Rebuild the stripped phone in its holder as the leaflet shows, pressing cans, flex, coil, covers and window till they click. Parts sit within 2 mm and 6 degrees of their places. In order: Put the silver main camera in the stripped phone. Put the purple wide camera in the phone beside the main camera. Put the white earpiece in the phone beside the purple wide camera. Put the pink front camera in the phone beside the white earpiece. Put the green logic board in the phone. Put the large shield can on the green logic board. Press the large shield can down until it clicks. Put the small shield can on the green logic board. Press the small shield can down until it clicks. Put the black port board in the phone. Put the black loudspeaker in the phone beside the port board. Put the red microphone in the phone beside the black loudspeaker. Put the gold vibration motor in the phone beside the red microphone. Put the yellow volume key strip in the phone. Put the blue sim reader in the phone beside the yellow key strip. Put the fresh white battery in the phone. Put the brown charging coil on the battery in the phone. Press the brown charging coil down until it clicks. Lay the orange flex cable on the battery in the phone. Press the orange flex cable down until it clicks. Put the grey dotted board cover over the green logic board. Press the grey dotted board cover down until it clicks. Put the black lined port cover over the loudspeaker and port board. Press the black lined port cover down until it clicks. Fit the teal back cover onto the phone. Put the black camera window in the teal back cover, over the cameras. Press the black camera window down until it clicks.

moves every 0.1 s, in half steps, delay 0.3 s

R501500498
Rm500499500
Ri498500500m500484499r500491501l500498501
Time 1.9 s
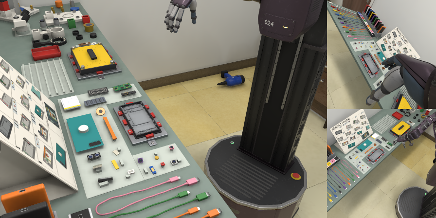C535 R520590493500600500432500426081t513490603i518589604m503590605r489590602l476588586e515542575

R503498500i496500500m500463488r500464495l502480506
Ri496500500m501453468r502446473l505455497
Ri497500500m502464463r502456456l506448473
Rm502483472l504466460
hold
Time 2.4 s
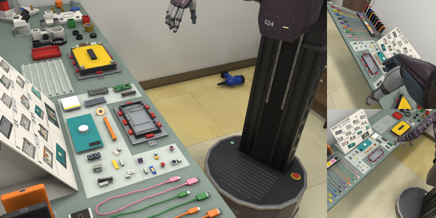C535 R520590493500600500432500426074t513490603i515589604m503563600r489566602l477576590e515542575

Rm500499494l500500487
Rm500500496r500500498l501500498
R501494498r500500498l500500498
R501480498e500482503
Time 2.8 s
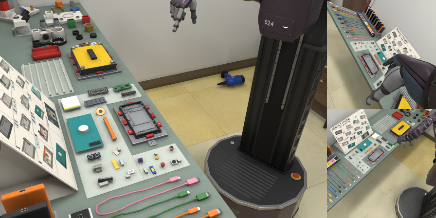C535 R520590493500600500432500426061t513489603i513589604m505536565r491533559l482532552e515542575

R501462498r500500498l500500499e499464502
R504452498l500501499e499452502
R504454498e499454502
R503462500r500500499e499462502
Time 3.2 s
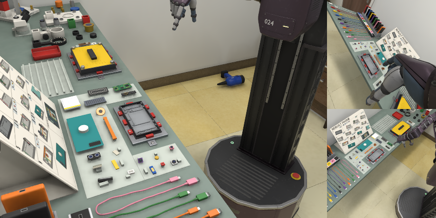C535 R520587493500600500432500426061t513489603i513589604m505537562r491533558l482532551e515541575

Re500478503
Rr500501499
hold
hold
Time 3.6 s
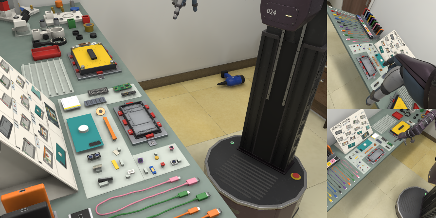C535 R520579493500600500432500426061t513489603i513589604m505537562r491533556l482533550e515532575

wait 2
R503500497502498501500
R502504494506492500500
R502512489508484499500e491512489
R500522484513474498500e486522483
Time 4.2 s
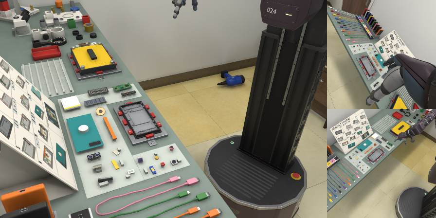C535 R520579493500600500432500426061t513489603i513589604m505537562r491534556l482533550e515531575

R501532480517464496500e481528476
R501538474520454496500e479532469
R502544470518446494500e478540465
R499552467517440493500e478548465
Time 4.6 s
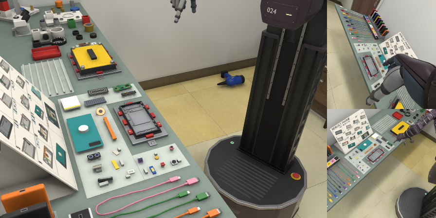C535 R520582491500600507442506418061t513489603i513589604m505537562r491534556l482533550e513532573

R499558465514436491500e478556462
R499564465508432491500e479564463
R500568463501432490500e482570466
R499570465495434490500e485576471
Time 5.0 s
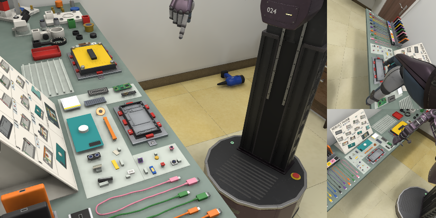C535 R519591486500598519476519405061t513489603i513589604m505537562r491534556l482533550e509539566

R498572466489438491500e490572475
R497572470485444490500e493574481
R497570476482452493500e499572486
R497564479481460494500e501568490
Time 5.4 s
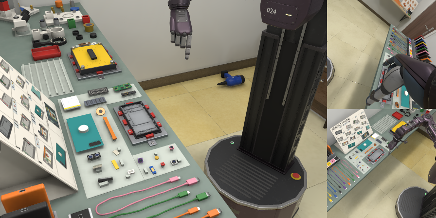C535 R519606478498598518526518405061t513489603i513589604m505537562r491534556l482533550e505556557

R498558485483468496500
R496548489484476497500
R498534493487482499500
R501520496492490501500
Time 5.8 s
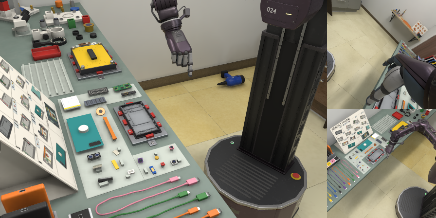C535 R518618474499600508550507414061t513489603i513589604m505537562r491534556l482533550e505566555

hold
R503502500
hold
R500500500500500500500
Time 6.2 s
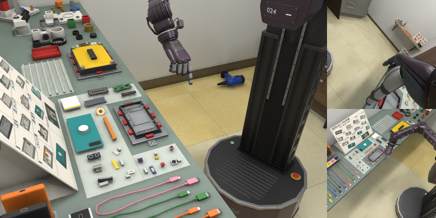C535 R517625472500600500559500420061t513489603i513589604m505537562r491534556l482533550e505572554

hold
R503498500 B501501499
B506506493
B515514484
B524523475
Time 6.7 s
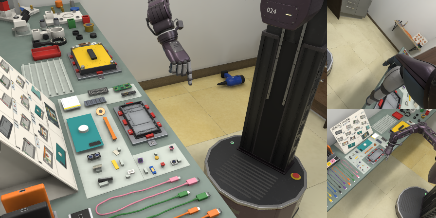C535 R517625472500600500559500420061t513489603i513589604m505537562r491534556l482533550e505573554

B532531467
B538536459
B544541454
B547544450
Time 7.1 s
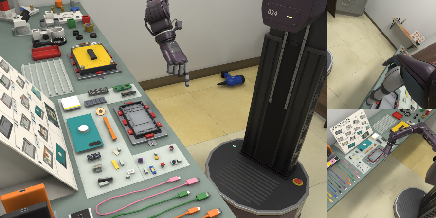C535 R514624469500600500555500416061t513489603i513589604m505537562r491534556l482533550e506573552

B549545449
B549544449
B547542452
B543539455
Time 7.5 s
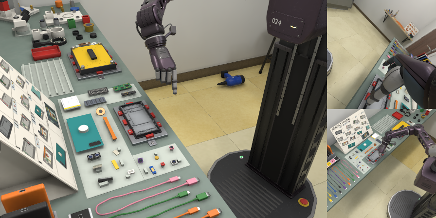C535 R505625458500600500543500410061t513489603i513589604m505537562r491534556l482533550e508573542

B537535460
B531530466
B523522475
B515514484
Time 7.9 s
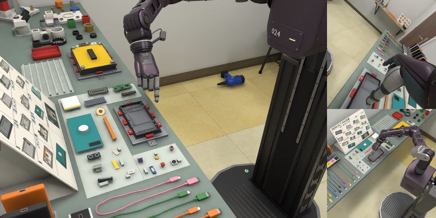C535 R493625449500600500530500405061t513489603i513589604m505537562r491534556l482533550e509573532

hold
hold
hold
hold
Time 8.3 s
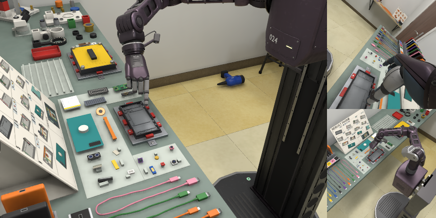C535 R488625446500600500523500403061t513489603i513589604m505537562r491534556l482533550e509573527

hold
R506504487t500505501i500495501
R513508479t500510499i499489497
R521516469500498500500t500512495i500487492
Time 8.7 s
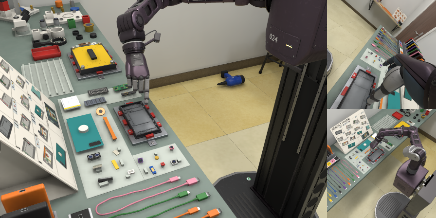C535 R488625447500600500524500403061t513489603i513589604m505537562r491534556l482533550e509573527

R526522460500496500500t500513489i500487487
R527528456500494500500t500511488i501489490
R527530456500494500500t501511491i501489494
R525530458500494500500t501511495i501490498
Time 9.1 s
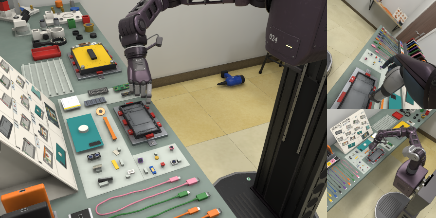C535 R490627442500600500524500403042t513501601i513575600m505537562r491534556l482533550e508574525

R525528456499494502500t501510498i501489499
R525528456499494502500t500510499i500495500
R527530456500494500500t500506500i500498500
R527530456500494500500t500503499i501494498m500500499r500500499l501500499e495512458
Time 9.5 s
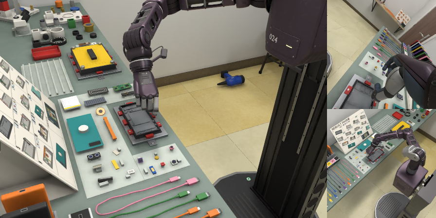C535 R495633434500600500528500404022t514515591i514562591m505537562r491534556l482533550e507577518

R527530456500494500500t500497500i500498500m499500500r500499500l501500500
R526528458499494502500t500501500m500500501r500499500
R526530458500494500500t501507498i501493498m500500499r500500499
R527530456500494500500t502519493i503483491m500500497r500500498l500500498
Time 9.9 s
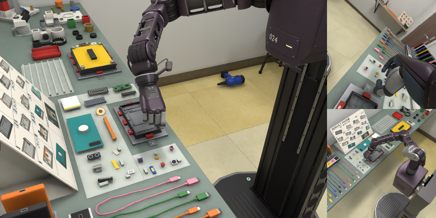C535 R500639425500600500532500405011t514522590i515555590m505537562r491534555l482533550e506581510

R525530456500494500500t500503499i500497499m500500499r500501500l500499500
R527530456499494502500t500495502i498508503m500500502r500500501l500500501
R524530458499494502500m500500502
R524532458500494500500
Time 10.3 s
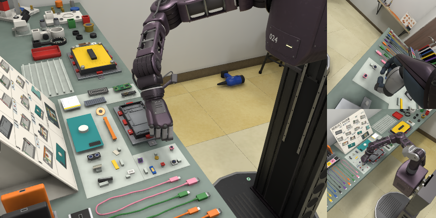C535 R504645417500600501536500407000t515532587i517544586m505536560r492533554l482533549e506584502

R524532459500494500500
R518528470
R513524481
R507516492
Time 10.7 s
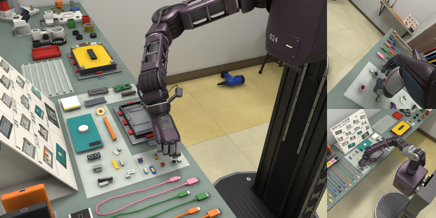C535 R509651409500600501540500408009t515524590i515555591m505536562r492534556l482533550e507588493

hold
hold
hold
R502500501500498500500
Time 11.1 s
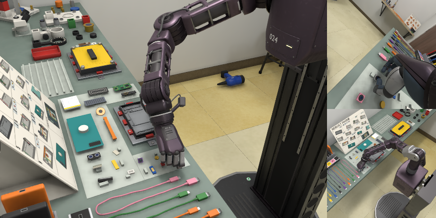C535 R511655406500600500541500409010t515524590i515556591m505536562r492534556l482533550e509592488

hold
R504502501
R505502504
R505504504
R504506501
R503508499e499498497
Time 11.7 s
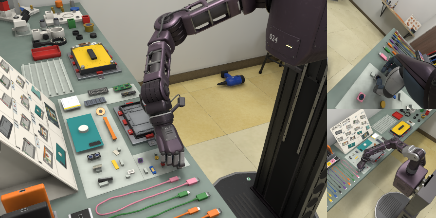C535 R511655406500600500542500409010t515524590i515556591m505536562r492534556l482533550e509592488

R501508498
hold
hold
hold
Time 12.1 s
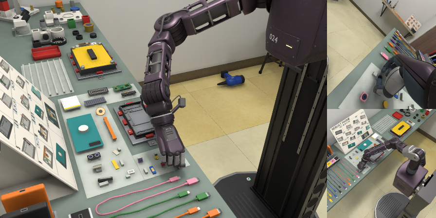C535 R511657406500600500542500409010t515524590i515556591m505536562r492534556l482533550e509593488

hold
hold
R504498499
hold
R504498499
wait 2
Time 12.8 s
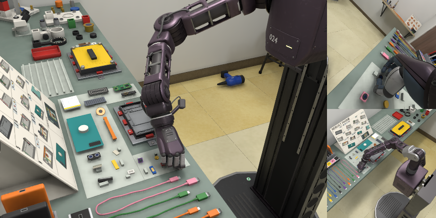C535 R511657406500600500542500409010t515524590i515556591m505536562r492534556l482533550e509592488

hold
hold
R501500498
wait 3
Rt500505500i500495500
hold
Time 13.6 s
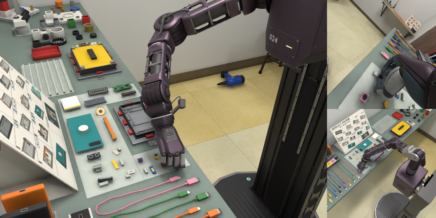C535 R511657406500600500542500409010t515524590i515556591m505536562r492534556l482533550e509592488

hold
Ri501495500
Rt500499499i500498499r500500499l500500499
Rt500500499i500497498m500500498r500500498l500500498
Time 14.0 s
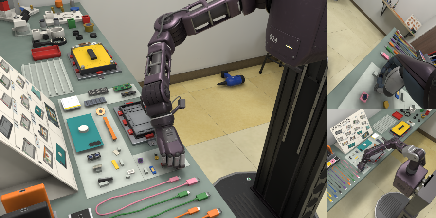C535 R511657406500600500542500409005t515527590i515552592m505536562r492534556l482533550e509592488

R502498501i500498498m500500497r500500497
R502496501t501503499i501497499l501500498
R503490499m500500497r500500498l501500498
R503482499r500500498
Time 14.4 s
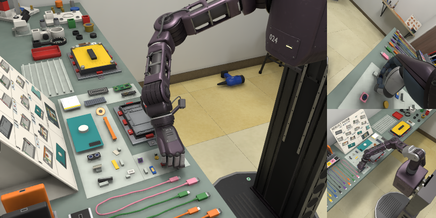C535 R511657406500600500542500409005t514526590i515551591m505536561r492534554l482533549e509592488

R501482498t500504498m500500497l500500498
Ri500497499r500501498
R503496499t500504499m500501498l500501499
hold
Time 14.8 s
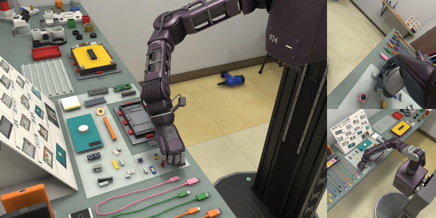C535 R511655406500600500542500409005t515526590i516550591m505536558r492533552l482533547e508591488

hold
R502486501
R497474508498502499500
R487468534494502494500
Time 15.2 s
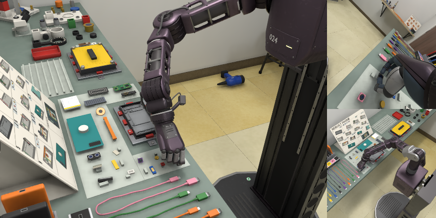C535 R511654406500600500542500409005t515526590i515551592m505537555r492534550l482534546e508591489

R476474561490500486500
R467484582487500481500
R466494586486500479500
R466500586486500479500e515516575
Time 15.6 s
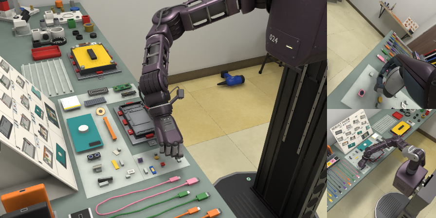C535 R509650410503600498541497409005t515526591i515551592m505537555r492534550l482534546e507589492

R466502584485500480500e517514564
R464506583485500480500e520516555
R468510578485500480500e520520542
R478516554490500484500
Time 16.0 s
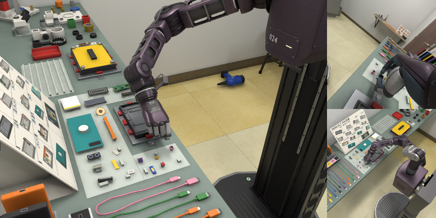C535 R503648426516598488540483410005t515526591i515551592m505537555r492534550l482534546e509592508

R489520528494500492500
R498514506
hold
R503500499
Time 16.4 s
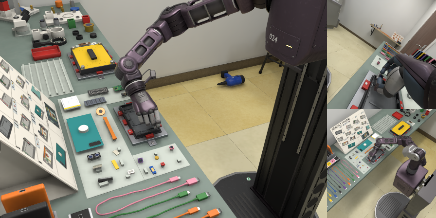C535 R497651439528594480537470412005t515526591i515551592m505537555r492534550l482534546e513596517

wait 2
R502500501501498498500
R502500501501496496500
R501502498501496496500
R501504498
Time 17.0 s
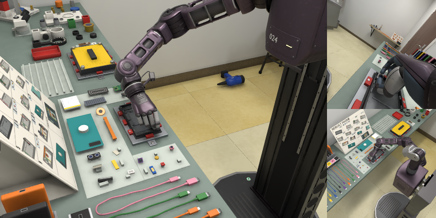C535 R497652440528594479537470412005t515526591i515551592m505537555r492534550l482534546e513597516

R501504498
R500502500
R499500502
R499500502
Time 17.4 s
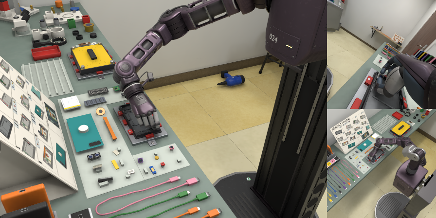C535 R497653440531593480538469413005t515526591i515551592m505537555r492534550l482534546e513597514

R500500500
hold
hold
R500498500
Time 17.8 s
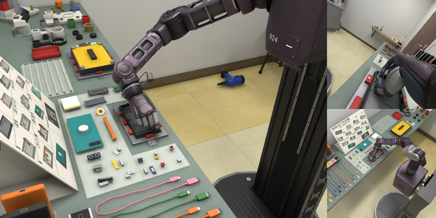C535 R497653440531593480538469413005t515527590i515551592m505537555r492534550l482534546e513598514

hold
hold
R502500501
hold
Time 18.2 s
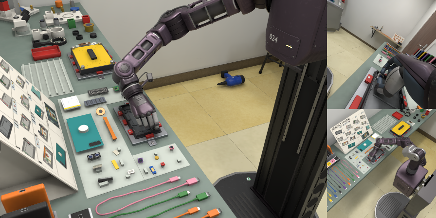C535 R497653440530593481538469413005t515527590i515551592m505537555r492534550l482534546e513598514

R502500501
hold
Rt500502499i500498499
R501500503t500499500i500499500
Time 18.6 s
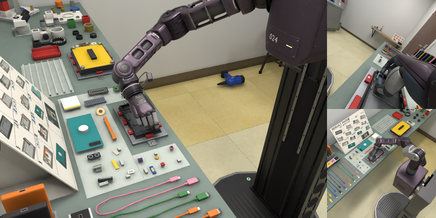C535 R496653440530593480538469413005t515527590i515551592m505537555r492534550l482534546e513598514

Rt500497500i500502500
Ri500503500
hold
hold
Rm500500502r500500502l500500501
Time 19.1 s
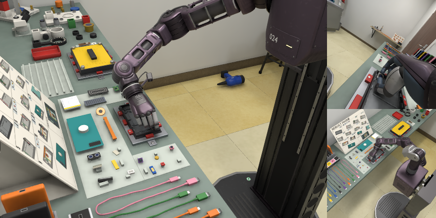C535 R496653441530593481538469413006t515526590i515552592m505537555r492534550l482534546e513597514

hold
R501496498m500499503l500500501
R501492498m500499503r500500502l500500501
R503488499m500499504l500500501
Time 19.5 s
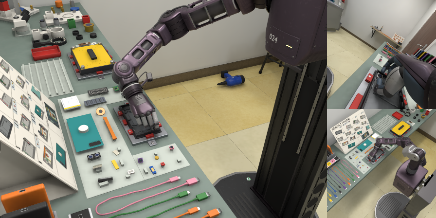C535 R496653441530593481538469413009t515524590i515555592m505537556r492534551l482534546e513598514

R503482499m500500503r500500502l500500501
R503484499m500500502r500500502l500500501
Rl500500501
Rm500500501
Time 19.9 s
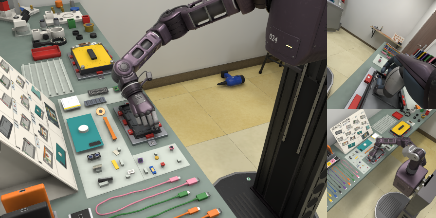C535 R496652441531593481538469413009t515524590i515555592m505536560r492534553l482534547e513597515

Rl501499502
hold
R503498499
R499496489
R495494475501504503500
R494496467508522509500
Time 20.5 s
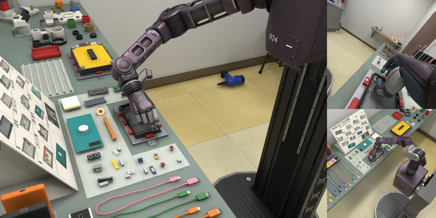C535 R496650441530593481538469413009t515524590i515555592m505536562r492534555l482533550e513596515

R495498463516542516500
R495498465521556520500e489460528
R495498465522558522500e481446513
R497498465520556521500e477444494
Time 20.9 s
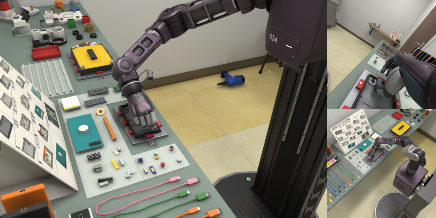C535 R495650436526595481531474409009t515524590i515555592m505536562r492534555l482533550e512596514

R497496463519552519500e481460481
R500498462519552519500e489486471
R496500461520556521500
R492500460520560523500
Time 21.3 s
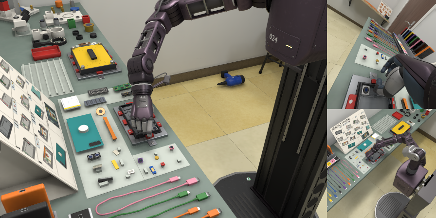C535 R493650429505600491493492401009t515524590i515555592m505536562r492534555l482533550e508585515

R488498458520562523500
R488500458522562524500
R490500459522560522500
R492502461524560523500e508512391
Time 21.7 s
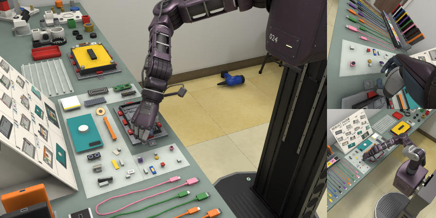C535 R492650423492600504462501407009t515524590i515555592m505536562r492534555l482533550e508588509

R494504462524560523500e507484376
R494506460524560523500e507436351
R492506460524558523500e522404330
R486502466519548519500e536426358
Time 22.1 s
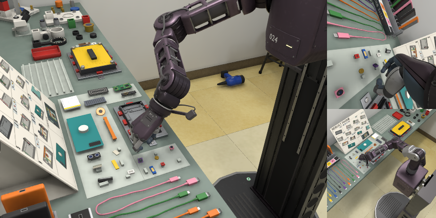C535 R489651416483596523429505430009t515524590i515555592m505536562r492534555l482533550e509593491

R488502473512534515500e541470402
R495506484e527498450
R500504494501506503500e513504481
hold
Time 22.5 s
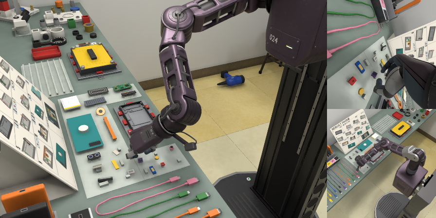C535 R487652409483589542409502459009t515524590i515555592m505536562r492534555l482533550e513579463

hold
hold
R502502501
R501504503500502500500
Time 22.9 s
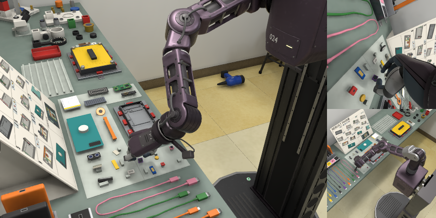C535 R487652408483588544407500464009t515524590i515555592m505536562r492534555l482533550e516579456

R501510503
R504516501
R504516501e503520503
R502512501e503520505
hold
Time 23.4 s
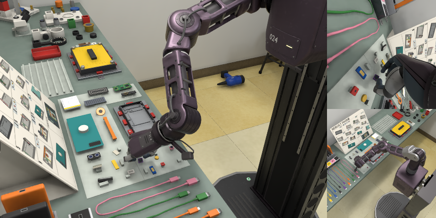C535 R487654408484588545406500465009t515524590i515555592m505536562r492534555l482533550e516580456

hold
hold
R503500499t500505500i500494499
hold
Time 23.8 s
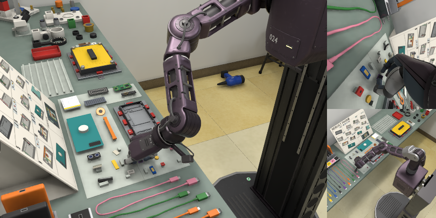C535 R487656408484588545406500465009t515524590i515555592m505536562r492534555l482533550e517583457

hold
Ri501495500
Rt500497500i500499500
Rt500500498i500497498m500500499r500500499l500500499
Ri500498498m500500497r500500497l500500498
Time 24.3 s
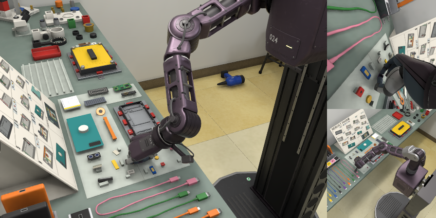C535 R487656408484588545406500465002t515528591i515550592m505536562r492534555l482533550e517584457

R502496501t501504499i501496499
R502492501m500500497l500500498
R502484501m500500497r500500498l500500498
R502482501r500500498e495478503
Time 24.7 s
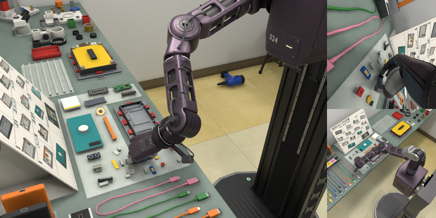C535 R487656408484588545406500465003t515526590i515548591m505536560r492534553l482533548e517583457

R502486501t500504498l500500498e496480499
Ri500496498m500501499r500501498l500501499
hold
hold
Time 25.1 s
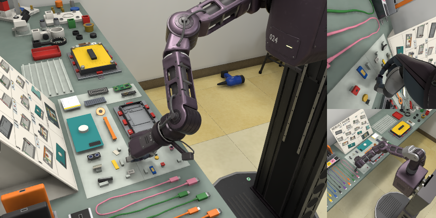C535 R487654408483588544406500465003t515527591i516548592m505536557r492534551l482533546e516582457

R502484501e496484499
R503470505496500499500e487464508
R503462528477500486500e458438549
R507464557456502473500e437432610
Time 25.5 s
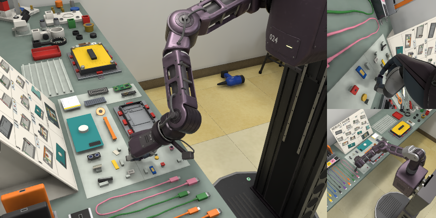C535 R487653408484588544406500465003t515527591i515548592m505537556r492535549l482534545e516580457

R512472580442504464500e433452659
R516484587439504461500e451494688
R515494589439502461500e474514696
R515502589439502463500e498522691
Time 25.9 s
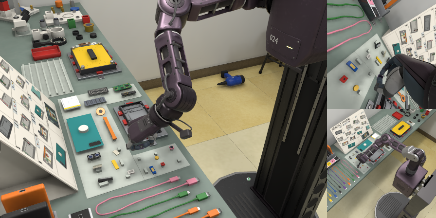C535 R488647414494596527407504465003t515527591i515548592m505537556r492535549l482534545e509570466

R516514585439502463500
R515526575442502464500
R509532549456502473500
R503530522472502482500
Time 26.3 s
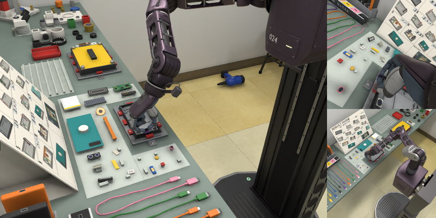C535 R491646430519597487408512463003t515527591i515548592m505537556r492535549l482534545e503571502

R501520503
hold
hold
R502500501
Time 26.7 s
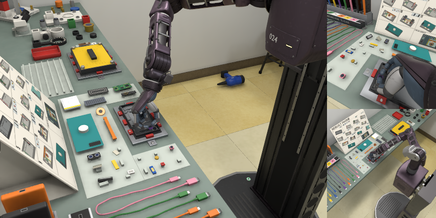C535 R493652438534586462410517460003t515527591i515548592m505537556r492535549l482534545e508578522

hold
hold
R500502500498498499500
R498504499
R500506500
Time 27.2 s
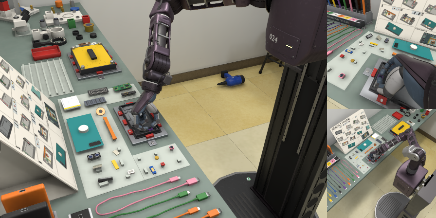C535 R493652438534586462410517460003t515527591i515548592m505537556r492535549l482534545e508578523

R501504498
hold
R500500500
R499500502
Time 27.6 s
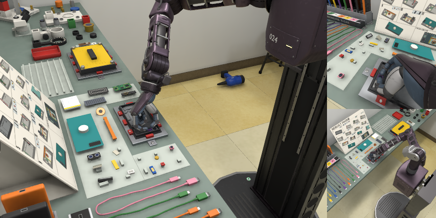C535 R492653438535585461411517459003t515527591i515548592m505537556r492535549l482534545e508579523

R497500501
hold
hold
hold
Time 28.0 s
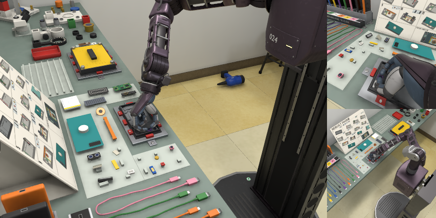C535 R492653438535585461411517459003t515527591i515548592m505537556r492535549l482534545e508579522

hold
hold
R500500500
hold
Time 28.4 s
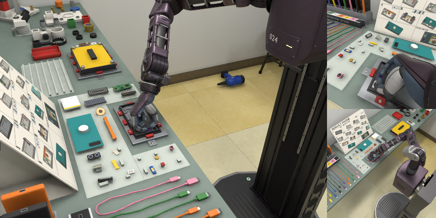C535 R492653438535585461411517459003t515526591i515548592m505537556r492535549l482534545e508579522

hold
R503496497
R506494496
R506498496
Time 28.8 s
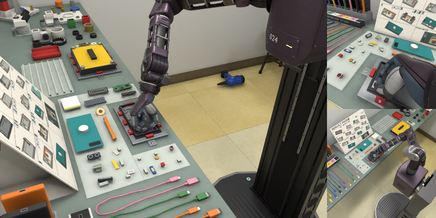C535 R492654438535585461411517459004t515526591i515547592m505537556r492535549l482534545e508579522

hold
R503502499
R500502500
hold
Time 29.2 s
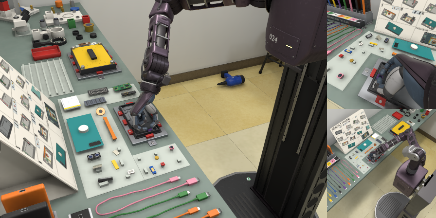C535 R492653438534585461411517459003t515526591i515548592m505537556r492535549l482534545e508579522

R497500501
Rt499504498i501496497l500500499
hold
hold
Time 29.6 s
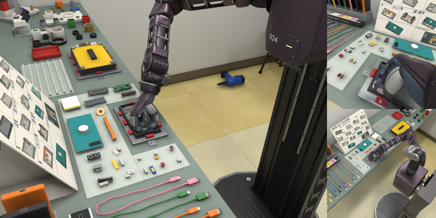C535 R492654438535585461411517459004t515526591i515548592m505537556r492535549l482534545e508579522

hold
R503496497508500503500
R506494496514502502500
R506496496
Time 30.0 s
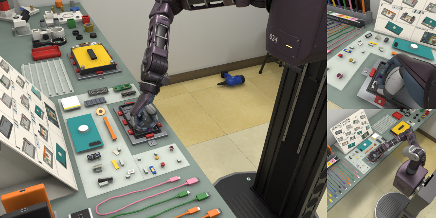C535 R492654438535585461411517459004t514526591i516547591m505537556r492535549l482534545e508579522

R505502497
hold
R500502500t501504498i500497499
R498500499
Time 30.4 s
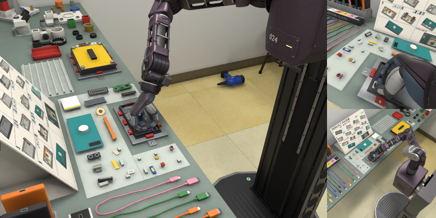C535 R492653438533588466410519461004t514526591i516547591m505537556r492535549l482534545e508578521

R498498499
R500498500
hold
Rt501505498
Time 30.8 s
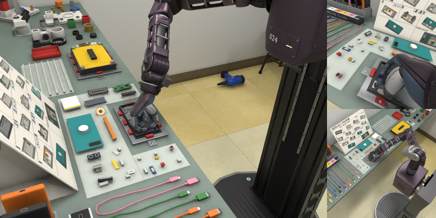C535 R492654438533588466410519461004t514526591i515547591m505537556r492535549l482534545e508578520

hold
Ri500499500
Rt500504499
hold
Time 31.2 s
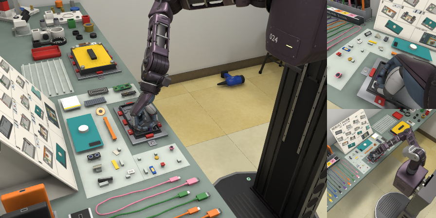C535 R492653438533588466410519461001t515527590i516545590m505537556r492535549l482534545e508578521

hold
R499500497t500502499i500502500m500500501r500500502l500500501
R497500497t499500500i499506501m500499503r500498503l501498503
Rt500499500i499508501m500500503r500499505l500499505
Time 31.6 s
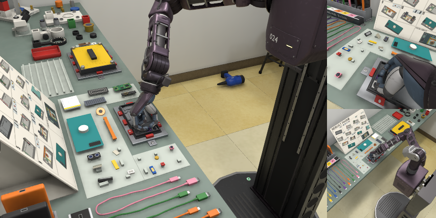C535 R492653438533588466410519461000t515528590i516544590m505537556r492535549l482534545e508578521

R499502497l500499504
Rm500500502
Rm500500502r500500502
hold
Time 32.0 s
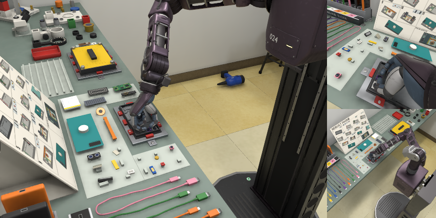C535 R492653438533588466410519461004t515526591i515549591m505537558r492534552l482533547e508578520

R501498498m500500502
R501494498
R501490498t500502500
R503486499t500502500
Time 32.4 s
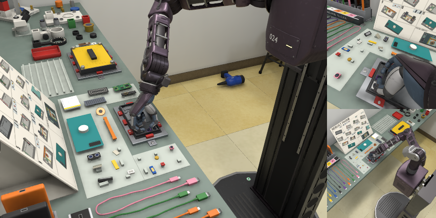C535 R491653438533588466410519461007t515525591i515552591m505537561r492534556l482533550e507578520

R503484499
R503488499t499500500
Rt500499500
hold
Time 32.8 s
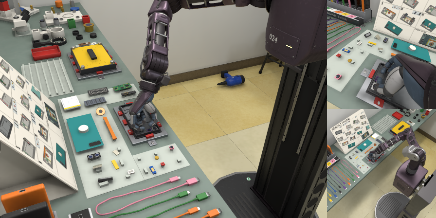C535 R491652438533588466410519461005t515527590i515552591m505537562r492534556l482533550e507577521

hold
R502488501e497484501
R502476501e498478506
R503466499
R503468499
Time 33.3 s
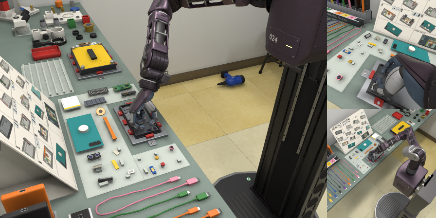C535 R491651438533588466410519461006t515526590i515552591m505537562r492534556l482533550e507576521

R503470499
R503476499
R503484499
hold
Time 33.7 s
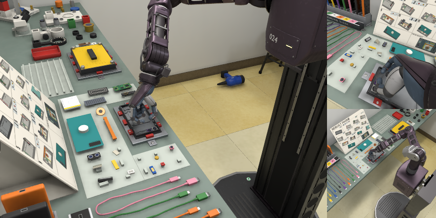C535 R491645438533588466410519461006t515526590i515552591m505537562r492534556l482533550e507572522

hold
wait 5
B502498505
B508494519
R501500498 B516488537
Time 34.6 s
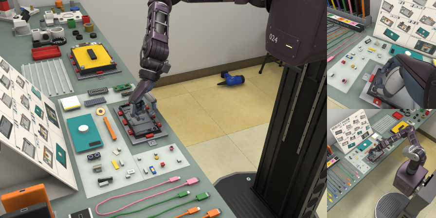C535 R491642438533588466410519461006t515526590i515552591m505537562r492534556l482533550e507570523

B523484552
B527481559
B526482557
B521485547
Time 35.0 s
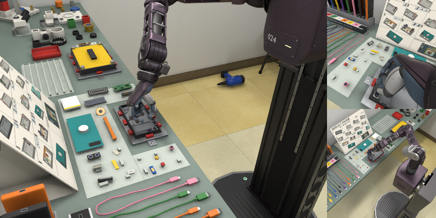C535 R490642433535588468412518456006t515526590i515552591m505537562r492534556l482533550e500570518

B513491530
hold
hold
hold
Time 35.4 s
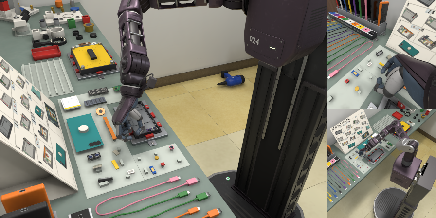C535 R483643415540588474421519442006t515526590i515552591m505537562r492534556l482533550e481570501

hold
hold
hold
hold
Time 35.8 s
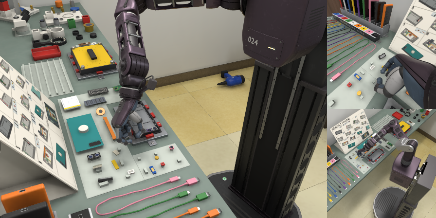C535 R484642413540588475422519441006t515526590i515552591m505537562r492534556l482533550e479570498

hold
E496501
E476505
E447511
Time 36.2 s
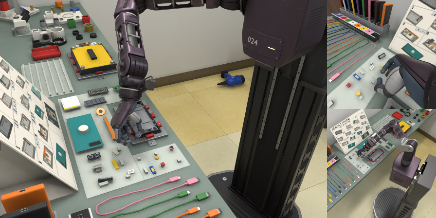C535 R484642413540588475422519441006t515526590i515552591m505537562r492534556l482533550e479570498

E420516
E411518
E425516
hold
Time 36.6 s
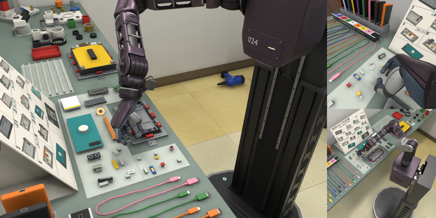C535 R484642413540588475422519441006t515526590i515552591m505537562r492534556l482533550e479570498

hold
hold
hold
hold
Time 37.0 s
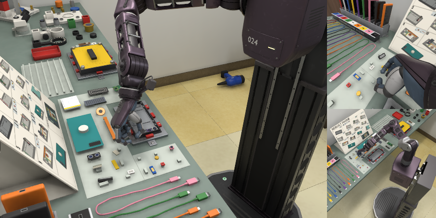C535 R484642413540588475422519441006t515526590i515552591m505537562r492534556l482533550e479570498

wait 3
R502498496500498502500
R501498490501492506500e500508496
R498496482503484512500e501514492
R499494476504478517500e502520486
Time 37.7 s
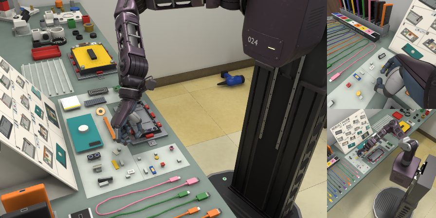C535 R484642413540588475422519441006t515526590i515552591m505537562r492534556l482533550e479570498

R498492469505472523500e501520478
R498490464507466525500e503530476
R499488460509460527500e505536472
R499488460509456527500e507540473
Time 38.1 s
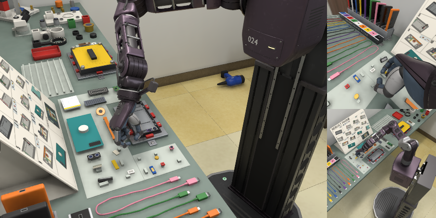C535 R483642409535592481428514432006t515526590i515552591m505537562r492534556l482533550e479572497

R500488464509452527500e510544471
R502488468509448523500e513548473
R503488472508446521500e515550474
R503492476506446519500e519554474
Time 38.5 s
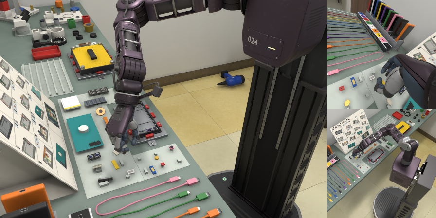C535 R482640402522597494447507416006t515526590i515552591m505537562r492534556l482533550e480579491

R504496482504446517500e521554476
R503498488503446512500e523552479
R505500495499446510500e524550483
R504502498497450506500e524546485
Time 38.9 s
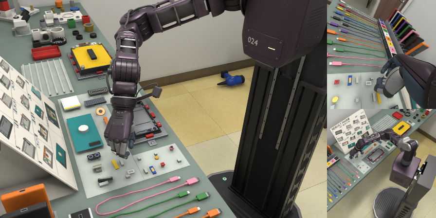C535 R481638397509600504479506402006t515526590i515552591m505537562r492534556l482533550e483588485

R504504502496456503500e524540489
R503506504494462503500e521534490
R503506504492468503500e519530494
R503506504494474501500
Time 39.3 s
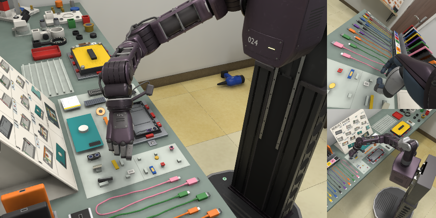C535 R482638396502600505513505401006t515526590i515552591m505537562r492534556l482533550e487598482

R506504503496482500500e510516497
R504502502498490500500
hold
R502498500
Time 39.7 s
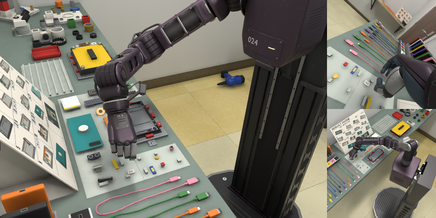C535 R482640397500600501533501406006t515526590i515552591m505537562r492534556l482533550e491604480

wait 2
R502508498t500499500i500502500
R502520498e500500504
R502536500e499500506
R502544500e503504506
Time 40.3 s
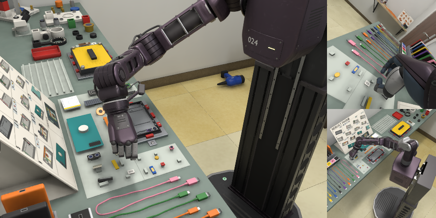C535 R482640397500600500535500407006t515526590i515552591m505537562r492534556l482533550e492605480

R502548500
R502548498
R502542500
R502532500
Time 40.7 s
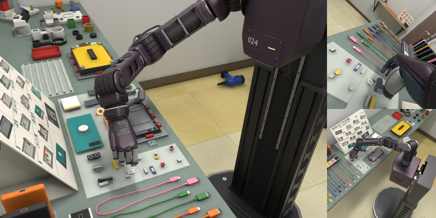C535 R482647397500600500535500406008t515525590i515554592m505537562r492534556l482533550e493606480

R504520500
hold
hold
hold
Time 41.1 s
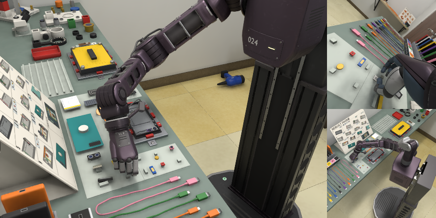C535 R482654397500600501535500407008t515525590i515554592m505537562r492534556l482533550e494608480

R500502500
R500508500500502500500
R502510500
R502508500
hold
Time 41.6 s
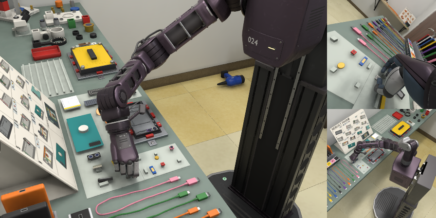C535 R482656397500600500535500406008t515525590i515554592m505537562r492534556l482533550e495609480

hold
hold
Rt500505500i500495500
hold
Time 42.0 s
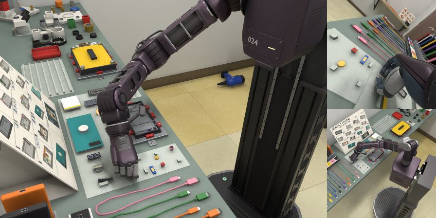C535 R482657397500600500535500406008t515525590i515554592m505537562r492534556l482533550e495609480

Ri500495500
Ri501495500
Rt500498499i500499499
Rt500501498i500497498m500500498r500500498l501500499
Ri500498498m500500497l501500498
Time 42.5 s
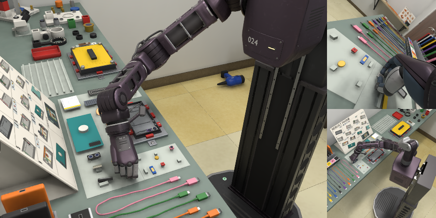C535 R482657397500600500535500406002t515529591i515550592m505537562r492534556l482533550e495609480

R502496498t501503499i501497499r500500497
R502490498m500500497l500500498
R502482498r500500498l500500498
R502482500t500503499i500497499m500500497r500500498
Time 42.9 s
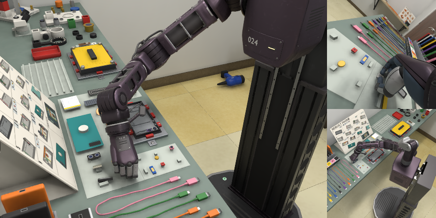C535 R482657397500600500535500406002t514528590i515549591m505537560r492534554l482533549e495609480

Rl500501499
hold
Rt500504499r499501499l500501499
hold
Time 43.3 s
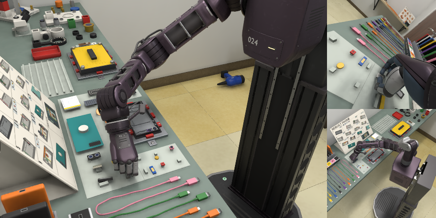C535 R482655397500600500535500406002t515528590i516549592m505537557r492534552l482533546e494608480

R504496500
R504484500
R503472506498500500500
R506466531490498497500
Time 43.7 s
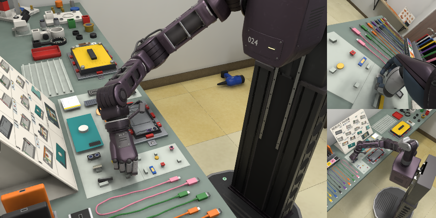C535 R482655397500600500535500406002t515528591i515549592m505537556r492534551l482534545e494608480

R512468564483496494500
R515478592477494491500
R517490607477494489500
R521498613477494489500
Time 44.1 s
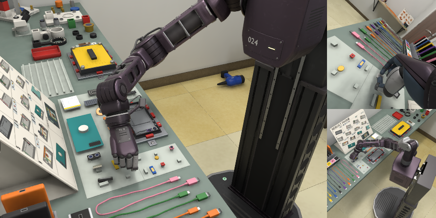C535 R482650399501600498535498406002t514528591i515549592m505537556r491534550l482534545e493608483

R521502613477494489500
R518508603475494489500
R514514588477496489500
R509522556483496492500
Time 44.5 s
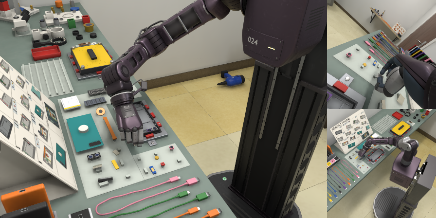C535 R485647418507598483538481409002t514528591i515549592m505537556r491534550l482534545e496609507

R505526525491498495500
R503520504
hold
hold
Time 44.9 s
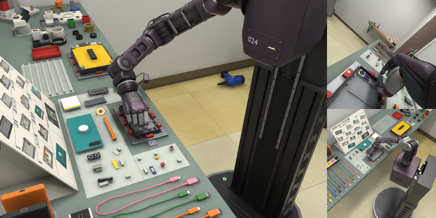C535 R488650435514594469539466414002t514528591i515549592m505537556r491534550l482534545e503608524

hold
R500502500498500502500
R500504500498502504500
R500506500498502504500
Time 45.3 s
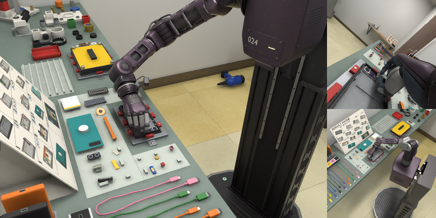C535 R489652436515593467539464415002t514528591i515549592m505537556r491534550l482534545e504609524

R502506500
hold
hold
R502500502
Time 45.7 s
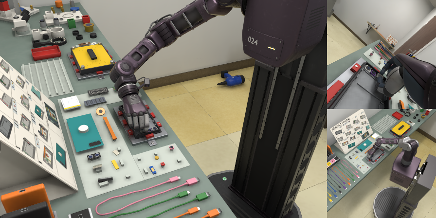C535 R488653436513593466539463415002t514528591i515549592m505537556r491534550l482534545e505610525

hold
R502500502
hold
hold
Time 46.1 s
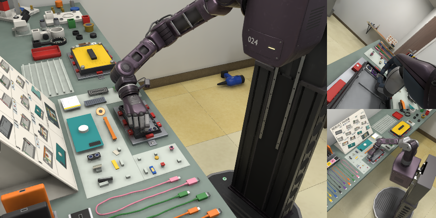C535 R488653436513593466539463415002t514528591i515549592m505537556r491534550l482534545e505610525

R502498500i501495498r500501499
R504498502
hold
R502500500
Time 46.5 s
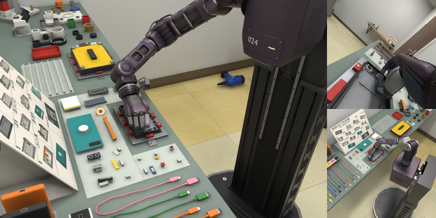C535 R488653437513593466539463415002t515529591i515549592m505537556r491534550l482534545e505610525

hold
hold
Rt500501499i500498499
R502500502t500499500i500499500
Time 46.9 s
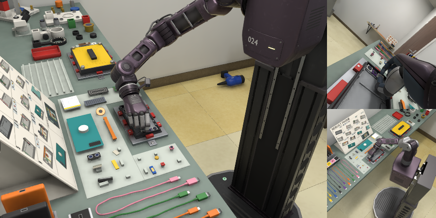C535 R489653437513593466539463415002t515529591i515549592m505537556r491535550l482534545e505609526

Rt500498500i500502500
Rt500497500i500503500
Rt500498500
R500500498i500502500
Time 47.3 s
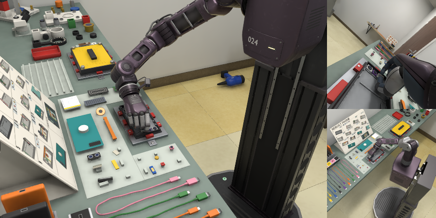C535 R489653437513593466539463415002t514529590i515550593m505537556r491535550l482534545e505609526

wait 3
Rt500499501
R502498498
R502494498
R500488498
R500482500m500500503r500500502l500500501
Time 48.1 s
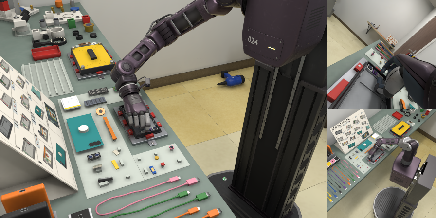C535 R489653437513593466539463415006t515527591i515553593m505537556r491535550l482534545e505609526

R502484500t500501499i500500499m500500504r500500503l500499503
Rm500500505
R502498498l501499503
Rm500500502r500500502
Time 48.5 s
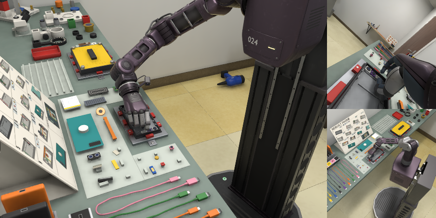C535 R489651437513593466539463415007t515526591i515553593m505537556r491535550l482534545e505609526

hold
R502498496t500499500m500500501l500500501
R511496491r500499501
R522496483502500502500
R538498466511500507500
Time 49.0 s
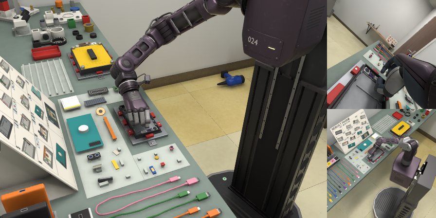C535 R489650437513593466539463415006t515527590i515553592m505537562r492535554l482533549e504608527

R554500452523500513500r500499501
R563500445528502517500
R563502445528502517500
R563504445528502517500
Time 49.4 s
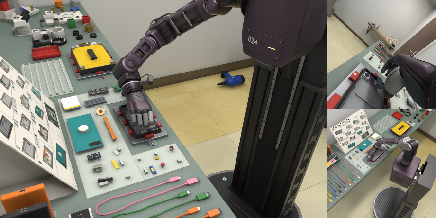C535 R492650434512594468539466415006t515526590i515553592m505537562r492534555l482533550e504608526

R559508449528502517500
R543512461520502515500
R525514477513502510500
R511510491
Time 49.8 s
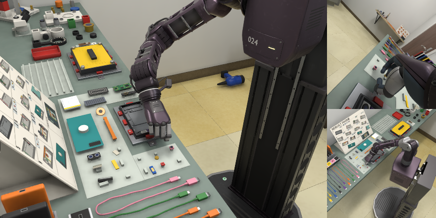C535 R504651425501599487541488410007t514526590i515553592m505537562r492533556l482533550e501611515

R504504497
hold
hold
hold
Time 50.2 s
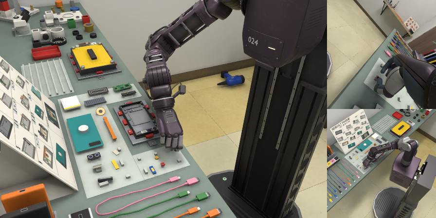C535 R510653419493600497541500409007t514526590i515553592m505537562r492533556l482533550e501615507

R500506500
R500510502
R500512502
R502508500
hold
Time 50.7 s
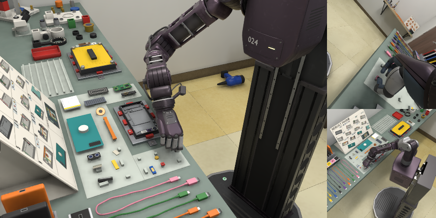C535 R509654419493600497541500409007t514526590i515553592m505537562r492533556l482533550e501615507

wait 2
Rt500505500i500495500
hold
Ri500495500
Rt500503500i501495500
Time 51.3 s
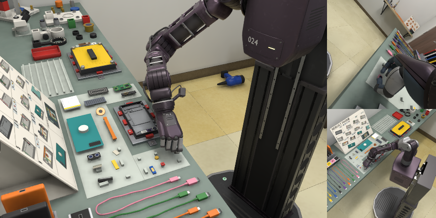C535 R509656420493600497541500409007t514526590i515553592m505537562r492533556l482533550e502615507

Rt500499499i500498499
Rt501501498i501497498m500500498r500500498l500501498
R500500500m500500497l501500498
R502496498t501504498i501496498r500500497l501500498
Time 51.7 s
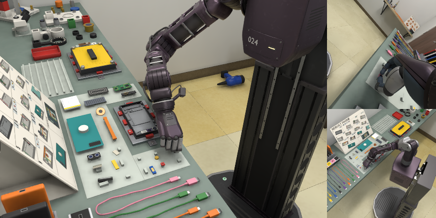C535 R510655420493600497541500409001t514529591i515549593m505537562r492533556l482533550e502615507

R502492498m500500497l500500498
R502488498m500500497r500500498l500500498
R500488500i500497499r500500498
Rm500500498l500501499
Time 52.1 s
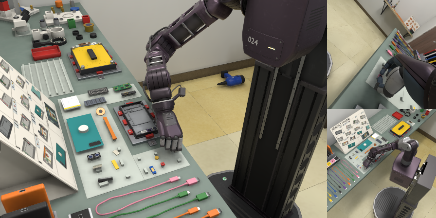C535 R509655420493600497541500409001t515528590i516548591m505537560r492533554l482533548e501615507

hold
R502500498
Rt500504499i501496498r500501499l500500499
hold
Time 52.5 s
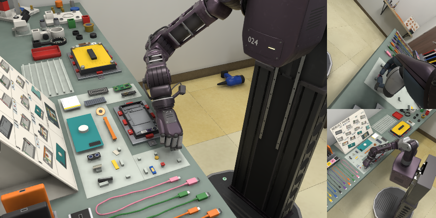C535 R509653420493600497541500409001t515528590i515548592m506537557r492533551l482533546e501615507

hold
R496490502
R487482508498500500500
R463480522486498500500
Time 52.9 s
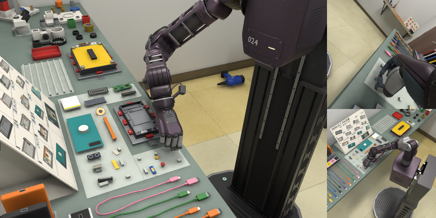C535 R509653420493600497541500409001t515528590i516548592m506537556r492534550l482534545e501615507

R443488537474498499500
R430494546466496500500
R426500549464496502500
R426502547462498501500
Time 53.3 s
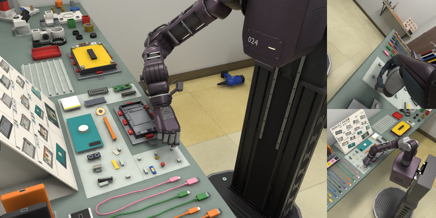C535 R506651421494600494541497409001t515528591i516548592m506537556r492534550l482534545e500613510

R428506544464498502500
R446510532474500501500
R470514518484500502500
R489510505
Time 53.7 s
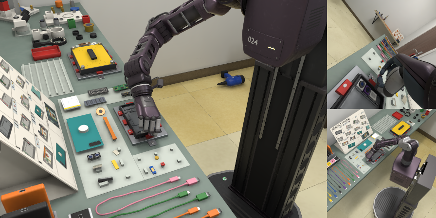C535 R492650430494595470543476413001t515528591i516548592m506537556r492534550l482534545e501606525

hold
R502500498
hold
hold
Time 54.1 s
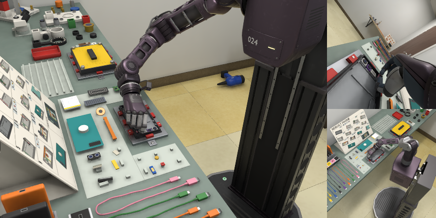C535 R484652434493590458544464417001t515528591i516548592m506537556r492534550l482534545e504607528

R502502500498504496500
R504502500499506494500
R504504498499506494500
R502504498
hold
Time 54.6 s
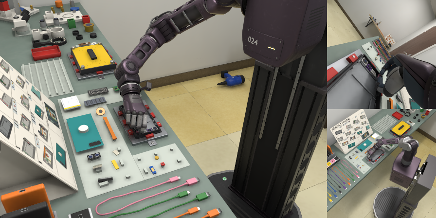C535 R484652434494590457543464417001t515528591i516548592m506537556r492534550l482534545e504607528

R502502502
hold
R504500502
hold
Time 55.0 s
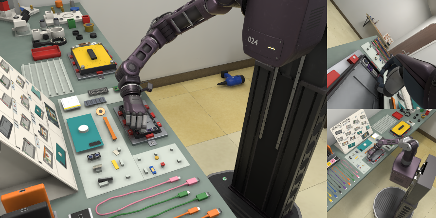C535 R485653434495590457540462416001t515528591i516548592m506537556r492534550l482534545e505608528

R502500500
hold
hold
R502500500t500502499i500498499
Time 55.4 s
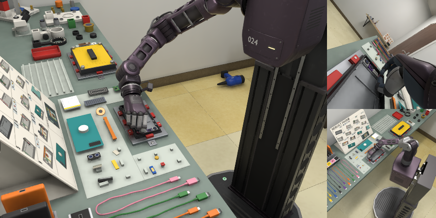C535 R485653435495590457540462416001t514528591i516548592m506537556r492534550l482534545e505607529

Rt500499500i500499500
R500500502t500498500i500502500
Rt500496500i500503500
Rt500497500
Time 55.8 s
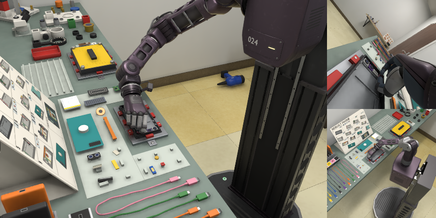C535 R485653435495590457540462416001t514529591i516548592m506537556r492534550l482534545e505607529

hold
Rt500498501
Rt500498501
R502498498t500497501
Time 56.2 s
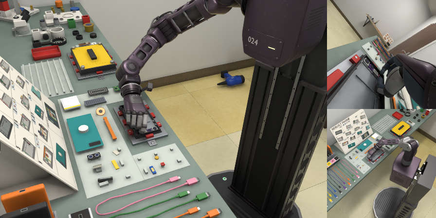C535 R485653435495590457540462416004t514527590i515550592m506537556r492534550l482534545e505607529

R502494498
R502490498
R500484498t501500500i500502500m500500501r500500501l500500501
R500484498t501502500i500501500m500500503r500500502l500500502
Rm500500505r500500503l500500503
Rt500502499
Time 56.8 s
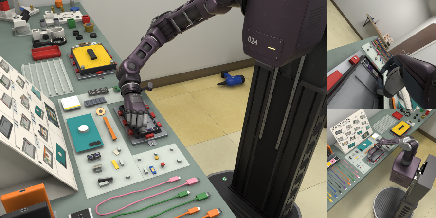C535 R485652435495590457540462416007t514524591i515551592m506537556r492534550l482534545e505607529

Rm500500503r500500502
Rr500500502l500500501
R502498500t499494500i498506499m500500501l500500501
R499494510t499488501i498512499
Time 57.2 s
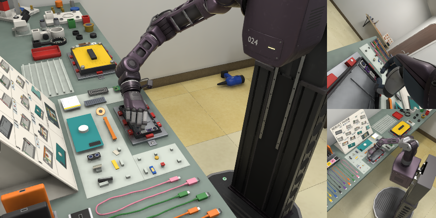C535 R485650435495590457540462416006t515526591i515552592m506536560r492534553l482534547e505606530

R495490524502500500500r500500501l501499502
R486492549508498499500t499494500
R479494570512496497500l501500501
R473498587516496498500e497446542
R473498593516498498500
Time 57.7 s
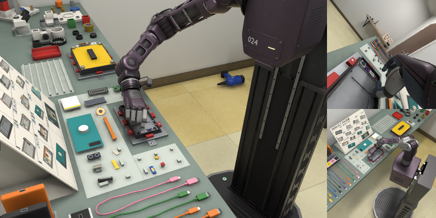C535 R484650437495590457540463416020t514517591i514562591m506536562r492534555l482534549e505604531

R472500597518498498500
R472500597518496498500l500499500
R472500595518496498500
R470498597518496498500
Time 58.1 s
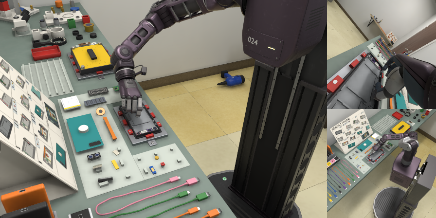C535 R479649453497594466541470414022t513515591i513564591m506537562r492534555l482533550e505595539

R470498597518498498500
R470500597518498498500
R472500595518496498500
R472502595518496498500
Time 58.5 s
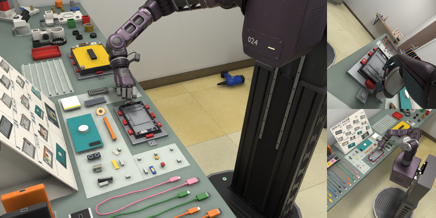C535 R474649473499597477543480412022t513515591i513564591m506537562r492534555l482533550e505585545

R475506588518496498500
R479516576516498498500
R486522549512498499500
R493524521508498501500
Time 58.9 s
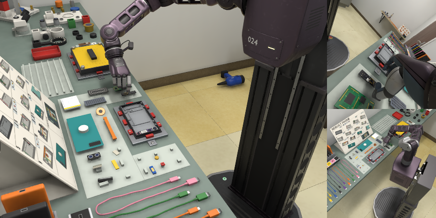C535 R468649492500599488544489411022t513515591i513564591m506537562r492534555l482532550e505578547

R500518504
hold
hold
hold
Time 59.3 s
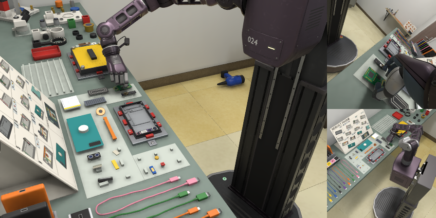C535 R465653504501600496545496411022t513515591i513564591m506537562r492534555l482532550e505580546

R502504498
R502508498
R502508498
R502506500
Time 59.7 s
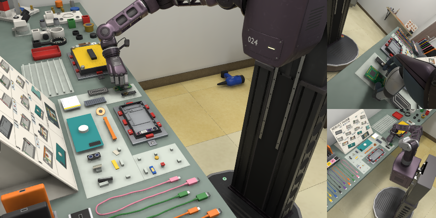C535 R465654504501600497546497411022t513515591i513564591m506537562r492534555l482532550e505581546

R502502500502502500500
hold
hold
hold
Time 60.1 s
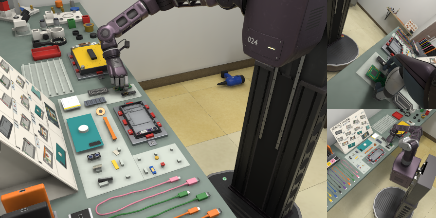C535 R465656504501600497546497411022t513515591i513564591m506537562r492534555l482532550e505582546

Rt501505500i501495500
hold
hold
Ri500495500
Rt500498500i500499500
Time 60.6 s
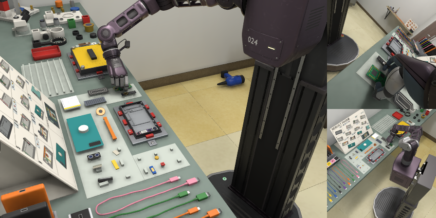C535 R465656504501600498545498411017t514518591i514561591m506537562r492534555l482532550e505582546

Rt499500499i500497499m500500499r500500498l500501499
R500498498t500501499m500500497l500500498
R500496498t500503499i500496499r500500497
R502492498m500500497l500500498
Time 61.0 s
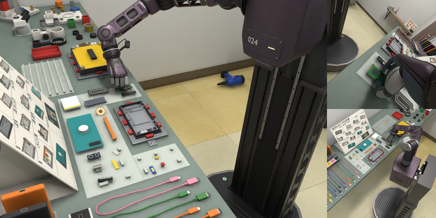C535 R465656504501600498545498411017t514518591i514559592m506537562r492534555l482533550e505582546

R502488498t500503499i501496499m500500497r500500498l501500498
R502488498r500500498
Rm500500498l500501498
hold
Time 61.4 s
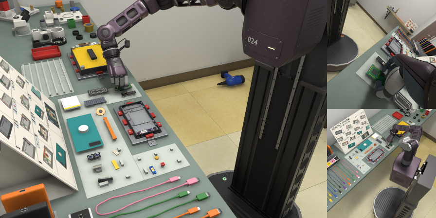C535 R465655504501600498545498411016t514519591i514559592m506537558r492534552l482533548e505581546

hold
Rr500501499
R500498498
R503488494
R508478485
R517476460498500498500
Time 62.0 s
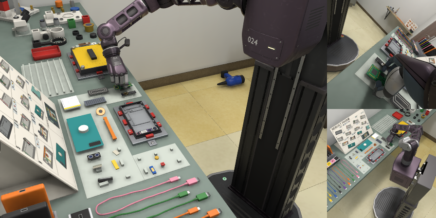C535 R465654504501600498545498411016t514519591i514559592m506537556r492534551l482534545e505580547

R526482431497502496500
R535492408497502494500e495520489
R539496398497502496500
R541498392497502496500
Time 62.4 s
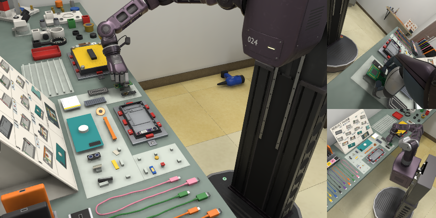C535 R466651500501600498545497411016t514519591i515559592m506537556r492535550l482534545e505577547

R543500390495502495500
R543500390495504493500
R543498392
R541498392497502496500
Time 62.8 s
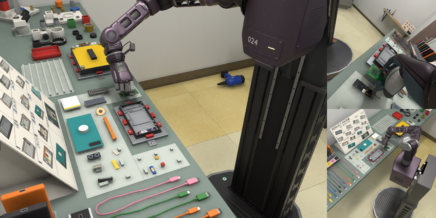C535 R473650482505600496544494410016t514519591i515559592m506537556r492535550l482534545e503583544

R541500394497502496500
R538504402495504493500
R534506416
R523512444496502498500
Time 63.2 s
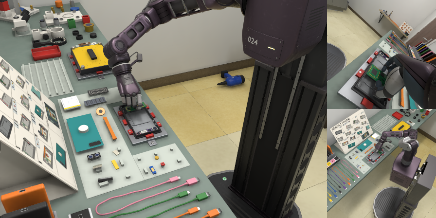C535 R481650461508599493542491410016t514519591i515559592m506537556r492535550l482534545e502594537

R514516467
R505514489
hold
hold
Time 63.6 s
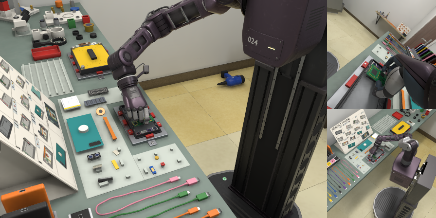C535 R488651444511599491540487409016t514519591i515559592m506537556r492535550l482534545e500603527

hold
R502500500500502500500
R502502502
R502504502
R500504500
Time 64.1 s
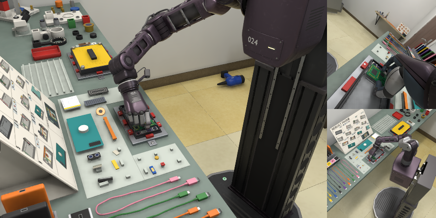C535 R488653443511599490540486409016t514519591i515559592m506537556r492535550l482534545e501604526

R500504500
hold
R500500500
hold
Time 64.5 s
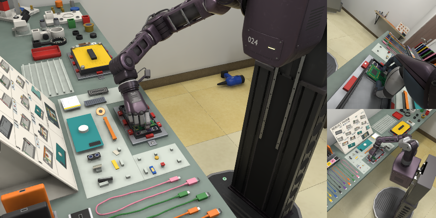C535 R488654443511599490539486409016t514519591i515559592m506537556r492535550l482534545e501604526

R500498500
hold
R500500500
hold
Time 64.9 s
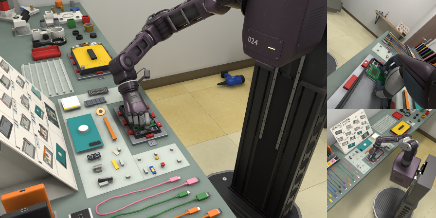C535 R488654444511599490539486409016t514519591i515559592m506537556r492535550l482534545e501604526

hold
Rt500501500i500497499
Rt500499500i500499500
R500500502t500497500i500502500
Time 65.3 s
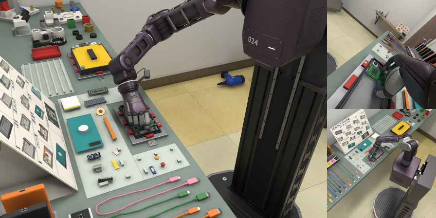C535 R488654444511599490539486409016t514519591i515559592m506537556r492535550l482534545e501604526

Ri500503500
Ri500503500m500500501r500500501
R502498498i499502500m500500503r500499502l500499502
Rm500500505r500499504l500499503
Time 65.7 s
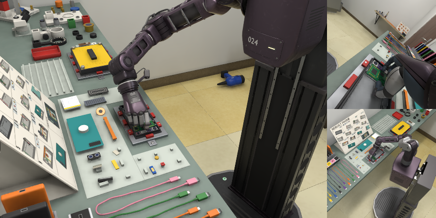C535 R487654444511599490539486409018t514518591i514560592m506537556r492535550l482534545e501604526

Rr500499504l500499503
R502498498m500500503r500500503l500500503
R502494498
R502488498m500500501
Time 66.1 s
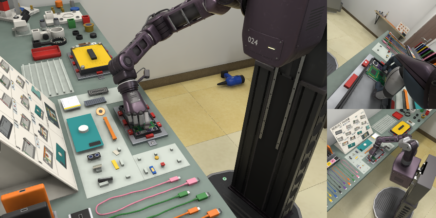C535 R487654444511599490539486409021t514516591i514562592m506536560r492534553l482533548e501604526

R502482500t499500500
R500484500
hold
hold
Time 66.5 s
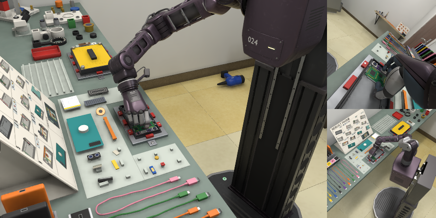C535 R488652444511599490539486409021t514516591i514562592m506536562r492534555l482533550e501604526

hold
R495496487t500501500i500499500
R489492476502504498500t501506499i501494498l501500499
R477494461501524492500t500502500i500499499l501500500
R468496452502548486500t501508498i501492497m500500499r500500499l500500499
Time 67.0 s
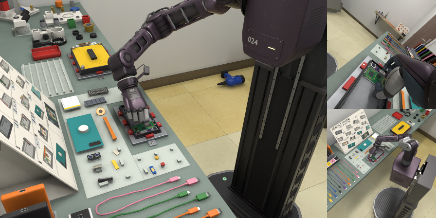C535 R487651444511599490539486409021t513516591i514562592m506536562r492534555l482533550e500603527

R462498445502564484500t500499500i500501501m500500501r500500501l500500501
R461498443502568482500
R463500443500566482500
R461500443500566482500
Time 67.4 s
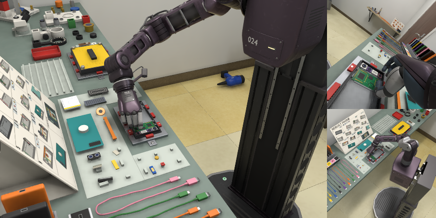C535 R483650438515598489524486404015t514520590i514559591m506536562r492534555l482533549e499605522

R463500443500566482500
R461500443500568482500
R463498443500568484500
R462500445502568484500
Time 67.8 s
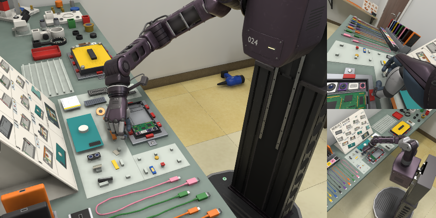C535 R476650427521596482479487403016t514519590i514559592m506536563r492534556l482533550e499609516

R464500445502566482500
R463500443502566482500
R463502443502568482500
R466506446502564484500
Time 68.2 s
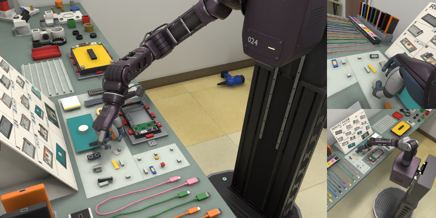C535 R468650415522594473437493422017t514519590i514560592m506536563r492534556l482533550e500614506

R477510459501548488500
R487514476501530494500
R495510491500514498500
hold
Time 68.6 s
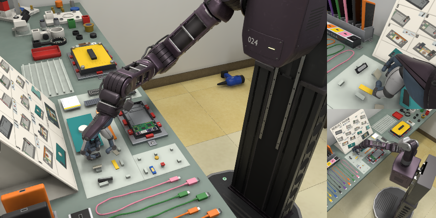C535 R460650404520591464410503456017t514519590i514560592m506536563r492534556l482533550e503619491

hold
R502500498
hold
hold
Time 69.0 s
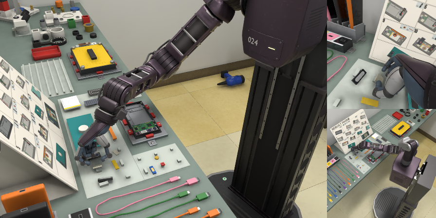C535 R458652401518591462405506469017t514519590i514560592m506536563r492534556l482533550e504620485

R500500502
R500504502502498498500
R500510502
R500514500
R502514500
R502512500
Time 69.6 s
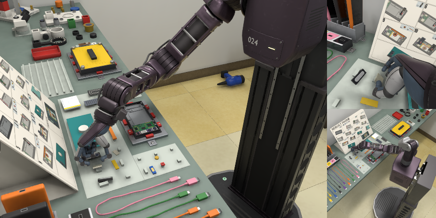C535 R458653401519591462405507469017t514519590i514560592m506536563r492534556l482533550e504620485

hold
hold
hold
Rt500505500i500495500
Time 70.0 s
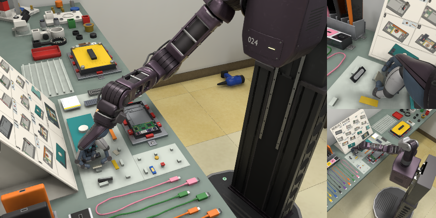C535 R458656402519591463405507468017t514519590i514560592m506536563r492534556l482533550e505621485

hold
Rt501504500i501495500
Rt501502500i501495500
Rt500498500i500498499
Rt500501499i500496498m500500498r500500498l500500499
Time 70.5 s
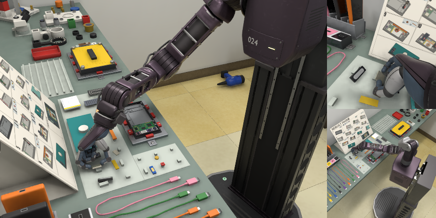C535 R458656402519591463405507468012t514522590i514556592m506536563r492534556l482533550e505621485

Rt500505498i501495497m500500497l500500498
Rt500507498r500500497
Rt500508497i501493497m500500497l501500498
R502496498t501507497m500500497r500500498l501500498
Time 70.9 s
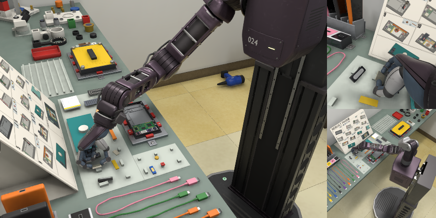C535 R458656402519591463405507468011t514521591i515554591m506537562r492534555l482533550e505621485

R502494498r500500498
R502490498m500500497r499500498l500500498
R502488500
Rt500507497m500500497r500500498l500500498
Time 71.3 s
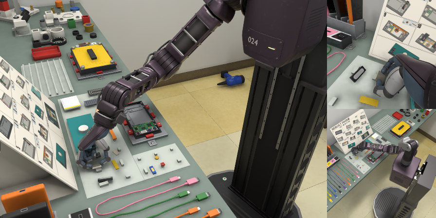C535 R458656402519591463405507468011t514522591i515554592m506537558r492534553l483533548e505621485

hold
hold
R504486502m500501498r500501498l500501498
R509474507500496500500
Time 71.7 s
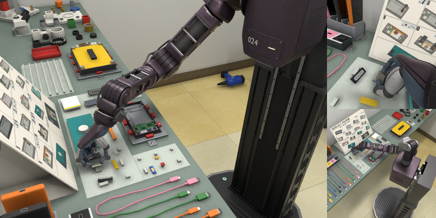C535 R458654402519591463405507468011t515522591i515554592m506537555r492534551l482533546e504620485

R523472525503476508500
R539480545506452517500
R548488556508438521500r499501499l500501499e483478591
R551492559507434523500
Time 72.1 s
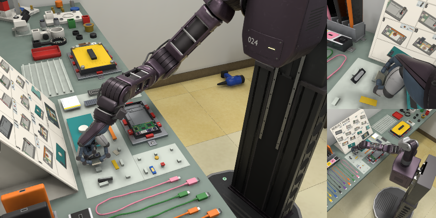C535 R458652402520591463406507468011t515522591i515554592m506537553r492534548l482534544e504620486

R551498559507432523500
R553500559507432523500
R551498559507432523500
R553498561507432523500
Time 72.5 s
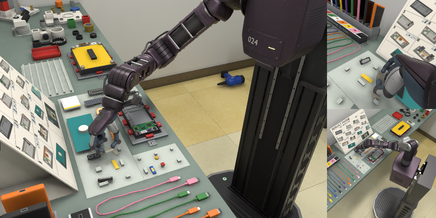C535 R466649412519595474423498437011t515522591i515554592m506538553r491535547l482535543e501617500

R553498561510432521500
R553500561510434521500
R553500561509434523500
R553502561507432523500
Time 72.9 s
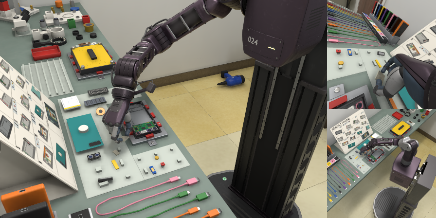C535 R476649424512598486459492409011t515522591i515554592m506538553r491535547l482535542e499610515

R551504561507432523500
R549508558508436521500
R535514541506452515500
R519518522505470509500
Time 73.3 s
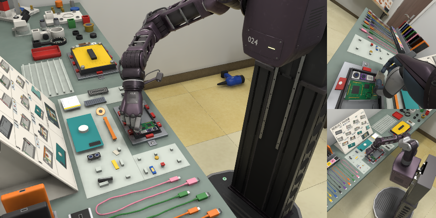C535 R486649436500600495503495400011t515522591i515554592m506538553r491535547l482535542e498601525

R509514507
hold
hold
R500500498500500500500
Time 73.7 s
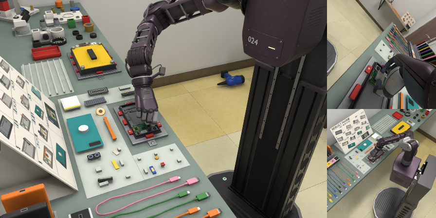C535 R492652445490599498537501407011t515522591i515554592m506538553r491535547l482535542e499597530

hold
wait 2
R502502500502500498500
R502504500
R500506498
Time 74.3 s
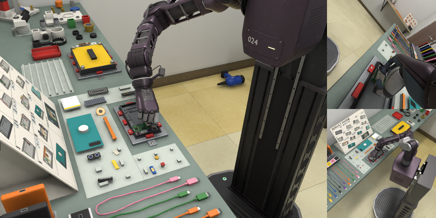C535 R492653445490599498538502407011t515522591i515554592m506538553r491535547l482535542e499597530

R500506498
hold
R502502498
Rt499507496i501493498r500501500
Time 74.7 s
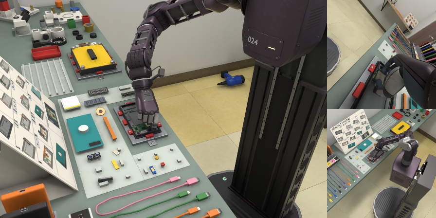C535 R492653445491600499538502407011t515522591i515554592m506538553r491535547l482535542e499597530

hold
hold
Rt500504498i501496499
Rt501500500i500500499r500499500
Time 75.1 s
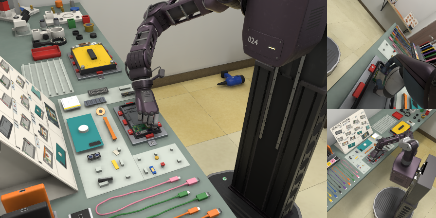C535 R492654445491600498538502407011t514522591i515554592m506538553r491536547l482535542e499597530

Rt500497500i500502499
Rt500496500i500504499
Ri499503500
Rt500499500
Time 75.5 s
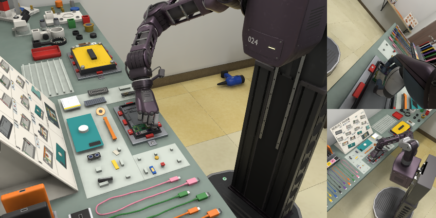C535 R492654445491600498538502407011t514522591i515555591m506538553r491536547l482535542e499597530

R500498500i500502501
R500494498i500502501
R500490498
R502486498
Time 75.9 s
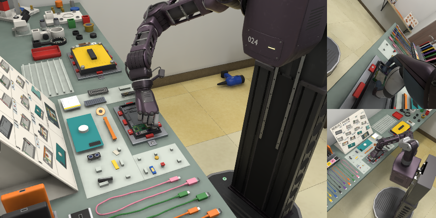C535 R492654445491600499538502407016t514519591i514557591m506538553r491535547l482535542e499598530

R502488498m500500501r500500501l500500501
R500492498m500499505r500500503l501498502
Rr500499503l500499503
Rm500500505r500499506l500499505
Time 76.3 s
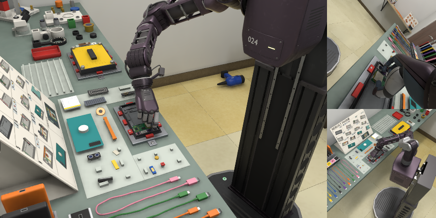C535 R492652445491600499538502407016t514519591i514559591m506538553r491535547l482535543e498597530

Rm500500505l500499504
Rt500505500i500495500m500500505r500500505l501499504
R502500498500504498500
R502500498500510496500i500495500
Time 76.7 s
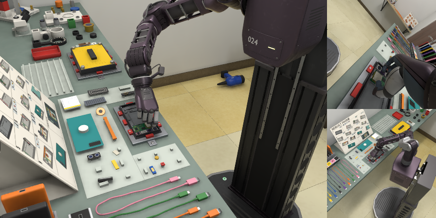C535 R492651445491600499538502407016t514519591i514559591m506537559r492534553l482533547e498596530

R500500498501514494500t500503500i500495500l500500501
R500500498501514494500i500495500
R500502498500514496500t500502500i500495500
R502502498498514496500t500502500i500495500
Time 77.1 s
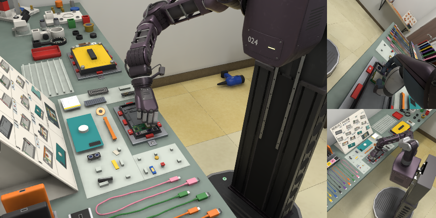C535 R492651445493600499534502406009t514524591i515554592m506537562r492534556l482533550e498597530

R502502498499514494500t500503500i500495500
R500502498501514494500t500503500i500495500
R500502496501514494500t500504500i501495500
R500504496500512496500t500504499
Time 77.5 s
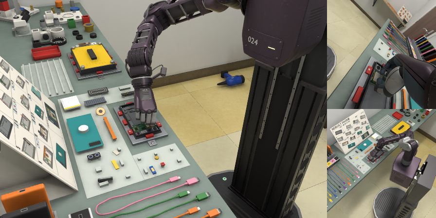C535 R492652445496600499525500403003t514527591i515548592m506537562r492534556l482533550e499597531

R500506498500508498500t500504499i500498499
R500508500t500504499
R502512500t500504500
R502514500t500504500
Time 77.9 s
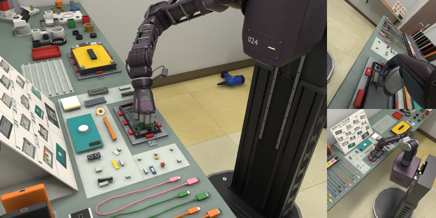C535 R492653445500600500516500401000t514531590i516543592m506537562r492534556l482533550e500598531

R502514500t501500500
R502520500t502511493i502489493m500500499r500500498l500500499
R500522500t504521485i505481484m500500497l501500498
R500526502502500498500t506527477i507476476r500500497
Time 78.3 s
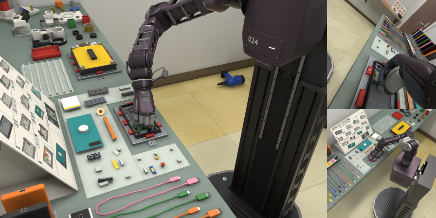C535 R492654445500600499516500401000t514534590i516543591m506537562r492534556l482533550e500598531

R502526502i506476477m500500497l501500498
Rt506526478m500500497r500500498l501500498
Ri506476478r500500498
Rm500500497r500500498l500500498
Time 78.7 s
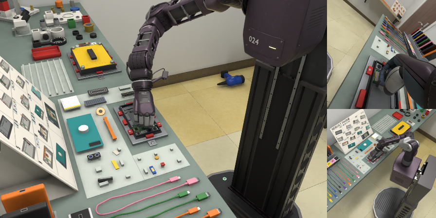C535 R492654445500600499515499401000t514534588i516542589m506537560r492534553l483533548e500598531

Rr500500498l500500498
R502518502t505523482i505479481
R502504502t502511494i502491493m500500502r500500501l500500501
R500492502t500493501i499508501m499500505r500500504l500500504
R496484500t500486503i498515502m500499504
R488478497m500499503r500500503
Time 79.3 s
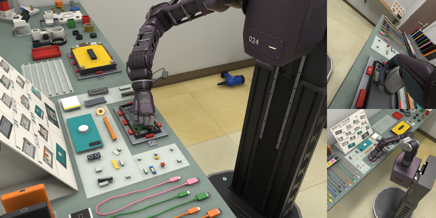C535 R492654445500600499515499401000t515535589i516543590m506537556r492534550l483533545e500598531

R482480496m500500502r500500502
R482486496t499497499m500501502l500500501
Rt500499499
Rm500500501
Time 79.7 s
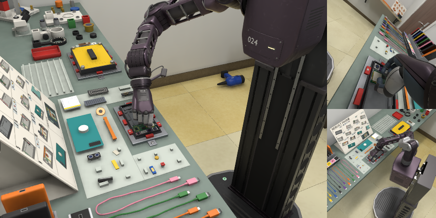C535 R491652445500600500516500401008t514524591i515554591m505536560r492534554l482533549e499597531

hold
hold
R495498489
R487498476500496500500
R471502454500480500500
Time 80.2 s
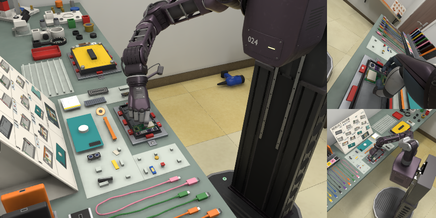C535 R489650444500600500516500401013t514521591i514557592m505536562r492534555l482532550e499597530

R458508434500460502500
R444512415500448502500
R441516406500444500500
R444516411500444500500
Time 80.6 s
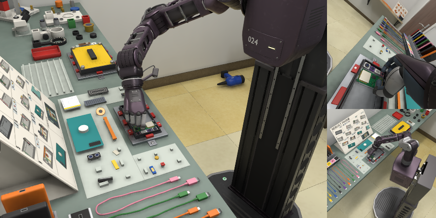C535 R485650439500600500524500403013t514521591i514557592m505536562r492534555l482533550e497599526

R453514424500446502500e474484362
R468514448500460502500e480474397
R479512471500476502500e490478436
R491510491
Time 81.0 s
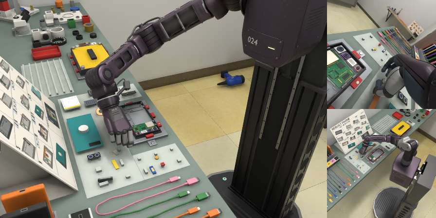C535 R474654422501600500558499418013t514521591i514557592m505536562r492534555l482533550e491604499

hold
R502500500500500502500
hold
hold
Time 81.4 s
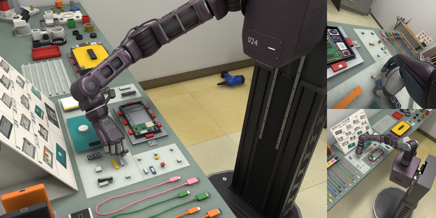C535 R470656416501600500570499428013t514521591i514557592m505536562r492534555l482533550e488600484

R502504500
R502508500
R502510500e496494498
R502508500e496490500
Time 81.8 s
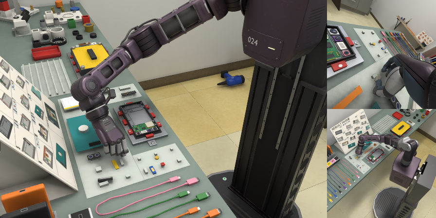C535 R470656416500600500570500428013t514521591i514557592m505536562r492534555l482533550e489601484

R500504500
hold
hold
Rt500505500i500495500
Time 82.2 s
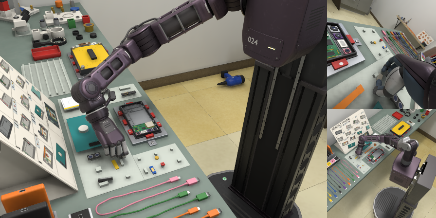C535 R470658416500600500570500428013t514521591i514557592m505536562r492534555l482533550e488600484

hold
Ri500495500
Rt500501500
Rt500500499i500498499
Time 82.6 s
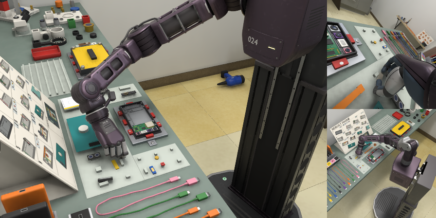C535 R470658416500600500570500428010t514523591i514555592m505536562r492534555l482533550e488600483

Rt500502498i501496498m500500498r500500498l500501498
Rm500500497l501500498
R502496500t501504499i501495499r500500497
R502492500i501495498m500500497l500500498
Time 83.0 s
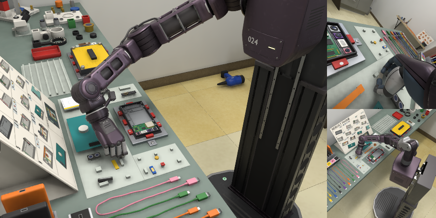C535 R470658416500600500569500428008t514524590i515553592m505536562r492534555l482533550e488600483

R502486500t501505498i501494498m500500497r500500498l500500498e491486507
R502482500t501507497i501494497r500500498e489482509
R502486500t500508497i501493497m500500497r500500498l501501498
hold
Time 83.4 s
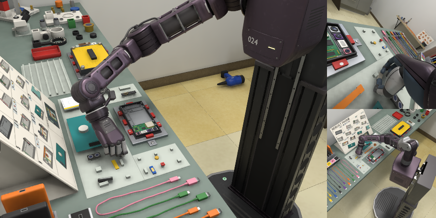C535 R470657416500600500569500428008t515524591i515552592m505536559r492534553l482533547e488599484

Rm500500497r500500498l500501498
hold
hold
R504484500t501508497m500501499r500501498l500501499
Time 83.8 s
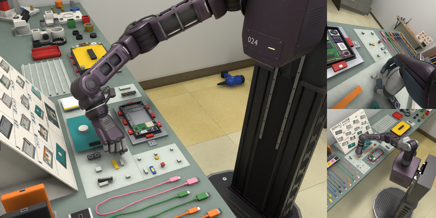C535 R470655416500600500569500428008t514524591i515552592m505536555r492534550l483534545e487597485

R505472507500502500500
R517466530502514498500
R530470556503526494500
R541480575503532492500r499501499
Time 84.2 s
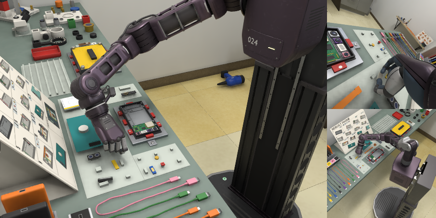C535 R470653417500600500569500428008t514524591i515552592m505537553r492535548l482535543e486596486

R545492580503534492500
R545502578503536492500
R540508571503534492500
R528516550503524494500e515482562
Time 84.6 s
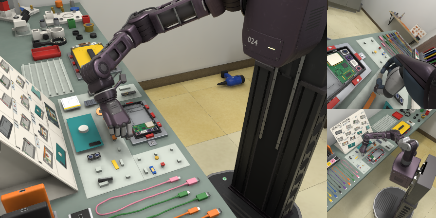C535 R475649428503600501556499417008t514524591i515552592m505537553r492535547l482535543e486595500

R515520526502514496500e509492529
R505516507
R502508500500502498500
hold
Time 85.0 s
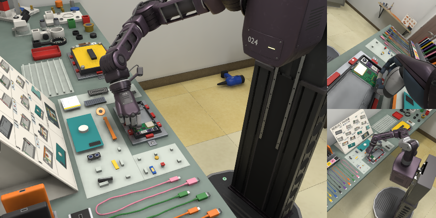C535 R482651440508600502539499408008t514524591i515552592m505537553r491535547l482535543e490592518

hold
R504500498
hold
R504504498
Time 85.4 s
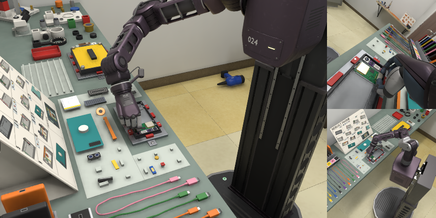C535 R482652440509600502537498407008t514524591i515552592m505537553r491535547l482535543e490592519

R502506498
R502508498
hold
hold
hold
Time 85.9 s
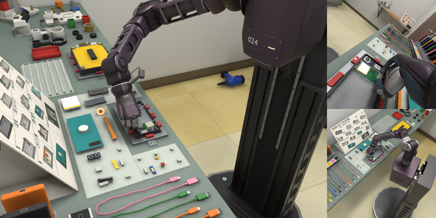C535 R483653440509600502537498407008t514524591i515552592m505537553r491535547l482535543e490593519

Rt501504498i501496498
Rt501500500i500499500
Rt500498500i500502500
Rt499496500i499504500
Rt499497500i499505500
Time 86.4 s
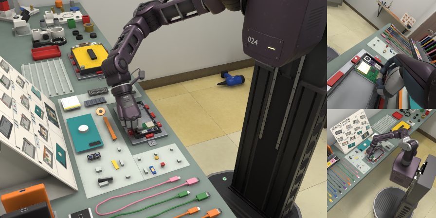C535 R483654440509600502537498407008t515524591i515552592m505537553r491535547l482535543e490593519

Rt499499500m500499504r500498502l500499503
Rt500501500m500499506r500499505
Rm500499506r500499504l501498503
Rm500500505l501499504
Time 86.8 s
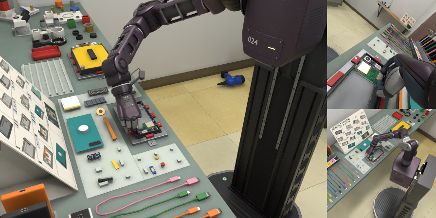C535 R483654440509600502537498407013t514521591i515556592m505537553r491535547l482535543e490593519

R502494498m500500504r500500502
R502490498l500500503
R502486498r500500502
R502488500r500500502
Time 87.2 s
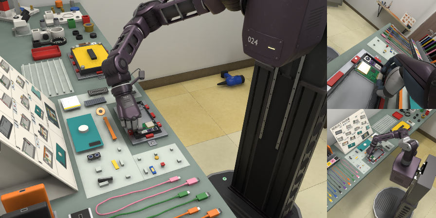C535 R483654440509600502537498407012t514522591i514557592m505536560r491534552l482533548e490593519

R502492500
Rr500500502
Rr500500501
hold
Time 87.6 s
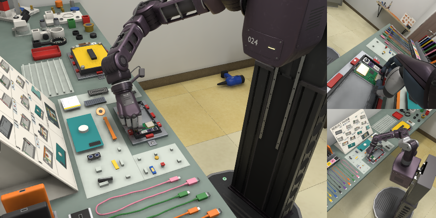C535 R483652440509600502537498407012t514522591i514557592m505536562r491534554l482533550e490592519

R502500498502500502500t501505500i501495500
hold
R502500498500500504500i500495500
R502500498498500504500i500494500
R502500498497500506500
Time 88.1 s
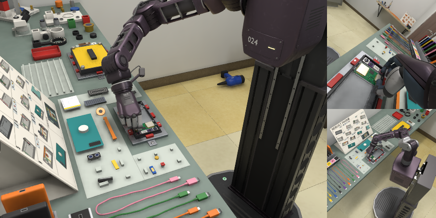C535 R483651440508600502537499407009t514524591i515555592m505536562r491534555l482533550e490592520

R502500498499500506500t500501500i501494500
R502500500499500506500t500502500i501494500
R502502500500500504500i501494499
R502502500497500506500t499504499
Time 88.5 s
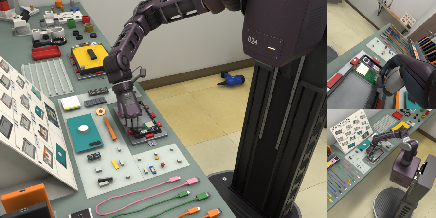C535 R483652440505600501537499407003t515527591i515549592m505536562r491534555l482533550e490592520

R502502498t499505499
R502502498500500504500t500505500
R502506498t500504500
R502508498500500502500t500504500
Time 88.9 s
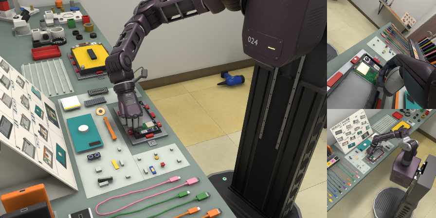C535 R483652440502600500537500407000t515530591i516543592m505536562r491534555l482533550e491592521

R502512500t500501499i500498499
R502512500t501502498i501496498m500500498r500500498l500500498
R502516500t502507495i502492495
R500518502t504518487i504483486m500500497r500500497
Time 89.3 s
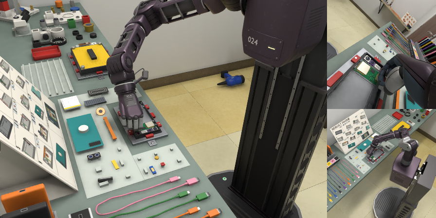C535 R483653440500600500537500407000t514534591i516543592m505536562r491534555l482533550e491592521

R502522502t506526478i506477477m500500497l501500498
R502526502t506527477i506476476r500500498
Rm500500497r500500498l501501498
Rr500500498l501500498
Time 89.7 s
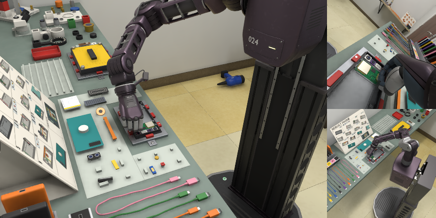C535 R483654440500600499537499407000t514534589i516542590m506536560r492534553l482533548e491593521

Rm500500497r500500498l500500498
Rr500500498l500500498
Rm500500498r500501498
R502518502t505524481i505478480r500500499
R502504502t503513491i503489491m500500503r500500502l500500501
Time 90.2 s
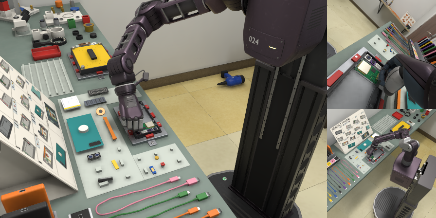C535 R483654440500600499537499407000t514535589i517542590m506536556r492534550l482533545e491593521

R500492502t501497500i499504500m500500505r500500503l500499503
R496484500t500491502i498511502r500500503
R491478495
R487480492m500500502r500500502l500500501
R487486492l500500501
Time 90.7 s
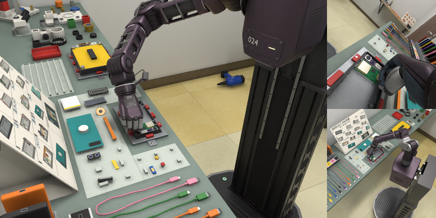C535 R482654440500600500537500407000t514535589i516542590m506536557r492534550l482533545e491593521

R491492493t500499500m500500503r500500502l500500501
Rr500500502l501500501
Rl501500501
Rr500500502l501500501
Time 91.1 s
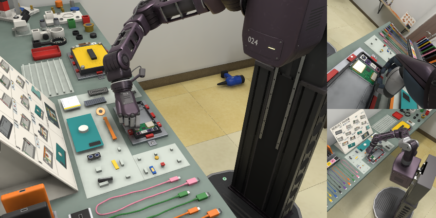C535 R480650439500600500537500407006t514526591i515553592m506536560r492534553l482533547e490592520

R502500502t500501500i500499500r500500501l500500502
R501498512t501507497i501494497m500500499r500500499l500500501
R499496526500504500500t500503500i500497500m499500500r499500500
R494496546500522500500t501508496i502492496m500500499r500500499l500500499
R491496561500544500500t500499501i500501501m500500501r500500501l500501500
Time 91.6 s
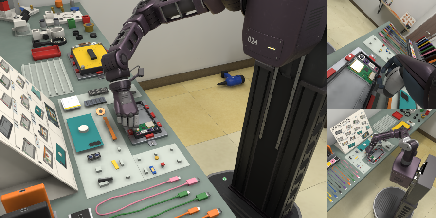C535 R479650439500600500537500407006t514526591i515553592m506536562r492534555l482533549e490592520

R489498571500560500500t500498501
R489500575500564500500l500500501
R491502575500564500500
R491502573500562500500
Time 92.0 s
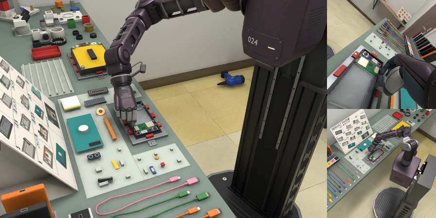C535 R478650447500600500524500403000t515532588i516547590m505536562r492534555l482533549e493588528

R491502571500562500500
R489500573500562500500
R489500573500564500500
R489502573500564500500
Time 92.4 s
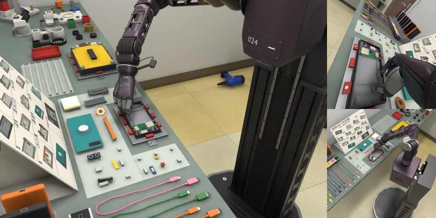C535 R475650463500600500477500403002t515529590i515550591m506536563r492534556l482533550e500575543

R489502571500564500500
R489502573500564500500
R489504573500564500500
R490508567500560500500
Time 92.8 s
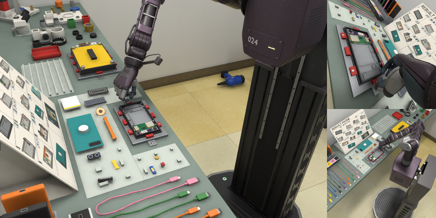C535 R473650476500600500443500418002t515529590i515550591m506536563r492534556l482533550e503568548

R492512549500546500500
R494516530500530500500
R499512512
R500506502
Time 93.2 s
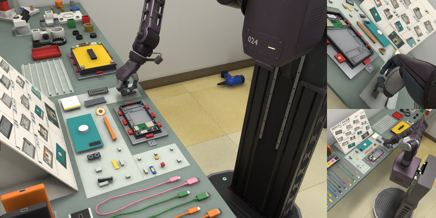C535 R471651492500600500413500451002t515529590i515550591m506536563r492534556l482533550e506561550

hold
hold
hold
hold
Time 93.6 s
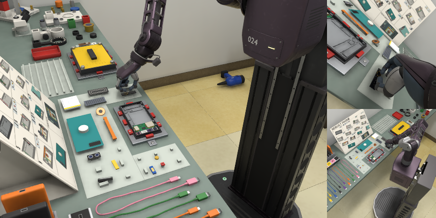C535 R471653494500600499409500459002t515529590i515550591m506536563r492534556l482533550e506562550

hold
R500500496
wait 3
R500504500
R500508500
R500508500
R500506498
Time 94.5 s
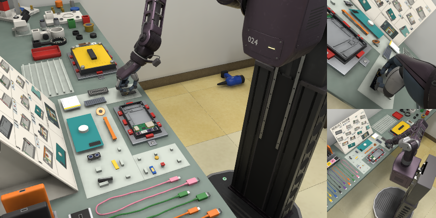C535 R470654494500600499409500459002t515529590i515550591m506536563r492534556l482533550e506562550

R500504498
hold
hold
hold
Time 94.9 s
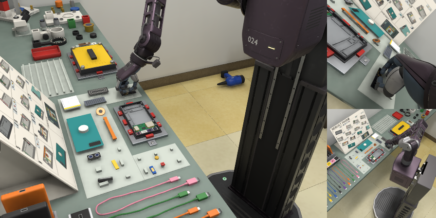C535 R470655494500600499409500459002t515529590i515550591m506536563r492534556l482533550e506563550

Rt500505501i500495500
hold
hold
Rt500503501i500501500
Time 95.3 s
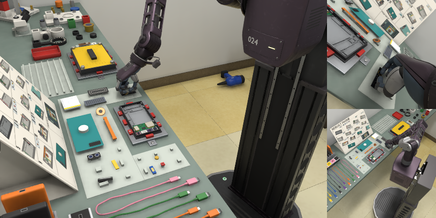C535 R470655494500600499409500459000t515530590i515549592m506536563r492534556l482533550e506563550

Ri500501500
Rt500502501
Rt500499499i500496498m500500499r500500499l500500499
Rt500500499i501495498m500500497r500500497l501500498
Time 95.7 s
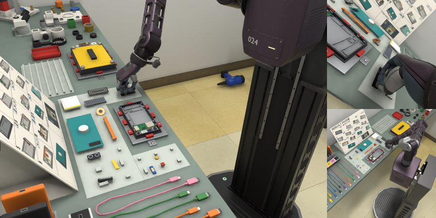C535 R470655494500600499409500459000t515536590i515548592m506536563r492534556l482533550e506563550

R500500498i501495498
R500496498m500500497l501500498
R500492498m500500497r500500498l500500498
R500488498r500500498l500500498
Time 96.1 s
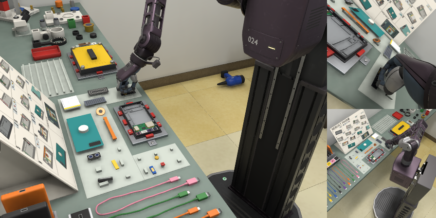C535 R470655494500600499409500459000t515535589i516545591m506536561r492534554l482533549e506564550

R502488498m500500498r500500498
Rm500501498r500501498l500501498
hold
hold
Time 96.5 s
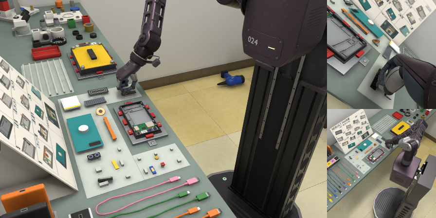C535 R470653494500600499409500459000t514535589i516544591m506536557r492533551l482533546e506562550

R500496500502502500500
R500494500502504500500t500499500i500500499m500500501r500500501l500500501
R498496500500504500500t500496501i499503501m500501503r500499502l500499503
R500504500500504500500t500494501i499506501m500499506r500498503
hold
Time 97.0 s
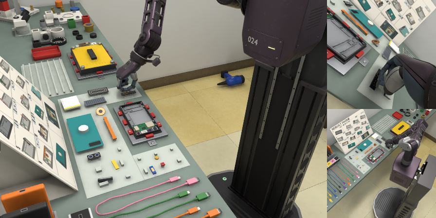C535 R470653494500600500409500460000t514535589i516544591m506537556r492534550l482534545e506562550

Rr500500502l500500501
Rl500500501
Rl500500501
Rr500500501l500500501
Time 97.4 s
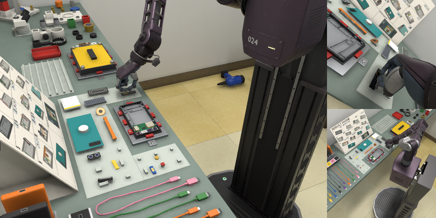C535 R470653495500600500408500462001t514529590i515550592m506536562r492533553l482533548e506562550

R500502498r500500501l501500501
R500508498
R500510498r500501501
R500510498
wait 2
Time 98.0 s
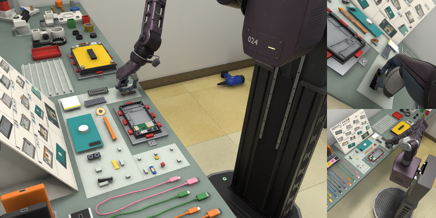C535 R470654495500600500407500462002t514529590i515550592m506536562r492533555l482533550e506563550

R502502498
hold
Rt500499501
Rt500503501i500495500
hold
Ri501495500
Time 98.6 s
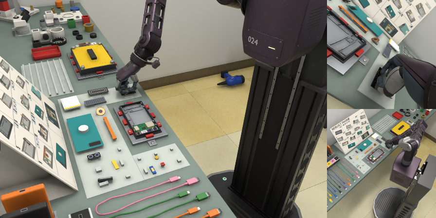C535 R470655495500600500407500462001t514529590i515550592m506536562r492534555l483533550e506564550

Rt501503501i501495500
Rt500502501i500499500
Rt500502501
Ri500499499
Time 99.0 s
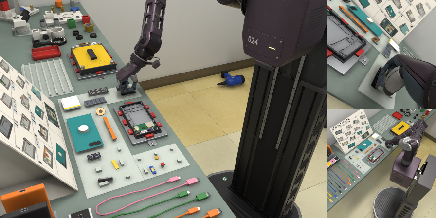C535 R470655495500600500408500462000t514533590i516545592m506536562r492534555l483533550e506564550

Rt501500499i501496498r500500499
Rt500501499i501495498m500500498r500500497l500500498
R500500498m500500497
R500494498l500500498
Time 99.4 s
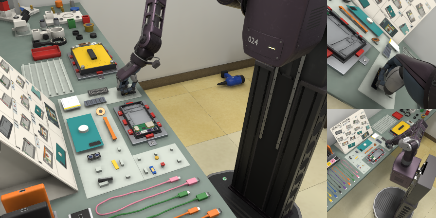C535 R470655495500600500408500462000t514535590i516545592m506536562r492534555l483533550e506564550

R500490498m500500497r500500498l500500498
R500488498i501497498m500500497r500500498
Rl500501498
Rm500501498r499501498
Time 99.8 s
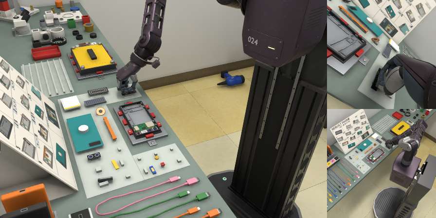C535 R470655495500600500407500462000t514534590i516543592m506536559r492534553l482533548e506564550

R500498498
Ri500497498
hold
R500492498i500497499
R500478498m500500501
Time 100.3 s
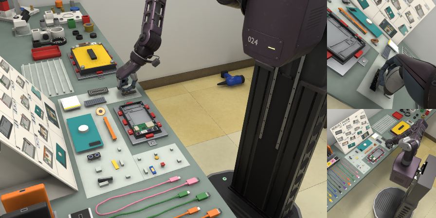C535 R470653495500600500408500462000t514534590i517543592m506537556r491535550l482534545e506562550

R500466498r500500501
R502462498l500500501
R502470500i500497498
R502482498
Ri500498498
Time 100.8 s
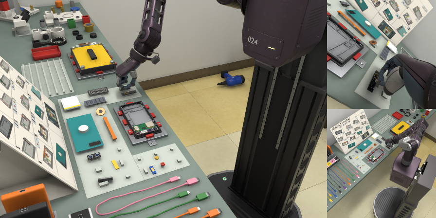C535 R470650494500600500408500462000t514534590i517543592m506537556r491535550l482534545e506560550

Rt500501499
hold
hold
Rt501498503i500502503m499499503
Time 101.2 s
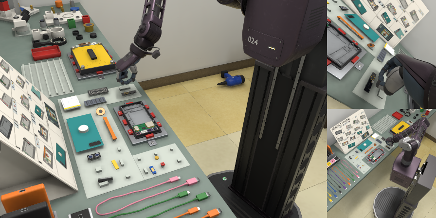C535 R470646495500600500408500462000t514534590i516543592m506537557r491535551l482534546e507556551

Rt499486512i497518513m499498517r500500501
Rt498471515i501533515m498517540r500500502l501500501
Rt498462510i503540508m499544544r500499503l501499502
Rt499470503m499552530r500499503l501499502
Rt500482499i504515498m502538510l500499502
Rt500492499m502518500r500500502
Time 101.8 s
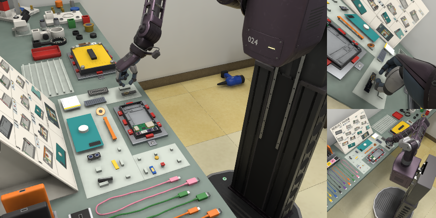C535 R470646495500600500408500462014t514521601i514560604m505536575r491534552l482534546e507556551

Rl500500502
Rl500500501
Rm500501500
hold
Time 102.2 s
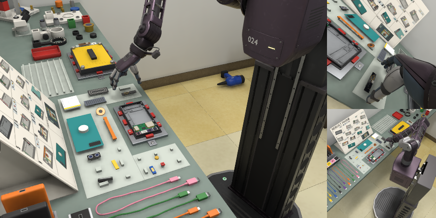C535 R470646495500600500408500462081t513491604i519588604m505587606r492533555l482533549e507556551

R502502498t500509501i500488501m500490500
R504510498500496502500i500487501m500488500
R506518497498494502500i500494500m500488500
R506526497498494502500t500505500i500497500m500495500
R506524497500496502500t500504501m500499500
R504514497t501520500i500489500m500492499r500500498l501500499
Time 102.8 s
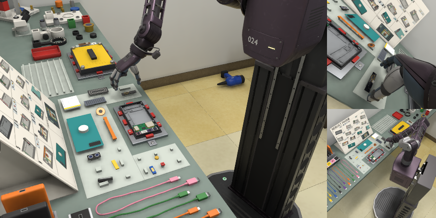C535 R470647494500600500408500461071t513496604i520579606m506582605r492534555l482533550e507557551

R502504498t500507500i500498500m500497500r500500499l501500500
Rt501520498i500492500m500490499r500500498l500500498
Rt499491500i500505500m500504501r500500501l500500501
Rt499490500l500500501
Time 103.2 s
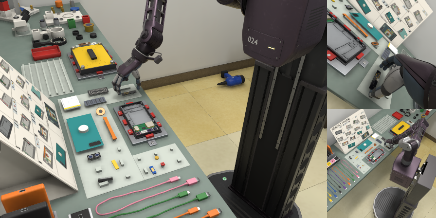C535 R471651494498600499409498458051t513509605i520572606m505573605r492534555l482533550e507560550

R500500498
hold
hold
hold
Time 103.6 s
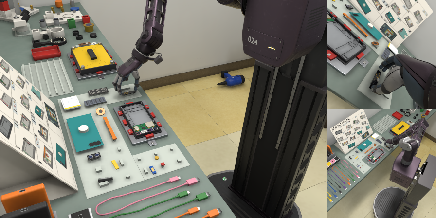C535 R471651494498600499409498458056t512506605i520575606m506575606r492534555l482533550e507560550

R500506498
R500514498
R502516498
R502512498
hold
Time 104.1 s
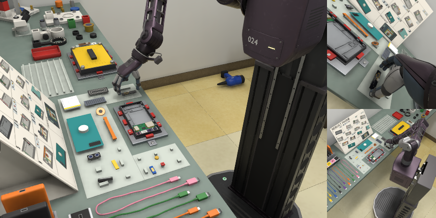C535 R471651494498600499409498458061t512503605i520576606m506576606r492534555l482533550e506560550

hold
hold
Rt501503500i500496500m500495500
hold
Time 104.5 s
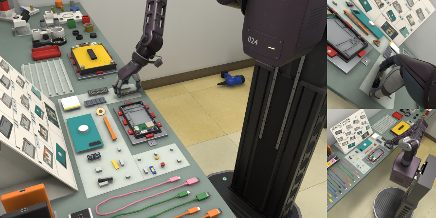C535 R471654494498600499409498458061t512503605i520576606m506576606r492534555l482533550e506562550

Rt500503500
Rt500504500i500496500m500495500
Ri500496500m500494500
Rt500499500i500496500m500499500
Rt500502500i500501500m500499499
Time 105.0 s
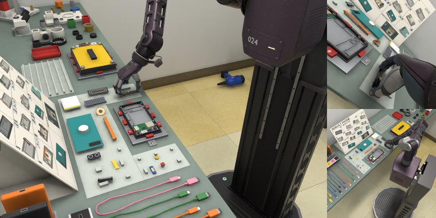C535 R471654494498600499409498458054t513505605i520572606m505572606r492534555l482533550e506562550

Rt500508500i500499500m500497499r500500499l500500499
Rt501514500i500497500m500495499r500500497l501500498
Ri500495500m500494499
Rt500512499i500494499m500493498l501500498
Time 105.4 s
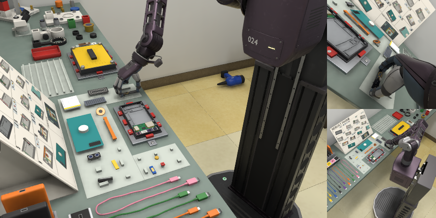C535 R471654494498600499409498458053t513504605i520570606m505570606r492534555l482533550e506562550

R500496498i499493499r500500498l500500498
R500494498r500500498
R500490498i499495500m499494499r500500498l500500498
R500488498
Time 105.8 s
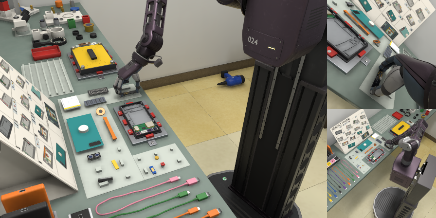C535 R471654494498600499409498458051t513507605i520570606m506570605r492534553l483533548e506562550

Rt501513499r500500498l501501498
R502496498
hold
Rr500501498l500500499
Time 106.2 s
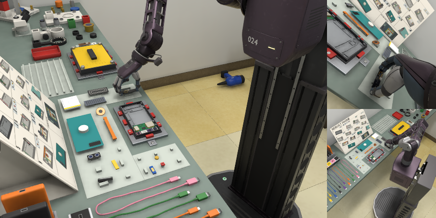C535 R471652494498600499409498459051t513506605i519570605m505569605r492533551l482533546e506561550

hold
R500498498498500498500
R500498496495500495500
R498500496493500495500
R498506496495500495500t499512500r499501499l500501499
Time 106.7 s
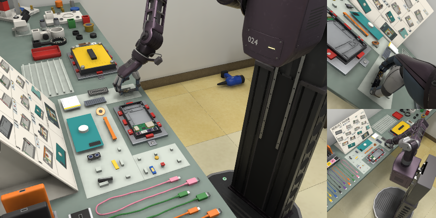C535 R471652494498600499409498458051t513506604i519570605m505569605r492534548l482534544e506561550

R500508498
R500506498498500498500
hold
hold
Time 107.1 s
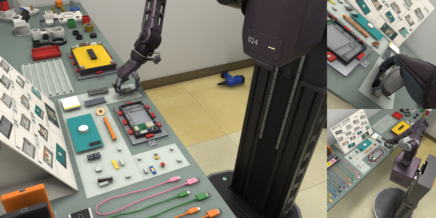C535 R471653494502600495409500458051t512506605i519570605m505569605r491535547l482534543e506561550

hold
R502502496500502500500
R502504496
hold
R500502498
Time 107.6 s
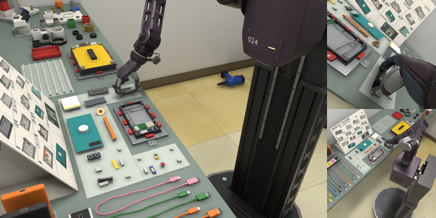C535 R471653494502600495409500459051t512506605i519570605m505569605r491535547l482535543e506561550

hold
hold
hold
Rt500506500i500497500m500497500
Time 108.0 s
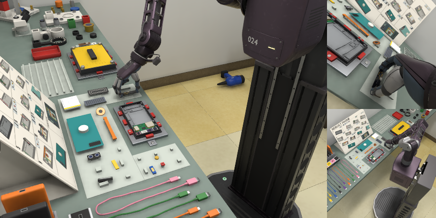C535 R471654493502600494409500459051t512506605i519570605m505569605r491535547l482535543e506562550

Rt501500500i500499500m500499500
Rt500498500i500502500m500502500
Rt500496500i500504500m500504500
Ri500504500
Rt500499500i500504500m500504500r500500501l500500501
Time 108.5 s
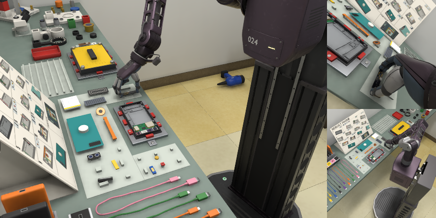C535 R471654493502600495409500459053t512505605i519570605m505570605r491535547l482535543e506562550

R500498498i500503500m500503500l501498502
R500494498r500499505l500499504
R500486498r500499504l500499503
R502480498
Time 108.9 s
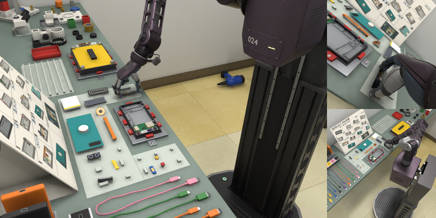C535 R471654493502600495409500459060t512502605i519575605m505574605r491535548l482535543e506562550

R502480498t501500500r500500502l500500501
Rl501500501
Rr500500502l501500501
Rl500500501
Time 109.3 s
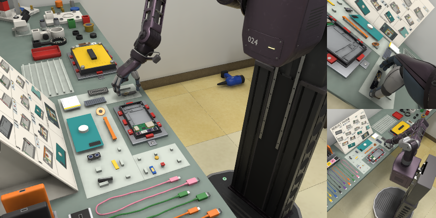C535 R471651493502600495409500459061t512502605i519576605m505576605r491534552l482533547e507560550

Rr500500502l500500501
R500498498l500500501
R500492498r500500502l500500501
R500484498r500500501l501500501
R500478498e509486507
R500478500e509490505
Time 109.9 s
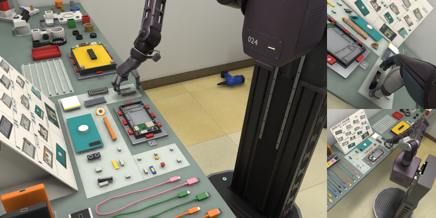C535 R471650493502600495409500459061t513502605i519576605m505576605r491534555l482533549e507559551

R500486500l500500501
R502494498
hold
hold
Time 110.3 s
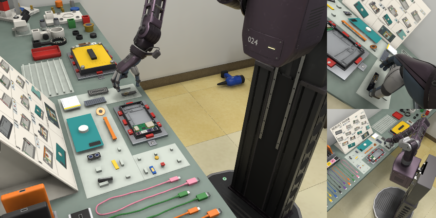C535 R471647493502600495409500459061t513502605i519576605m505576605r491534555l482533549e508557552

hold
Ri500501500
Rt500497500i499504500m500490499
Rt500492500i496509500m499471485
Rt500489499i494511499m500465469
Rt500490498i495508498m501473461
hold
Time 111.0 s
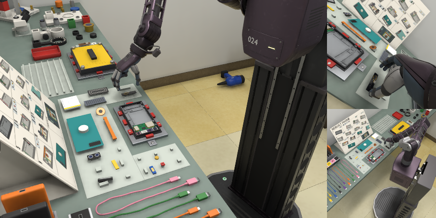C535 R471646493502600495409500459061t513502605i519577606m505574605r491534556l482533550e508556552

hold
Rm500499496
hold
Rm500500499
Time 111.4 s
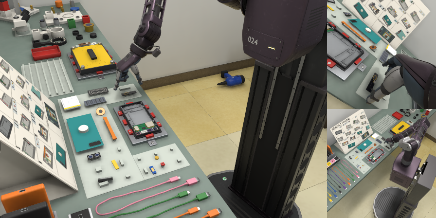C535 R471646493502600495409500459059t513490603i513586605m505537567r491534556l482533550e508556552

hold
Rt500504501i499499500
Rt500510500i499492496
R500498500t500514495i499489491
Rt500515488i500490489
Rt500511488i501491489
Rt500510491i501490493
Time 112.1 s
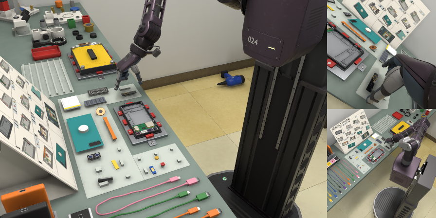C535 R471646493502600495409500459054t513493604i512582606m505537563r491534556l482533550e508556552

Rt501510496i501490496
Rt501510499i501490499
Rt501512499i501488500
Rt501508500i501489501
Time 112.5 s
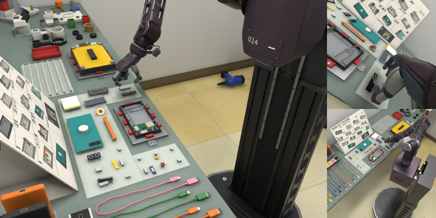C535 R471646494502600495409500459029t513510592i513567593m505537563r491534556l482533550e509556552

Ri501495500
Rt500504500i500497500
Rt499500500i501498499
Rt500504497i502489495m500500498r500500499l500500499
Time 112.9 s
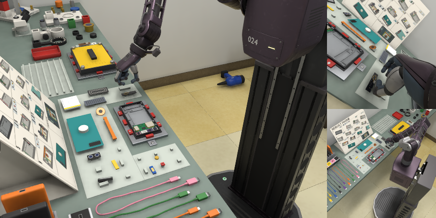C535 R471646494502600495409500459010t514523590i515554592m505537562r491534556l482533550e509556552

Rt500502500i500499500m499500500r501500500l501500500
Rt501503499i500497499m499500500r500500499
Rt502513494i502492495m500500499r500500498l500500498
R500502498t500501500i499503501m500500501r499500500l499500500
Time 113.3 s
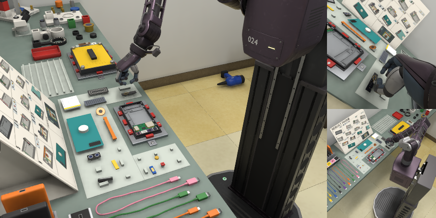C535 R471646494502600495409500459005t514526590i516549591m505537562r491534555l482533550e509556552

R500504498502500500500t500498502r500500501l500500501
R500506498m500500501l500500501
R500506498502500502500
R500508498502500502500
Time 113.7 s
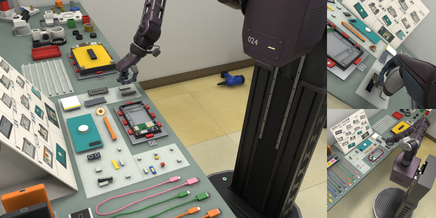C535 R471646494502600495409500459000t515533587i516543588m505536561r492534554l482533549e508556552

R500508500
R500506500502500500500
R500506500
R500506498502500500500
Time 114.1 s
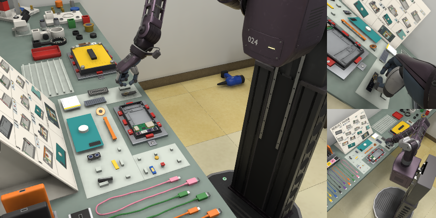C535 R471648494501600496409500459002t515529591i515550591m505536562r492534555l482533550e508558551

R500508498
R500508498502500502500
R500508500
R500506500502500500500
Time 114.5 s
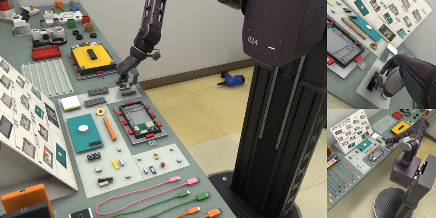C535 R471649494501600497409500459002t515528591i515550591m505536562r492534555l482533550e507559551

R500506500504500500500
R500506498
R500506498
R500506498
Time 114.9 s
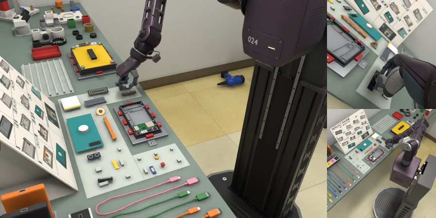C535 R471650494501600498409500459002t515528591i515550591m505536562r492534555l482533550e507560551

R502508498502500500500
R502508498
R500508500
R500504500
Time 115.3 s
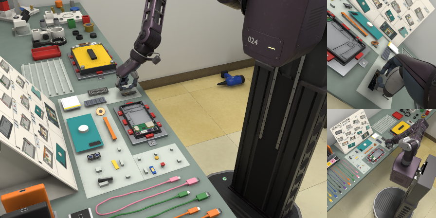C535 R471652494500600499409500459002t515528591i515550591m505536562r492534555l482533550e507561551

hold
hold
R502504498
R502510498
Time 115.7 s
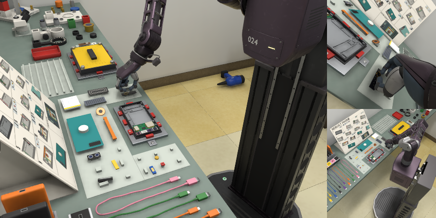C535 R471653494500600500409500459002t515528591i515550591m505536562r492534555l482533550e506562550

R500512498
R500508498
R500504498500502500500
hold
hold
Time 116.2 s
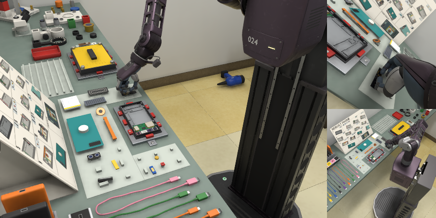C535 R471655494500600500409500459002t515528591i515550591m505536562r492534555l482533550e506563550

Rt500506500i501496501
hold
Rt500501500i501495500
Rt500500499i500499499
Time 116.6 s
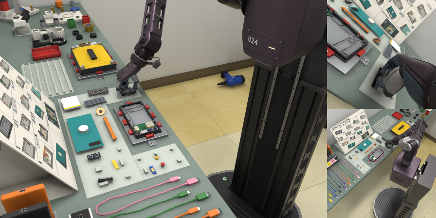C535 R471655494500600500408500460002t515528591i515550591m505536562r492534555l482533550e506564550

Rt500503497i500497497m500500499r500500499l501500499
Rt500505497i500498498m500500497r500500497l501500498
hold
R502496498m500500497l500500498
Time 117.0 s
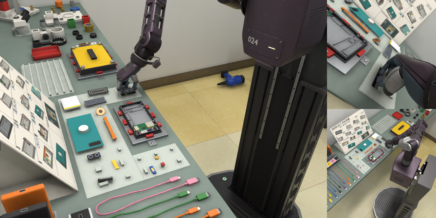C535 R471655494500600500408500460000t515530591i516547592m505536562r492534555l482533550e506564550

R502494498t501504498m500500497r500500498l500500498
R500490498r500500498
R500488498
Rm500501498r500501498l500501499
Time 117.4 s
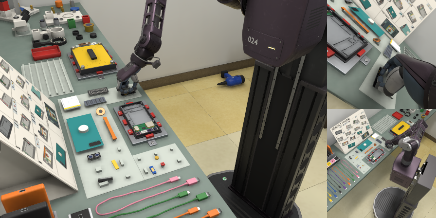C535 R471655494500600500408500460000t514531590i516547591m505536559r492534553l482533548e506564550

hold
hold
R500486496
R503474488502500502500
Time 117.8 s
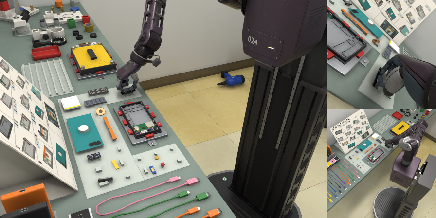C535 R471653494500600500408500460000t515531590i516547591m505537557r492534551l482533546e506563550

R508472467503502504500
R513478443505502507500
R517488427505504509500
R517496424507504509500
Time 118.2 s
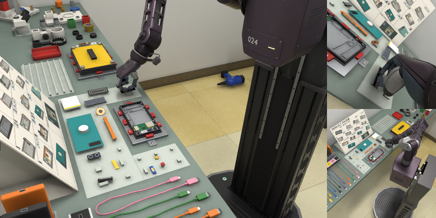C535 R471651494500600500408500460000t515531590i516547591m505538555r492535550l482534546e507561550

R517504424507504509500
R515510427507504509500
R512518447505504507500
R507522473
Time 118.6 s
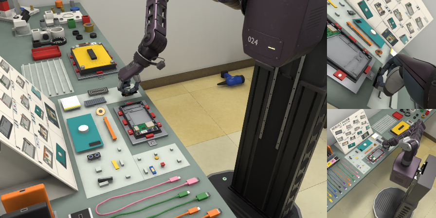C535 R473648482495600504407497462000t515531590i516547591m505538555r492535550l482534546e503570547

R503516490
R502506498500500502500
hold
hold
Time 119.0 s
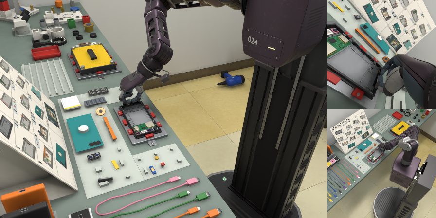C535 R475651471491599507407494465000t515531590i516547591m505538555r492535550l482534546e499583540

hold
R500502500
R500504500
R500506498
R500508498
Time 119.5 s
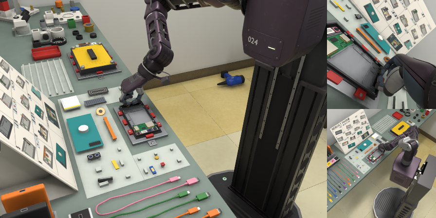C535 R475652471490599507407493465000t515531590i516547591m505538555r492535550l482534546e500584540

R502506498
R504502498
R506500497
hold
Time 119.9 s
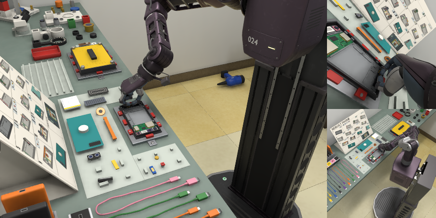C535 R475653471490599507407493465000t515531590i516547591m505538555r492535550l482534546e500584539

R504500497
hold
hold
hold
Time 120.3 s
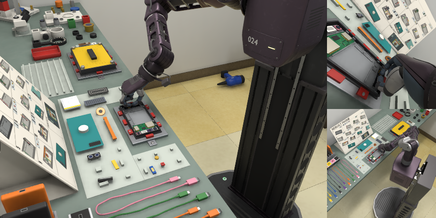C535 R476654471490599507407493465000t515531590i516547591m505538555r492535550l482534546e500585539

Rt500501499i500498499
R502498498t500499500i500499500
Rt500498500i500502500
Rt500497500i500503500
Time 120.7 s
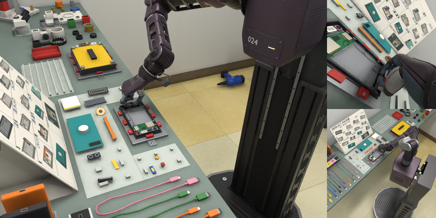C535 R476654471490599507407493465000t514531590i515548591m505538555r492535550l482534546e500585539

R502500500
Rt500498500i499502500m500499503r500500502l500500501
Rm500500504
Ri500501500m500500505
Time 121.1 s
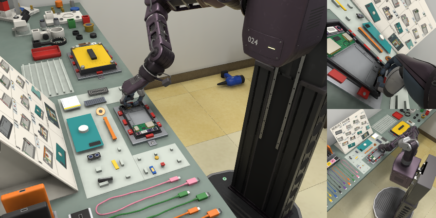C535 R476654471490599507407493465002t514529590i515550591m505538555r492535550l482534546e500585539

Rm500500502r500500502l500500501
Rm500500502l500500501
R500496498m500500502l500500501
R500494498r500500502l500500501
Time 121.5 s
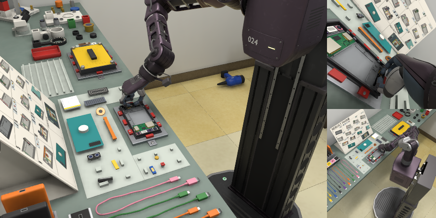C535 R476654471490599507407493465004t514528590i515551592m505537560r492534552l482534547e500585539

R500488498l500500501
R502484498m500500501l500500501
R502484498r500499501l501499502
hold
hold
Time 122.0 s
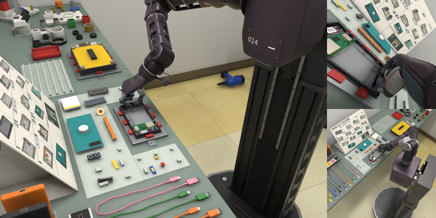C535 R476652471490599507407493465004t514528590i515551592m505537562r492534554l482534548e500584540

hold
R499496488t500494500i499506500
R497492471t499486501i498515500
R492492447492502497500t499486501
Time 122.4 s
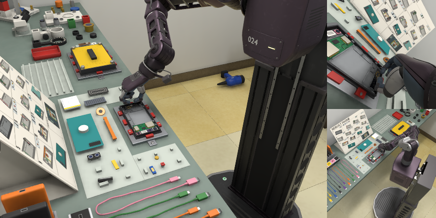C535 R476651471490599507407493465004t514528590i515551592m505537562r492533555l482533550e500583540

R489496422485504494500t499490501
R486500402481506492500t499495500
R483500387479506491500e477552427
R484500381479506491500e478548419
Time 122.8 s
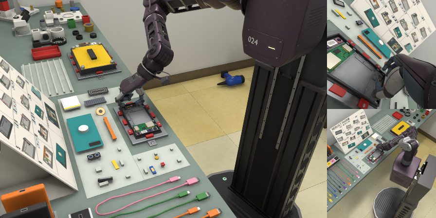C535 R475650462492600503406494466025t513514591i513566592m505537562r492533555l482533550e498589535

R484498379479506491500
R484498379479506491500
R484498381479506491500
R484500381479506491500
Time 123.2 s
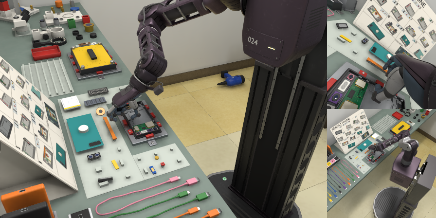C535 R472650442497600491405495470027t513512591i513566592m505537562r492533555l482533550e494596523

R484500381479506493500
R484500381479506493500
R484500385479506493500e505516410
R486502396479506493500e506510420
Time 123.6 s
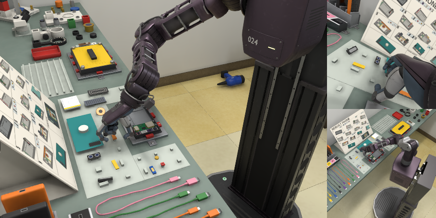C535 R469650419503597477403498475027t513512591i513566592m505537562r492533555l482533550e492605505

R488506412479506493500
R493514443485504494500
R495516471490502497500
R499512490494502499500
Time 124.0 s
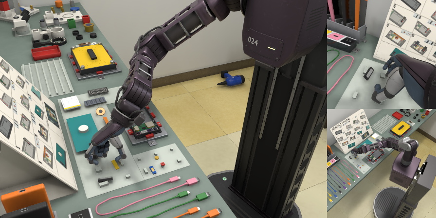C535 R466650397507593464402499479027t513512591i513566592m505537562r492533555l482533550e493608487

hold
hold
hold
hold
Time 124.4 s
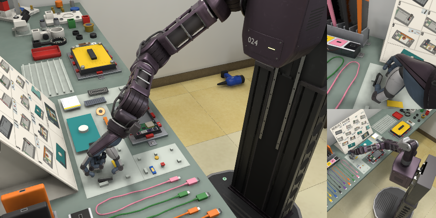C535 R465653391509590457402501481027t513512591i513566592m505537562r492533555l482533550e495610481

hold
R504500502
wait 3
R502506500502500500500
R502514500
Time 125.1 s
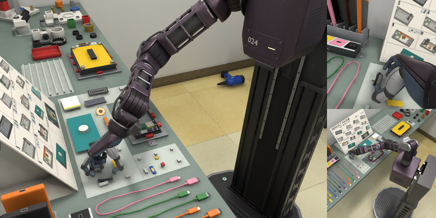C535 R465653391509590457402500481027t513512591i513566592m505537562r492533555l482533550e495611482

R502516498502500500500
R502512498
hold
hold
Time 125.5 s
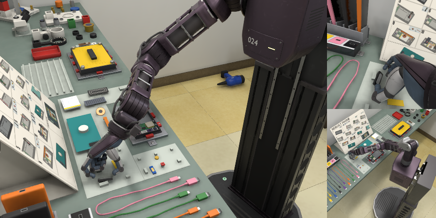C535 R465655391509590458402501481027t513512591i513566592m505537562r492533555l482533550e496611481

hold
Rt501505500i500495500
hold
Ri501495500
Ri500495500
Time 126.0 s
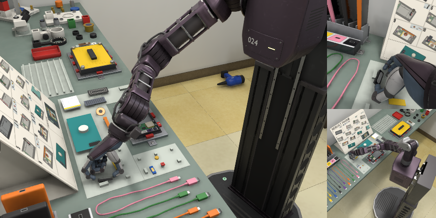C535 R465656391509591458402501481027t513512591i513566592m505537562r492533555l482533550e496611481

Rt500501500i501495500
Rt499499499i500498499
Rt500502499i501497499m500500497r500500498l500500498
R502498500
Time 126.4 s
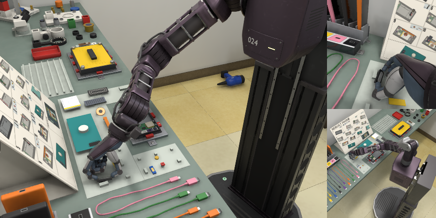C535 R465656391509591458402501481021t514516591i514561592m505537562r492533555l482533550e496611481

R502494500t501505499i501495499r500500497l500500498
R502486500t500504499m500500497l500500498
R502480498t500503499i500496499r500500498l500500498
R502484500t500502500m500500497r500500498l500500498
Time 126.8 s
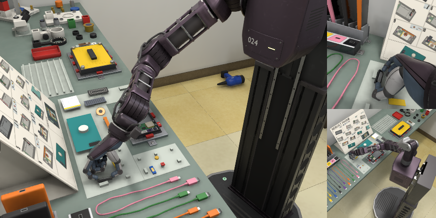C535 R465655391509591458402501481018t514517590i515558591m505537560r492533553l482533548e496611481

Rt500503501i500496501m500500505r500500503l500500503
Rt500504501
Rt501504500i501496501
Rt501504500i501495500
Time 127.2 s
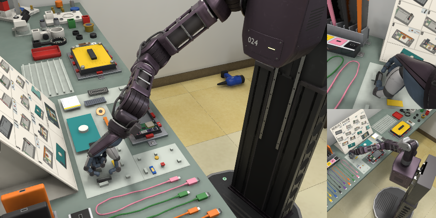C535 R465653391509591458402501481012t514521590i515554591m505537558r492533552l482533547e496611481

Rt501504500i501495500
Ri500495500
R502502498t500503500i500495500
R502512498t500503500i501495500
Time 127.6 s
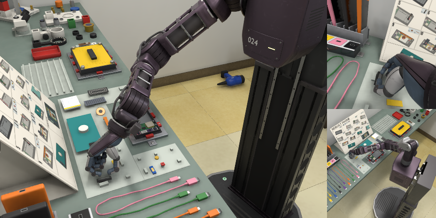C535 R465653391509591458402501481006t515525591i516549592m505537563r492533555l482533550e496611481

R502516498t500504500
R502514498t500505500
R502506500t500505500
Rt500505500
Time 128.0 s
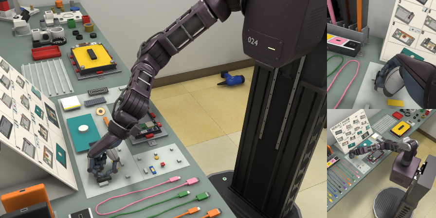C535 R465654391509591458402501481000t515528591i516544592m505537563r492533555l482533550e496611481

Rt500505499
Rt500502498i500498498m500500499
Rt500503497i500495497m500500497r500501498l500500498
Rr500500498
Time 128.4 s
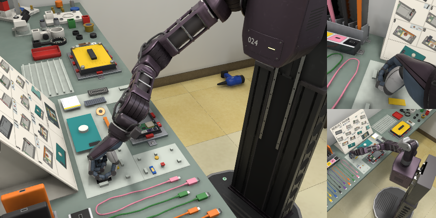C535 R465656391509591458402501481000t515533591i517543592m505537563r492533555l482533550e496612481

R507490505m500500497r500500497
R513480510i501497498m500500497l500500498
R518472518t501503499r500500498
R521470523m500500498r499501499l500501498
R525470525i500498499
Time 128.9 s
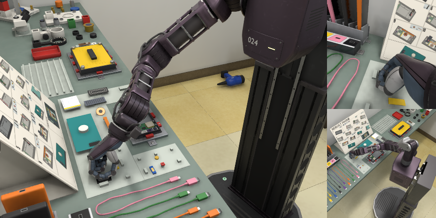C535 R465655391509591458402501481000t514533590i516542591m505537560r492534553l482533548e496612481

R525472523
R524478521t500502499
R518486516
R513492510
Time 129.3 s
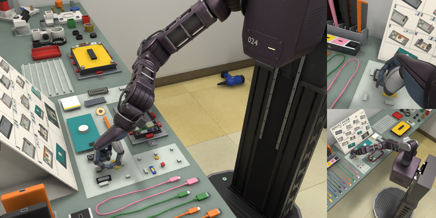C535 R469650395509590458402500481000t515533590i517542591m505537557r492534551l482534546e495611486

hold
hold
hold
Ri500499499
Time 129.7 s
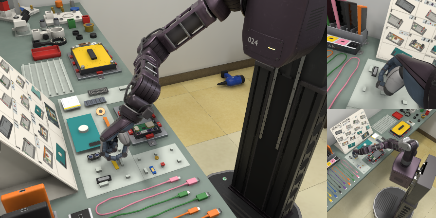C535 R472647399509591458402500481000t514533590i516542591m505537557r491534551l482534546e495611490

Rt500501499
R497500496t500497500i500504500m500500501r500500501l501500501
R491504491t499487501i498515501m500500502r500500502l501499502
R488506486510496503500t498480501i497523500r500499504l500500502
R486510484521492507500t499483500i497520500m500500505l500500501
R486510482529490510500t500489499r500500502l500500501
R488514482529488510500t500496499l500500501e489478454
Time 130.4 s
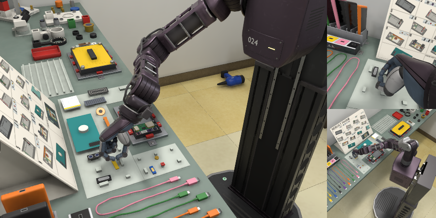C535 R471647398509591459402501481005t514526591i515551592m505537558r491534552l482534547e495611488

R488512482529488510500m500500501
R486512482529488510500l500500501
R488514484529490510500
R488514484529490510500
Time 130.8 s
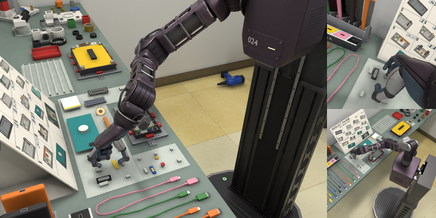C535 R468650396506596474403499475027t513512590i513567592m505537562r491534555l482534548e494608481

R490516485521492507500
R492514487514494504500
R497512494
R498504498
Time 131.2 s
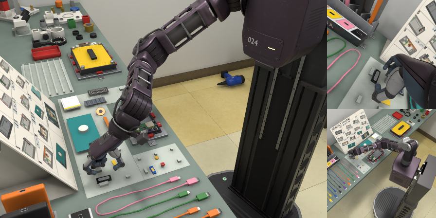C535 R465653393501600494405499467027t513512590i513567592m505537563r491534555l482534549e493605472

hold
hold
hold
hold
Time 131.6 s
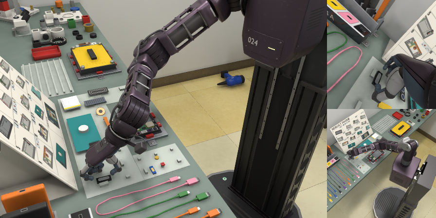C535 R464655392500600500406500465027t513512590i513567592m505537563r491534555l482534549e494604468

R504504498
R504510498
R504512498
R502508500
R502504500
hold
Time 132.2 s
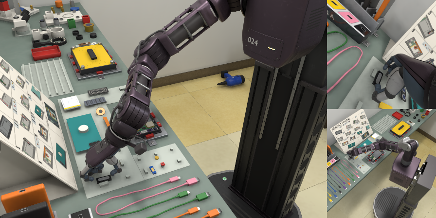C535 R464656391500600500406500465027t513512590i513567592m505537563r491534555l482534549e495605467

hold
hold
Rt501504500i501495500l501499501
hold
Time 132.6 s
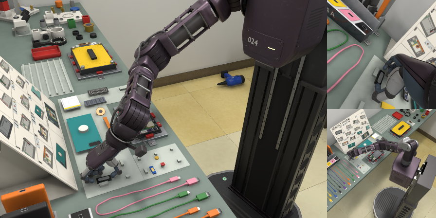C535 R464657391500600500406500465027t513512590i513567592m505537563r491534555l482534549e495605467

Ri501495500
Rt500502500i500495500
Rt499498500i500499499
Rt499501500i500497499m500500498r500500499l500500498
R502498500t500502500m500500497r500500497
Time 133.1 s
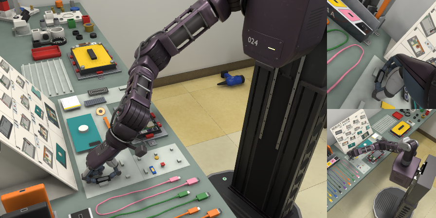C535 R464657391500600500406500465022t514515590i514562592m505537563r491534555l482533550e495605467

R502494500i500496499
R502490500t501503499m500500497l500500498
R502482500t500503499i501495499m500500497r500500498
R502482498r500500498l501500498
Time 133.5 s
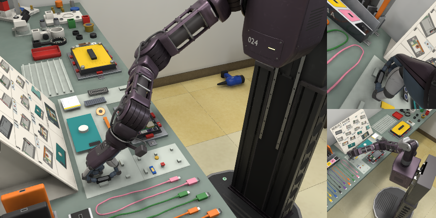C535 R464657391500600500406500465021t513515591i514561591m505537560r492534553l482533548e495605467

R504488498500498500500m500500497l501501498
hold
hold
Rr500501499l500500499
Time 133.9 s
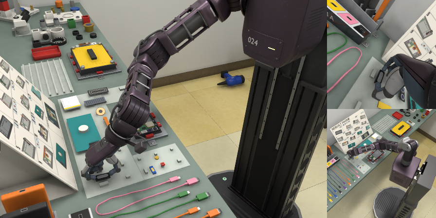C535 R464654391500600500406500465021t514515591i514561592m505537557r492534551l482533546e494604468

R502498500
R502486502
R505476511
R510472537498500498500e476486545
R516476568495500493500e464476580
R522486597493498491500e459464606
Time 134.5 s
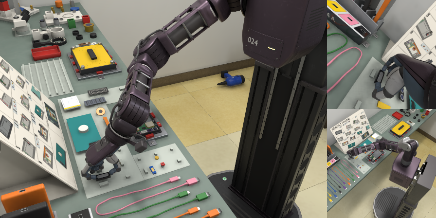C535 R464654392500600500407500464021t514516591i514561592m505537555r492534550l482534545e494604468

R527494612493498489500e463456620
R530500618493498489500e479462624
R530500618493500489500e495472626
R530500620495498489500e507474628
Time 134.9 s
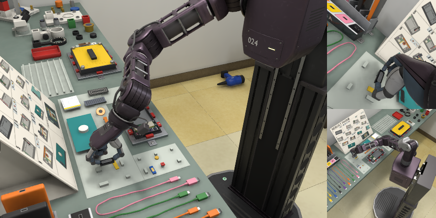C535 R466649403503600497407502464021t514516591i514561592m505537555r492535550l482534545e488600481

R528500620495498489500e515468625
R528500620493498489500e525462624
R528500618493500489500e535458623
R528500618493498489500
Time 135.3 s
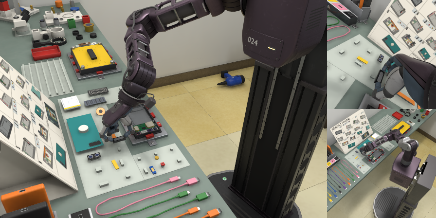C535 R472649426509599492407506463021t514516591i514561592m505537555r492535550l482534545e486594505

R528500616493498489500
R526502604493498489500
R521506589495498491500
R513512560497500494500
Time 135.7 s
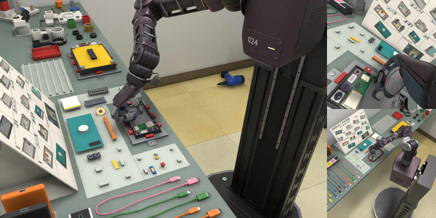C535 R477649449516598488408510461021t514516591i514561592m505537555r492535550l482534545e492585529

R508516533498500496500
R503512512
hold
hold
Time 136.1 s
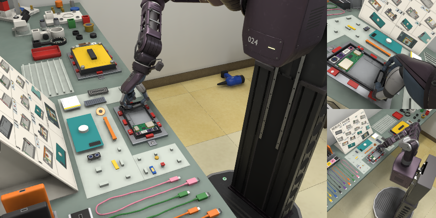C535 R481650466522596484409514460021t514516591i514561592m505537555r492535550l482534545e500575543

R502500498
hold
R502500496
R500502496498500500500
R500504496
R500506496
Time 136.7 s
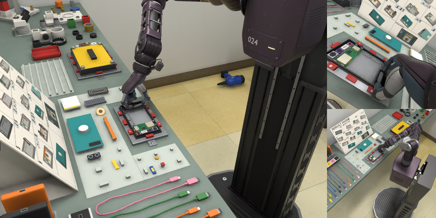C535 R481652468523596484410515460021t514516591i514561592m505537555r492535550l482534545e500574544

R502506498
R500504498
hold
R498500500
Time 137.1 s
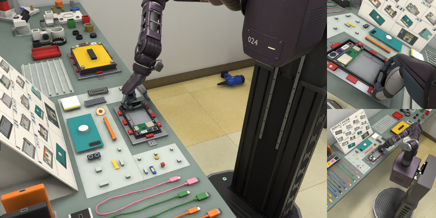C535 R481653468523596483410514460021t514516591i514561592m505537555r492535550l482534545e500575543

R496500500
hold
hold
hold
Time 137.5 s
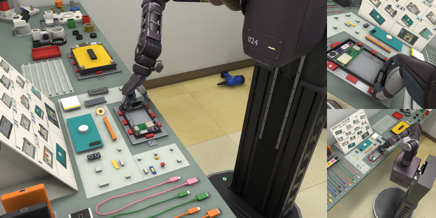C535 R481653468523596483410514460021t514516591i514561592m505537555r492535550l482534545e500575543

R500500500
R500500502
hold
hold
hold
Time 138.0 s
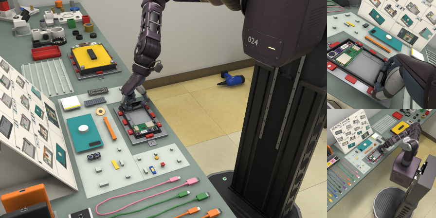C535 R481653468523596483410514460021t514515591i514561592m505537555r492535550l482534545e500575543

hold
hold
R498500498
hold
hold
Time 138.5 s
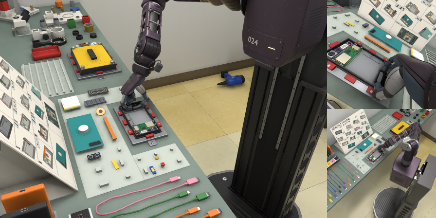C535 R481653468523596483410514460021t514515591i514561592m505537555r492535550l482534545e500574543

Rt499503499i500497499
Rt500501500i500499500
R498500498t500499500i500501500
Rt500497500i500503500
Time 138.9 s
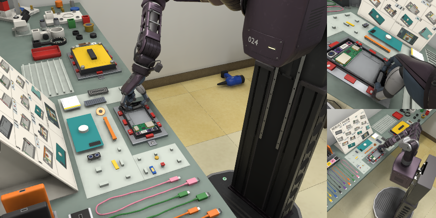C535 R481653468523596483410514460021t514515591i514560592m505537555r492535550l482534545e500575543

hold
R500500496
Rt500501500i500502500m500500503r500500502l500500501
Rt499501499i499502500m500500505r500499503l500499502
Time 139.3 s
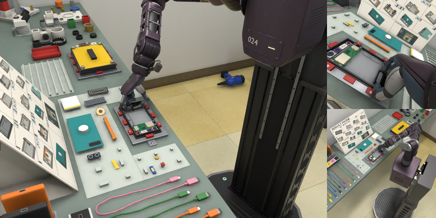C535 R480653468523596483410514460024t514513592i514562592m505537555r492535550l482534545e500575543

Rm500500505r500498503l501498503
R502496498t500501499m500500504r500499503
R502492498l500500501
R500486500l500500501
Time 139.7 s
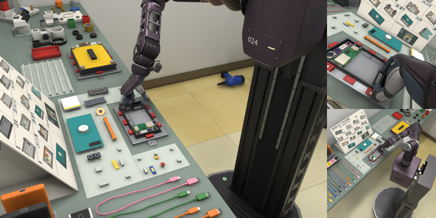C535 R480653468523596483410514460025t513513591i513565592m505537560r492533552l482533547e500575543

R500482500r500500501
Rl500500501
R502494498r500501501
hold
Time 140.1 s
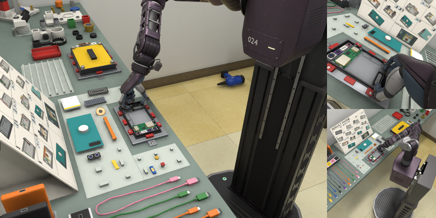C535 R480652468523596483410514460024t514514590i513565592m505537562r492533554l482532548e500574543

Rl500501501
hold
R503498492t501511500i502488500
R506494483
R513494459500488502500t501510500i501492500
R522496434499464508500t500503500i500499499
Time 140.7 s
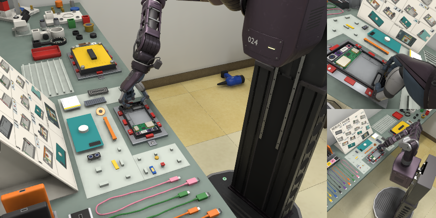C535 R480650468523596483410514460024t514514590i513565592m505537562r492534555l482533550e500573544

R530498415499444512500t500501498i501492496m500500499r500500499
R533500407498436514500t500497500i500498500m500500501r500499500
R534500405497436512500t500501500
R534502405497436512500t501506498i501495499m499500500r499500500e466530433
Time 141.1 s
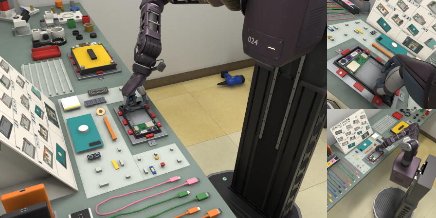C535 R483650459522596486416512447008t515525591i515555591m505537562r492534555l482533550e498577541

R533502407498436514500t502517492i503485491m500500497r500500498l501500498
R535500408498434514500t500500501i500502500m499500500r500501500l501500500
R535500410496436514500m500500501r500500501l500500501
R535500410497436512500t499493504
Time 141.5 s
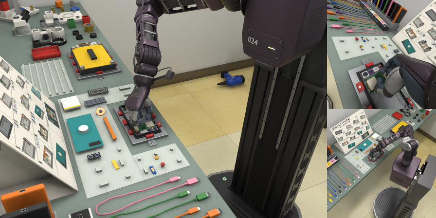C535 R489650441518598493446505416003t515528589i516549590m505537562r491533555l482533550e493585530

R535502408496436514500i499504502
R535500408498436514500
R533502409498436514500
R533504413498434514500
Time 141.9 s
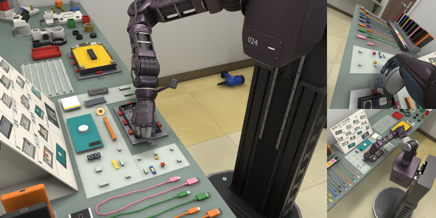C535 R496650424512599499486500401005t515527591i515552591m505537562r491534555l482533550e486588514

R526510431497444512500
R517516458497462508500
R508516483498480504500
R504508497
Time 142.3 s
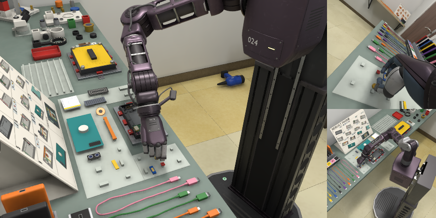C535 R502651407503600501529500404006t515526591i515553592m505537562r491534556l482533550e483589493

hold
hold
R502500498
hold
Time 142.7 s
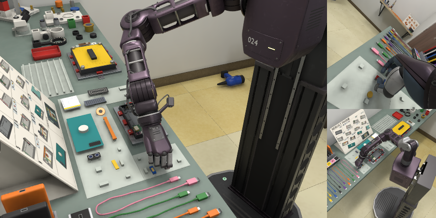C535 R503654403501600500541499409006t515526591i515553592m505537562r491534556l482533550e483590486

R502502500
R504508500
R504510500
R504508500
R502504500
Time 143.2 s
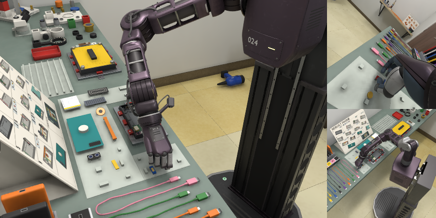C535 R503654403501600499541499409006t515526591i515553592m505537562r491534556l482533550e483590486

hold
hold
hold
hold
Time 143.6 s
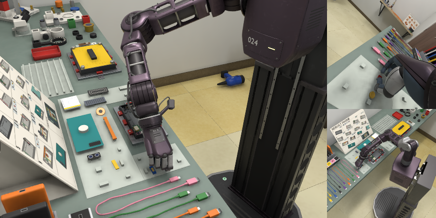C535 R503656403501600499541499409006t515526591i515553592m505537562r491534556l482533550e484591486

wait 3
Rt500507500i500495500
hold
Ri501495500
Rt500500499i500497500
R504500500t500500498i500497498r500500499l501500499
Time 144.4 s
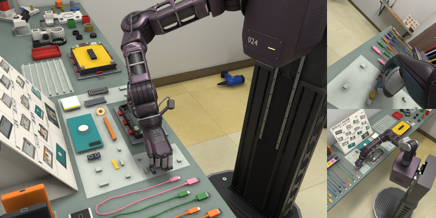C535 R503656403501600499541499409002t515529591i515551592m505537562r491534556l482533550e484591486

Rt501501498i501496497m500500497r500500498l501500498
R502498500t501503498i501496497r500500497
R502494500i501497499l500500498
R502490500m500500497r500500498l500500498
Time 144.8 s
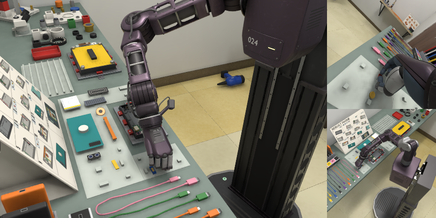C535 R503656403501600499541499409000t514530590i515549592m505537562r491534555l482533550e484591486

R502488498i500497499r500500498l500500498
R502490498m500500497r500500498l500500498
hold
hold
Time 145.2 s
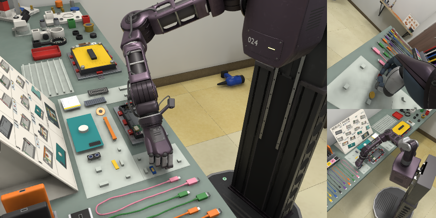C535 R503654403501600499541499409000t515530590i516549592m505537558r492533552l482533547e484590486

hold
R500488504r500501499l500501499
R494478513502500500500
R483476538506500499500e490474533
R472484565509500495500e491474555
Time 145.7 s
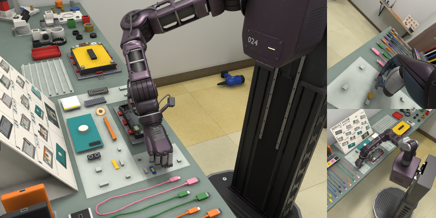C535 R503654403501600499541499409000t515530590i515549592m505537556r492533551l482533546e483590486

R459490590511500491500e495474574
R453496605513500492500e500476583
R450498611513500492500
R450500611513502492500
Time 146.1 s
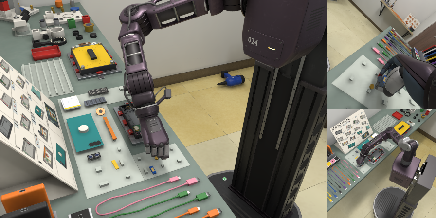C535 R500650410502600502541502409000t515530590i515549592m505537556r492534550l482534545e482586492

R450500611513502492500
R448500611513500492500
R448500613513500492500
R451502609513500492500
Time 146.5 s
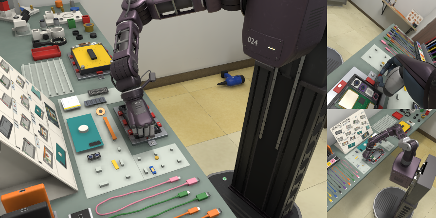C535 R491649431508599510540506409000t515530590i515549592m505537556r492534550l482534545e483582508

R456504597513500492500
R462508580513500493500
R476514551511500495500
R487518527e498498498
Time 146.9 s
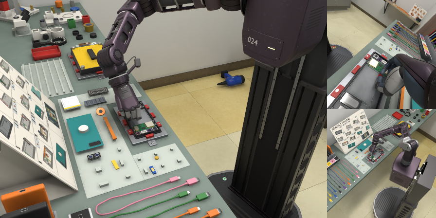C535 R479650456514597519541512409000t515530590i515549592m505537556r492534550l482534545e487579523

R497514508504500498500
hold
hold
hold
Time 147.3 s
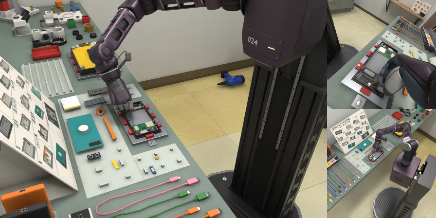C535 R475652465517595524541516410000t515530590i515549592m505537556r492534550l482534545e487578524

hold
R502500498500500498500
R502504498
R502506498
hold
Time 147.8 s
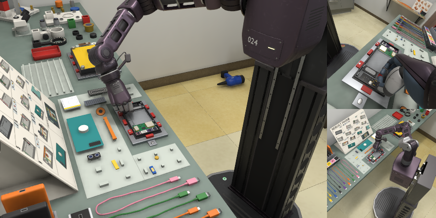C535 R475653465518595525541516410000t515530590i515549592m505537556r492534550l482534545e487578523

hold
R500500496
hold
R500498496
hold
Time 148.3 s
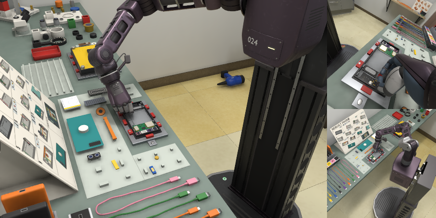C535 R475654465518595525541516410000t515530590i515549592m505537556r492534550l482534545e487579523

hold
hold
Rt500502499r500501500
R502500498t500501500i500499500
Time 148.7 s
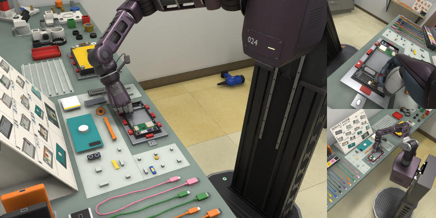C535 R475654465518595525541516410000t515530590i515549592m505537556r492534550l482534545e487579522

Rt500499500i500501500r500499500
Rt500497500i500504500r500499500
hold
Rm500500503r500500502l500500501
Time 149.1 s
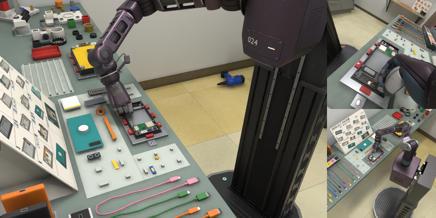C535 R475654465518595525541516410000t515530590i515548592m505537556r492535550l482534545e487579522

Rm500500504r500499502
Rm500500505r500500502
R502498498r500500502l500500501
R502494498m500500502r500500502l501498503
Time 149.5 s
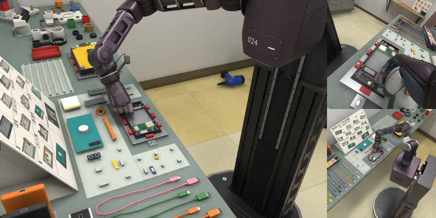C535 R475654465518595525541516410005t515527590i515552592m505537558r492534551l482534546e487579522

R502490498
R502486500m500500501r500500502
R502484500l500500501
R502486498l500500501
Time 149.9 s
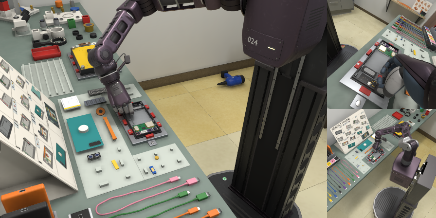C535 R475653464518595525541516410005t515527590i515553592m505536561r492533553l482532548e487579522

hold
Rr500500501
Rl500501501
hold
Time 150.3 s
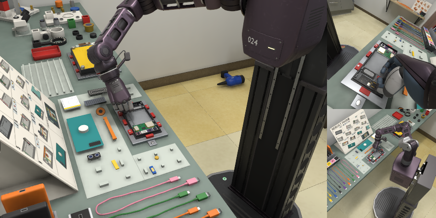C535 R475651464518595525541516410005t515527590i515553592m505536562r492533555l482532549e487578523

R502494500
R502486500
R500478500
R502474498
R502480498
hold
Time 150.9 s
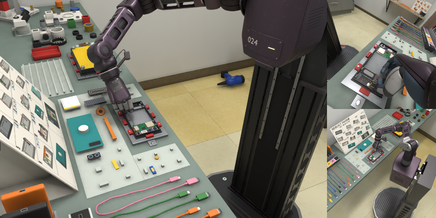C535 R475650465518595525541516410005t515527590i515553592m505536562r492533556l482533550e487578524

R500496500
hold
hold
hold
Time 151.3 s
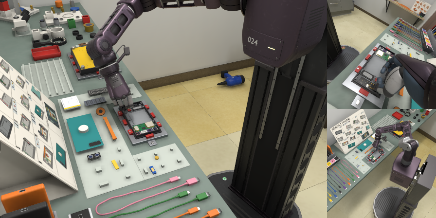C535 R475646465518595525541516410005t515527590i515553592m505536562r492533556l482533550e487576524

Rt510504502i499504502m500500505r500500501
Rt529518499i499531508m499509527r500499513l500499505
Rt538532490i503554500m498545543r497521539l497506524
Rt530544478i506556490m498582525r494564540l489536537
Rt509545471i507535485m500583496r494583516l481563520
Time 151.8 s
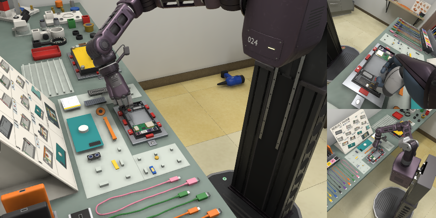C535 R475646465518595525541516410005t526531593i514560596m505536570r492533559l482533551e487576524

Rt494533477i505514491r496570487l486560500
Rt492517487i503507493m501512492r500527487l494532491
Rt494504499i502501499m500493505r500506495l499511493
Rt496493509i502493506m500458518r501482511l500496503
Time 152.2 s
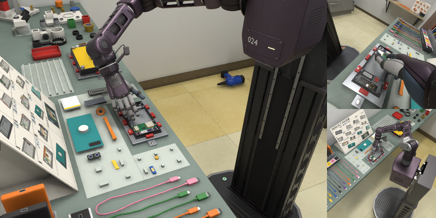C535 R475646465518595525541516410026t555581565i521615587m504623591r485610592l466587583e487576524

Rt490487515i502480515m500421498r504438509l507467510
Rt483483514i502477515m501422464r506417478l515438493
Rt483487509m501450451r505437451l515442467
Rt487492505i500492504m501485465l515470459
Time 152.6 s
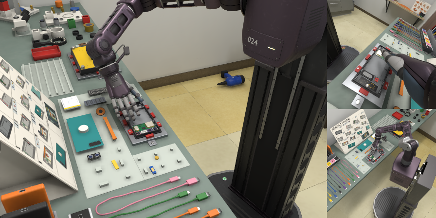C535 R475646465518595525541516410011t548583568i523613588m504600604r486607594l465594580e487576524

Rt494497500i500497502m500498488l506494475
Rt498498500m500500494l500500492
R502498500m500501496r500500498l500500498
R497496506l500501497
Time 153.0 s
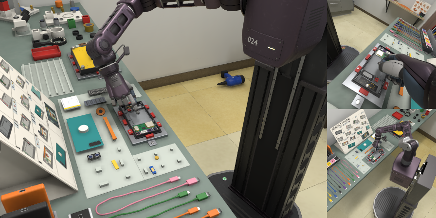C535 R475646465518595525541516410000t529567580i524593601m505533559r492531553l482531551e487576524

R490494515498500502500l500501498
R481498528487500508500
R477504540476498517500
R474510545469498522500
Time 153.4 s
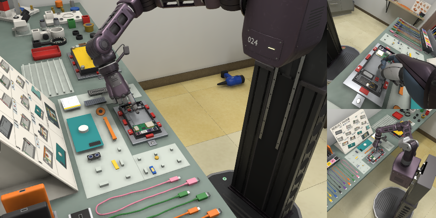C535 R474646465518595525541516410000t528566579i524592602m505534554r492531549l482531547e487576525

R476512545467498524500
R482518532476498519500
R490522517484498512500
R495522505
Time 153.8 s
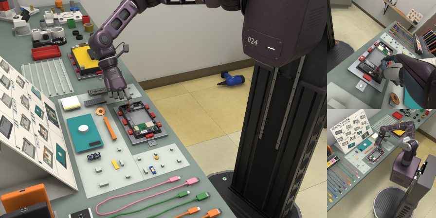C535 R469647472507599509541506409000t528566579i524592602m505534554r492531549l482532546e491575532

R500516500
hold
hold
R506502503
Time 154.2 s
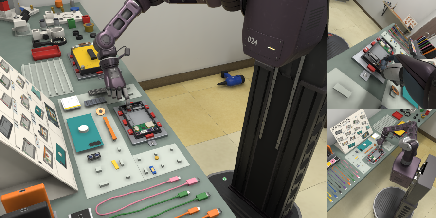C535 R466651476500600500542500409000t528566579i524592602m505534554r492531549l482532546e494575537

R507502507
R507500507
hold
R502494500i500499500
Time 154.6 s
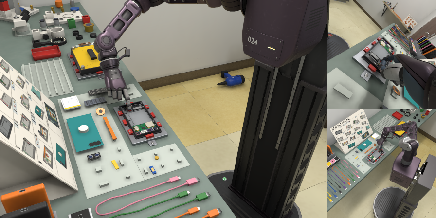C535 R467652476500600500542499409000t528566579i524593602m505534554r492531549l482532546e494575536

R500488498i500499500
R500480498
R502476498
R502482500
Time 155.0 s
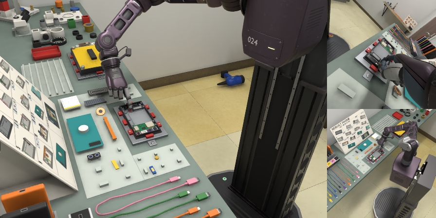C535 R467651477500600500542500409000t528566579i524592602m505534554r492531549l482532546e495574538

hold
hold
hold
R502498498
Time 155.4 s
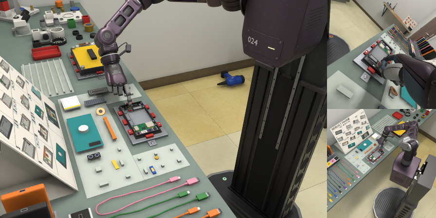C535 R467648477500600500542500409000t528566579i524592602m505534554r492531549l482532546e496573538

hold
R501502494
R501506492
R501514490
R503518492
R503518494
R502512498
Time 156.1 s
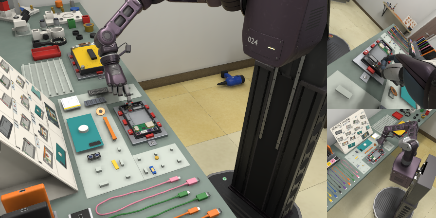C535 R467648476500600500542500409000t528566579i524592602m505534554r492531549l482532546e495573538

R500506498
hold
R500500502
R497500506
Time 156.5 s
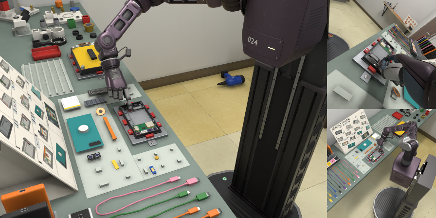C535 R467651475500600500542500409000t528566579i524592602m505534554r492531549l482532546e495575537

R497500506
hold
R500494500
R502488500
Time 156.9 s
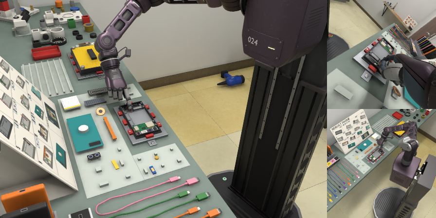C535 R467652476500600500542500409000t528566579i524592602m505534554r492531549l482532546e495575537

R502478498
R502476498
R500482498
hold
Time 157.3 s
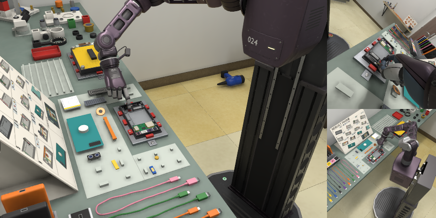C535 R467651476500600500542500409000t528566579i524592602m505534554r492531549l482532546e495575537

hold
hold
hold
R502496498
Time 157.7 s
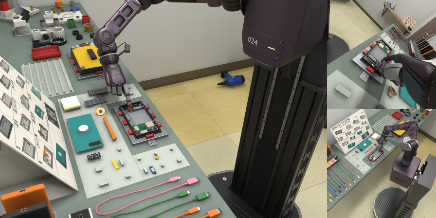C535 R467648476500600500542500409000t528566579i524592602m505534554r492531549l482532546e495574538

R502492498
R502490498
R502492500
R502494500
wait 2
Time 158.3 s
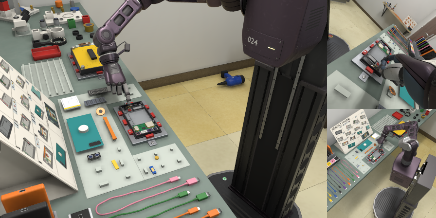C535 R467647476500600500542500409000t528566579i524592602m505534554r492531549l482532546e495573538

hold
Rt499498502i499500500
Rt498486514i496499501m500500501r500501500
Rt494462526i492498502m500501504r500501502
Rt490439524i491497502m501501505l500500501
Rt487436511i493497501m501502506r500501505l501500501
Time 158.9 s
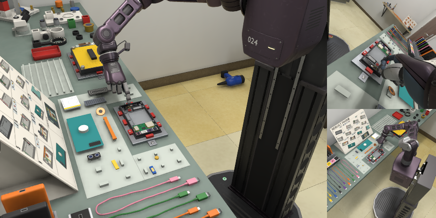C535 R467646476500600500542500409000t528566579i524592602m505534554r492531549l482532546e496573538

Rm500502505r500502505l501501503
Rt494478496i498499500l501501503
Rm500501502r500501501l500500502
Rt499497499r500500501l500500501
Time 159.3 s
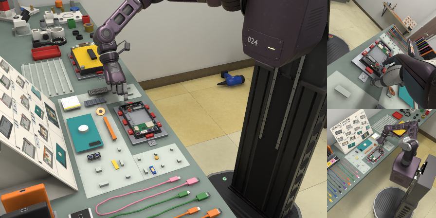C535 R467646476500600500542500409038t519512608i515590604m505535559r492532552l482532547e496573538

Rl500500501
hold
R505498493t500508501i500490499
R510494483t500512496i500483490
R519494462500494500500t500512494i500484487
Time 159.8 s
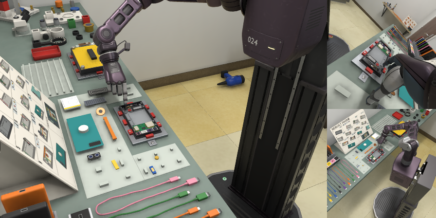C535 R467646476500600500542500409061t513490603i513589604m505536562r492533556l482532550e496573538

R530496439500486500500t500512488i500489489e479506471
R538500422500476500500t500511489i501490495
R542502416500472500500t500512492i501489499
R544504417500472500500t501510497i502488500
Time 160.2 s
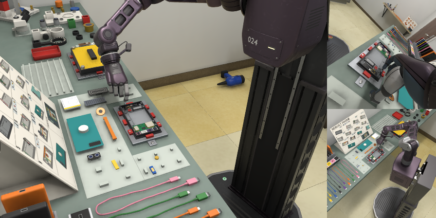C535 R470645470500600500545500411036t513504598i513569592m505536562r492533556l482532550e494574536

R544504417500474500500t501512499i500495500
R542504416500474500500t501510500i500495500
R542504416500472500500i500497500
R542504416500472500500t500502500i500499500
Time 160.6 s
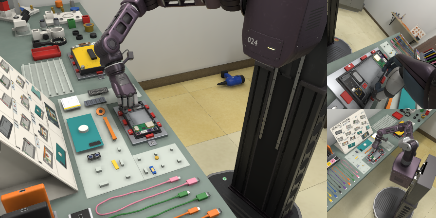C535 R478646454500600500561500421017t514518591i514557592m505536562r492533556l482532550e488578525

R542504416500472500500t500501498i502491497m500500499r500500498l500500499e479516421
R544504417498472500500t500498500i500499500m499500500r499500500l500501500e482512417
R544502417498472502500t501504498i501494498m500500499r500500499e486514414
R544504419500474502500t500501500i499503501m500500501r500500501e492518414
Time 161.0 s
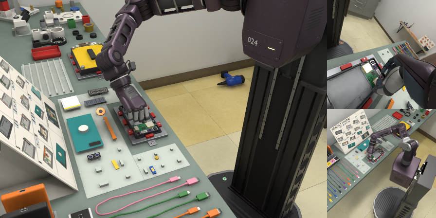C535 R485647440500600500573500431009t514524591i514555592m505536562r492533556l482532550e484581515

R542504418500474500500e499520411
R540514422500474500500t500499501l500499500e503520406
R537526428500472500500
R531534447500476500500
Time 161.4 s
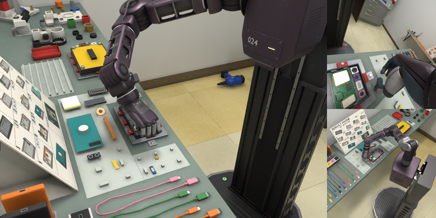C535 R493648424500600500584500446005t514526589i515551591m505536562r492533555l482533550e482584498

R517534474498484500500
R507524493
R502512500500498502500
R502502500
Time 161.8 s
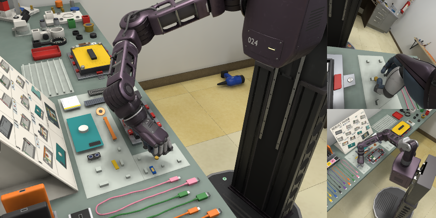C535 R499653411501600501592500461007t514525590i515553591m505536563r492533556l482532550e483589481

hold
hold
R502500500508500497500
R502500498517500492500
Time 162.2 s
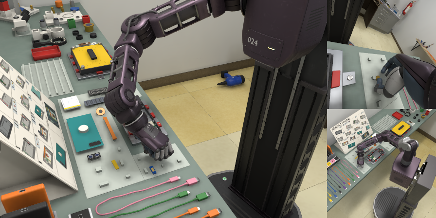C535 R499655411500600500593500463007t514525590i515553591m505536563r492533556l482532550e484590479

R502502498523500491500
R502502498523500491500e507492457
R502504500
R500506500506500499500e500490480
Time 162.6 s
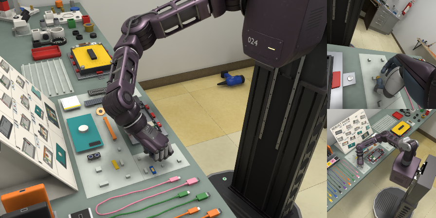C535 R499656411503600507593499463007t514525590i515553591m505536563r492533556l482532550e485591476

R502508500
R502508500
hold
hold
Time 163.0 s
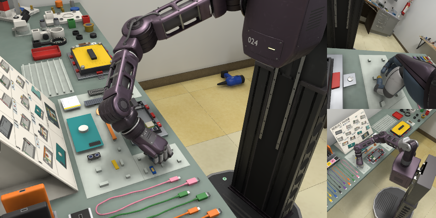C535 R499657412507599516593500463007t514525590i515553591m505536563r492533556l482532550e486589470

hold
Rt500505500i500496500
hold
Ri500495500
Rt500503500i500495500
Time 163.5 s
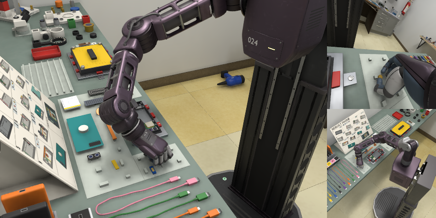C535 R499658412507599516593500463007t514525590i515553591m505536563r492533556l482532550e486589470

hold
Rt500500499i500499499m500500499r500500499
Rt501501498i501498498m500500497r500500498l501501498
R502498498r500500497
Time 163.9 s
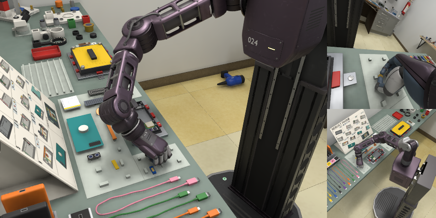C535 R499658412507599516593500463001t514529591i515549592m505536563r492533556l482532550e486589470

R502494498t501504499i501496499m500500497
R502486500t500503499i500497499m500500497r500500497l500500498
R502480500i500498500l500500498
R502484500i500498499r500501498
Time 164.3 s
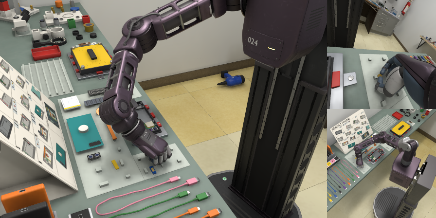C535 R499657412507599516593500463001t515529590i516548591m505536560r492533554l483533548e486589470

hold
Ri500497498
hold
hold
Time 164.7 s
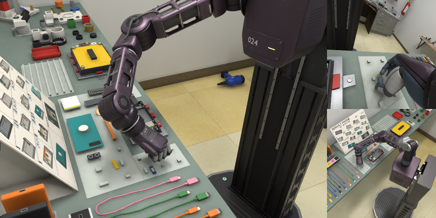C535 R499655412506599516593500463000t514529590i515548592m505537558r492534551l482533546e485588470

R502486502
R497476510502502500500
R484472534504514498500
R469478559508526499500
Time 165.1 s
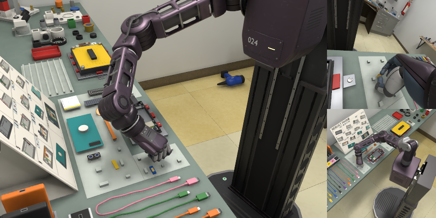C535 R499655412507599516593500463000t514529590i515548592m505536558r492534551l482533546e485588470

R458486580512536499500e480478586
R453494587512538499500e485480589
R453498587512536497500e492484584
R453500587512536497500e498486582
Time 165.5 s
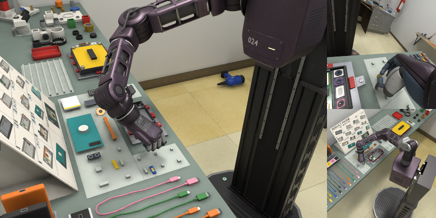C535 R494650422509598519587502450000t514529590i515548592m505536558r492534551l482533546e482584482

R455500587514536498500
R455500589514536500500
R453500587512536499500
R453500587512536499500
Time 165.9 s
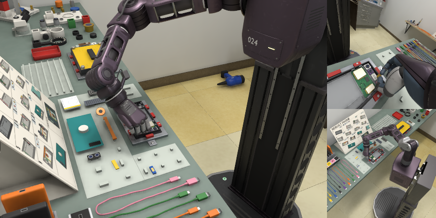C535 R486650437515596524574505433000t514529590i515548592m505536558r492534551l482533546e481582495

R456502583512538499500
R461506576512534499500
R472512551510526499500e507494527
R484516528506516499500e503498508
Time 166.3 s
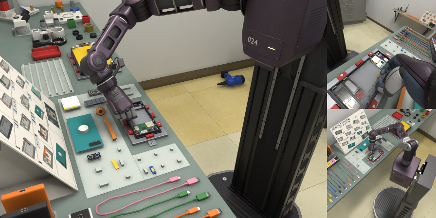C535 R475650456523593527552511416000t514529590i515548592m505536558r492534551l482533546e483579512

R495512507
hold
hold
hold
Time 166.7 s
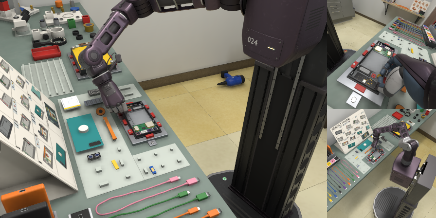C535 R471652464528592528541515410000t514529590i515548592m505536558r492534551l482533546e484578516

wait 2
R502500498502500502500
R502502498
R502504498
R502506498
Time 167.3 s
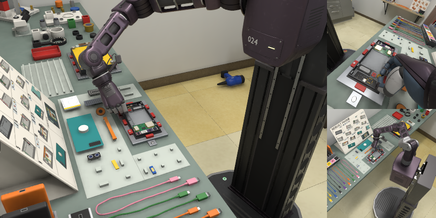C535 R471653464528592528541515410000t514529590i515548592m505536558r492534551l482533546e484579516

hold
R502502498
R500500496
hold
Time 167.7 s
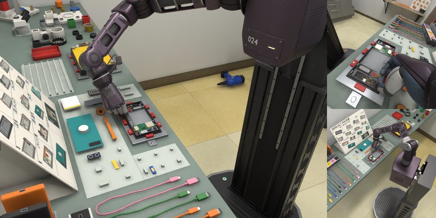C535 R471654463527592528541516410000t514529590i515548591m505536558r492534551l482533546e484579515

R500500496
hold
hold
hold
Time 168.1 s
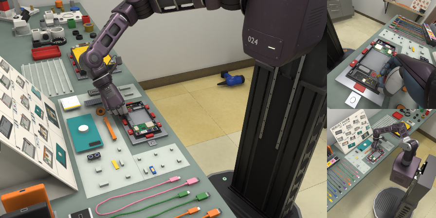C535 R471654463527592528541516410001t514529590i515547591m505536557r492534551l482533546e484579515

R498500498t501504499
Ri500497499m500500499r499501499l500501499
hold
R498500496
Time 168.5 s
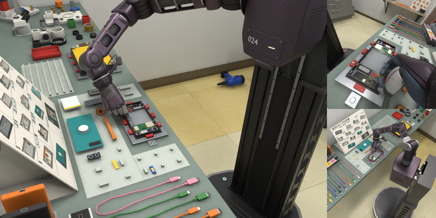C535 R471654463527592528541516410001t514529590i515547591m505536557r492534551l482533546e484579515

Rm500501499
hold
R498500498
Rt500502499i500499499
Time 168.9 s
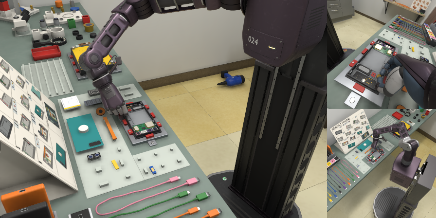C535 R471654463527592528541516410001t515528591i516547591m505536557r491535550l482534545e484579515

R498500496t500500499i500501500m500499501
Rt500498500i500502500
Rt500496500i499504500
Rt500498501
Rt500499500i499504501
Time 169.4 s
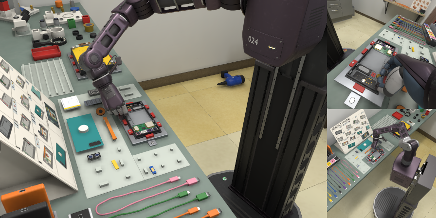C535 R471654463527592528541516410001t515528591i516546591m505537556r491535550l482534545e484579515

hold
Ri499504502
Ri499504502
Ri499505502
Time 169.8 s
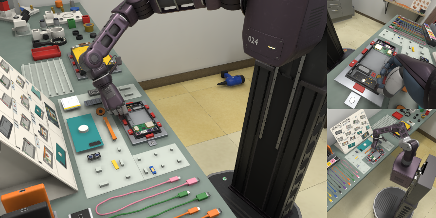C535 R471654463527592528541516410003t514526591i516547590m505536557r491535550l482534545e484579515

R498498496
R498494496
R498488496i498504501
R498484498
R500484498i499502501
Ri500500499m500500501r500500501l500500501
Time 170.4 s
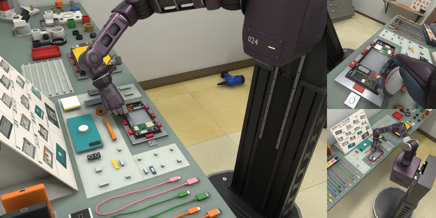C535 R471653463527592528541516410005t514526591i515551592m505536557r491535550l482534545e484579515

Rt500501500i500499499m500500503r500500502l500499502
Rm500500504r500500503l500499503
Ri500499500m500500504
R502498500m500500502l501499502
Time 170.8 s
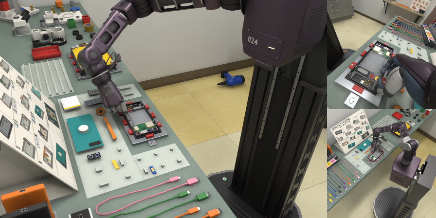C535 R471651462527592528541516410006t514526591i515553592m505536557r491535550l482534546e484578515

R502488500m500500502r500500502l501499502
R502476500l500500501
R502466498l500500501
R502464498r500499501
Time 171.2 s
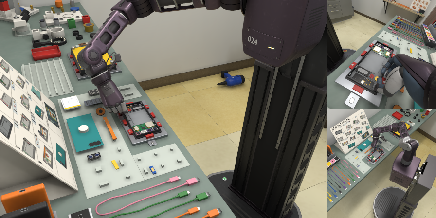C535 R471651462527592529541516410005t515527591i515552592m505536561r491535553l482533549e484578515

R502468500
R502474500
R502482498
hold
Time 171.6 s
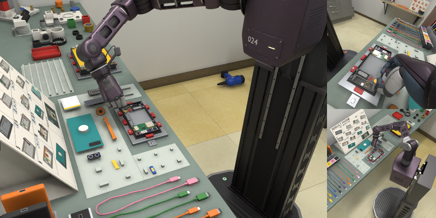C535 R471645462527592528541516410004t515527591i515552592m505536562r491534555l482533550e484576517

hold
R502500500
hold
B503503500
B510512500
B520524499
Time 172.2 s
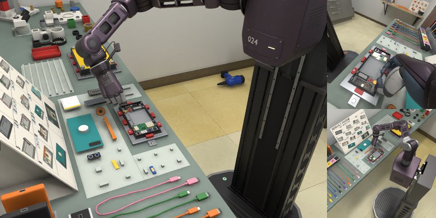C535 R471642462527592528541516410004t515527591i515552592m505536562r491534555l482533550e484574518

B530534499
B535540499
B536541499
B532537498
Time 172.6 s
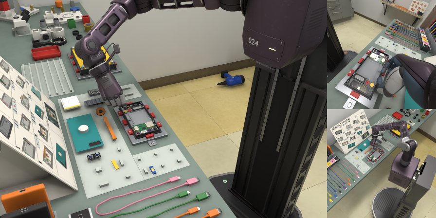C535 R471642458527592528541515410004t515527591i515552592m505536562r491534555l482533550e484574512

B525529498
B514517499
hold
hold
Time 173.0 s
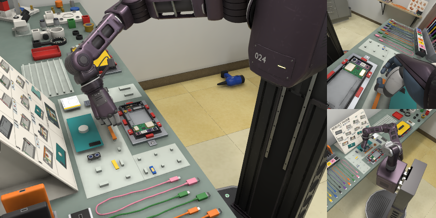C535 R470642434527592529541516410004t515527591i515552592m505536562r491534555l482533550e483574490

hold
hold
hold
hold
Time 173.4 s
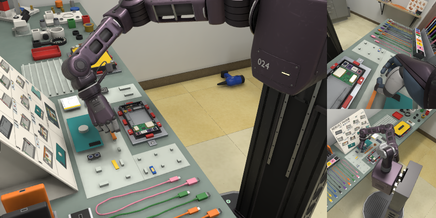C535 R470642429527592528540516410004t515527591i515552592m505536562r491534555l482533550e483574485

hold
hold
R503502488t499489500i499511500
R503506474t498485501i498515500
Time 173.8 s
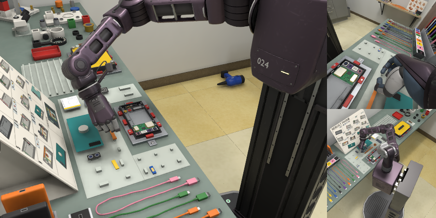C535 R469642429527592528540516410004t515527591i515552592m505536562r491534555l482533550e483574485

R503518454496498496500
R505528442493496491500t499493499
R506536432491494487500
R504538432489494487500
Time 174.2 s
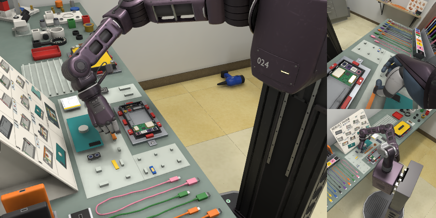C535 R470643427527592528540516410017t514519591i514560592m505536562r491534555l482533550e483575483

R504538432489494489500
R505538436489494489500
R506532450493496491500
R504524468
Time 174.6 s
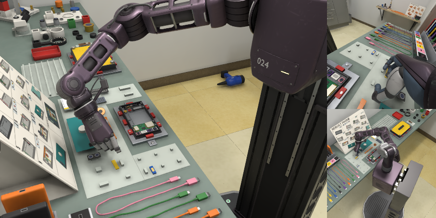C535 R470649415534591525544508411027t513512590i513567592m505536562r491534555l482533550e481582471

R502512486498500500500
hold
hold
hold
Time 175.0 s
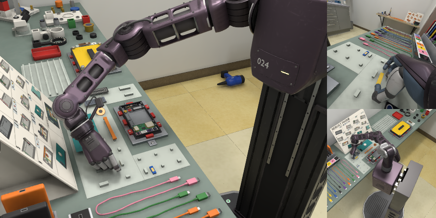C535 R471656405539590521547500412027t513512590i513567592m505536562r491534555l482533550e482589458

R502504500
R504508498
R504510498
R502506500
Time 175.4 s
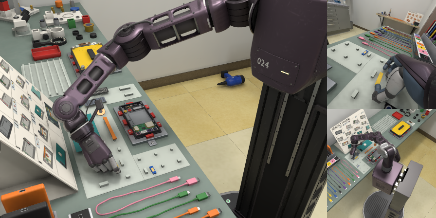C535 R471656405539590521547500412027t513512590i513567592m505536562r491534555l482533550e482589457

hold
R502502500t501500500
hold
hold
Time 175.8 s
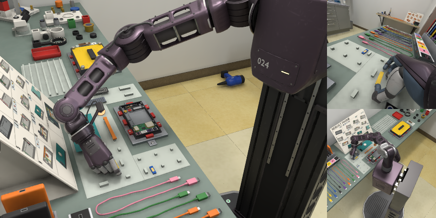C535 R471658404539590520547500412027t513512590i513567591m505536562r491534555l482533550e482590457

R502504500
hold
hold
Rt499504500i500495500
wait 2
Rt500503500i501495500
hold
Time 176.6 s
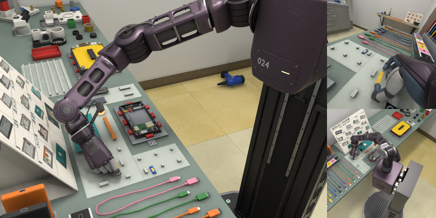C535 R471658404539590520547500412025t514513590i513565591m505536562r491534555l482533550e482590457

Ri501496501
Rt499499500i500499500
Rt499502500i500497499m500500499r500500499l500500499
Rm500500497r500500497l501500498
R504500500t499504499i500496499
R504496500m500500497l501500498
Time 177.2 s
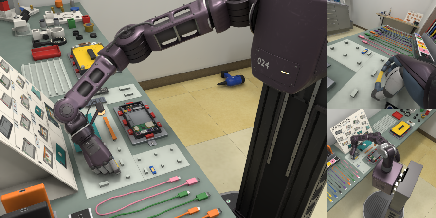C535 R471658404538590520547500412020t514515590i514560591m505536562r491534555l482533550e482590457

R504488500t499504499m500500498r500500498l500500498
R502482500i501494498m500500497r500500498
R502484500t500502499i501495498r500500498l500500498
Ri501496499r500501498l500501498
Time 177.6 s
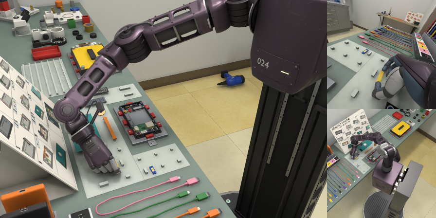C535 R471658405538590521547500412019t514516591i514560591m505536559r491534553l482533548e482590457

Rm500501499
hold
Rt499501499
hold
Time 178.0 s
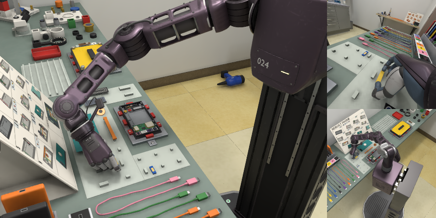C535 R471655405538590521547500412019t514517591i514561592m505536556r492534550l482534545e482589458

R502496498
R500494500498504514500e493480523
R500494500496514538500
R504494502492522555500t500502499i500495498
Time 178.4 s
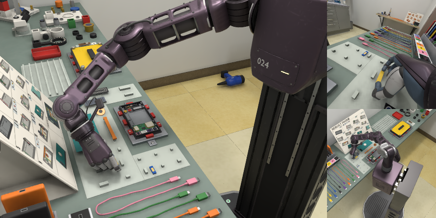C535 R471655405539590521547500412020t514517590i514560592m505537556r492535550l482534545e482589458

R506494501489524563500t500503499
R506494499489524563500i500494498m500500499r500501499l500501499
R505496494489520557500t500501500i501496499
R506498497490518551500e503472530
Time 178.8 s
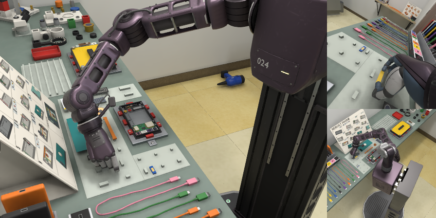C535 R470655405516598515537508407020t514517591i514560592m505537556r492535550l482534545e481583468

R506500497491516547500r500500501l501500501
R506500497491516547500m500500501e515526528
R504502496492518549500t499503499i500495499
R500502496491522557500t500502499i500496499
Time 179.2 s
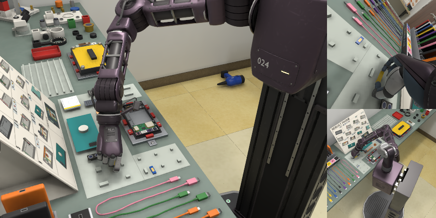C535 R469655404477597509518513403020t514516591i514560592m505537555r492535549l482535544e482576479

R498502496489524563500t500503498
R499504494488526567500i501495498m500500499r500500499l500500499
R499506494489524565500t500504498i501494497m500500498r500500498
R501506494492518549500i501493497l500500498
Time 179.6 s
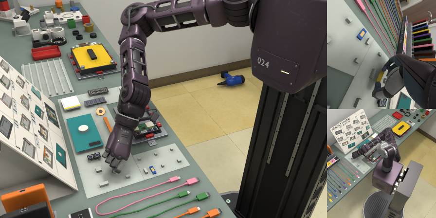C535 R469655404446583509501511401020t514516591i514560592m505537556r492535550l482534545e486587483

R500506496495510530500t499505498i501492497m500501498r500501498
R500504498498504514500i501493498l500501499
Rt499502499i501495499
Ri501496499m500499501r500500501l500500501
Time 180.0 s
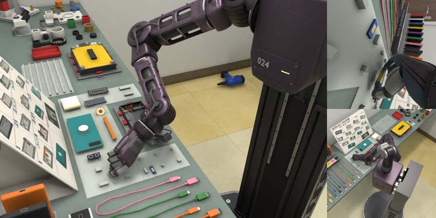C535 R468655403423562513486502401020t515517591i514560592m505537554r492535548l482534543e490598479

Rm500499502r500499502
Rt500501499l501499502
R500500500m500500502
R500502500
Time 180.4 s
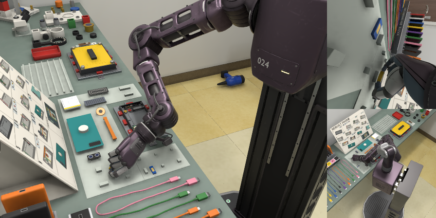C535 R468656403421560513485502401020t514517591i514560592m505538554r492536548l482535543e490599479

R500504500
hold
hold
hold
Ri500497499
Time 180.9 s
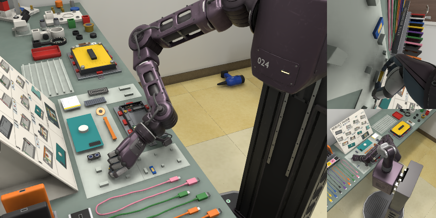C535 R468656403421560513485502401020t514517591i514560592m505537556r492535549l482534545e490599479

Rt500501500i500499500
Rt500499500i500501500
Rt500496500i500504500
Rt499496500
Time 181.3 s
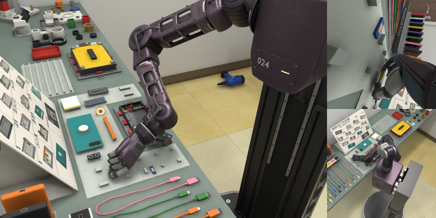C535 R468656403421560513485502401020t514517591i514560592m505537556r492535549l482534545e490599479

Rt499498500i499504500m500500503r500500502l500500501
Rm500499504l500500502
Rm500500504l500500503
Rm500500503r500500502
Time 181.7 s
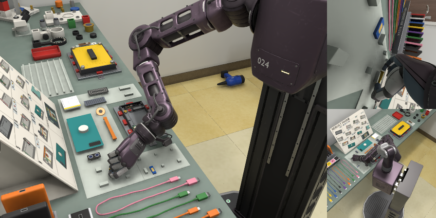C535 R468656403421561513485502401025t514513591i514564592m505537556r492535549l482534545e490599479

R502496498m500500502
R502490498m500500502l500500501
R500482500r500500502
R500478500
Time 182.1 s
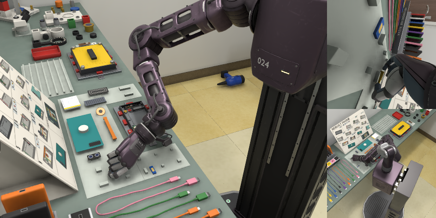C535 R468656403421561513485502401025t513513591i513565592m505537561r492535552l482534548e490599479

Rl500499501
R502492498r500499501
R502498498
hold
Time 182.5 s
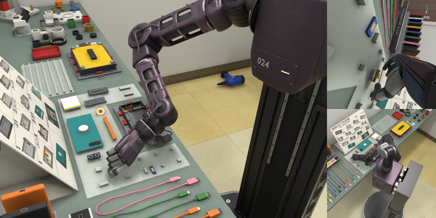C535 R468653403421560513485502401025t513513591i513565592m505537562r492535554l482534549e490598480

Rr500500501l500500501
R502492498r500500501
R502480498
R500468500
R500466500
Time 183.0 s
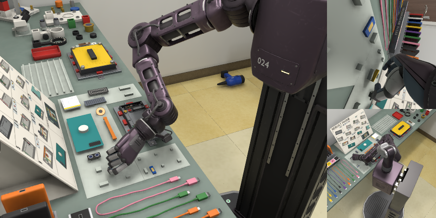C535 R468652403422561513485502401025t513513591i513565592m505537562r492534555l482533550e489598480

R502474500
R502486498
hold
hold
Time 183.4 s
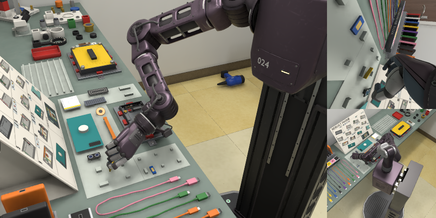C535 R468647403421561513485502401025t513513591i513565592m505537562r492534556l482533550e489595481

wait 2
Rt513507503i500509503m499500507r500499501
Rt533524500i501525505m498511529r499498515l501499506
Rt542541490i505544497m498550542r497523540l497509527
Rt532553477i506544487m499586520r494567538l487541536
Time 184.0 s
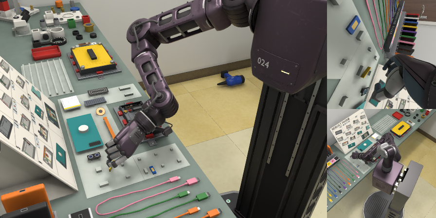C535 R468646403421560513485502401025t513513591i513565592m505537562r492534556l482533550e488595481

Rt505554470i507529486m500577497r494583514l482565517
Rt490538477i506511491m501544483r496567487l487557498
Rt489518488i504503496m500511491l493529489
Rt493503501i502497503m500492505r500507494l500508494
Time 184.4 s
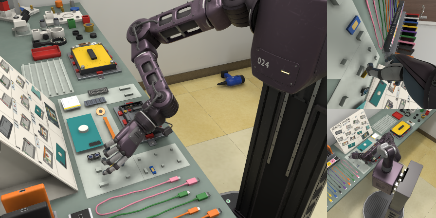C535 R468646403421560513485502401032t557549585i517607592m503581607r489554596l479541578e488595481

Rt495493509i502489510m500454516r502475514l501493505
Rt490487514i502483514m501419494r504429509l508461510
Rt483484513i502481513m501423460r506416474l514436489
Rt483487508i501487508m498456449r505441451l513445465
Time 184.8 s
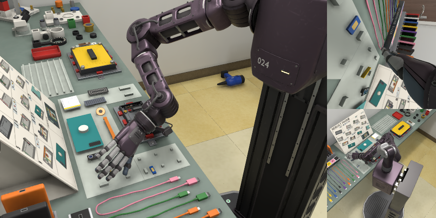C535 R468646403421561513485502401022t550585563i522618583m503622592r485619584l465597577e488595481

Rr503479458l510473460
Rt494496501i500494503m501499491
Rt498498502m500500496r500500495l501501493
R502498500t499498501m500500498r500501496l501501497
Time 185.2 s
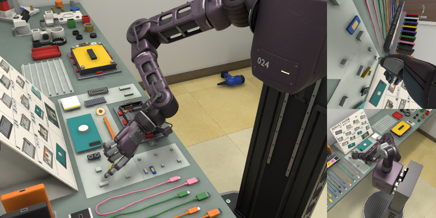C535 R468646403421561513485502401000t533570578i525598599m503534566r491532569l478535570e488595481

R501494506t500499500
R499492512500500498500l500500499
R496492518498500486500
R494494519495502473500
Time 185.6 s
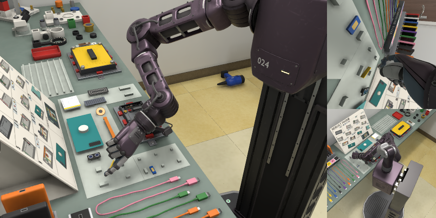C535 R468646403421561513485502401000t528566580i525593602m504534554r492531551l481532547e488595481

R494496521494502465500
R492498521494500463500
R491500523492500461500
R492500521492500461500
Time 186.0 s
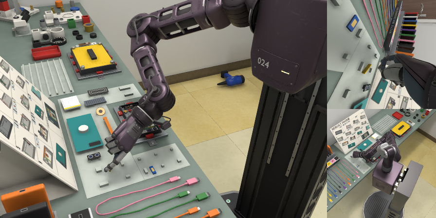C535 R467645406427567513485502401000t528566579i525593602m504534554r492532549l481532546e488591485

R494500521494502463500
R494502521494500463500
R494506521494500463500
R494510519492500463500
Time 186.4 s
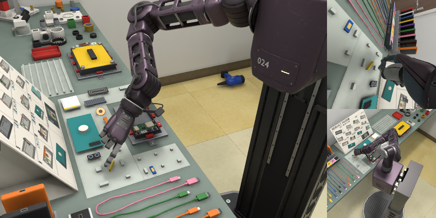C535 R466646411447584509485501401000t528566579i525593602m504534554r492532549l481532546e489584492

R494514517494502463500
R494516515494502463500
R495520511494500463500
R495522506494500465500
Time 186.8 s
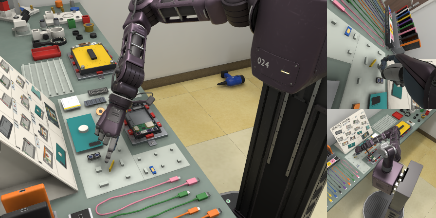C535 R465648415469595505486501401000t528566579i525593602m504534554r492532549l481532546e489579496

R498522500495502473500
R500520498496502483500
R504514498
hold
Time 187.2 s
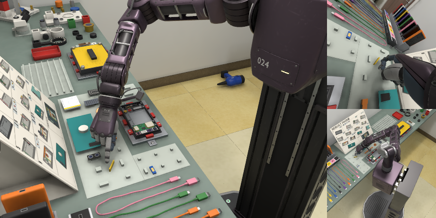C535 R464652417493600502485501401000t528566579i525593602m504534554r492532549l481532546e488577495

R502502500
R504502498
R508502497
R512500497
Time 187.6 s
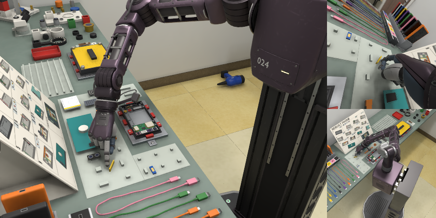C535 R464654417500600500485500401000t528566579i525593602m504534554r492532549l481532546e488578493

R510498499
hold
R504496498
R502490498
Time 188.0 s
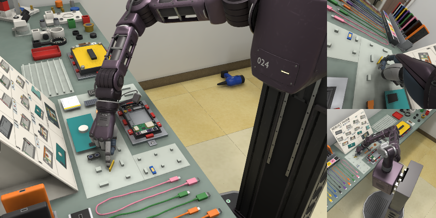C535 R465655417500600500485500401000t528566579i525593602m504534554r492532549l481532546e488578493

R502472498
R502458498
R502466498
hold
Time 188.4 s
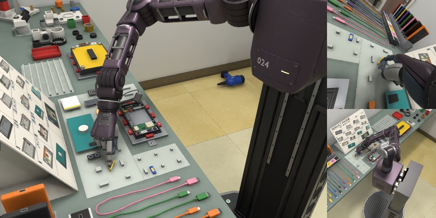C535 R466654417500600500485500401000t528566579i525593602m504534554r492532549l481532546e488577494

hold
hold
R500504500
R500508500
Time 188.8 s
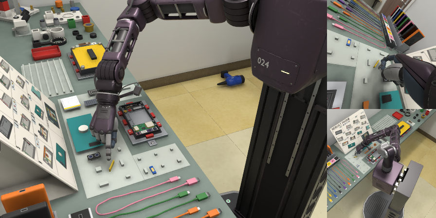C535 R466649417500600500485500401000t528566579i525593602m504534554r492532549l481532546e489576496

R498516500
R498520500
R498522500e495500491
R500520500e495502491
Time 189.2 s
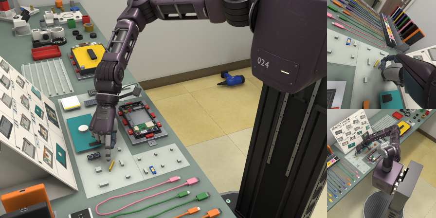C535 R465650417500600500485500401000t528566579i525593602m504534554r492532549l481532546e488576495

R500514498
hold
R502502500
hold
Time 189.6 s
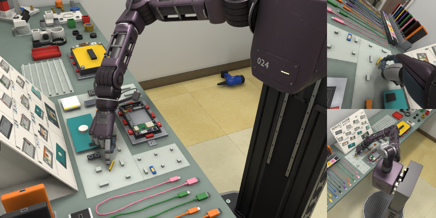C535 R465654417500600500485500401000t528566579i525593602m504534554r492532549l481532546e488577494

R506500499
R510500497
R515500496
R515500496
hold
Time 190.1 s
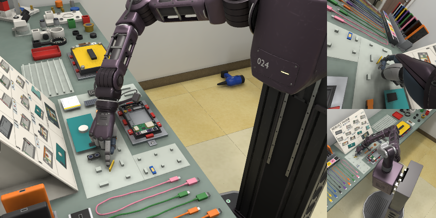C535 R465655417500600500485500401000t528566579i525593602m504534554r492532549l481532546e488577493

R506498499
R504496500
R502490500
R502466498
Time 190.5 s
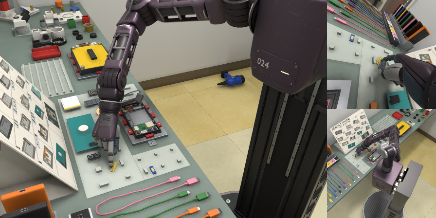C535 R467655416500600500485500401000t528566579i525593602m504534554r492532549l481532546e488577494

R502446498
R502454498
hold
hold
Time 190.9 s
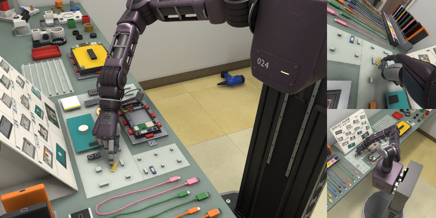C535 R467652417500600500485500401000t528566579i525593602m504534554r492532549l481532546e488576495

hold
hold
hold
R502498498
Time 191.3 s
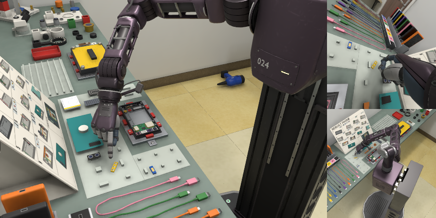C535 R467647417500600500485500401000t528566579i525593602m504534554r492532549l481532546e489574496

hold
R502496498
hold
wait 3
Rt500494507i498499501
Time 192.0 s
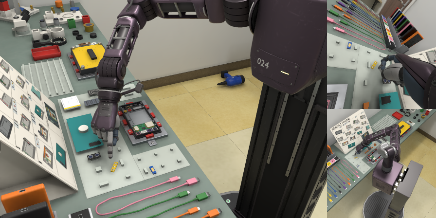C535 R467646417500600500485500401000t528566579i525593602m504534554r492532549l481532546e489574496

Rt497477520i494498502m501501502r500500501
Rt492448527i491497502m501502506r500501504l501500502
Rt487435518i491497501m501501506r500501505l501501503
Rt487444505m500501505r500501505l501501503
R502498498i497499500m500502504r500500502l500500501
Rr500501502l500501502
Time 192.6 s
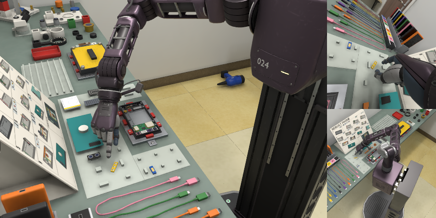C535 R467646417500600500485500401028t521522607i516590604m505535559r492533552l482532547e489574496

hold
hold
R503502488t500504501i499494501
R504508478t500510499i499485495
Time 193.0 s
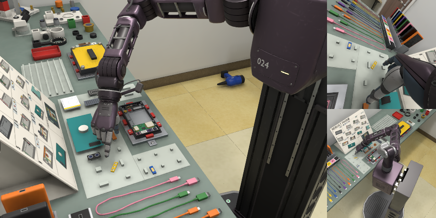C535 R467646416500600500485500401060t513490604i513589604m505537562r492533555l482532549e489574496

R508514469502500504500t500513495i500484490
R508518465501502508500t500513488i501487487
R508520465501502510500t500511487i501491491
R508522465503502512500t500509491i500497496
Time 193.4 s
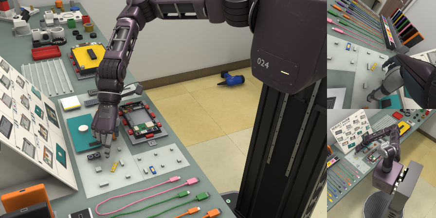C535 R468647414500600500485500401048t513497604i512577603m505537563r492534556l482533550e488575495

R508522467503502512500t500504496i500497499
R508522467503504510500t500503499
R507522471501502508500t500502500i500495500m500500499
R505520476t500501500i500499500m500499500
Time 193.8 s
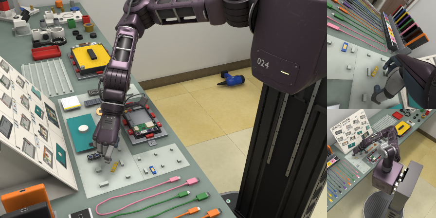C535 R469651407493600501483500401029t513511591i513567591m505537563r492534556l482533550e486579490

R504512486500500502500t500501500
R503504494i500502500
hold
hold
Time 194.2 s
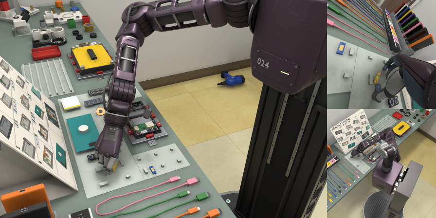C535 R469656402488599502482500402025t513513591i513564591m505537562r492534556l482533550e485583485

R502504500
R502510500
R502512500
R502510500
hold
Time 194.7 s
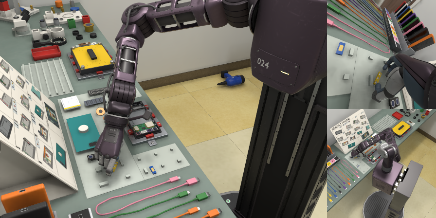C535 R469656402488599502482500402025t513513591i513566591m505536563r492534556l482533550e485584484

hold
hold
Rt501504500i501495501
hold
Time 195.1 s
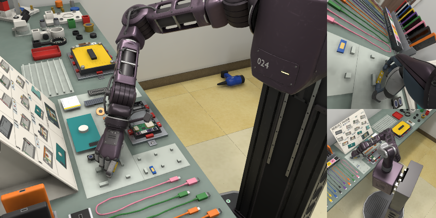C535 R469658402488599502482500402025t513513591i513566591m505536563r492534556l482533550e485585484

Rt501504500
Ri500495500
Rt500498500i500499500
Rt500500499i500497499m500500499r500500499l500500499
Rt500501499m500500497r500500497l500500498
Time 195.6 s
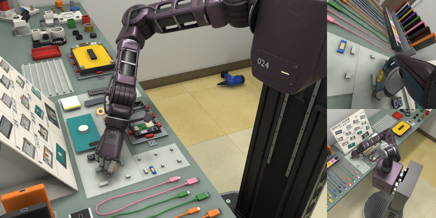C535 R469658402488599502482500402020t514517591i514562591m505536563r492534556l482533550e485585484

Rt500504499i500497499
R502498500m500500497l500500498
R502496500t500503500m500500497r500500498l500500498
R502490498i500496500r500500498
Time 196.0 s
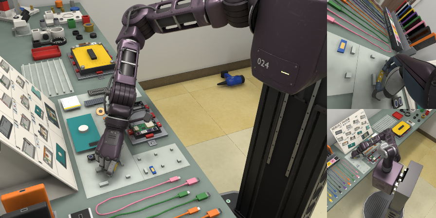C535 R469658402488599502482500402020t513516590i514560591m505536561r492534554l482533549e485585484

R500484498m500500498l501501498
R500482498t500502499m500501498r499501498
Rt500501499i500497499m500501499l500501499
Rr500501500
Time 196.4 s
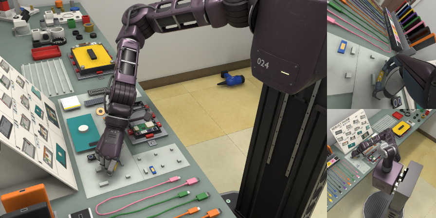C535 R470657402488599502482500402019t513517591i514561591m505536558r492534551l482533547e485585484

Rm500500501
hold
R502496498
R502486498
R502470500
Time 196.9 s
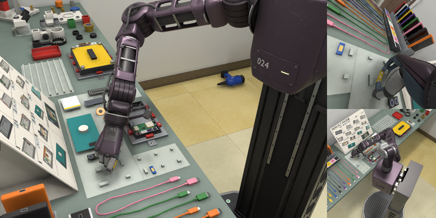C535 R469655402488599502482500402019t514517591i514560592m505537557r492535551l482534545e485584484

R503448512502492496500
R503432528503484492500
R506440553503478488500
R507462577504476486500
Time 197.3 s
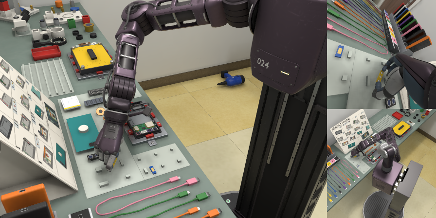C535 R470652402489599502482500402019t514517591i514560592m505537557r492535551l482534545e485583485

R509482594504476486500
R509494598504476486500
R509498598504476486500
R509500598504474486500t500502499i501496498
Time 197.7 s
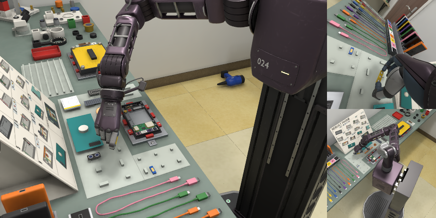C535 R471642414496600503497503400019t514517591i514560592m505537557r492535551l482534545e487574494

R511500598506474487500m500500499r499500499
R509500598506476487500
R509506598506476487500
R508516591504476486500
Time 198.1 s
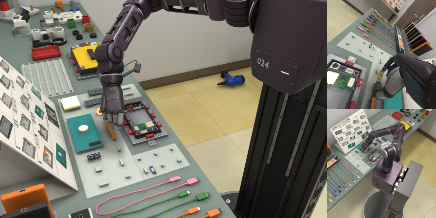C535 R472641434504600505514505401019t514517591i514560592m505537557r492535551l482534545e494570505

R508538571503474488500
R505556549503476488500t499501499i500497499
R503554523503482490500
R501540506503490494500m500500501r500500501
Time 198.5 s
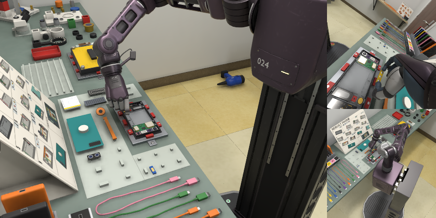C535 R474643452511599509530505405019t514517591i514561591m505537556r491535550l482534545e499568511

R502520498
R502508498502498500500
hold
hold
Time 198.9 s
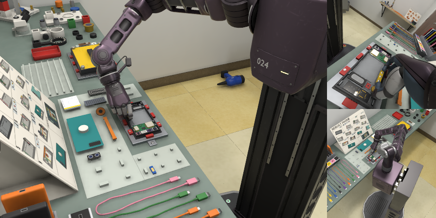C535 R475653457516598512540505409020t513517590i514561591m505537557r491535550l482534545e497571508

R500498498
hold
hold
R498498498
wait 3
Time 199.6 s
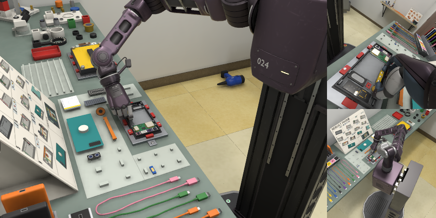C535 R475653457516598513541505409020t513517590i514561591m505537557r491535551l482534545e496572507

R502500498500500498500
R502502498500502496500
R502504500e491500491
R502506500
R500504498
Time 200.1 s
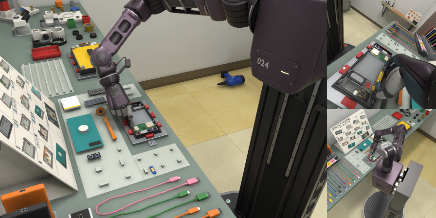C535 R474653457516598513541505409020t513517590i514561591m505537557r491535551l482534545e496572507

hold
R500498496
R499498494
hold
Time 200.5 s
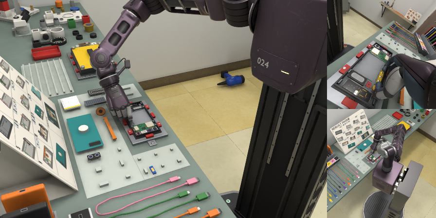C535 R474654457517598513540505408020t513517590i514561591m505537557r491535551l482534545e495572506

R500500496
hold
hold
Rt500501500i500499500
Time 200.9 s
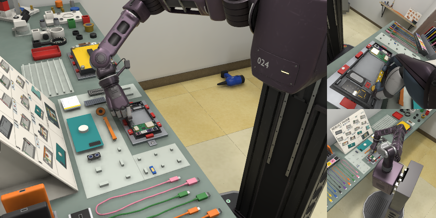C535 R474654456518598513540505408020t513517590i514560591m505537557r491535551l482534545e495572506

R500500496t500501500i500501500
Rt500498500i500502500
Rt499497500i499504500
R502500496
Rt499498500
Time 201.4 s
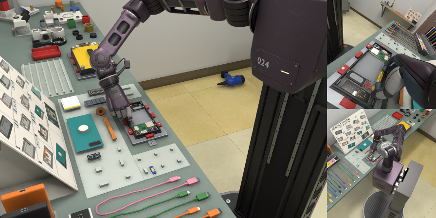C535 R474654456517598513540505408020t514516591i514560591m505537557r491535551l482534545e495572505

hold
Rt500498500i500501500
R500498498
R500494498t499499500i500501500
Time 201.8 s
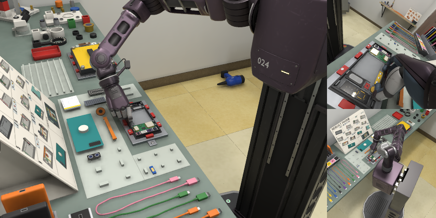C535 R474654456517598513540505408024t513513590i514563591m505537557r491535551l482534545e495572505

R500488498
R500484498t500501500
R502484498i500501500m500500502r500500501l500500501
Rm500500503r500499502l501499502
R502496500t500501500m500500504r500499503l500499503
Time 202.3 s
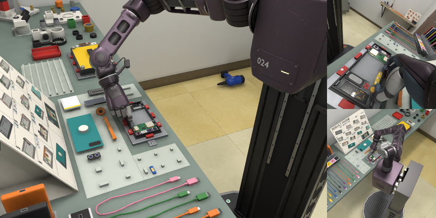C535 R474653456517598513540505408026t513512590i514564591m505537557r491535551l482534545e495572506

Rl501499502
Rm500500502r500500502l500499502
Rr500500502l500500501
Rm500500501l500500501
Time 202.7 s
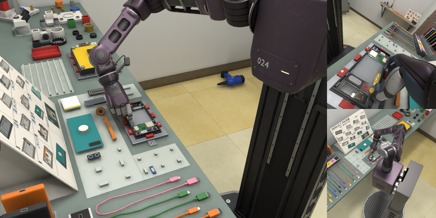C535 R474651456517598513540505408025t513514591i514565591m505537560r491534553l482533548e495571507

hold
R502500498
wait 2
R507496489t500503500i500497500
R513494473t502513497i502487496m500500498r500500498l501500499
R522494448498500504500t501506499i501494499m500500499r500500499l501500500
R528496427495500506500t502516495i503486494m500500498r500500498l500500499
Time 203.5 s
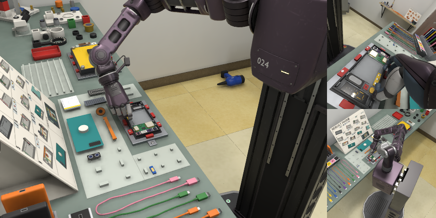C535 R475651456518598513540505408024t513515591i514564591m505537562r491534555l482533550e495571507

R536498412495500507500t500495501i499506502m500500501r500500501l500500501
R539498406495500507500
R541500402493500509500i498509504m500500502
R541500402493498509500
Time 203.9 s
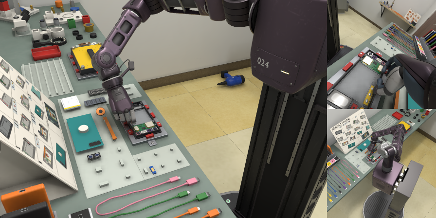C535 R479651443515598511540504408005t515527588i516552588m505537561r491534554l482533549e494572504

R541500404493498509500e471508452
R539498404493500509500e472510448
R539500404493500509500e472514443
R541502406493500507500e473518435
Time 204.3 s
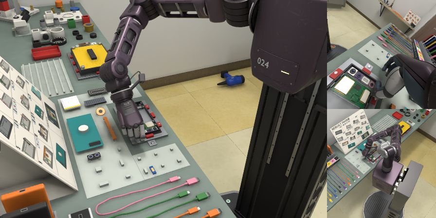C535 R486651427509599508540503409019t514518590i514561591m505537562r491534555l482533550e490574499

R538508412493500507500
R533516423493500507500
R524522448493500507500
R513524477
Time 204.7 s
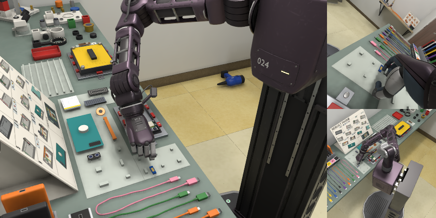C535 R494651406503600503540501409019t514518590i514562592m505537563r491534555l482533550e483578484

R504518496
R502508500
hold
hold
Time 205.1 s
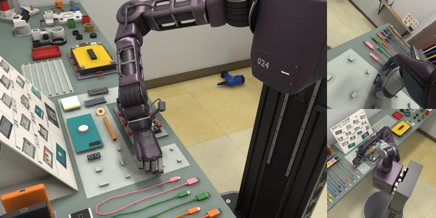C535 R497655399500600500540500409019t514518590i514562592m505537563r491534555l482533550e482581478

R500504500
R500510500
R500512500
R502508498
R502504498
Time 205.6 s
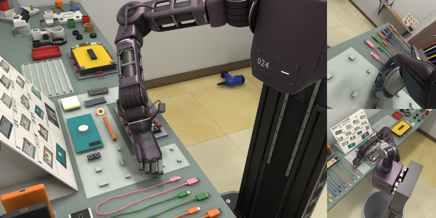C535 R496656399500600500540500409019t514518590i514562592m505537563r491534555l482533550e482581478

hold
hold
hold
Rt500504500i500495500
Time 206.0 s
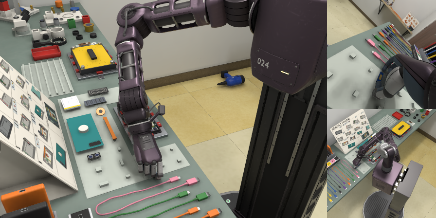C535 R496658399500600500540500409019t514518590i514562592m505537563r491534555l482533550e482582477

hold
Ri500500499
Rt500503500i500501499
Rt500499501i500499500
Rt500499500i501495500m500500499r500500499l500500499
R502498500t500500499i501494499m500500497r500500498l500500498
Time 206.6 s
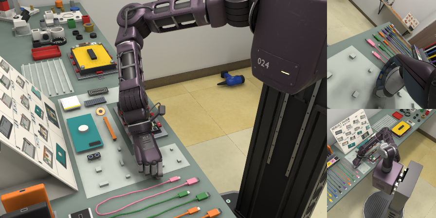C535 R496658399500600500540500409014t514521590i514559592m505537563r491534555l482533550e482582477

R502494500t500502499l501500498
R502490500t500504499i500497499m500500497r500500498l501500498
R502484498m500500497r500500498l501500498
R502484498r500500498
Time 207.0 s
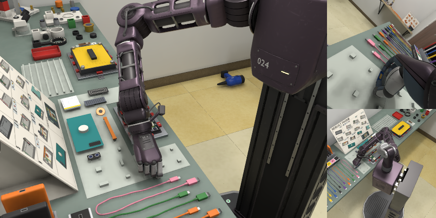C535 R496658399500600500540500408014t514520590i515557591m505537561r491534554l482533549e482582477

R502488498m500500497r500500498l500500498
Rr500501498l500501499
hold
hold
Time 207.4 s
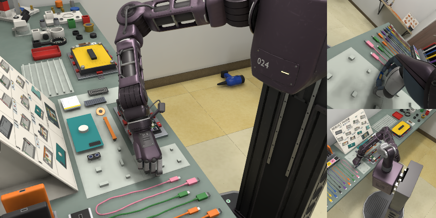C535 R496655399500600500540500408014t514521591i514557591m505537558r492534552l482533547e482581478

R500488502
R499474508
R488470533498500504500
R479474564493498505500
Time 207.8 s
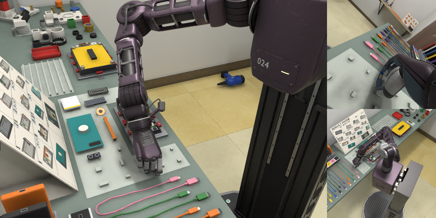C535 R496655399500600500540500408013t514521591i514557591m505537556r492534550l482534546e482581478

R470484589491498505500
R464492603491498505500
R462498606493498505500
R462500606493498507500
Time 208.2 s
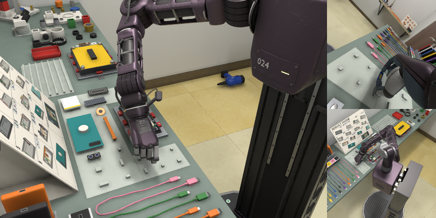C535 R493650407498600497541498409013t514521591i514557591m505537556r492534550l482534546e484578486

R462500606493498507500
R460502606491496507500
R463504596491496505500
R468510583493498505500
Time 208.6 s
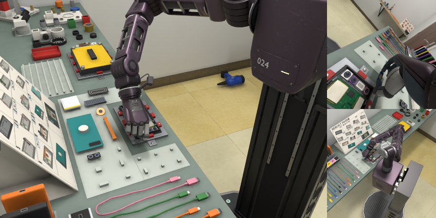C535 R485649428494599492542495409013t514521591i514557591m505537556r492534550l482534546e493573503

R480516554495498506500
R491520527
R497516508
hold
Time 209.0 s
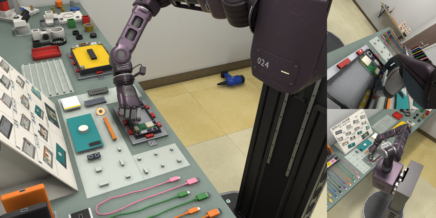C535 R478650446491599486543492410013t514521591i514557591m505537556r492534550l482534546e501568513

hold
hold
hold
hold
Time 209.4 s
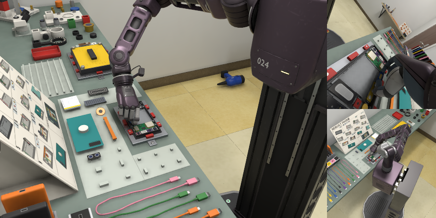C535 R477653448490598485544491411013t514521591i514557591m505537556r492534550l482534546e501569513

R502498496
hold
R500498496
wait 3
R502502498
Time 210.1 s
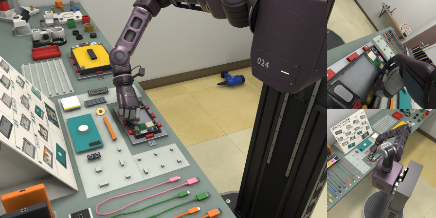C535 R478653448490598485544491411013t514521591i514557591m505537556r492534550l482534546e501569513

R502502498502502498500
R502504498
R502506498
hold
R502502500
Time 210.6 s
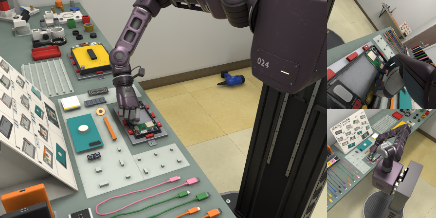C535 R478653448490598486544492411013t514521591i514557591m505537556r492534550l482534546e501569513

R502498502
R502498504
hold
R502500500
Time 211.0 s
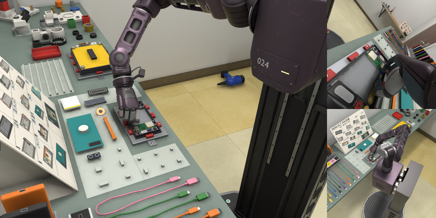C535 R478654448490599486543492410013t514521591i514557591m505537556r492534550l482534546e501569512

hold
hold
hold
hold
hold
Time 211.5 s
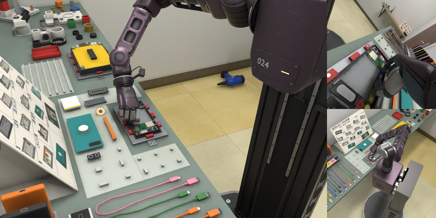C535 R478654449490599486543492410013t514521590i514557591m505537556r492534550l482534546e501569513

R502500500
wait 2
Rt502502499r500501499l500500499
hold
Rt500501500i500498500
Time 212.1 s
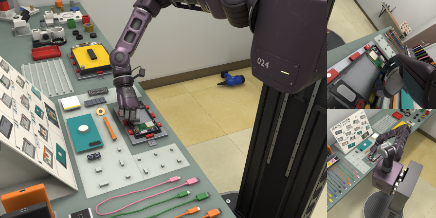C535 R478654449490599486543492410013t514521590i514557592m505537556r492534550l482534546e501569513

Rt499500500i500499500r500499501l500500501
Rt498498500i500502500r500499501
R500500500t499496500i500503499
Rt499497500
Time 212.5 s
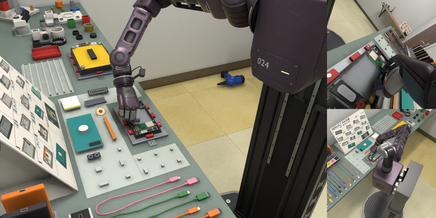C535 R478654449490599486543492410013t515521590i514557592m505537556r492535549l482534545e501569513

hold
Ri500501500
Rt500499500
R500496498
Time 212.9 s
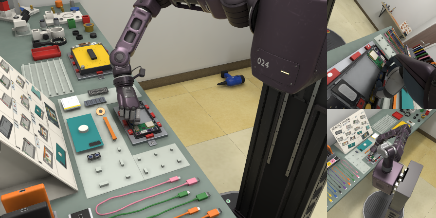C535 R478654449490599486543492410017t513519590i514560591m505537556r492534550l482534546e501569513

R500492498t500499501
R500482498m500500501r500500501
R502472498m500500504r500500502l500500501
R502466498m500500505
R502468498m500500505r500500502l500500501
R500476498r500500502l500500501
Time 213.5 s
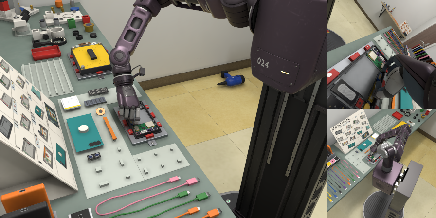C535 R478653449490599486543492410019t513518591i514561591m505537556r492534551l482534546e501568513

Rl500500501
Rm500500501r500500502l500500501
Rl501499503
hold
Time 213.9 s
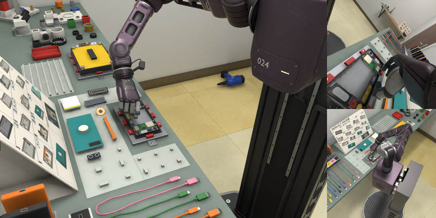C535 R478647449490599486543492410019t513517591i514561591m505537562r492534553l481534547e504566515

R502498498r500500501l500500501
R502488498l500500501
R502480498
R500476498
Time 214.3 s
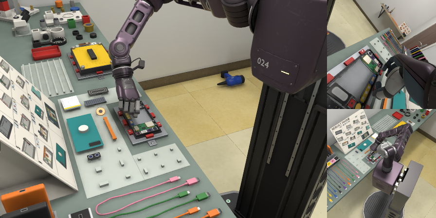C535 R478647449490599486543492410019t513517591i514561591m505537562r492534555l482533550e504566515

R500480498
hold
R502496498
hold
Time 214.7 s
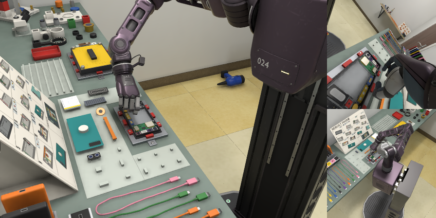C535 R478643449490599486543492410019t513517591i514561591m505537562r492534556l482533551e504565516

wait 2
R500494498
R500480498e500486500
R500464498e502470502
R502452498e502460502
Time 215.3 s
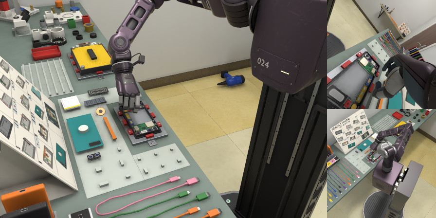C535 R478642449490599486543492410019t513517591i514561591m505537562r492534556l482533551e505564517

R502456498e502462502
R502460498e500466500
R500468498e498468500
R500476498e496472496
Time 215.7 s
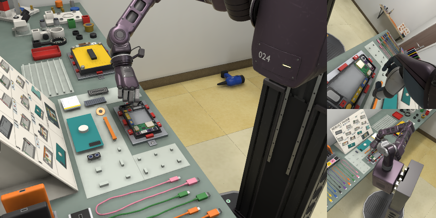C535 R478635449490599486543492410019t513517591i514561591m505537562r492534556l482533551e505559517

Re494480495
R502498498
hold
hold
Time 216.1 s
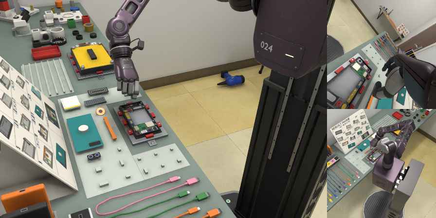C535 R478629449490599486543492410019t513517591i514561591m505537562r492534556l482533551e505553517

hold
B500499500
B499494500
B498484500
B497472500
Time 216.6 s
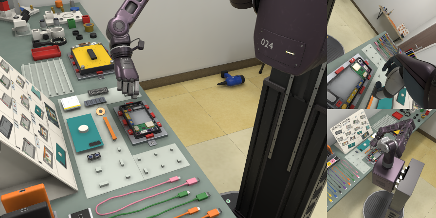C535 R478630449490599486543492410019t513517591i514561591m505537562r492534556l482533551e505552517

B497462500
B496454500
B495449500
B495447500
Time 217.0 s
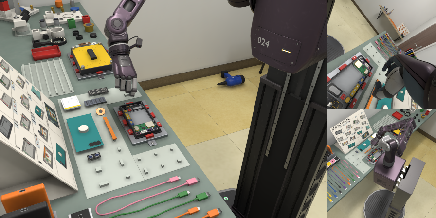C535 R475629454490599487543492410019t513517591i514561591m505537562r492534556l482533551e502552522

B495448500
B495451500
B496457500
B497464500
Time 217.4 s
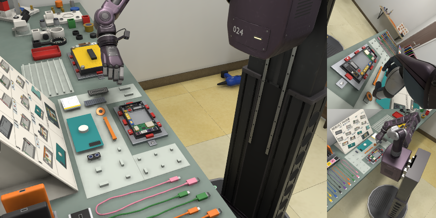C535 R463630472490599486543492410019t513517591i514561591m505537562r492534556l482533551e491552539

B498474500
B498487500
hold
hold
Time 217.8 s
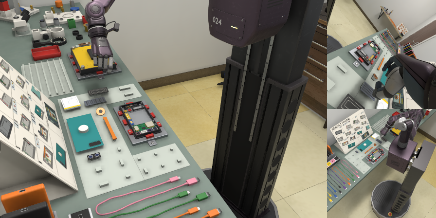C535 R453630488490599486543492410019t513517591i514561591m505537562r492534556l482533551e480552555

hold
hold
hold
hold
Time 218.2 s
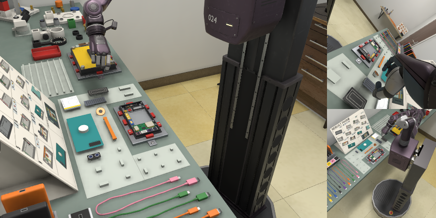C535 R452629491490599486544492410019t513517591i514561591m505537562r492534556l482533551e479552558

hold
hold
hold
R496500496502498500500
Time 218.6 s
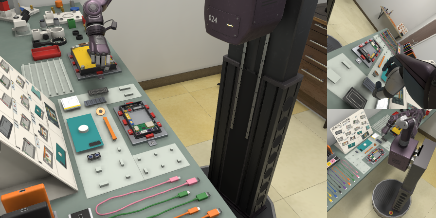C535 R451630491490599486543492410019t513517591i514561591m505537562r492534556l482533551e479552558

R489500489504494500500
R482498482504492500500
R477500475506490501500
R471502471508490499500
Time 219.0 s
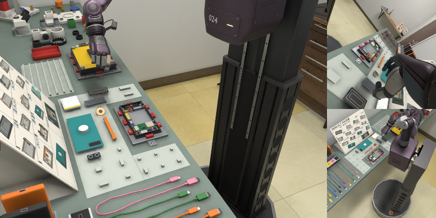C535 R451630491490599487544492410019t513517591i514561591m505537562r492534556l482533551e479552558

R469504468508490499500e472532467
R469506468508494497500e476542467
R473512473509498495500e489562475
R476514481509504495500e495562477
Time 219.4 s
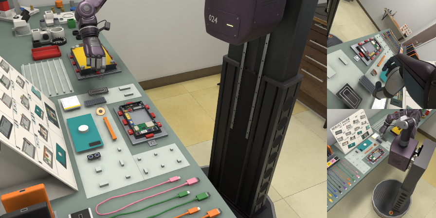C535 R447630487491599490549496413019t513517591i514561591m505537562r492534556l482533551e474555554

R479518492507508493500e500558482
R482514498507510493500e504546486
R486516502505512493500e507542491
R491512507505510494500e509532495
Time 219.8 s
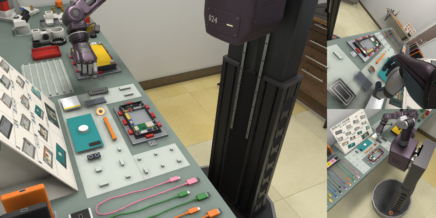C535 R441632482495600496551499414019t513517591i514561591m505537562r492534556l482533551e471566548

R495508506502506496500
R500502502
hold
hold
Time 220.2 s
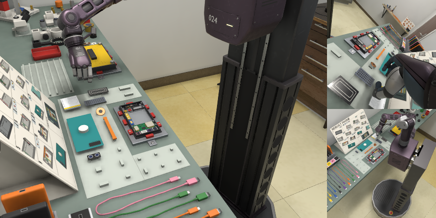C535 R438635483500600499545499411019t513517591i514561591m505537562r492534556l482533551e472574546

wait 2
Rt501499502i500503504m500500502
Rt501493509i500511511m499503517
Rt501481513i502521513m499518534
Rt501475510i503522509m500540539
Rt499480504i505516502m501543526
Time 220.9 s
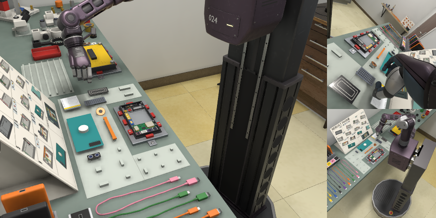C535 R438636483500600500544500410019t513517591i514562592m505537563r492534556l482533551e472574546

Rt498489499i505507499m501537509
Rm501520501
Rm500510499
hold
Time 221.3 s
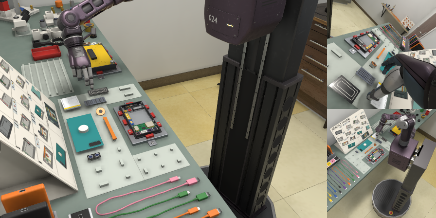C535 R438636483500600500544500410073t514493604i517587605m505570605r492534556l482533551e472574546

hold
hold
R493504495t500506501i500497500m500494500
R481510490i500497500
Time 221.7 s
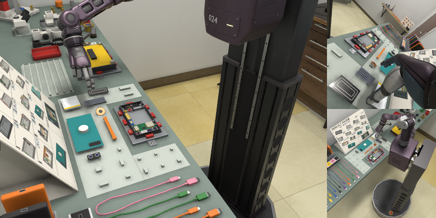C535 R438636483500600500544500410081t513490603i520586605m505590605r492534556l482533551e472574546

R466520482i500499499m500494500
R458530479t500511502i500501500m500496501r500500499l500500499
R452536476t500500501i500503498m500499500r500499500e478532443
R452538476i500503498e475524439
R452538476t500496499e471516434
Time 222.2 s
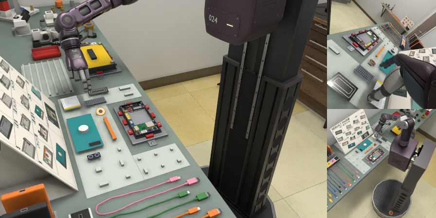C535 R434637482500600500544499410074t513495604i520580607m505584605r492534556l482533551e470578542

R454538479e474514431
R464532484r500501500e481510439
R475524487e489508454
Re495504477
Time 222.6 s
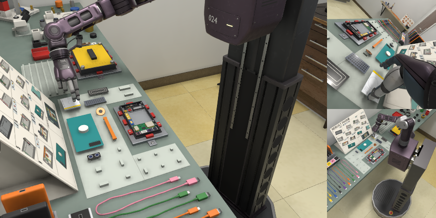C535 R425645477501600499544499410073t513496605i519580607m505583605r492533556l482533550e466583530

R498504498
hold
hold
hold
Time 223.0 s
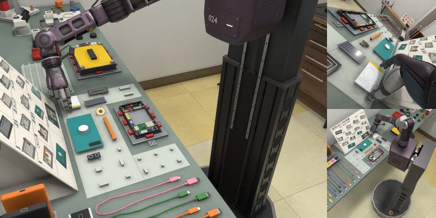C535 R419650475501600500544499410073t513496604i519580607m505583605r492534555l482533550e463585521

R502506500
R502512500
R502514498
R502508498
R502504500
hold
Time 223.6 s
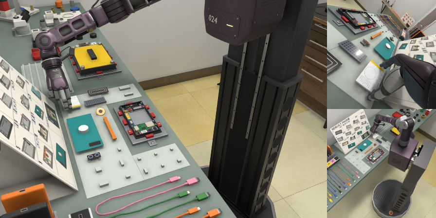C535 R419652475500600500544499410073t513496604i519580607m505583605r492534556l482533550e463586520

hold
hold
Rt500505500i501503498m500495500
Ri501503498
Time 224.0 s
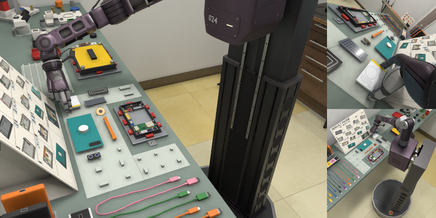C535 R419653475500600500544500410073t513496604i519580607m505583605r492534556l482533550e463586519

Rt500505500i500503498m500495500
Rt500499500i500507498m500495500
Rt500503500i500506498m500499500
Rt500509501i500503499m500497500r500500499
Rt500515501i500499500m500496500r500500497l501500498
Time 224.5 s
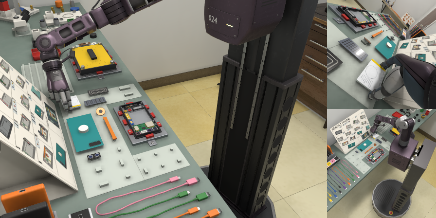C535 R419653475500600500544500410068t513499604i520580607m505579605r492534556l482533550e463586519

Rt500514501i500498501m500493500
R502496498m500492500
R502494498r500500498l500500498
R502490500r500500498
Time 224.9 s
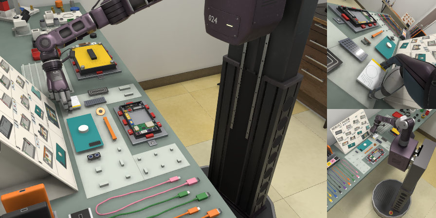C535 R419653475500600500544500410067t513501605i519581607m505579605r492534554l482533549e463586519

R502488500t500511500m500491499r500500498l500500498
R502488500
Ri500498500r500500498l500501498
hold
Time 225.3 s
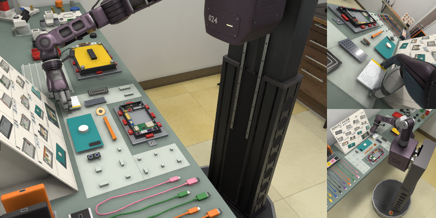C535 R419652475500600500544500410066t513502605i520582607m505580605r492534552l482533547e463586520

hold
Rm500491500r500501498l500501498
R504496498
R506486499
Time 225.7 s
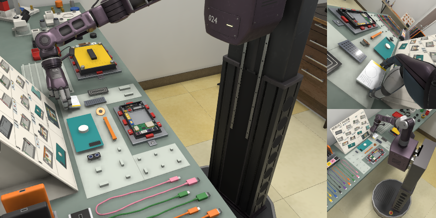C535 R419651475500600500544500410066t513502605i520581606m505580605r492534550l482534545e463586520

R513476495
R538472488502502500500t499511500r499501499
R569478480
R596486471502502500500
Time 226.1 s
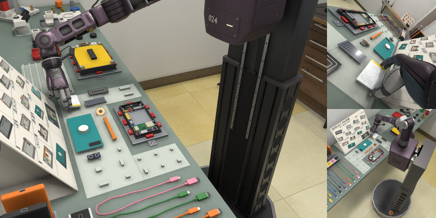C535 R419650475500600500544500410066t513502605i520581606m505580605r492535548l482535543e463585521

R609492466
R613498463502502500500
R613500463e514486534
R613500463e509488523
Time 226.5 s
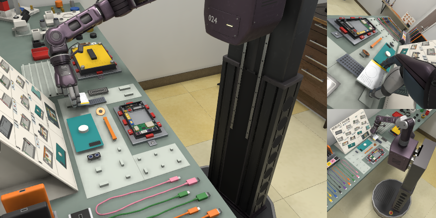C535 R430646471500600501543501410066t513502605i520581606m505580605r491536547l482535543e466583531

R613498463500502498500
R613498463502502498500
R611500462
R601504465502502500500
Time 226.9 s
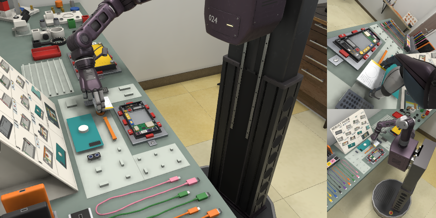C535 R451646465499600502542503409066t512502605i520581606m505580605r491536547l482535543e469580538

R588508470
R559514480
R531518489500502498500
R513514495
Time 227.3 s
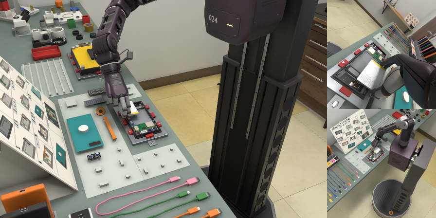C535 R472646458499600504541504409066t512502605i520581606m505580605r491536547l482535543e470583539

hold
hold
hold
R500500500500498502500
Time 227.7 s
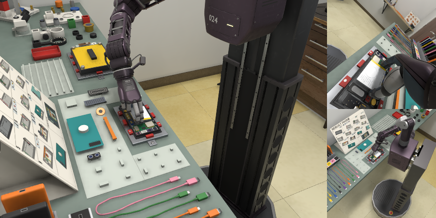C535 R480649455500600504540504408066t512502605i520581606m505580605r491536547l482535543e472587537

R498502500498498504500
R498506500
R500508500
R502506498
R504502496
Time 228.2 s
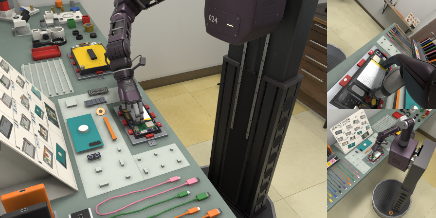C535 R480650455498600503541503409066t512502605i520581606m505580605r491536547l482535543e472587537

R506500497
R508500497
hold
hold
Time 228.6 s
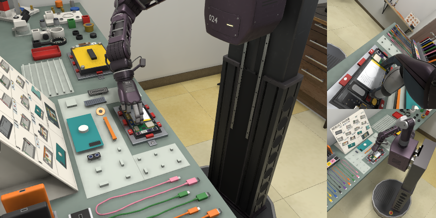C535 R480651455498600503540503409066t512502605i520581606m505580605r491536547l482535543e472587537

hold
hold
R504502498t502512501r500501500
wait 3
Rt501510500m500495500
Rt500503500m500498500
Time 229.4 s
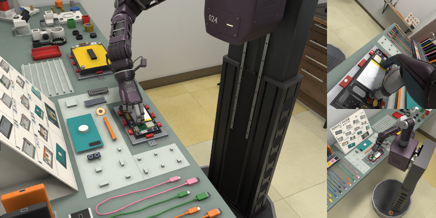C535 R481651455498600503540503409066t512500605i519580606m505578605r491536547l482535543e472588537

R504500496t500499500i500501500m500501500
Rt500497500i500503500m500503500
hold
hold
Ri500499500m500505500
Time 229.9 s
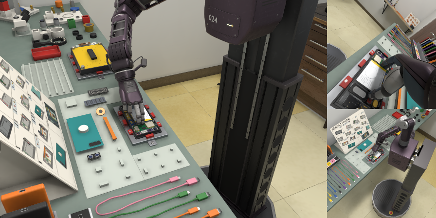C535 R481651455498600503541503409069t512498604i519581606m504578605r491536547l482535543e472588537

Ri500496500
Rm501506500
Rm501507500
Rm501508500
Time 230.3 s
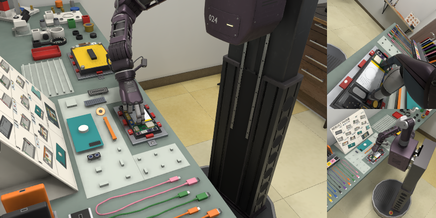C535 R481651455498600503540503409071t512497604i519582606m504578605r491536547l482535543e472588537

R502496498
R502490498m501509500
R500482498t500499500i500501500m500504500r500500501l500500501
R500476498t500498500i500502499m500499500r500498503l500499503
R500480498i500503499r500498506
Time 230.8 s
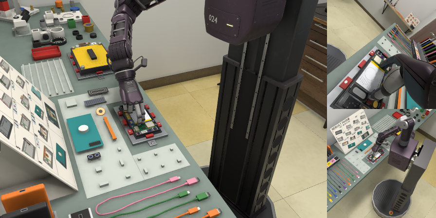C535 R481650455498600503541503409073t512497604i519579606m505585605r491536547l482535543e472587537

Rm500497500r500499503l501498504
Ri500502500r500500502l500500503
Rr500500502
Rl500500502
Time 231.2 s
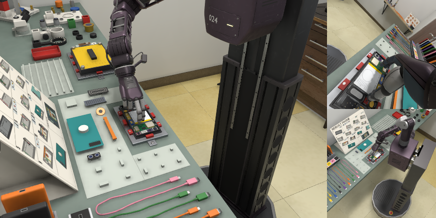C535 R481646455498600503541503409076t512495604i519582605m505585605r491534551l482534545e472586538

Ri500501500
Rr500500502
Rm500499500
Rt500499500i498501500m499487498
Rt500497499i496503499m499466487
Rt500495499i494504499m500457467l500500501
Ri495504499m501468462
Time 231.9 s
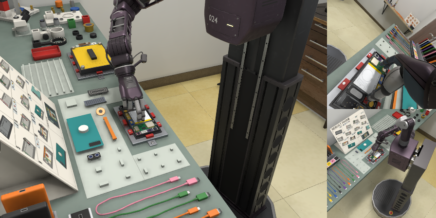C535 R481646455498600503541503409076t512495604i520584605m505583605r492534555l482533549e472586538

Rm501486471l501500501
hold
hold
hold
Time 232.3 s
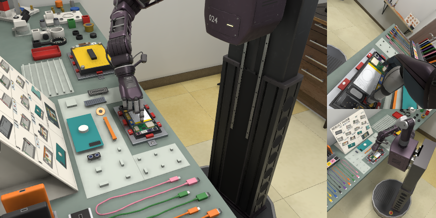C535 R481646455498600503541503409061t512490603i514589604m505540576r492534555l482533550e472586538

R490498503t501508500i500492499
R477498507500504500500t500511497i500488494r500499500
R469500511501526506500t500513493i500487490
R467504510501548512500t500513487i500489487
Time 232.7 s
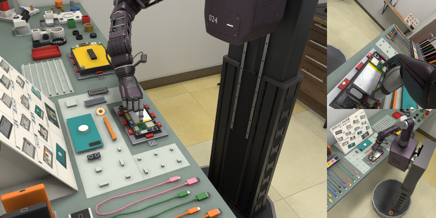C535 R481646455498600503541503409057t513491604i513586605m505537563r492534555l482533550e471586538

R464506512500562516500t500512489i500490492
R464506512500566516500t500508496i500498499
R462506512500568516500t500508499i501492498m500500498r500500499l500500499
R463506510500568516500t500502499i500497499m500500499r500501500l500499500
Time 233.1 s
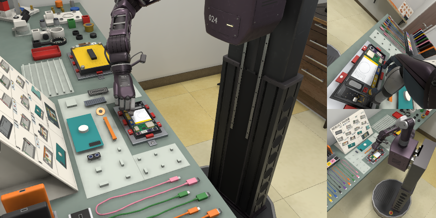C535 R475647457494600504521505402034t513507595i513570593m505536563r492534555l482533550e472584540

R463508510500568516500i500499498
R463508510500568516500t500502498i500497499r500500501
R463508510502566516500t501512496i502487495m500500499r500500498l500501498
R463508510502566516500t500501500i500500501m500500501r500499500l500501500
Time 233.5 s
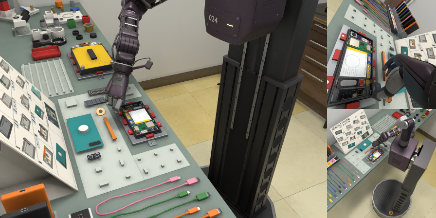C535 R466648460486599509470505405023t513514591i513564591m505537562r492534555l482532550e479590544

R463508510502568516500
R463508506500564516500m500500501r500500501l500500501e543566459
R470504499500552514500e601602443
R476504501501542512500e660626418
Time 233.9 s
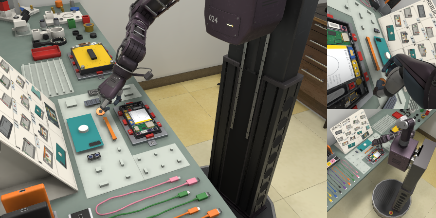C535 R458650462482597517431500427018t513518590i514561591m505536562r492533555l482533550e486600540

R485508512503536508500e661606410
R486512517505534507500e614564416
R485512510503528506500e564534435
R481516504504520504500e535518454
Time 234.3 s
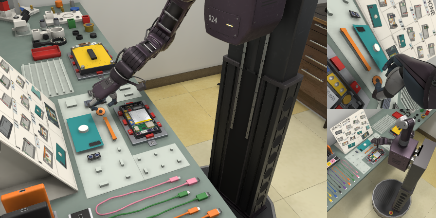C535 R453650463481596521414494450022t513515591i513564592m505536562r492534555l482533550e502616531

R488512501502512504500e517510474
Re507504489
hold
hold
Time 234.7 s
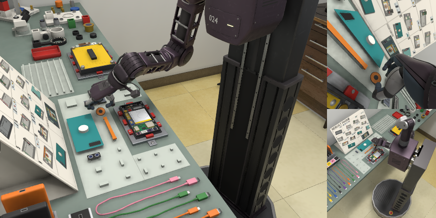C535 R449653466482595527406491466022t513515591i513564592m505536562r492534555l482533550e518625516

hold
R500500498
R498500498
hold
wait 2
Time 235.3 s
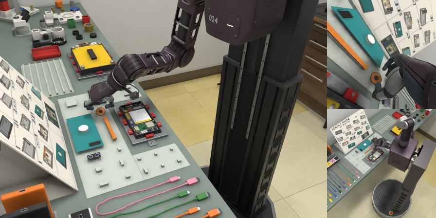C535 R449653466481595527406491466022t513515591i513564592m505536562r492534555l482533550e519625516

R502508498502500500500e507502493
R502516498504500498500e514504487
R504518498e518504484
R502512498502500500500e517504488
Re511502493
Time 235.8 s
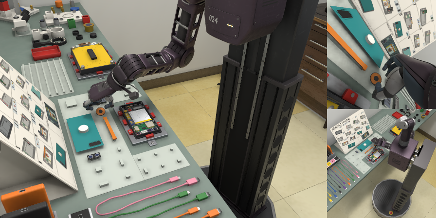C535 R449654466481594527406491466022t513515591i513564592m505536562r492534555l482533550e520626515

hold
hold
Rt501505500i501494500
hold
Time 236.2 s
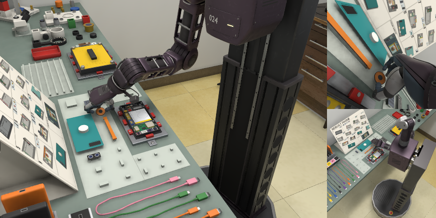C535 R449656466481594528406492466022t513515591i513564592m505536562r492534555l482533550e522626513

hold
Ri500494500
Rt500497499i500499499
Rt500500499i501497498m500500499
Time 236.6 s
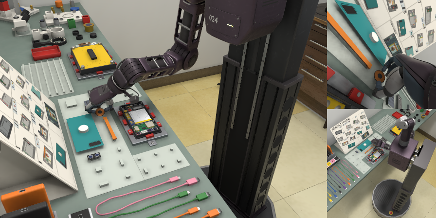C535 R449656466481594528406492466016t514519591i514559592m505536562r492534555l482533550e522626513

Rt500503499i501496498m500500498r500500498l500500498
Rt501505499i501495498m500500497
Rt500506499i500494498r500500497l501500498
R500496498t500506498i501493497m500500497l501501498
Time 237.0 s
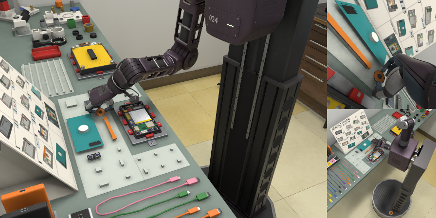C535 R449656466481594528406492466016t514518590i515557591m505536562r492534555l482533550e522626513

R500494498i501492497r500500498
R500490498m500500497r500500498l500500498
R502490498
Rm500500497r500500498l500500498
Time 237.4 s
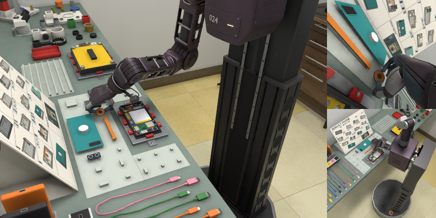C535 R449656466481594528406492466016t514519591i514557591m505537559r492534552l482534547e522626513

hold
Rm500500498r500500498l500501498
hold
R500498498m500501498r500501498
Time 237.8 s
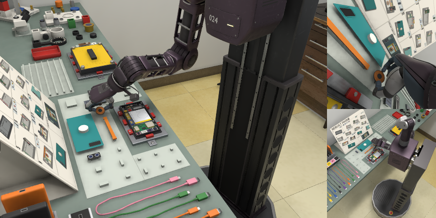C535 R450654465481594528406492466016t514519591i514557592m505537555r492534550l482534545e522626513

R504486498
R510476497500496498500
R531476493495480491500
R551480490490462483500e513492542
R566488487485450476500
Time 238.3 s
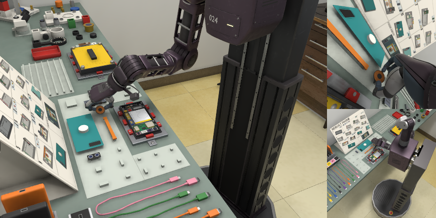C535 R450653465481594528406492466016t514519591i514557592m505537553r492534548l482534544e522626513

R568492486485446476500
R568498486485446476500
R568500486485448474500
R568500486485448474500
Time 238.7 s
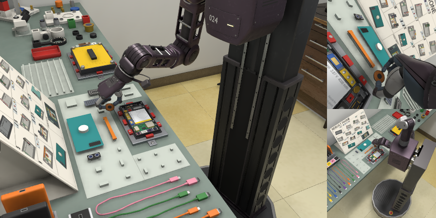C535 R460649463486598517417499444016t514519591i514557592m505538553r492534548l482534544e523625519

R568500486485446474500
R566504483483446474500
R562508485485448474500
R546514489488462481500
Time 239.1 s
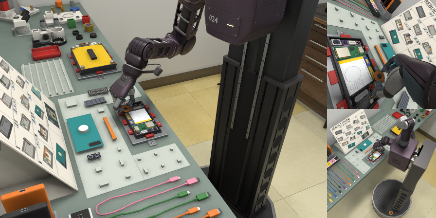C535 R473649460498600505442503418016t514519591i514557592m505538553r492534548l482534544e521620532

R527518493493478489500
R513514495497490494500
hold
hold
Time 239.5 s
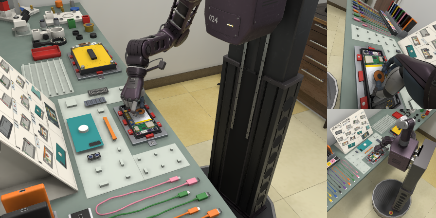C535 R484651458512599498470502405016t514519591i514557592m505538553r492534548l482534544e515615539

hold
R500502498
R500502496500500502500
R500506496
R500508498
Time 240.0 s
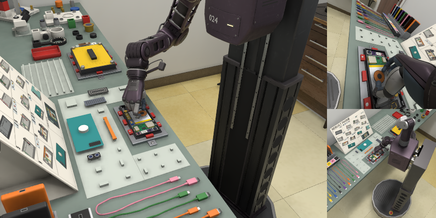C535 R485652457514599497473501404016t514519591i514557592m505538553r492534548l482534544e514614540

hold
hold
Rt500504498i501495499r500501499l500501499
Rt500502498i501496499m500500501r499501500
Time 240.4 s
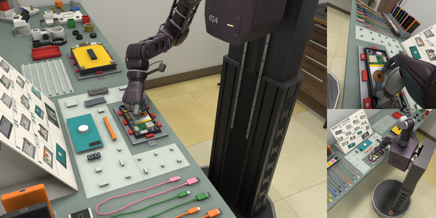C535 R485653457513599497473501404016t514519591i514557592m505538553r492534548l482534544e515614540

R500502498m500500502r500501501l500500501
Rr500500502
Rm500500502
Rt500501499i500498499m500500501
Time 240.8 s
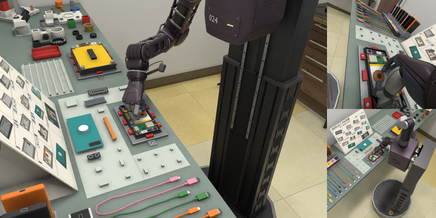C535 R485653457513599497473501404016t514519591i514557592m505538553r492535547l482535543e515614540

Rt500501500i500500501m500500499r500500499l500500499
Rt500498500i500502500
Rt500496500i500504500
hold
Rt500499500i500503500m500499503r500500502l501499502
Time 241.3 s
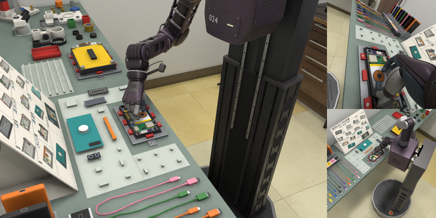C535 R485654457513599497473501404016t514519591i514557592m505537555r492535549l482535544e515614540

R500498498
R500494498l500500501
R500490498i499501500m500500502r500500502l500500501
R500488500i499500500m500500503r500500502l500500501
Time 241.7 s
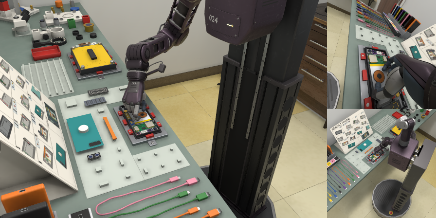C535 R485654457513599497473501404021t514515591i514561592m505537554r492535548l482535544e515614540

R500488498m500500504r500500503
Rm500500504l500500501
Rl500500501
Rr500500502l500500501
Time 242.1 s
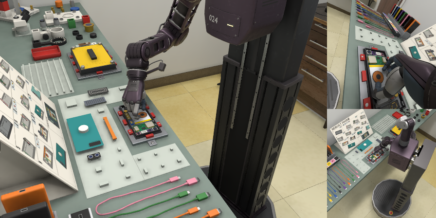C535 R485652457513599497473501404021t514516591i514562592m505536558r492535551l482534546e514614540

Rm500500501l500500501
Rt501505500i501495500r500499502l501499503
R500500498500500502500
R502500498502500504500i501495500
R502500498501500506500t500503500i500495500l500500501
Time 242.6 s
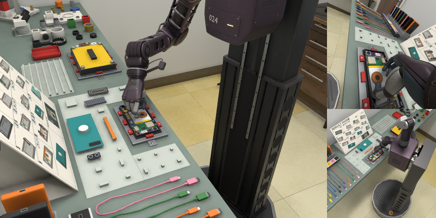C535 R485651457513599497473501404019t514517591i514561592m505536562r492535555l482534548e514614540

R502500498501500506500i501495500
R502502498501500506500t500502500i501495500
R502502496503500506500t500503500i501494500
R504502496503500508500t500503500i500495500
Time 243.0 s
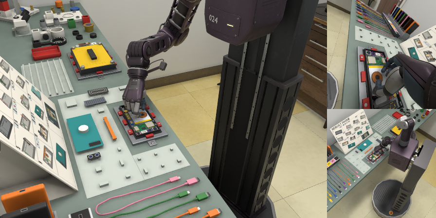C535 R485651457510599497473500404012t514522591i514555592m505536562r492534555l482533550e515614540

R502500496501500508500t500504500i500495500
R502502498501500506500t500504500i500495500
R502502498501500506500i501495499
R502504498501500506500t500503499i501495499
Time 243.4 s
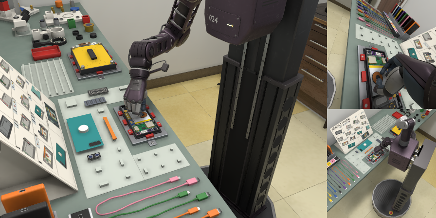C535 R485652457505600499473500404005t514525591i515549592m505536562r492534555l482533550e516615539

R502504498501500506500t500504499
R502506498t500504500
R502508498t500504500
R500512498t500504500
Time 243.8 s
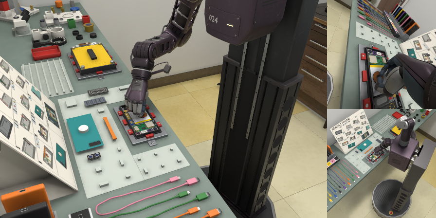C535 R485652457501600499472500404000t515529591i516543591m505536562r492534555l482533550e518615540

R500514498t500505500
R500516498
R500520500
R500526500t502510494i502490494m500500499r500500499l500500499
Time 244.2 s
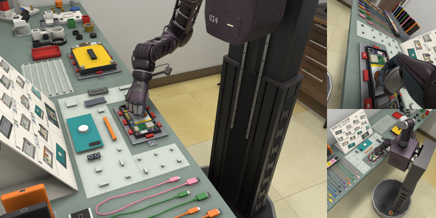C535 R486653457500600499473500404000t514532590i516542591m505536562r492534555l482533550e519615539

R500528498t504520485i504481484m500500497r500500497l500500498
R500528500t506526477i506476476
Ri506477478m500500497l501500498
Rt506526479m500500497r500500498l501500498
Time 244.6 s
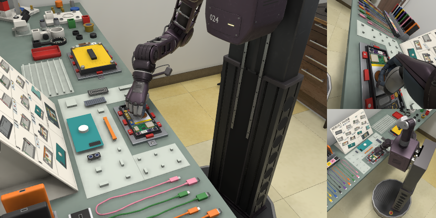C535 R486654457500600498473498404000t514534589i516542590m505536562r492534555l482533550e519615540

Rr500500498
R500526500m500500497r500500498l500500498
R500518500t505523482i505478482m500500499
R500504500t502513492i502489492m500500502r500500501l500500501e506504497
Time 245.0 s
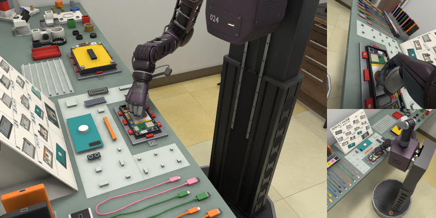C535 R485654457500600498473498404000t514535588i517542589m505537557r492534551l483533547e519615540

R498494500t501497500i499504500m500499503l500499502
R496486502t500491502i498511502m500498504
R490480503m500499503r500500502
R483480504i499507502m500500502l500500502
R482486502
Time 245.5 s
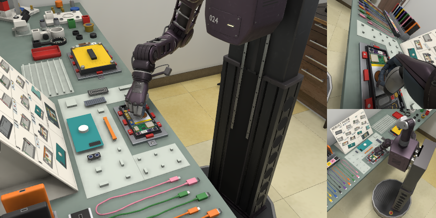C535 R485654457501600499473500404000t514535589i517543589m505536558r492534551l482533547e519616539

R488494501m500501501r500500502
hold
Rm500501501l500501501
hold
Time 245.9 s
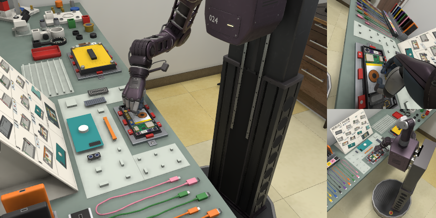C535 R483650458500600500472500404005t514526591i515553591m505535561r492534553l482532549e516615540

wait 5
R502490500
R502476500
R500462498
R498456498e473490505
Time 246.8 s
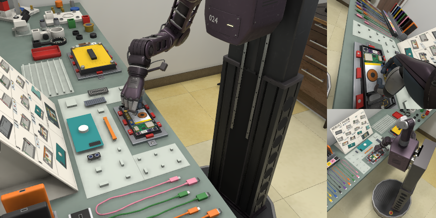C535 R482650458500600500473500404006t514525591i515553592m505536562r492534555l482533550e516615540

R500470498e477490505
R500486498
hold
hold
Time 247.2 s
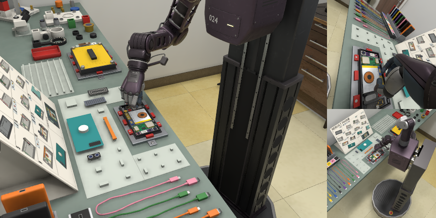C535 R482644458500600500472500404006t514525591i515553592m505536562r492534555l482533550e513614540

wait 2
R503500492
R506496481498502496500e485502490
R510494465497502494500e470502482
R514492451495504489500e457502475
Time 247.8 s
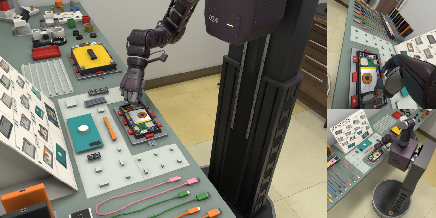C535 R482642458500600500473500404006t514525591i515553592m505536562r492534555l482533550e511613541

R516490444495506487500e447502468
R521486438498506486500e438498461
R523486436500508486500e431492456
R523486438500510486500e423484453
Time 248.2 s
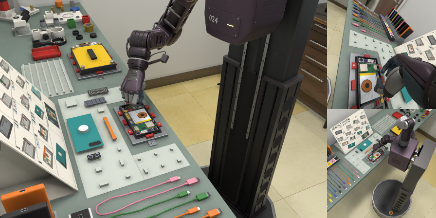C535 R484641453504600498471499404006t514525591i515553592m505536562r492534555l482533550e507614538

R520488444504514486500e417476450
R516492451507516489500e415466450
R508496461509520491500e415456450
R497502472511526495500e417446454
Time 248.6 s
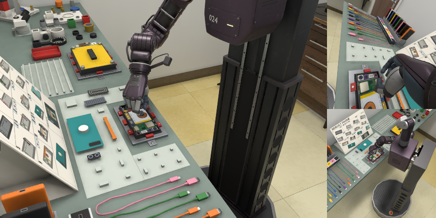C535 R489638439514599496465502406006t514525591i515553592m505536562r492534555l482533550e489611526

R486506484512530499500e418438458
R470506495512534503500e424432463
R459508505511536505500e433428470
R446506514509540509500e440422475
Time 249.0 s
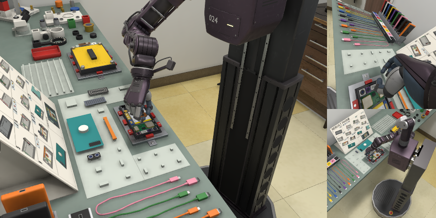C535 R490638433519598500454509412006t514525591i515553592m505536562r492534555l482533550e477605519

R439504521509542513500e448422480
R435500525504542515500e457426487
R433498527502540514500e467434492
R435494527500536514500e474440497
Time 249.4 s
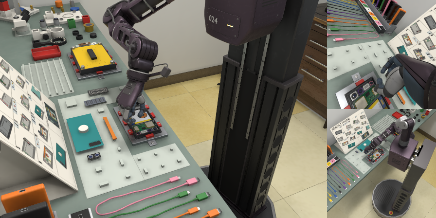C535 R482639434516599503434513426006t514525591i515553592m505536562r492534555l482533550e464591512

R441492525500530514500e480450498
R453492523499524512500e484456500
R466494518499518508500e490468501
R479494512499512506500e494480501
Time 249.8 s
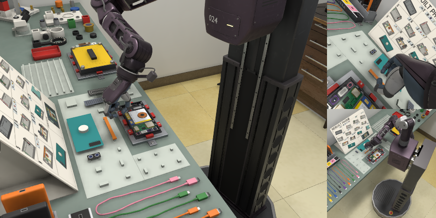C535 R469639439507600502416507447006t514525591i515553592m505536562r492534555l482533550e457578510

R489496505500506504500e498490500
hold
hold
hold
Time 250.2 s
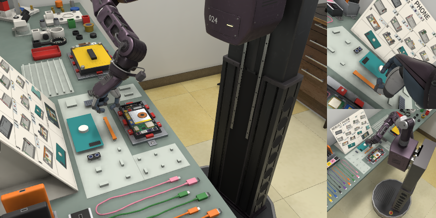C535 R461638443501600500409501458006t514525591i515553592m505536562r492534555l482533550e455571510

hold
hold
R504498498
hold
R504498500
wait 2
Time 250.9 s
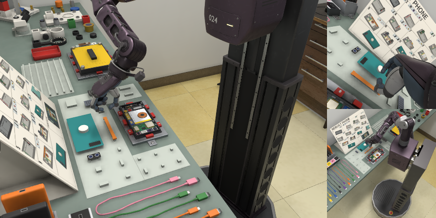C535 R460638443500600500409500459006t514525591i515553592m505536562r492534555l482533550e454571510

hold
R502510498
R502522498
R502536498e503514492
R500544498e503518490
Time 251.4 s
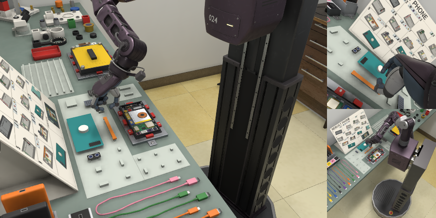C535 R461638443500600500409500459006t514525591i515553592m505536562r492534555l482533550e455571510

R500550498e505522491
R502548500
R502542500
R502534500
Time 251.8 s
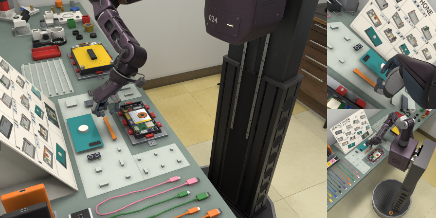C535 R460644443500600500409500459006t514525591i515553592m505536562r492534555l482533550e455574509

R502520498
hold
hold
hold
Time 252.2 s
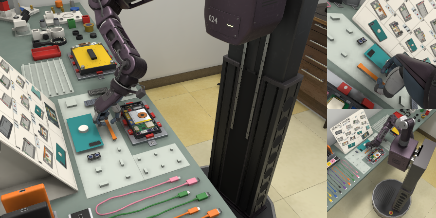C535 R460652443500600500409500459006t514525591i515553592m505536562r492534555l482533550e456578508

R502504498
R502508498
R502508498
R502506500
hold
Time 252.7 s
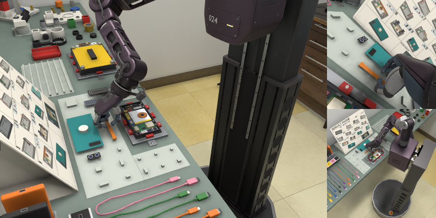C535 R460654443500600500409500459006t514525591i515553592m505536562r492534555l482533550e457579507

hold
hold
Rt500505500i500495500
R500498498
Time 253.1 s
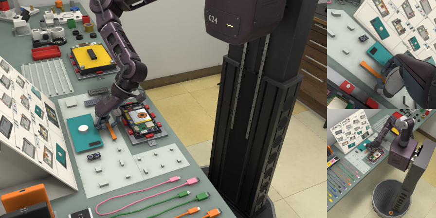C535 R461655443500600500409500459006t514525591i515553592m505536562r492534555l482533550e457580507

hold
Rt500503500i500495500
Ri500495500
Rt500499499i500499499
Rt501502497i501497497m500500499l500500499
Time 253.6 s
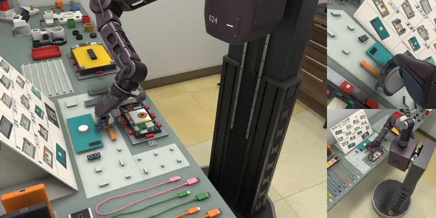C535 R460655442500600500409500459000t514530591i515548592m505536562r492534555l482533550e457580507

Ri501497497m500500498r499500498l500500498
Rt501504498i501496498m500500497
R502496498t500503499i500496499m500500497r500500497l501500498
R502494498t500502502i500498502m500500502r500500502l500500502
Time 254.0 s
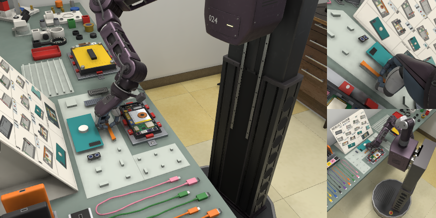C535 R460655442500600500409500459000t514530590i516547591m505536562r492534555l482533550e457580507

R502490498t500502502
R502488500t500503502i500499501
Rt500502500i500499500
Rt500502498i501496498l501500499
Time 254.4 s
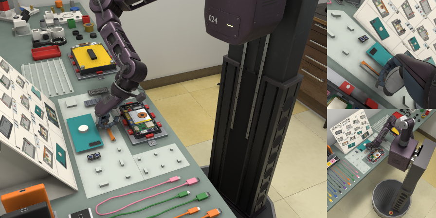C535 R460655442500600500409500459000t515533589i516543590m505536559r492533553l482533548e457580507

Rt500502498m500500498r500500498l501500498
hold
Ri500497498m500500497r500500497l500500498
R502496498l500500498
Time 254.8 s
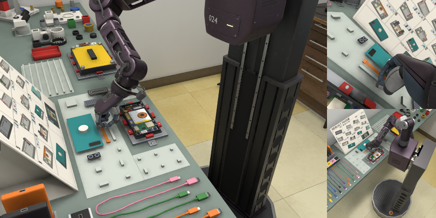C535 R460653442500600500409500459000t515534591i516543592m505536562r492534555l482533550e457579508

R502486500m500500498
R502474500r500501499
R502464500m500501499r500501499l500500499
R502458498r500501499
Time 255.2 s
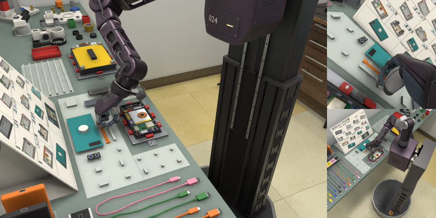C535 R461653442500600500409500459000t514533590i516542592m505536559r492534553l482533548e457579508

R500458498m500500499
R502464498t500502499i500498499
R502478498
hold
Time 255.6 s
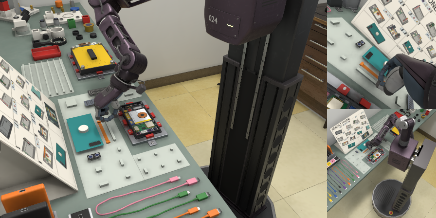C535 R461647443500600500409500459000t514533590i516542592m506537558r492534551l482533546e456576509

hold
hold
R502498500 B498505500
B492517500
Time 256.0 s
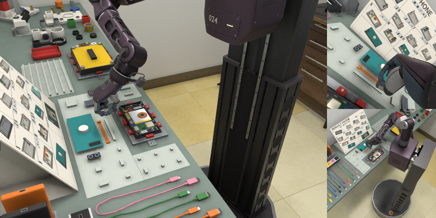C535 R461642442500600500409500459000t514533590i516542592m506537557r492535551l482533546e455574510

B485531500
B480541500
B480543500
B484536500
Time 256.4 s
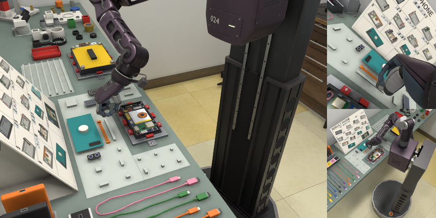C535 R464643441501600500409500459000t514533590i516542592m506537557r492535551l482533546e458574508

B490522500
Rt501501499i501499499
R492504503
hold
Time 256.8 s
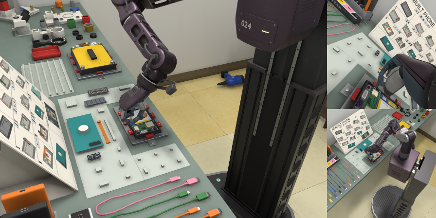C535 R482642431499600500409499459000t514533590i516542592m506537557r492535551l482533546e474574500

hold
Ri500498499
Rt500502499
hold
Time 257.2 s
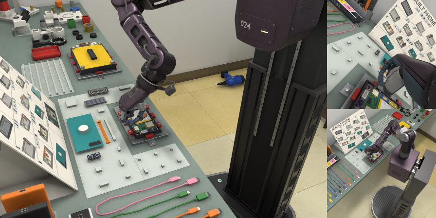C535 R481642432500600500409500459000t515533590i517543592m506537557r492535551l482533546e476574499

hold
hold
hold
hold
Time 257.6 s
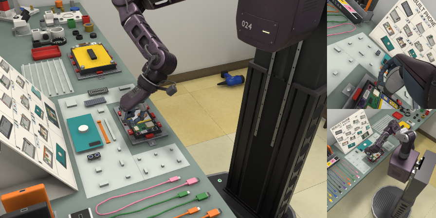C535 R481642432500600500409500459000t515533590i517542591m506537557r492535551l482533546e476574499

R502500500502500500500
R500504504506498499500
R495510507512494497500
R490514513521490496500e500500500
R488518517527484495500e502504500
R488522521533480492500e500502498
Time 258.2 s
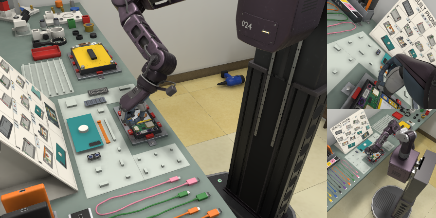C535 R481643432500600503409501458000t515533590i517542591m506537557r492535551l482533546e476574499

R487524525538478488500e500504496
R487522527540474482500e499500492
R487522529541470476500e498498496
R489518529540464470500e499498494
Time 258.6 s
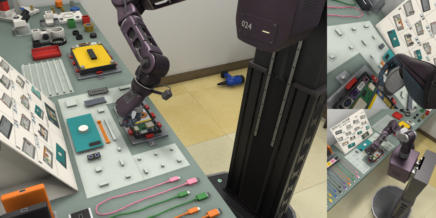C535 R479647437504598522415514450000t515533590i517542591m506537557r492535551l482533546e476574499

R491514525534462464500e500502496
R494508521529460459500e501504494
R494504513521456456500e501504494
R495500506511454453500
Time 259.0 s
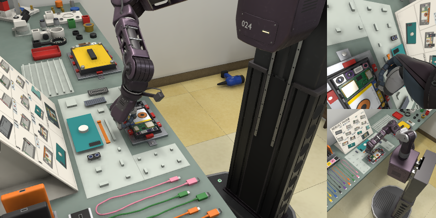C535 R476650443512587548431542441000t515533590i517542591m506537557r492535551l482533546e476574497

R496494498499454452500
R495490489489456452500
R492486483479458453500
R489484477471458458500
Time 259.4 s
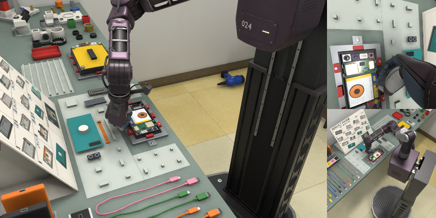C535 R475651446520575563467566432000t515533590i517542591m506537557r492535551l482533546e476575496

R485480470464462464500e501502494
R484478466457464471500e499500494
R480476464454470477500e499498494
R478476465454474483500e500500496
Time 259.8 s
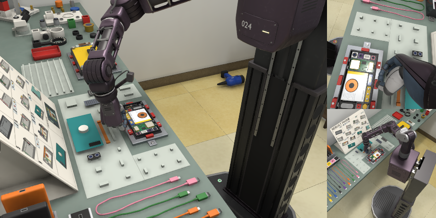C535 R473648442526578556511556418000t515533590i517542591m506537557r492535551l482533546e476575494

R476478465453478489500e500500496
R476480467457482493500e502502496
R477480471462486498500e502502498
R480482478468490500500e500500498
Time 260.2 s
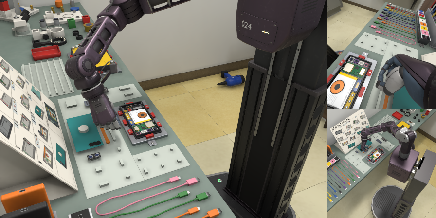C535 R469644435528588538531529410000t515533590i517542591m506537557r492535551l482533546e476575493

R484486482474494501500
R489490487482496502500
R497494494490498501500
hold
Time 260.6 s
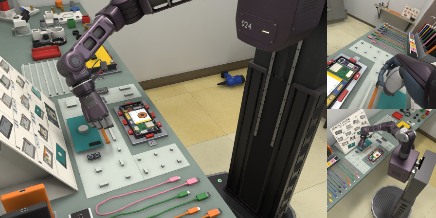C535 R464641429528594518540506408000t515533590i517542591m506537557r492535551l482533546e476575492

R500498500
hold
hold
R504508498
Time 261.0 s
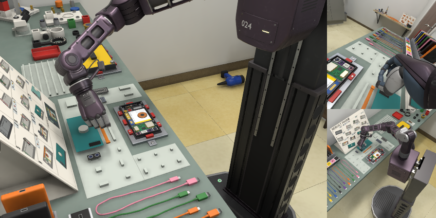C535 R463640427527596512541500409000t515533590i517542591m506537557r492535551l482533546e476576492

R504520498t500501499i500500499m500500501
R504534500t500497500i500505500m500500503r500500502l500500501
R502542500t500493500i499510500m500500505r500499503l500500502
R502546500t500493501l500500503
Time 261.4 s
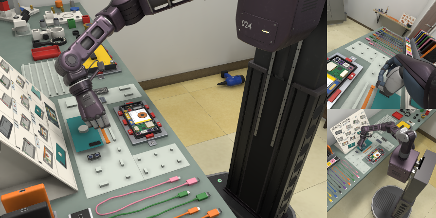C535 R463642427527596512541500409000t515533590i517543591m506537557r492535551l482533546e476577491

R502544498i498506500r500499502l500500501
R502538500r500500502l500500501
R502532500l501500501
R502518500
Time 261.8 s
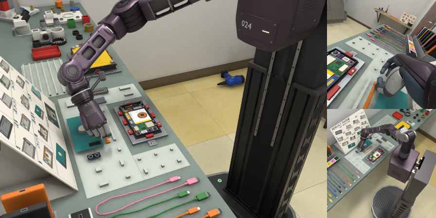C535 R463649427527595512541500409004t515527590i516552591m506536562r492534554l482533549e478580488

hold
R502500500
hold
hold
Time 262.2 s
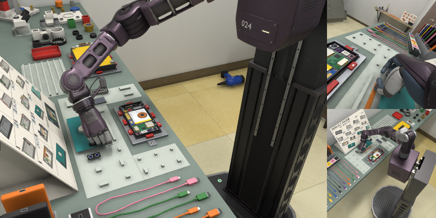C535 R463655427527595512541500409006t515526591i515553591m506537562r492534556l482533550e480584485

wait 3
R502498500
hold
hold
R502504500
R502512500
R502514500
R502510498
hold
R502500500
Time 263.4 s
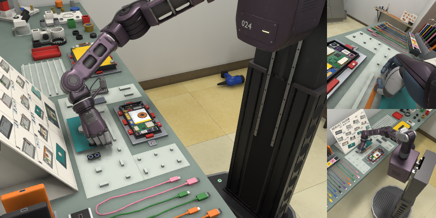C535 R463656428527596512541500409007t515526591i515553591m506537562r492534556l482533550e480585484

hold
hold
hold
Rt500505500i501495500
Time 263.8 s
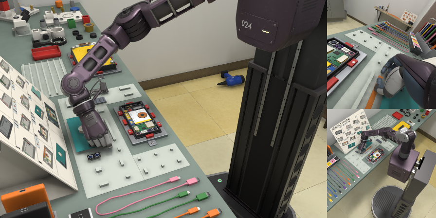C535 R463657428527595512541500409007t515526591i515553591m506537562r492534556l482533550e480586483

hold
hold
Rt500503500i500495500
Rt500502500i500495500
Rt500503500
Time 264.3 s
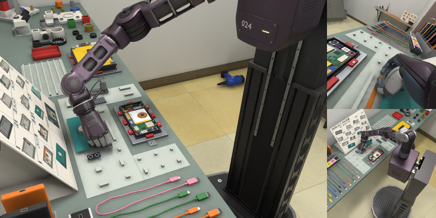C535 R463657428527596512541500409002t515529591i515550592m506537562r492534556l482533550e480586483

Rt500501498i500498498
Rt501504497i501496497m500500498r500500498l500500499
Rt501506495i502494495m500500497l500500498
Rt501506496i501494496r500500497
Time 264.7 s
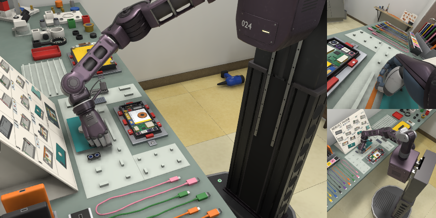C535 R463657428527596512541500409000t515530591i515547593m506537562r492534556l482533550e480586483

R502498498t500507496i501493496m500500497l500500498
R502494498m500500497r500500498l501500498
R502488498r500500498e493488505
R502482500m500500497r500500498l500500498
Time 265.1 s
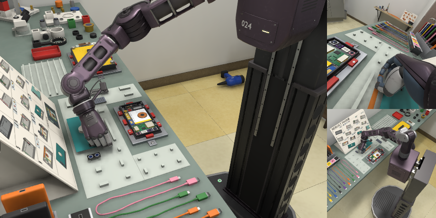C535 R463657428527596512541500409000t515530590i516546591m506537560r492534554l482533548e480586484

R504482500
R504488500m500500498r500500498l500500498
Rm500500498r500500498
hold
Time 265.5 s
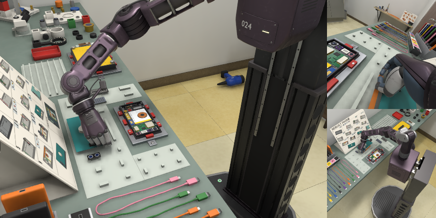C535 R462656428527596512541500409000t514530590i516546591m506537556r492533551l483533546e479584484

hold
R507490493t501507497m500501499r500501499l500501499
R512482485500500504500
R521484472491502523500
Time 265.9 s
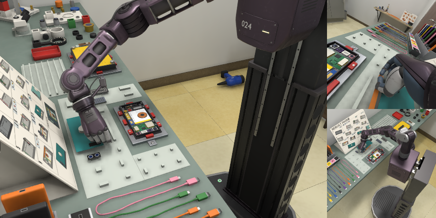C535 R463654428527596512541500409000t514530590i516546591m506537554r492533549l482533544e479583485

R533490461481506544500
R539492456475508558500r499501499l500501499
R541494454473508559500e491468541
R537496458476506552500e488468513
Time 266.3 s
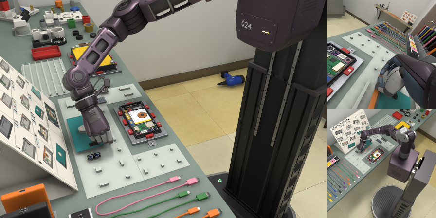C535 R465652424518598509540501408000t514530590i516546591m506538553r492534548l482534543e478582488

R537498462477504542500e497492506
R534500466480502536500e517536514
R534502464479504540500e539582525
R533504461478506548500e558606523
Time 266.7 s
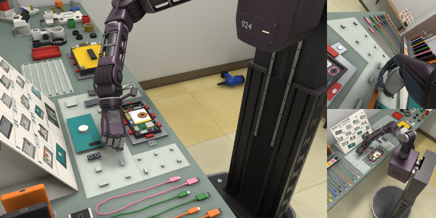C535 R471652414478597491535499406000t514530590i516546591m506538553r491535547l482535542e476576496

R531506455476508556500e571614512
R531508453473510559500e587616500
R529514459476510554500e585602494
R519520474484508538500
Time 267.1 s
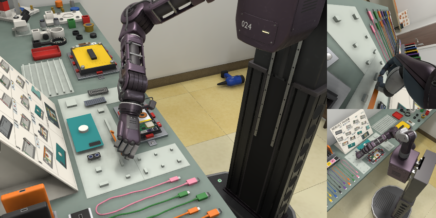C535 R476652408455587480534496406000t514530590i516546591m506538553r491535547l482535542e483588499

R509520489492504521500
R502512496
R500506498500500504500
hold
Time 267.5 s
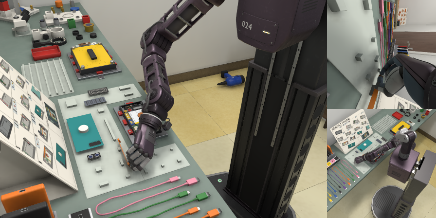C535 R480654400430566473530493405000t514530590i516546591m506538553r491535547l482535542e497607498

hold
R500502500502502500500
R498504500504506500500
R498504498
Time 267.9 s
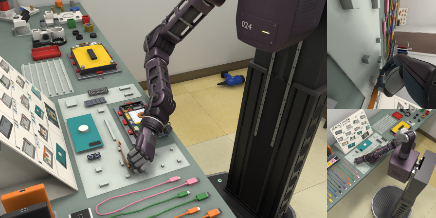C535 R480655400429564472530493405000t514530590i516546591m506538553r491535547l482535542e500609498

R500504498502502502500
hold
hold
R500500498
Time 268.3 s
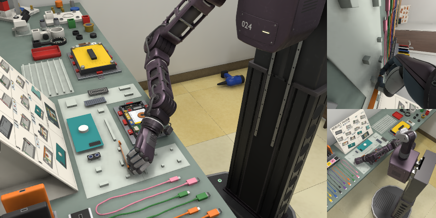C535 R480656400428565475528494404000t514530590i516546591m506538553r491535547l482535542e500610497

hold
hold
Rt501504498i501497498
Rt499500500i500499500
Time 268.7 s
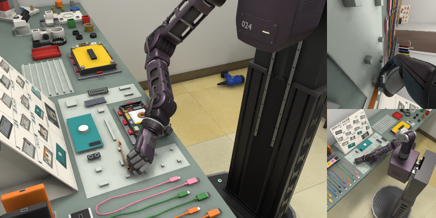C535 R480656400427564475528495404000t514530590i516546591m506538553r491535547l482535542e500610497

Rt500498500i500502500
Rt500495500i499505500
Ri499507500
Rt500497500m500499504r500500501l500499501
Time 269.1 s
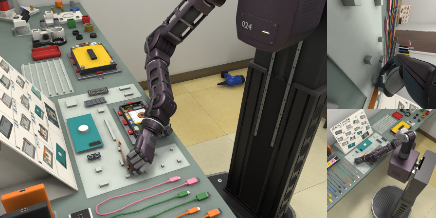C535 R480656400427564475528495404000t514530590i516546592m506538553r491535547l482535542e500610497

Rm500500505r500499505l500498504
Rm500500506r500499504l501497504
Rm500500505l501499505
Rm500499504r500500502
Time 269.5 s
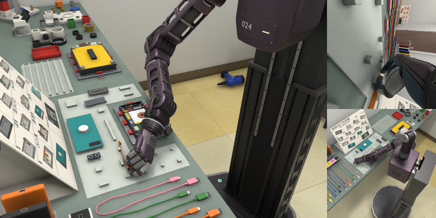C535 R479656400427564475528495404007t514525590i515553592m506537555r491535548l482535543e500610497

R504498500
R504494500m499500502r500500502l500500502
R504484500505500493500r500500502
R504472500510500479500
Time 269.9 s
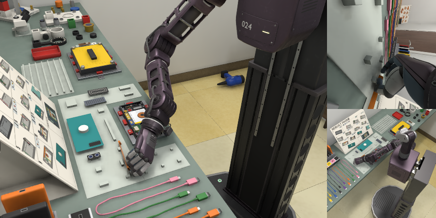C535 R480656400427564475528495404007t514525590i515553592m506536561r491534552l482533548e500610497

R504458500514500467500r500500502
R502450500516500462500
R502454498514500469500
R502474498508500483500
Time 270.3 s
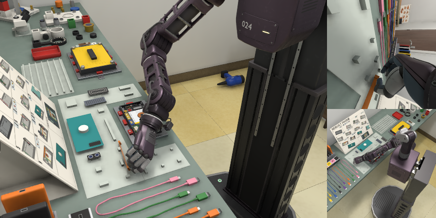C535 R480652401435573479527496404007t514525590i515554592m505537562r491534555l482533550e494605496

hold
hold
R500498500
hold
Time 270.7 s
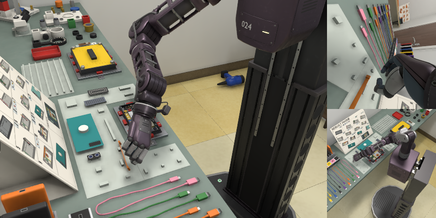C535 R481646401447583484527499404007t514525590i515554592m505537562r491534556l482533550e489598495

Rt510505502i500505502m500499504r500500501
Rt529519500i499529508m499508525r500498512l501498504
Rt539534491i501551501m498543543r498520539l497506524
Rt531544478i507556489m499581527r493562540l489535537
Rt509546470i507539483m500581501r494588512l480563522
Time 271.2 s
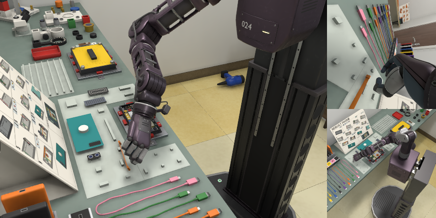C535 R481646401447583484527499404007t519527592i515556593m505536565r491534556l482533550e488598495

Rt494534475i507518487l485561501
Rt490518488i503503497r500526488l493533491
Rt494504499i502497503m500500499r501503497l499511492
Rt495494509i502490509m500459516r501476513l500496502
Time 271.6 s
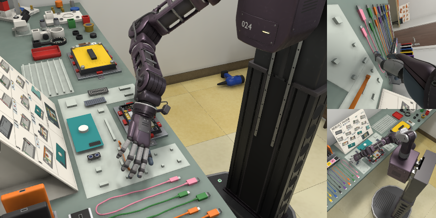C535 R481646401447583484527499404028t557576569i520617586m503616597r485603596l467576588e488598495

Rt491487514i502481514m500419499r504435506l508465510
Rt483482514i502483512m501419465r506418474l516438491
Rt483485511i501488507m502450452r505440453l515443466
Rt488491504i500493504r502478456l513471460
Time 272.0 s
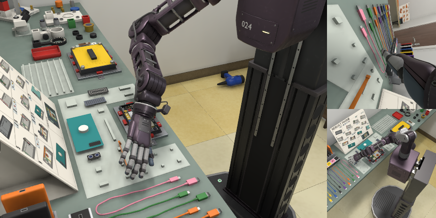C535 R481646401447583484527498404011t547583567i523612590m504601603r486604595l465594579e488598495

Ri500493503m500498488l505496474
Rm500500494r500501493l501500494
Ri500497501m500501495r500501497l500500497
R497496508
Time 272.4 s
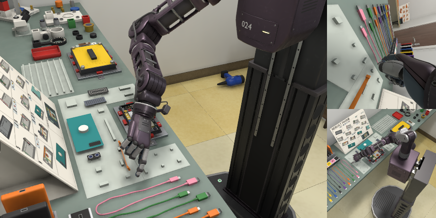C535 R481646401447583484527498404000t528567580i524595601m505533558r492531552l482531549e488598495

R490494517502500498500t500499500
R478494536506500485500
R466496549509498471500
R459500558510500463500
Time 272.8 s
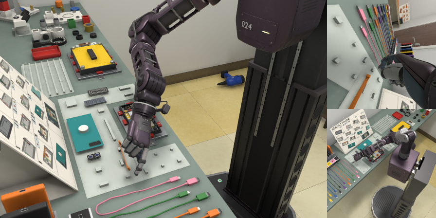C535 R480646402447583484527499404000t528566580i524592602m505534554r492532549l481531546e488598495

R459500558512500461500
R459502558512500461500
R459506556513500459500
R464522552513502459500
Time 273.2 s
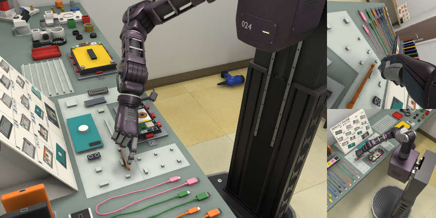C535 R474646411463592489527499404000t528565579i524592602m505534554r492532549l481531546e483589501

R469532543510502461500
R483536524507500471500
R495530507504498482500
R502520500
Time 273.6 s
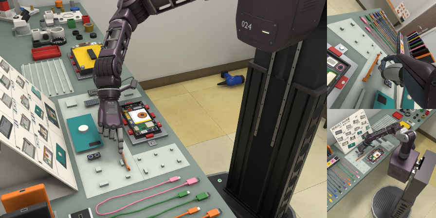C535 R466650424492600498526500404000t528565579i524592602m505534554r492532549l481531546e480581504

R502510500502500498500
hold
R504500498
R508498501
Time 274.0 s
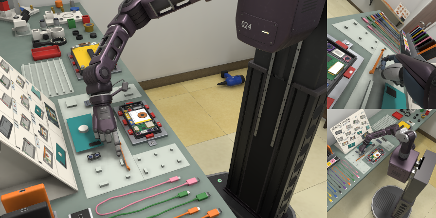C535 R465654425500600500527500404000t528565579i524592602m505534554r492532549l481531546e480583502

R514498502
R516498504
R516496504
R515496506
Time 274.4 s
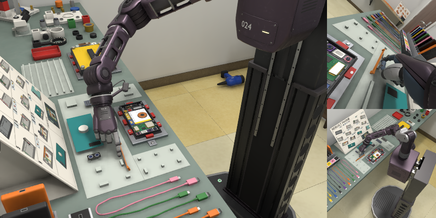C535 R466655425500600500527500404000t528565579i524592602m505534554r492532549l481531546e480583502

R516496504
hold
R506498501
R502496500
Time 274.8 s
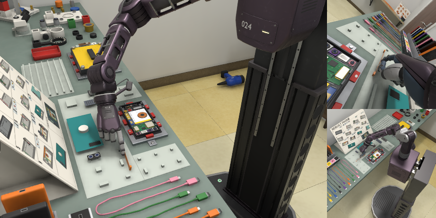C535 R469654426500600500527500404000t528565579i524592602m505534554r492532549l481531546e481583504

R502490500
R502468498e493478507
R502450498
R500458500
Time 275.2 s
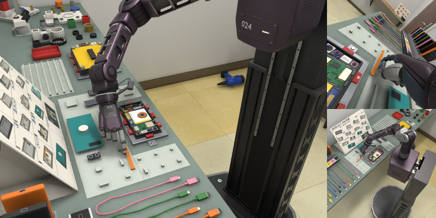C535 R469654426500600500527500404000t528565579i524592602m505534554r492532549l481531546e481583505

R502482500
hold
hold
hold
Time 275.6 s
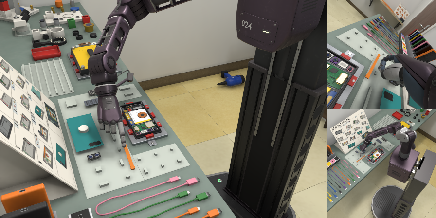C535 R469647426500600500527500404000t528565579i524592602m505534554r492532549l481531546e479578506

Rt499495507i498500501m500500501
Rt497477519i494499501m500500503r500500501
Rt492448527i491497502m500501506r500501503l501500501
Rt489435518i492497501m500501506r500500503l501501502
Rt487444505i494497501r500501504
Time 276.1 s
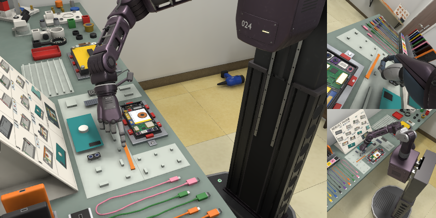C535 R469647426500600500527500404000t527563583i523593602m505534554r492532549l481531546e479578506

Rm500502504r500501503
Rl500500501
Rl500500501
Rr500501501
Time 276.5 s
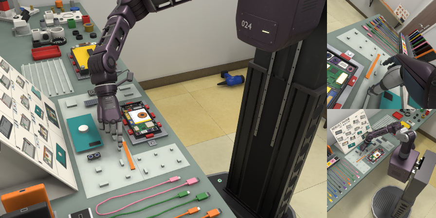C535 R469647426500600500527500404055t514494605i513589604m505535561r492533554l482532548e479578506

Rl501500501
hold
R502498498t500506501i499494501l500501501
R505498494t500511499i499486495
R509498491500504500500t500515493i500484490
R512502487500520500500t500514488i501487487
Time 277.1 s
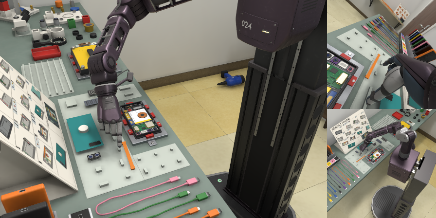C535 R469647426500600500527500404061t512490603i513589604m505537563r492534555l482532549e479578506

R512504485500540500500t500510488i501491491
R512506485500552500500t501510492i501490496
R512506485500554500500t501510497i501490499
R514506485500554500500t501511499i501488500
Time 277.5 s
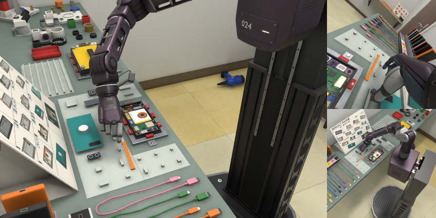C535 R470647425500600500523500403036t513506598i513571595m505537563r492534555l482533550e479578506

R512506483500554500500t501510500i500495500
R512508483500556500500i501495500
R510508483500556502500t501504500i501497500
R510506485498554502500t500500499i501496499
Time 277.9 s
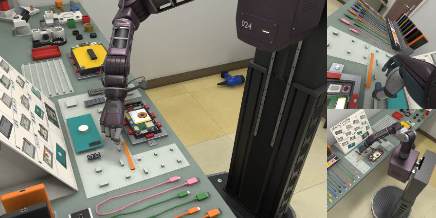C535 R473648422500600501484501401015t514519591i514557592m505537563r492534555l482533550e481583507

R510506485498554502500t500507496i502486494m500500498r500500498l500500499
R510508487500554500500t500502500i500499500m501500500r500499500l501500500
R510510487500556500500t501508497i501493497m500500499r500500499l501500499
R510510485500554500500t500498502i499506503m500500501r500500501l500500501e520538462
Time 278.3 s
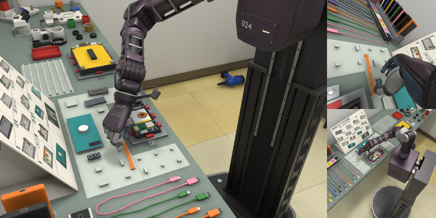C535 R474650419500600500453500412008t514524591i515554592m505537563r492534555l482533550e485589505

R512510485500554502500e519536458
R511510489502552502500l500500501
R511510489502548500500e499504452
R509512491500538500500e475472451
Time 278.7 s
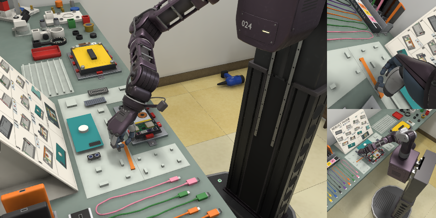C535 R476652416501600499421500438001t515529589i516549590m505537562r492534555l482533550e490599497

R503514494500526500500i500501500e466460460
R500512498500514500500e479474475
Re491488489
hold
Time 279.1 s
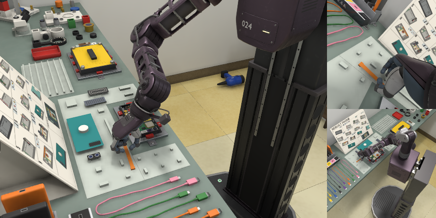C535 R478654415500600500408500462006t514526591i515552592m505537562r492534555l482533550e489599491

hold
hold
R502506500
R502512500
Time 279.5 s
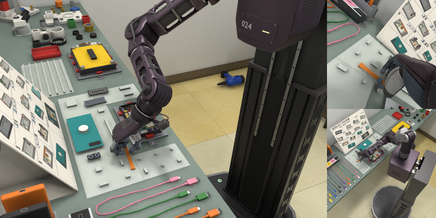C535 R477655414500600500405500468007t514526591i515553592m505537562r492534555l482533550e486596487

R502512500
R502508498
hold
hold
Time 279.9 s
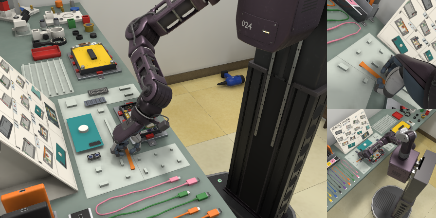C535 R477657414500600500405500467007t514526591i515553592m505537562r492534555l482533550e487596488

hold
Rt500505500i500495500
hold
Ri500495500
Rt500503500i500495500
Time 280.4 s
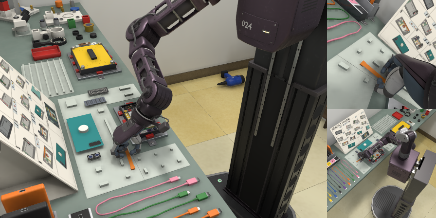C535 R477657414500600500405500467006t514526591i515553592m505537562r492534555l482533550e487597487

Rt500498499i500499499
R502500500t501501498i501497498m500500499r500500499l500500499
Rt501502497i501496497m500500497r500500498l500500498
R502498500t501504498i501496498
R502492500m500500497r500500498l501500498
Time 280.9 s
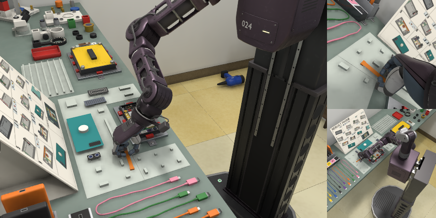C535 R477657414500600500405500467000t514529590i515548591m505537562r492534555l482533550e487597487

R502486498t500504499m500500497r500500498l501500498e490486497
R500480498r500500498e485478494
R500486500e486482496
hold
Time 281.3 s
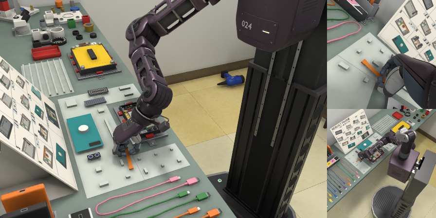C535 R478657414500600500405500467000t515529590i516547591m505537559r492534553l482533548e487596488

R502498500r500501499l500501499
hold
hold
R502488504e486478496
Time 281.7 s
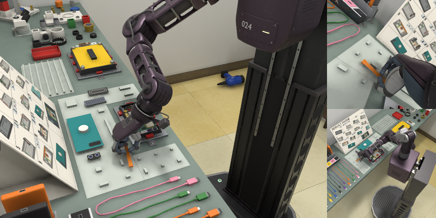C535 R477655414500600500405500467000t515529590i516547591m505537557r492534551l482533546e485593487

R502478514e476458501
R503476543502496502500e474456531
R504482571502492502500e484468567
R505492595502490500500e495474594
R506496607500490500500e502470605
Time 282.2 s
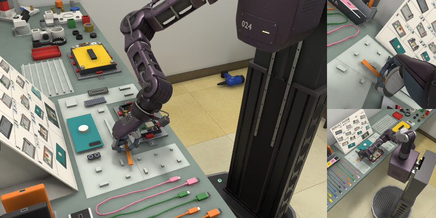C535 R477653415500600500405500467000t515529590i516547591m505537557r492535551l482534546e482590487

R505500611500490500500
R505500611500490502500
R504500603502488502500
R506504589502490500500
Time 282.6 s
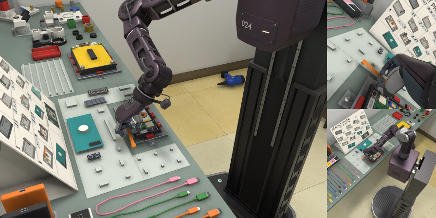C535 R478650435499600500408499461000t515529590i516547591m505537557r492535551l482534546e481582508

R505508563500492500500
R502512536
R500508514
R502504502502500500500
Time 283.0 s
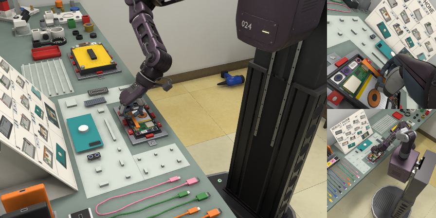C535 R479651454498600500411499455000t515529590i516547591m505537557r492535551l482534546e486576524

hold
hold
hold
hold
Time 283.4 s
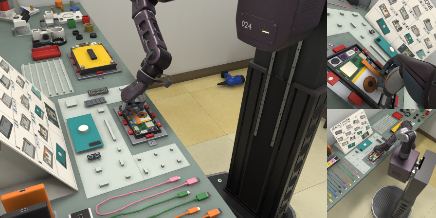C535 R479652457498600500411498454000t515529590i516547591m505537557r492535551l482534546e486575526

hold
R498500498
hold
R500500498
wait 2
R502500498500500502500
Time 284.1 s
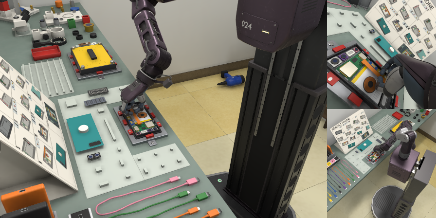C535 R478652457498600501411499454000t515529590i516547591m505537557r492535551l482534546e486575526

R502502498
R502504498
R502508498
R502508498
R502506500
hold
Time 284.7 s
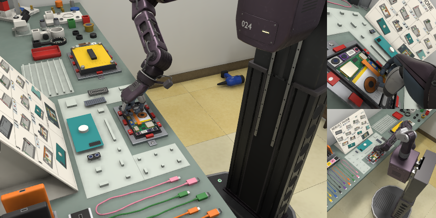C535 R479653457497600500411498454000t515529590i516547591m505537557r492535551l482534546e486576525

hold
Rt500502499i500498499
Rt500500501i500499500
Rt500498500i500502500
Rt500496500i500504500
hold
R502502498
hold
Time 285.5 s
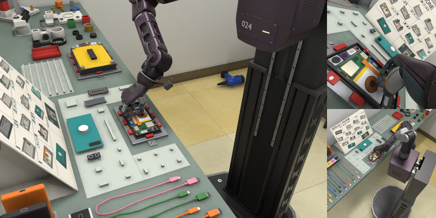C535 R479654457497600500411498454000t515529590i516547591m505537557r492535551l482534546e486576525

Rt500498501
R500500498t500497501i499502501
R500494496
R500490496i499503501
R500486498t500500501m500500501r500500501l500500501
R502488500t500501500m500500503r500500502l500499502
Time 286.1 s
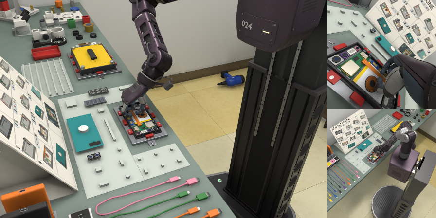C535 R479654457497600500411498454004t515527589i516550591m505537557r492535551l482534546e486577525

Rt500502500m500500504r500499503l500499503
Rm500500504
R500498498m500500502
Rm500500501r500500502l500500501
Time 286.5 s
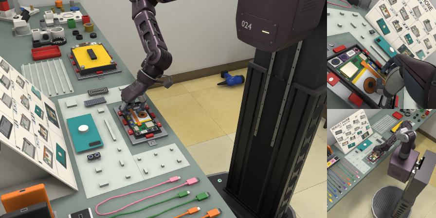C535 R479652457497600500411498454007t515525591i515553592m505537558r492535552l482534547e486576526

Rt500504500i501495500m500500501l500500501
hold
R500500498500500498500i501495500
Rt500503500i500495500
R498502498500500498500i500495500
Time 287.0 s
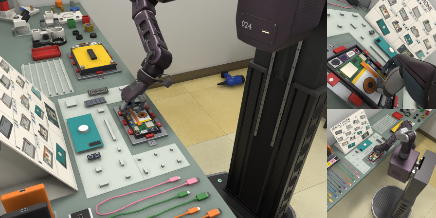C535 R479651457497600500411498454003t515528590i515551592m505536562r492534555l482533549e486576526

R500504498500500498500t500503500i500495499
R500504498498500496500t500503500
R500506500t500504500
R500508500t500504500
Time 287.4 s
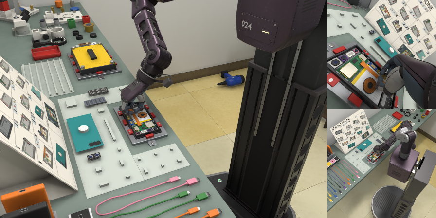C535 R479652457498600500411499454000t515531591i516546592m505536562r492534555l482533550e486575526

R502510500t500503498i500497498
R502512498m500500498r500500498l500500499
R502516500t501507496i502492496l500500498
R502518500t503518488i504483488m500500497r500500497
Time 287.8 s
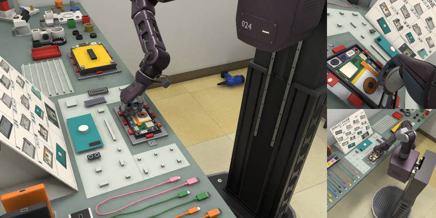C535 R478653457500600500411500454000t514534591i516544592m505536562r492534555l482533550e486576526

R502520500t505526478i506477478m500500497l501500498e497504492
R502526500t506527476i507476476r500500498l501501498
Rt506526477m500500497r500500498
Rt506526478i506476477r500500498l500500498
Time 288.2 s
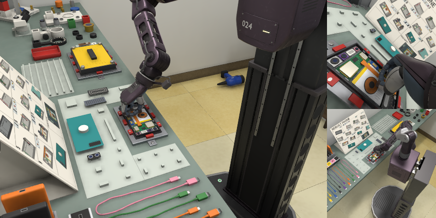C535 R478654457500600499411499454000t514534589i516543590m505536560r492534553l482533548e486576526

Rm500500497r500500498l500500498
Ri506475478r500500498
Rm500500498r500500498l500501498
R502516500t505522482i505478482l500500499
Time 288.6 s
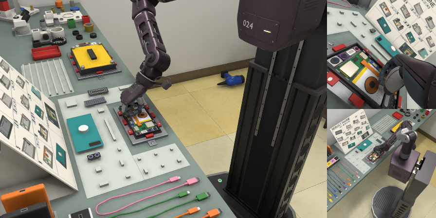C535 R478654457499600499411499454000t515536588i516544589m506537556r492534550l482534545e486576525

R502504500t502509494i502492494m500500503r500500502l500500501
R502492502t499489502i498512501m500500505r500500503l500499503
R500484504t499481503i497520502r499500506
R497478510t499481503l501498503
R494480515t499486502m500500504
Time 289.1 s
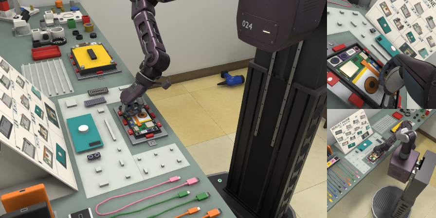C535 R478654457500600499411500454000t514535588i516543589m506536556r492534550l482534545e486576525

R492486515t500494499l500499502
Rr500500501l500500501
hold
Rl500501501
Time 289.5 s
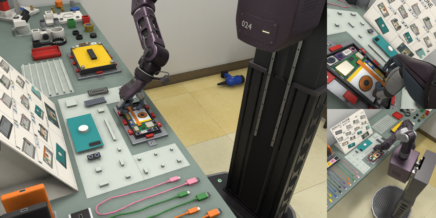C535 R477651459500600500411500454021t513516591i514563591m506536561r491533555l483532548e487573528

hold
R502498498
R502488500
R502476500
R500462500
R500456498
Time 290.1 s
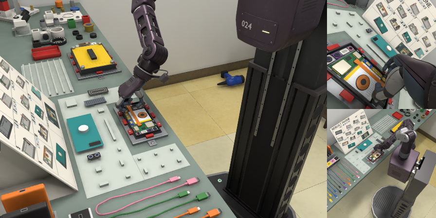C535 R477650460500600500411500454022t514515590i513563591m506536563r491533555l482533550e487572529

R500468498
R502486498
hold
hold
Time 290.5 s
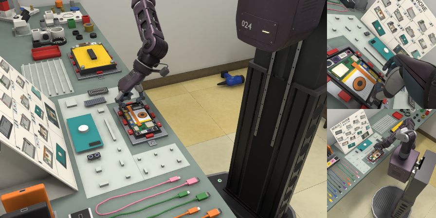C535 R477644460500600500411500454022t514515590i513563591m506536563r491533555l482533550e487569531

hold
R500502500502500500500
R496504504506498501500
R491508511512496501500
R486514519518492500500
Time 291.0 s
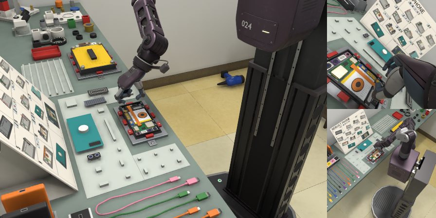C535 R477642460500600500411500454022t514515590i513563591m506536563r491533555l482533550e488568532

R479518524524490499500
R475518529531488495500
R472520537535484494500e500504498
R471520541537480492500e502506500
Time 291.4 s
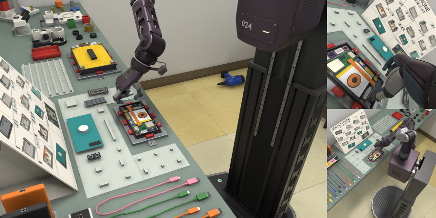C535 R475644463500600509413504451022t514515590i513563591m506536563r491533555l482533550e487568531

R471520547540478486500e502506500
R470516547540474482500e498504496
R472514547539472476500e498504496
R473510545533468472500e498504496
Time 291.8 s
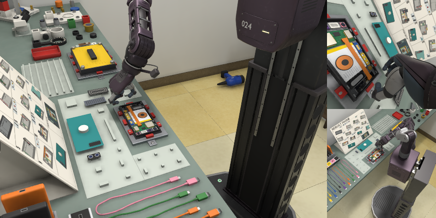C535 R469648472502595532420521444022t514515590i513563591m506536563r491533555l482533550e487568530

R477506544528466467500e498504496
R480504538522462462500e498506496
R482500532515460459500e497504494
R483496524505460458500e499508494
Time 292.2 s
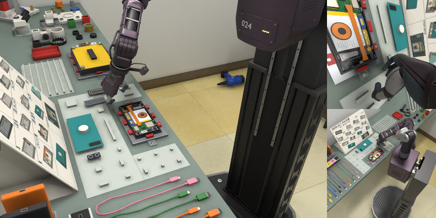C535 R463650482509583555437547438022t514515590i513563591m506536563r491533555l482533550e487569530

R482490516495458459500e498504496
R485488510484458462500e498506496
R482486502476458465500e498504496
R480484496467458470500e500506496
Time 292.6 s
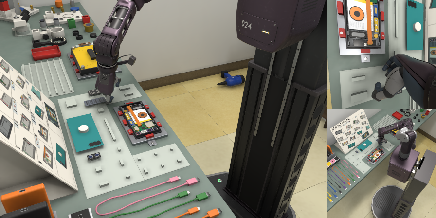C535 R460650488515575564475565429022t514515590i513563591m506536563r491533555l482533550e486570528

R479482490461460475500
R478480485458462483500
R474480483455466491500
R474478483454470497500
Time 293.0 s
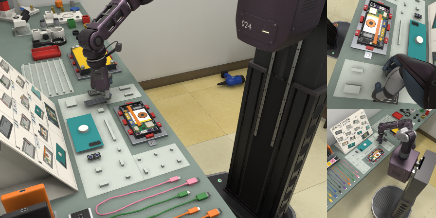C535 R456648488516582554505554416022t514515590i513563591m506536563r491533555l482533550e486571528

R472478483456474501500
R474476483457478505500
R474478483461480508500
R478480485467484508500
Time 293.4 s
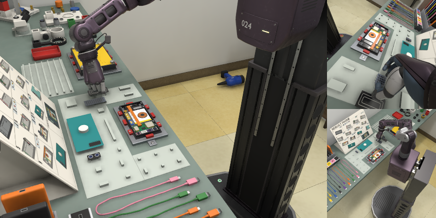C535 R450644484511596527530523407022t514515590i513563591m506536563r491533555l482533550e486572527

R479482488473488509500
R485486492479492508500
R491490495485494506500
R496494498
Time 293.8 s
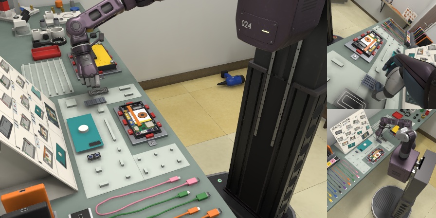C535 R445640481505600507539504408022t514515590i513563591m506536563r491533555l482533550e486573527

R498496498498500502500
hold
hold
hold
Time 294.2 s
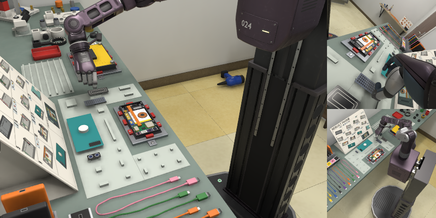C535 R443638479501600498542497409022t514515590i513563591m506536563r491533555l482533550e486573526

hold
hold
R504498500
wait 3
R502510498
R502522498
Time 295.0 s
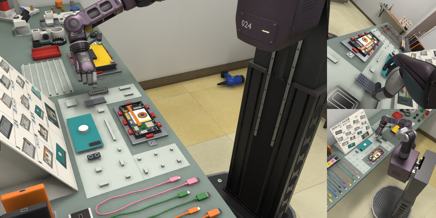C535 R443638480501600498541497409022t514515590i513563591m506536563r491533555l482533550e486573527

R504536498
R502544498
R502550498e497522477
R502550498
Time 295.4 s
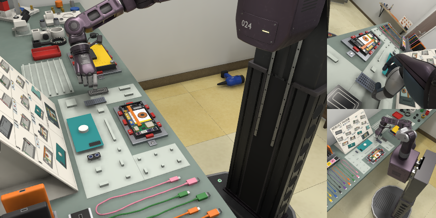C535 R443641480501600498541497409022t514515590i513563591m506536563r491533555l482533550e486574526

R502542498
R504532500
R502518500
hold
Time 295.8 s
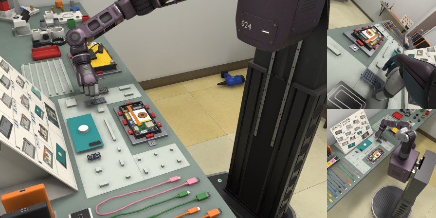C535 R443651479502600498541497409022t514515590i513563591m506536563r491533555l482533550e486579522

hold
hold
hold
hold
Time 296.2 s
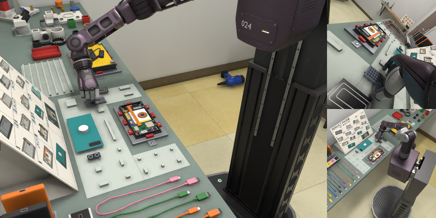C535 R443654479501600498541497409022t514515590i513563591m506536563r491533555l482533550e486582520

R502504500
R502508500
R502508500
R502506500
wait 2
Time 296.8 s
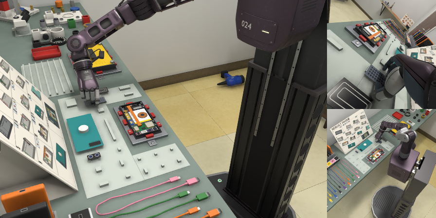C535 R443655480501600498541497409022t514515590i513563591m506536563r491533555l482533550e486582519

R502498498
hold
hold
Rt500504500i500495500
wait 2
Rt500503500i500495500
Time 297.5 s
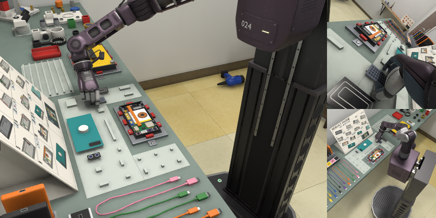C535 R443656480501600498541497409022t514515590i513563591m506536563r491533555l482533550e486583519

Ri500495500
Rt500499500i500499499
Rt500502499i501496498m500500498r500501499l500500499
Rt500505498i501494497m500500497r500500497l501500498
R502498498t500506498
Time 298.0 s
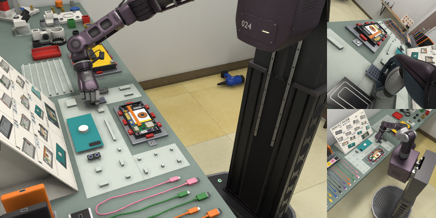C535 R443656480501600498541497409017t514518591i514558592m506536563r491533555l482533550e486582519

R502494498t500507498i501492497m500500497r500500498l501501498
R502490498m500500497r500500498l501500498
R502488498r500500498l500500498
R502490500m500500497r500500498l500500498
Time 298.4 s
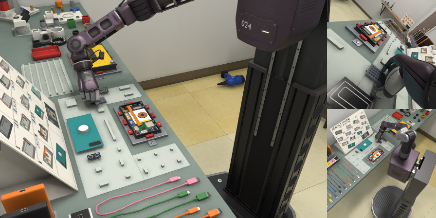C535 R443656480501600498541497409016t514518591i514558592m506536560r491534553l482533548e486582519

hold
R502496500m500500497r500500498l500500498
hold
hold
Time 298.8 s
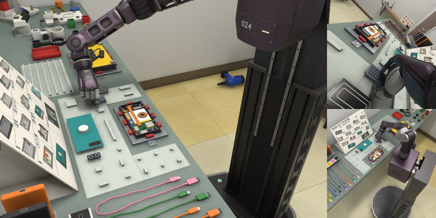C535 R443654480501600498541497409016t514518591i514558592m506536557r492534551l482533546e486582520

R507490493m500501499r500501498l500501499
R518482486
R538482470
R560488452
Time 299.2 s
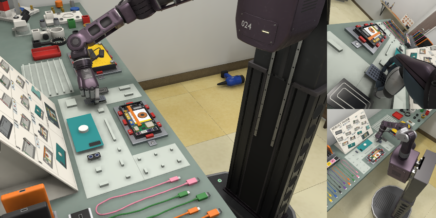C535 R443654480501600498541497409016t514518591i514558592m506536554r492533549l482533544e486581520

R580494435
R593494424502502500500
R597496423e503488512
R597498423
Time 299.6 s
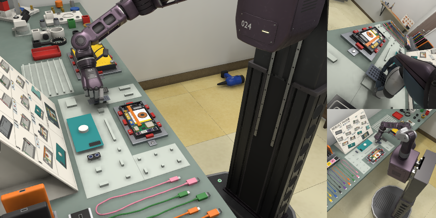C535 R449651475501600498541498409017t514518591i514558592m506537553r492534548l482534543e487579525

R595498422500502498500
R595498422
R589498430
R575500438502500500500
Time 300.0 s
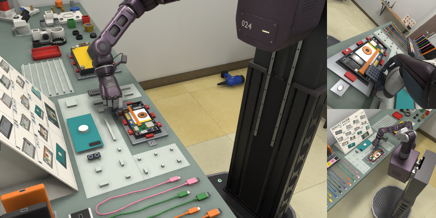C535 R467651460501600500541499409017t514518591i514558592m506537553r492534548l482534543e488577528

R553504458
R533504472
R515504488
hold
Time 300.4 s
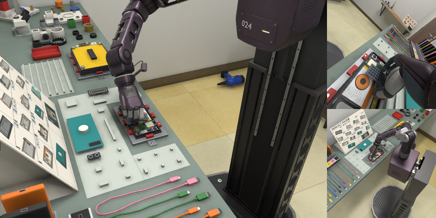C535 R484651447501600500540500408017t514518591i514558592m506537553r492534548l482534543e488580525

hold
hold
hold
R502500500500502500500
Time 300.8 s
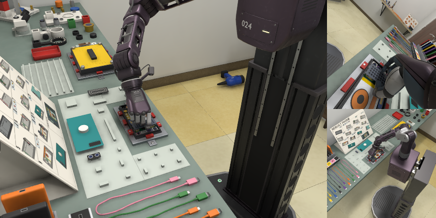C535 R488652443501600501540500408017t514518591i514558592m506537553r492534548l482534543e488582523

R502502502
R502506502
R502508500
R502506498
R502504498
hold
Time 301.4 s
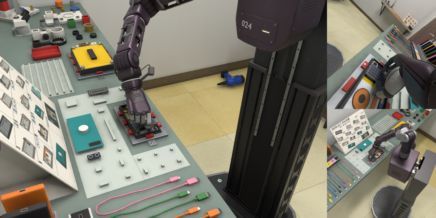C535 R488652444501600501539500408017t514518591i514558592m506537553r492534548l482534543e488582523

hold
Rt500504499i500496499
Rt501500500i500499500
Rt500498500i500502500
Rt500496500i500504500
hold
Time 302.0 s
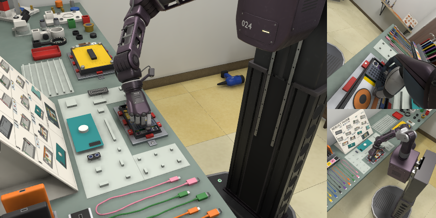C535 R488653443501600501539500408017t514519591i514558592m506537553r492534548l482534543e488582523

Rt499499500m500499503r500500502l500500501
Rm500500505r500499503l500499503
Rm500499506
R500498498m500500505r500500505l501499505
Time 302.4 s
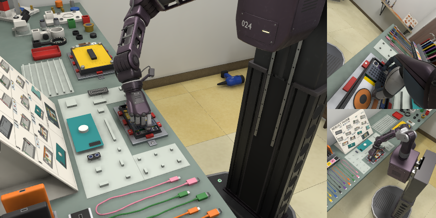C535 R488653443501600501539500408022t514515591i514561592m506537553r492534548l482534543e488583523

R500494500m500500504r500500504
R502490500
R502486500r500500502
R502488498l500500501
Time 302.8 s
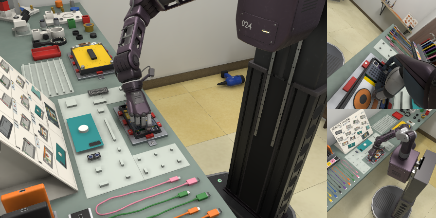C535 R488653443501600501539500408021t513516591i514562592m506536560r492534553l482533548e488582523

hold
Rm500500501
hold
hold
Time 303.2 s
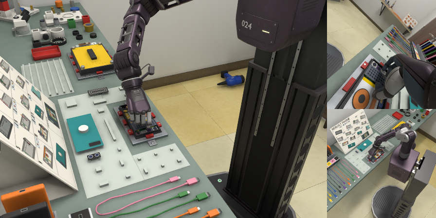C535 R488651444501600501539500408021t513516591i514562592m506537562r492534555l482533549e488581523

Rt501506500i500495500
hold
Ri500495500
Ri501495500
Ri500495500
R502500498t500497500i501495500
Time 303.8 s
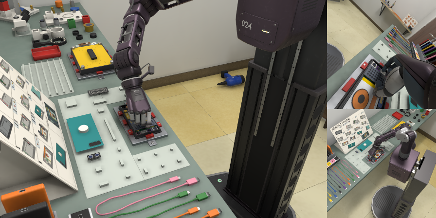C535 R488651444501600501539500408015t514520591i514558592m506537563r492534555l482533550e488581523

Ri501495500
Ri501495500
R502502498500500502500i501495500
Ri500495500
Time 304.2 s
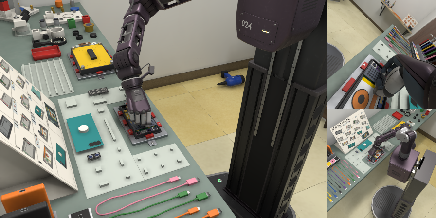C535 R488651443501600501539500408012t514521591i515553592m506537563r492534555l482533550e488581523

R502502498i500495500
Rt500501499i500497499
R502502498t501510497i502493496m500500499r500500499l500500499
R502502498t500505499i500497499m499500500r500500501l500500501
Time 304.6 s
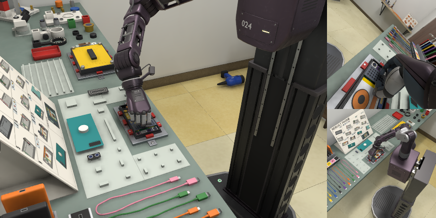C535 R488651443500600500539500408010t514519591i516546592m506537563r492534555l482533550e488582523

R502506498t501504500r500500501l500500501
R500508498t500502501r500500501l500500501
R500512498t500504501i500501501
R502512500t500504500
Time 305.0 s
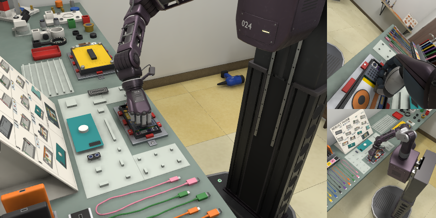C535 R488652443500600500539500408001t514525590i517541590m505537562r492534555l482533550e488582523

R502514500500500502500t500505500
R502520502t500505501
R502524502
R502528502
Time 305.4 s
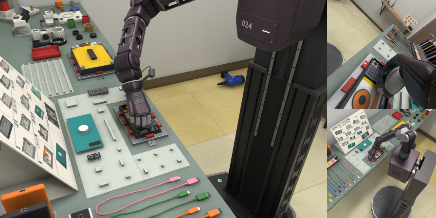C535 R488653443500600500539500408000t514528590i516541590m505537562r492534556l482533551e488583522

Rt500503501
hold
Rt500499501i499501502
R502526502t502511495i502492495m501500498r500500498l500500498
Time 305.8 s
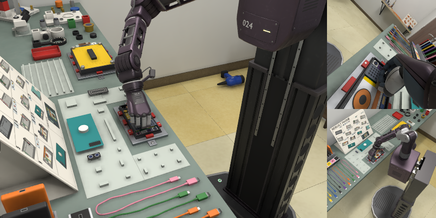C535 R488654443499600499539499408000t514531589i517542589m505537563r492534556l482533551e488583522

Rt504521487i504483487m501500497l501500498
R502516502t503518490i503486490m500500498
R502502504t501505498i500500499m500499500
R500490502t500490503i498516503m500500502r500500501l500500501
R496482500t499483504i497522503m500500502
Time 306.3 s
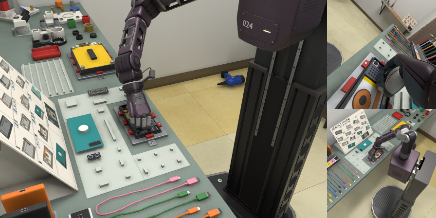C535 R488654443499600499539499408000t514532587i517541588m505537561r492534555l482533549e488583522

R491476495t499483504
R485480492t499489502
R485486490t500496499
hold
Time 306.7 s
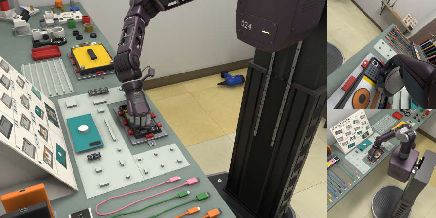C535 R488652443500600500539500408007t514526590i515554591m505537562r492534555l482533549e488582523

hold
hold
R495498509t500498500i500501500
R484496520
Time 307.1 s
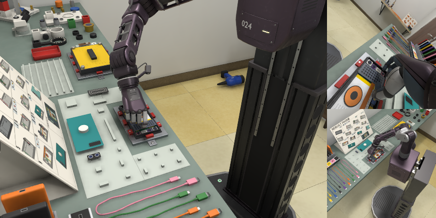C535 R485649442500600500539500408022t514516591i514564591m505537562r492534555l482533550e487581522

R467496543
R455498561498500500500
R441502580
R432504589
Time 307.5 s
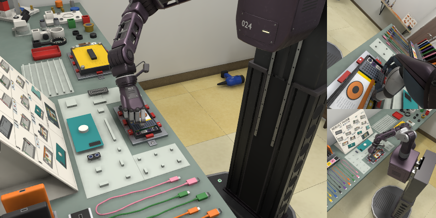C535 R483649445500600500539500408024t514514590i514564591m505537562r492534555l482533550e487581523

R427504592500502498500
R429504593e504478519
R429504593
R429504595500500502500
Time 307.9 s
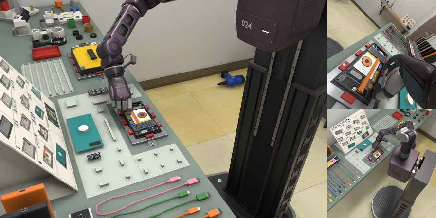C535 R471649460500600499539499408024t514514590i514564591m505537562r492534555l482533550e489576530

R429504593
R429506593500500500500
R436508583500500500500
R446510570
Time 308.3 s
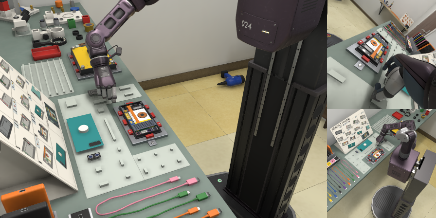C535 R455650481501600498538498408024t514514590i514564591m505537562r492534555l482533550e490573533

R465516546
R481518522
R495514507
R500504502500502500500
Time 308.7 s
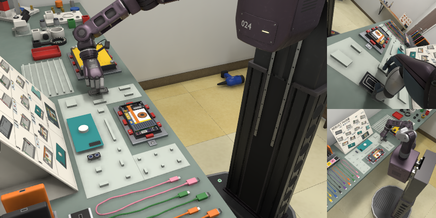C535 R444652495501600497538497408024t514514590i514564591m505537562r492534555l482533550e489578528

R502500500
R502500498500500500500
hold
hold
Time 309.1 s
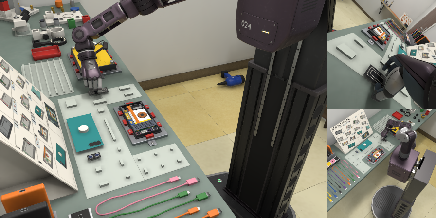C535 R443654496501600497537497407024t514514590i514564591m505537562r492534555l482533550e488579526

R502504498
R504508498
R504508498500502500500
R502504498
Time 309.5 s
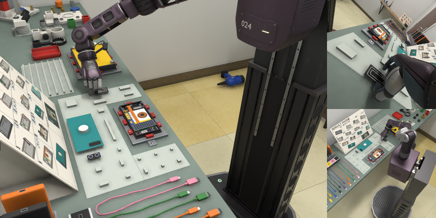C535 R443655496501600497538497407024t514514590i514564591m505537562r492534555l482533550e488580525

hold
R502500498
hold
hold
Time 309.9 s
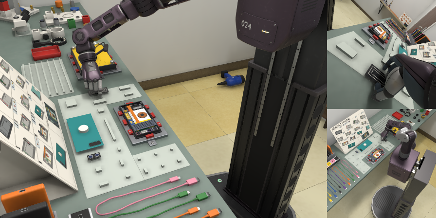C535 R443656496501600497537497407024t514514590i514564591m505537562r492534555l482533550e488581525

hold
Rt500505500i500495500
hold
Rt500504500i500495500
Rt500502500i500495500
Rt500497500i500499500
Rt500500499i501497499m500500499
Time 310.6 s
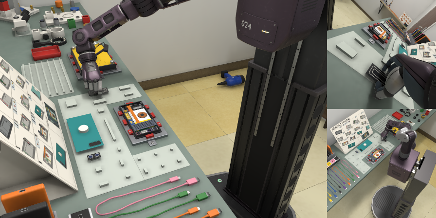C535 R443656496501600497537497407018t514518590i514560591m505537562r492534555l482533550e488581525

Rt500504499i501495498m500500497r500500498l500500498
Rt500507498i501493497
R502498498m500500497r500500497l501500498
R502496498i501492497m500500497l501500498
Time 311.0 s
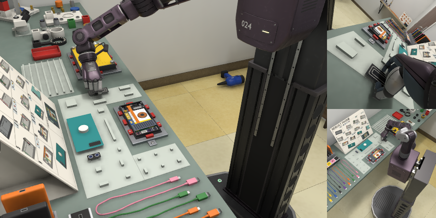C535 R443656496501600497537497407019t514516590i514558591m505537562r492534555l482533550e488581525

R502492498r500500498
R502488500m500500497r500500498l500500498
R502488500
R502492498t500506498m500500498r500500498l500500498
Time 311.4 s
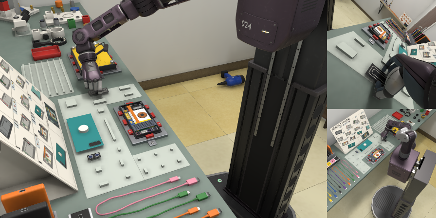C535 R443656496501600497537497407018t514517591i514559591m505537558r492533552l483533547e488581525

Rm500500498r500500498
hold
hold
R507490495m500501499r500501499l500501499
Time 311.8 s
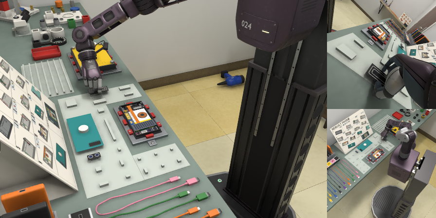C535 R443654496501600497537497407018t514517591i514559592m505537555r492533550l482533545e488579526

R515482488
R538480470504498500500
R560484450
R580492435506496501500m500500499r499501499l500501499e512464536
R587496429506496501500
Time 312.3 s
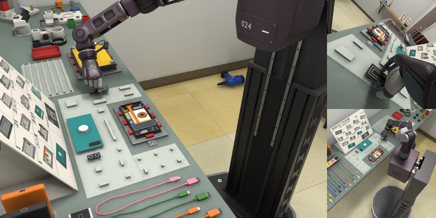C535 R444653495501600498537497407018t514517591i514559592m505538553r492534548l482534544e489578528

R589498426506498499500
R589498428506498499500
R582498433504498500500
R571500440504496500500
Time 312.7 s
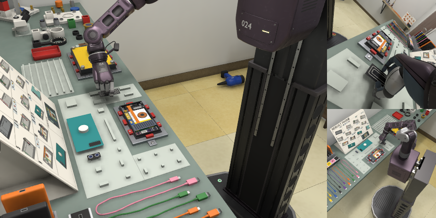C535 R457651485500600502539501408018t514517591i514559592m505538553r492535548l482534543e491571535

R551502456
R533504472502498498500
R515504488
hold
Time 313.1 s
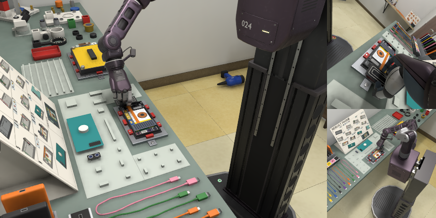C535 R473651472500600505540505409018t514517591i514559592m505538552r491535547l482535543e492571536

hold
hold
hold
R500502498502500502500
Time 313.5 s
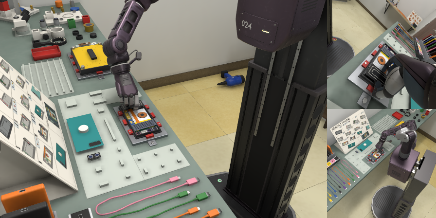C535 R477652468501600506541506409018t514517591i514559592m505538552r491535547l482535543e491572535

R500504498
R502506498
hold
R502504500
hold
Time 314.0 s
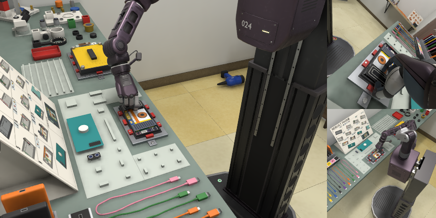C535 R477652468500600507541506409018t514517591i514559592m505538552r491535547l482535543e491572535

hold
hold
Rt500503499i501496499
Rt500499500i500499500
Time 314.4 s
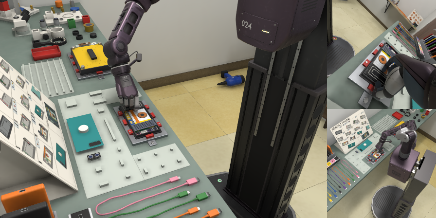C535 R477653468500600507541506409018t514517591i514559591m505538552r491535547l482535543e491573534

Rt500498500i500502500
Rt499496500i499504500
Rt500497500
Rt500499500i500503500m500499504r500499503l500500502
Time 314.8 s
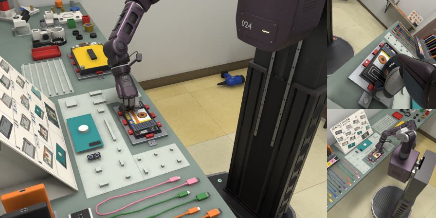C535 R477653468500600507541506409019t514517591i514559592m505538552r491535547l482535543e491573534

Rm500499505l500499502
Ri500501500m500500506l500498505
R500498498t500501499m500500505r500500505l500499503
R500494498m500500505
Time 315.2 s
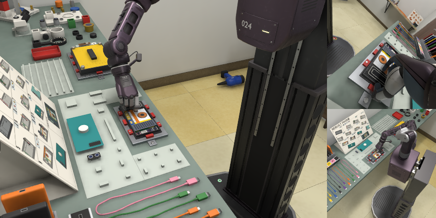C535 R477653468500600507541507409023t514514591i514563592m505537554r491534549l482535544e491573534

R500490498l501500501
R502486498r500500502l501500501
R502488498
Rl500500501
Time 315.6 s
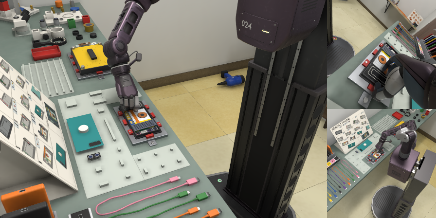C535 R477652468500600507541507409023t514515590i514564592m505537561r491534554l482533547e491573534

Rl500500501
Rl500500502
hold
Rt500504500i500495500
R502500498498500500500
Rt500504500i501495500
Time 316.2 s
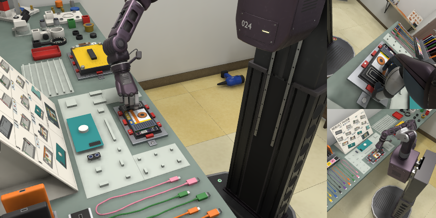C535 R477651468500600507541506409023t514515590i514564592m505537562r492534555l482533550e491572535

R500500500498500500500t500503500i500495500
R500498500498500500500i500495500
R502500498496500500500t500502500i500495500
R502500498t501503500i501495500
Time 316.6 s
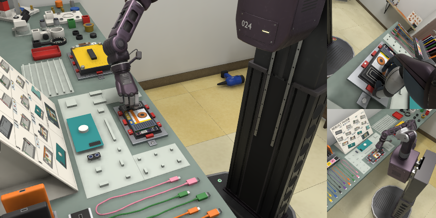C535 R477651468500600506541505409015t514519590i514558592m505537562r492534555l482533550e492572535

Rt501503500i501495500
R500500500498500502500t501504500i501495500
R502502498496500502500t500504500i500495500
R502502498t500504500i500495500
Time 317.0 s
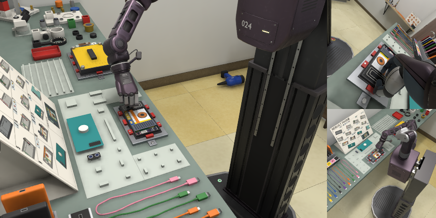C535 R477651468500600504541504409010t514522590i515552592m505537562r492534555l482533550e492572535

R502502498496500500500t500503500i501495500
Rt500503500i501495499
R502502498498500500500t500504500
R500502498498500500500t500504500
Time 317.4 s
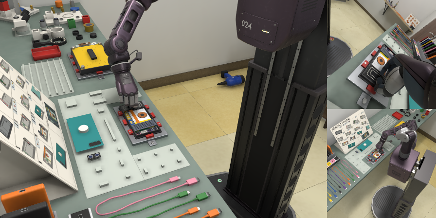C535 R477651468500600502541502409003t515526591i515547592m505537562r492534555l482533550e492572536

R502504498t500505500i500499500
R502508500t500505500
R502512500t500505500
R500514500t500501500
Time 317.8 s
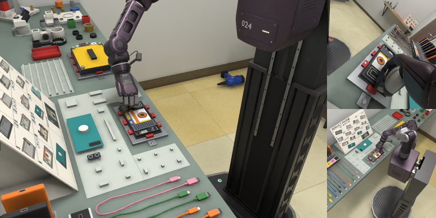C535 R477652468500600500541500409000t515531591i516543591m505537562r492534555l482533550e492572536

R500514500t501509494i502491494m500500499r500500499l500500499
R502520500t503519486i504481485m500500497r500500498l500500498
R500524500t506527477i507476476l501500498
R500526502t506527477m500500497r500500498l501500498
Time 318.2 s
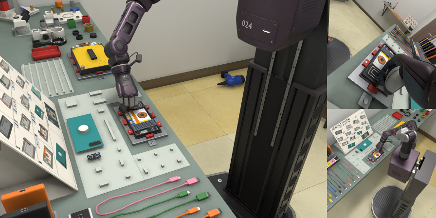C535 R477653468500600500541500409000t515534590i516543591m505537562r492534555l482533550e492573536

R500526502m500500497r500500498l501501498
Rr500500498
Rm500500497r500500498l500500498
Rr500500498l500500498
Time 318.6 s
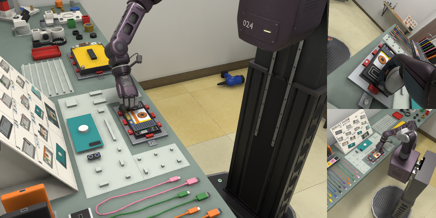C535 R477654468500600499541499409000t515535589i516543590m506537558r492534553l482533547e492574535

Rm500500498r500500498
R500518502t505523482i506478481
R500504500t502509494i502492494m500500502r500500501l500500501
R498492500t499488501i498513501m500500506r500500503l500500503
R494484497t499481503i497521502l500499503
R491478493t499481503
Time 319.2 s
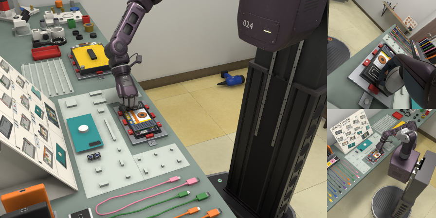C535 R477654468500600499541499409000t515535589i516543590m506537555r492534550l482534545e492574535

R485480490t499487502m500500503r500500502l500500501
R485486490t500495499l500500501
Rr500500502l500500501
Rl500500501
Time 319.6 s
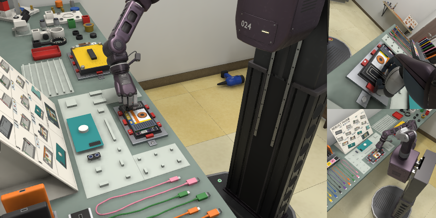C535 R476651468500600500541500409016t514520591i514560592m506537560r492534553l482533548e492572536

Rr500500501
Rl501500501
R500498498t500499500
R493496491
R480494482500502500500
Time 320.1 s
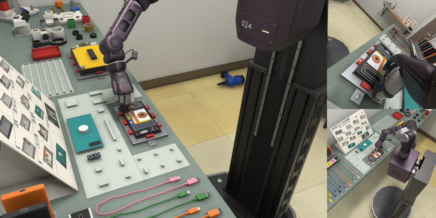C535 R474650467500600500541500409022t514515590i513564592m506537562r492534555l482533549e492572535

R462496463500508500500
R444498447500514500500e477524455
R431500436500518500500
R425500431500518502500
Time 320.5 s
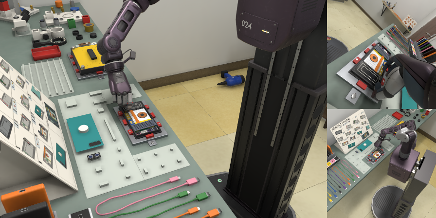C535 R471649465500600500540500409023t514514590i513564592m506537562r492534555l482533550e491573534

R426502429500518502500
R425502431500518502500
R429502434500520502500
R436504442502518502500
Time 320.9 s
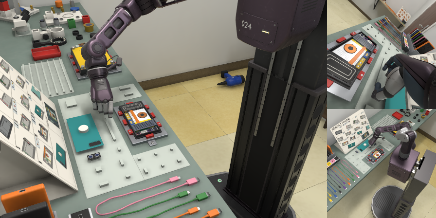C535 R457649453501600500530500405023t514514590i513564592m506537562r492534555l482533550e486579523

R454508459500514502500
R475512475500508502500
R491510491500504502500
hold
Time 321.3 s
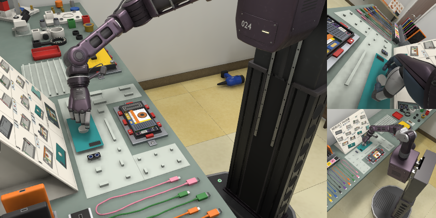C535 R444650441500600500518500402023t514514590i513564592m506537562r492534555l482533550e482584508

hold
hold
R502508498
R502518498
R502520498
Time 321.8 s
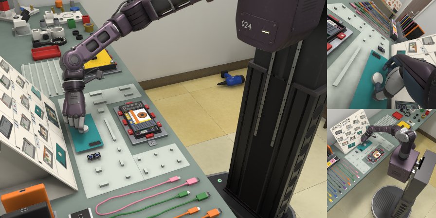C535 R442652439500600500515500401023t514514590i513564592m506537562r492534555l482533550e482585503

R502514500
hold
hold
hold
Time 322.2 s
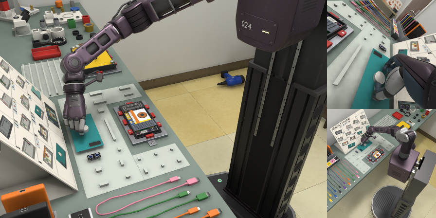C535 R441655439500600500515500401023t514514590i513564592m506537562r492534555l482533550e482587501

Rt500504500i501495500
hold
Rt500504500i501495500
Ri500495500
Rt500503500i500495500
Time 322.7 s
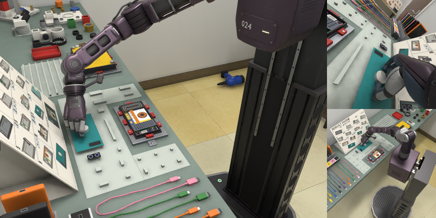C535 R442655439500600500515500401022t514515590i514563592m506537562r492534555l482533550e482587501

Rt500501500i500499500
Rt500502499i500497498m500500499
Rt500506498i501493497m500500497r500500498l500500498
Rt501509497i502490495
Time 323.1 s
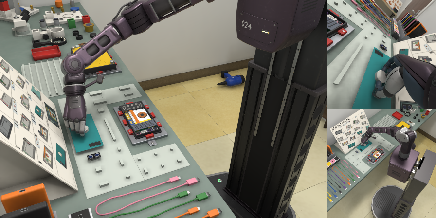C535 R442655439500600500515500401016t514519591i514557592m506537562r492534555l482533550e482587501

Rm500500497r500500497
R502498498t501510497i502488495m500500497l501500498
R502494498r500500498
R502492498m500500497r500500498l500500498
R502488500r500500498l500500498
R502488500
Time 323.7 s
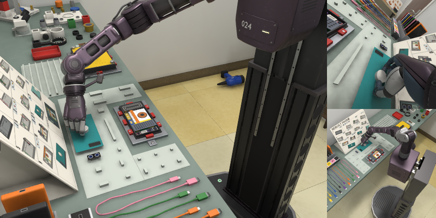C535 R441655439500600500515500401014t514520591i514557592m506537558r492533552l483533547e482587501

Rm500500498r500500498l500500498
hold
hold
R508488501m500501498r500501499l500501499e497488512
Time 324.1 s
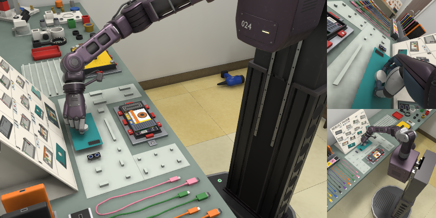C535 R441653439500600500515500401014t514520591i514557592m506537556r492533550l482533545e482586502

R519480506
R544478517
R571486528
R595492535502498500500r499501499l500501499
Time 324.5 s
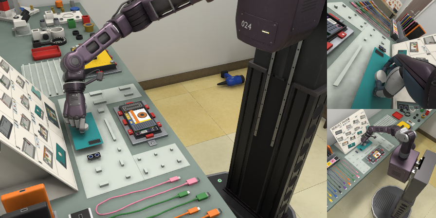C535 R442652439500600500515500401015t514520591i514557592m506537553r492534549l482534544e482586502

R604494540
R610496541
R610496541500498498500
R603498536r500501499
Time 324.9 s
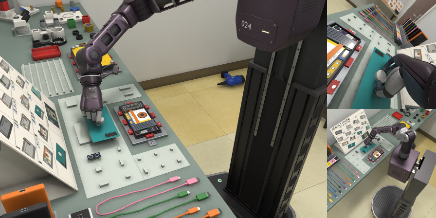C535 R456650444499600501516501401015t514520591i514557592m506538553r492535548l482535543e484582515

R587500530
R564502521
R541504513
R520504504
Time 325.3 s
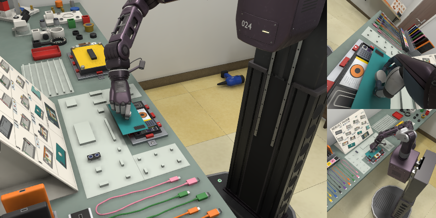C535 R476649452499600501517501401015t514520591i514557592m506538553r491535547l482535543e489576529

hold
R502500498
hold
R502500498502500500500
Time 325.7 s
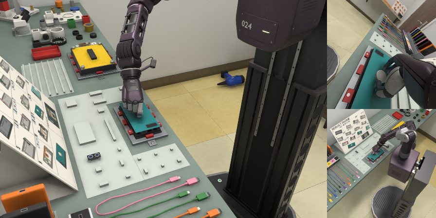C535 R483650455500600501517501401015t514520591i514557592m506538553r491536547l482535542e491574533

hold
hold
hold
hold
hold
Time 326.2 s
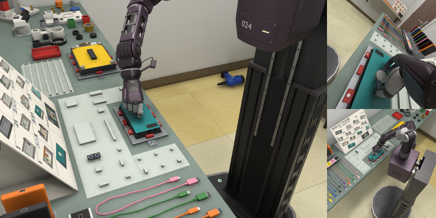C535 R483650455500600502517502401015t514520591i514557592m506538553r491536547l482535542e491574533

R500502500e496494498
R500504500
R500506498
R502506498
R502506498
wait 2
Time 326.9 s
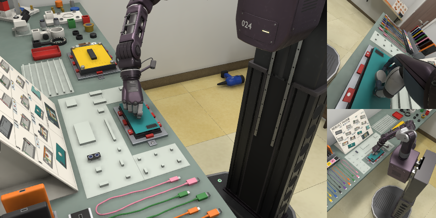C535 R483651455500600502517502401015t514520591i514557592m506538553r491536547l482535542e490574532

hold
R500504500
R500510500
R502514500
R502520500
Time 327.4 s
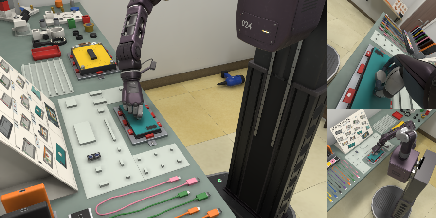C535 R483652455500600502517502401015t514520591i514557592m506538553r491536547l482535542e490574532

R502524500
R500528500t500510496i502489496
hold
hold
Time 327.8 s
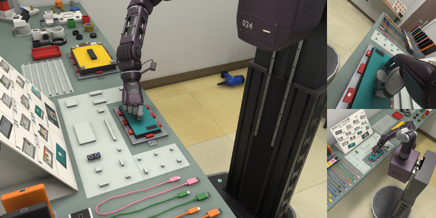C535 R483652455499600501517501401015t514520590i514557591m506538553r491536547l482535542e490575532

hold
R502508500t500505499i501494499
R502494498t500500501i500499500
R502490498t500497500i500502500
R502488498t499496500i499504500
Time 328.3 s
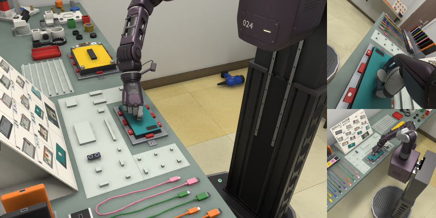C535 R483653455499600501517501401015t514520589i515558590m506538553r491536547l482535542e490575532

R502484498t499496500
R502482498m500499503r500500501l500499502
R502480498i500502501m500500505r500499503
R502480498m500500505r500498506l501498505
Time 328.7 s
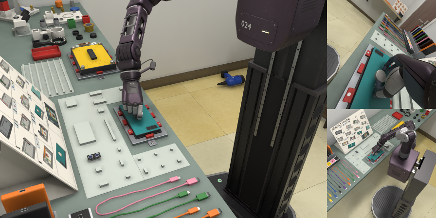C535 R483652455500600502517502401018t514518590i514559590m506538553r491536547l482535542e490574532

R500486498i500502501m500500505r500499504l500500503
Rm500500504l500500502
Rm500499504r500500502l500500501
Rl500500501
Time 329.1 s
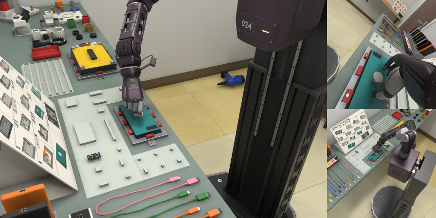C535 R483647455500600502517502401022t513515590i514563591m506537557r492534551l482533546e490572533

Rl500500501
R499498494t500504500i500495500r500500502l501499503
R494496483r500500502
R482498466500496500500i500495500
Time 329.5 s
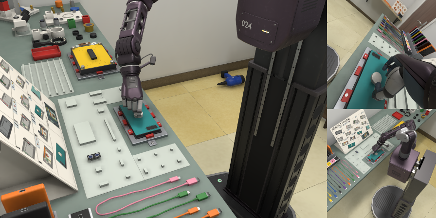C535 R483647455500600502517502401022t513515590i514564591m506536562r492534553l481534548e490572533

R466502444500492500500t500503500i500497500
R454506424498488500500
R447508414498486500500t501502500
R448508412500486502500i500497499
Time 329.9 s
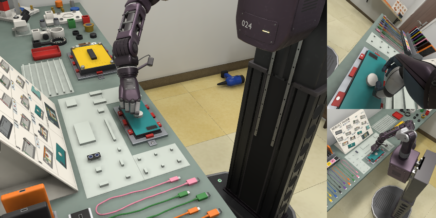C535 R480647451500600502518502402016t513519590i514559591m506536562r492534555l482532550e489574531

R448508412500486502500t501508497i502490496m500500498r500500498l500500498
R446508409500486502500t500502499i500497499m499500500r500499500l500501500
R446508409498488500500t500499500i500503501r500500501
R447510414498488500500t500497502i499506503r500500501l500500501
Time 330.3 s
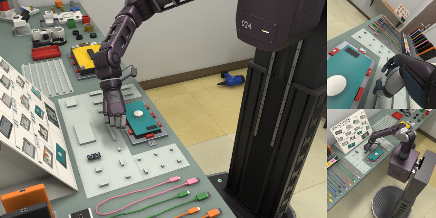C535 R470649434500600501527501404012t514521590i514556591m506536562r492534555l482532550e484582516

R451512422500488502500m500500501
R463514437500488502500
R478518461500492502500
R490516483
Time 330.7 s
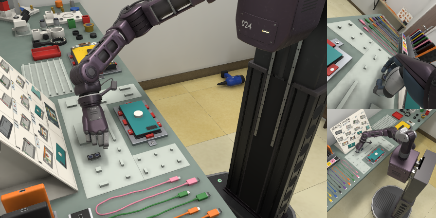C535 R459651417501600500536500407011t514522590i515556591m505536562r492534556l482533550e482588494

hold
hold
hold
R502504502
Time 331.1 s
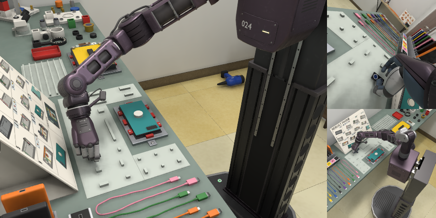C535 R455654410501600500541500409012t514522591i514557592m505536562r492534556l482533550e483589479

R504510502
R504510500
R502506500
hold
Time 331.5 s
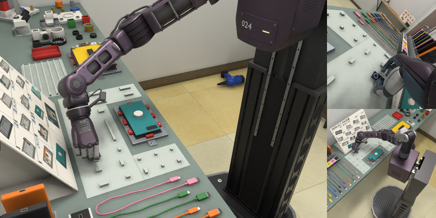C535 R455654410500600500540500409012t514522591i514557592m505536562r492534556l482533550e483589478

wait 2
Rt500505500i500495500
hold
Ri501494500
Ri501494500
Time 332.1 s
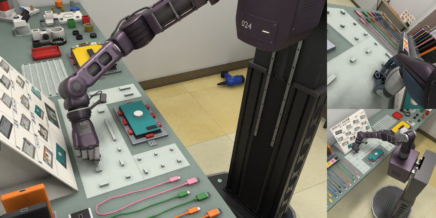C535 R455656410500600500540500408012t514522591i514557592m505536562r492534556l482533550e483590478

Rt500499499i500498499
Rt500502498i500496497m500500498r500500498l500500499
R502498500m500500497l501500498
R502496500t501505498i501495498r500500497
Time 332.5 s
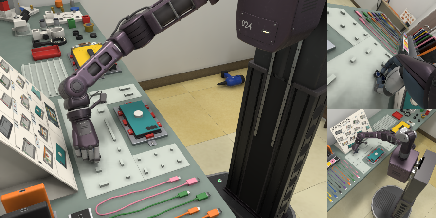C535 R455656410500600500540500408006t514526591i515552593m505536562r492534556l482533550e483590478

R502492500t501506497m500500497l501500498
R502488498t501507497i501494498m500500497r500500498l500500498
R502488498t501508497i501493497r500500498l500500498
Rm500500497r500500498l500500498e494492503
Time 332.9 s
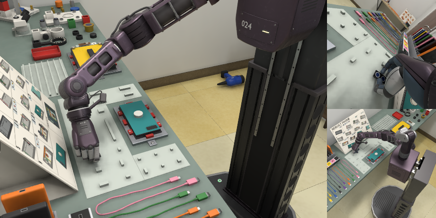C535 R455655410500600500540500408006t514525591i515551591m505536560r492534554l482533549e483590478

R504496500
Rm500500497r500500498l501501498
hold
hold
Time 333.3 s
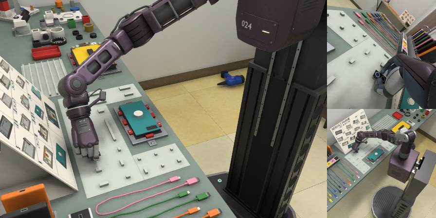C535 R455654410500600500540500409006t515525591i515551592m505536556r492534551l482533546e482588479

R507492505m500501499r500501498l500500499
R519484512
R541482529500500498500
R563486543
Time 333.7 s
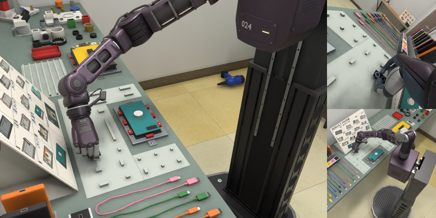C535 R455654410500600500540500408006t515525591i515551592m505536554r492534549l483534544e482588479

R575492553498500496500
R578494555498500496500
R577494553499500494500
R578496553e508484573
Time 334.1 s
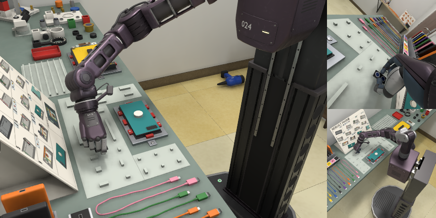C535 R461651415500600500540500408006t515525591i515551592m505537553r492534548l482534544e481588490

R577496553500500496500
R575496553500500496500
R575496553501500494500
R569498548
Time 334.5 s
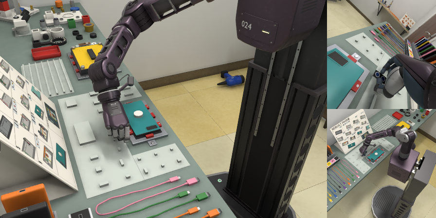C535 R476650426503600499540498408006t515525591i515551592m505537553r492534548l482534544e483586506

R554500538498500496500
R534504524
R517504510
hold
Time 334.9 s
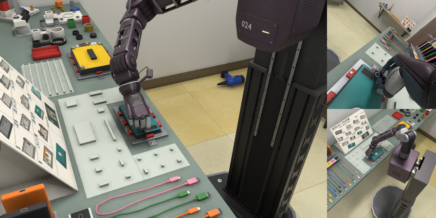C535 R490649436505600499540497408006t515525591i515551592m505537553r492534548l482534544e486583518

hold
hold
hold
R500500498500498500500
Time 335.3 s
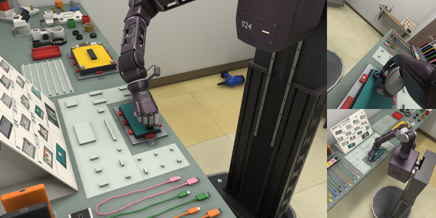C535 R495650440507600499540496408006t515525591i515551592m505537553r492534548l482534544e487583521

R500502496
R500504496
R500506498
hold
R502504498
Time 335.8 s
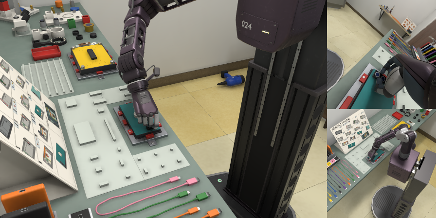C535 R494651439507600499541496409006t515525591i515551592m505537553r492534548l482534544e487583521

R502502498
hold
hold
Rt500506497i501494497r500501499l500501499
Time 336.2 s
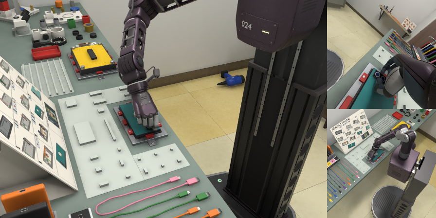C535 R494651439507600499540496409006t515525591i515551592m505537553r492534548l482534544e487584520

Rt500502499i500498499r500501500l500501500
Rt500499500i500501500r500499500l500500501
Rt500496500i500503500r500499500l500499501
Ri500504500
Rt500498500i500504500m500499503r500500502l500500501
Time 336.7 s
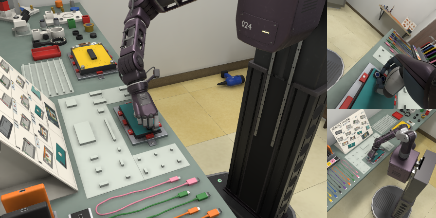C535 R494651439507600499540496409007t515525591i515552592m505537553r492535548l482534544e487584520

Rm500500505r500501504l500500501
R502496498t500501500m500500505r500500504l500499504
R500494498m500500505
R500488498m500500504r500500502l500500503
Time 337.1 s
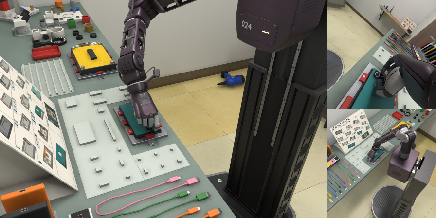C535 R494651439507600499540496409011t515522591i515556592m505536556r492534549l482534545e487584520

R500486498m500500504l500500502
Rm500500502r500500502
R502496498
Rr500500502l501500501
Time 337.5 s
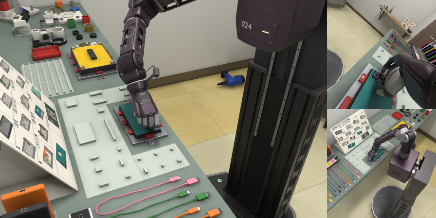C535 R494650439507600499540496409011t514523591i515556592m505537561r492534552l482533548e487583521

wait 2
R502500498500500502500t500505500i500494500
R502500498502500504500
R502500498502500504500i500494500
R502500498501500506500i501494500
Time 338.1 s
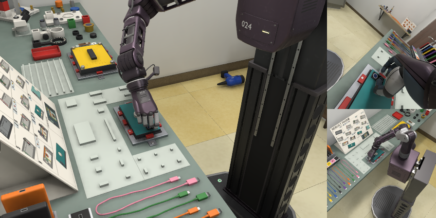C535 R494649439507600499540496409011t514523591i515556592m505537562r492534555l482533550e487583521

R502502498t500501500i501494500
R502502498501500506500t500496500i501494499
R504504498t500498500i500498499
R504504498502500504500t501507496i502492495m500500499r499500499l500500499
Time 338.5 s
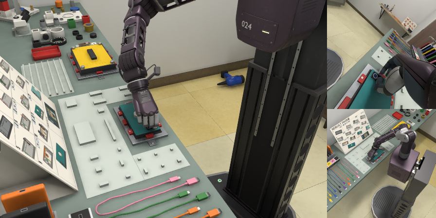C535 R494649439504600499540498409003t515528591i515550592m505536562r492534555l482533550e487583521

R502506498t500504500i500497500m500500501r499500501l499500500
R502508498500500502500t500505500l500500501
R502510500t500503502m500500501l500500501
R502512500t500504500
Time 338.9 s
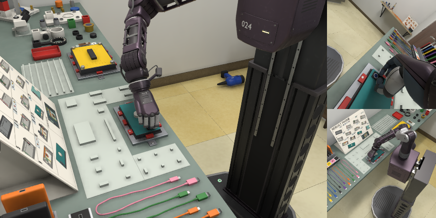C535 R494650439501600500540500409000t515527590i517544591m505537562r492534555l482533550e487583520

R500514500t500504500
R500520500t500504500
R500524502
R500528502
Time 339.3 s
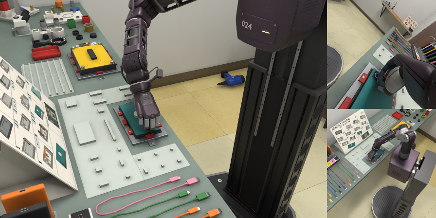C535 R495651439500600499540499409000t515532590i516542591m505536563r491534556l482533551e487584520

hold
hold
R500512502t500494502i498511502
R500498500t499482502i497523501
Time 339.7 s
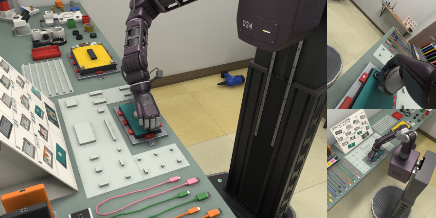C535 R495652439500600499540499408000t514533589i516542590m505536563r491534556l482533551e487584520

R496486498t500478503i497525501
R492480497t500478502i498522500
R489478495t500492499i500503500
R485482492t500503499i501495501
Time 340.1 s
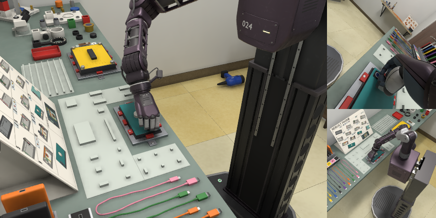C535 R494652439500600499540499409000t514530589i515550590m505536563r491534556l482533551e487584520

R487490492t499507499
Rt500506500i500496500
hold
hold
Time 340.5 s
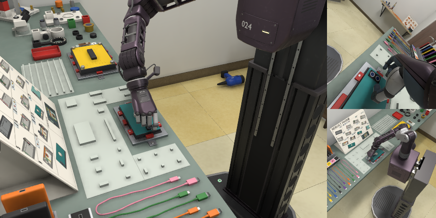C535 R492648438500600500540500409026t514512591i514565591m505536563r491534556l482533551e486582520

hold
R504482500t499495500i499507500
R507464505t499490501i499509501
R513446512
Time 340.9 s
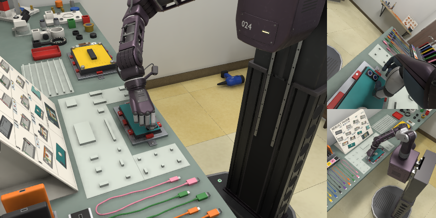C535 R491648438500600500540500409018t514518591i514561591m505536563r491534556l482533551e486582520

R522438523
R530432534
R539432545
R543438549
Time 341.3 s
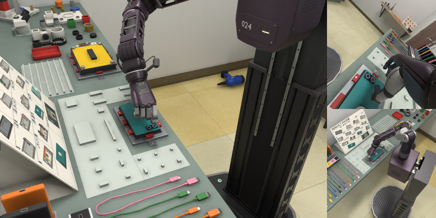C535 R493640439500600500540500409031t513509592i513570592m505536563r491534556l482533551e486579522

R541450545
R527472527
hold
R502498500
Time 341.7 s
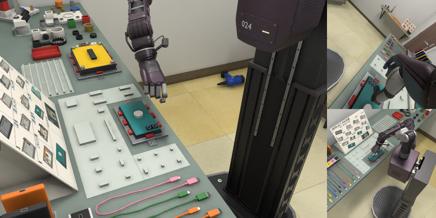C535 R500628448500600500540500408032t513508592i513570592m505536563r491534556l482533551e488570531

R500500498
R500500498
hold
hold
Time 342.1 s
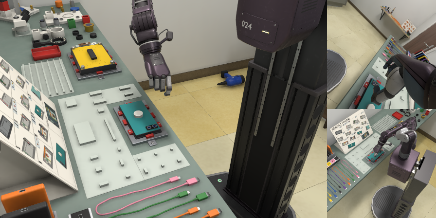C535 R502625451500600500540500409032t513508592i513570592m505536563r491534556l482533551e490566535

R500502498
hold
hold
hold
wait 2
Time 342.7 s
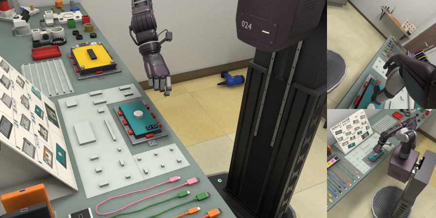C535 R502626451500600500540500409032t513508592i513570592m505536563r491534556l482533551e490566535

hold
hold
hold
hold
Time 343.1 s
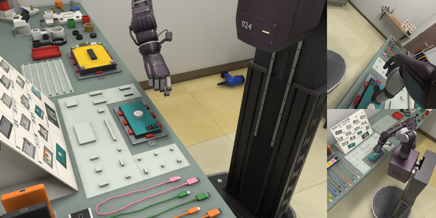C535 R502626451500600500540500409032t513508592i513570592m505536563r491534556l482533551e490566535

hold
hold
hold
hold
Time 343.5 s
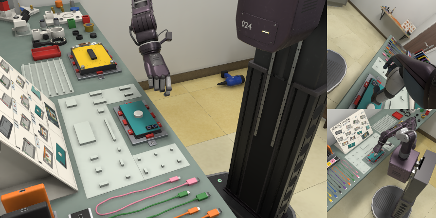C535 R502626451500600500540500409032t513508592i513570592m505536563r491534556l482533551e490566535

done
